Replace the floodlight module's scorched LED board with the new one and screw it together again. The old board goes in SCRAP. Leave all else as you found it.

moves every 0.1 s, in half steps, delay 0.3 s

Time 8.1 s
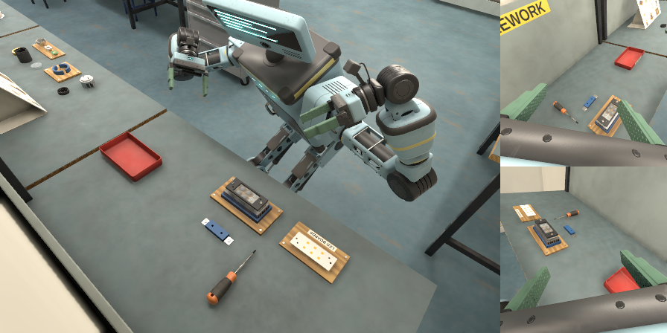C547 R452656486508543410412462473110e429691581 L536618399413548488509539592110e618660397

hold
R500496500 L500496500
R500486500e501484503 L502486501e500488500
R502474501e502470505 L502474501e500476500
R502462501e503460508 L502464501e502466501
R500454500500500500500e502452505 L502454501e504456502
R500446500499500502500e499446502 L502444501499500502500e505446504
R500452500e500452500 L500450500e505452504
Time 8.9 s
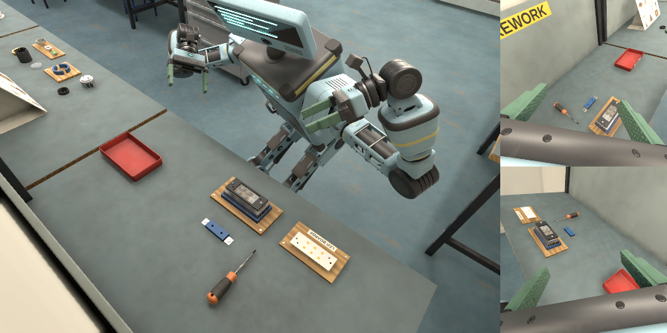C547 R452651486508543410412461473110e429687582 L536614399413548488509539592110e618657397

R500458500e504458502 L500460500e504460502
R500460500e506458505 L499462502e504460502
R502456501e506454507 L499456502e505454503
R502454501e506452507 L502454501e506452505
R500456500e506452507 L502456501e507456503
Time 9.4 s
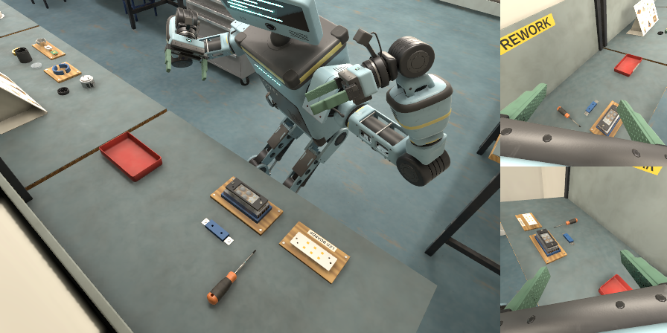C547 R452638486508543410412461474110e429674582 L536601400413547488509539592110e619644397

R500458500e507454508 L502458501e507456503
R500456500e507452508 L502454501e506454505
R499456502e509454509 L500458500e506456505
R499460502499500502500e511456510 L500458500499500502500e508458506
R500462500e513456510 L500462500e510460507
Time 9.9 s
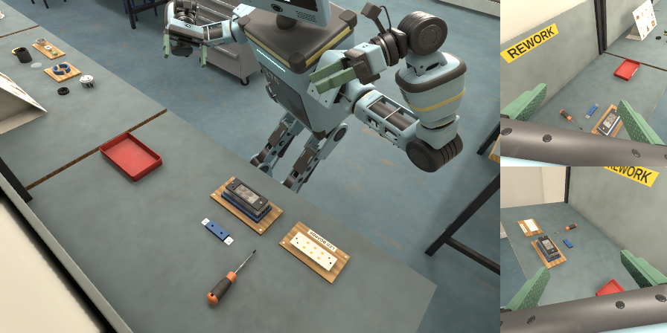C547 R453626486508543410412461474110e431661584 L537588400413547488508539592110e620632398

R501462498500500500500e513454510 L500462500e512456508
R500466500501500498500e516456512 L498466499e510456507
R498478499e520462518 L495476496501500498500e508464506
R496492498501500498500e517476515 L495490496e505478503
R496504498 L495502497501500498500e502492501
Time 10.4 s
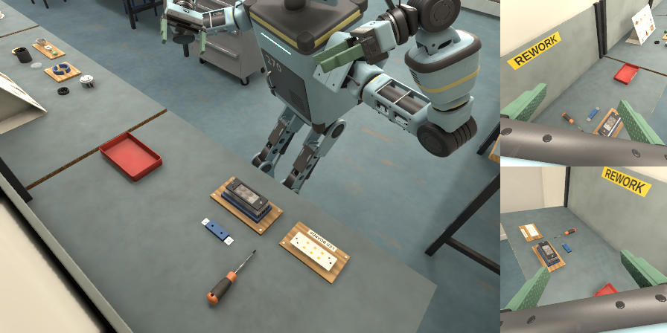C547 R453615486508543410412460474110e433648586 L537577400412546488508539592110e623620400

R498506499 Le499500502
R500498500500500500500
R502492501 L504494502
hold
L500498500
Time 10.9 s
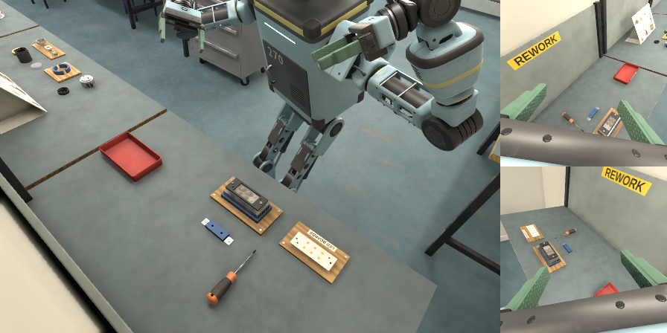C547 R452614486508543410412462473110e437644589 L535576399413548488509539592110e624615401

B503504503
B506509507
B509515511
B512520515
B515524518
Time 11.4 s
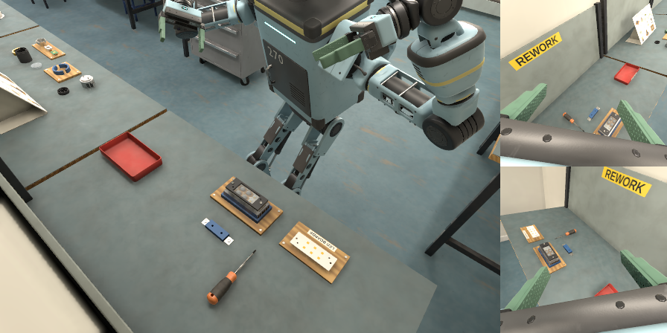C547 R452613485509543410412462473110e436643588 L536575399413548488508539592110e625615401

B517528520
B519531523
B521534525
B522535527
B522536527
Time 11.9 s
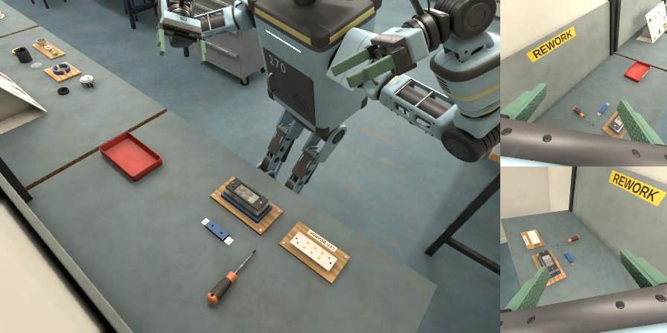C547 R455613466514543411413462468110e434643568 L544575385414548483503539592110e633615391

B522537528
B522537527
B522536527
B521533525
B519530523
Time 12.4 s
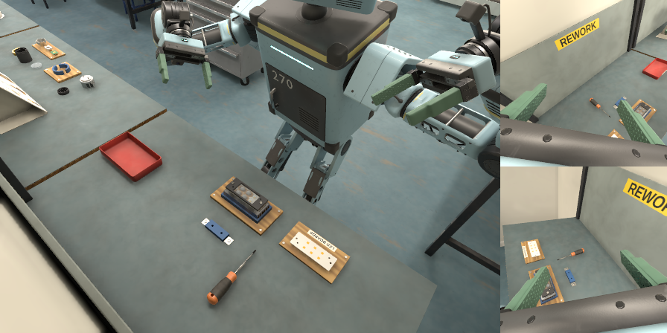C547 R465613430524543413418462458110e432643533 L562575359416548473493539592110e648615377

B516526520
B514523517
B511518513
B508513510
B505508506
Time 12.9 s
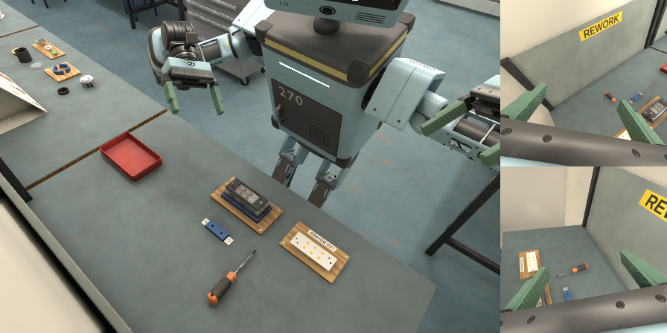C547 R475613402531543416422462451110e433643500 L578575340419548466485539591110e662615365

hold
hold
R499502502500500500460
R502510496503504499460
R504520486504510500460
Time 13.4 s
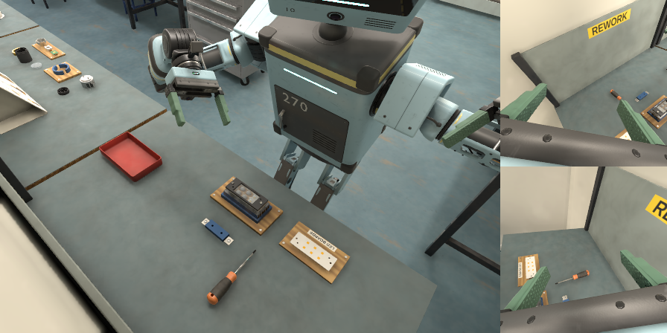C547 R479613394533543416423462449110e435643489 L583575335420548464482539591110e668615361

R509538476509520500470
R513556468512528499500
R514572460517534497500
R516582457520538496500
R518588453520542496500
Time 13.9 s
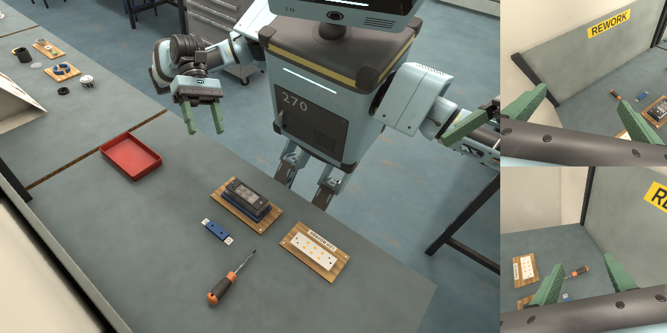C547 R480620391524547415417465456060e435644487 L583575335420548464482539590110e668615362

R519590456519542493500
R518590458518542491500
R520592458518542491500
R520592458518542491500
R520592458517540488500e547522447
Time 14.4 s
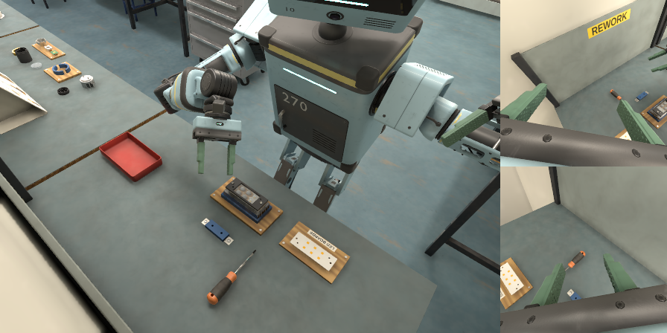C547 R484643378497561421404475484060e443651472 L583575335420548464482539590110e668615362

R521592461515540487500e531498453
R521590461513540486500e524480454
R520590463511538485500e524476454
R518592462510538483500e533486454
R520594463509538482500e541496455
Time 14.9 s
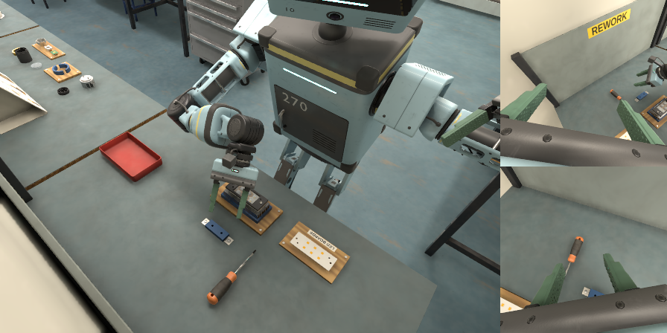C547 R490669367477574437403486519060e455657457 L583575335420548464482539590110e668615362

R522590464508538484500e546496455
R520580467507534486500e546498460
R515566472503526488500e541500469
R511546481502518492500e530496479
R507528490501512494500e518496484
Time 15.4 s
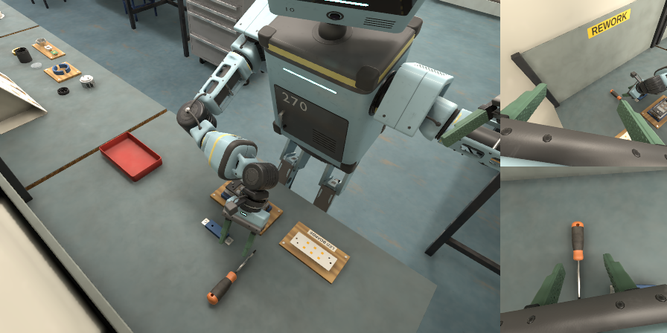C547 R495694357469584454415497552060e465653444 L583575335420548464482539590110e668615362

R504512495502506496500e508498493
hold
hold
hold
R495510496
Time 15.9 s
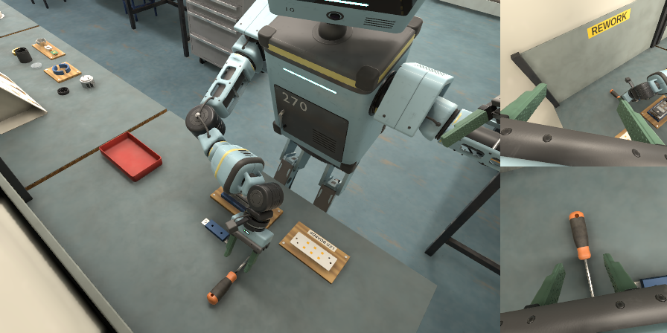C547 R498703353469586460422500563060e472653439 L583575335420548464482539590110e668615362

R493522492
R492532489
R489538486
R491538487
R493534488
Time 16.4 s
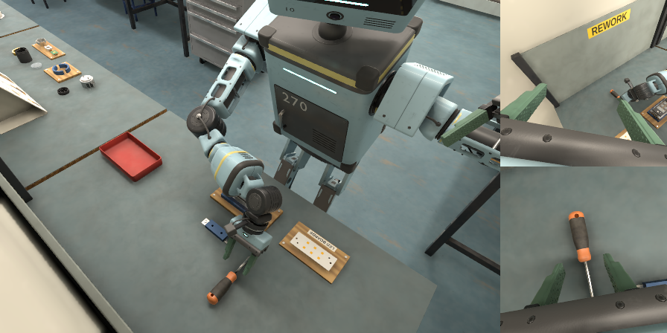C547 R497706352469586460422500563060e473653439 L583575335420548464482539590110e668615362

R494530490e509498495
R491528491e504490491
R493520492498502499500e503492493
R497516496
R499506497
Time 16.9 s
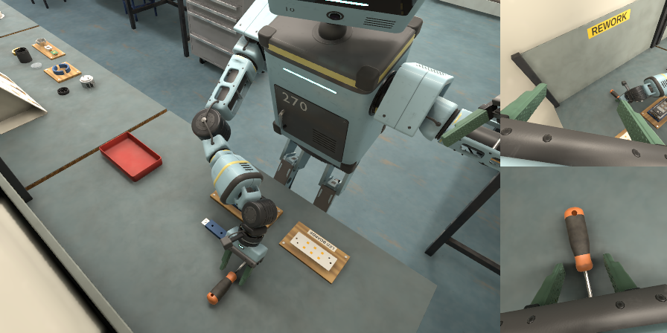C547 R494715348469586460422500563060e477655438 L583575335420547464482539590110e668615362

hold
hold
hold
R500502500500500500460 L492510503502504501460
R500502500500500500460 L481522508504508500460
R501502498500500500460 L467538513504512500460
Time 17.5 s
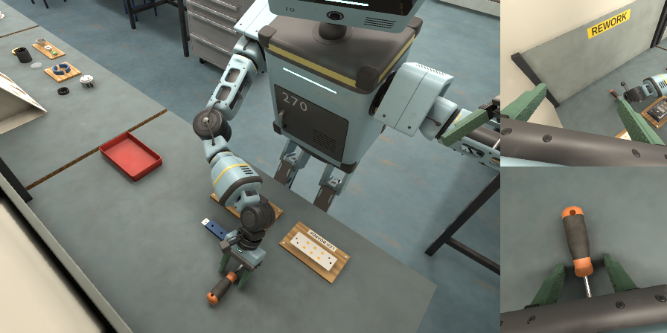C547 R493718348469586460422501563060e478655437 L583575335420547464482539590110e668615362

R498500499500500500461 L453554520506518501463
L442566525511522501500
R497498501 L433574530512526499500
R499488502500498500500 L432576532512526499500
R500476504497494501500 L432578532512528499500
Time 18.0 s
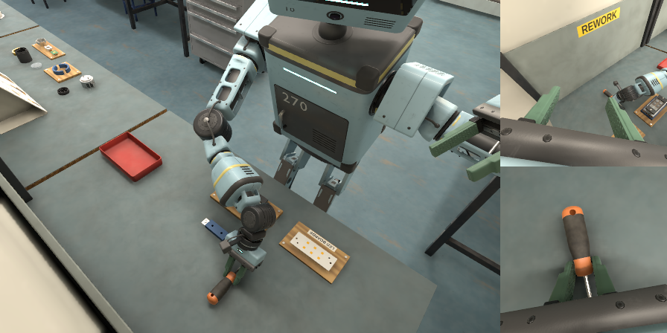C547 R494718348468586460422501563027e478655437 L576583338417548473491535593064e666620360

R501462512495482502500 L434578531512528499500
R500452520491470505500 L434578531512528499500
R499446526488462506500 L440570529510524498500
R498446532488456506500 L448562526510520498500e509388513
R501446536488454506500 L450560525508520497500e489370508
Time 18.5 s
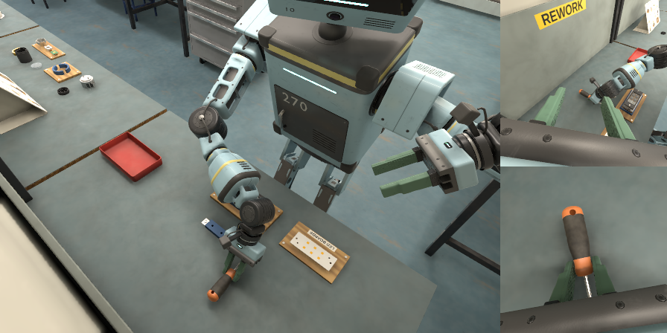C547 R493713349470585457419501558026e473653439 L558604346414551500515525596056e665623359

R501448536487454505500 L447564524509522495500e459384489
R501448536486452502500 L443566522509522495500e437408475
R501446536484448501500 L442566525509524495500e420434462
R504446539482446500500 L441568527509524495500e410458455
R504448544481446498500 L440572529509524495500e404484450
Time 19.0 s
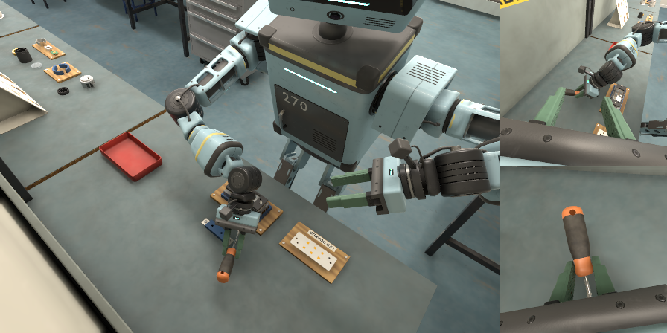C547 R493700356485578440403501525026e454647451 L545621353417552521533516593056e663596360

R505452546485444495500 L442574530509524495500
R505456542487450494500 L450562527508522497500
R504466533489458495500e474440536 L461548521506514496500
R503472530489464495500e482424520 L469540519504510497500
R502474529492468494500e488420512 L472532518503508499500
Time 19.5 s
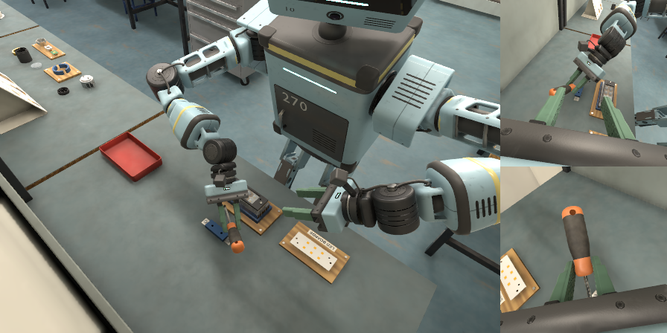C547 R494684369521566428404500471026e438636470 L527641361428553545555505583056e638587348

R501478525494472495500e492444512 L478526514501506498500
R498482519493478497500 L483518512501502498500
R500484518495478496500 L486514511
R504484520495478496500 L486514511500502500500
R506482520494478495500 L486512511500502500500
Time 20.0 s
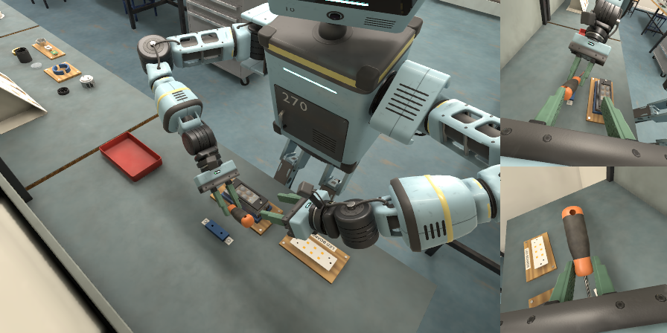C547 R495676377548558434419500442026e433619476 L518652366434553554564501577056e624591342

R504484520494478495500 L489510510
R502488514495484496500 L492506507
R501494507498492499500
hold
hold
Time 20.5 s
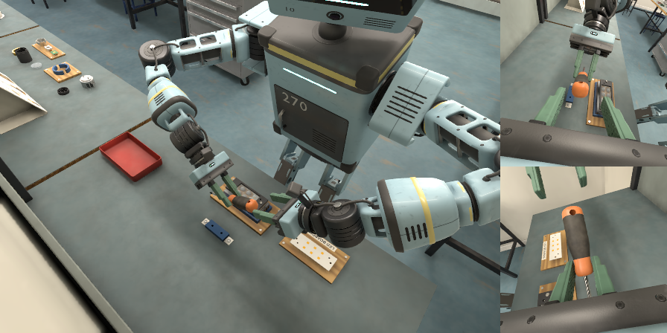C547 R496672382562553442432500427026e432628483 L514655369435553555565500576056e619593341

hold
hold
hold
R501502498 L501500498
hold
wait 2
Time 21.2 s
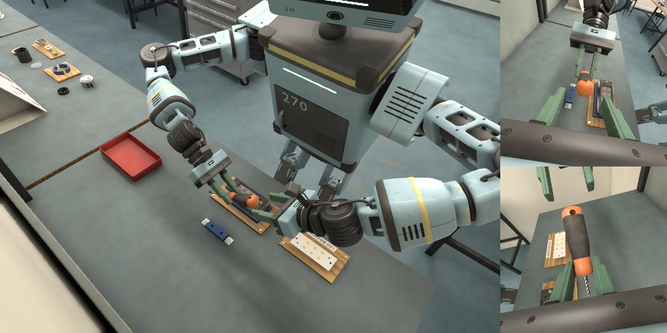C547 R496671383564552444435499424026e432629484 L514656369435553555565500576056e619593341

L495506506504496497500
L487514514507492494500
L477522525510492494500
L467528533508492493500
L461536537504494495500
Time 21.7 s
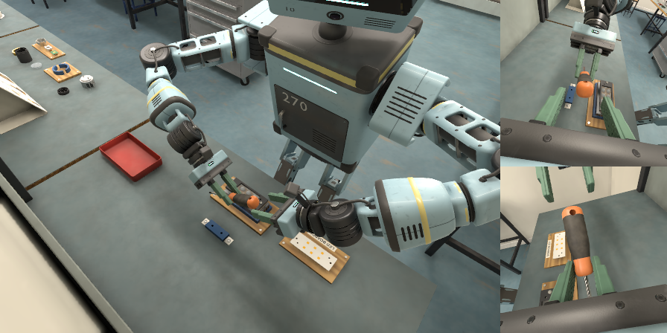C547 R496671383564552444435499424026e432629484 L513657370435553554563498578056e618593341

L458536538
L463530531
L470524526
L479516517
L489510510
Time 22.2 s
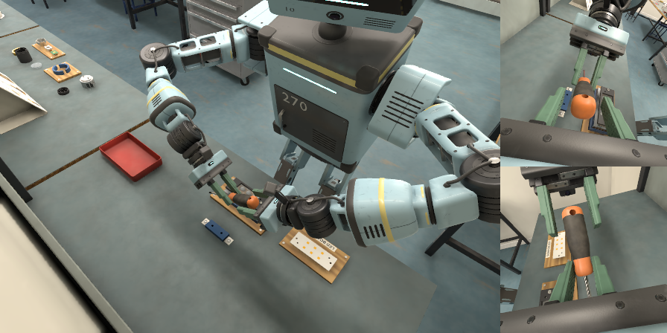C547 R496671383564552444435499424026e432629484 L504664378434553554559492580056e607597339

L496504505
hold
hold
L500498500500500500460
L500498500500500500460
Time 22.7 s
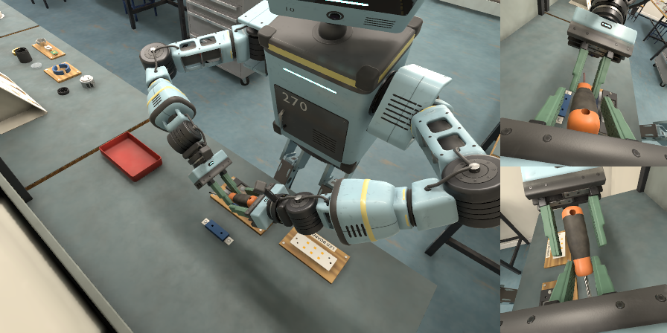C547 R496671383564552444435499424026e432629484 L499668382434553554559492580056e600600339

L500500500500500500460
L500500500500500500466
hold
hold
hold
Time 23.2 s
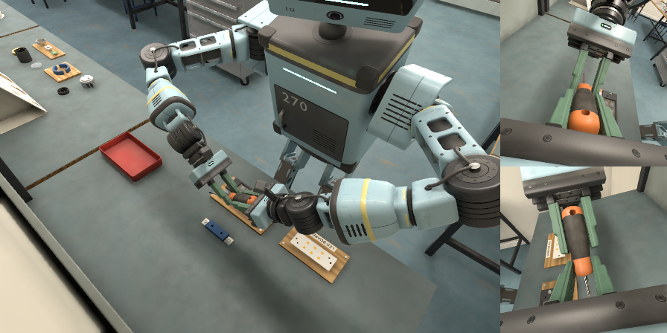C547 R496671383564552444435499424026e432629484 L499668382434553554559492580032e600600339

hold
R500500500500500500540
R500500500500500500540
R500500500500500500540
R500500500500500500526
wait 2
R496498503
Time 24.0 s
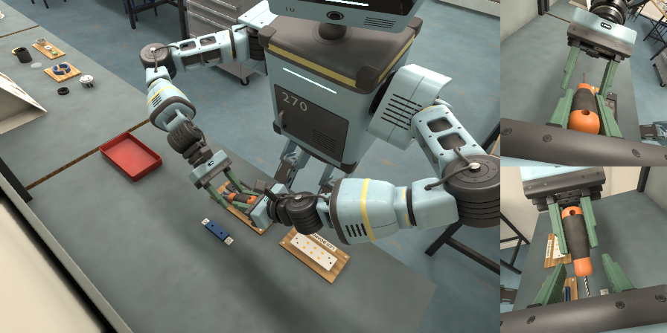C547 R496671383564552444435499424056e432629484 L499668382434553553559492580032e600600339

R491492509
R483486518
R470480530
R463486545
R466502559503500504500 L503500499
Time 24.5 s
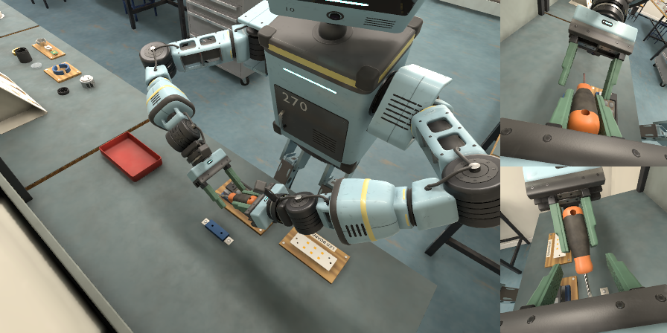C547 R494670384564552444435499424068e432629485 L499668382434553554559492580032e600600339

R471524570505500504500 L510496494
R478542578506500507500 L523486489
R482556584507500508500 L541478479499496502500
R483560587507500508500 L559470468498494504500
R483560587506500507500 L571464463496494503500
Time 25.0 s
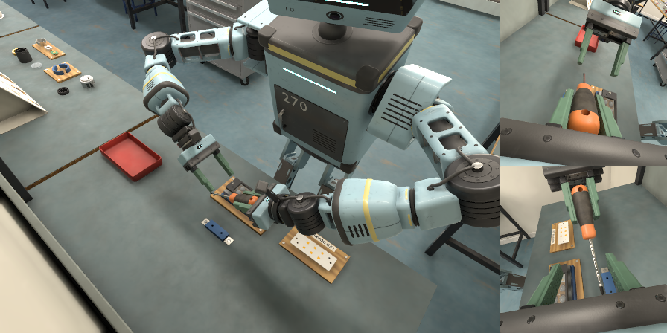C547 R486671399563555445434499425068e430628500 L501667381434553554559492580032e601599339

R483560587506498507500 L573462462496494503500
R483558583508498506500 L573462462496494503500
R486554577508500506500 L574462460496494503500
R488544563506500505500 L573462462496496503500
R490532544 L570464464496496503500
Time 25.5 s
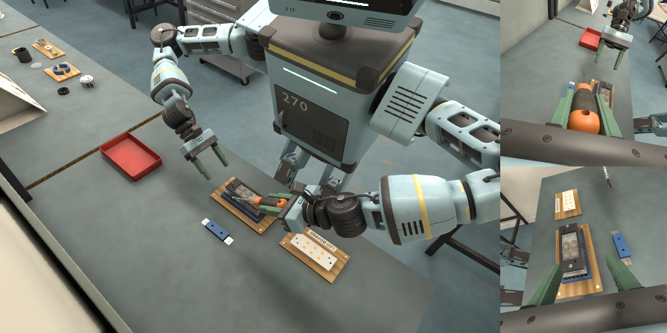C547 R481688423558563448435499424068e432630521 L518659372430552548554496584032e622594341

R495518524501500503500 L557472469499496502500e567498532
Re501492503 L536480480500496500500e542500524
R499500502 L521490488e523502513
L507496494
L501500498500500500500
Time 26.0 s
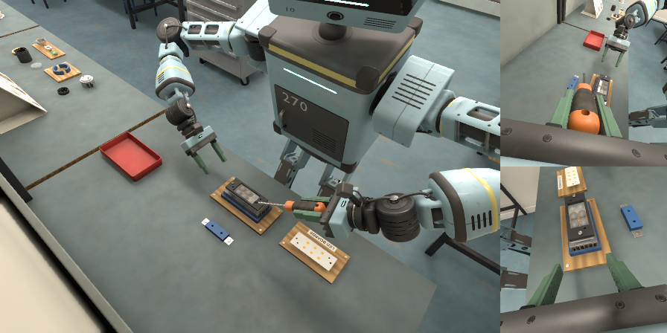C547 R478697436556567450434499424068e436630532 L536650363426551544551499586032e645592349

hold
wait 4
R498500499
hold
hold
hold
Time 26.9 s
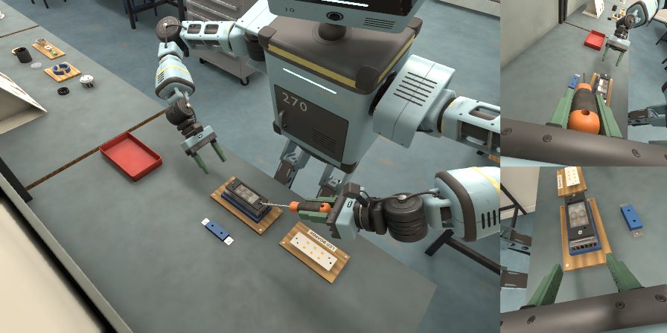C547 R478696436556567450434499424068e436629532 L537648362426552543550500587032e649592351

hold
L503500499
L505500498
L509500495500498500500
L512500493500496500500
L517500492500496500500
L517500492498496499500e526516510
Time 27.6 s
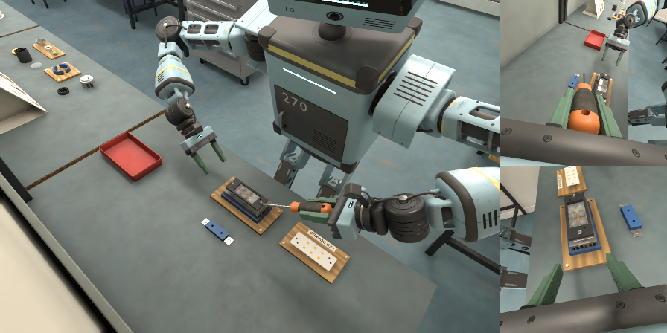C547 R478696436556567450434499424068e435629532 L538649362426552543550500587032e649592351

L519500492498494499500
L519502492498494499500
L520504494498494499500e529526514
L520504494e527530513
L520504494500496500500e524526514
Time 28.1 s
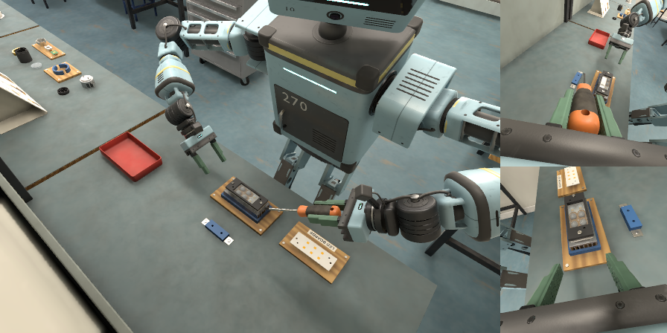C547 R478696436556567450434499424068e436629532 L543649359424553539546500589032e655595354

L517506497498494499500e524530514
L513506500498494499500e523532513
L513508502498496499500e519532511
L510508502e515532509
L505506503498498499500e513526506
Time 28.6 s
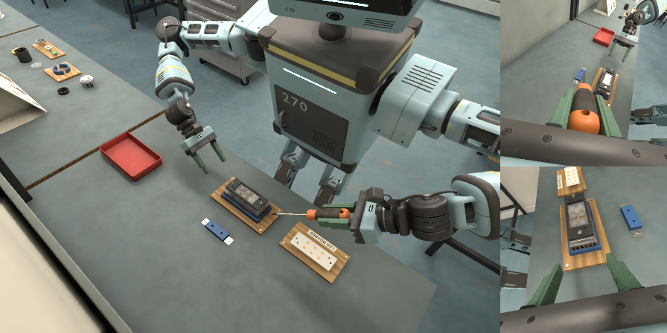C547 R478696436556567450434499424068e435629532 L548650358423554534541501591032e662603358

Re499498497 L504510506498496499500e508516506
L503508508e500482504
R502502501 L500512509498498499500e494478499
L496512514e501520498
L491510515e505566498
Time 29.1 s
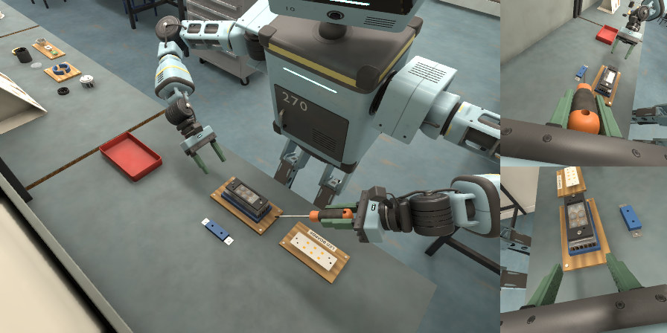C547 R478696435556567450434499424068e435628532 L550652359422555531539503592032e666610360

L489512515498500499500e500586496
L483508516e489582495
L476508522499502497500e481570489
L470506526498502499500
L467506528498504499500e468558483
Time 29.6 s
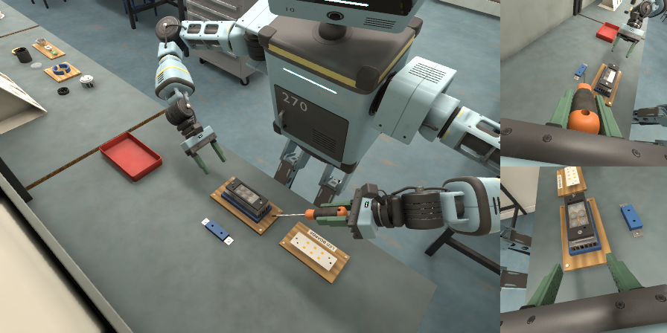C547 R478697435556567451434499424068e435629532 L548655363423556530538504592032e666618360

L465504532498504499500e458554480
L460500532496504498500e451548477
L460496534496506498500e445542476
L458494538498506499500e441536474
L456492537498506499500e437528475
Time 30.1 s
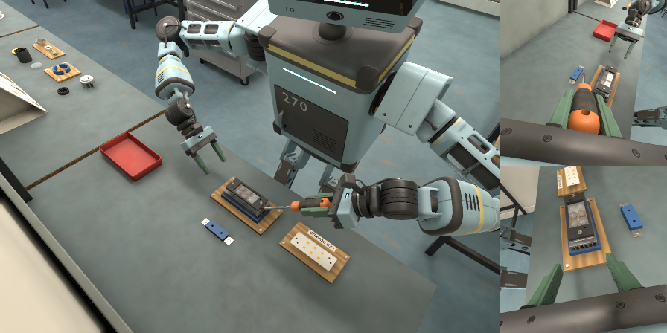C547 R478696435556567450434499424068e435629532 L539657371424558531541505591032e658636356

L459492536498506499500e436520476
L459488536498504499500e438512477
L463490536498504499500e441508479
L467486533498504499500e445502481
L470488530500504500500e448500484
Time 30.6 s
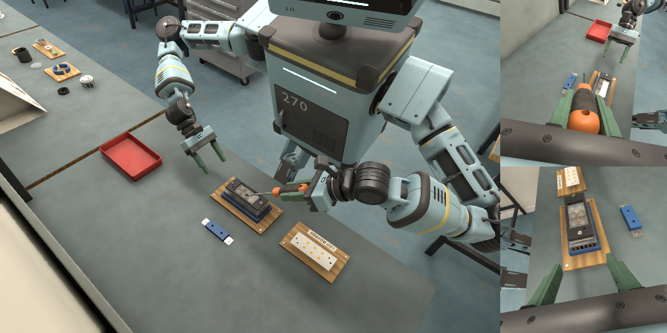C547 R478696435556567450434499424068e435628532 L527655380427559534546506588032e642644349

L474488527e452496489
L477490525498502499500e459494489
L481490522497502501500e465492490
L483492516e473494492
L490494513500502500500e478494494
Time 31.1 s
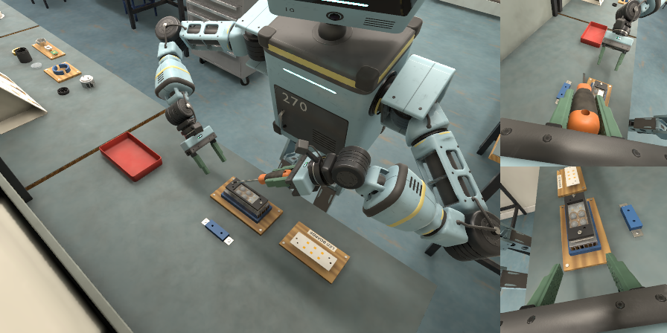C547 R478696435556567450434499424068e435629532 L519652389429560535549507587032e627645344

L494494508e486494498
L496496505
hold
L500500500
hold
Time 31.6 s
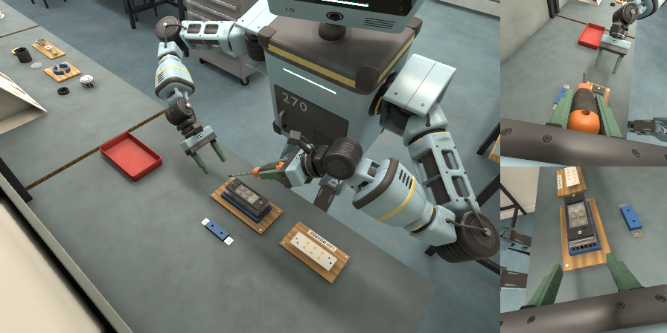C547 R478696435556567450434499424068e435628532 L516650393429561536550508586032e620644342

hold
L498502508497514496500
L494504517494532493500
L489506528490554489500
L488508539484576486500
L487510542480588486500
L487512541476594489500
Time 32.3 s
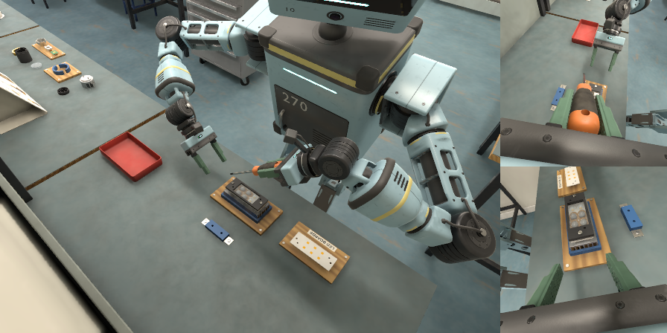C547 R478696435556567450434499424068e435628532 L515651394435564542560508580032e616643341

L488512539474596494500
L486512535472594498500
L485514533470594503500
L482514529470594508500e395440543
L478516527472596513500e412416540
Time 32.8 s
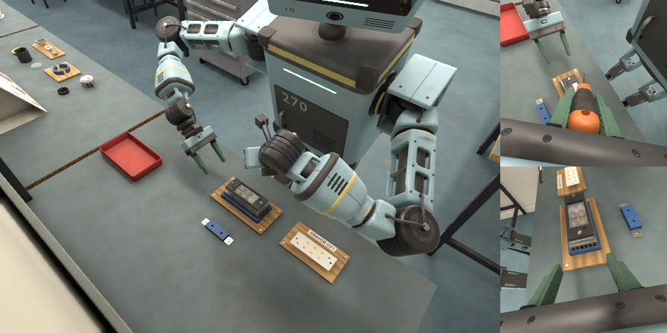C547 R478696435556567450434499424068e435628532 L511654405488579560599508510032e584639343

L476516526475596519500e426408540
L475518526480594524500e440436542
L470518526484594525500e451446543
L467518528487594527500e459460540
L466520530493594530500e469484532
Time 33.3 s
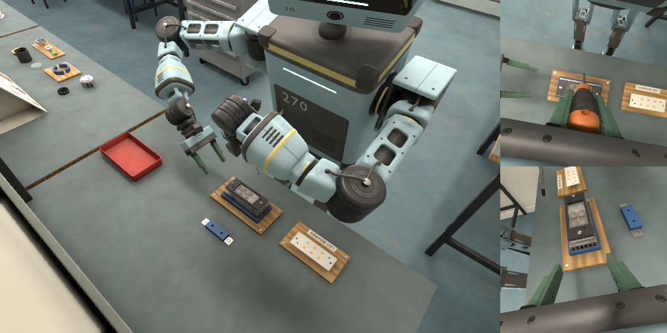C547 R478697435556567451434499424068e435628532 L506658413523593529568506427032e556621355

L468518531498592528500
L470516530501584525500
L477514525502564519500
L483508516503542512500
L492502507502520505500
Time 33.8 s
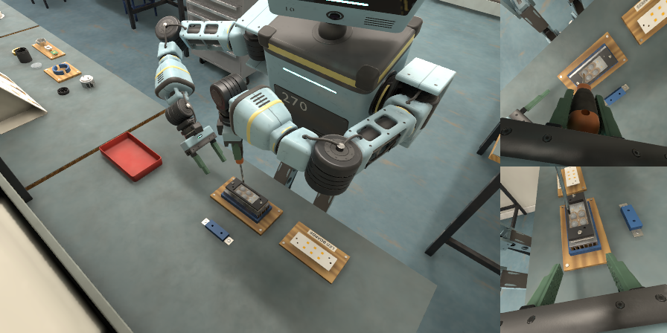C547 R478696436556567450434499424068e435628532 L497664420510600502485503401032e546614364

L499500502501506503500
hold
L500500500500500500500
hold
hold
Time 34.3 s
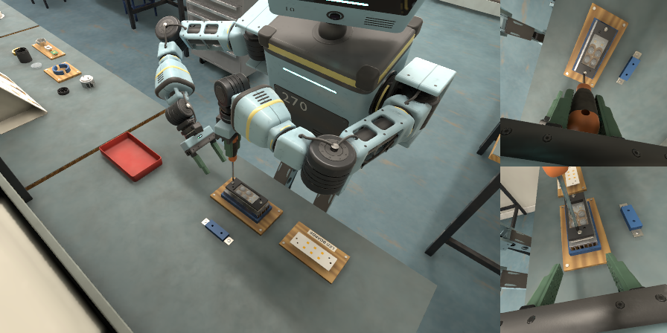C547 R478696435556567450434499424068e435628532 L494666424500600502452501413032e545615366

L500502500498500499500
L501506498
L499510497
L499510497
L500510500
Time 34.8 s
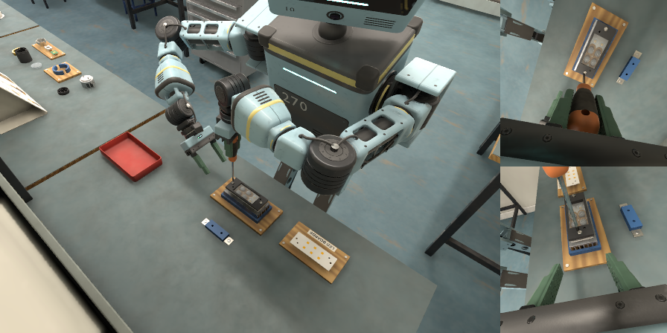C547 R478696435556567450434499424068e435628532 L494666424500600501451501413032e544616366

L502510501
L502510501498500499500
L500510500
hold
hold
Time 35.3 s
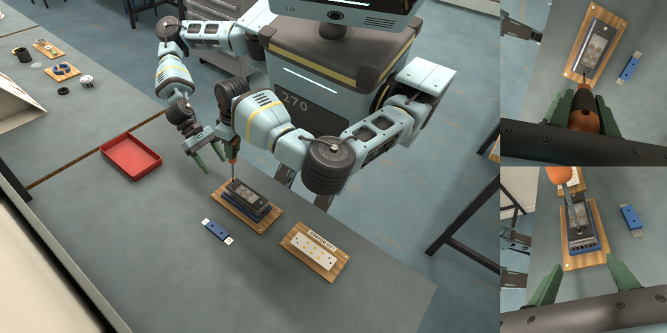C547 R478696435556567450434499424068e435628532 L493668424500600501451501413032e545616366

L500510500500452500500
L500510500500404500500
L500510500500388500500
L500510500500386500500
L500510500501384498500
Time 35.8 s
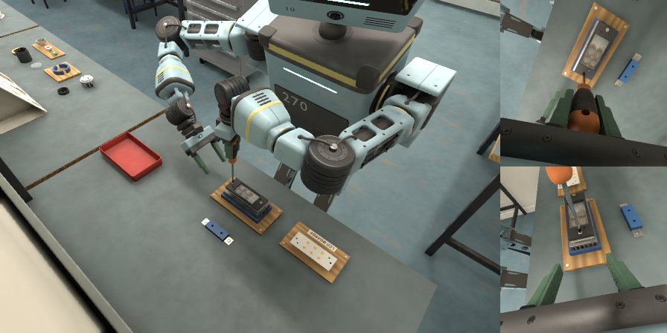C547 R478696436556567450434499424068e435628532 L493668424500600500464500407032e544616366

L500510500501386498500
L500510500501384498500
L499508502500384500500
L499508502500384500500
L500508500502384501500
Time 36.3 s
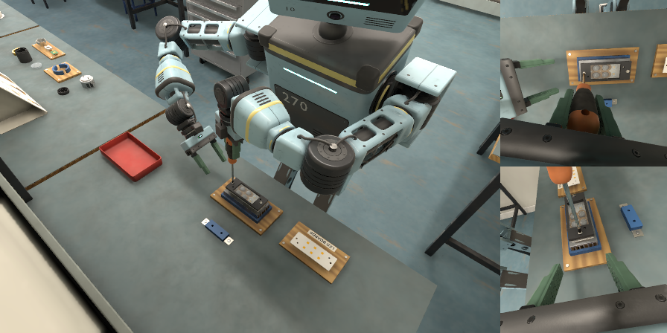C547 R478696436556567450434499424068e435628532 L493668424500600500564500423032e544616366

L500508500502384501500
L500508500502384501500
L500508500502386501500
L500508500502386501500
L500508500502384501500
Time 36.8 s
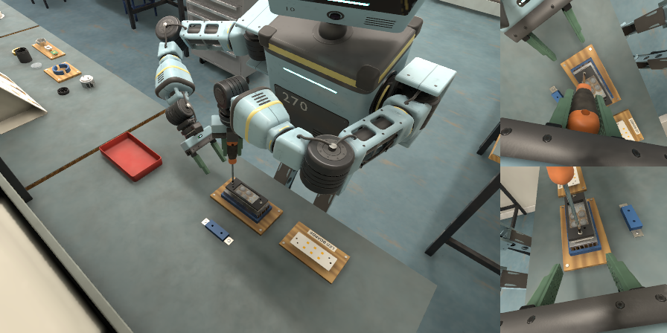C547 R478696435556567450434499424068e435628532 L493668424500600499598500519032e544616367

L500508500502384501500
L499508502502384501500e501498498
L499508502500384500500
L500508500500384500500
L500508500501384503500
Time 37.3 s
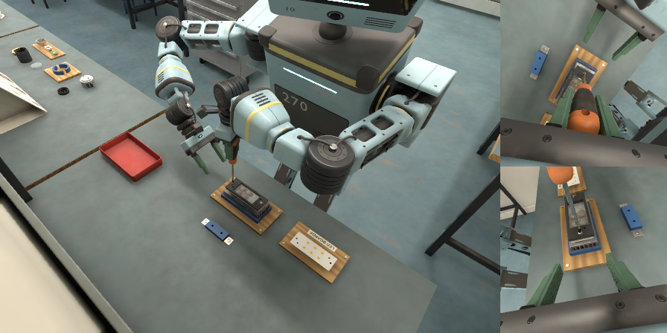C547 R478696436556567450434499424068e435628532 L493668423501600500531500595032e544616366

L500508500501386503500
L500508500500384500500
L500508500500384500500
L499508502500384500500
L500508500500384500500
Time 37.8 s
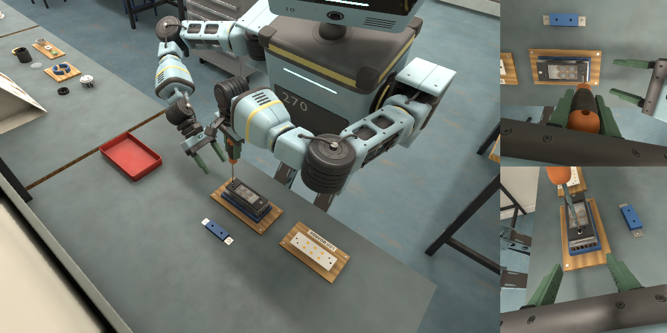C547 R478696435556567450434499424068e435628532 L493668424500600500431500572032e544615366

L500508500500392500500
L500502500500432500500
L500494500500482500500
L500492500500542500500
L500496500500590500500
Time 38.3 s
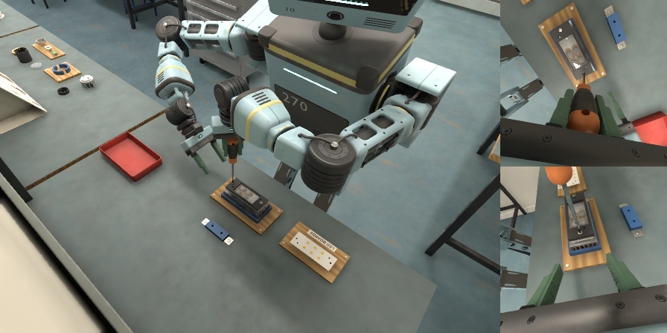C547 R478696436556567450434499424068e435628532 L493668424500600500403500476032e544615366

L500500500500610500500
L500500500502612501500
L498500499502612501500
L498500499500614500500
L500500500500614500500
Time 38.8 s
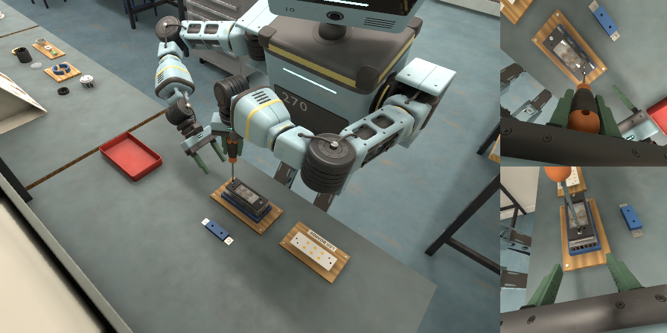C547 R478696435556567450434499424068e435628532 L493667424500600500402500521032e544615366

L500500500500614500500
L498500499500614500500
L497498501502614501500
L499500502502614501500
L500500500500614500500
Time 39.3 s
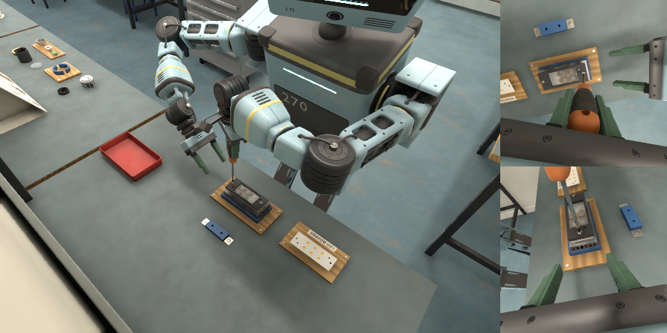C547 R478696435556567450434499425068e435628532 L493667424500600500470500596032e544615366

L500500500500614500500
L499500502500612500500
L500500500500612500500
L500500500500614500500
L500500500500614500500
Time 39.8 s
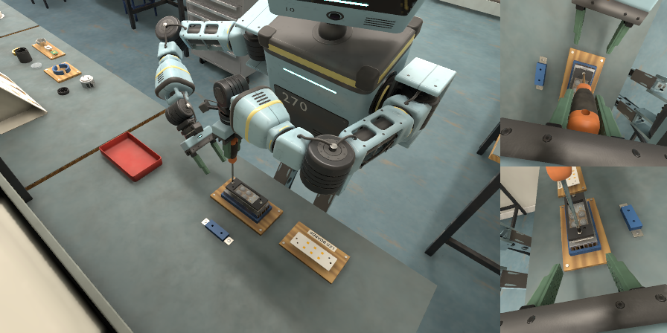C547 R478696435556567450434499424068e435628532 L493667424500600500570500572032e544616366

L502500501501614498500
L502500501501614498500
L502500501502614501500
L500500500502614501500
L500502500500614500500
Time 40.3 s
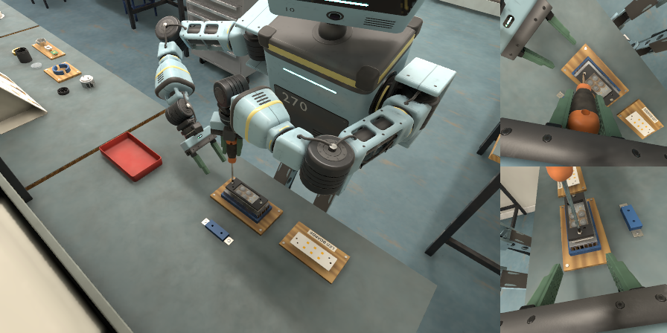C547 R478696435556567450434499424068e435628532 L493667424500600500597500474032e544616366

L502506501500602500500
L502510501500528500500
L499510502500444500500
L499508502500434500500
hold
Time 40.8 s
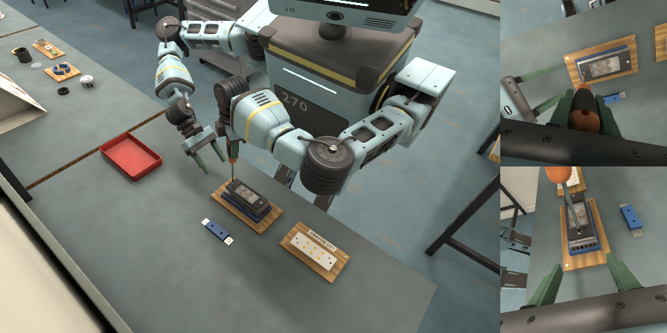C547 R478696435556567450434499424068e435628532 L493668424500600500527500404032e544617366

hold
hold
L500508500502450501500
L500508500502402501500
L498508499500386500500
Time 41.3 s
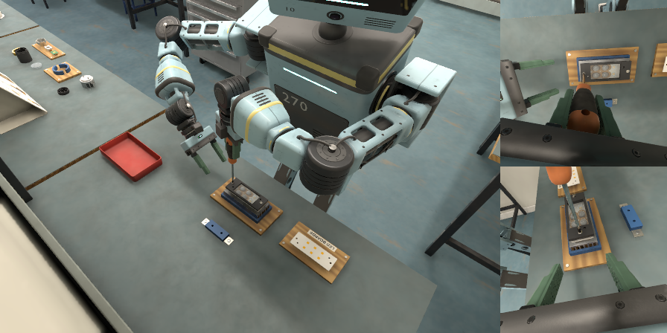C547 R478696436556567450434499424068e435628532 L493668424500600500554500416032e544617367

L498508499501386498500
L500508500502384501500
L500508500502382501500
L500508500500384500500
L500508500500384500500
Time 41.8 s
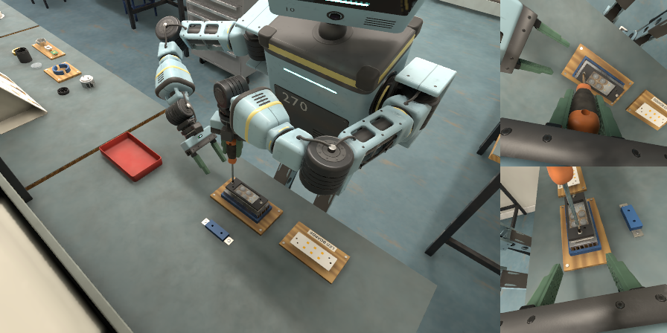C547 R478696436556567450434499424068e435628532 L493668424500600500597500477032e544617367

L500508500502386501500
L501508498502384501500
L500508500502384501500
L500508500500384500500
L500508500500384500500
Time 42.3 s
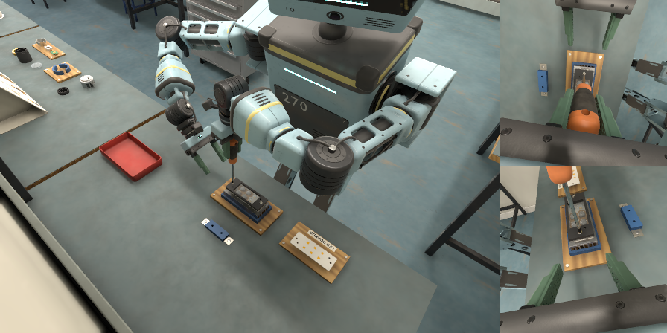C547 R478696436556567450434499424068e435628532 L493668424500600500567500574032e544617366

L500508500500384500500
L500508500500382500500
L500508500500384500500
L500508500500384500500
L500508500500384500500
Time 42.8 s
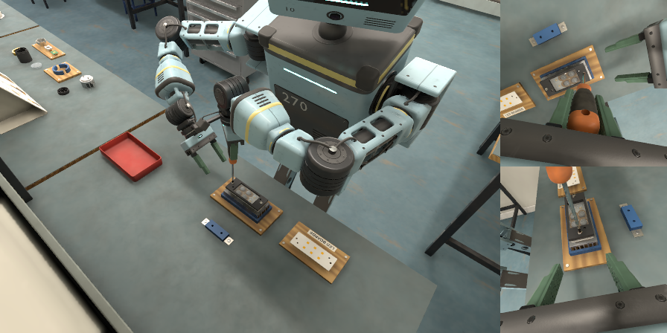C547 R478696436556567450434499424068e435628532 L493668424500600500467500594032e544618366

L500508500500384500500
L500508500499384502500
L500508500499392502500
L500500500500430500500
L500494500500482500500
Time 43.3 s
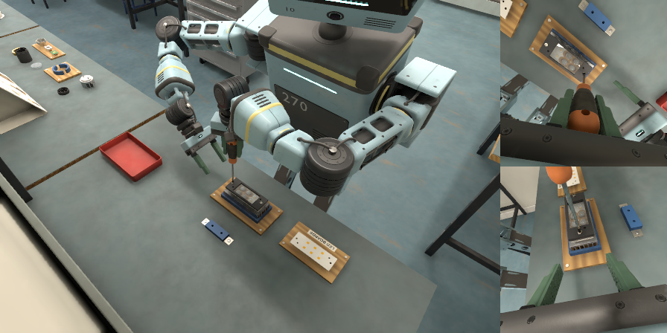C547 R478696436556567450434499424068e435628532 L493668424501600500401501516032e544618366

L500492500500542500500
L500494500500588500500
L498498499500610500500
L498500499500614500500
L498500499502614501500
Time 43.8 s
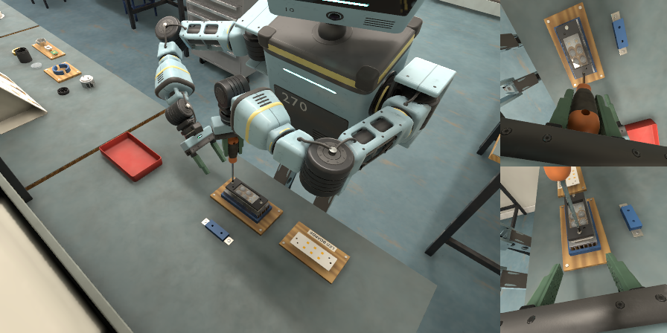C547 R478696435556567450434499424068e435628532 L494667424500600500402500480032e544618366

L500500500502614501500
L500500500500614500500
L500500500500614500500
L499500502500612500500
L499500502500612500500
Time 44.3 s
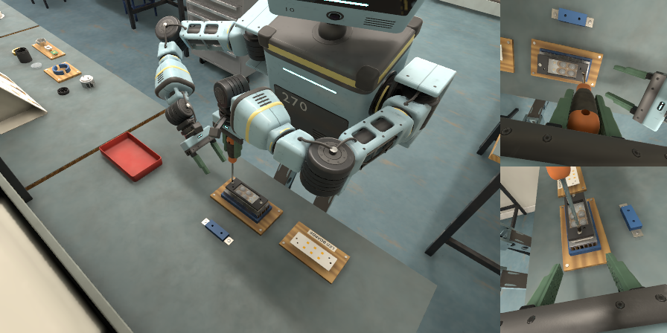C547 R478696435556567450434499425068e435628532 L493667423500600501426500567032e544617366

L500500500500614500500
L498500499500614500500
L500500500500614500500
L499500502500614500500
L500500500500614500500
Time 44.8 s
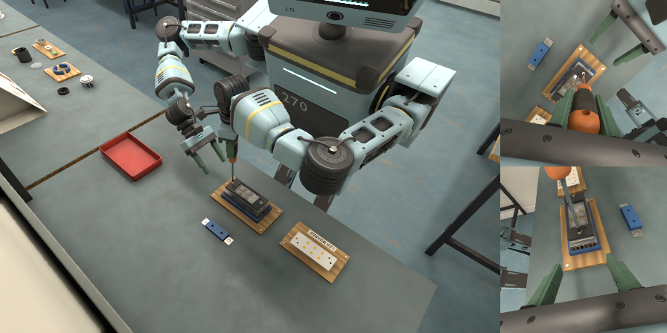C547 R478696435556567450434499424068e435628532 L493667424500600500533500594032e544617366

L500500500501612498500
L500500500501612498500
L501500503502614501500
L502500501502614501500
L500500500500614500500
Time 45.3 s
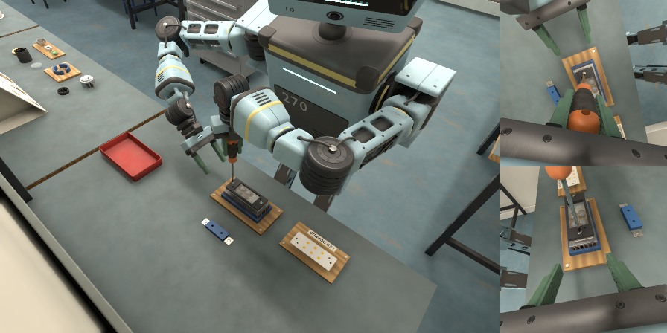C547 R478696435556567450434499424068e435628532 L493667424500600500596500527032e544617366

L500500500500614500500
L502502501500614500500
L502506501500602500500
L500510500500528500500
L500510500500444500500
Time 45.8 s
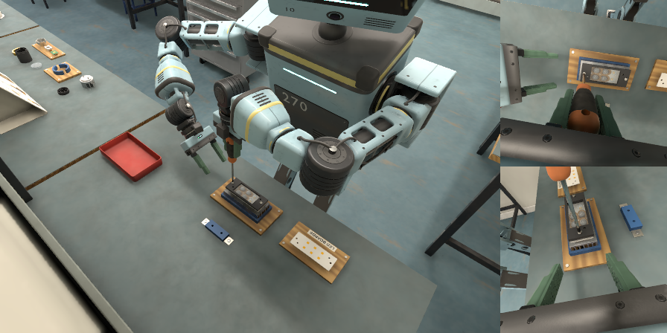C547 R478696435556567450434499424068e435628532 L493667424500600501562501421032e544617366

L500508500500434500500
L500508500500468500500
hold
hold
L500508500501452498500
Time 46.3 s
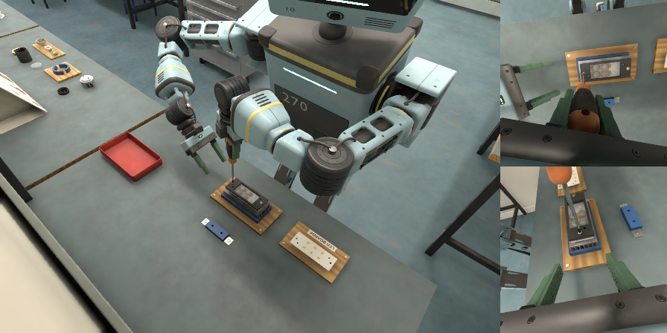C547 R478696435556567450434499424068e435628532 L493668424500600500549500413032e544618366

L500508500501404498500
L500508500500386500500
L500508500500386500500
L500508500500386500500
L500508500502384501500
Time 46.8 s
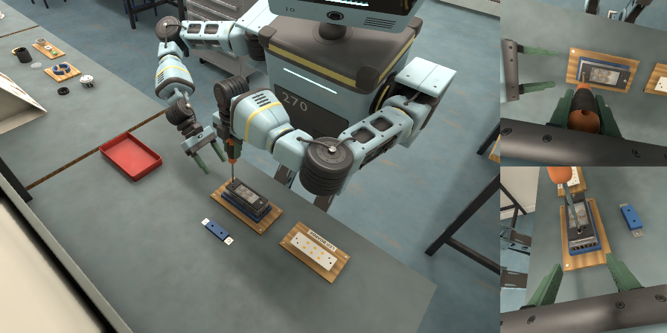C547 R478696436556567450434499424068e435628532 L493668424500600500580500440032e544618366

L500508500502384501500
L498508499502384501500
L498508499500384500500
L500508500500384500500
L500508500502384501500
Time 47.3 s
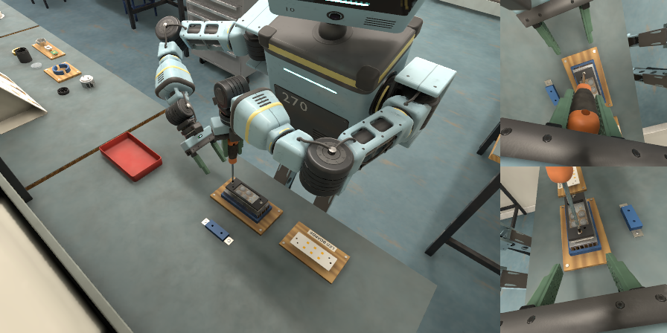C547 R478696435556567450434499424068e435628532 L493668424500600500592500540032e544618366

L501508498502384501500
L500508500500384500500
L500508500500384500500
L500508500500384500500
L500508500500384500500
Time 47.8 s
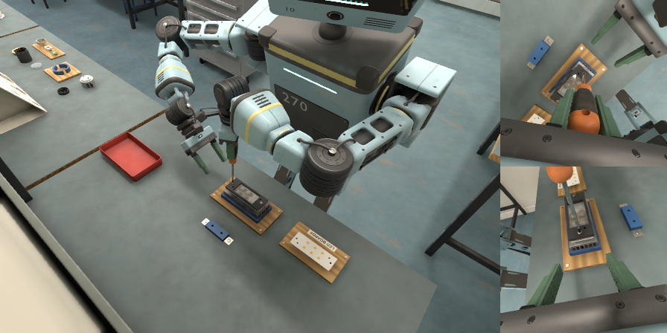C547 R478696435556567450434499424068e435628532 L493668423500600500509500600032e544619366

L500508500500384500500
L500508500500384500500
L500508500500384500500
L500508500500384500500
L500506500500392500500
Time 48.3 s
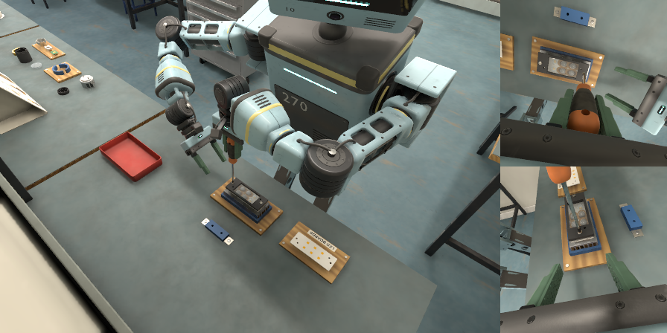C547 R478696435556567450434499424068e435628532 L493668424500600500417500556032e544619366

L500500500500432500500
L500494500500482500500
L500492500500542500500
L500494500500590500500
L500498500500608500500
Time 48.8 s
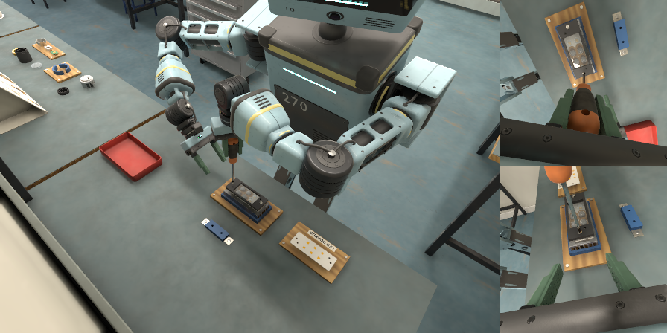C547 R478696436556567450434499424068e435629532 L493668424500600500405500470032e544620366

L499500497502612501500
L498500499502614501500
L498500499500614500500
L500500500500614500500
L500500500500612500500
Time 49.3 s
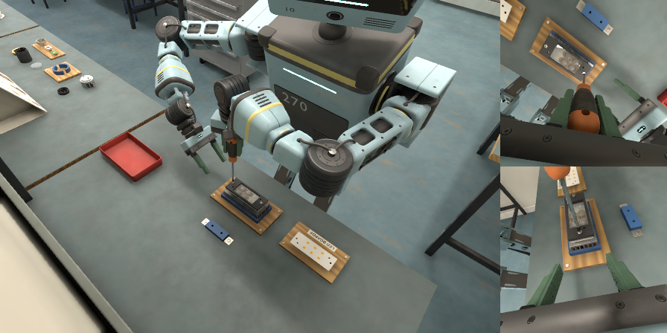C547 R478696435556567450434499425068e435628532 L493667424500600500409500540032e544619366

L500500500502614501500
L500500500502614501500
L500500500500614500500
L499500502500614500500
L499500502500614500500
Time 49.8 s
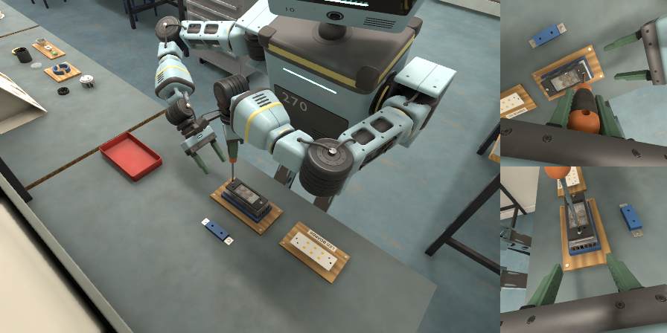C547 R478696435556567450434499424068e435628532 L493667424500600500491500600032e544618366

L500500500502612501500
L500500500502614501500
L500500500500614500500
L499500502500614500500
L499498502500614500500
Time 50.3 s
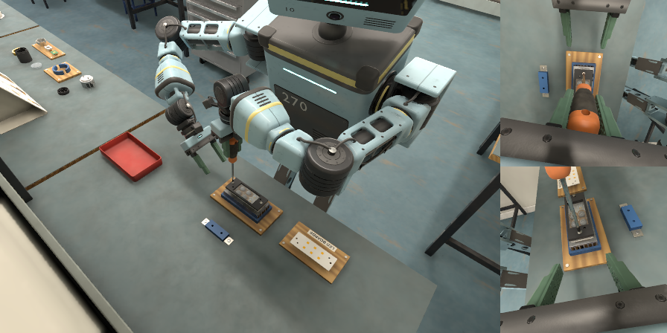C547 R478696436556567450434499424068e435628532 L493667424500600500583500556032e544618366

L500498500500614500500
L502500501500614500500
L502502501500612500500
L500504500500614500500
L500506500500602500500
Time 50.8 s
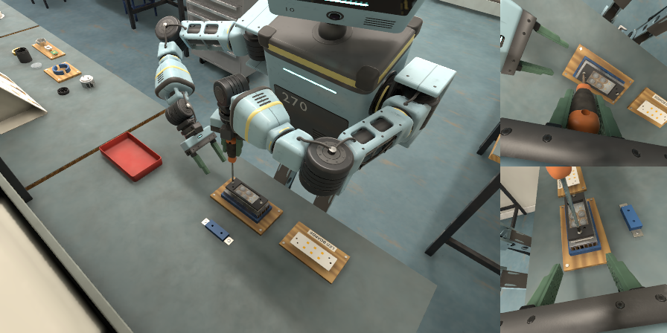C547 R478696435556567450434499424068e435628532 L493666424500600500589500454032e544618366

L500508500500528500500
L500510500500444500500
L500508500500434500500
L500508500500468500500
hold
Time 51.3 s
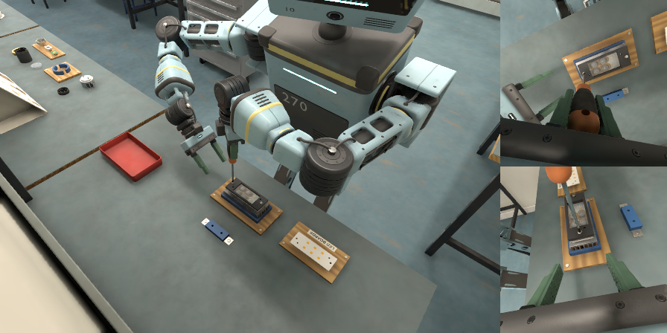C547 R478696435556567450434499424068e435628532 L493668424500600500528500404032e544618366

hold
L500508500500452500500
L500508500500404500500
L500508500500386500500
L498508499502386501500
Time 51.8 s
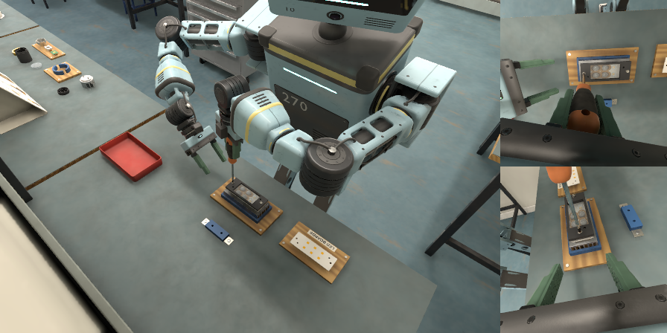C547 R478696436556567450434499424068e435628532 L493668424500600500555500416032e544618366

L498508499502384501500
L500508500502384501500
L500508500500384500500
L500508500500384500500
L500508500500384500500
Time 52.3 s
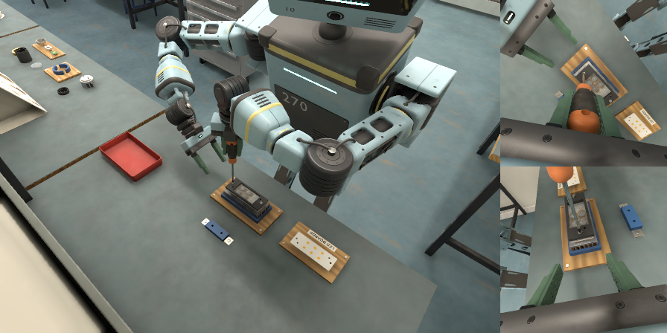C547 R478696435556567450434499424068e435628532 L493668424500600500600500499032e544619366

L500508500502386501500
L500508500502384501500
L500508500500384500500
L500508500500384500500
L500508500500384500500e503516499
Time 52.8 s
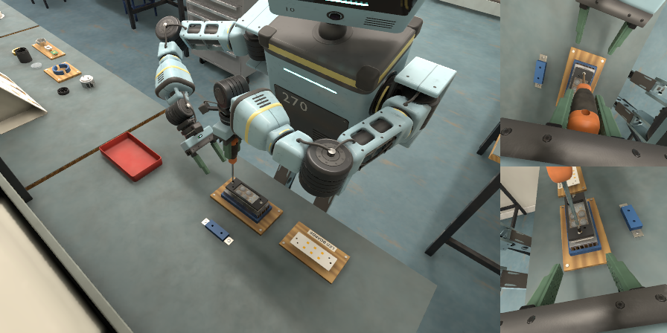C547 R478696436556567450434499424068e435628532 L493668424500600500550500587032e544619366

L501508498500384500500
L500508500500384500500
L500508500500384500500
L500508500500384500500
L500508500499384502500
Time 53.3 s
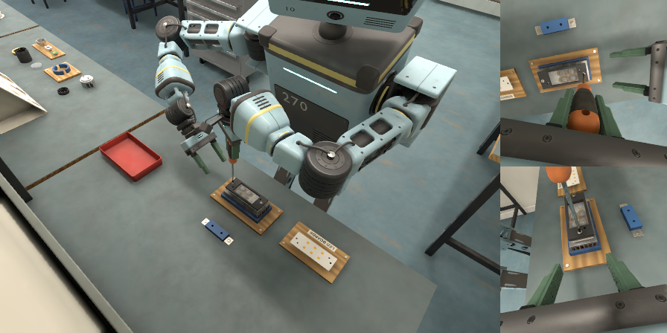C547 R478696436556567450434499425068e435628532 L493667424500600500448500585032e544621367

L500508500500384500500
L500506500500392500500
L500500500500432500500
L500494500500482500500
L500492500500542500500e502468496
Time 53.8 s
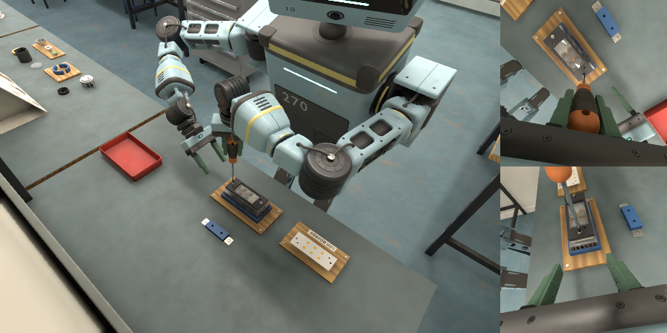C547 R478696436556567450434499424068e435628532 L493667424500600500400500495032e544622367

L500494500500588500500e502466496
L501498498500608500500
L500502500500612500500
L498498499500614500500
L498498499502614501500
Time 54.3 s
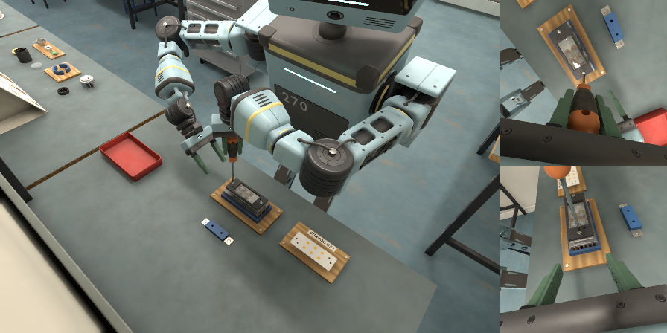C547 R478696435556567450434499424068e435628532 L493666424500600500400500499032e544618366

L498500499502614501500
L500500500500614500500
L499500502500614500500
L499500502500614500500
L500500500502612501500
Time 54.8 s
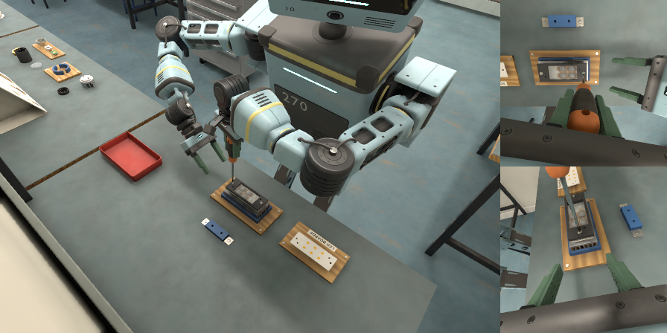C547 R478696435556567450434499424068e435628532 L493666423500600501442500581032e544618366

L500500500502614501500
L500500500500614500500
L499500502500614500500
L499500502500614500500
L500500500500614500500
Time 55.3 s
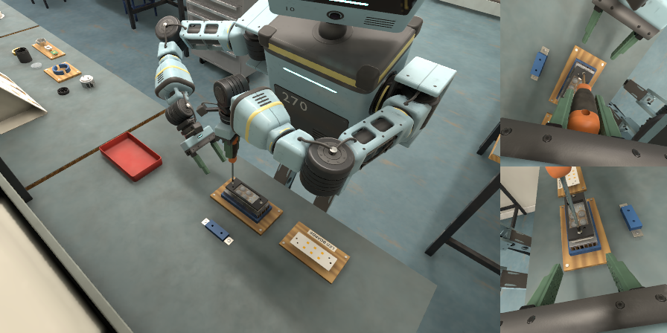C547 R478696435556567450434499424068e435628532 L493666424500600501552499585032e544618366

L500500500500614500500
L502500501500614500500
L502500501500614500500
L500498500501614498500
L500500500501614498500
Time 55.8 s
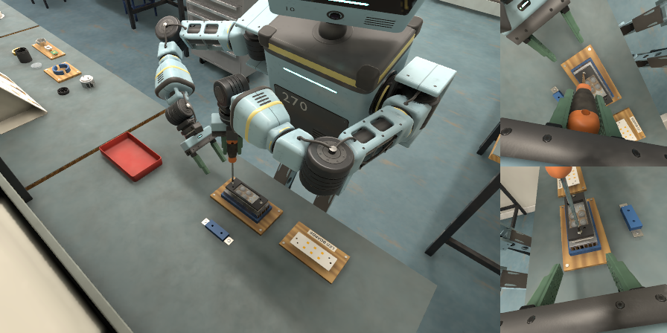C547 R478696435556567450434499424068e435628532 L493666424500600500600500495032e544617366

L500504500502612501500
L502508501502602501500
L500508500500528500500
L500508500500444500500
L500508500500434500500
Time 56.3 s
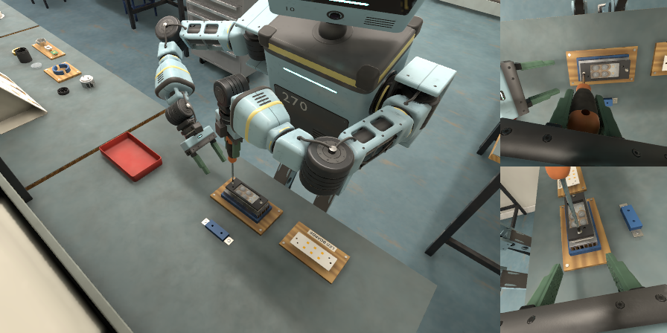C547 R478696435556567450434499424068e435628532 L493667424500600501544500410032e544618366

L500508500500468500500
hold
hold
L500508500500452500500
L500508500500404500500
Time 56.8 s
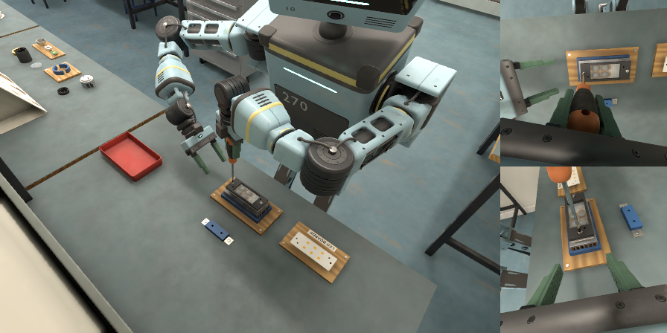C547 R478696436556567450434499424068e435628532 L493667424500600500555500416032e544618366

L500508500500386500500
L498508499500386500500
L498508499500384500500
L500508500500384500500
L500508500500384500500
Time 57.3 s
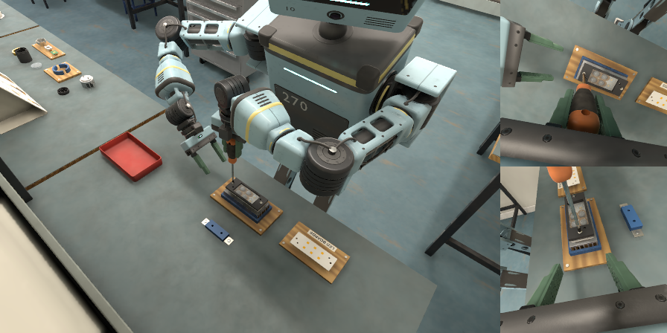C547 R478696436556567450434499424068e435628532 L493667424500600500591500458032e544618366

L501508498502384501500
L501508498502384501500
L500508500500384500500
L500508500500384500500
L500508500500384500500
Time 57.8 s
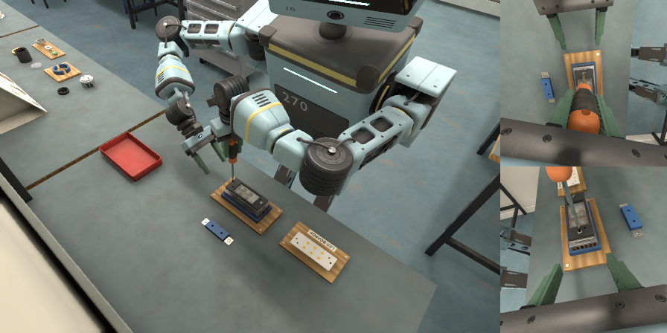C547 R478696436556567450434499424068e435628532 L493667424500600500581500559032e544618366

L500508500500386500500
L500508500500386500500
L501508498500384500500
L501508498500384500500
L500508500500384500500
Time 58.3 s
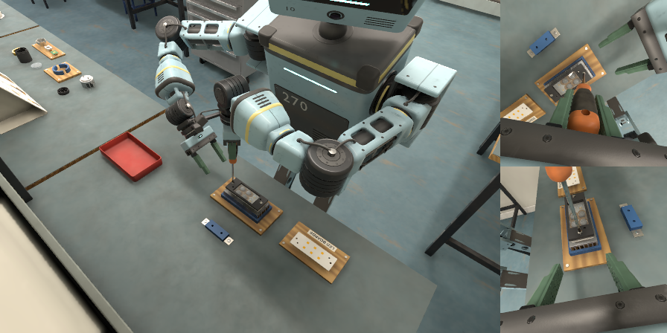C547 R478696436556567450434499424068e435628532 L493667424500600500487500599032e544619366

L500508500500384500500
L500508500500384500500
L500508500500384500500
L500506500500392500500
L500500500500432500500
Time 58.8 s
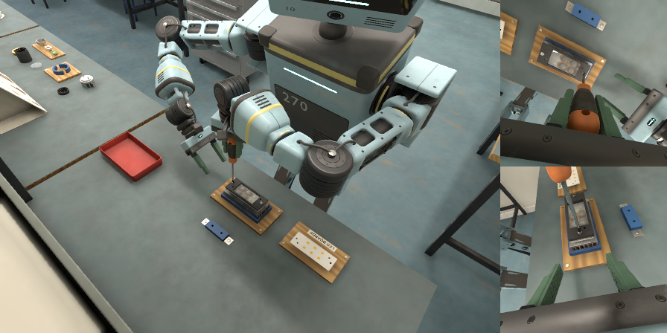C547 R478696436556567450434499424068e435628532 L493667424500600500412500547032e544620366

L500494500500480500500
L500492500500540500500
L500494500500590500500
L500498500500610500500
L500500500500612500500
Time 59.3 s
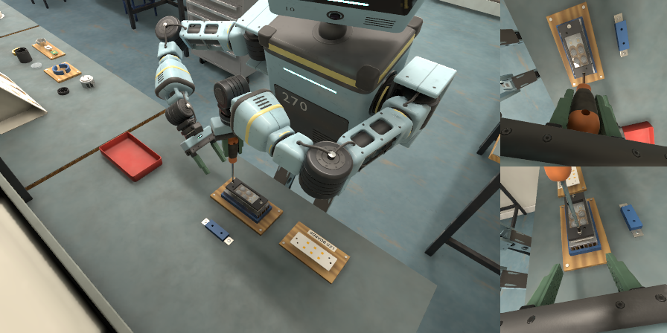C547 R478696435556567450434499424068e435628532 L493667424500600501405501468032e544620366

L500500500502614501500
L498500499502614501500
L498500499500612500500
L500500500500614500500
L500500500500614500500
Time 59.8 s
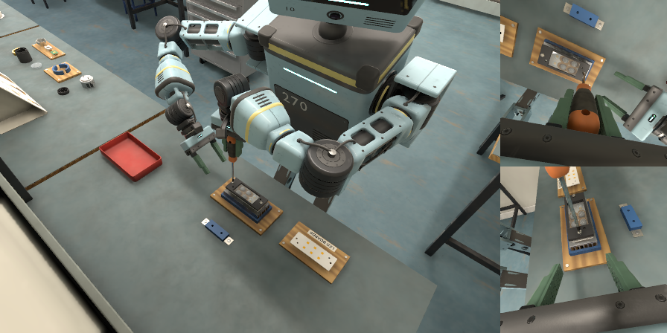C547 R478696435556567450434499425068e435628532 L493666424500600500419500559032e544619366

L500500500500614500500
L500500500500614500500
L500500500502614501500
L500500500502614501500
L499500502500614500500
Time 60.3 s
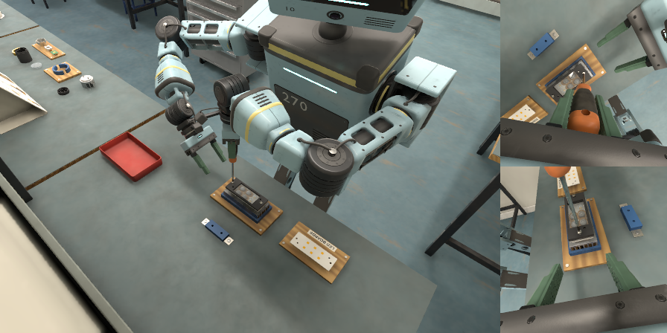C547 R478696435556567450434499424068e435628532 L493666424500600500513500599032e544618366

L499500502500614500500
L500500500500614500500
L500500500500614500500
L500498500500614500500
L500498500500612500500
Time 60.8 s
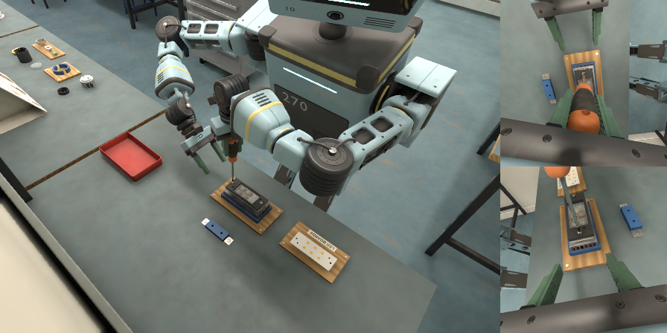C547 R478696435556567450434499424068e435628532 L493666424500600500593500537032e544618366

L500500500500614500500
L502502501500614500500
L502504501500614500500
L500506500500604500500
L500508500501528498500
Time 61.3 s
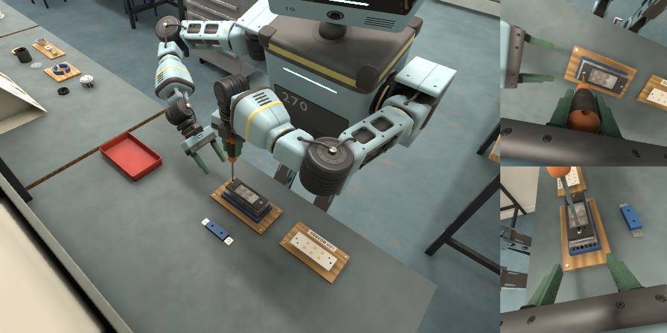C547 R478696435556567450434499424068e435628532 L493666424500600500577500437032e544618366

L500508500500440500500
L500508500500396500500e500514500
L500508500500388500500
L500506500500386500500
L500506500500384500500
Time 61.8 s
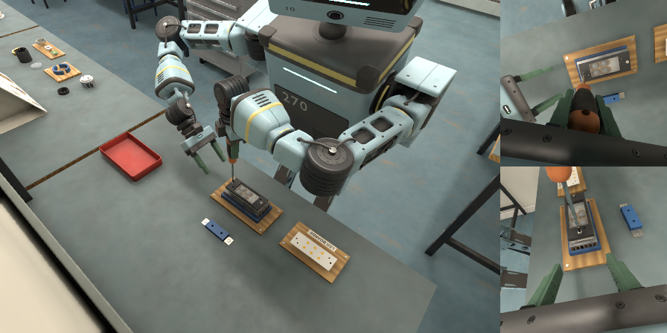C547 R478696435556567450434499424068e435628532 L493667424500600500545500411032e544618366

L500506500500384500500
L500506500500384500500
L498506499500384500500
L498506499500384500500
L500504500500384500500
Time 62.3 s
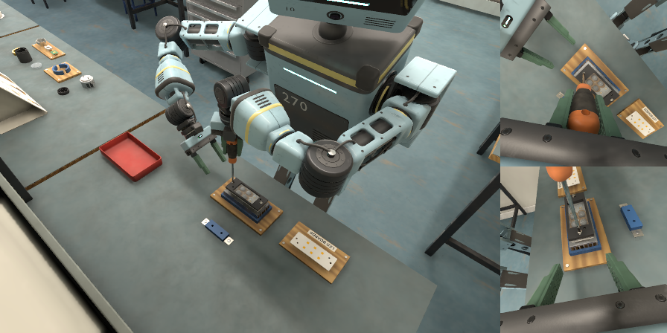C547 R478696435556567450434499424068e435628532 L493667424500600500600500494032e544620367

L501504498500384500500
L501504498500384500500
L501504498500384500500
L500504500500384500500
L500504500500384500500
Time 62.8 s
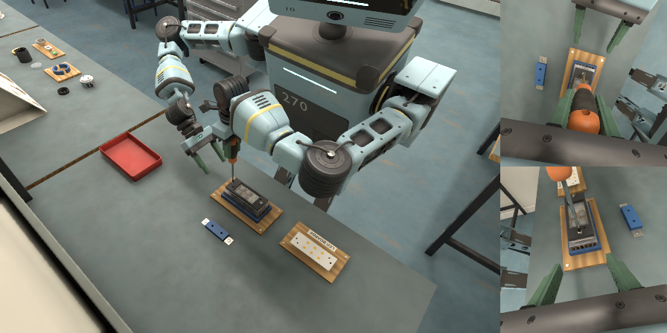C547 R478696435556567450434499424068e435628532 L493667424500600500553500585032e544620367

L502504501500384500500
L502504501500384500500
L500504500500384500500
L500504500500384500500
L500504500500386500500
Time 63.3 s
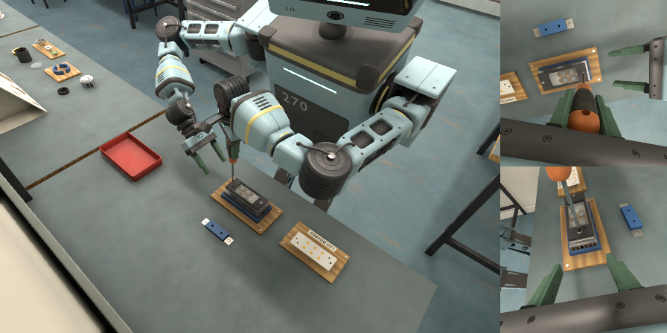C547 R478696435556567450434499424068e435628532 L493667423500600501451500587032e544621366

L502504501500384500500
L502504501498386499500
L500504500500422500500
L500504500500468500500
hold
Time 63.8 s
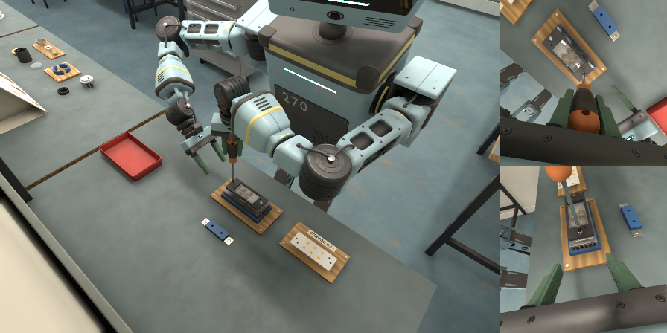C547 R478696436556567450434499424068e435628532 L493667424500600501400500500032e544623366

hold
L500502500
L500498500
L500490500
L500482500500502500500
L503480499500514500500
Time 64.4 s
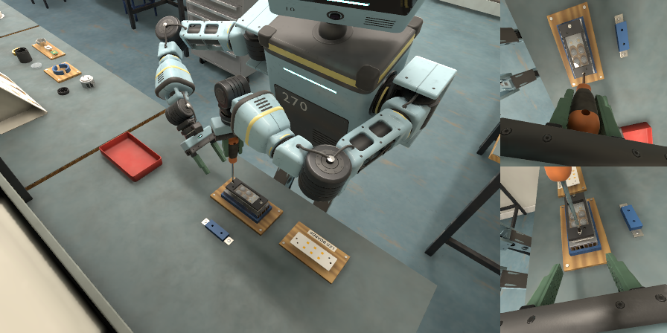C547 R478696435556567450434499424068e435628532 L494667424500600500406500466032e544623367

L504482497500530500500e503476495
L508488493500558500500e508468488
L512492488500586500500
L515496487500600500500
L516498485500606500500
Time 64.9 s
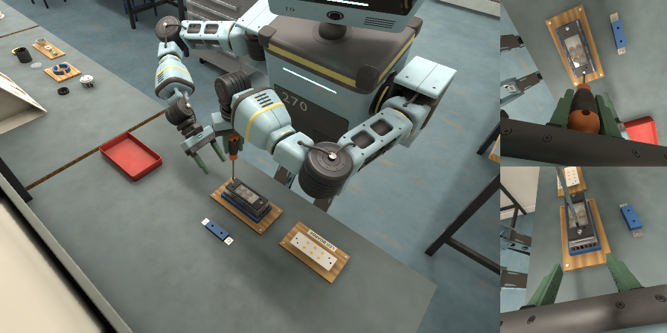C547 R478696435556567450434499424068e435628532 L494663423500600500403500476032e544620366

L515498487500608500500
L515498487501610498500
L517498488501610498500
L515500487500608500500
L516500485500608500500
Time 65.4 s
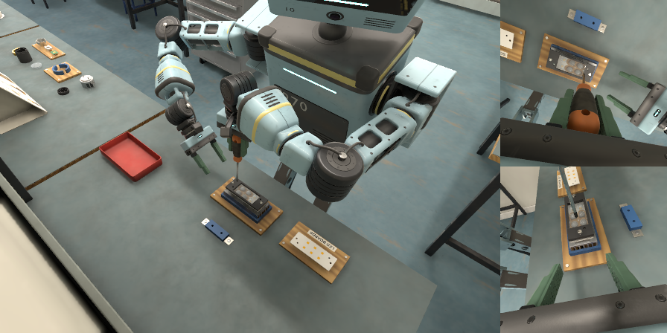C547 R478696435556567450434499424068e435628532 L498662420500600500422500563032e548617362

L515500487500610500500
L515498487502612501500
L516498485502610501500
L516500485500608500500
L515502487500608500500
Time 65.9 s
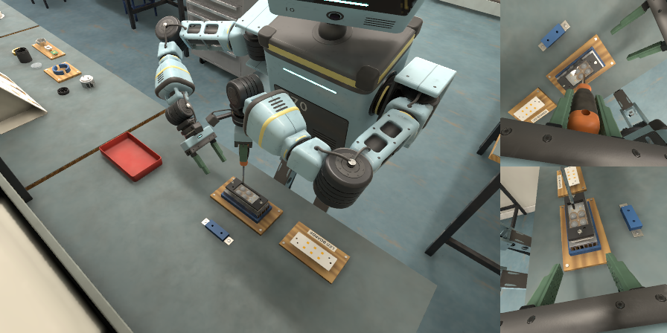C547 R478696435556567450434499425068e435628532 L502662416500600500513500599032e552618359

L515502487500610500500
L515502487500610500500
L515502487500610500500
L517502488500610500500
L518502486500610500500
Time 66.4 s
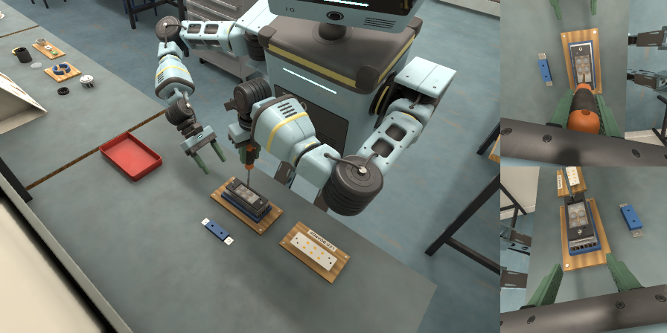C547 R478696435556567450434499424068e435628532 L506662413500600500592500540032e556619355

L516502485501610498500
L515504487501608498500
L515504487500608500500
L515502487499610502500
L515502487500608500500
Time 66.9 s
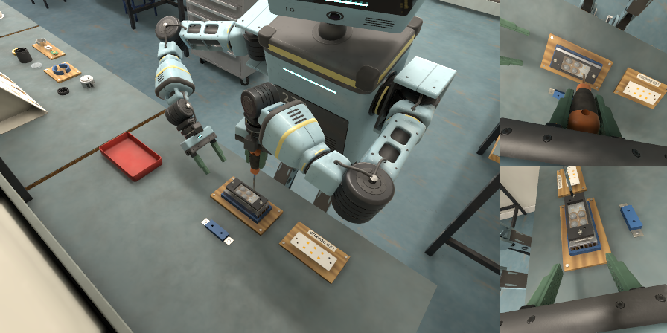C547 R478696435556567450434499424068e435628532 L511663409500600501581500441032e561620351

L515504487500606500500
L515504487500600500500
L511502492500578500500
L507502494500550500500
L504500497500526500500
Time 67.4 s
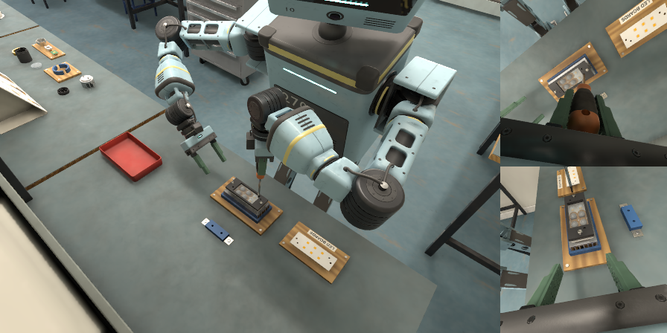C547 R478696435556567450434499424068e435628532 L515664406500600500493500400032e565622348

hold
hold
hold
L500508500
L503514499
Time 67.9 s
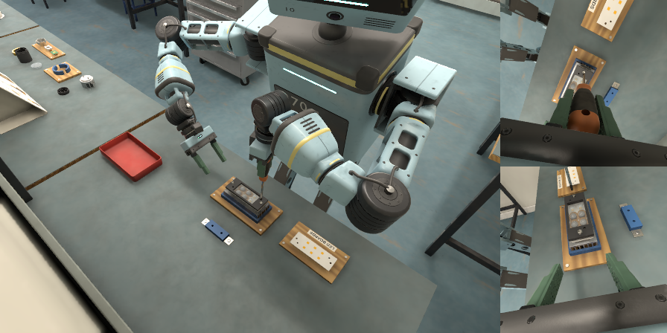C547 R478696435556567450434499424068e435628532 L517664404500600500452500412032e567622347

L503516499
L501512498
L500512500
L500510500
hold
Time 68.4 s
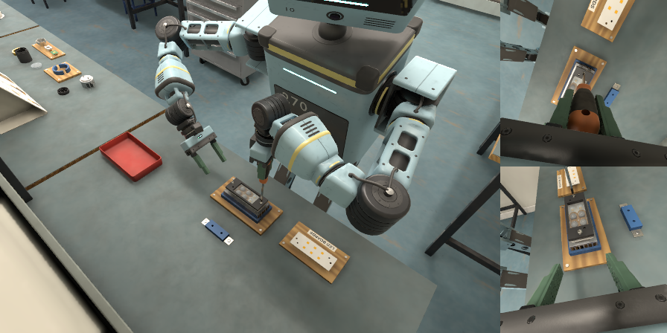C547 R478696435556567450434499424068e435628532 L517667404500600501453500412032e568624347

hold
L500506500501454498500
L500506500501406498500
L499506502500386500500
L499506502500384500500
L499506502500386500500
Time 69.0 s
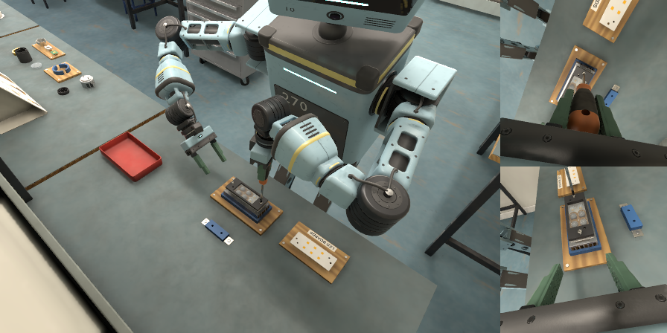C547 R478696436556567450434499424068e435628532 L517668404500600501464501407032e568625347

L500506500500386500500e500502500
L500508500500384500500
L498506499501384498500
L497504501501384498500e501478498
L499504502500384500500
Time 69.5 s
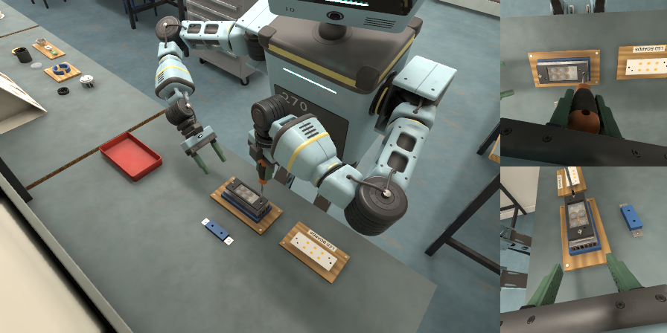C547 R478696436556567450434499424068e435629532 L517668404500600500564500423032e567625348

L500506500500386500500e504488497
L500506500500386500500
L500506500502386501500
L500506500499386502500
L500506500500386500500
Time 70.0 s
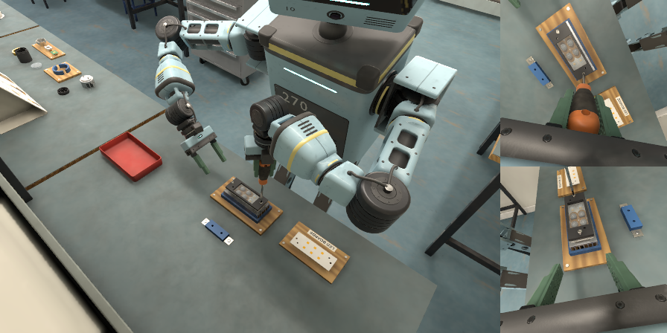C547 R478696436556567450434499424068e435628532 L516668404501600500598500520032e567622347

L498506499500386500500
L500506500500386500500
L500506500499384502500
L500506500499386502500e504500497
L500506500499386502500
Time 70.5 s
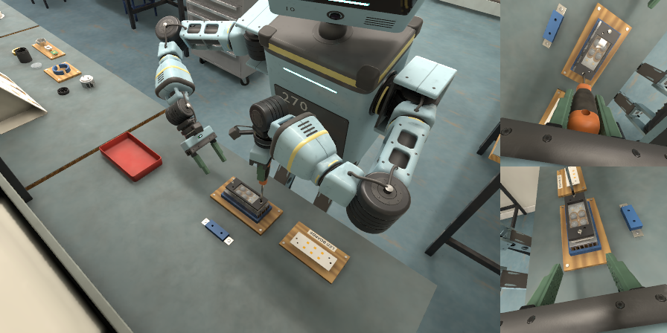C547 R478696436556567450434499424068e435628532 L516668404501600500530500595032e567623347

L500506500499386502500
L501506498500386500500
L501506498500386500500
L500506500500384500500
L500506500500384500500
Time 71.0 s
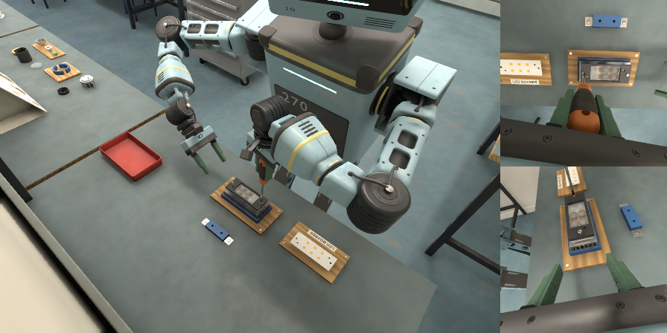C547 R478696436556567450434499424068e435628532 L517668404500600500431500572032e568623347

L500506500500392500500
L500498500500434500500
L500492500500484500500
L500490500500542500500
L500494500500590500500
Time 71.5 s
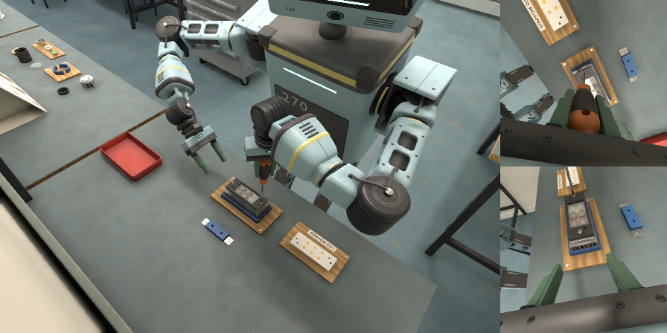C547 R478696436556567450434499424068e435628532 L517668404500600501403501476032e568624347

L500498500499610502500e500490500
L498500499499612502500
L498500499500612500500
L498500499500614500500
L500500500500614500500
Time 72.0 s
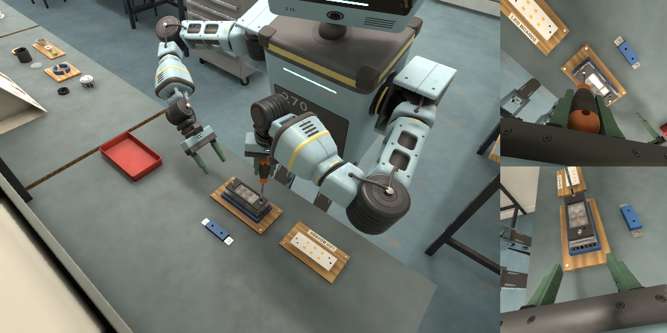C547 R478696435556567450434499424068e435628532 L517667404500600500402500521032e568623347

L499500502500614500500
L499500502500614500500
L499500502502612501500
L500500500502614501500
L500498500500614500500
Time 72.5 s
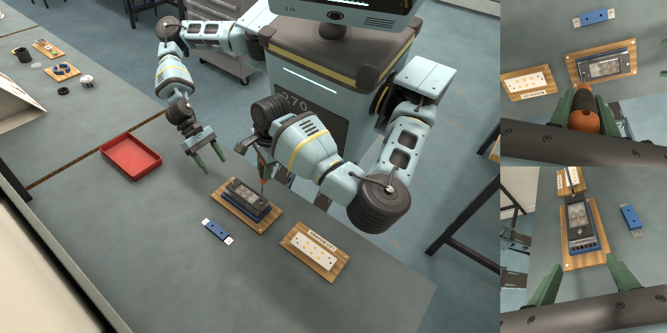C547 R478696435556567450434499424068e435628532 L516667404500600500471500596032e568623347

L500498500500614500500
L499500502500614500500
L499500502500614500500
L500500500500614500500
L502500501500614500500
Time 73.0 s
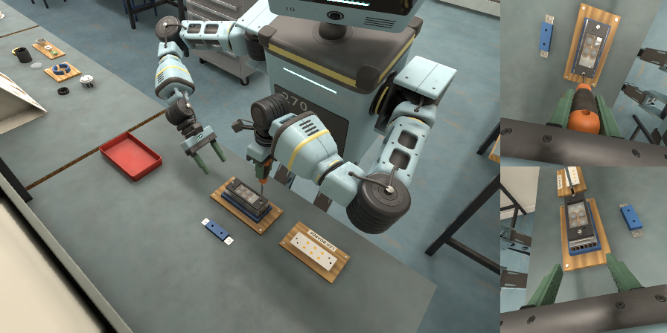C547 R478696435556567450434499424068e435628532 L516667404500600500569500572032e568623347

L502500501500614500500
L500500500500614500500
L500500500500612500500
L502500501500612500500
L502504501500614500500
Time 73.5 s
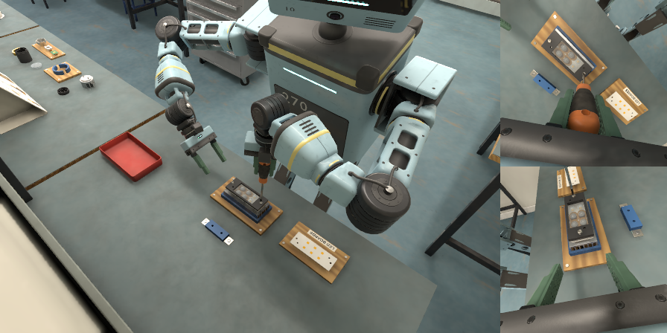C547 R478696435556567450434499424068e435628532 L516667404500600500597500474032e568623347

L501506498500604500500
L500508500500528500500
L500508500500442500500e500498500
L499506502500434500500
L500506500500470500500
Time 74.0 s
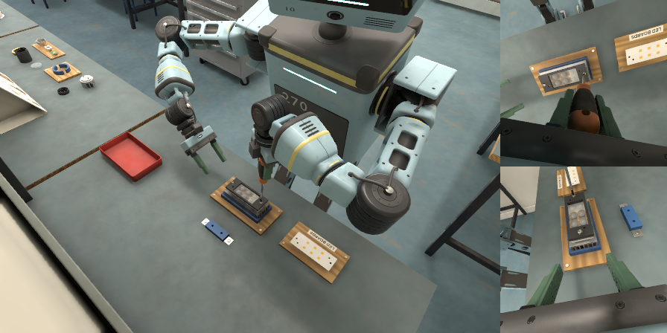C547 R478696435556567450434499424068e435628532 L517667404500600501527501404032e568623347

hold
hold
L500506500500452500500
L500506500500404500500
L498506499500386500500
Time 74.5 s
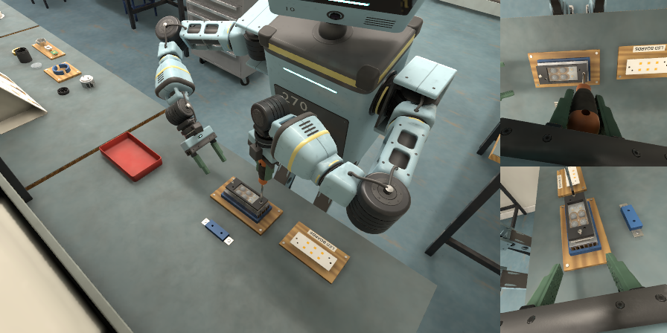C547 R478696436556567450434499424068e435628532 L517668404500600500555500416032e568623347

L498506499500386500500
L500506500500384500500
L500506500500384500500
L500506500500384500500
L500506500500386500500
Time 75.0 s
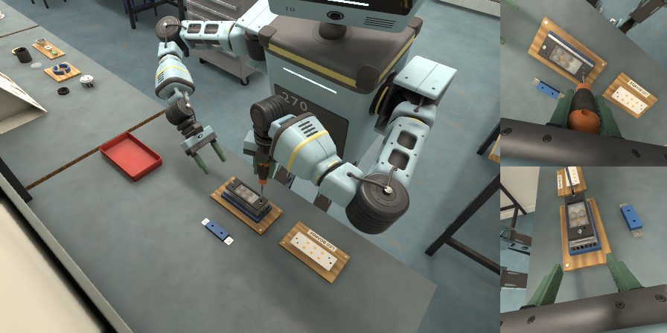C547 R478696436556567450434499424068e435628532 L516668404500600500598500478032e567624348

L500506500500386500500e503502499
L500508500500384500500
L500508500500384500500
L500506500499386502500
L500506500499386502500
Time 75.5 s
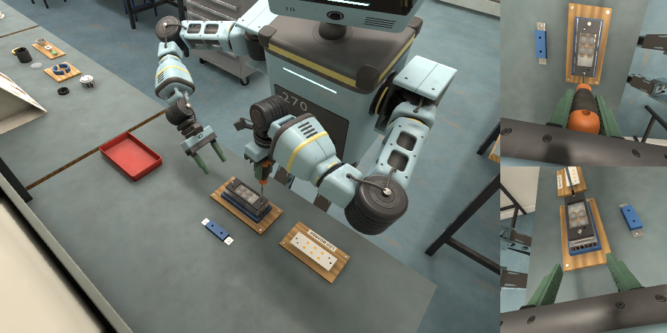C547 R478696436556567450434499424068e435628532 L516668404501600500574500567032e567624348

L501508498499386502500
L501508498500386500500
L501508498500384500500
L500508500499384502500e503504499
L500508500499384502500e501502498
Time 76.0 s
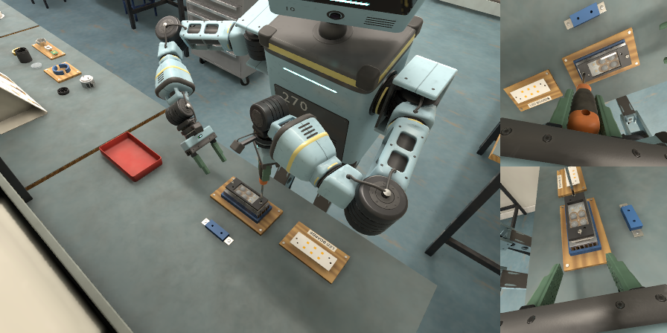C547 R478696436556567450434499424068e435628532 L516668404501600500467500594032e567625348

L500508500500386500500
L500508500500386500500
L500506500500392500500
L500500500500432500500e503494499
L500492500500482500500e502474496
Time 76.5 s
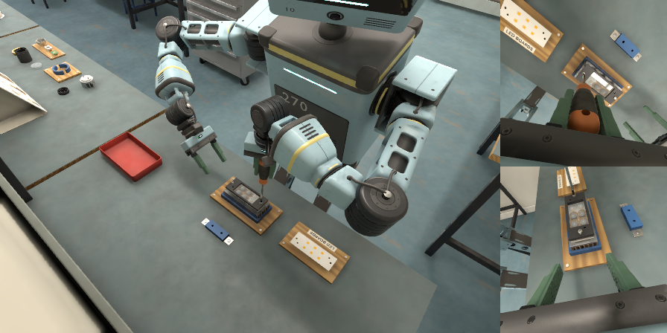C547 R478697436556567450434499424068e435629532 L517668404500600501401500516032e568626347

L500490500499542502500e502468496
L500496500500588500500e501482498
L500498500500608500500
L498500499500612500500
L498500499500616500500
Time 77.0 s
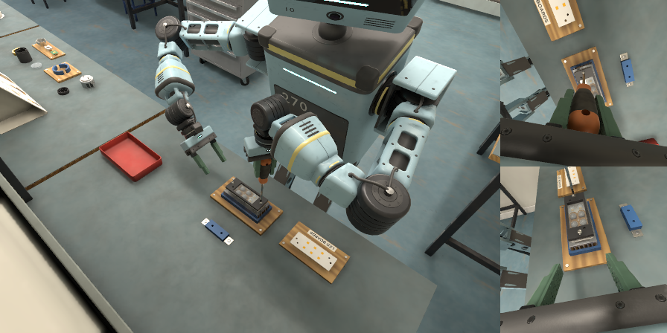C547 R478696435556567450434499425068e435628532 L517667404500600501402500480032e568623347

L500500500500614500500
L499500502502612501500
L499500502502614501500
L500500500500614500500
L500500500500614500500
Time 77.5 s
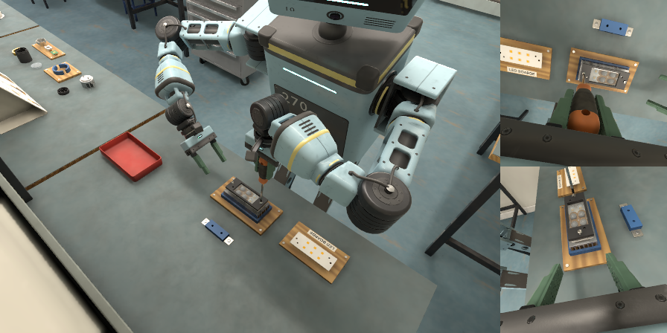C547 R478696435556567450434499424068e435628532 L516667404500600500433500575032e568622347

L499500502500612500500
L499500502500612500500
L500500500500614500500
L500500500502616501500
L500500500502614501500
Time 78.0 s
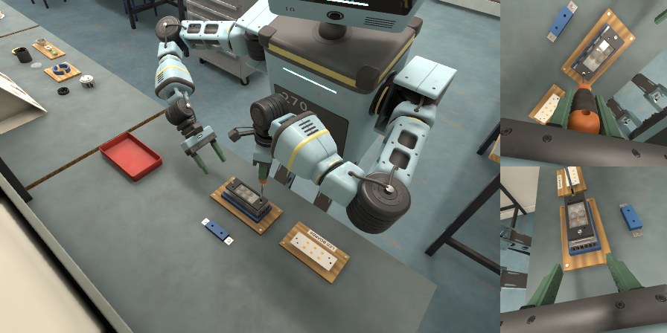C547 R478696435556567450434499424068e435628532 L516667404500600500533500594032e567622347

L502498501500614500500
L502498501500614500500
L499500502500614500500
L500500500500614500500e500492500
L500500500500612500500
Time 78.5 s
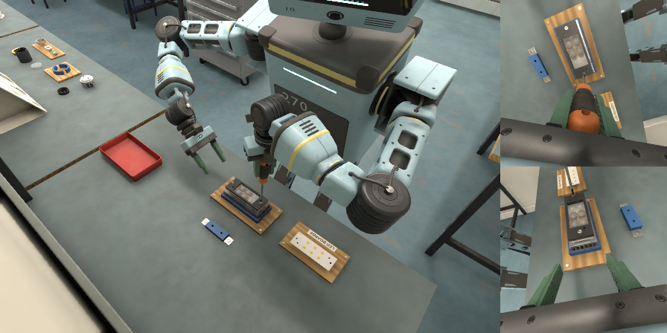C547 R478696435556567450434499424068e435628532 L516667404500600501599500517032e568623347

L502500501500612500500
L503504499500614500500
L501506498500604500500
L500510500500528500500
L500510500500444500500
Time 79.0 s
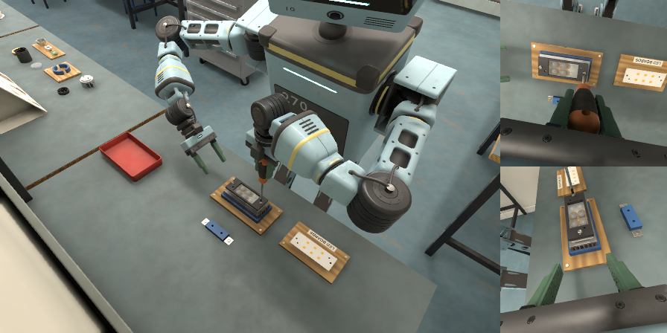C547 R478696435556567450434499424068e435628532 L517667404500600501562500422032e568622347

L500506500500434500500
L500506500501468498500
hold
hold
L500506500500452500500
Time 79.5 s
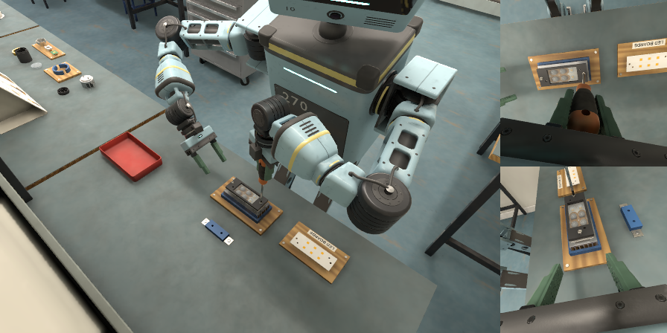C547 R478696436556567450434499424068e435628532 L517668404500600500552500415032e568623347

L500508500500406500500
L500508500500386500500
L500508500500384500500
L500508500500386500500e500500500
L500508500500386500500
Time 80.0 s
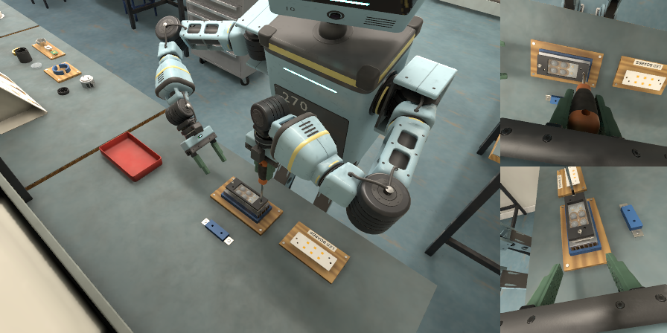C547 R478696436556567450434499424068e435628532 L516668404500600500580500440032e568623347

L500508500500384500500
L498508499500384500500
L498508499500384500500
L500508500500384500500
L500508500499384502500
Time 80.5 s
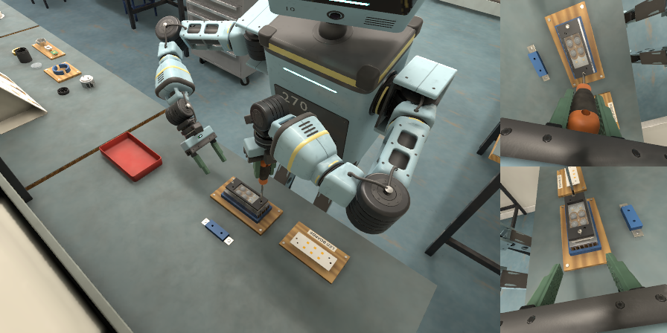C547 R478696436556567450434499424068e435628532 L516668404500600500591500541032e567623347

L500508500499384502500
L500508500499384502500
L500508500499386502500e504502497
L500508500500386500500
L501508498500384500500
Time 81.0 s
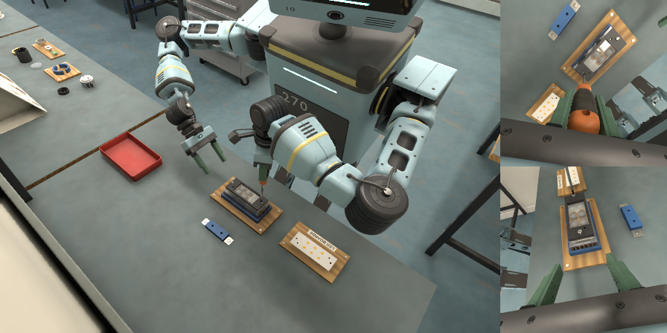C547 R478696436556567450434499424068e435628532 L516668404501600500508500600032e567625348

L500508500499384502500
L500508500499384502500
L500508500499384502500
L500508500500384500500
L500506500500392500500e503502499
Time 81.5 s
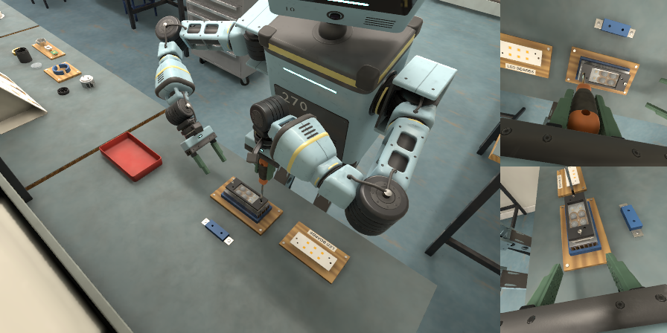C547 R478696436556567450434499424068e435628532 L517668404501600500417500556032e568625348

L500500500500432500500
L500492500500482500500e502474496
L500490500500542500500e500464496
L500494500500590500500e502478496
L500500500500610500500
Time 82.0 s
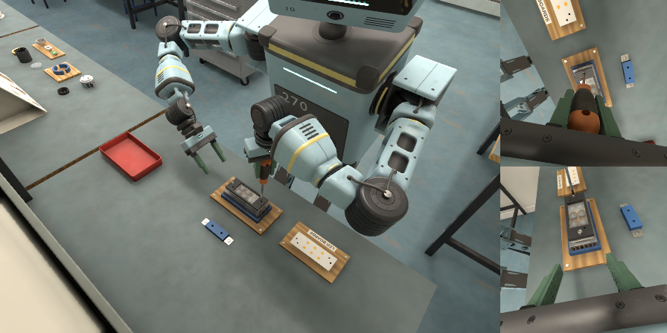C547 R478696435556567450434499425068e435628532 L517668404500600501406501467032e568626348

L498500499500612500500
L498500499500614500500
L498500499502614501500
L500500500502614501500
L500500500500612500500
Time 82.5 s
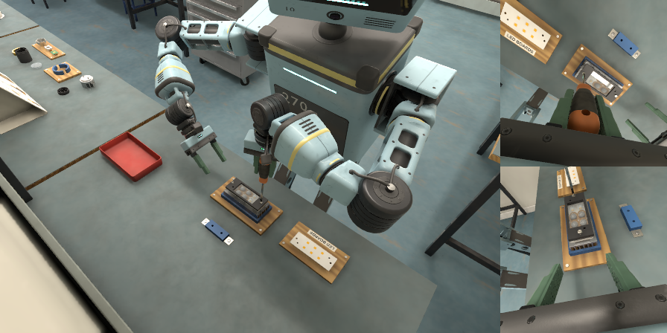C547 R478696435556567450434499425068e435628532 L517667404500600500409500540032e568621347

L499500502500614500500
L499500502500614500500
L499500502502614501500
L500500500502614501500
L500500500500614500500
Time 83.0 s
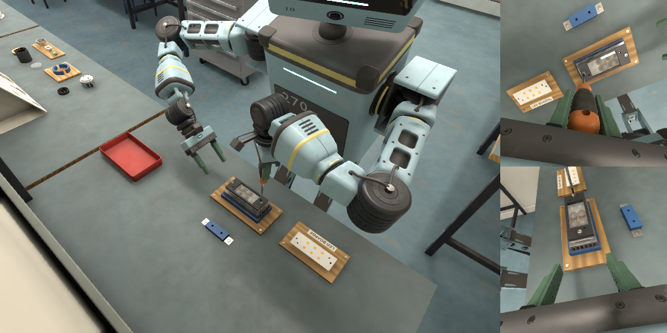C547 R478696435556567450434499424068e435628532 L516667404500600500491500600032e568622347

L499500502500612500500
L499500502500614500500
L502500501500614500500e501494498
L502498501500614500500
L500498500500612500500
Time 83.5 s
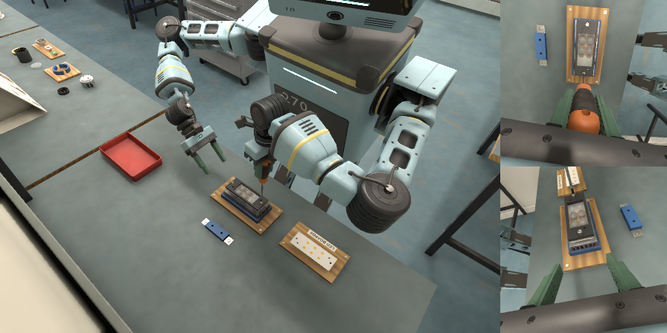C547 R478696435556567450434499424068e435628532 L516667404500600500583500556032e567622347

L500500500500614500500
L502500501501614498500
L502500501501614498500
L500504500500614500500
L501508498500602500500
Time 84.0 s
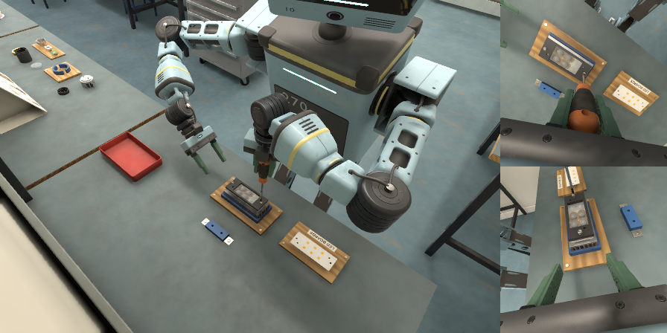C547 R478696435556567450434499424068e435628532 L516666404500600500589500454032e567622347

L501508498500528500500
L500508500500444500500
L500506500500436500500
L500508500500470500500
hold
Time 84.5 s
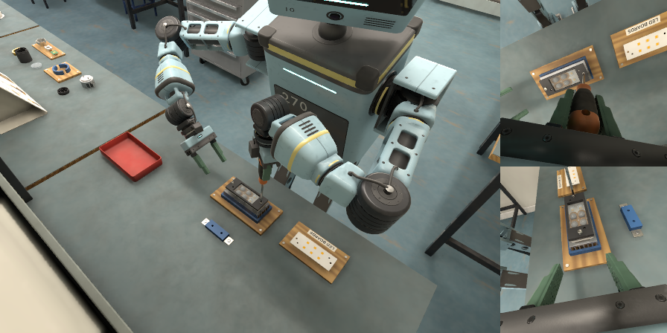C547 R478696435556567450434499424068e435628532 L517668404500600500529500404032e568623347

hold
L500508500500450500500e501498498
L500508500500404500500
L500508500500386500500
L500506500500384500500
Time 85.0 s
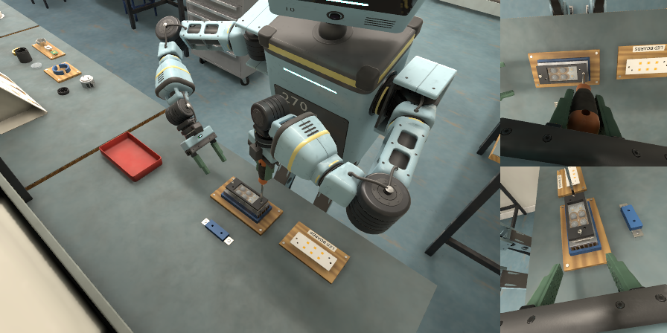C547 R478696436556567450434499424068e435628532 L517668404500600500555500416032e568623347

L498508499500384500500
L498508499500384500500
L500508500500386500500
L500508500500384500500
L500508500500384500500
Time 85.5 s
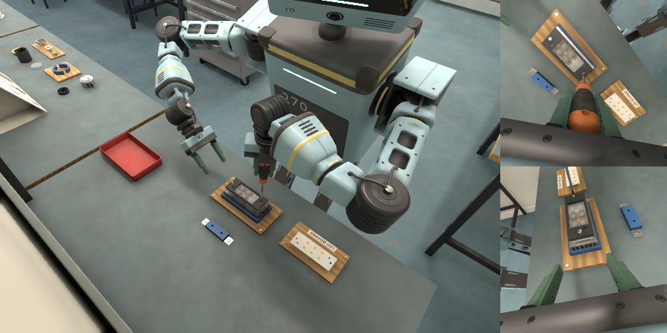C547 R478696436556567450434499424068e435629532 L516668404500600500599500489032e567623347

L500508500500386500500
L500508500500386500500e505502498
L501508498500384500500
L501508498499384502500
L500508500500384500500
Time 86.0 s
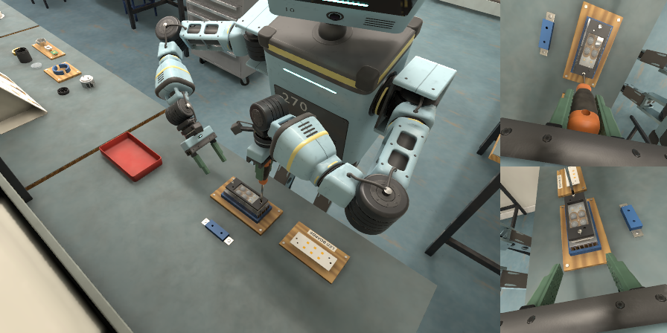C547 R478696436556567450434499424068e435629532 L516668404501600500549500587032e567624347

L500508500500384500500
L500508500500384500500
L500508500499386502500
L500508500499384502500
L500508500500384500500e503502499
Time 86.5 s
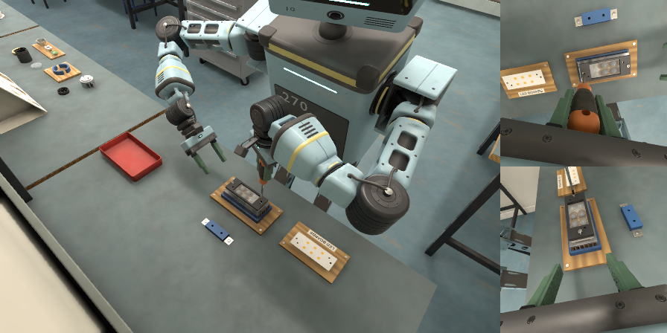C547 R478696436556567450434499424068e435628532 L516668404501600501447500585032e568624347

L500508500500384500500
L500506500500392500500
L500500500500432500500e501494498
L500492500500482500500e500474496
L500490500500542500500e502468496
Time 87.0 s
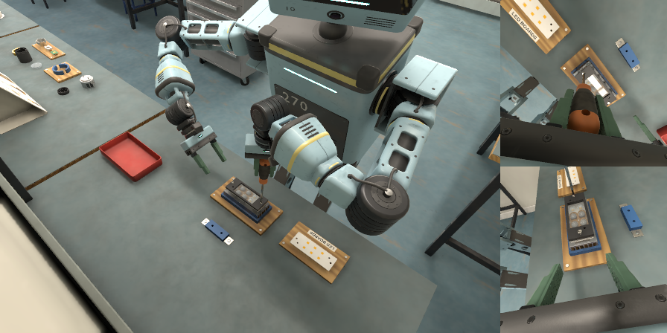C547 R478696436556567450434499425068e435628532 L517667404500600501400500495032e568625347

L500494500500588500500e501482498
L501498498500608500500
L499502497500614500500
L498500499502614501500
L499500502500614500500
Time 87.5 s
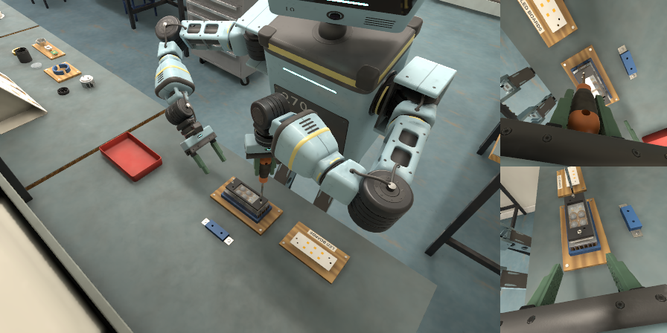C547 R478696435556567450434498425068e435628532 L517666404500600500400500499032e568620347

L499500502500612500500
L500500500500614500500
L500500500502612501500
L500500500502612501500
L499500502500614500500
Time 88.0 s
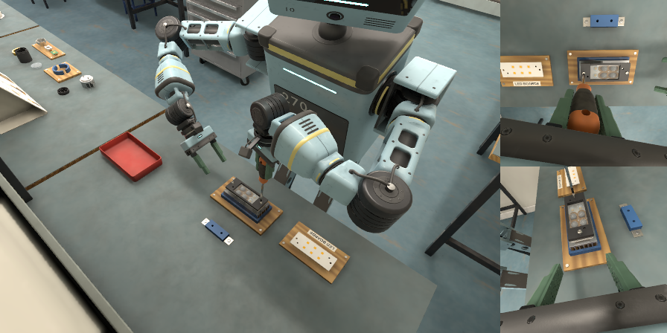C547 R478696435556567450434499424068e435628532 L516666404500600500451500587032e568621347

L499500502500614500500e497494501
L499500502500614500500
L500500500500612500500
L500500500500614500500
L502500501502614501500
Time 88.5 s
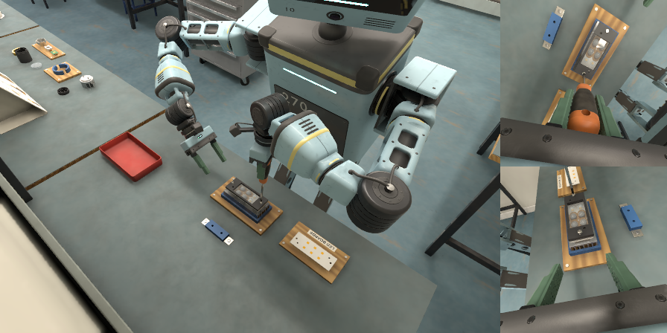C547 R478696435556567450434499424068e435628532 L516666404500600500553500585032e567621347

L502500501500614500500
L500498500500614500500
L500498500501612498500
L500500500501614498500
L502502501500614500500
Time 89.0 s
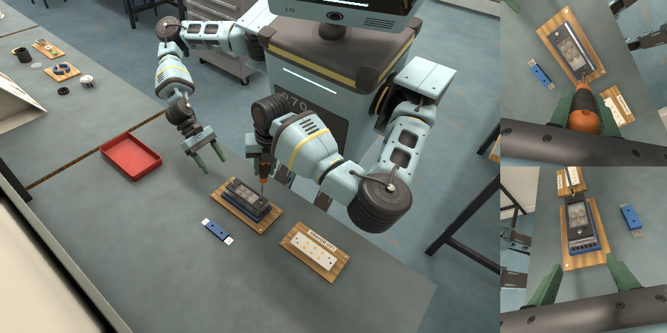C547 R478696435556567450434499424068e435628532 L517666404500600500600500495032e568621347

L502504501500614500500
L500506500500602500500
L500508500500528500500e503498499
L500510500500444500500
L500506500500434500500
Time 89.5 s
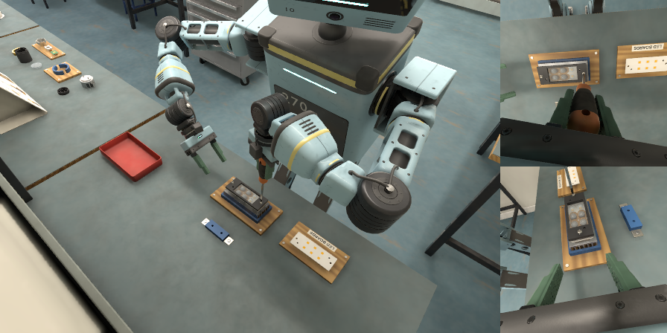C547 R478696435556567450434499424068e435628532 L517667404500600500544500410032e567622347

L500506500500470500500
hold
hold
L500508500500452500500
L500508500500404500500
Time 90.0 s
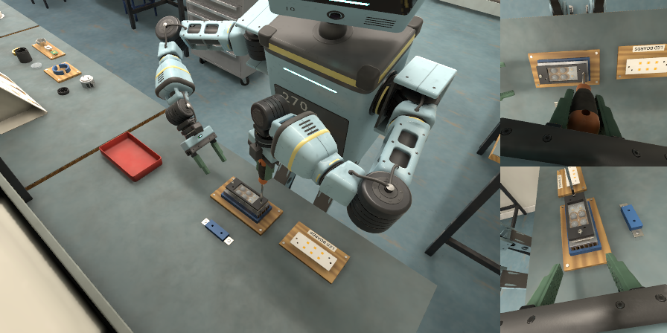C547 R478697436556567450434499424068e435628532 L517667404500600500555500416032e568622347

L498508499500386500500
L498508499500386500500
L500508500500386500500
L500508500500386500500
L500508500500386500500e504500497
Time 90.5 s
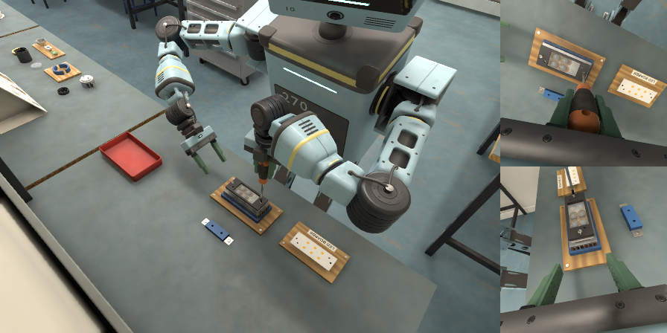C547 R478696436556567450434499424068e435628532 L516667404500600500591500458032e567622347

L500508500500386500500
L500508500500386500500
L500508500500384500500
L501508498500384500500
L501508498500386500500
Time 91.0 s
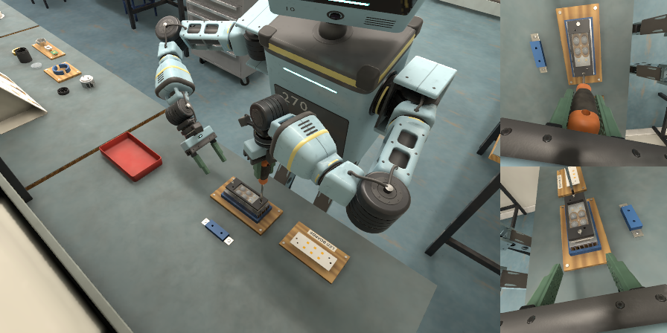C547 R478696436556567450434499424068e435628532 L516667404500600500581500559032e567622347

L501508498500384500500
L500508500500384500500
L500508500500384500500
L500508500499386502500
L500508500499386502500e504502497
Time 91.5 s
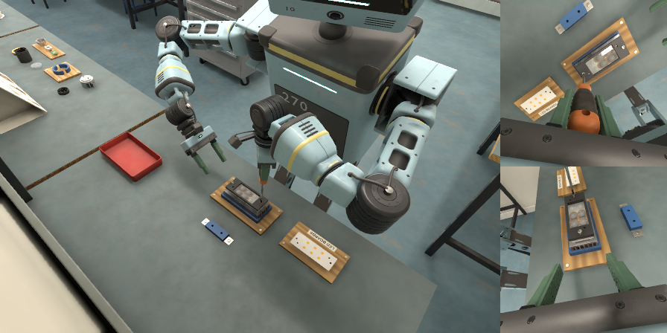C547 R478696436556567450434499424068e435628532 L516667404501600500498500600032e568623347

L500508500500384500500e504500497
L500508500500386500500
L500508500500386500500
L502506501500392500500
L502500501500432500500
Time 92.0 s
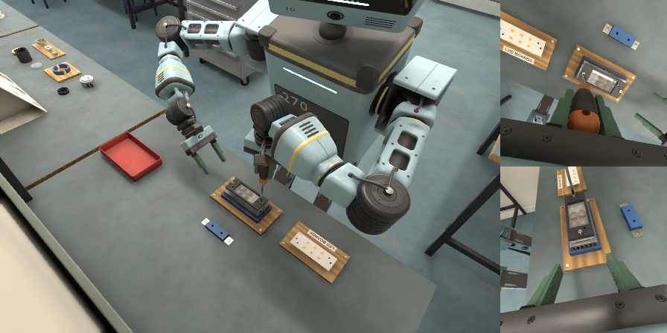C547 R478696436556567450434499424068e435628532 L517667404500600500407500536032e568624347

L500492500500482500500
L500490500500542500500
L500494500500590500500
L498500499500610500500
L498500499500612500500
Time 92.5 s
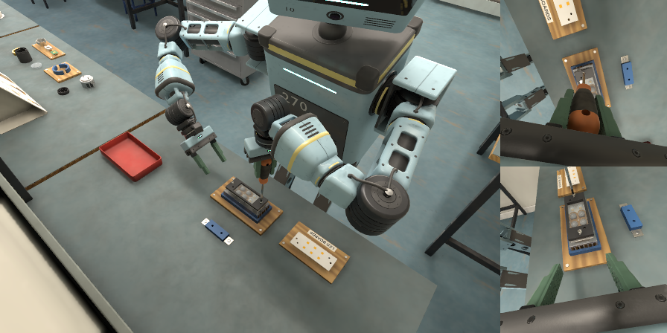C547 R478696435556567450434499425068e435628532 L517667404500600501405501468032e568624347

L498500499502614501500
L500500500502614501500
L500500500500614500500
L499500502500614500500
L499500502500614500500
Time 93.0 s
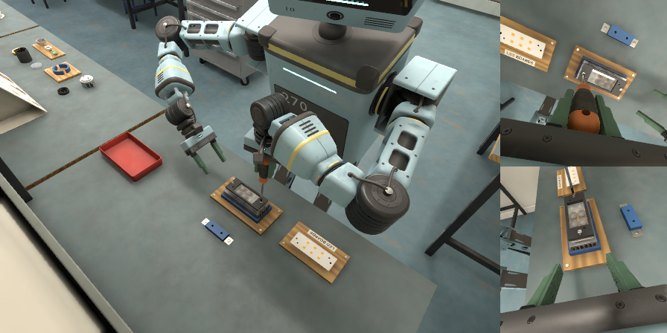C547 R478696435556567450434499425068e435628532 L516666404500600500419500559032e568624347

L500500500502612501500
L500500500502614501500
L500500500500614500500
L499500502500614500500
L499500502500614500500
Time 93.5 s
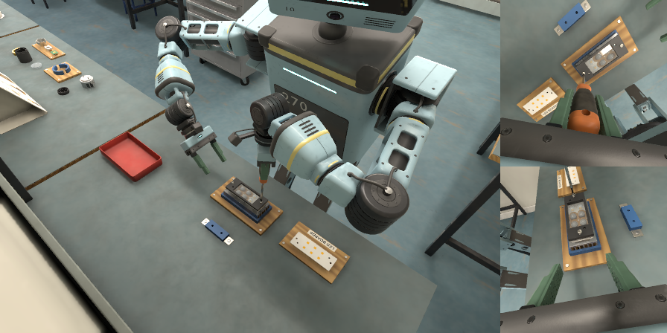C547 R478696435556567450434499424068e435628532 L516666404500600500512500599032e567624347

L499500502500612500500
L502500501500614500500
L502500501502614501500
L502500501502612501500
L500500500500614500500
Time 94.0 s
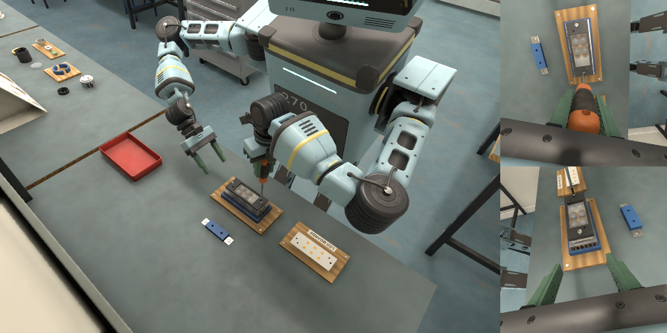C547 R478696435556567450434499424068e435628532 L516666404500600500593500537032e567624348

L500500500498614499500
L501500498500614500500
L503502499500614500500
L503506499500602500500
L500510500500526500500e500498500
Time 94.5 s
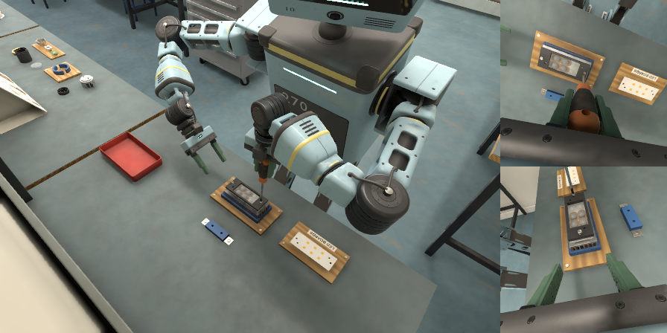C547 R478696435556567450434499424068e435628532 L516666404500600500577500436032e567624348

L497510501500440500500
L497506501500396500500
L500506500500386500500
L500506500500384500500
L498506499500384500500
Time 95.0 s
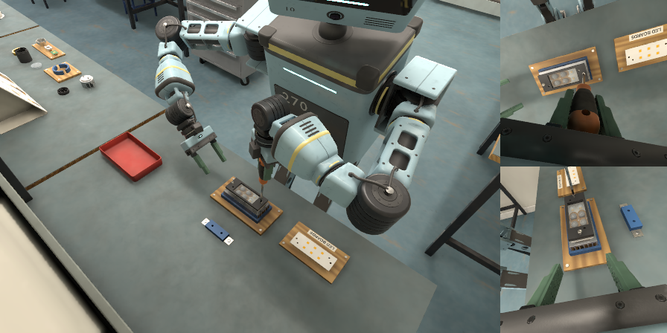C547 R478696436556567450434499424068e435628532 L517667404500600500544500410032e568623347

L498506499500384500500
L500506500500384500500
L500504500500384500500
L500504500500384500500
L500504500500384500500e503500499
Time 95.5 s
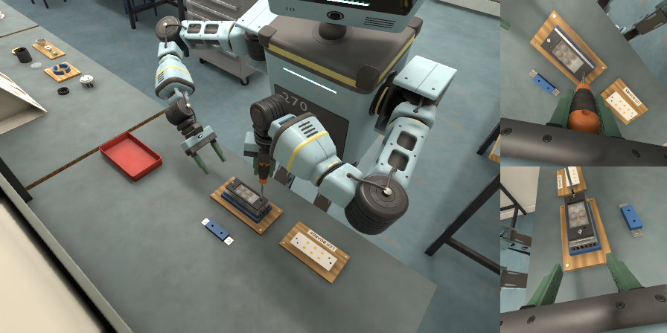C547 R478696436556567450434499424068e435628532 L516667404500600500600500495032e567624348

L500504500500384500500
L500504500500384500500
L501504498500386500500
L501502498500386500500
L500502500500386500500
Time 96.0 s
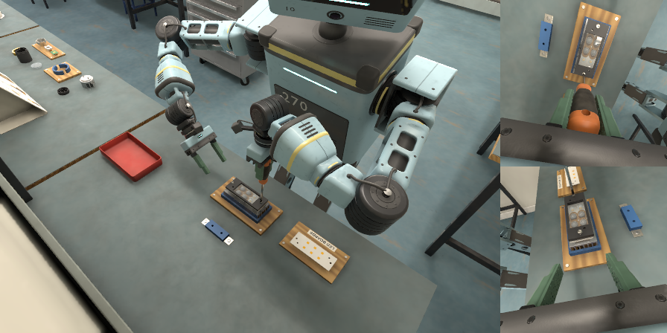C547 R478696435556567450434499424068e435628532 L516667404500600500552500585032e567625348

L500502500498384499500
L500502500498384499500
L500502500500384500500
L502502501500384500500e501500498
L502502501500384500500
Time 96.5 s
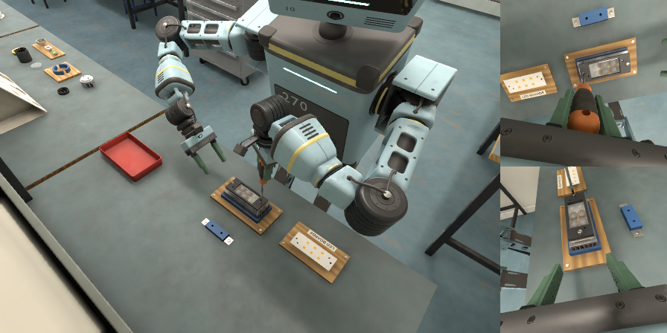C547 R478696435556567450434499424068e435628532 L516667404500600500451500587032e568626348

L500502500500386500500
L500502500500390500500
L500502500500424500500
L500502500500470500500
hold
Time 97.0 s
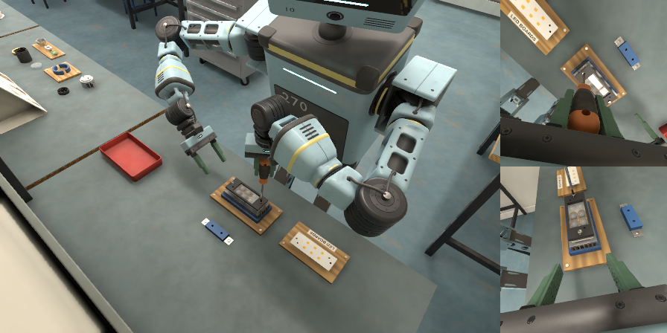C547 R478696435556567450434499424068e435628532 L517667404500600501400500498032e568627348

hold
Le500490500
L500498500
L499492502e499476497
L500484500e499468497
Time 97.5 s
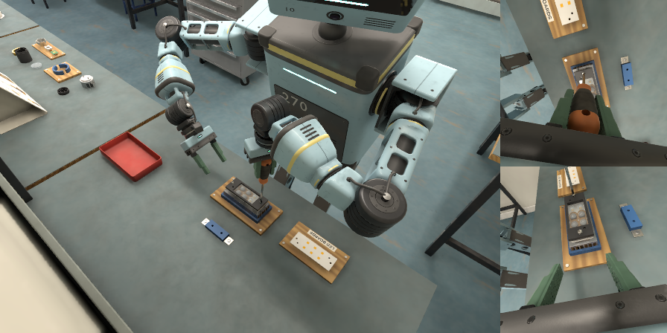C547 R478696435556567450434499425068e435628532 L517667404500600501406500465032e568627348

L501480489497506501500
L501480474495514502500
L502484450491528505500
L500488425487542509500
L500494407483552512500
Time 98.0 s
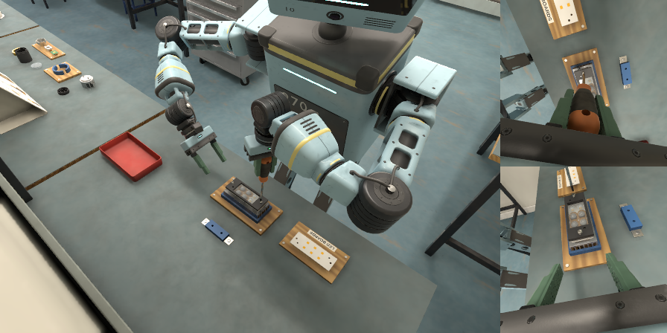C547 R478696436556567450434499424068e435628532 L517665403500600500406500467032e568621347

L500498398482556514500
L500500398483558516500
L499502400484558519500
R504500497 L497506403486556520500
R508498493502500501500 L497508403488556521500
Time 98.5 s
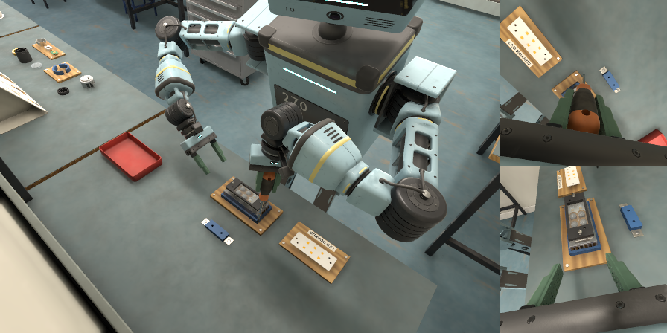C547 R478696435556567450434499425068e435628532 L517662383489599490401489506032e582619341

R523496480505500504500 L497512403492558521500
R539494465506500505500 L498514406494558522500
R550494455506500505500 L499518409496556522500
R556496451506500507500 L499520413499554522500
R555498453507500508500 L499522418500552522500
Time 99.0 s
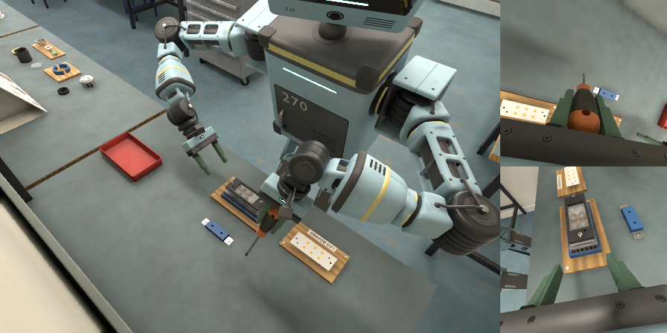C547 R480696433555568451434499424068e434629529 L516664356464593491422475557032e608623337

R549502457508500506500 L499522422501548521500
R542510462506500505500 L501518436501540516500
R534518470505500504500 L501512461501528512500
R525524481 L500504480499516506500
R513528491 L501502494
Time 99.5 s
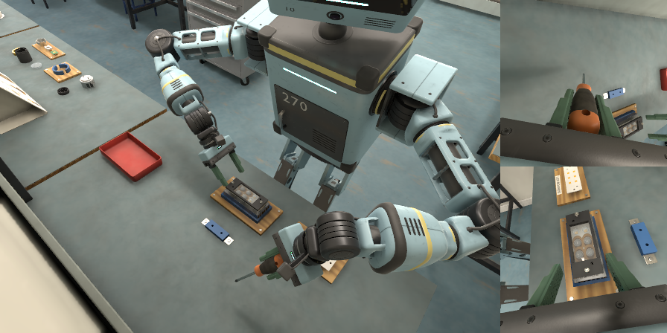C547 R495695421551574456435500424068e431631508 L516669332447584513464464586032e621629338

R504524497
R500516500499500502500
hold
hold
hold
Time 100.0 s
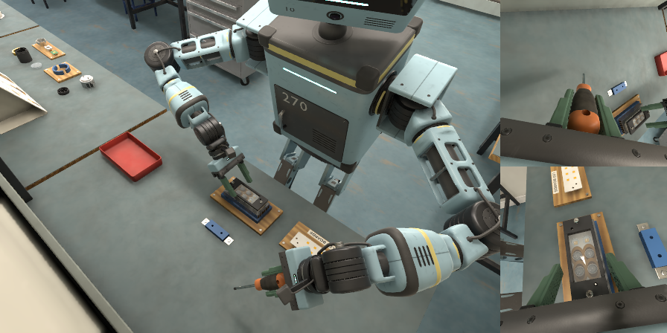C547 R500701416550576458435501424068e432636499 L516671326445581521478462590032e620631339

R500500500500500500460
R500500500500500500460
R500500500500500500460
R500500500500500500460
R500500500500500500490
R500500500500500500490
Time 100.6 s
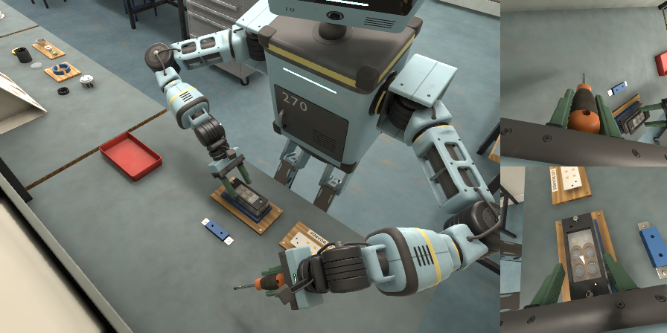C547 R500702416549576458435500424054e432637499 L516671326445581520478462590032e620631339

R500500500500500500490
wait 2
R500496500
R500492500
R500484500
R500482500
R500484500
R500490500e496488498
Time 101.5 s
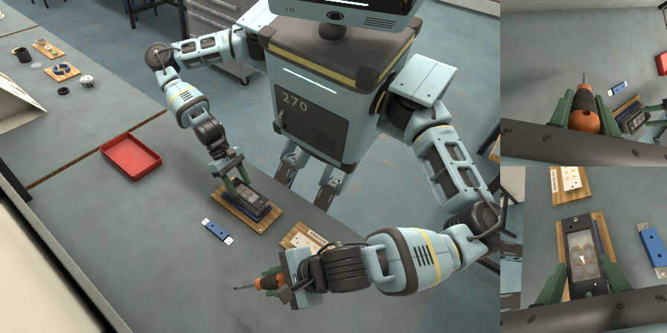C547 R500701416549576458435500424053e432636499 L516671326445581520478462590032e620631339

R500494500
hold
hold
hold
R496494503
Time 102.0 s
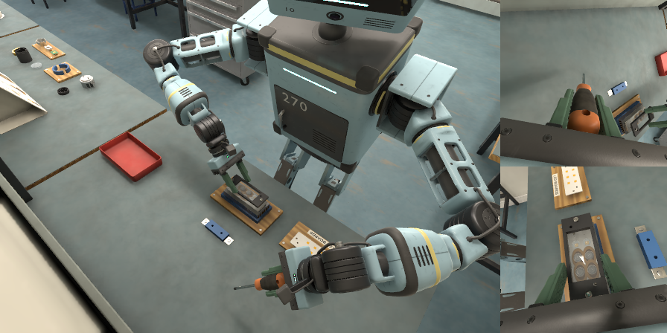C547 R500698416549576458435500424053e431634499 L516671326445581520478462590032e620631339

R492488507
R478482518
R467480528
R456482537
R451488543
R448492544
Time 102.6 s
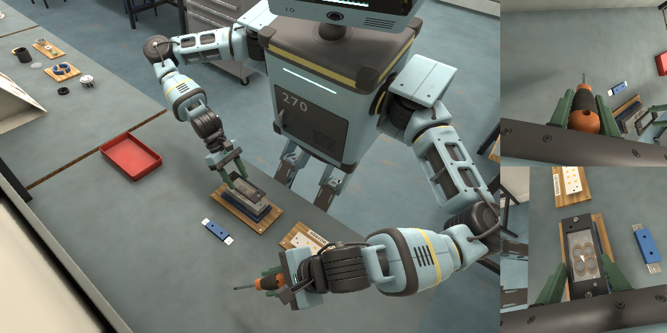C547 R497695419549576458435500424053e431632502 L516671326445581520478462590032e620631339

R448494544
R448498544
R447502546
R447516546
R448532544
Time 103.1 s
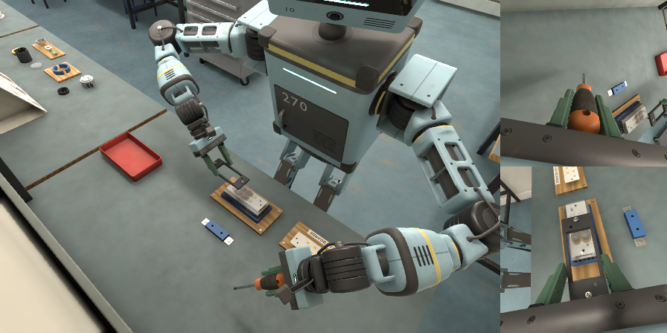C547 R484692430549576458435500424053e432627521 L516671326445581520478462590032e620631339

R450554545
R451566543
R455570539e505506509
R463562531
R475546519
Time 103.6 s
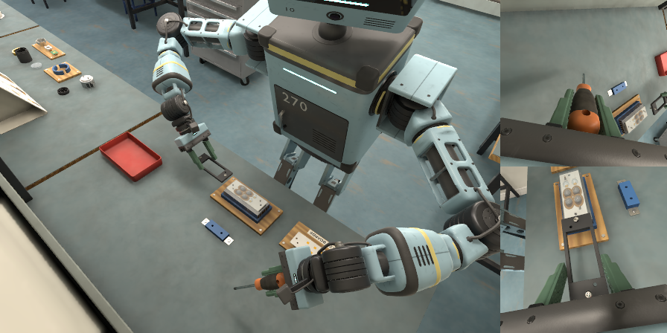C547 R469701443549576458435500424053e436626535 L516671326445581520478462590032e620631339

R489534510
R496524503
R499520502
R502514501
R500508500
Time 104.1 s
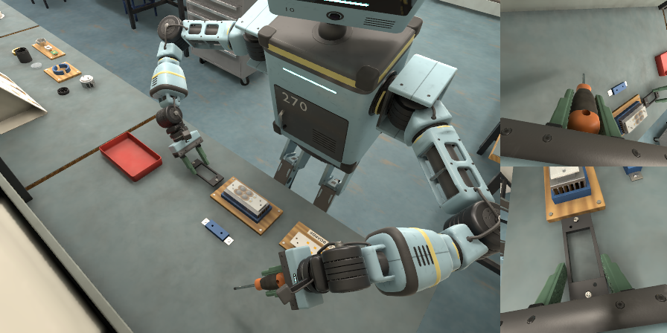C547 R462715449549577458435500424053e437629535 L516671326445581520478462590032e620631339

hold
hold
hold
hold
R500500500500500500515
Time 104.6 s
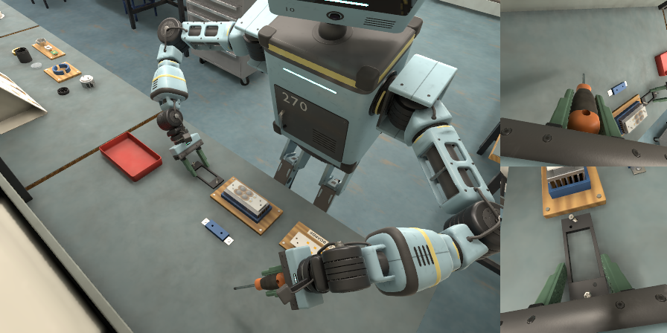C547 R462717449549577458435499424053e437630534 L516671326445581520478462590032e620631339

hold
hold
hold
R500498500
R501486498
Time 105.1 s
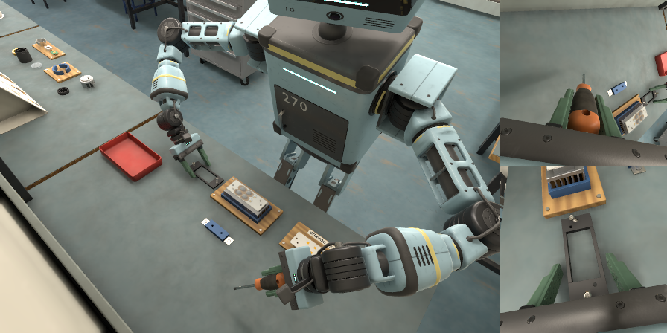C547 R462717449549577458435499424068e437630534 L516671326445581520478462590032e620631339

R504472497
R516454485
R533444472
R552446456
R566456445
R572462437e478500439
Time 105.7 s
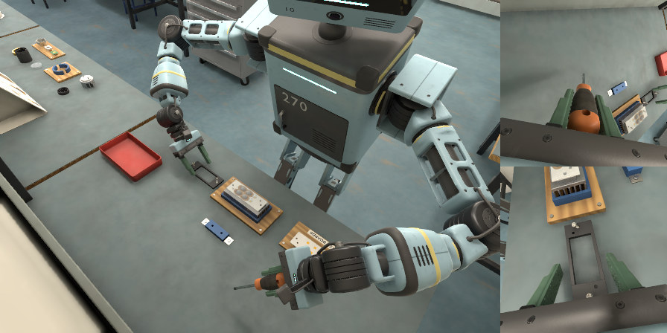C547 R464711447549577458435499424068e437629535 L516671327445581520478462590032e620631339

R573466435
R572472437
R570480440
R566490445
R561500449e495514418
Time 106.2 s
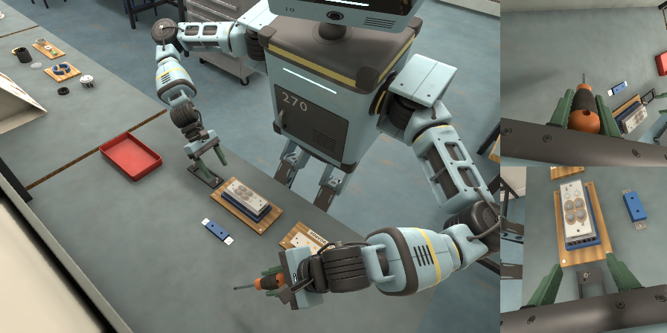C547 R481699432549577458435499424068e433628523 L516671326445581520478462590032e620631339

R555510453
R549516457
R533522472
R518524484
R507520494
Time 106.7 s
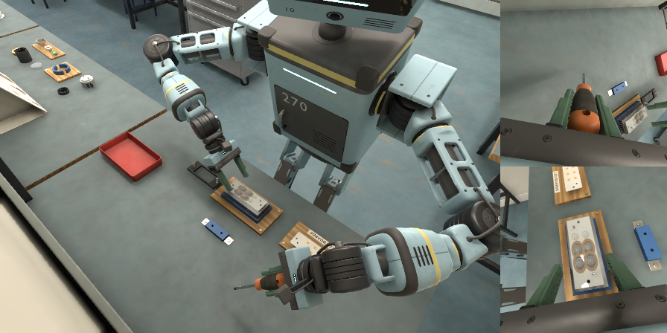C547 R499698418549576458435500424068e431632501 L516671326445581520478462590032e620631339

R501512498
R499506502
hold
hold
R500500500
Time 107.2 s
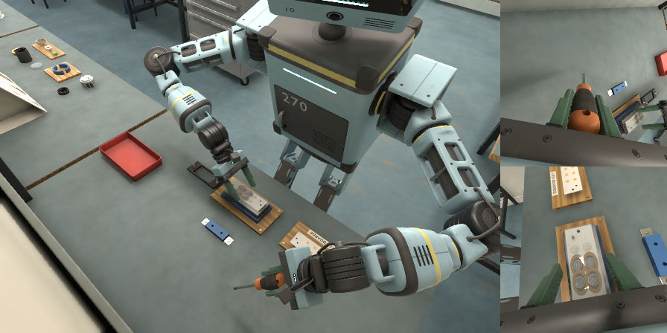C547 R504703413549576458435500424068e432637494 L516671326445581520478462590032e620631339

R500500500500500500460
R500500500500500500460
R500500500500500500460
R500500500500500500460
R500500500500500500490
R500500500500500500490
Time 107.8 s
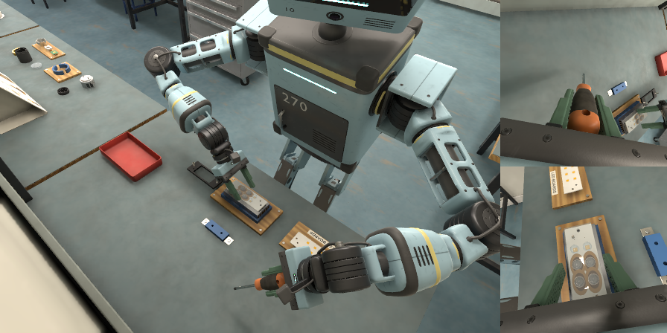C547 R504703413549576458435500424053e432637494 L516671326445581520478462590032e620631339

R500498500500500500490
R500494500
R498486499
R496476500
R491470500
R470474503
R442482506e493466534
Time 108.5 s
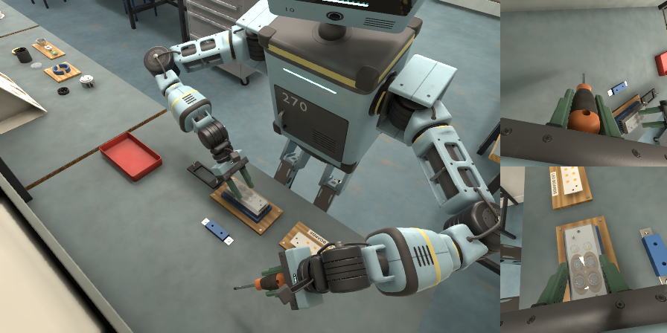C547 R503702413549576458435500424049e432637494 L516671326445581520478462590032e620631339

R416490509
R402498511
R399514512
R405526510
R413544510
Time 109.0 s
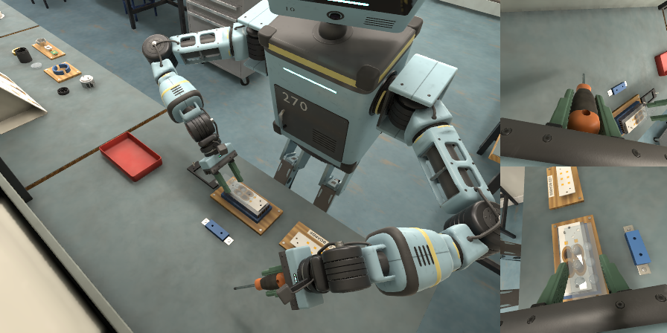C547 R492696414549576458435499424049e430630502 L516671326445581520478462590032e620631339

R421558509500502500500
R425564509
R433560506
R453550506
R471538504
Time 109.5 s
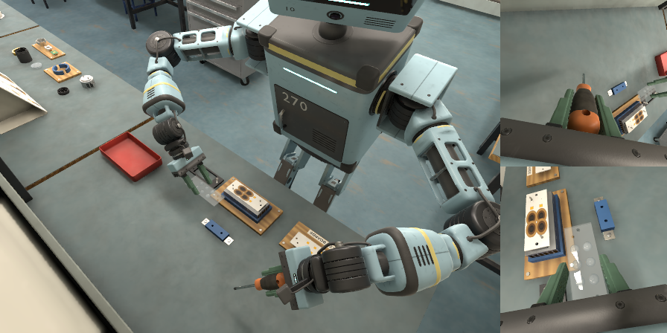C547 R467705417549576458434500424049e431633511 L516671326445581520478462590032e620631339

R488522501
R496510500
R500504500
hold
R500502500502500501500
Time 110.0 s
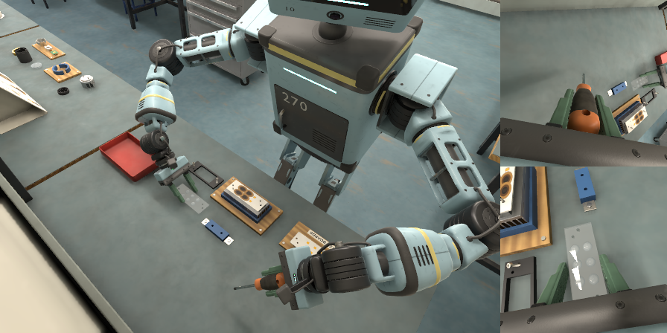C547 R455717419549576457434500425049e433639510 L516671326445581520478462590032e620631339

hold
hold
R500502500500500500519
hold
hold
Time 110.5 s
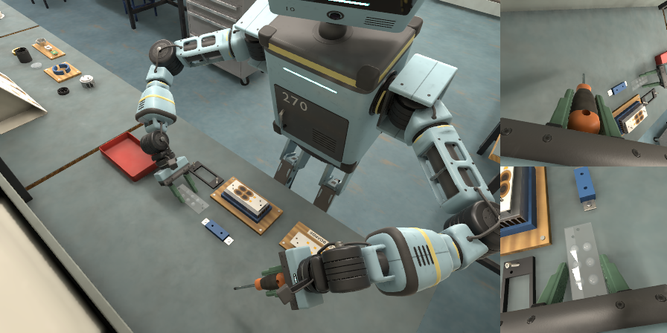C547 R455717419548576457434500425049e433639509 L516671326445581520478462590032e620631339

hold
hold
R504488500
R513476500
R533458496e494472504
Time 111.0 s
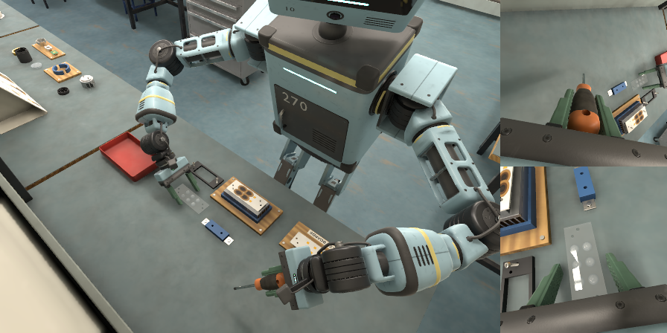C547 R455717419548576457434500425068e433639509 L516671326445581520478462590032e620631339

R554446494
R570442491
R583448493
R588452491
R591462490
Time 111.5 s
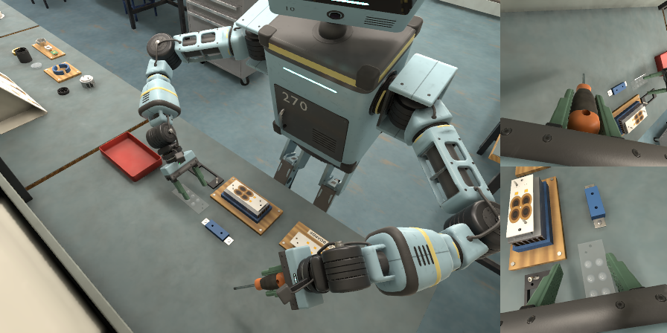C547 R462709418548576457434500425068e432634510 L516671326445581520478462590032e620631339

R594478489
R595494490e498502448
R591508490
R577518492
R551524495
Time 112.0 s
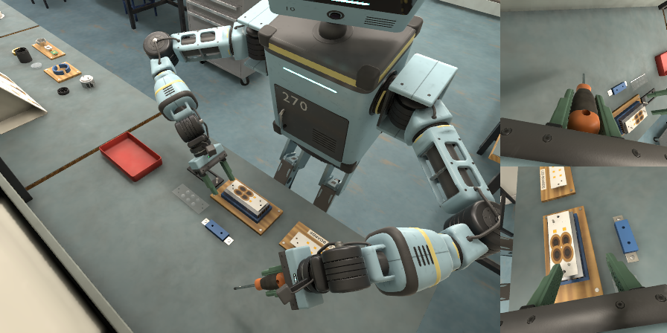C547 R489698415548576458434500425068e430630505 L516671326445581520478462590032e620631339

R525526499
R509522500
R503514499
hold
R500502500
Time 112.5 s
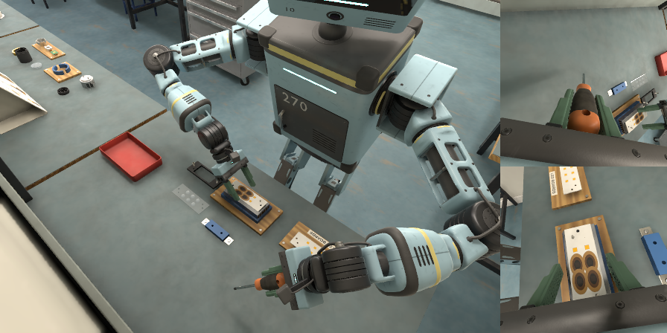C547 R504703414549576458434500425068e432636494 L516671326445581520478462590032e620631339

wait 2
R499500502500500500460
R500500500500500500460
R500500500500500500460
R500500500500500500460
R500500500500500500490
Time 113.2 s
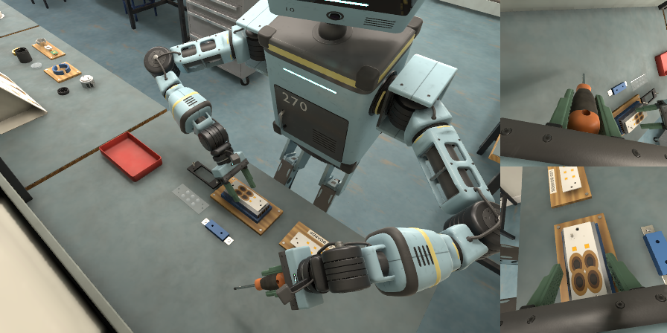C547 R503704413549576458434500425061e432637494 L516671326445581520478462590032e620631339

R500500500500500500490
R500500500500500500490
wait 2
R500496500
R500490500
R500482500
R499476502
R494474504e495478506
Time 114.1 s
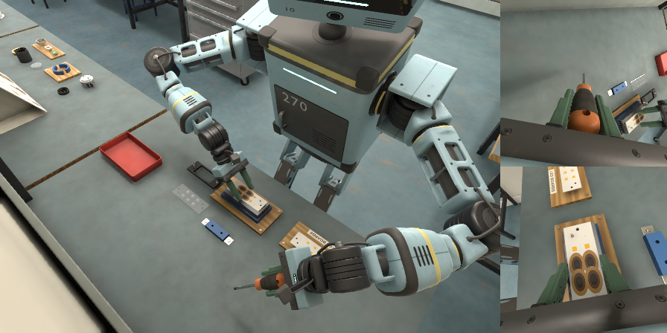C547 R504704413549576458434500425049e432637494 L516671326445581520478462590032e620631339

R489474510
R477480520
R467488528
R469496528
R477500520
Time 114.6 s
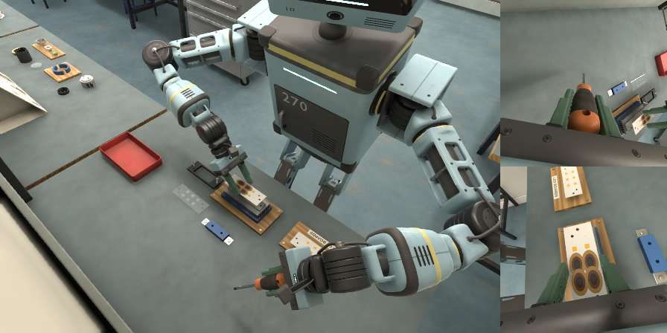C547 R502698414549576457434500425049e431633496 L516671326445581520478462590032e620631339

R489502510
hold
hold
hold
R483500508
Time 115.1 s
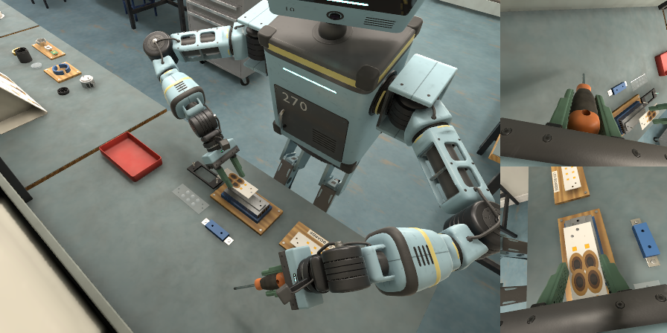C547 R496697420549576457434500425049e430630505 L516671327445581520478462590032e620631339

R465498514
R442494525
R420494533
R409494539
R406494540e512482563
R404496539e512484554
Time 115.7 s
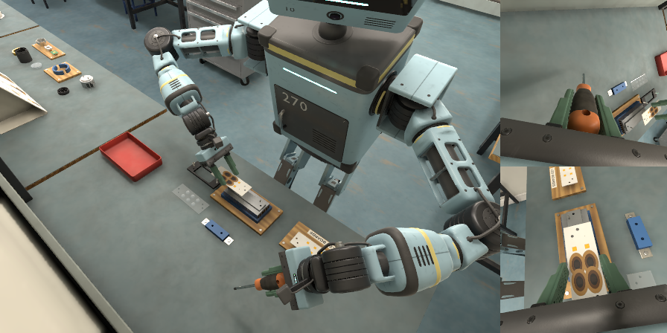C547 R488696423549576458434500425049e430628512 L516671326445581520478462590032e620631339

R402498540e514490546
R403500541
R403502541
R403508541
R403506541
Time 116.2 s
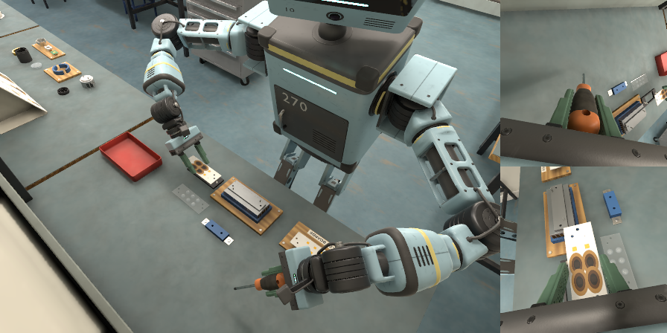C547 R465695433549576457434500425049e434625528 L516671326445581520478462590032e620631339

R403510541
R403512541
R403514541
R402516538e492504479
R404520539e489506468
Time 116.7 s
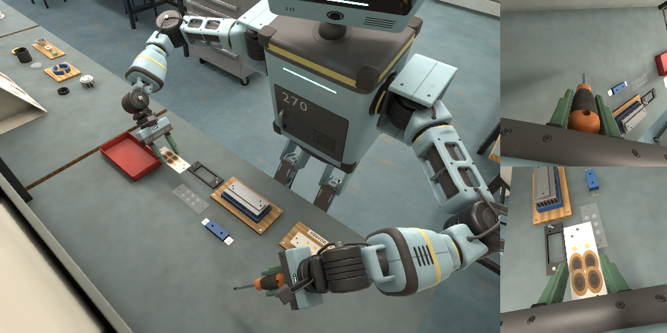C547 R436696445549576457434500425049e436624534 L516671326445581520478462590032e620631339

R404520539
R410520537
R417520536
R434516528
R454512518
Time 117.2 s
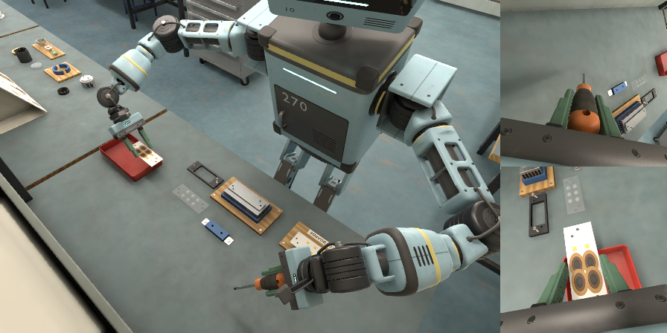C547 R409701456549576457434500424049e434627527 L516671326445581520478462590032e620631339

R475506510
hold
hold
hold
R508504497
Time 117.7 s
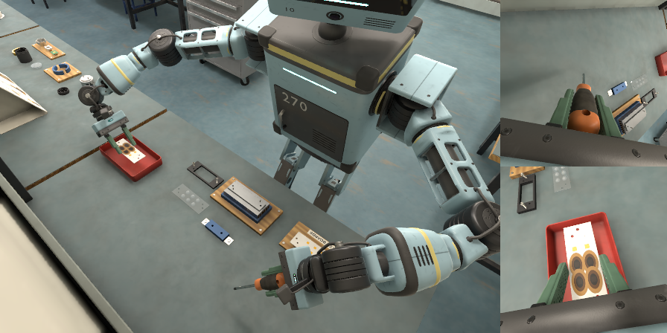C547 R394704462549576457434499425049e432633515 L516671326445581520478462590032e620631339

R514508493
R519518492
R519528492
R513536495
R505538498
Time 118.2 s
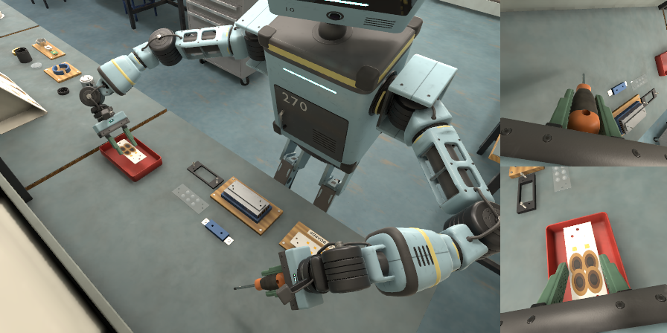C547 R395705462548576457434500425049e432633517 L516671326445581520478462590032e620631339

R500532500500502500500
R500524500
R500514500
R500508500
R498504499
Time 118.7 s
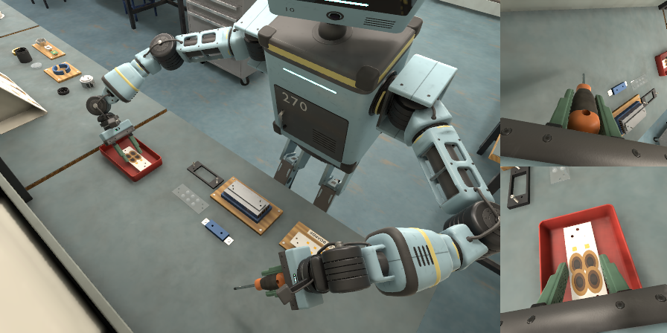C547 R398713461548576457434500425049e433637515 L516671326445581520478462590032e620631339

hold
hold
hold
R502500501500500500514
hold
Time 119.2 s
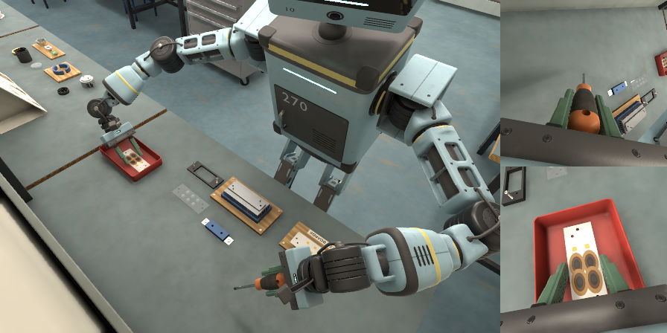C547 R398716461548576457434500425049e433638514 L516671326445581520478462590032e620631339

R500500500
hold
R500494500
R500486500
R503470499
R510456494
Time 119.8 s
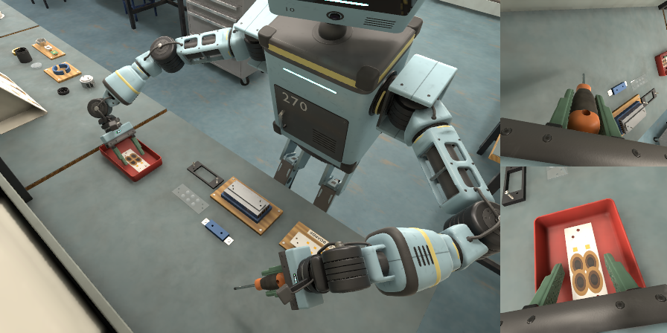C547 R398716461548576457434500425063e433638514 L516671326445581520478462590032e620631339

R527452484e499460535
R551462471
R570472460
R582480453
R588480449
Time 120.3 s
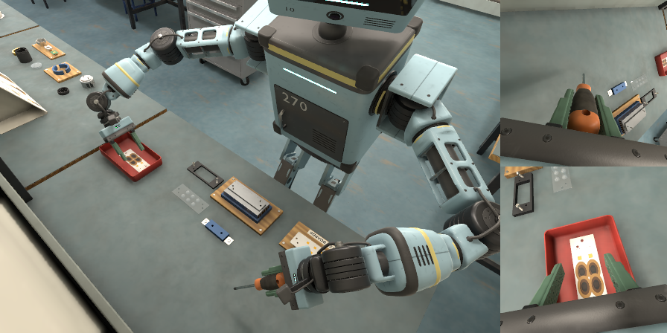C547 R401707459548577457434499425063e432632520 L516671326445581520478462590032e620631339

R592482446
R589484447
R587484448
R588484449e494492488
R586486450e492492481
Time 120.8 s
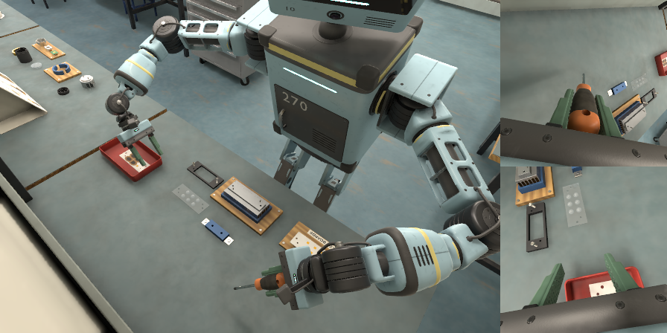C547 R423701446548577457434500425063e434627528 L516671326445581520478462590032e620631339

R586486450e492496474
R589486447
R589488447
R590492450
R589488447
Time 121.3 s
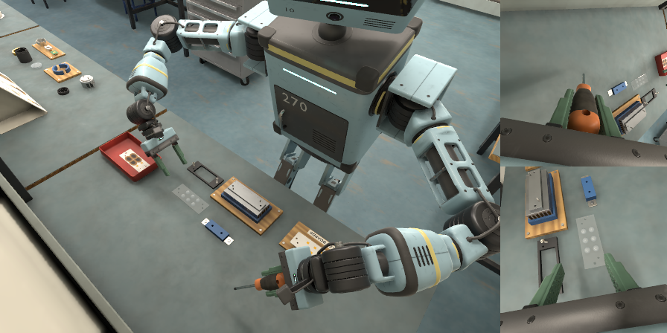C547 R447698432548577457434500425063e433625525 L516671326445581520478462590032e620631339

R588490449e489494435
R586492450e490490427
R586494450
R587496448
R587500448
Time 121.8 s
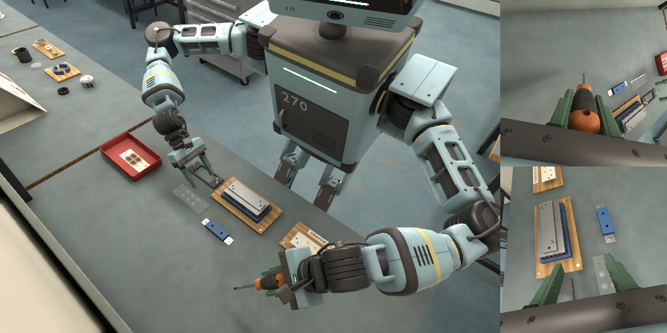C547 R472695418548576457434500425063e430625511 L516671326445581520478462590032e620631339

R588502449
R590504450e519504403
R588506449500500500500e526510404
R589508447e533520407
R587516451e538532414
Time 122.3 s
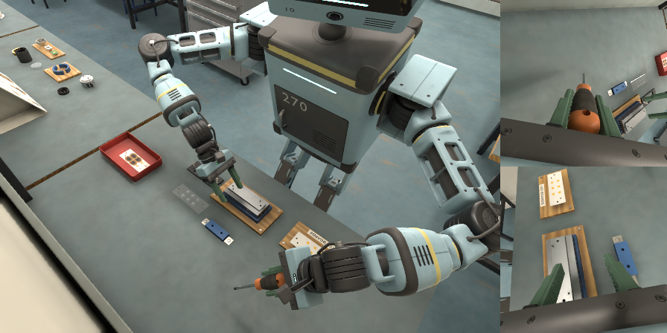C547 R493694405548576457434500425063e431625487 L516671326445581520478462590032e620631339

R586518450e545536419
R586524450e550540422
R585524447
R586524450
R585524452e567536434
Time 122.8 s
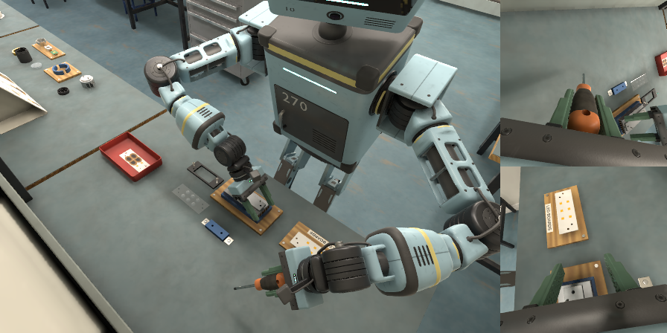C547 R520698390549576458434500425063e441631463 L516671326445581520478462590032e620631339

R583526451e571530438
R580526452e573528444
R568520459
R549514472
R526506483
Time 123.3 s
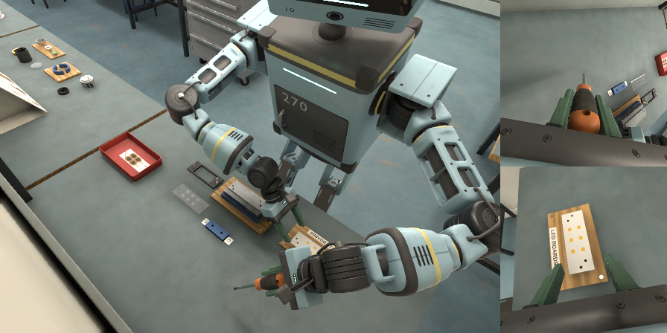C547 R544705376549577458434501425063e458641444 L516671326445581520478462590032e620631339

hold
hold
hold
hold
R502508501500498500505
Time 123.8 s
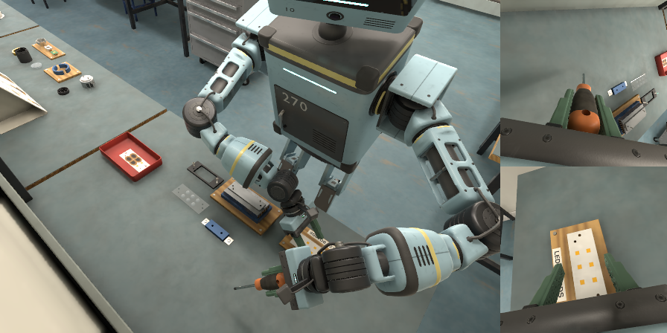C547 R555708369549576458434501425063e469645437 L516671326445581520478462590032e620631339

R502514501
R500520500
R500522500
R500518500
R500512500
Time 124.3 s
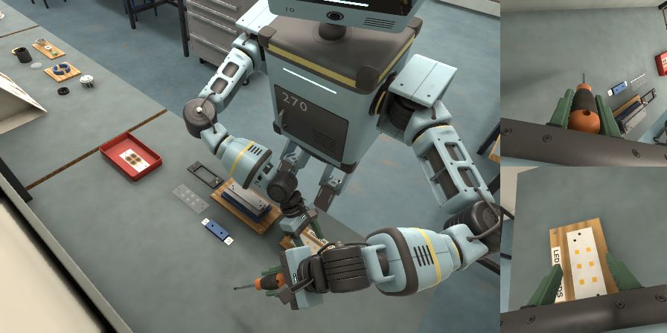C547 R555710369549576458434501424068e470646437 L516671326445581520478462590032e620631339

hold
hold
hold
hold
R500500500500500500460
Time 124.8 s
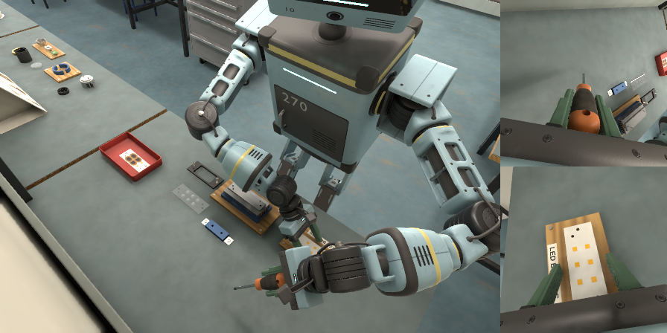C547 R555714369549576458435501424068e471648437 L516671326445581520478462590032e620631339

R500500500500500500460
R500500500500500500460
R500500500500500500460
R500500500500500500490
R500500500500500500490
R500498500500500500490
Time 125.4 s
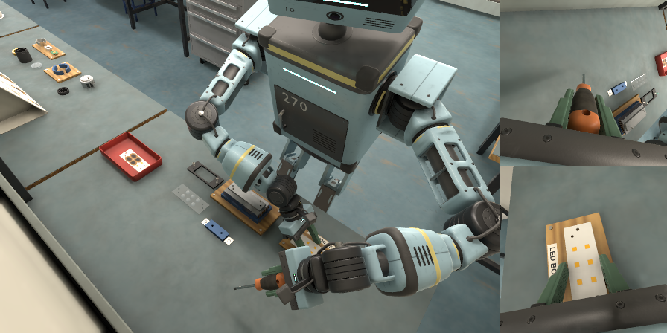C547 R555714369549576458435501424049e471648437 L516671326445581520478462590032e620631339

R499494502
R496486505
R482474514
R467464527
R449456542e439466535
R436454556e429460546
R429456562e424460557
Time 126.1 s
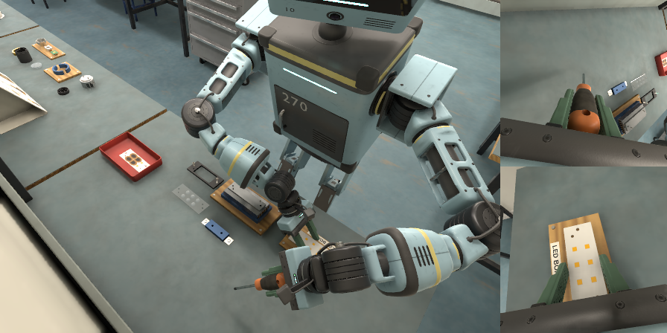C547 R552709371549576458434500424049e468647438 L516671326445581520478462590032e620631339

R428462563e428464563
R425470564e433466572
R425480566e439468577
R425492564e445472583
R425500564e453476586
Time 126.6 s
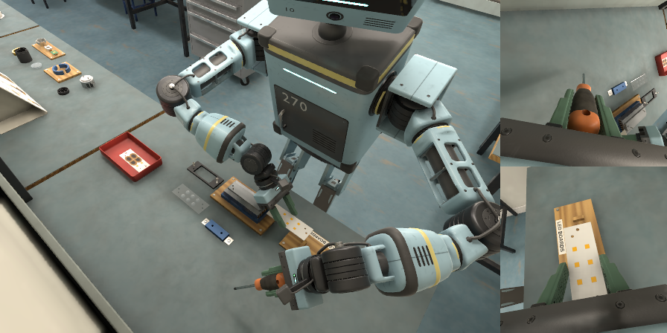C547 R534698387549576457434500425049e449637452 L516671326445581520478462590032e620631339

R428506563e462478586
R432512561e468480582
R437516554500502500500e475482577
R446520550
R463516531
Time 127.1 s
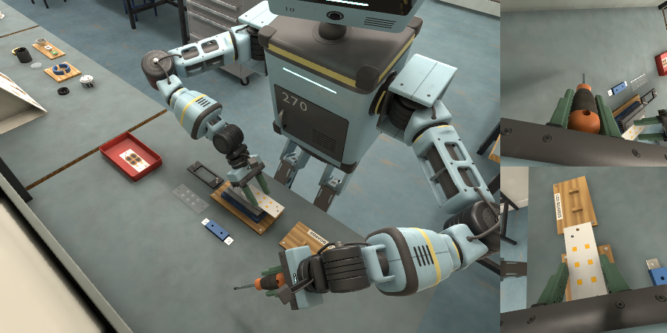C547 R514697404549576458435500424049e435630474 L516671326445581520478462590032e620631339

R482514516
R493508506502500501500
hold
hold
R500504500
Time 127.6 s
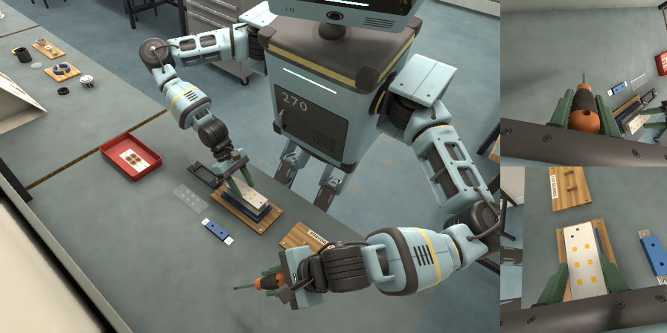C547 R504701413548576457434500425049e431628489 L516671326445581520478462590032e620631339

R500508500500498500500
R501512498
R501514498
R500512500
R500508500
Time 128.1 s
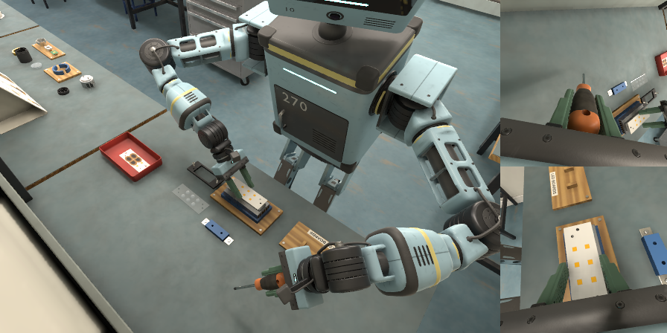C547 R504702413549577458435500424049e431628489 L516671326445581520478462590032e620631339

hold
hold
hold
R500500500500500500519
hold
hold
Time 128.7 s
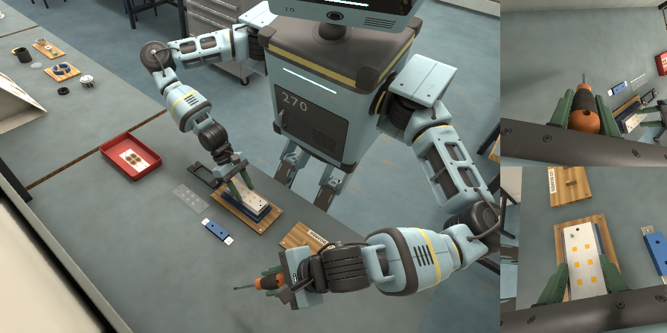C547 R504704413549577458435500424049e431630488 L516671326445581520478462590032e620631339

hold
R499496502
R497488501
R484476501
R465468503
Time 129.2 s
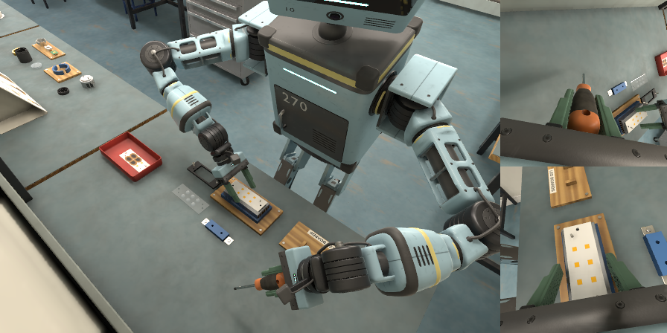C547 R504704413549577458435500424068e431630488 L516671326445581520478462590032e620631339

R439470507
R418480510
R407494509
R406510511500502500500
R411526511
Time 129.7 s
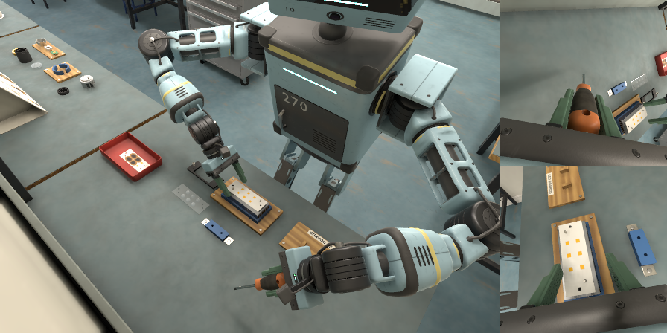C547 R494698414549576458434500424068e430623494 L516671326445581520478462590032e620631339

R412538509
R414546508500500500500
R421548509
R434542509
R453530506
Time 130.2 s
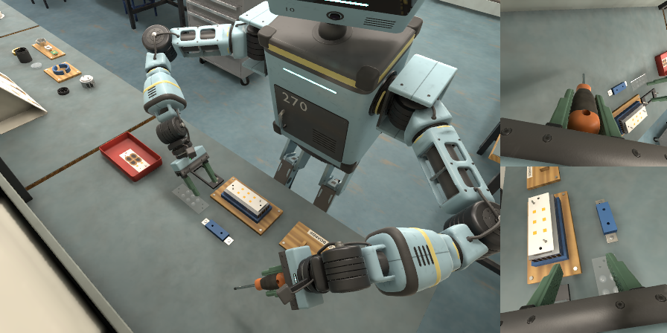C547 R469703417548576457434500425068e430626507 L516671326445581520478462590032e620631339

R472516502e502504496
Re500498496
hold
R502502501500502500500
hold
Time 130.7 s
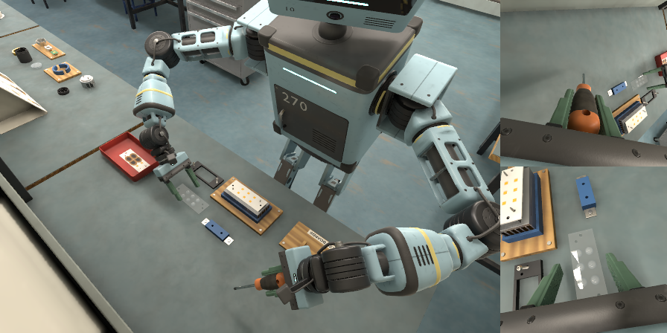C547 R455711418548576457434500425068e431631508 L516671326445581520478462590032e620631339

hold
R500508500
R500514500
R500520500
R500522500
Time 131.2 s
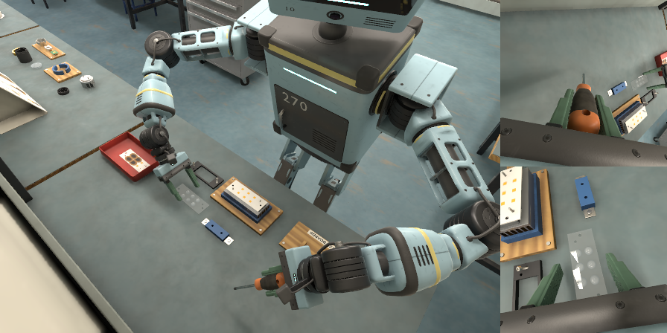C547 R455712418548576457433500426068e431631509 L516671326445581520478462590032e620631339

R500520500
R498512499
R500504500
hold
hold
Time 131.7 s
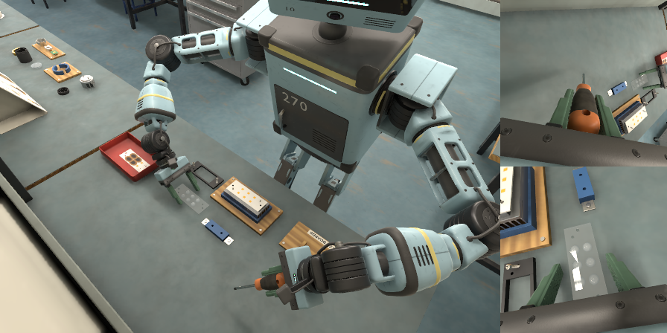C547 R455717418548576457433500426068e431634507 L516671326445581520478462590032e620631339

hold
R500500500500500500460
R500500500500500500460
R500500500500500500460
R500500500500500500460
R500500500500500500490
R500500500500500500490
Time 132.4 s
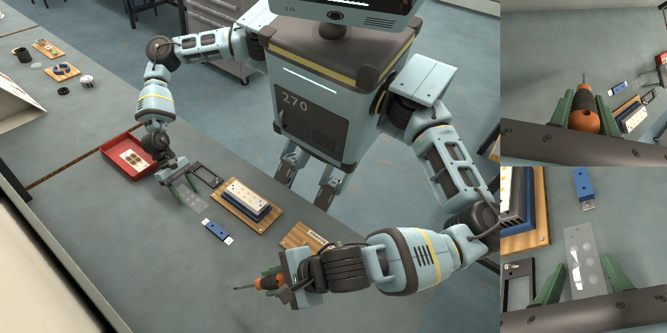C547 R455717418548576457433500426050e431634507 L516671326445581520478462590032e620631339

R500500500500500500490
hold
R502498501
R503492499
R512480499
R526466497
R545452495
R560442495500498500500e493462497
R570440493
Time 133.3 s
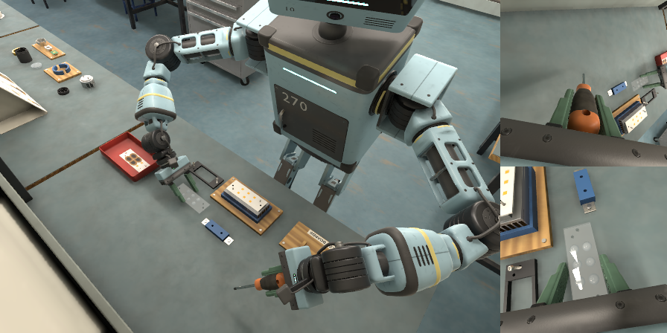C547 R456716418548576457433500426049e431633508 L516671326445581520478462590032e620631339

R573442490
R579454491
R586472492
R588490491
R589502489e503492437
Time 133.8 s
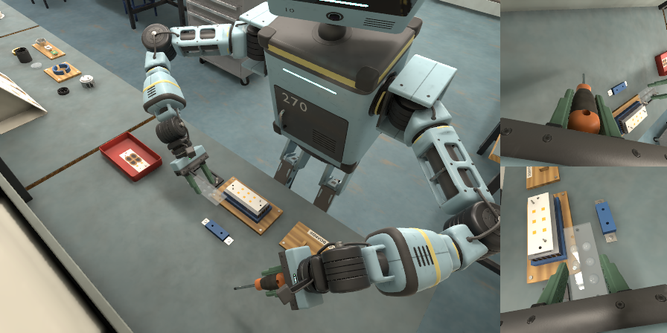C547 R473700416548576457434500425049e429624506 L516671326445581520478462590032e620631339

R582508490e505502438
R568512492e506516450
R548514496
R528510498500500500500
R514506498
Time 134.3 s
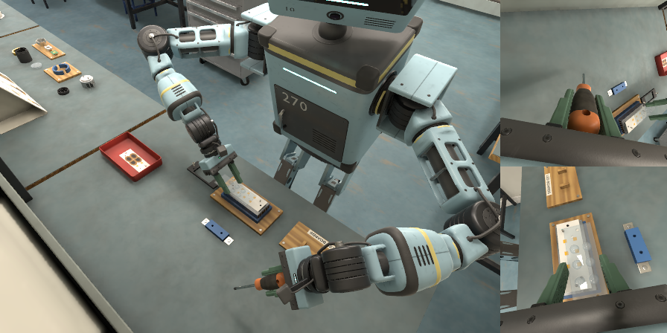C547 R496698414548576457434500425049e430621493 L516671326445581520478462590032e620631339

hold
R500500500
hold
hold
hold
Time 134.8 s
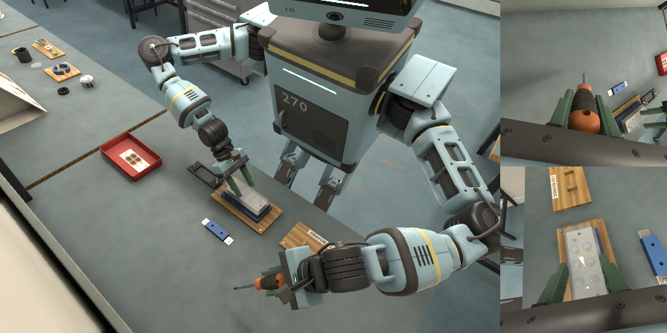C547 R504700413548576457434500425049e431625488 L516671326445581520478462590032e620631339

R500502500
R500506500
R500510500
R500512500500502500500
R500510500
R500508500
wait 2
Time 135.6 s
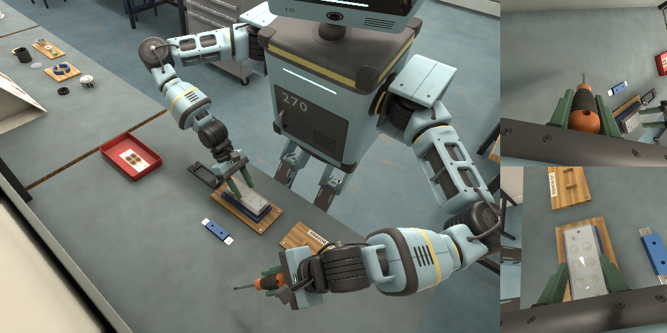C547 R504702413548576457433500425049e431627488 L516671326445581520478462590032e620631339

hold
R500500500500500500519
hold
hold
hold
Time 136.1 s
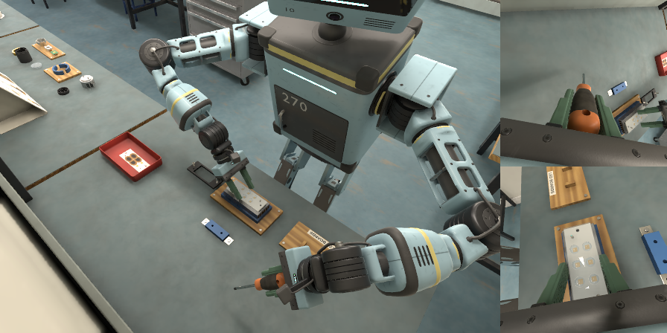C547 R504703413548576457433500426049e431628488 L516671326445581520478462590032e620631339

R499494502
R496486503
R485476513
R467468528
R448472544
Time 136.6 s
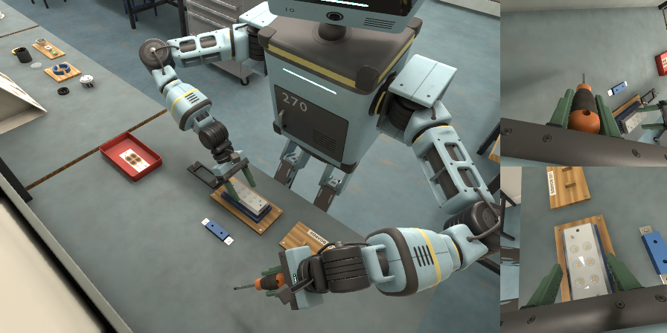C547 R504703413548576457433500426068e431627488 L516671326445581520478462590032e620631339

R439484555e497478591
R432498561e504494604
R428512563
R425524564500498500500
R425532564
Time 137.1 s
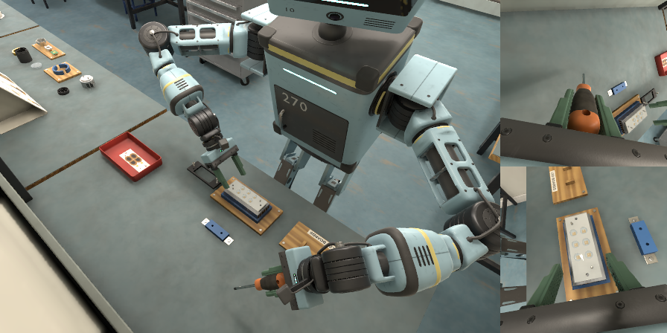C547 R493696422548576457433500426068e429620503 L516671326445581520478462590032e620631339

R425536566
R427540565
R439534553
R458524538
R475514521
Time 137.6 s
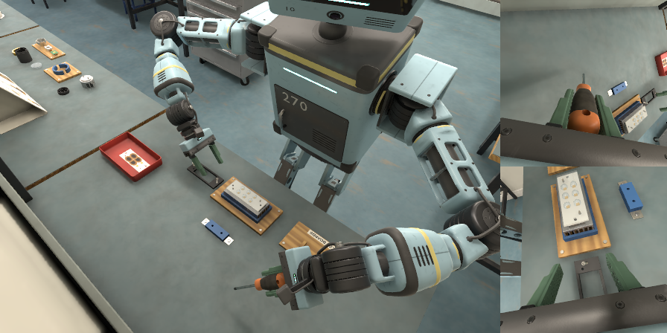C547 R473703440548576457433500426068e434623529 L516671326445581520478462590032e620631339

R489508508
hold
hold
hold
R500508500
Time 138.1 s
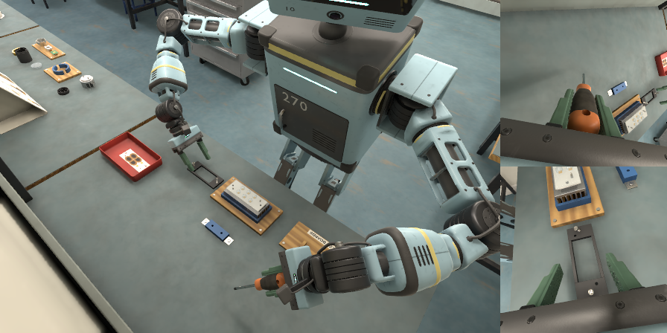C547 R462709449548576457433500425068e437624536 L516671326445581520478462590032e620631339

R500520500
R500532500
R500538500e491508478
R500530500
R498516499
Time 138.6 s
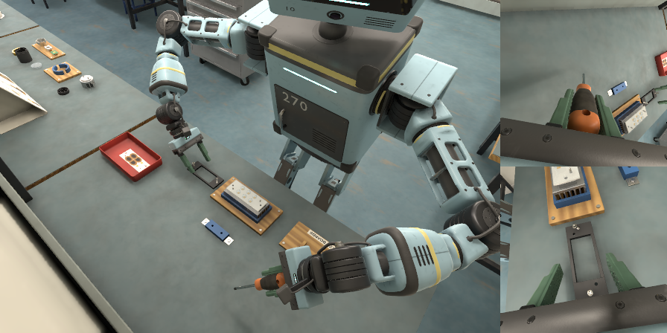C547 R462712449548577457434500425068e436625535 L516671326445581520478462590032e620631339

R500506500
hold
hold
hold
R500500500500500500460
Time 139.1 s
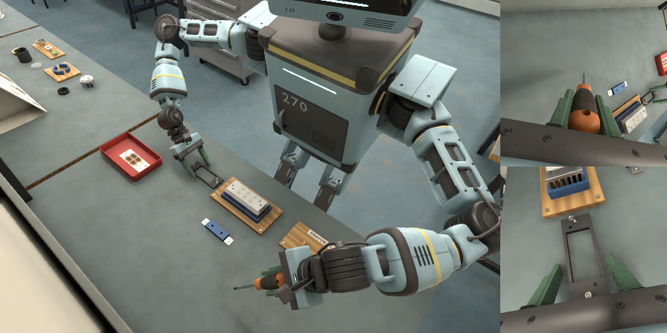C547 R462717449548577457434500425068e435626531 L516671326445581520478462590032e620631339

R500500500500500500460
R500500500500500500460
R500500500500500500490
R500500500500500500490
R500500500500500500490
R500498500
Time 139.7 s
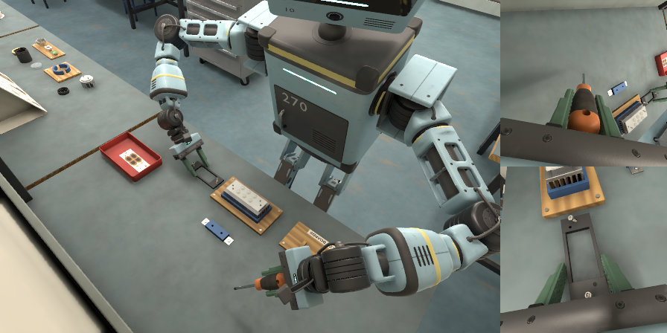C547 R462717449548577457434500425053e435626531 L516671326445581520478462590032e620631339

R500492500
R503484499
R510470494
R518452484
R531434472
R542424462
R552428456
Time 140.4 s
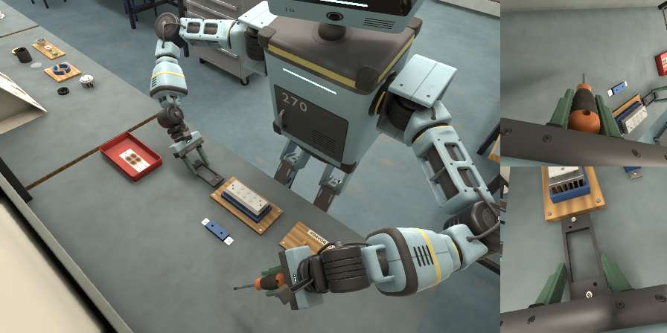C547 R463714448548577457434500425053e435625533 L516671326445581520478462590032e620631339

R556438451
R564458444e479482437
R569478438e476484411
R575494436e478492397
R576506437e486502389
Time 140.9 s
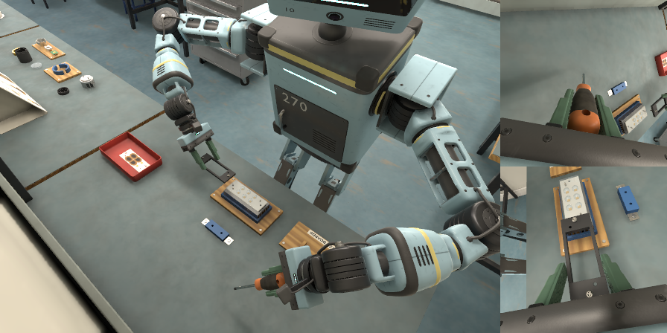C547 R475696438548577457434500425053e434621529 L516671326445581520478462590032e620631339

R568510441
R560514449
R540520466
R519516483
R507508494
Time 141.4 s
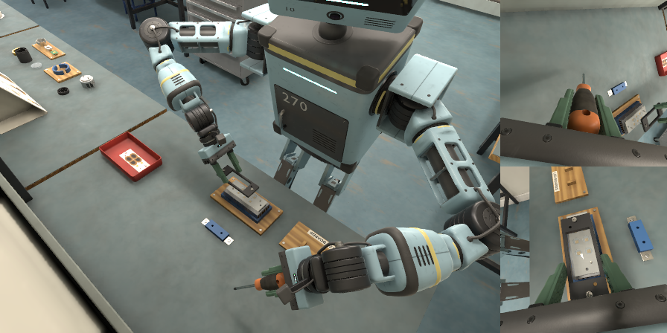C547 R495694421548577457434500425053e429619502 L516670326445581520478462590032e620631339

R503502499
hold
hold
R497502501
R497504501
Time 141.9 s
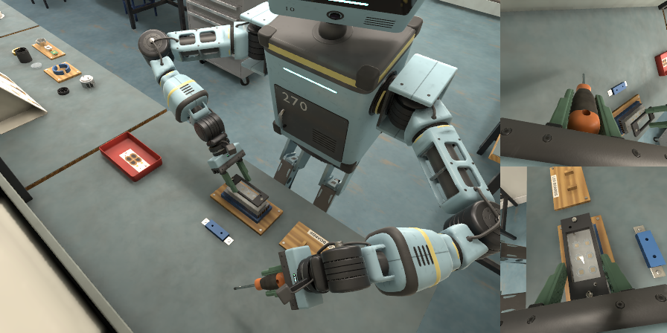C547 R501697416548576457434500425053e430623493 L516671327445581520478462590032e620631339

R500506500500502500500
R500506500
R500508500
R500508500
R500508500
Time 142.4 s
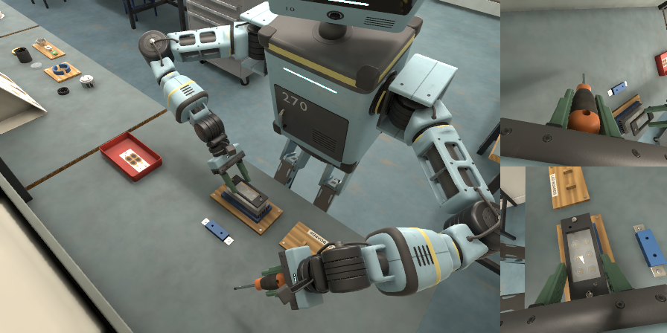C547 R500698416548576457433500426053e430624494 L516671326445581520478462590032e620631339

R500506500
hold
hold
hold
hold
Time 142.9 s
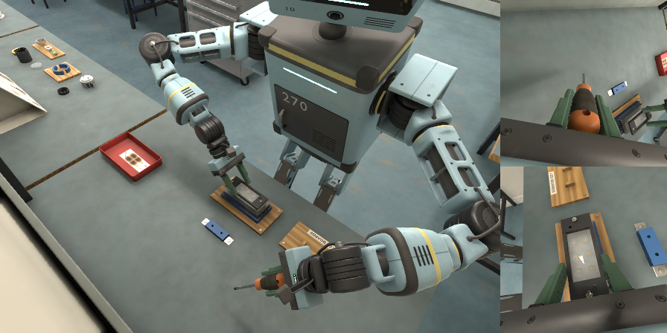C547 R500700416548576457433500426053e430626493 L516671326445581520478462590032e620631339

R500500500
R500502500
hold
R500502500
R500504500e501496494
R500504500
R500502500
R500502500
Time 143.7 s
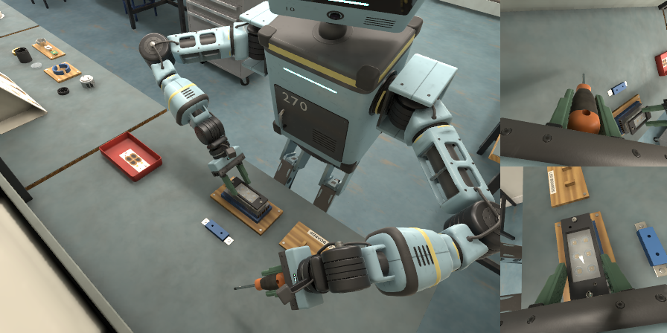C547 R501701416548576457433500426053e430626493 L516671326445581520478462590032e620631339

R500504500
hold
hold
hold
R500500500500500500515
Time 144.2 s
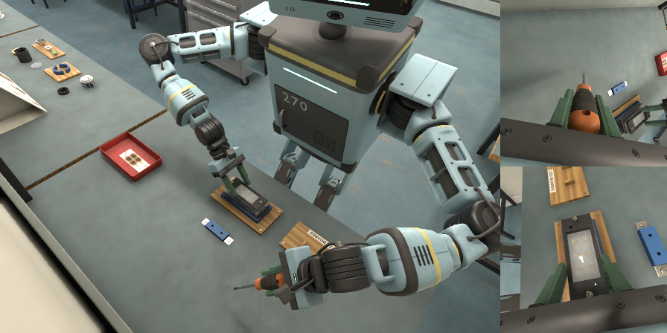C547 R500702416548576457433500426053e430626492 L516671326445581520478462590032e620631339

hold
hold
hold
R499494502 L499498502
R496486503 L497498505500498500500
R486478511499500497500 L495496520499492497500
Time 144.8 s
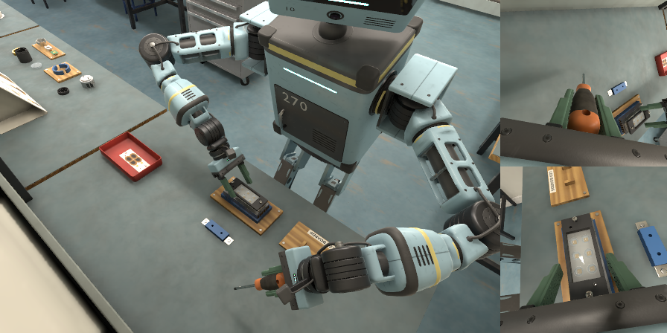C547 R500702416548576457433500426068e430626492 L516671326445581520478462590032e620631339

R473474525497500496500 L489492541499482493500
R455476539494500495500 L483486565497472488500
R443486550493498492500e502500603 L479482583496464485500
R433494557494498490500e512518619 L477480591497460483500
R432498559492498489500e520516611 L477482595500460482500
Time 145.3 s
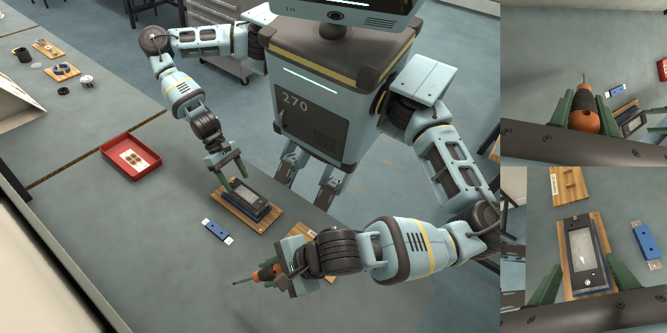C547 R496697420549575456433500426068e429622498 L515670333446583515468464587032e620630339

R444496549491498491500 L477480595502458481500
R461498535 L478488598503456479500
R478498518496498498500 L476486597504456482500
R489500508 L478490598506458483500
L479492601507458481500e389478529
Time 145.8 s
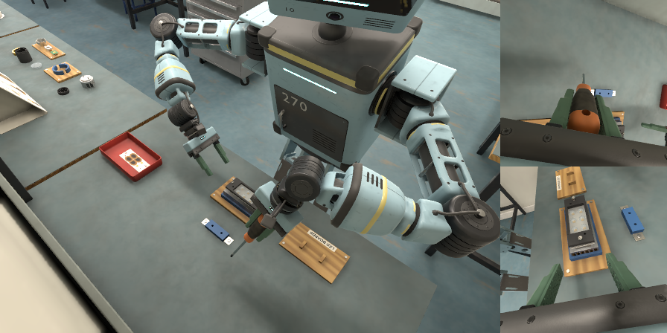C547 R480695434555567451434500425068e433624526 L508665358459591496433473569032e606625337

L478492602509458482500e387480537
L476494602510456483500e393488544
R502502501 L479500601510456483500
R501498498500500500500 L478496602511458485500
L480500603513460486500e419490559
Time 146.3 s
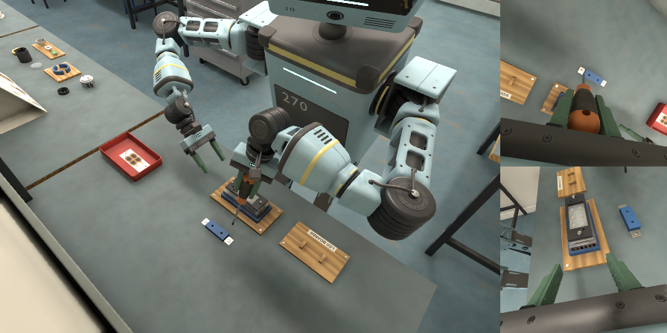C547 R477695435556567451434499424068e434624530 L502663385479597489408484536032e576620343

L479502601514460489500e431478558
L478502594513460491500e440484556
L481504582511466492500
L488504558509476495500
L493500534505486498500
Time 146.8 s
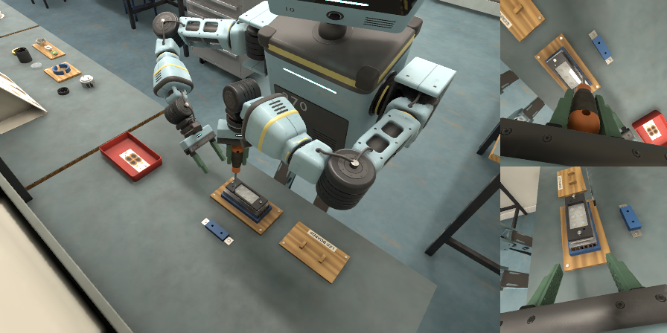C547 R478695435556567451434500424068e434624530 L496663413496600495400496497032e552617358

L497500512
L499500502
hold
hold
L500506500
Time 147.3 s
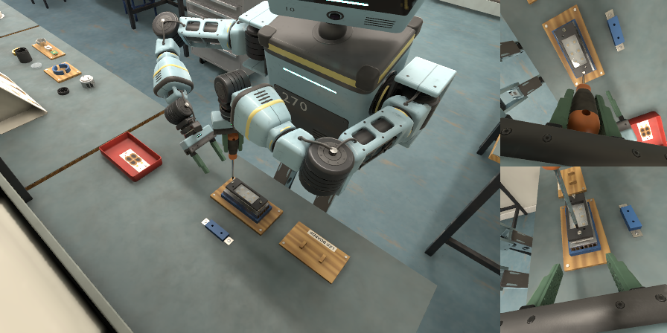C547 R478695435556567451434500424068e434624529 L494663424500600500402500481032e544618366

L498514499
L498516499
L500512500
L500510500
L500510500
hold
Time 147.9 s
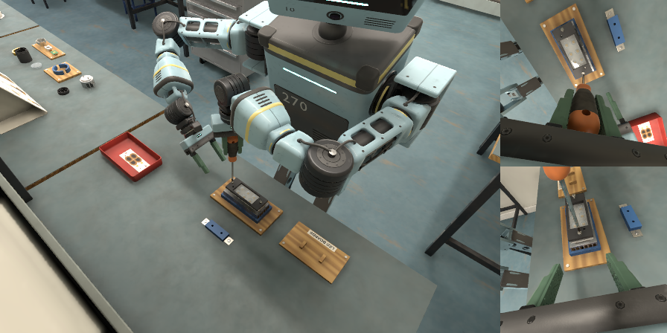C547 R478695435556567451434500424068e434624530 L493666424500600500402500481032e544619366

L500504500
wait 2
L498506499500546500500
L498506499500594500500
L498506499500612500500
L498506499500614500500
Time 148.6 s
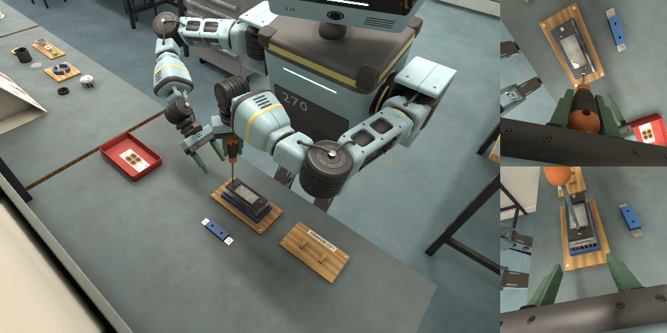C547 R478695435556567451434500424068e434624529 L493667424500600500402500481032e544620366

L499506502500614500500
L499506502500616500500
L499506502502616501500
L500506500502616501500
L499506502502616501500
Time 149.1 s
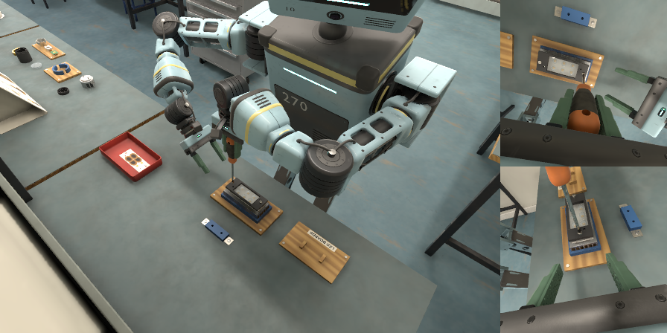C547 R478695435556567451434500424068e434624529 L493667424500600500429500570032e544619366

L499506502500614500500
L499506502500614500500
L500506500502614501500
L500508500502616501500
L500508500502616501500
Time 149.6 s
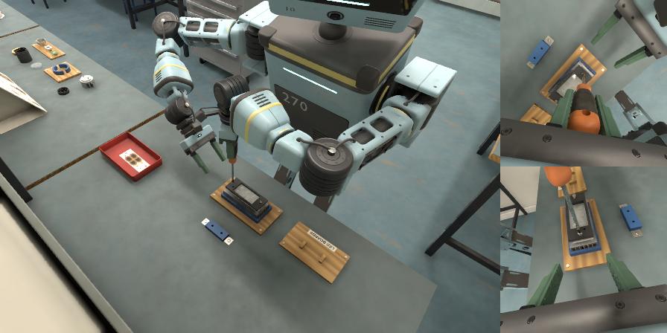C547 R478695435556567451434500424068e434624529 L493667424500600500528500596032e544618367

L499508502500616500500
L502508501500616500500
L502508501500616500500
L500508500503616499500
L500508500503614499500
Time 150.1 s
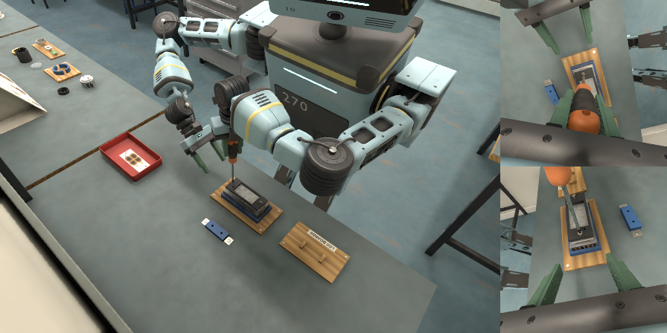C547 R478695435556567451434500424068e434624529 L493667424500600500598500521032e544618367

L500508500500614500500
L500508500500616500500
L501508498502616501500
L501508498502614501500
L500508500500614500500
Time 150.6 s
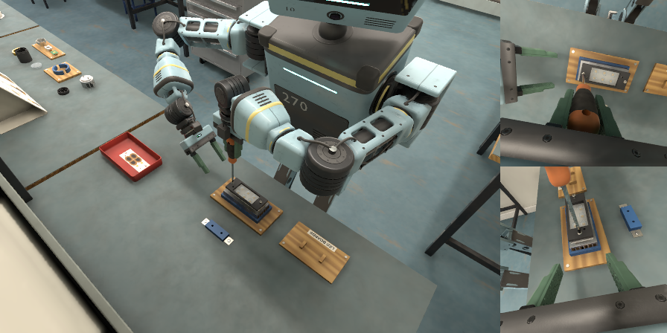C547 R478695435556567451434500424068e434624529 L493667424500600500566500425032e544617366

L500508500500616500500
L498506499500608500500
L498500499500568500500
L500494500500518500500
L500492500500458500500
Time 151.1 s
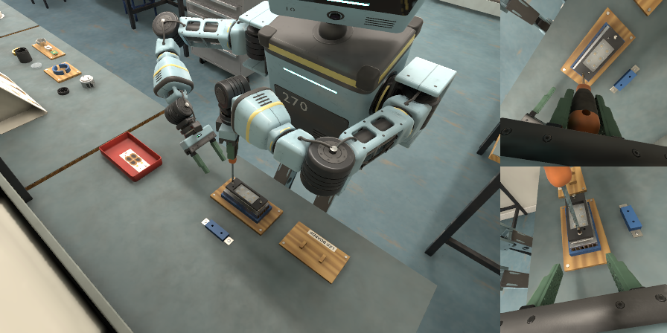C547 R478695435556567451434500424068e434624529 L494667424500600500465500406032e544617366

L502494501500410500500
L502498501500392500500
L499500502500388500500
L499500502500386500500
L499500502500386500500
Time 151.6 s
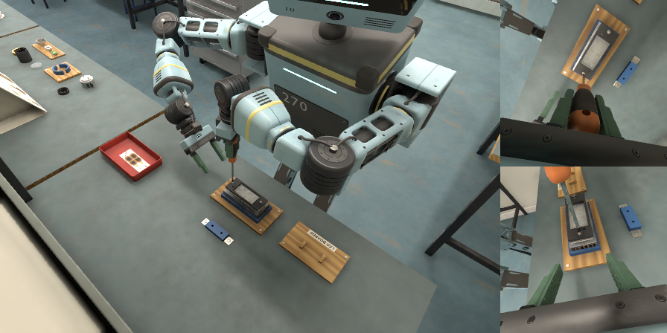C547 R478695435556567451434499424068e434624530 L494666424500600500470500405032e544617366

L500500500500386500500
L500500500500388500500
L500500500500386500500
L499500502500386500500
L497500501500386500500
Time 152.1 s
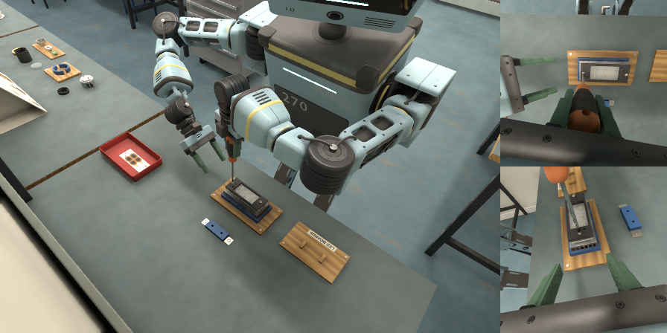C547 R478695435556567451434500424068e434624530 L493666424500600500568500427032e544616366

L498500499500386500500
L498500499500386500500
L498500499500388500500
L498500499500388500500
L501500498500386500500
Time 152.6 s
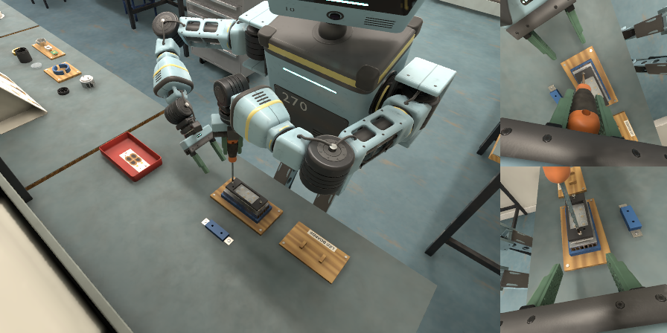C547 R478695435556567451434500424068e434624530 L493666424500600501597500525032e544616366

L501498498498384499500
L500498500498386499500
L500500500500388500500
L499500497500386500500
L501500498500386500500
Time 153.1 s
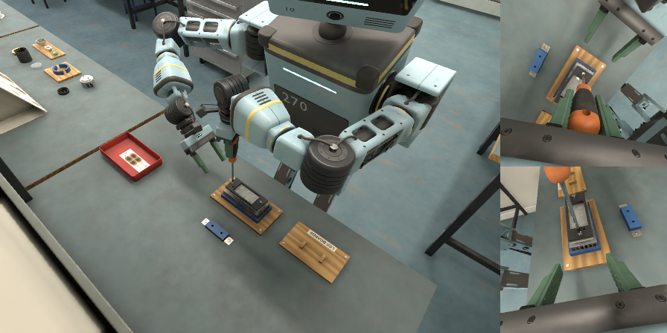C547 R478695435556567451434500424068e434624530 L493666424500600500525500597032e544616366

L501504498500386500500
L500508500500398500500
L500508500500472500500
L499508502500556500500
L499508502500566500500
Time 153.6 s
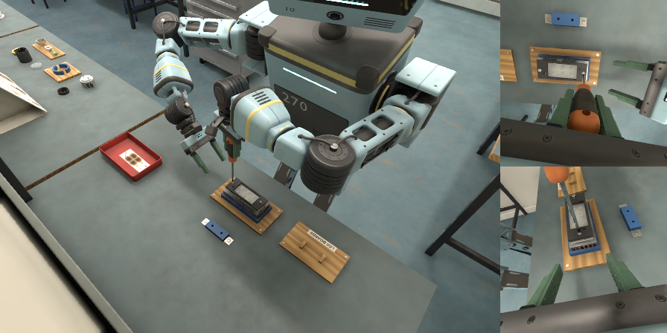C547 R478695435556567451434500424068e434624530 L493667423500600501428500569032e544616366

hold
L500508500500508500500
hold
hold
L500508500502548501500
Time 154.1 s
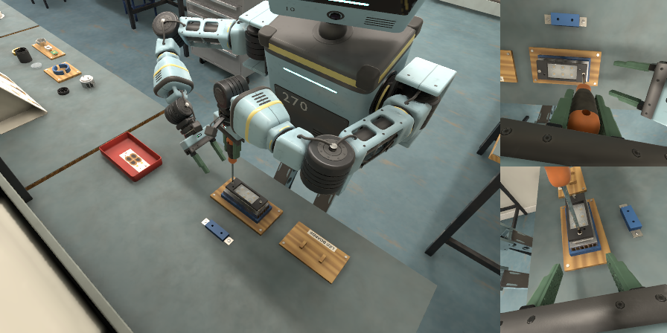C547 R478695435556567451434500424068e434624529 L493668424500600500436500577032e544616366

L500508500502594501500
L499508502500612500500
L499508502500614500500
L499508502500616500500
L500508500503616499500
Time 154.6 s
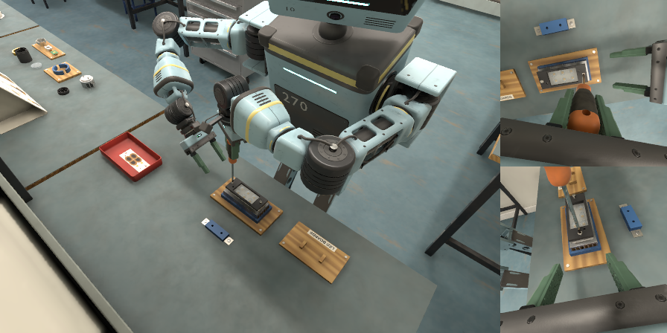C547 R478695435556567451434500424068e434624529 L493668424500600500466500594032e544616366

L500508500503614499500
L502508501502616501500
L502508501500616500500
L502508501500616500500
L500508500501616498500
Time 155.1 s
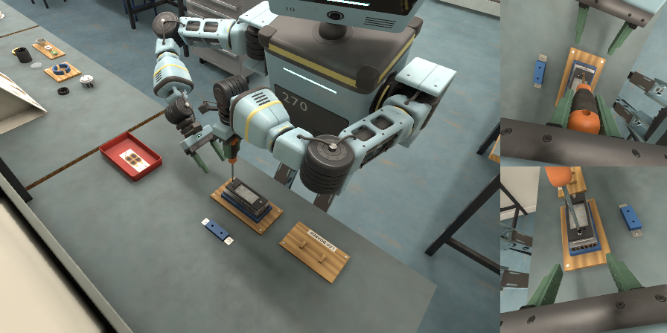C547 R478695435556567451434500424068e434624529 L493668424500600500566500575032e544616367

L500508500503616499500
L502508501502614501500
L502508501502616501500
L500508500500616500500
L501508498501616498500
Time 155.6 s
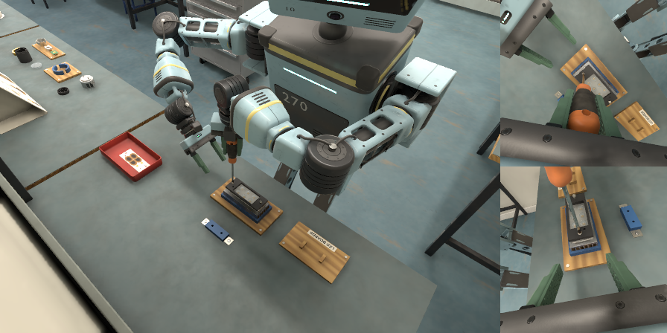C547 R478695435556567451434500424068e434624530 L493668424500600500598500479032e544616367

L501508498503616499500
L501508498502616501500
L500508500500616500500
L500508500500616500500
L500506500500606500500
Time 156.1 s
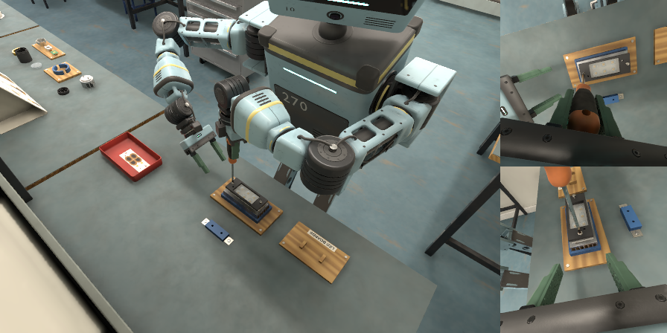C547 R478695435556567451434500424068e434624530 L493668424500600500528500404032e544617366

L500500500500568500500
L500494500500518500500
L500492500500458500500
L502494501500412500500
L502498501500390500500
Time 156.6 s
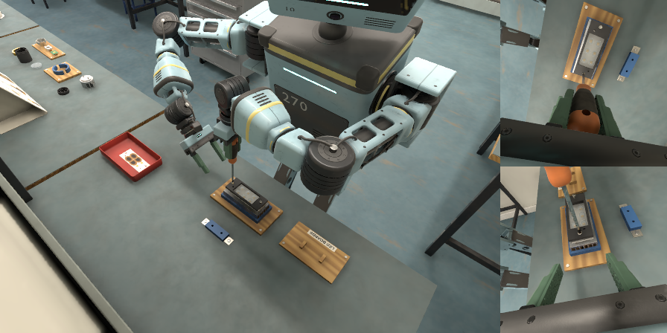C547 R478695435556567451434500424068e434624530 L493668424500600500441500420032e544616366

L499500502500388500500
L499500502500386500500
L499500502500386500500
L500500500500386500500
L500500500500386500500
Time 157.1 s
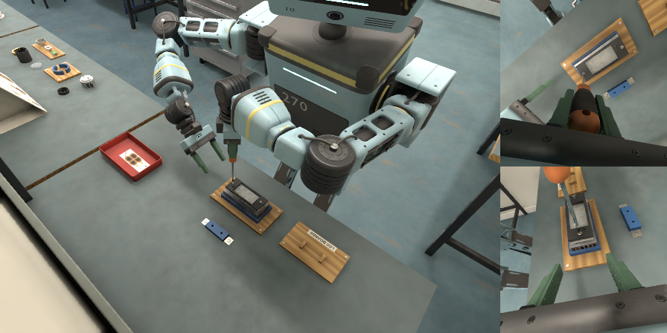C547 R478695435556567451434499424068e434624530 L494667424500600500511500401032e544616366

L498500499500386500500
L497500501500386500500
L499500502500388500500
L500500500500388500500
L498500499500386500500
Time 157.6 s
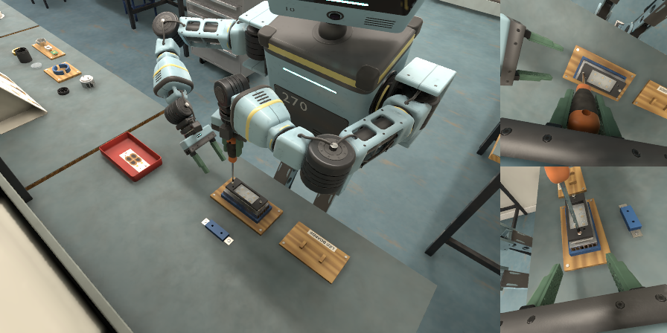C547 R478695435556567451434500424068e434624530 L493667424500600500592500462032e544615366

L498500499500386500500
L500500500500386500500
L500500500500386500500
L499500497498386499500
L499500497498386499500
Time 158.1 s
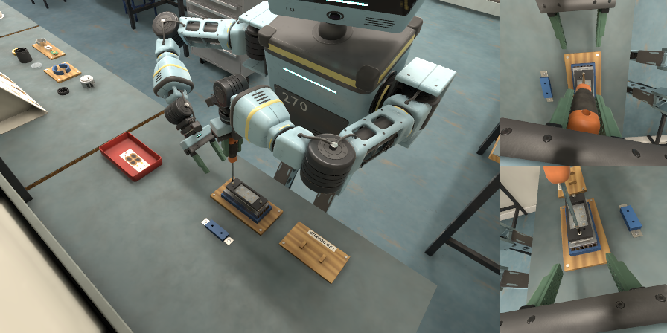C547 R478695435556567451434500424068e434624530 L493667424500600501578499562032e544615366

L500500500500386500500
L500500500500386500500
L501500498500386500500
L501502498500386500500
L503506499500398500500
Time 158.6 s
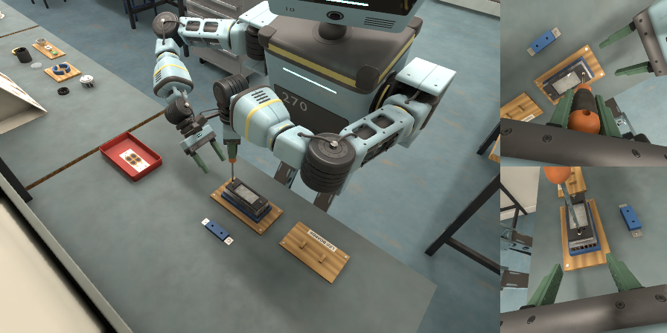C547 R478695435556567451434500424068e434624530 L493667424500600501483500599032e544615366

L502508501500474500500
L499510502500556500500
L497508501500564500500
L500508500500530500500
L500508500
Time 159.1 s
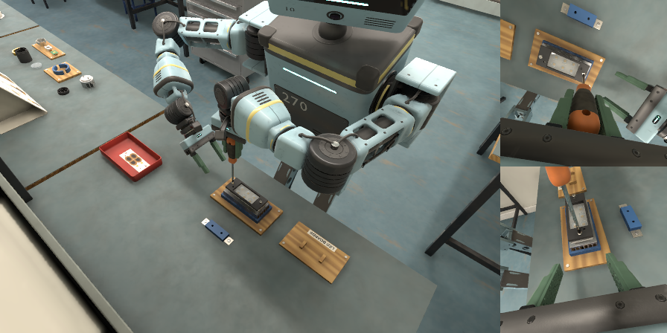C547 R478695435556567451434500424068e434624530 L493668423500600500417500556032e545615366

hold
L500508500500504500500
L500508500500540500500
L499508502500584500500
L499508502501608498500
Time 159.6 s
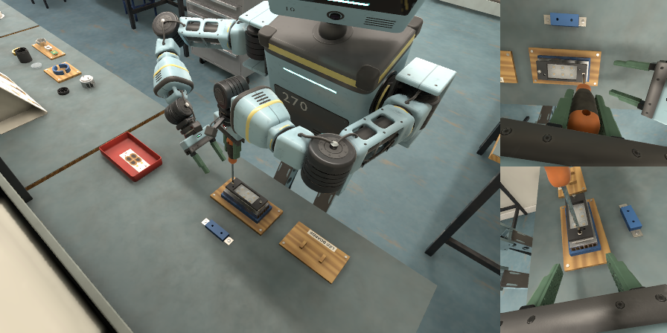C547 R478695435556567451434500424068e434624529 L493668424500600500437500577032e544615366

L499508502503614499500
L500508500502614501500
L500508500502616501500
L500508500502616501500
L499508502500614500500
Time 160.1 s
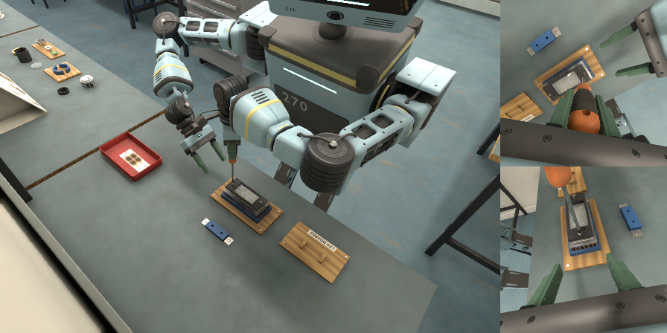C547 R478695435556567451434500424068e434624529 L493668424500600500504500600032e544615367

L499508502500616500500
L500508500503616499500
L500508500503616499500
L502508501502616501500
L502508501502616501500
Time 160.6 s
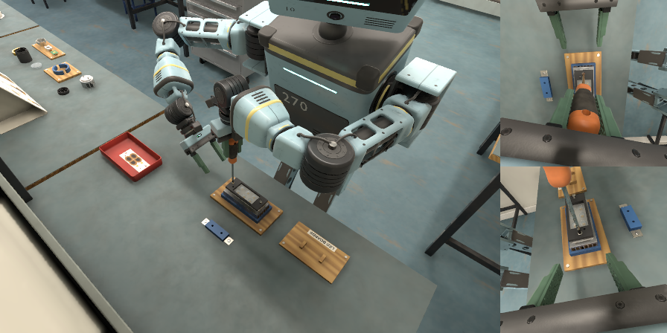C547 R478695435556567451434500424068e434624529 L493668424500600500589500545032e544615367

L501508498503616499500
L500508500501616498500
L500508500500614500500
L503508499502616501500
L501508498503614499500
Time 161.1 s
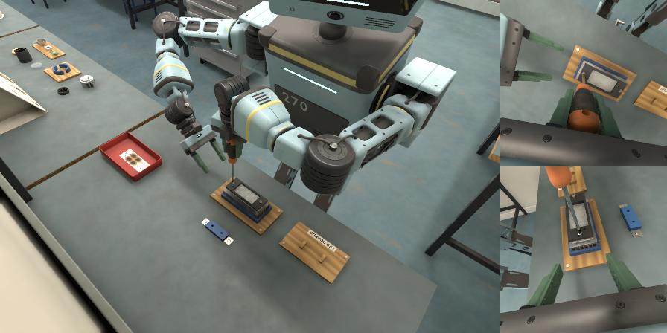C547 R478695435556567451434500424068e434624530 L493668424500600500582500443032e544616366

L500508500501614498500
L500508500500616500500
L500508500500614500500
L500502500500578500500
L500494500500528500500
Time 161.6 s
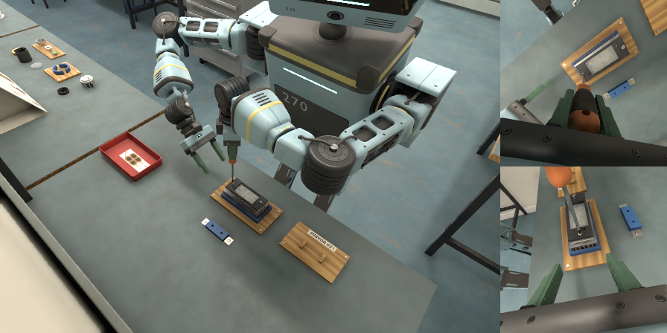C547 R478695435556567451434500424068e434624530 L493668424500600500491500400032e544616366

L500492500501470498500
L500494500500418500500
L499498502500392500500
L499498502500388500500
L499500502500388500500
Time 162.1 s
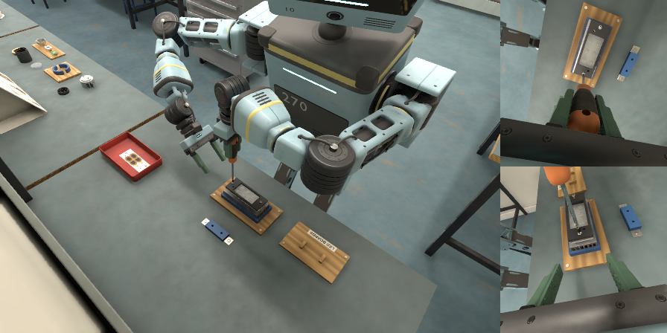C547 R478695435556567451434500424068e434624530 L493667424500600500448500414032e544616366

L500500500500386500500
L500500500500386500500
L500500500500386500500
L499500502500388500500
L499500502500386500500
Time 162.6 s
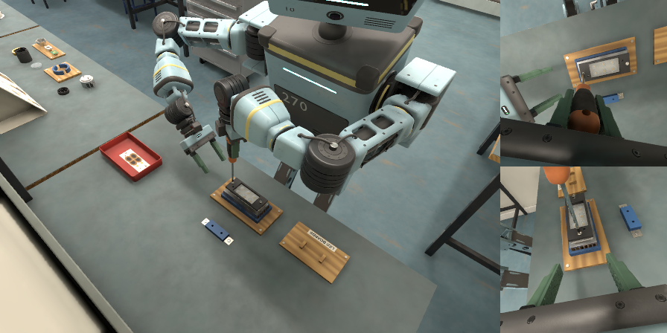C547 R478695435556567451434500424068e434624530 L493667424500600500548500412032e544615366

L499500502500386500500e500490500
L498500499500386500500
L498500499500386500500
L498500499498384499500
L500500500498382499500
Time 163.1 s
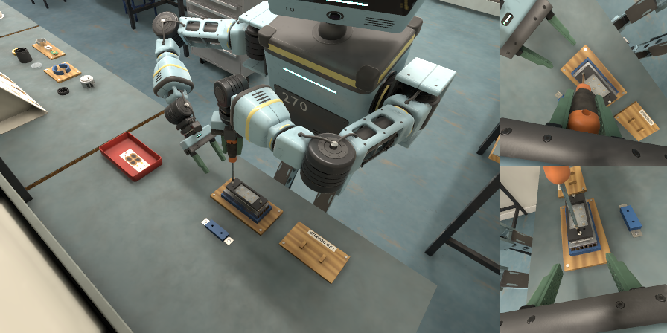C547 R478695435556567451434500424068e434624530 L493667424500600501600500499032e544614366

L501500498500382500500
L501500498500386500500
L499500497500386500500
L498500499500386500500
L500500500500388500500
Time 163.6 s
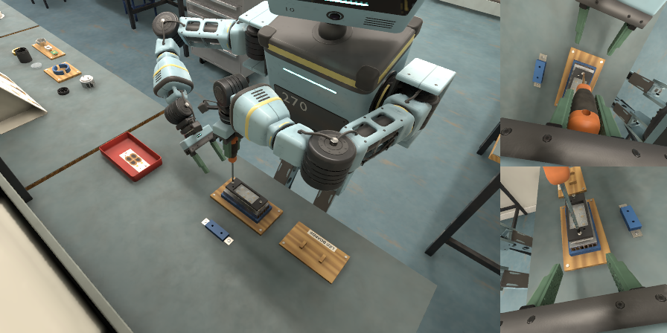C547 R478695435556567451434500424068e434624530 L493667424500600500547499588032e544613366

L501500498498386499500
L501502498498386499500
L500506500500394500500
L502508501500464500500
L500510500500552500500
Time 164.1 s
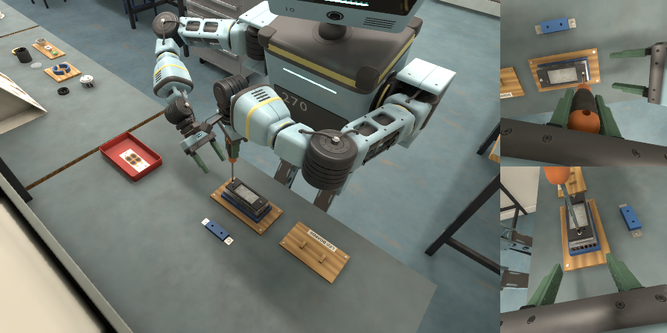C547 R478695435556567451434500424068e434624530 L493667424500600500445500584032e544612366

L500508500500568500500
L500508500500534500500
hold
hold
L500508500500548500500
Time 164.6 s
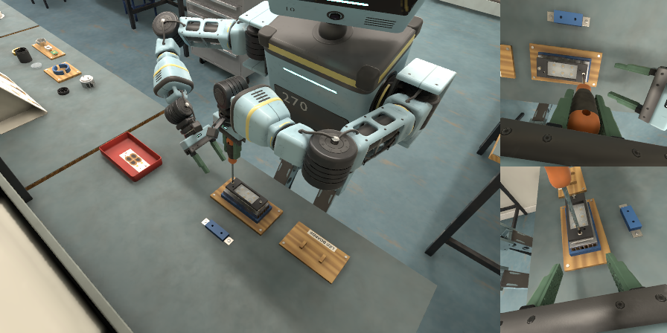C547 R478695435556567451434499424068e434624530 L493668424500600500434500575031e544612366

L499508502500596500500
L499508502500614500500
L500508500503614499500
L500508500503614499500
L500508500502616501500
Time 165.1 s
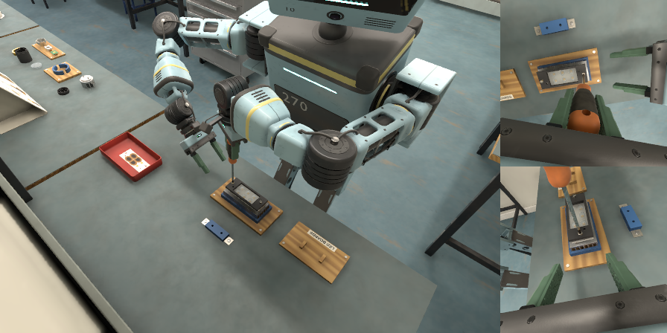C547 R478695435556567451434500424068e434624529 L493668424500600500467500594031e544613366

L501508503500616500500
L501508503500614500500
L500508500500616500500
L500508500503616499500
L500508500503616499500
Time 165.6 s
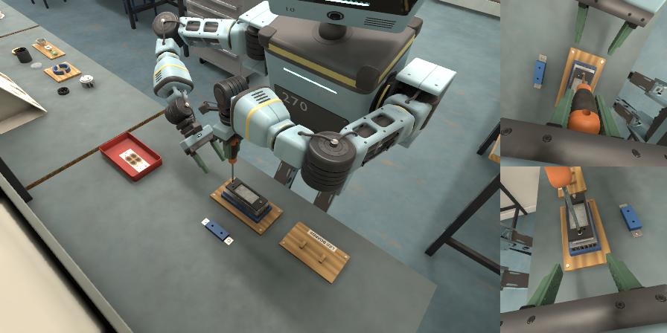C547 R478695435556567451434500424068e434624530 L493668424500600500566500575031e544614366

L502508501502616501500
L502508501502616501500
L501508498502616501500
L501508498501616498500
L500508500500614500500
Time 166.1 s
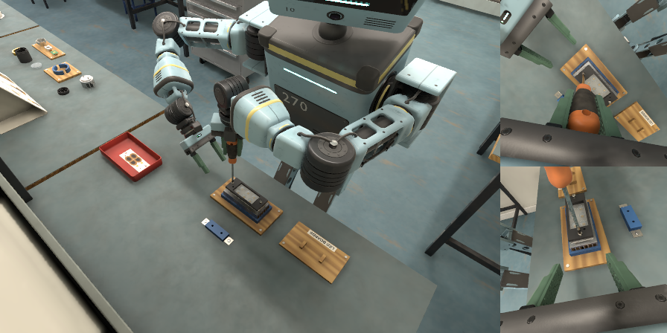C547 R478695435556567451434500424068e434624530 L493668424500600500598500478031e544615366

L500508500500616500500
L501508498500616500500
L501508498502616501500
L501508498501614498500
L500506500500608500500
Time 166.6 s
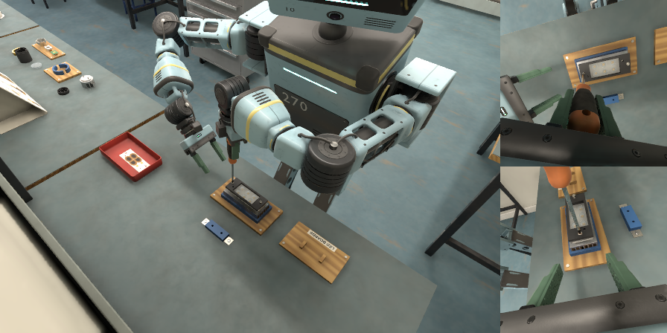C547 R478695435556567451434500424068e434624530 L493668424500600500528500404031e544615366

L500500500500568500500
L500492500500518500500
L500492500500458500500
L501496503500412500500
L501500503500392500500
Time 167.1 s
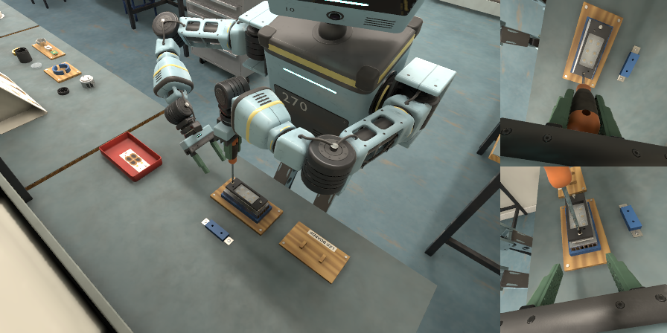C547 R478695435556567451434500424068e434624530 L494668424500600500441500419031e544616366

L499498502500388500500
L500500500500386500500
L500500500500386500500e500490500
L500500500500386500500
L499500502500386500500
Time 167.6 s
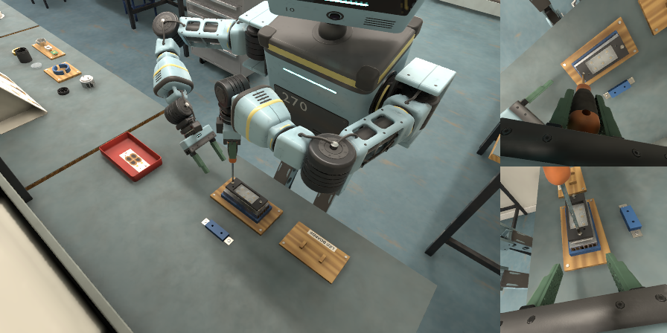C547 R478695435556567451434499424068e434624530 L494667424500600500511500401031e544615366

L499500502500386500500
L497500501500386500500
L498500499500386500500
L498500499500386500500
L498498499500384500500
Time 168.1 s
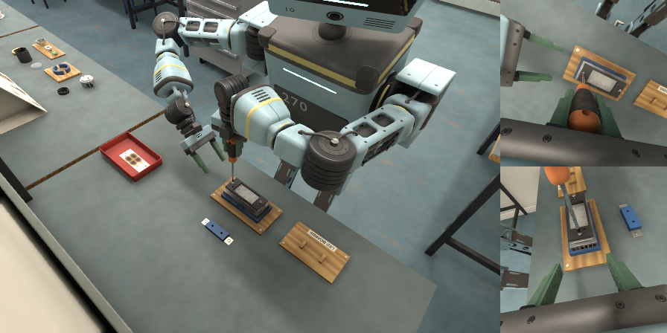C547 R478695435556567451434500424068e434624530 L493667424500600500592500461031e544613366

L500500500500382500500
L500500500500380500500
L499500497500380500500
L499500497498382499500
L500500500498384499500e499486502
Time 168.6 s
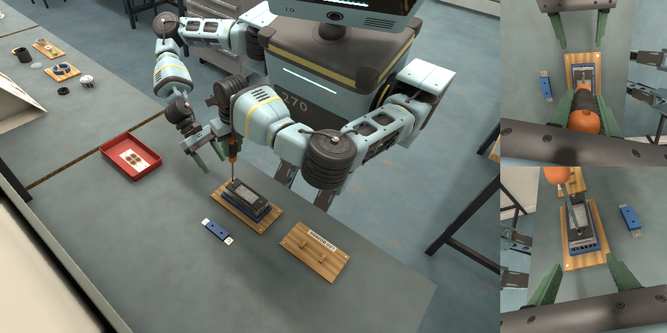C547 R478695435556567451434500424068e434624530 L493667424500600501577499563031e544612366

L500498500500386500500
L501498498500388500500
L501500498500386500500
L500504500498386499500
L500508500498408499500
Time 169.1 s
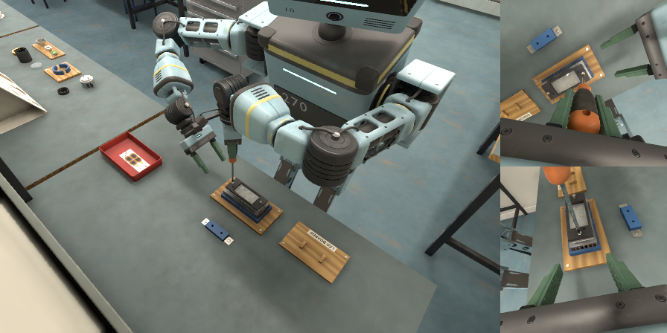C547 R478695435556567451434500424068e434624530 L493667424500600501479499598031e544610366

L500510500500490500500
L500510500502564501500
L500508500502560501500
L500508500500526500500
hold
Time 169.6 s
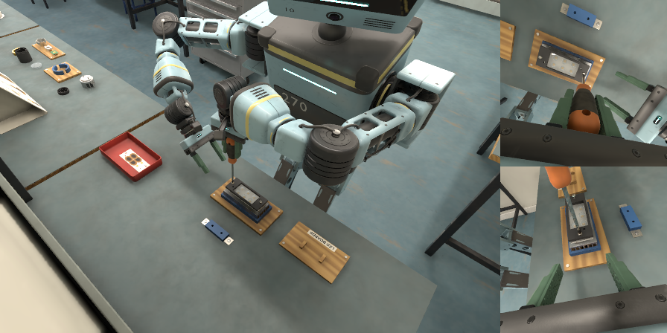C547 R478695435556567451434500424068e434624530 L493668424500600500415500553032e544609366

hold
L500508500500548500500
L500508500500596500500
L499508502500614500500
L499508502500614500500
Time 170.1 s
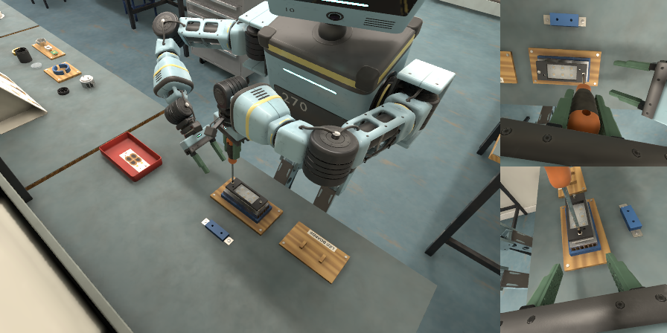C547 R478695435556567451434500424068e434624530 L493668424500600500437500578031e544610366

L500508500501618498500
L500508500503620499500
L502510501502620501500
L502510501502622501500
L500510500500620500500
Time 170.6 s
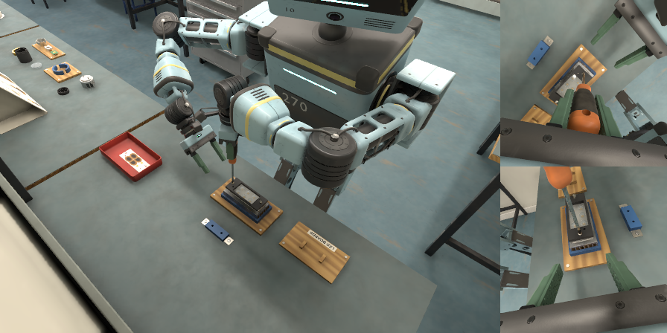C547 R478695435556567451434500424068e434624530 L493668424500600500530500595031e544611367

L500510500501616498500
L500510500500616500500
L503510499502616501500
L501510498502616501500
L500510500503616499500
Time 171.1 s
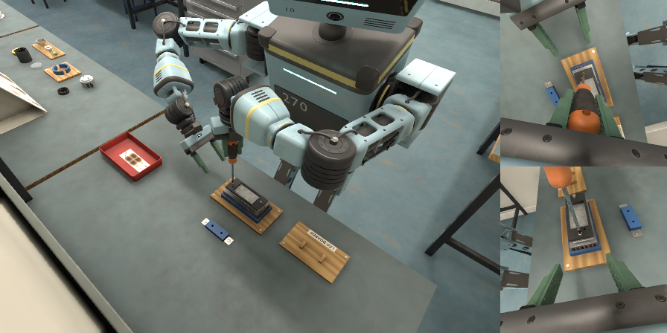C547 R478695435556567451434500424068e434624530 L493668424500600500599500517031e544613367

L500510500500616500500
L500510500500614500500
L501510498502616501500
L501510498502616501500
L500510500500616500500
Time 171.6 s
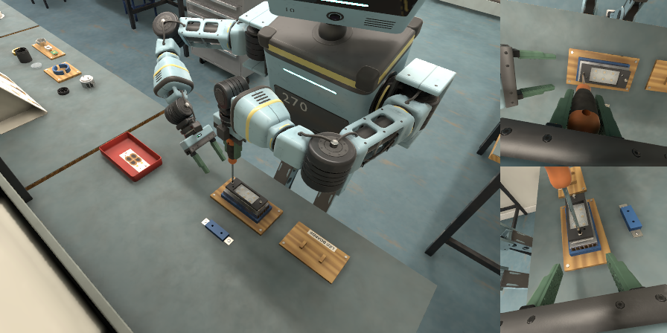C547 R478695435556567451434500424068e434624530 L493668424500600500562500421031e544614366

L498512499500616500500
L498508499501600498500
L500500500500560500500
L502492501500508500500
L500492500500448500500
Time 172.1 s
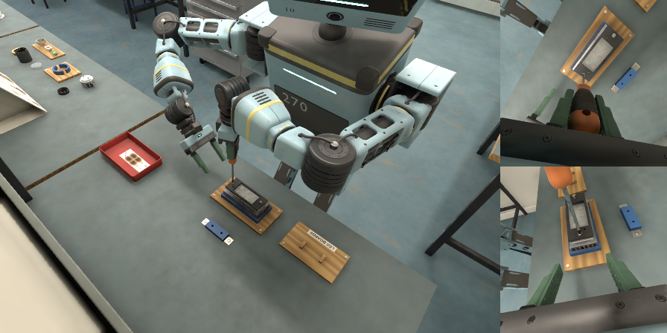C547 R478695435556567451434500424068e434624530 L494668424500600500461500408031e544615366

L500496500500406500500e502488501
L501500503500392500500
L499498502500390500500
L499500502500390500500
L499500502500388500500
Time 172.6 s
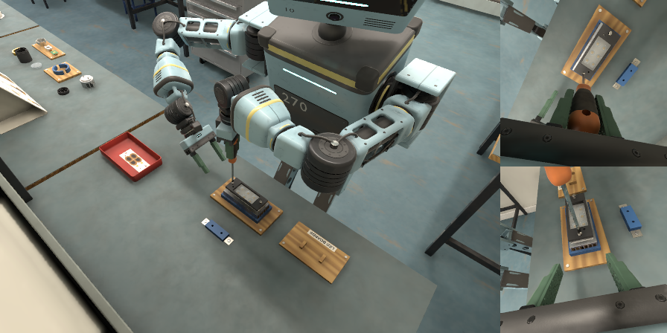C547 R478695435556567451434499424068e434624530 L494667424500600500473500404031e544614366

L499500502500388500500
L500500500500388500500
L500500500500388500500
L500500500500388500500
L498500499500388500500
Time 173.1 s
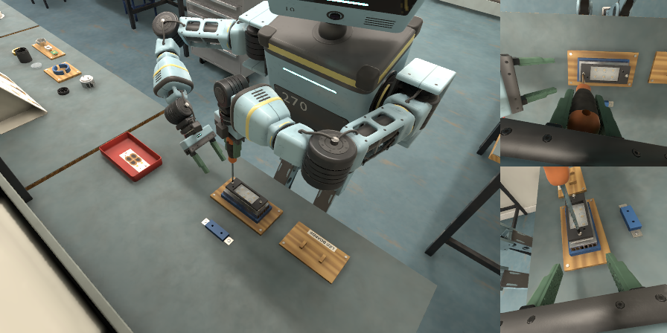C547 R478695435556567451434500424068e434624530 L493667424500600500570500428031e544612366

L498500499500388500500
L498500499500388500500e499486502
L500500500498388499500
L500504500498388499500
L498508499500416500500
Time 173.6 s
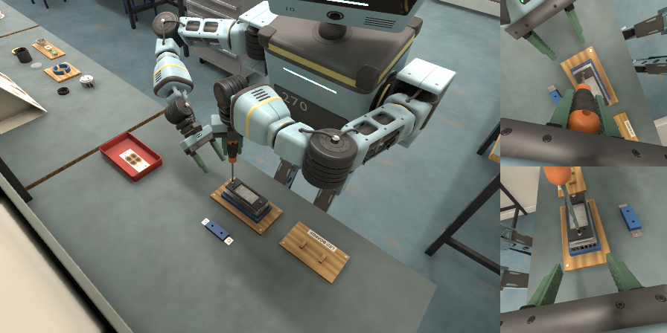C547 R478695435556567451434500424068e434624530 L493667424500600501597500524031e544612366

L498512499500500500500
L502512501500580500500
L502510501500612500500
L502510501502618501500
L500510500502618501500
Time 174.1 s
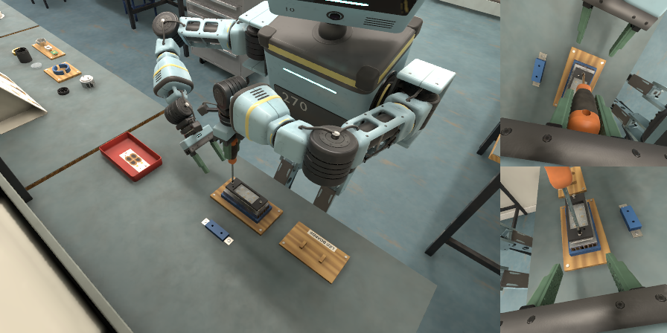C547 R478695435556567451434499424068e434624530 L493668424500600500559499580032e544610367

L500512500500618500500
L500512500500618500500
L500512500502604501500
L501510498502562501500
hold
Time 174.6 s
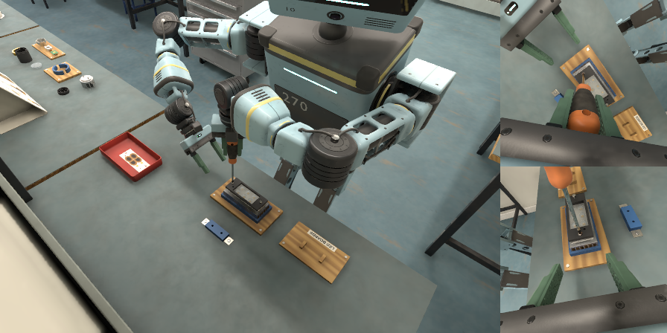C547 R478695435556567451434500424068e434624529 L493668424500600500599500488031e544612367

hold
L499510502500502500500
L499506502500500500500
L500500500500496500500
L500492500502492501500
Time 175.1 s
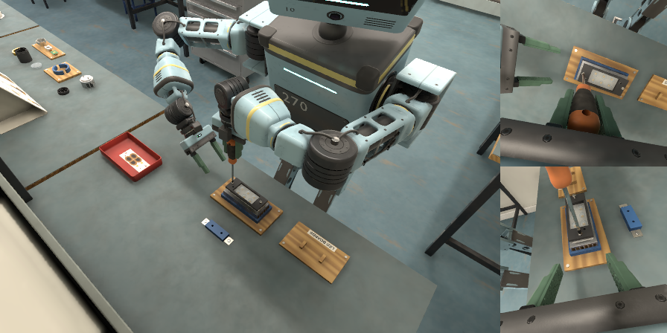C547 R478695435556567451434500424068e434624529 L493668424500600501583500444031e544612366

L503482499500488500500
L504478497500482500500
L508484493500458500500
L515488487500432500500
L518492484500414500500
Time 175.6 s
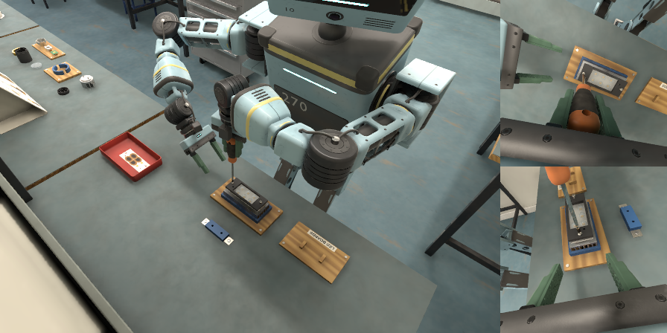C547 R478695435556567451434500424068e434624530 L494666424500600500586500449031e544611366

L520494481500402500500e519484483
L520496481500400500500e519482483
L520496481500400500500
L522498482501398498500
L522496482498398499500
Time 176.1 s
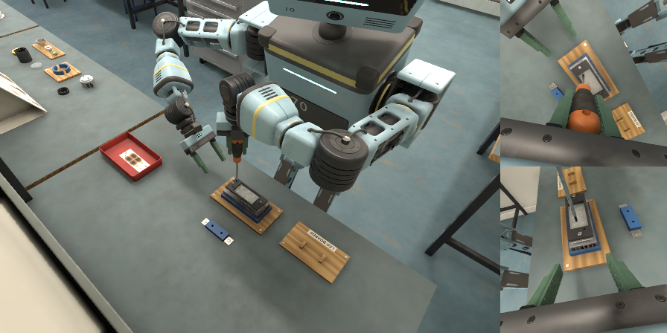C547 R478695435556567451434500424068e434624530 L497663420500600501599500512031e548608362

L520498481498398499500
L519498483500398500500
L519500483500398500500
L521500483500398500500e522482486
L522500482500398500500e525480485
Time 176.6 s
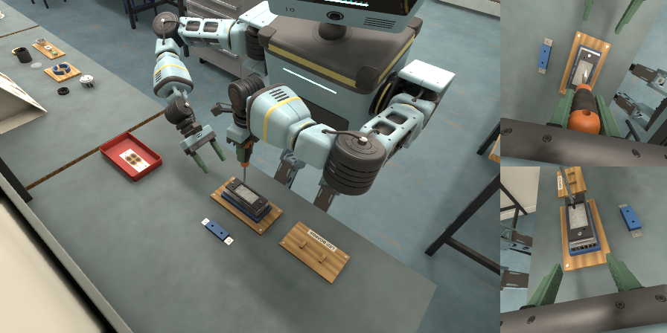C547 R478695435556567451434499424068e434624530 L503663415500600500548500588031e554605358

L520500481500398500500e525482485
L520502481501400498500
L520502481498400499500
L519502483498400499500
L519502483500400500500
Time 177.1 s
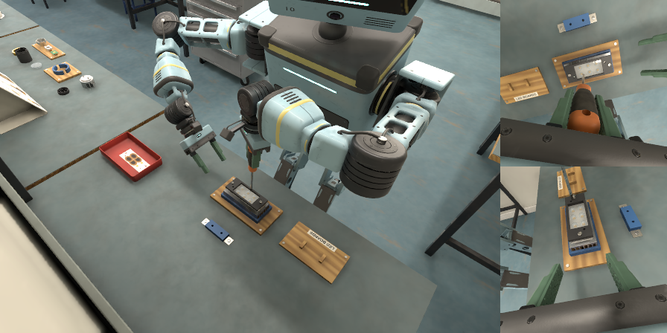C547 R478695435556567451434500424068e434624530 L509663411500600501455499589031e560601353

L521502483500402500500
L519502483500408500500e525482490
L515502487500430500500
L509502491500454500500
L504500497501478498500
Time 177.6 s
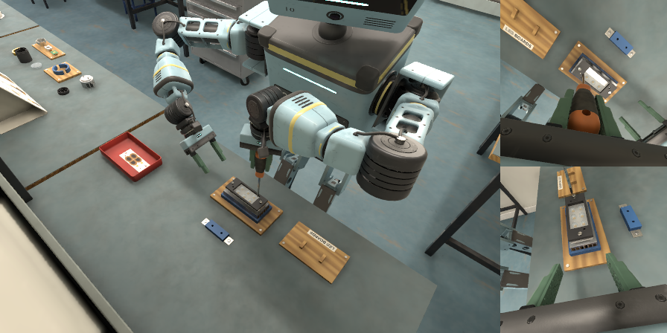C547 R478695435556567451434500424068e434624530 L514663406500600500402500517031e567598350

hold
L500500500500500500500
hold
hold
L500506500
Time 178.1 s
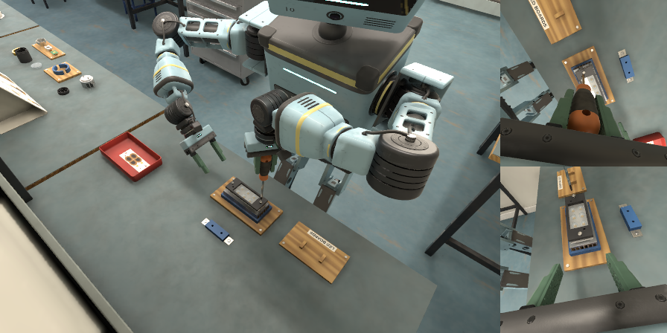C547 R478695435556567451434500424068e434624530 L517664404501600501402501479031e569596349

L498514499
L498516499
L500514500
L500510500
L500508500
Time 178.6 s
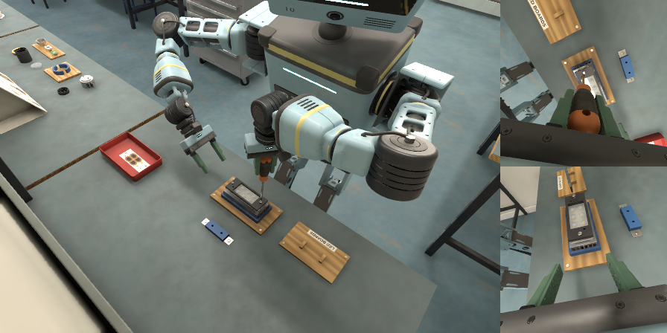C547 R478695435556567451434500424068e434624530 L517665404500600501402500479031e569597349

L500506500
hold
hold
L500506500500546500500
L499506502500594500500
L499506502500612500500
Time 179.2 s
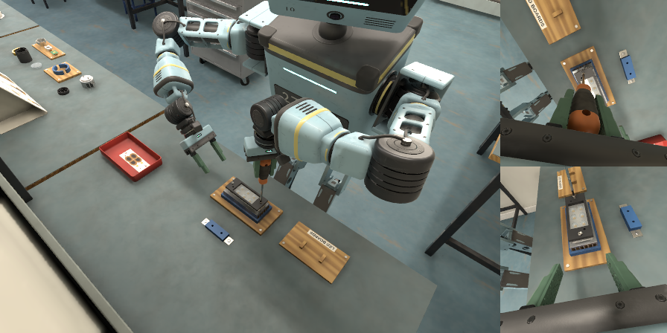C547 R478695435556567451434500424068e434624530 L516667404500600501402500480031e569598349

L498506499502614501500e499514497
L500506500502614501500
L499506502500616500500
L499506502500616500500
L499508502502616501500e501514498
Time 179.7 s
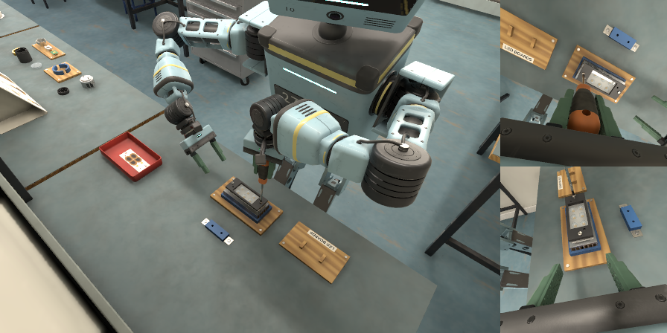C547 R478695435556567451434500424068e434624530 L516667404500600500415500553031e568601348

L500508500502614501500e501510498
L500508500502614501500
L500508500500614500500
L501508503500616500500
L502508501502614501500
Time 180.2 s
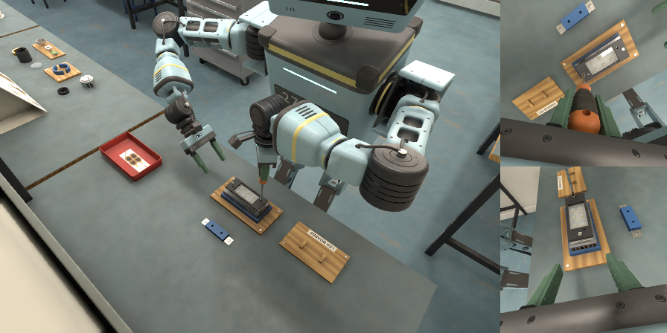C547 R478695435556567451434499424068e434624530 L516667404500600500505500600031e568603348

L502508501502616501500e503510499
L502508501502614501500
L502508501500614500500
L500508500501614498500
L501508498501616498500
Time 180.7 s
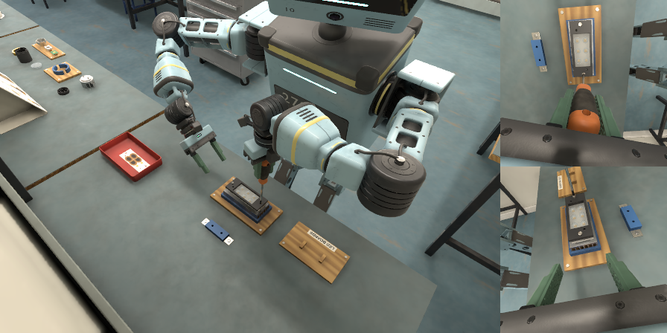C547 R478695435556567451434500424068e434624530 L516667404500600500590500544031e568606347

L501508498502614501500
L503508499502614501500e504508497
L501508498502614501500e501506498
L501508498500616500500e501508498
L501508498500616500500e501512498
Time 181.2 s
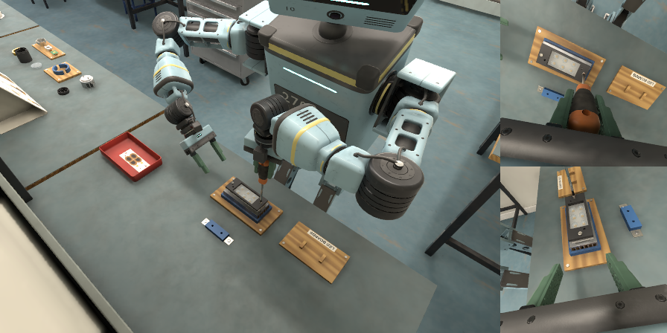C547 R478695435556567451434500424068e434624529 L517667404500600500582500443031e568609347

L499508497500614500500e501510498
L499508497501614498500e501510498
L499508497500606500500e501510498
L500500500500568500500e503504499
L500494500500518500500
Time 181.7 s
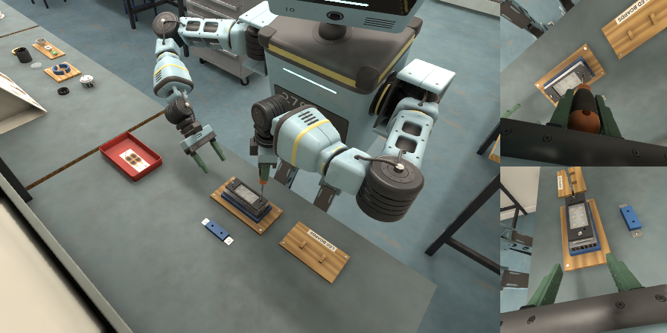C547 R478695435556567451434500424068e434624530 L517668404500600500490500401031e568610347

L500492500500458500500
L500496500500410500500
L500498500500390500500e500488500
L501500503500388500500
L501500503500388500500
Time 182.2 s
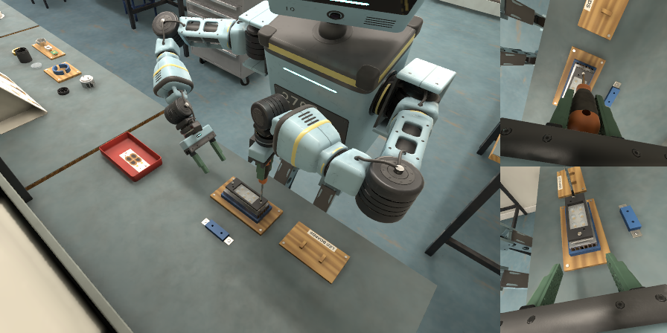C547 R478695435556567451434499424068e434624529 L517667404500600500448500415031e569611347

L499498502500386500500
L500500500500386500500e502488501
L500500500500386500500
L499500502500386500500
L497500501500386500500
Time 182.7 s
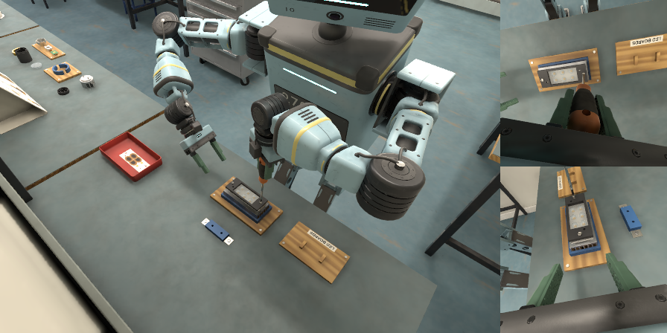C547 R478695435556567451434499424068e434624530 L517666404500600500554500416031e568609347

L497500501500386500500e499486502
L498500499500384500500
L498500499500382500500
L500500500500382500500
L500500500500380500500e501482503
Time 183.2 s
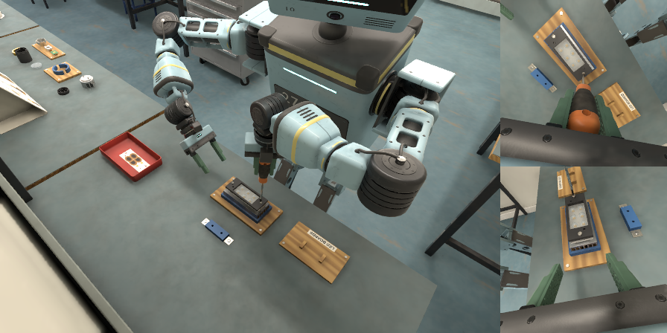C547 R478695435556567451434500424068e434624529 L516667404500600501600500508031e568606348

L498498499500380500500
L498498499498380499500
L501500498498380499500
L501500498500380500500
L501500498500382500500e503482504
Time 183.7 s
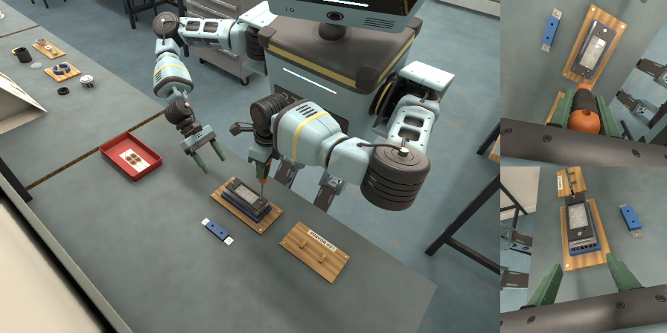C547 R478695435556567451434500424068e434624530 L516667404500600501537499593031e568602348

L501502498500380500500
L500504500500380500500
L502510501500434500500
L500510500500530500500
L499508502500570500500
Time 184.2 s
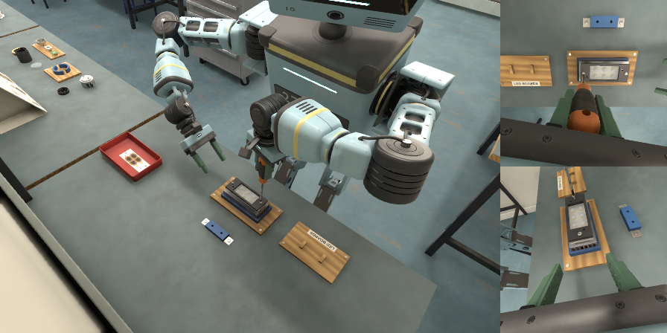C547 R478695435556567451434499424068e434624529 L516666404500600501432499574031e569598349

L500508500500542500500
hold
L500508500500504500500
Le497498501
hold
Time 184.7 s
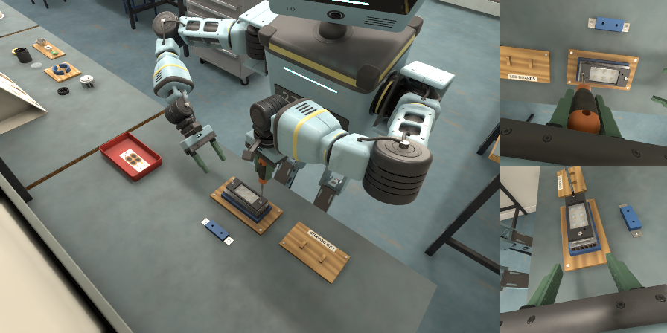C547 R478695435556567451434500424068e434624529 L516668404500600500432500573031e568599349

hold
hold
L500508500502550501500
L500508500502600501500
L499508502500618500500
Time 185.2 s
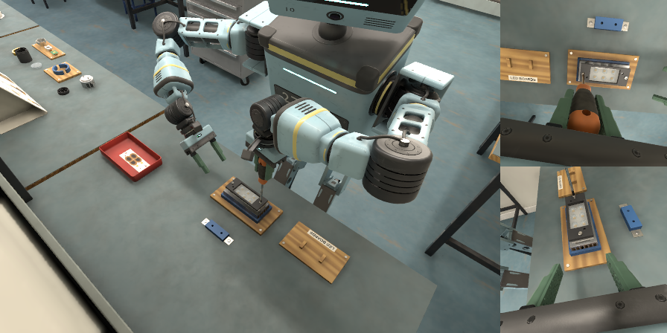C547 R478695435556567451434500424068e434624530 L516668404500600500434500575031e568599349

L499508502500620500500e499514497
L500508500500622500500e498512499
L500508500502622501500e502514496
L500508500502622501500
L502508501502624501500
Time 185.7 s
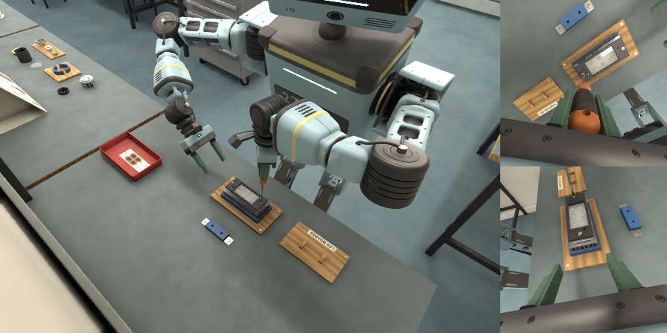C547 R478695435556567451434500424068e434624530 L516668404500600500507500600031e568601348

L502508501500622500500
L500508500500620500500
L500508500502620501500e501512498
L501508498502618501500e504508497
L501508498502616501500
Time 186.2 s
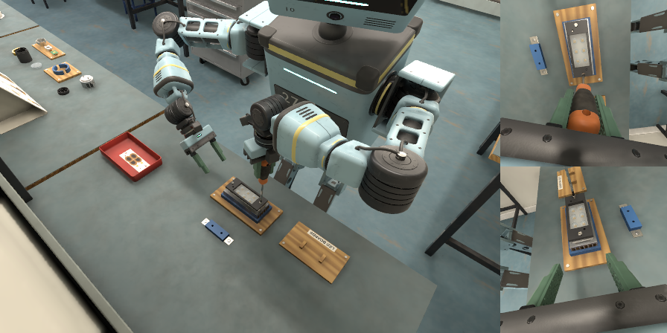C547 R478695435556567451434500424068e434624530 L516668404500600500593500536031e568605348

L501508498500616500500
L500508500500616500500
L501508498502616501500
L501508498502616501500e504510497
L499508497502616501500e504508497
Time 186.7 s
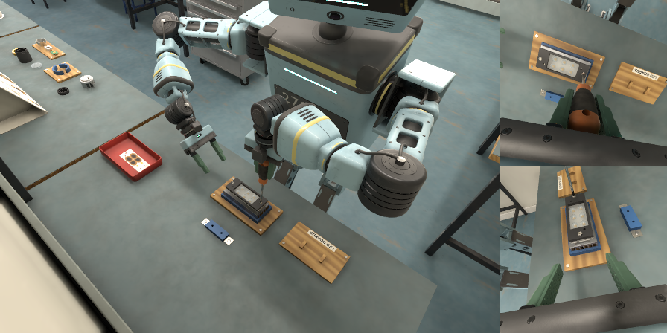C547 R478695435556567451434500424068e434624530 L517668404500600500576500435031e568607347

L498508499501616498500e497510501
L498508499500616500500e501512498
L500504500500590500500
L501496498502544501500
L500492500502488501500
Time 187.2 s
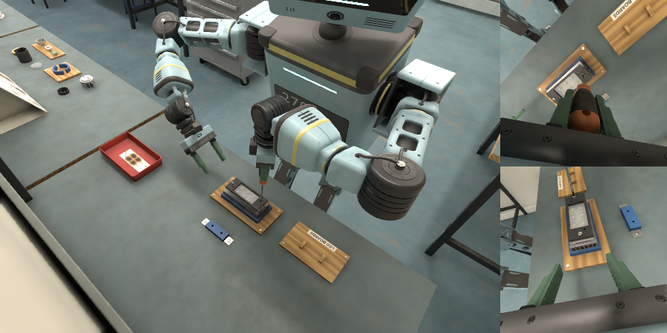C547 R478695435556567451434500424068e434624530 L517668404500600500480500402031e568609347

L500494500500432500500
L499498502498398499500e496488503
L499500502500388500500
L500498500500388500500
L502500501500386500500e502488501
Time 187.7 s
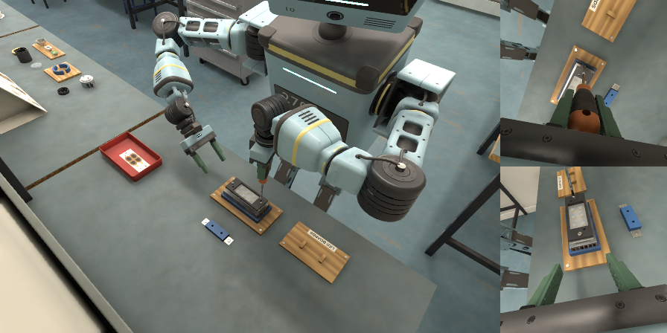C547 R478695435556567451434500424068e434624530 L517667404500600501463501407031e569609347

L499500502500386500500
L499500502500388500500
L500500500500386500500e499490502
L500500500500384500500
L499500502500382500500
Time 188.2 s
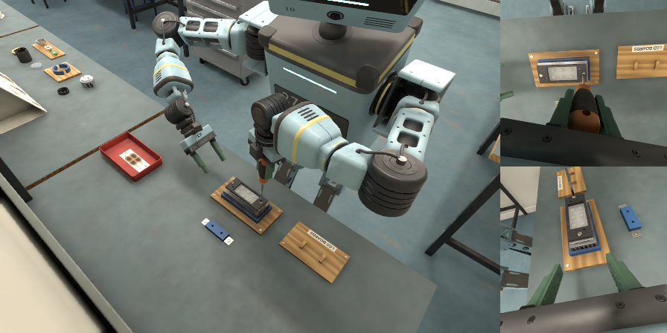C547 R478695435556567451434499424068e434624530 L517667404500600500563500423031e568606347

L497498501500380500500e498484504
L498500499500380500500
L498500499500382500500
L498500499500380500500e501484503
L498500499500380500500
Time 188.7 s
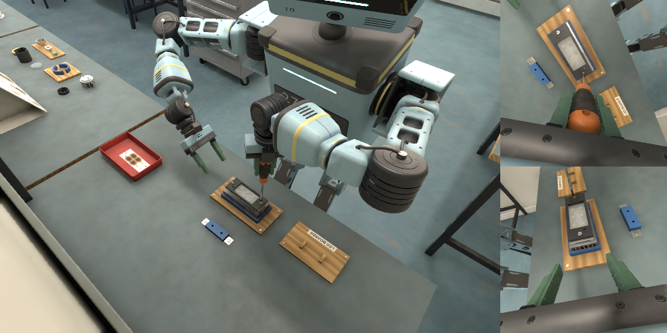C547 R478695435556567451434500424068e434624530 L516667404500600500598500521031e568603348

L500500500500380500500
L500498500498382499500
L501498498498380499500e499480506
L501500498500380500500
L501502498500380500500
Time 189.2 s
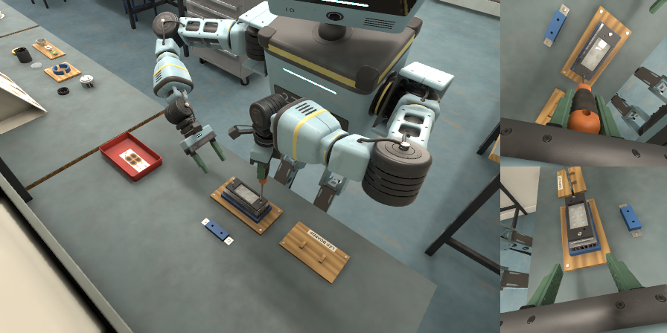C547 R478695435556567451434500424068e434624530 L516667404500600501524499597031e568600348

L501504498500382500500e499482506
L500508500500404500500
L499508502500490500500
L499510502500564500500
L500508500500558500500
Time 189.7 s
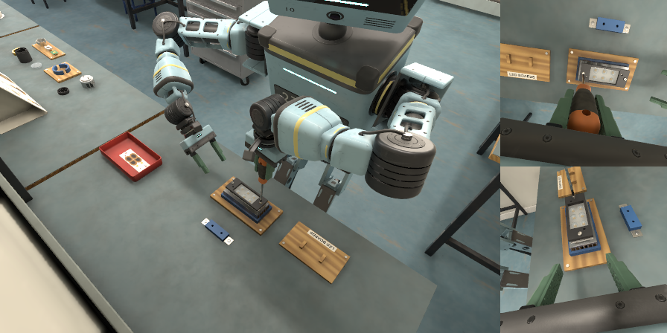C547 R478695435556567451434500424068e434624530 L516667404500600501423500564031e569595350

L500508500502522501500
hold
hold
L500508500500552500500
L499508502500602500500e500514496
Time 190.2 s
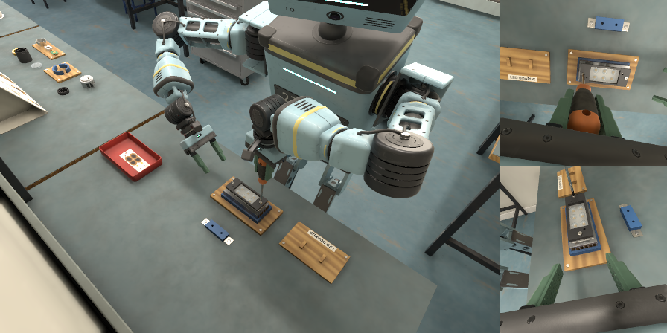C547 R478695435556567451434500424068e434624530 L516668404500600500433500574031e568596350

L499508502502620501500e500516496
L500508500502620501500e500518496
L500508500502620501500e500522496
L502508501502622501500e503520495
L502508501502622501500e502516496
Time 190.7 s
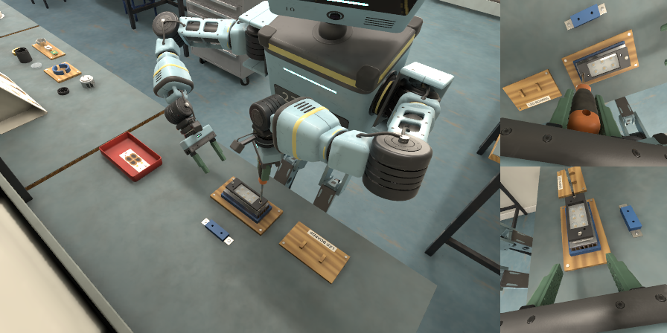C547 R478695435556567451434500424068e434624529 L516668404500600500486500599031e568598349

L502508501500622500500
L502508501500622500500
L500508500500622500500
L501508498503620499500
L501508498503616499500e502514496
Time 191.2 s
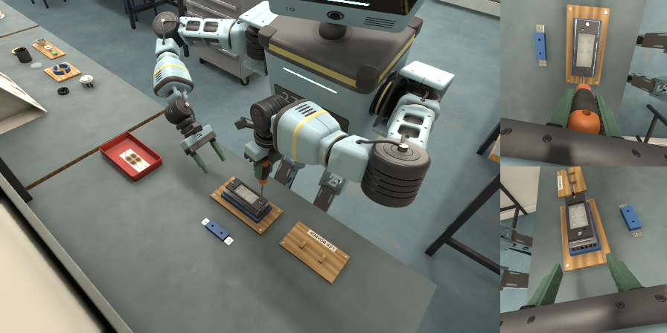C547 R478695435556567451434500424068e434624529 L516668404500600500583500556031e568601348

L503508499502616501500e504510495
L502508501500618500500
L500508500500618500500
L499508497503616499500
L499508497503616499500
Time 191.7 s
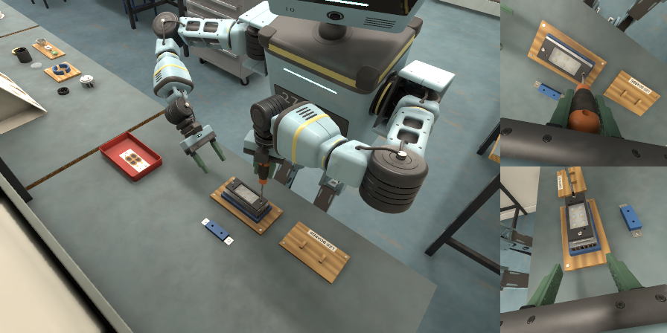C547 R478695435556567451434500424068e434624529 L517668404500600500588500453031e568604348

L501508498502616501500e504510497
L501508498502616501500e504506497
L501508498502616501500
L500504500500590500500
L500496500500546500500
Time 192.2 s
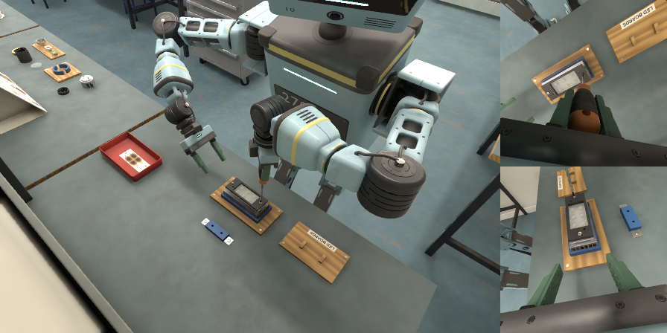C547 R478695435556567451434500424068e434624530 L517668404500600500501500400031e568607347

L500492500500488500500
L500492500500432500500
L500498500500398500500e502486501
L500500500500388500500
L499500502500386500500
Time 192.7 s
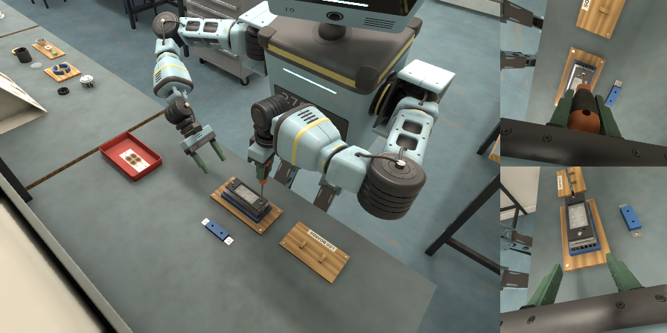C547 R478695435556567451434500424068e434624530 L517667404500600500448500414031e569608347

L501500503500386500500
L499500502500388500500e498486504
L499500502500386500500
L499500502500386500500
L500500500500384500500e502488501
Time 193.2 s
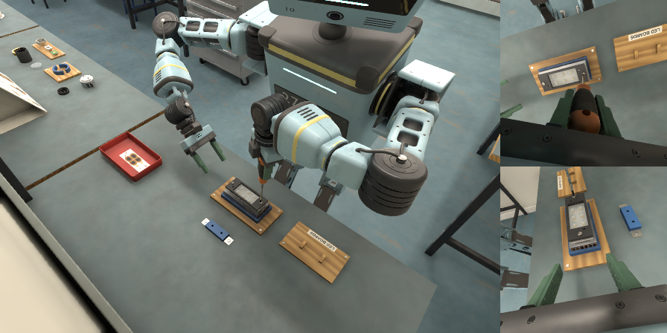C547 R478695435556567451434500424068e434624530 L517667404500600500545500411031e568605347

L498500499500382500500
L497498501500382500500
L499500502500380500500e497484505
L500500500500380500500
L498500499500380500500
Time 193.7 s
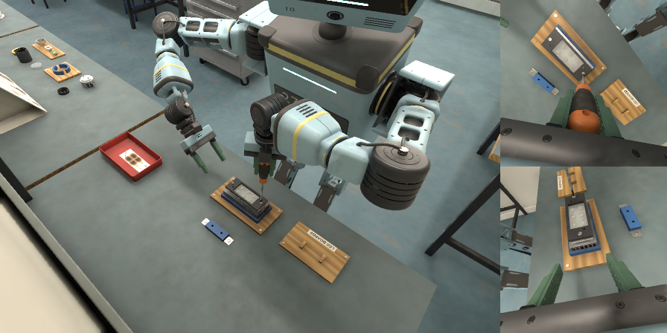C547 R478695435556567451434500424068e434624530 L516667404500600500600500498031e568602348

L498498499500380500500e500482504
L501500498498382499500
L501500498498382499500
L498498499500380500500e502480505
L499500497500382500500
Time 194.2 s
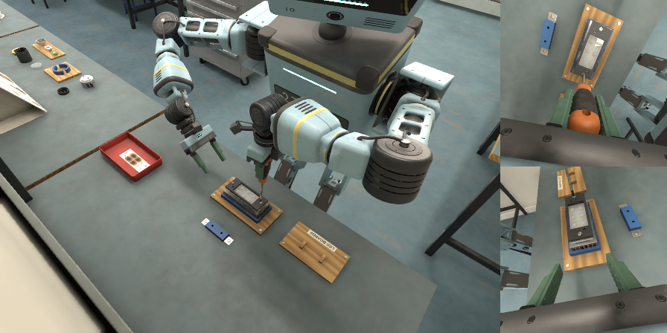C547 R478695435556567451434500424068e434624530 L516667404500600501544499590031e568598349

L501500498500382500500
L503506499498380499500
L500508500498402499500e497482507
L500508500500490500500e496498505
L500508500500564500500e501514494
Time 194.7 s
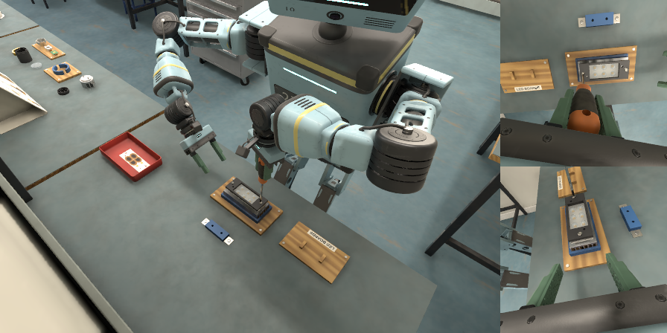C547 R478695435556567451434500424068e434624530 L516667404500600501439499580031e569593350

L500508500500558500500e501514494
L500508500502524501500e498508499
Le501506498
L500508500500502500500
hold
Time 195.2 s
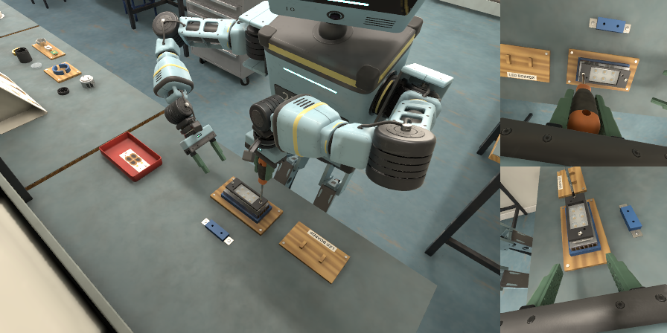C547 R478695435556567451434500424068e434624529 L516668404500600500432500573031e568593351

L500508500500512500500
L500508500502556501500
L500508500502598501500
L500508500502618501500
L499508502500622500500e498518495
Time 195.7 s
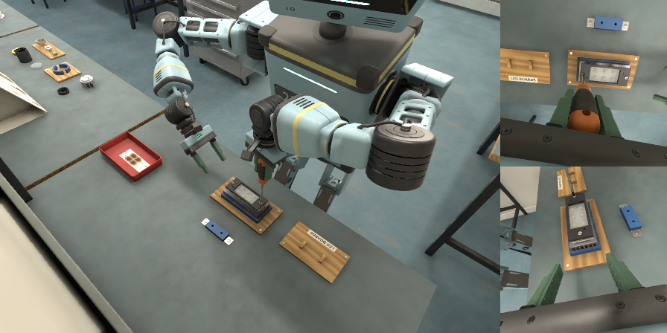C547 R478695435556567451434500424068e434624529 L516668404500600500436500577031e568593351

L501508503500622500500e501514494
L502508501502622501500e500518496
L502508501503622499500
L502508501503622499500
L502508501502622501500
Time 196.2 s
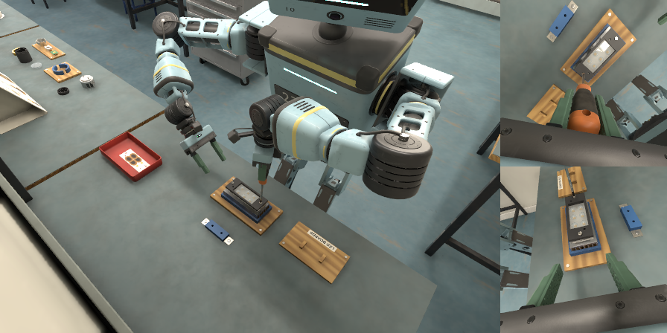C547 R478695435556567451434500424068e434624529 L516668404500600500532500595031e568597350

L503508499502622501500e505516494
L502508501500622500500e502514496
L500508500500622500500e499516497
L501508498501618498500e500516496
L501508498503618499500e503516495
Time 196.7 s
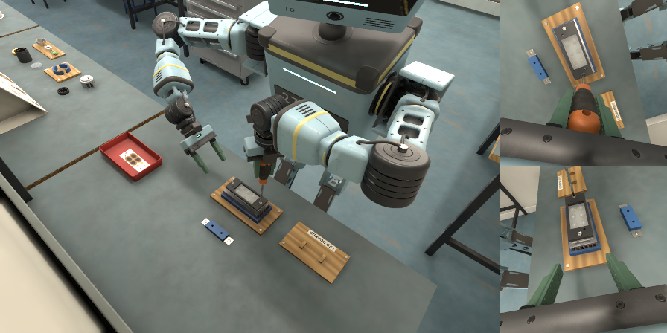C547 R478695435556567451434499424068e434624530 L517668404500600500599500513031e568601348

L501508498502618501500e502516496
L501508498500618500500e502516496
L501508498500616500500e502516496
L501508498500616500500e502514496
L499508497501616498500e502512496
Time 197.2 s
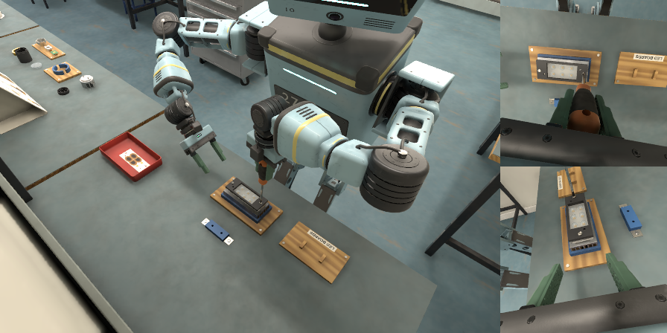C547 R478695435556567451434500424068e434624530 L517668404500600500557500418031e568604348

L499508497501614498500
L500502500500584500500
L500494500
L500492500500476500500
L500494500500422500500
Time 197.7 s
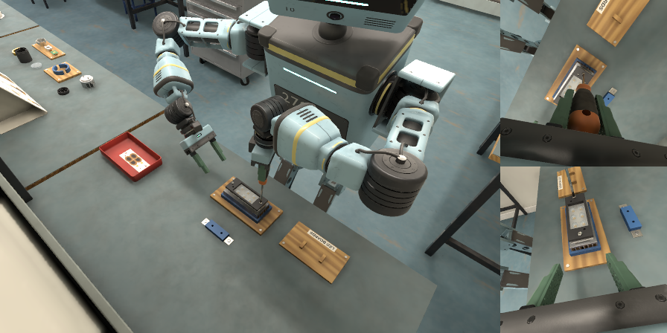C547 R478695435556567451434499424068e434624530 L517668404500600500456500410031e568606347

L502498501500394500500e502488501
L502500501502388501500
L499500502500388500500
L499500502500386500500e498486504
L499500502500386500500
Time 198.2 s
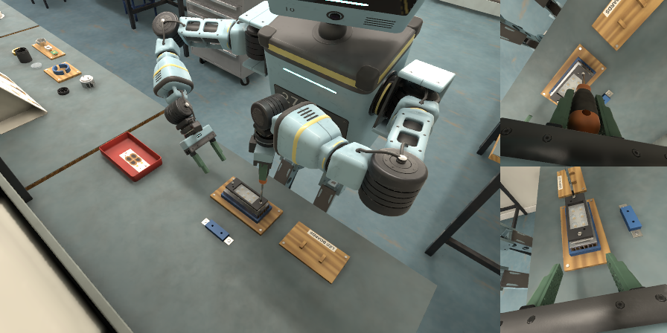C547 R478695435556567451434499424068e434624530 L517667404500600500488500401031e569605347

L500500500500386500500
L500500500500386500500e498486504
L497498501500384500500
L497500501500382500500
L497500501500380500500e500482504
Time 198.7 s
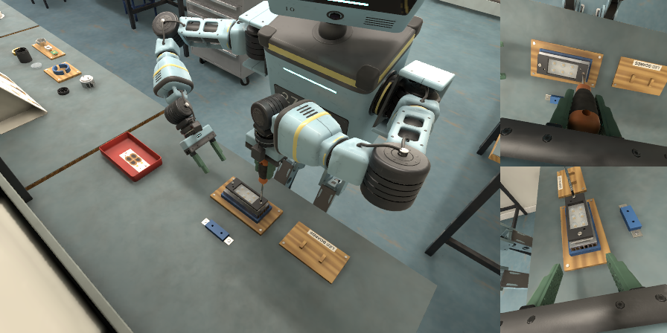C547 R478695435556567451434500424068e434624529 L517667404500600500581500441031e568602348

L500500500500380500500
L500498500500380500500
L500500500500380500500e500482504
L498500499500380500500
L498500499498382499500
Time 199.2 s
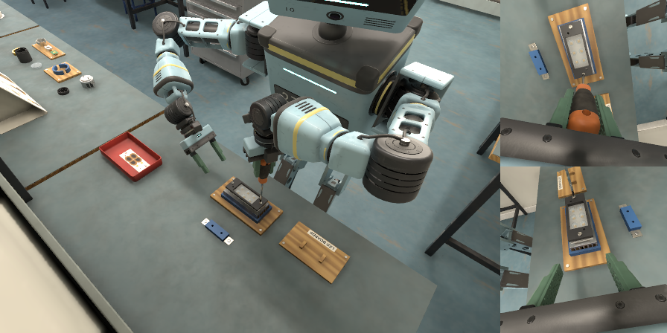C547 R478695435556567451434499424068e434624530 L516667404500600501589500546031e568598349

L498498499498380499500e498478508
L501500498500380500500
L501500498500382500500
L501502498500382500500e500478509
L501504498500380500500
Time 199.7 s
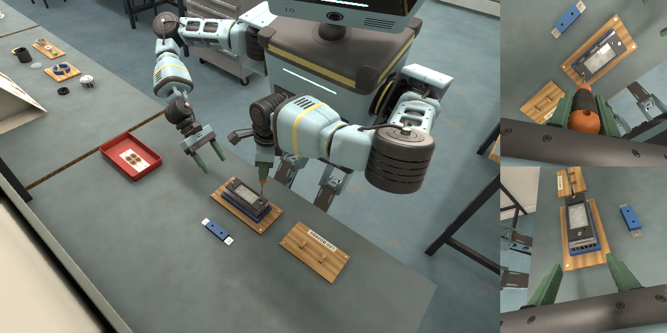C547 R478695435556567451434499424068e434624530 L516667404500600500497500600031e568593351

L500506500500418500500
L500510500500510500500
L499508502500568500500
L500508500500552500500
L500508500
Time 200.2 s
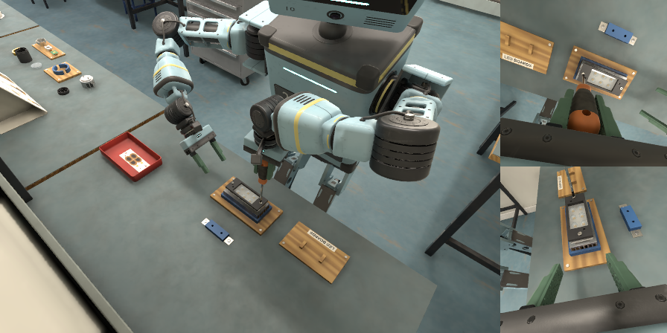C547 R478695435556567451434499424068e434624529 L516668404500600501416500554031e568588352

hold
hold
L500508500500550500500e499508497
L500508500502600501500e497518496
L500508500502620501500e499522493
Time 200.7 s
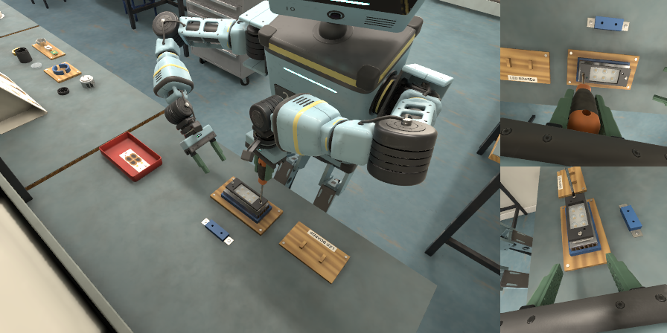C547 R478695435556567451434500424068e434624529 L516668404500600500434500575031e568590352

L499508502502622501500e499524493
L501510503500622500500e499524493
L502510501502622501500e502524492
L502510501502622501500e502524492
L502510501502622501500e502524492
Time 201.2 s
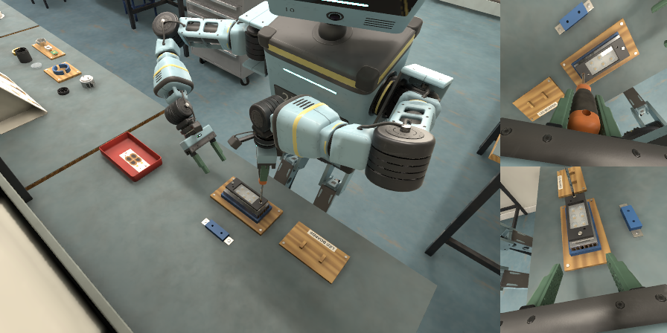C547 R478695435556567451434500424068e434624530 L516668404500600500507500600031e568594351

L500510500502620501500e501522494
L501510498503622499500e501522494
L501510498502622501500e503522495
L503510499502622501500e503520495
L503510499500618500500
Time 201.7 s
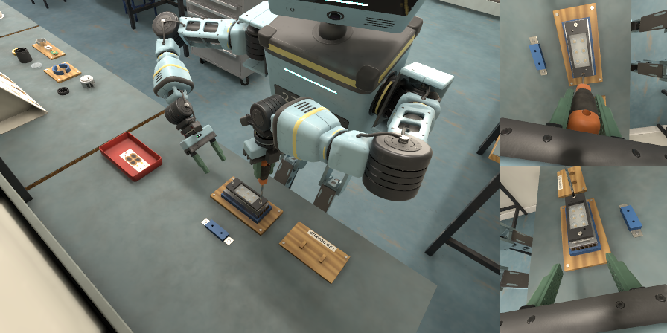C547 R478695435556567451434500424068e434624529 L516668404500600500593500536031e568598349

L500510500500616500500
L501510498500616500500
L501510498503616499500e502516496
L499510497503616499500e502514496
L501510498502616501500e502516496
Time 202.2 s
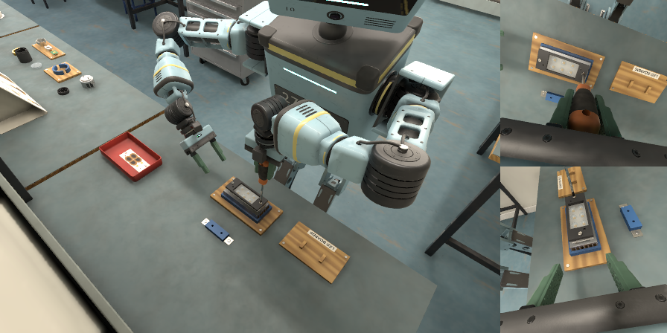C547 R478695435556567451434500424068e434624529 L517668404500600500575500433031e568602348

L501512498502616501500e502516496
L500512500500616500500
L498506499500586500500
L500496500503540499500
L500492500502482501500
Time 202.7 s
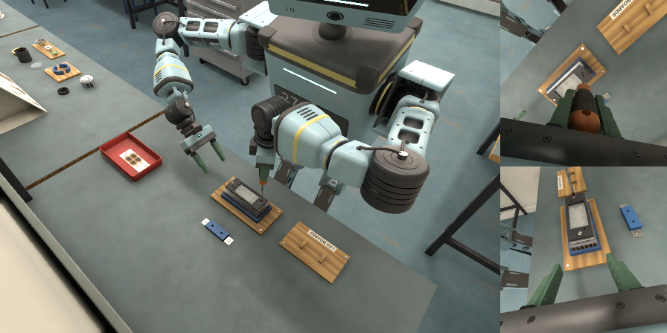C547 R478695435556567451434500424068e434624530 L517668404500600500478500403031e569604347

L500492500500428500500
L500496500500398500500e501486503
L500500500500390500500
L501500503500390500500
L501502503501388498500e498486504
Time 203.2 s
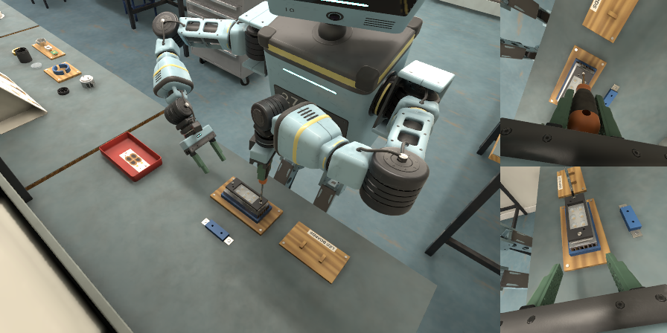C547 R478695435556567451434499424068e434624530 L517667404500600501465501406031e569605347

L499500502500388500500
L498498499500388500500
L500500500500388500500e501486503
L499500502500388500500
L499500502500388500500
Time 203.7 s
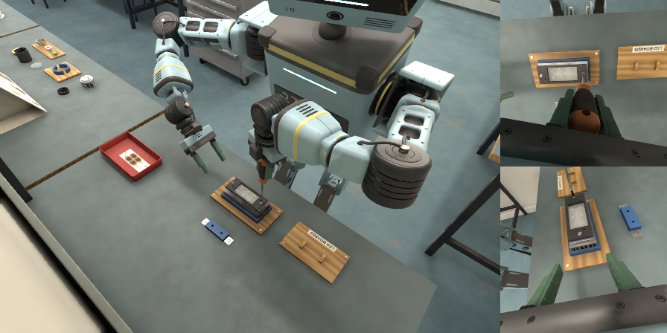C547 R478695435556567451434500424068e434624530 L517667404500600501563500423031e568601348

L500500500500388500500e500484504
L498500499500388500500
L497500501500388500500
L498504499500388500500e496482509
L498506499500388500500
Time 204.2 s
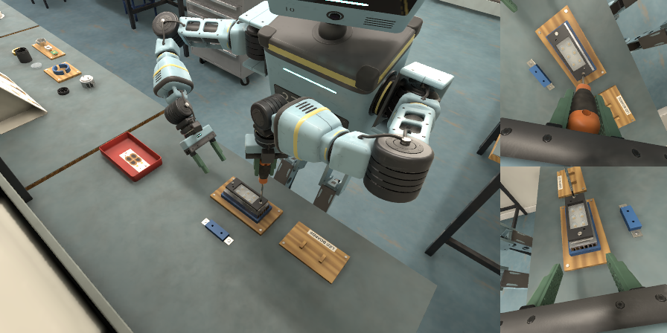C547 R478695435556567451434500424068e434624530 L517667404500600501599500516031e568597349

L500508500500450500500
L500512500500542500500
L502514501500600500500
L502512501500616500500e498522495
L501512498502620501500e503518493
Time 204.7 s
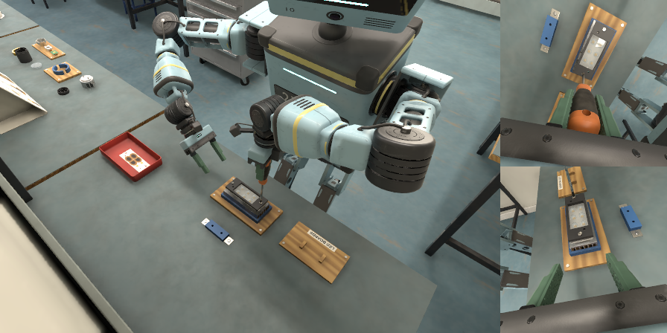C547 R478695435556567451434499424068e434624530 L516668404500600501550499586031e568594350

L501512498502620501500e503518495
L501512498502620501500e500520496
L501512498500620500500
L501512498500590500500
L501512498500544500500
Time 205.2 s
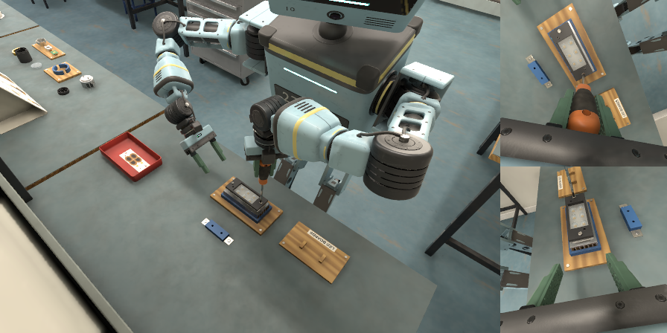C547 R478695435556567451434499424068e434624529 L517668404500600500600500503031e568597349

hold
hold
R498500499500500500487 L500510500499502502500
L500506500499500502500
L500500500500496500500
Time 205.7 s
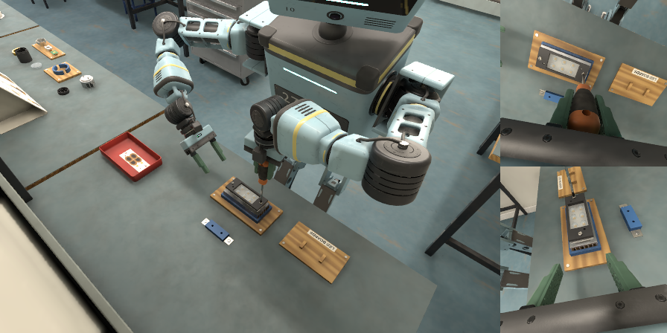C547 R478695435556567451434500424068e434624529 L517668404501600501584500445031e568600349

L501492498502492501500
L499482497504490500500
R501498498 L496478494508486497500
R502492490 L493484488515476492500
R503482475499500497500 L489490481522464491500
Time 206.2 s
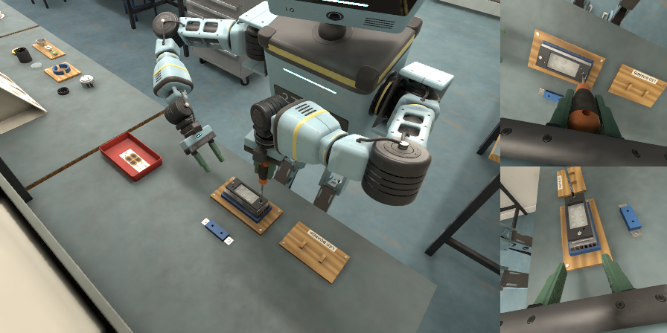C547 R477695435556567451434500424055e434624530 L517668404500600501585500448031e568600348

R507464452496500494500 L485496475529454490500
R509450434494500493500 L483500474535450492500e540532477
R511440421494500493500 L480502473542446495500e550542473
R512436417494500493500 L475504473545444499500e557548474
R513434416493500492500 L474508470547440504500e565554475
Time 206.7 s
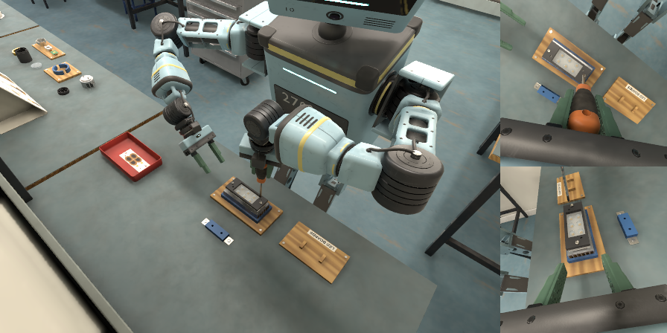C547 R478691430557565450434500425055e433623526 L514664400504598518596501473031e574603345

R512430415493500492500 L471504468547438509500e572554479
R512436417493500492500 L470508466544440514500e575556482
R512440419493502492500 L467508462542438518500
R515456430494502493500 L467508462538440522500
R518472442495500496500 L469508463532446522500
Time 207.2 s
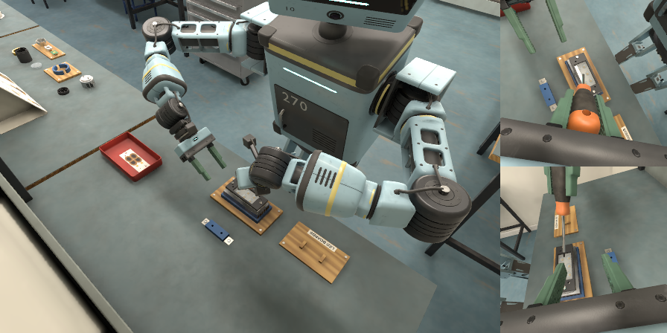C547 R482673408562558447435500424055e430620508 L507665393483582554596502528031e590616339

R517492464 L478508472523458517500
R513504482 L486504482515472511500
R507506494 L493500492506488507500
L496500498
L500500500500500500500
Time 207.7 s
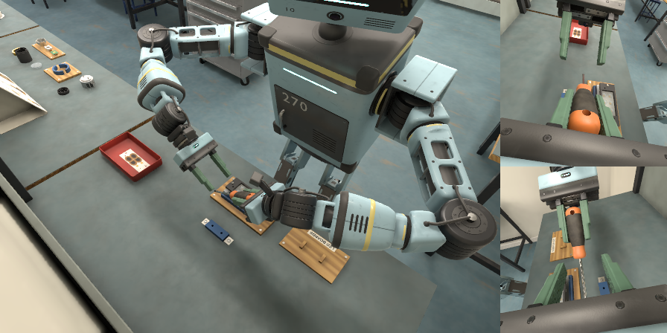C547 R486663391565552444435500424055e430619493 L499667383440556557569500572031e608629337

hold
hold
R505506494
R512514488498500499500
R521520483
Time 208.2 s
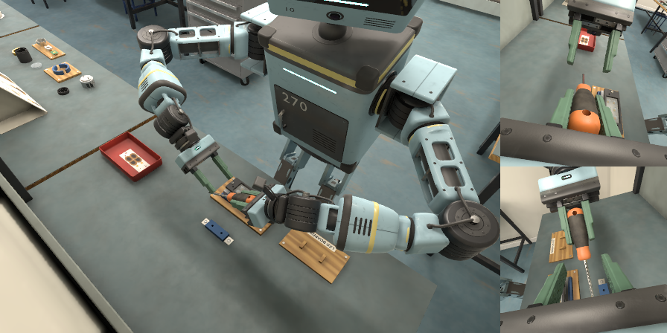C547 R487663390565552444435500424055e430619492 L499667381435553555565500576031e609630338

R525522479
R525522479 L500500500
R522520482
R518514484
R511510490e504500482
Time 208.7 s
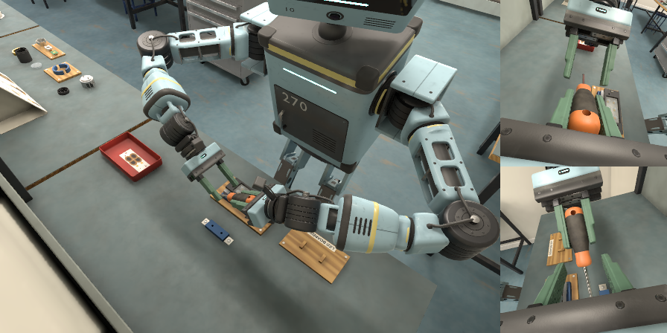C547 R492668386565551444435500424055e431622488 L499667382435553555565500576031e609630338

R507506494e502498490
Re502500496
hold
hold
R500500500500498500460
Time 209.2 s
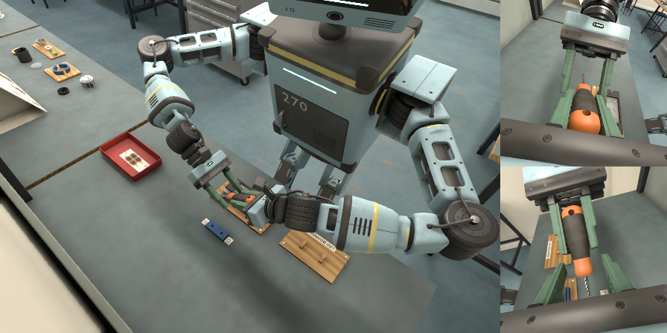C547 R495671383565551444435500424055e432622482 L498667381435553555565500576031e609630338

R500500500500498500460
R500500500500500500460
R500498500500500500466
hold
hold
R500500500
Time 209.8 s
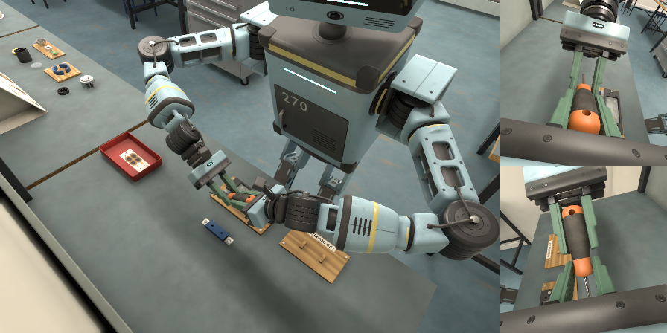C547 R495671383565551444435500424026e432623482 L499667382435553555565500576031e609630338

hold
hold
hold
L500500500500500500538
hold
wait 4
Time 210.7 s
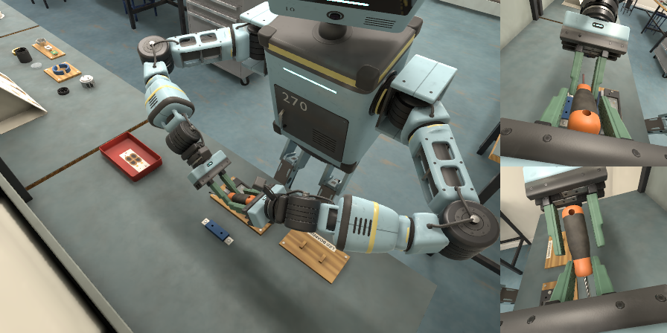C547 R495671383565551444435500424025e432623482 L498667381435553555565500576055e609630338

L504498497
L511492490
L523480480
L537468469
Re499486497 L537470469
Re500470491 L518486484
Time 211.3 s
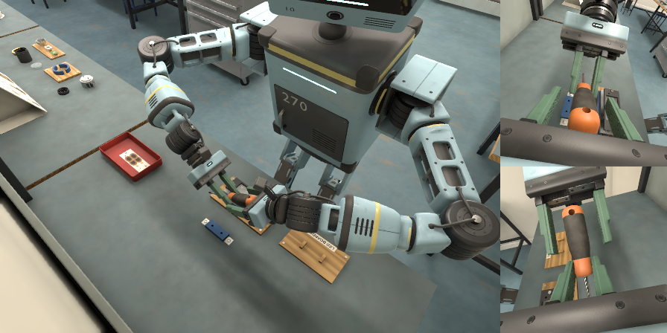C547 R495671383565551444435500424025e432623482 L500666381435553555565500576069e611629338

Re502462487
R497500501e503460488
Re503462488
Re504466486
Re506468487
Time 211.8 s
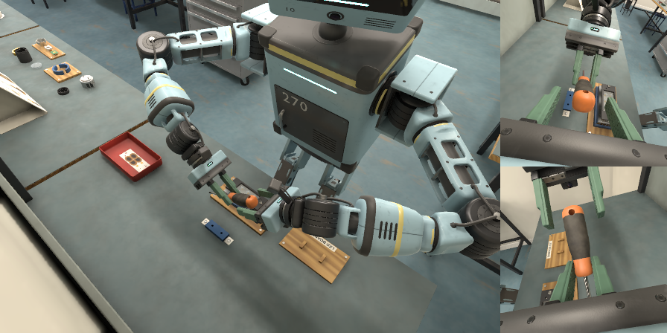C547 R496671383565551444435500424025e432618480 L506661375435553555565500576069e618628338

Re508468488
Re508470488
Re506474487
Re506476487
Re508474488
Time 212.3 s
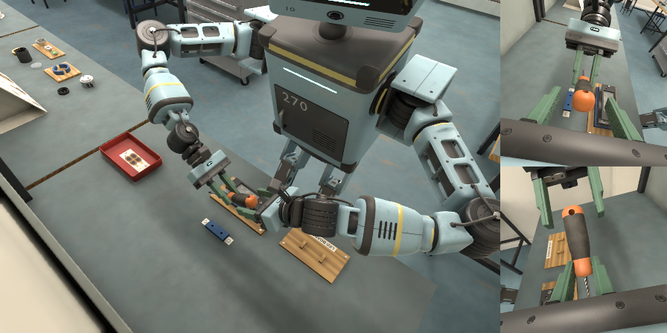C547 R495670383565551444435500424025e434608477 L506661375435553555565500576069e618627338

R498498499e510472487
Re510472487
Re510472487
Re510474487
Re514470484
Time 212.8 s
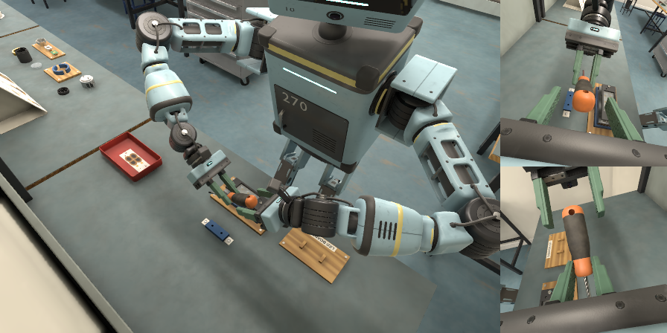C547 R495670383566551444435500424025e436601473 L506661375435553555565500576069e618627338

R499502497502506501500 L514492489
R499506488504514502500 L536476466500498500500
R502520477507526503500 L554470446499492497500
R505530461509538509500 L562474434497484492500e570468511
R503540453513550510500 L565482427494478488500
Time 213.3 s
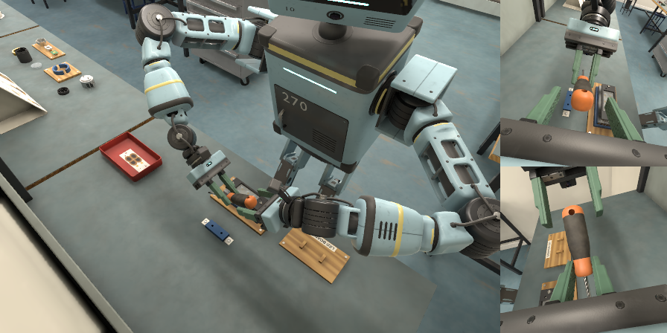C547 R495671382564552444434500425025e439595470 L507660374435553555565500576069e619627338

R499546451515558509500e500574471 L568488422493476488500
R497548450518560509500e510578460 L569492420493474488500
R496552452519560507500e526570444 L570494418493472486500
R496554452520560505500 L569492420493474488500
R498558453519560502500 L565494422493474488500
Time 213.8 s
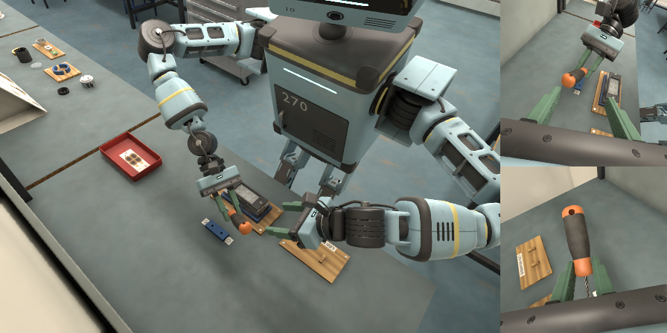C547 R496680372536562430411501455025e439606464 L523655357432559543552499585069e637621342

R497560454520560500500 L555496435496478489500
R496564456521562499500 L539496454497486492500
R498566457520560496500 L521496474497492496500
R500568458518560495500 L507498490
R499564464516554494500 L501500498
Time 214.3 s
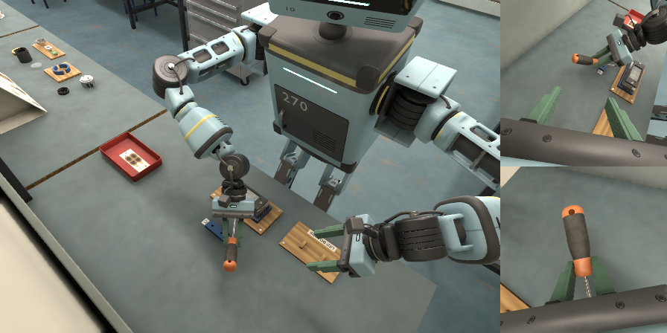C547 R495696359495576435401502510025e451621447 L541653336431569523530499595069e652617349

R500554471512542494500
R500542480507530494500
R500530491504516497500
R499520497
R500512500
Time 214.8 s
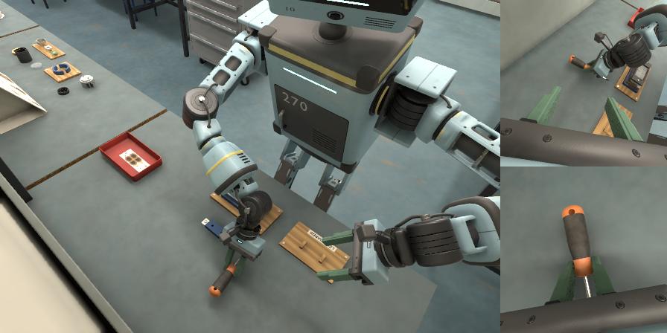C547 R494713350472586458418501557025e472635432 L544652333431570519527500596069e654617350

R500506500
hold
hold
R500506500500500500540
R500506500500500500540
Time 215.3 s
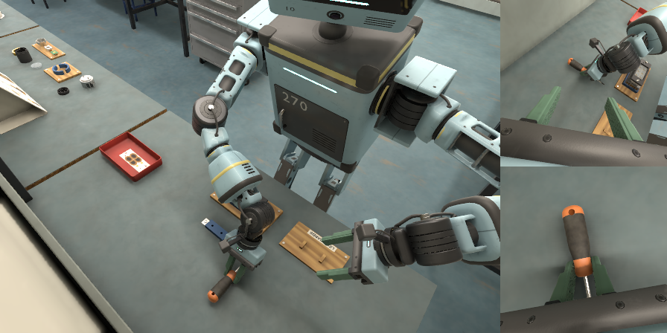C547 R494718348470587462423501563025e477639431 L544652333431570519527500596069e654617350

R500506500500500500540
R504506495499498497532
hold
hold
R498504499500500500500
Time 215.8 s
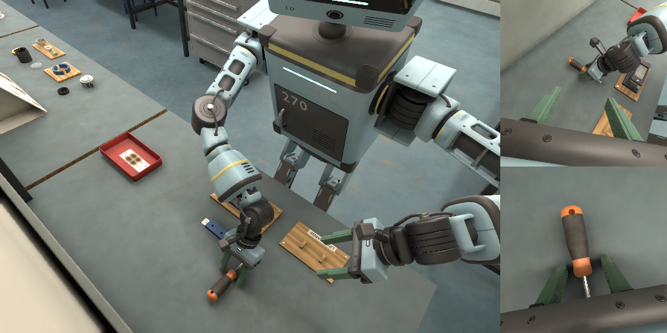C547 R494718349469587462423501564060e476639431 L544652333431570519527500596069e654617350

R498500499
R500492500
R503476504
R505456509
R507442512
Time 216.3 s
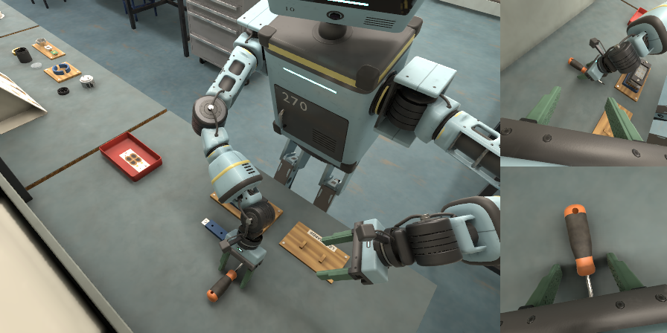C547 R494718349470588462423501563070e477639430 L544652333431570519527500596069e654617350

R512428517e477448502
R517416521e477440502
R517410521
R518414522
R514428518
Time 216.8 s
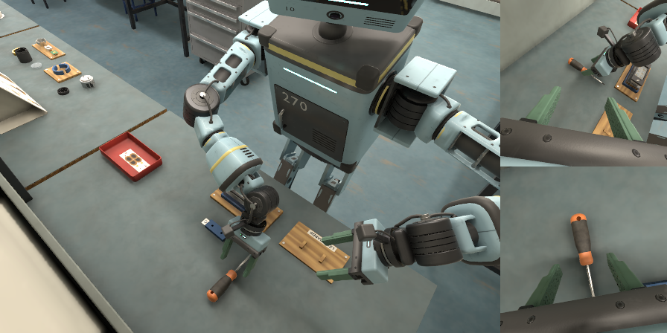C547 R497703352470587461422501563070e471631431 L544652333431570519527500596069e654617350

R510450511
R506474507
R501490503
R500498500
hold
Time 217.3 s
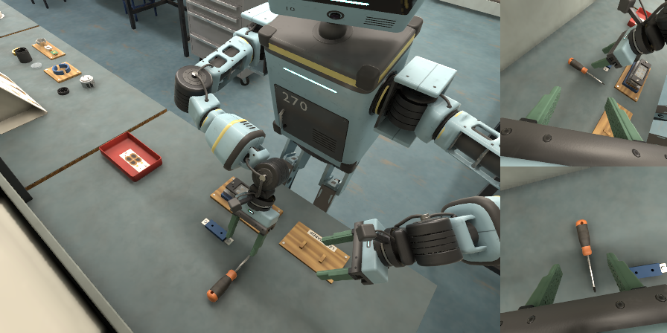C547 R501684357470587462422501563070e467618433 L544652333431570519527500596069e654617350

hold
hold
hold
hold
hold
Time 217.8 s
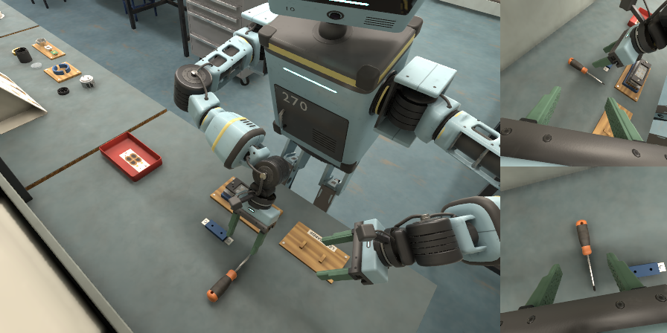C547 R501683357470587462422501563070e467618433 L544652333431570519527500596069e654617350

hold
hold
hold
hold
hold
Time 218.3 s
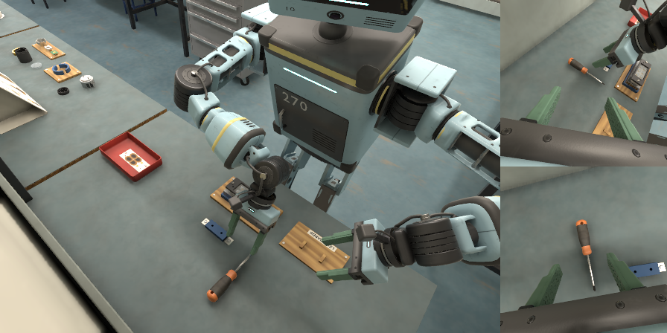C547 R501683357470587462422501563070e467618433 L544652333431570519527500596069e654617350

done
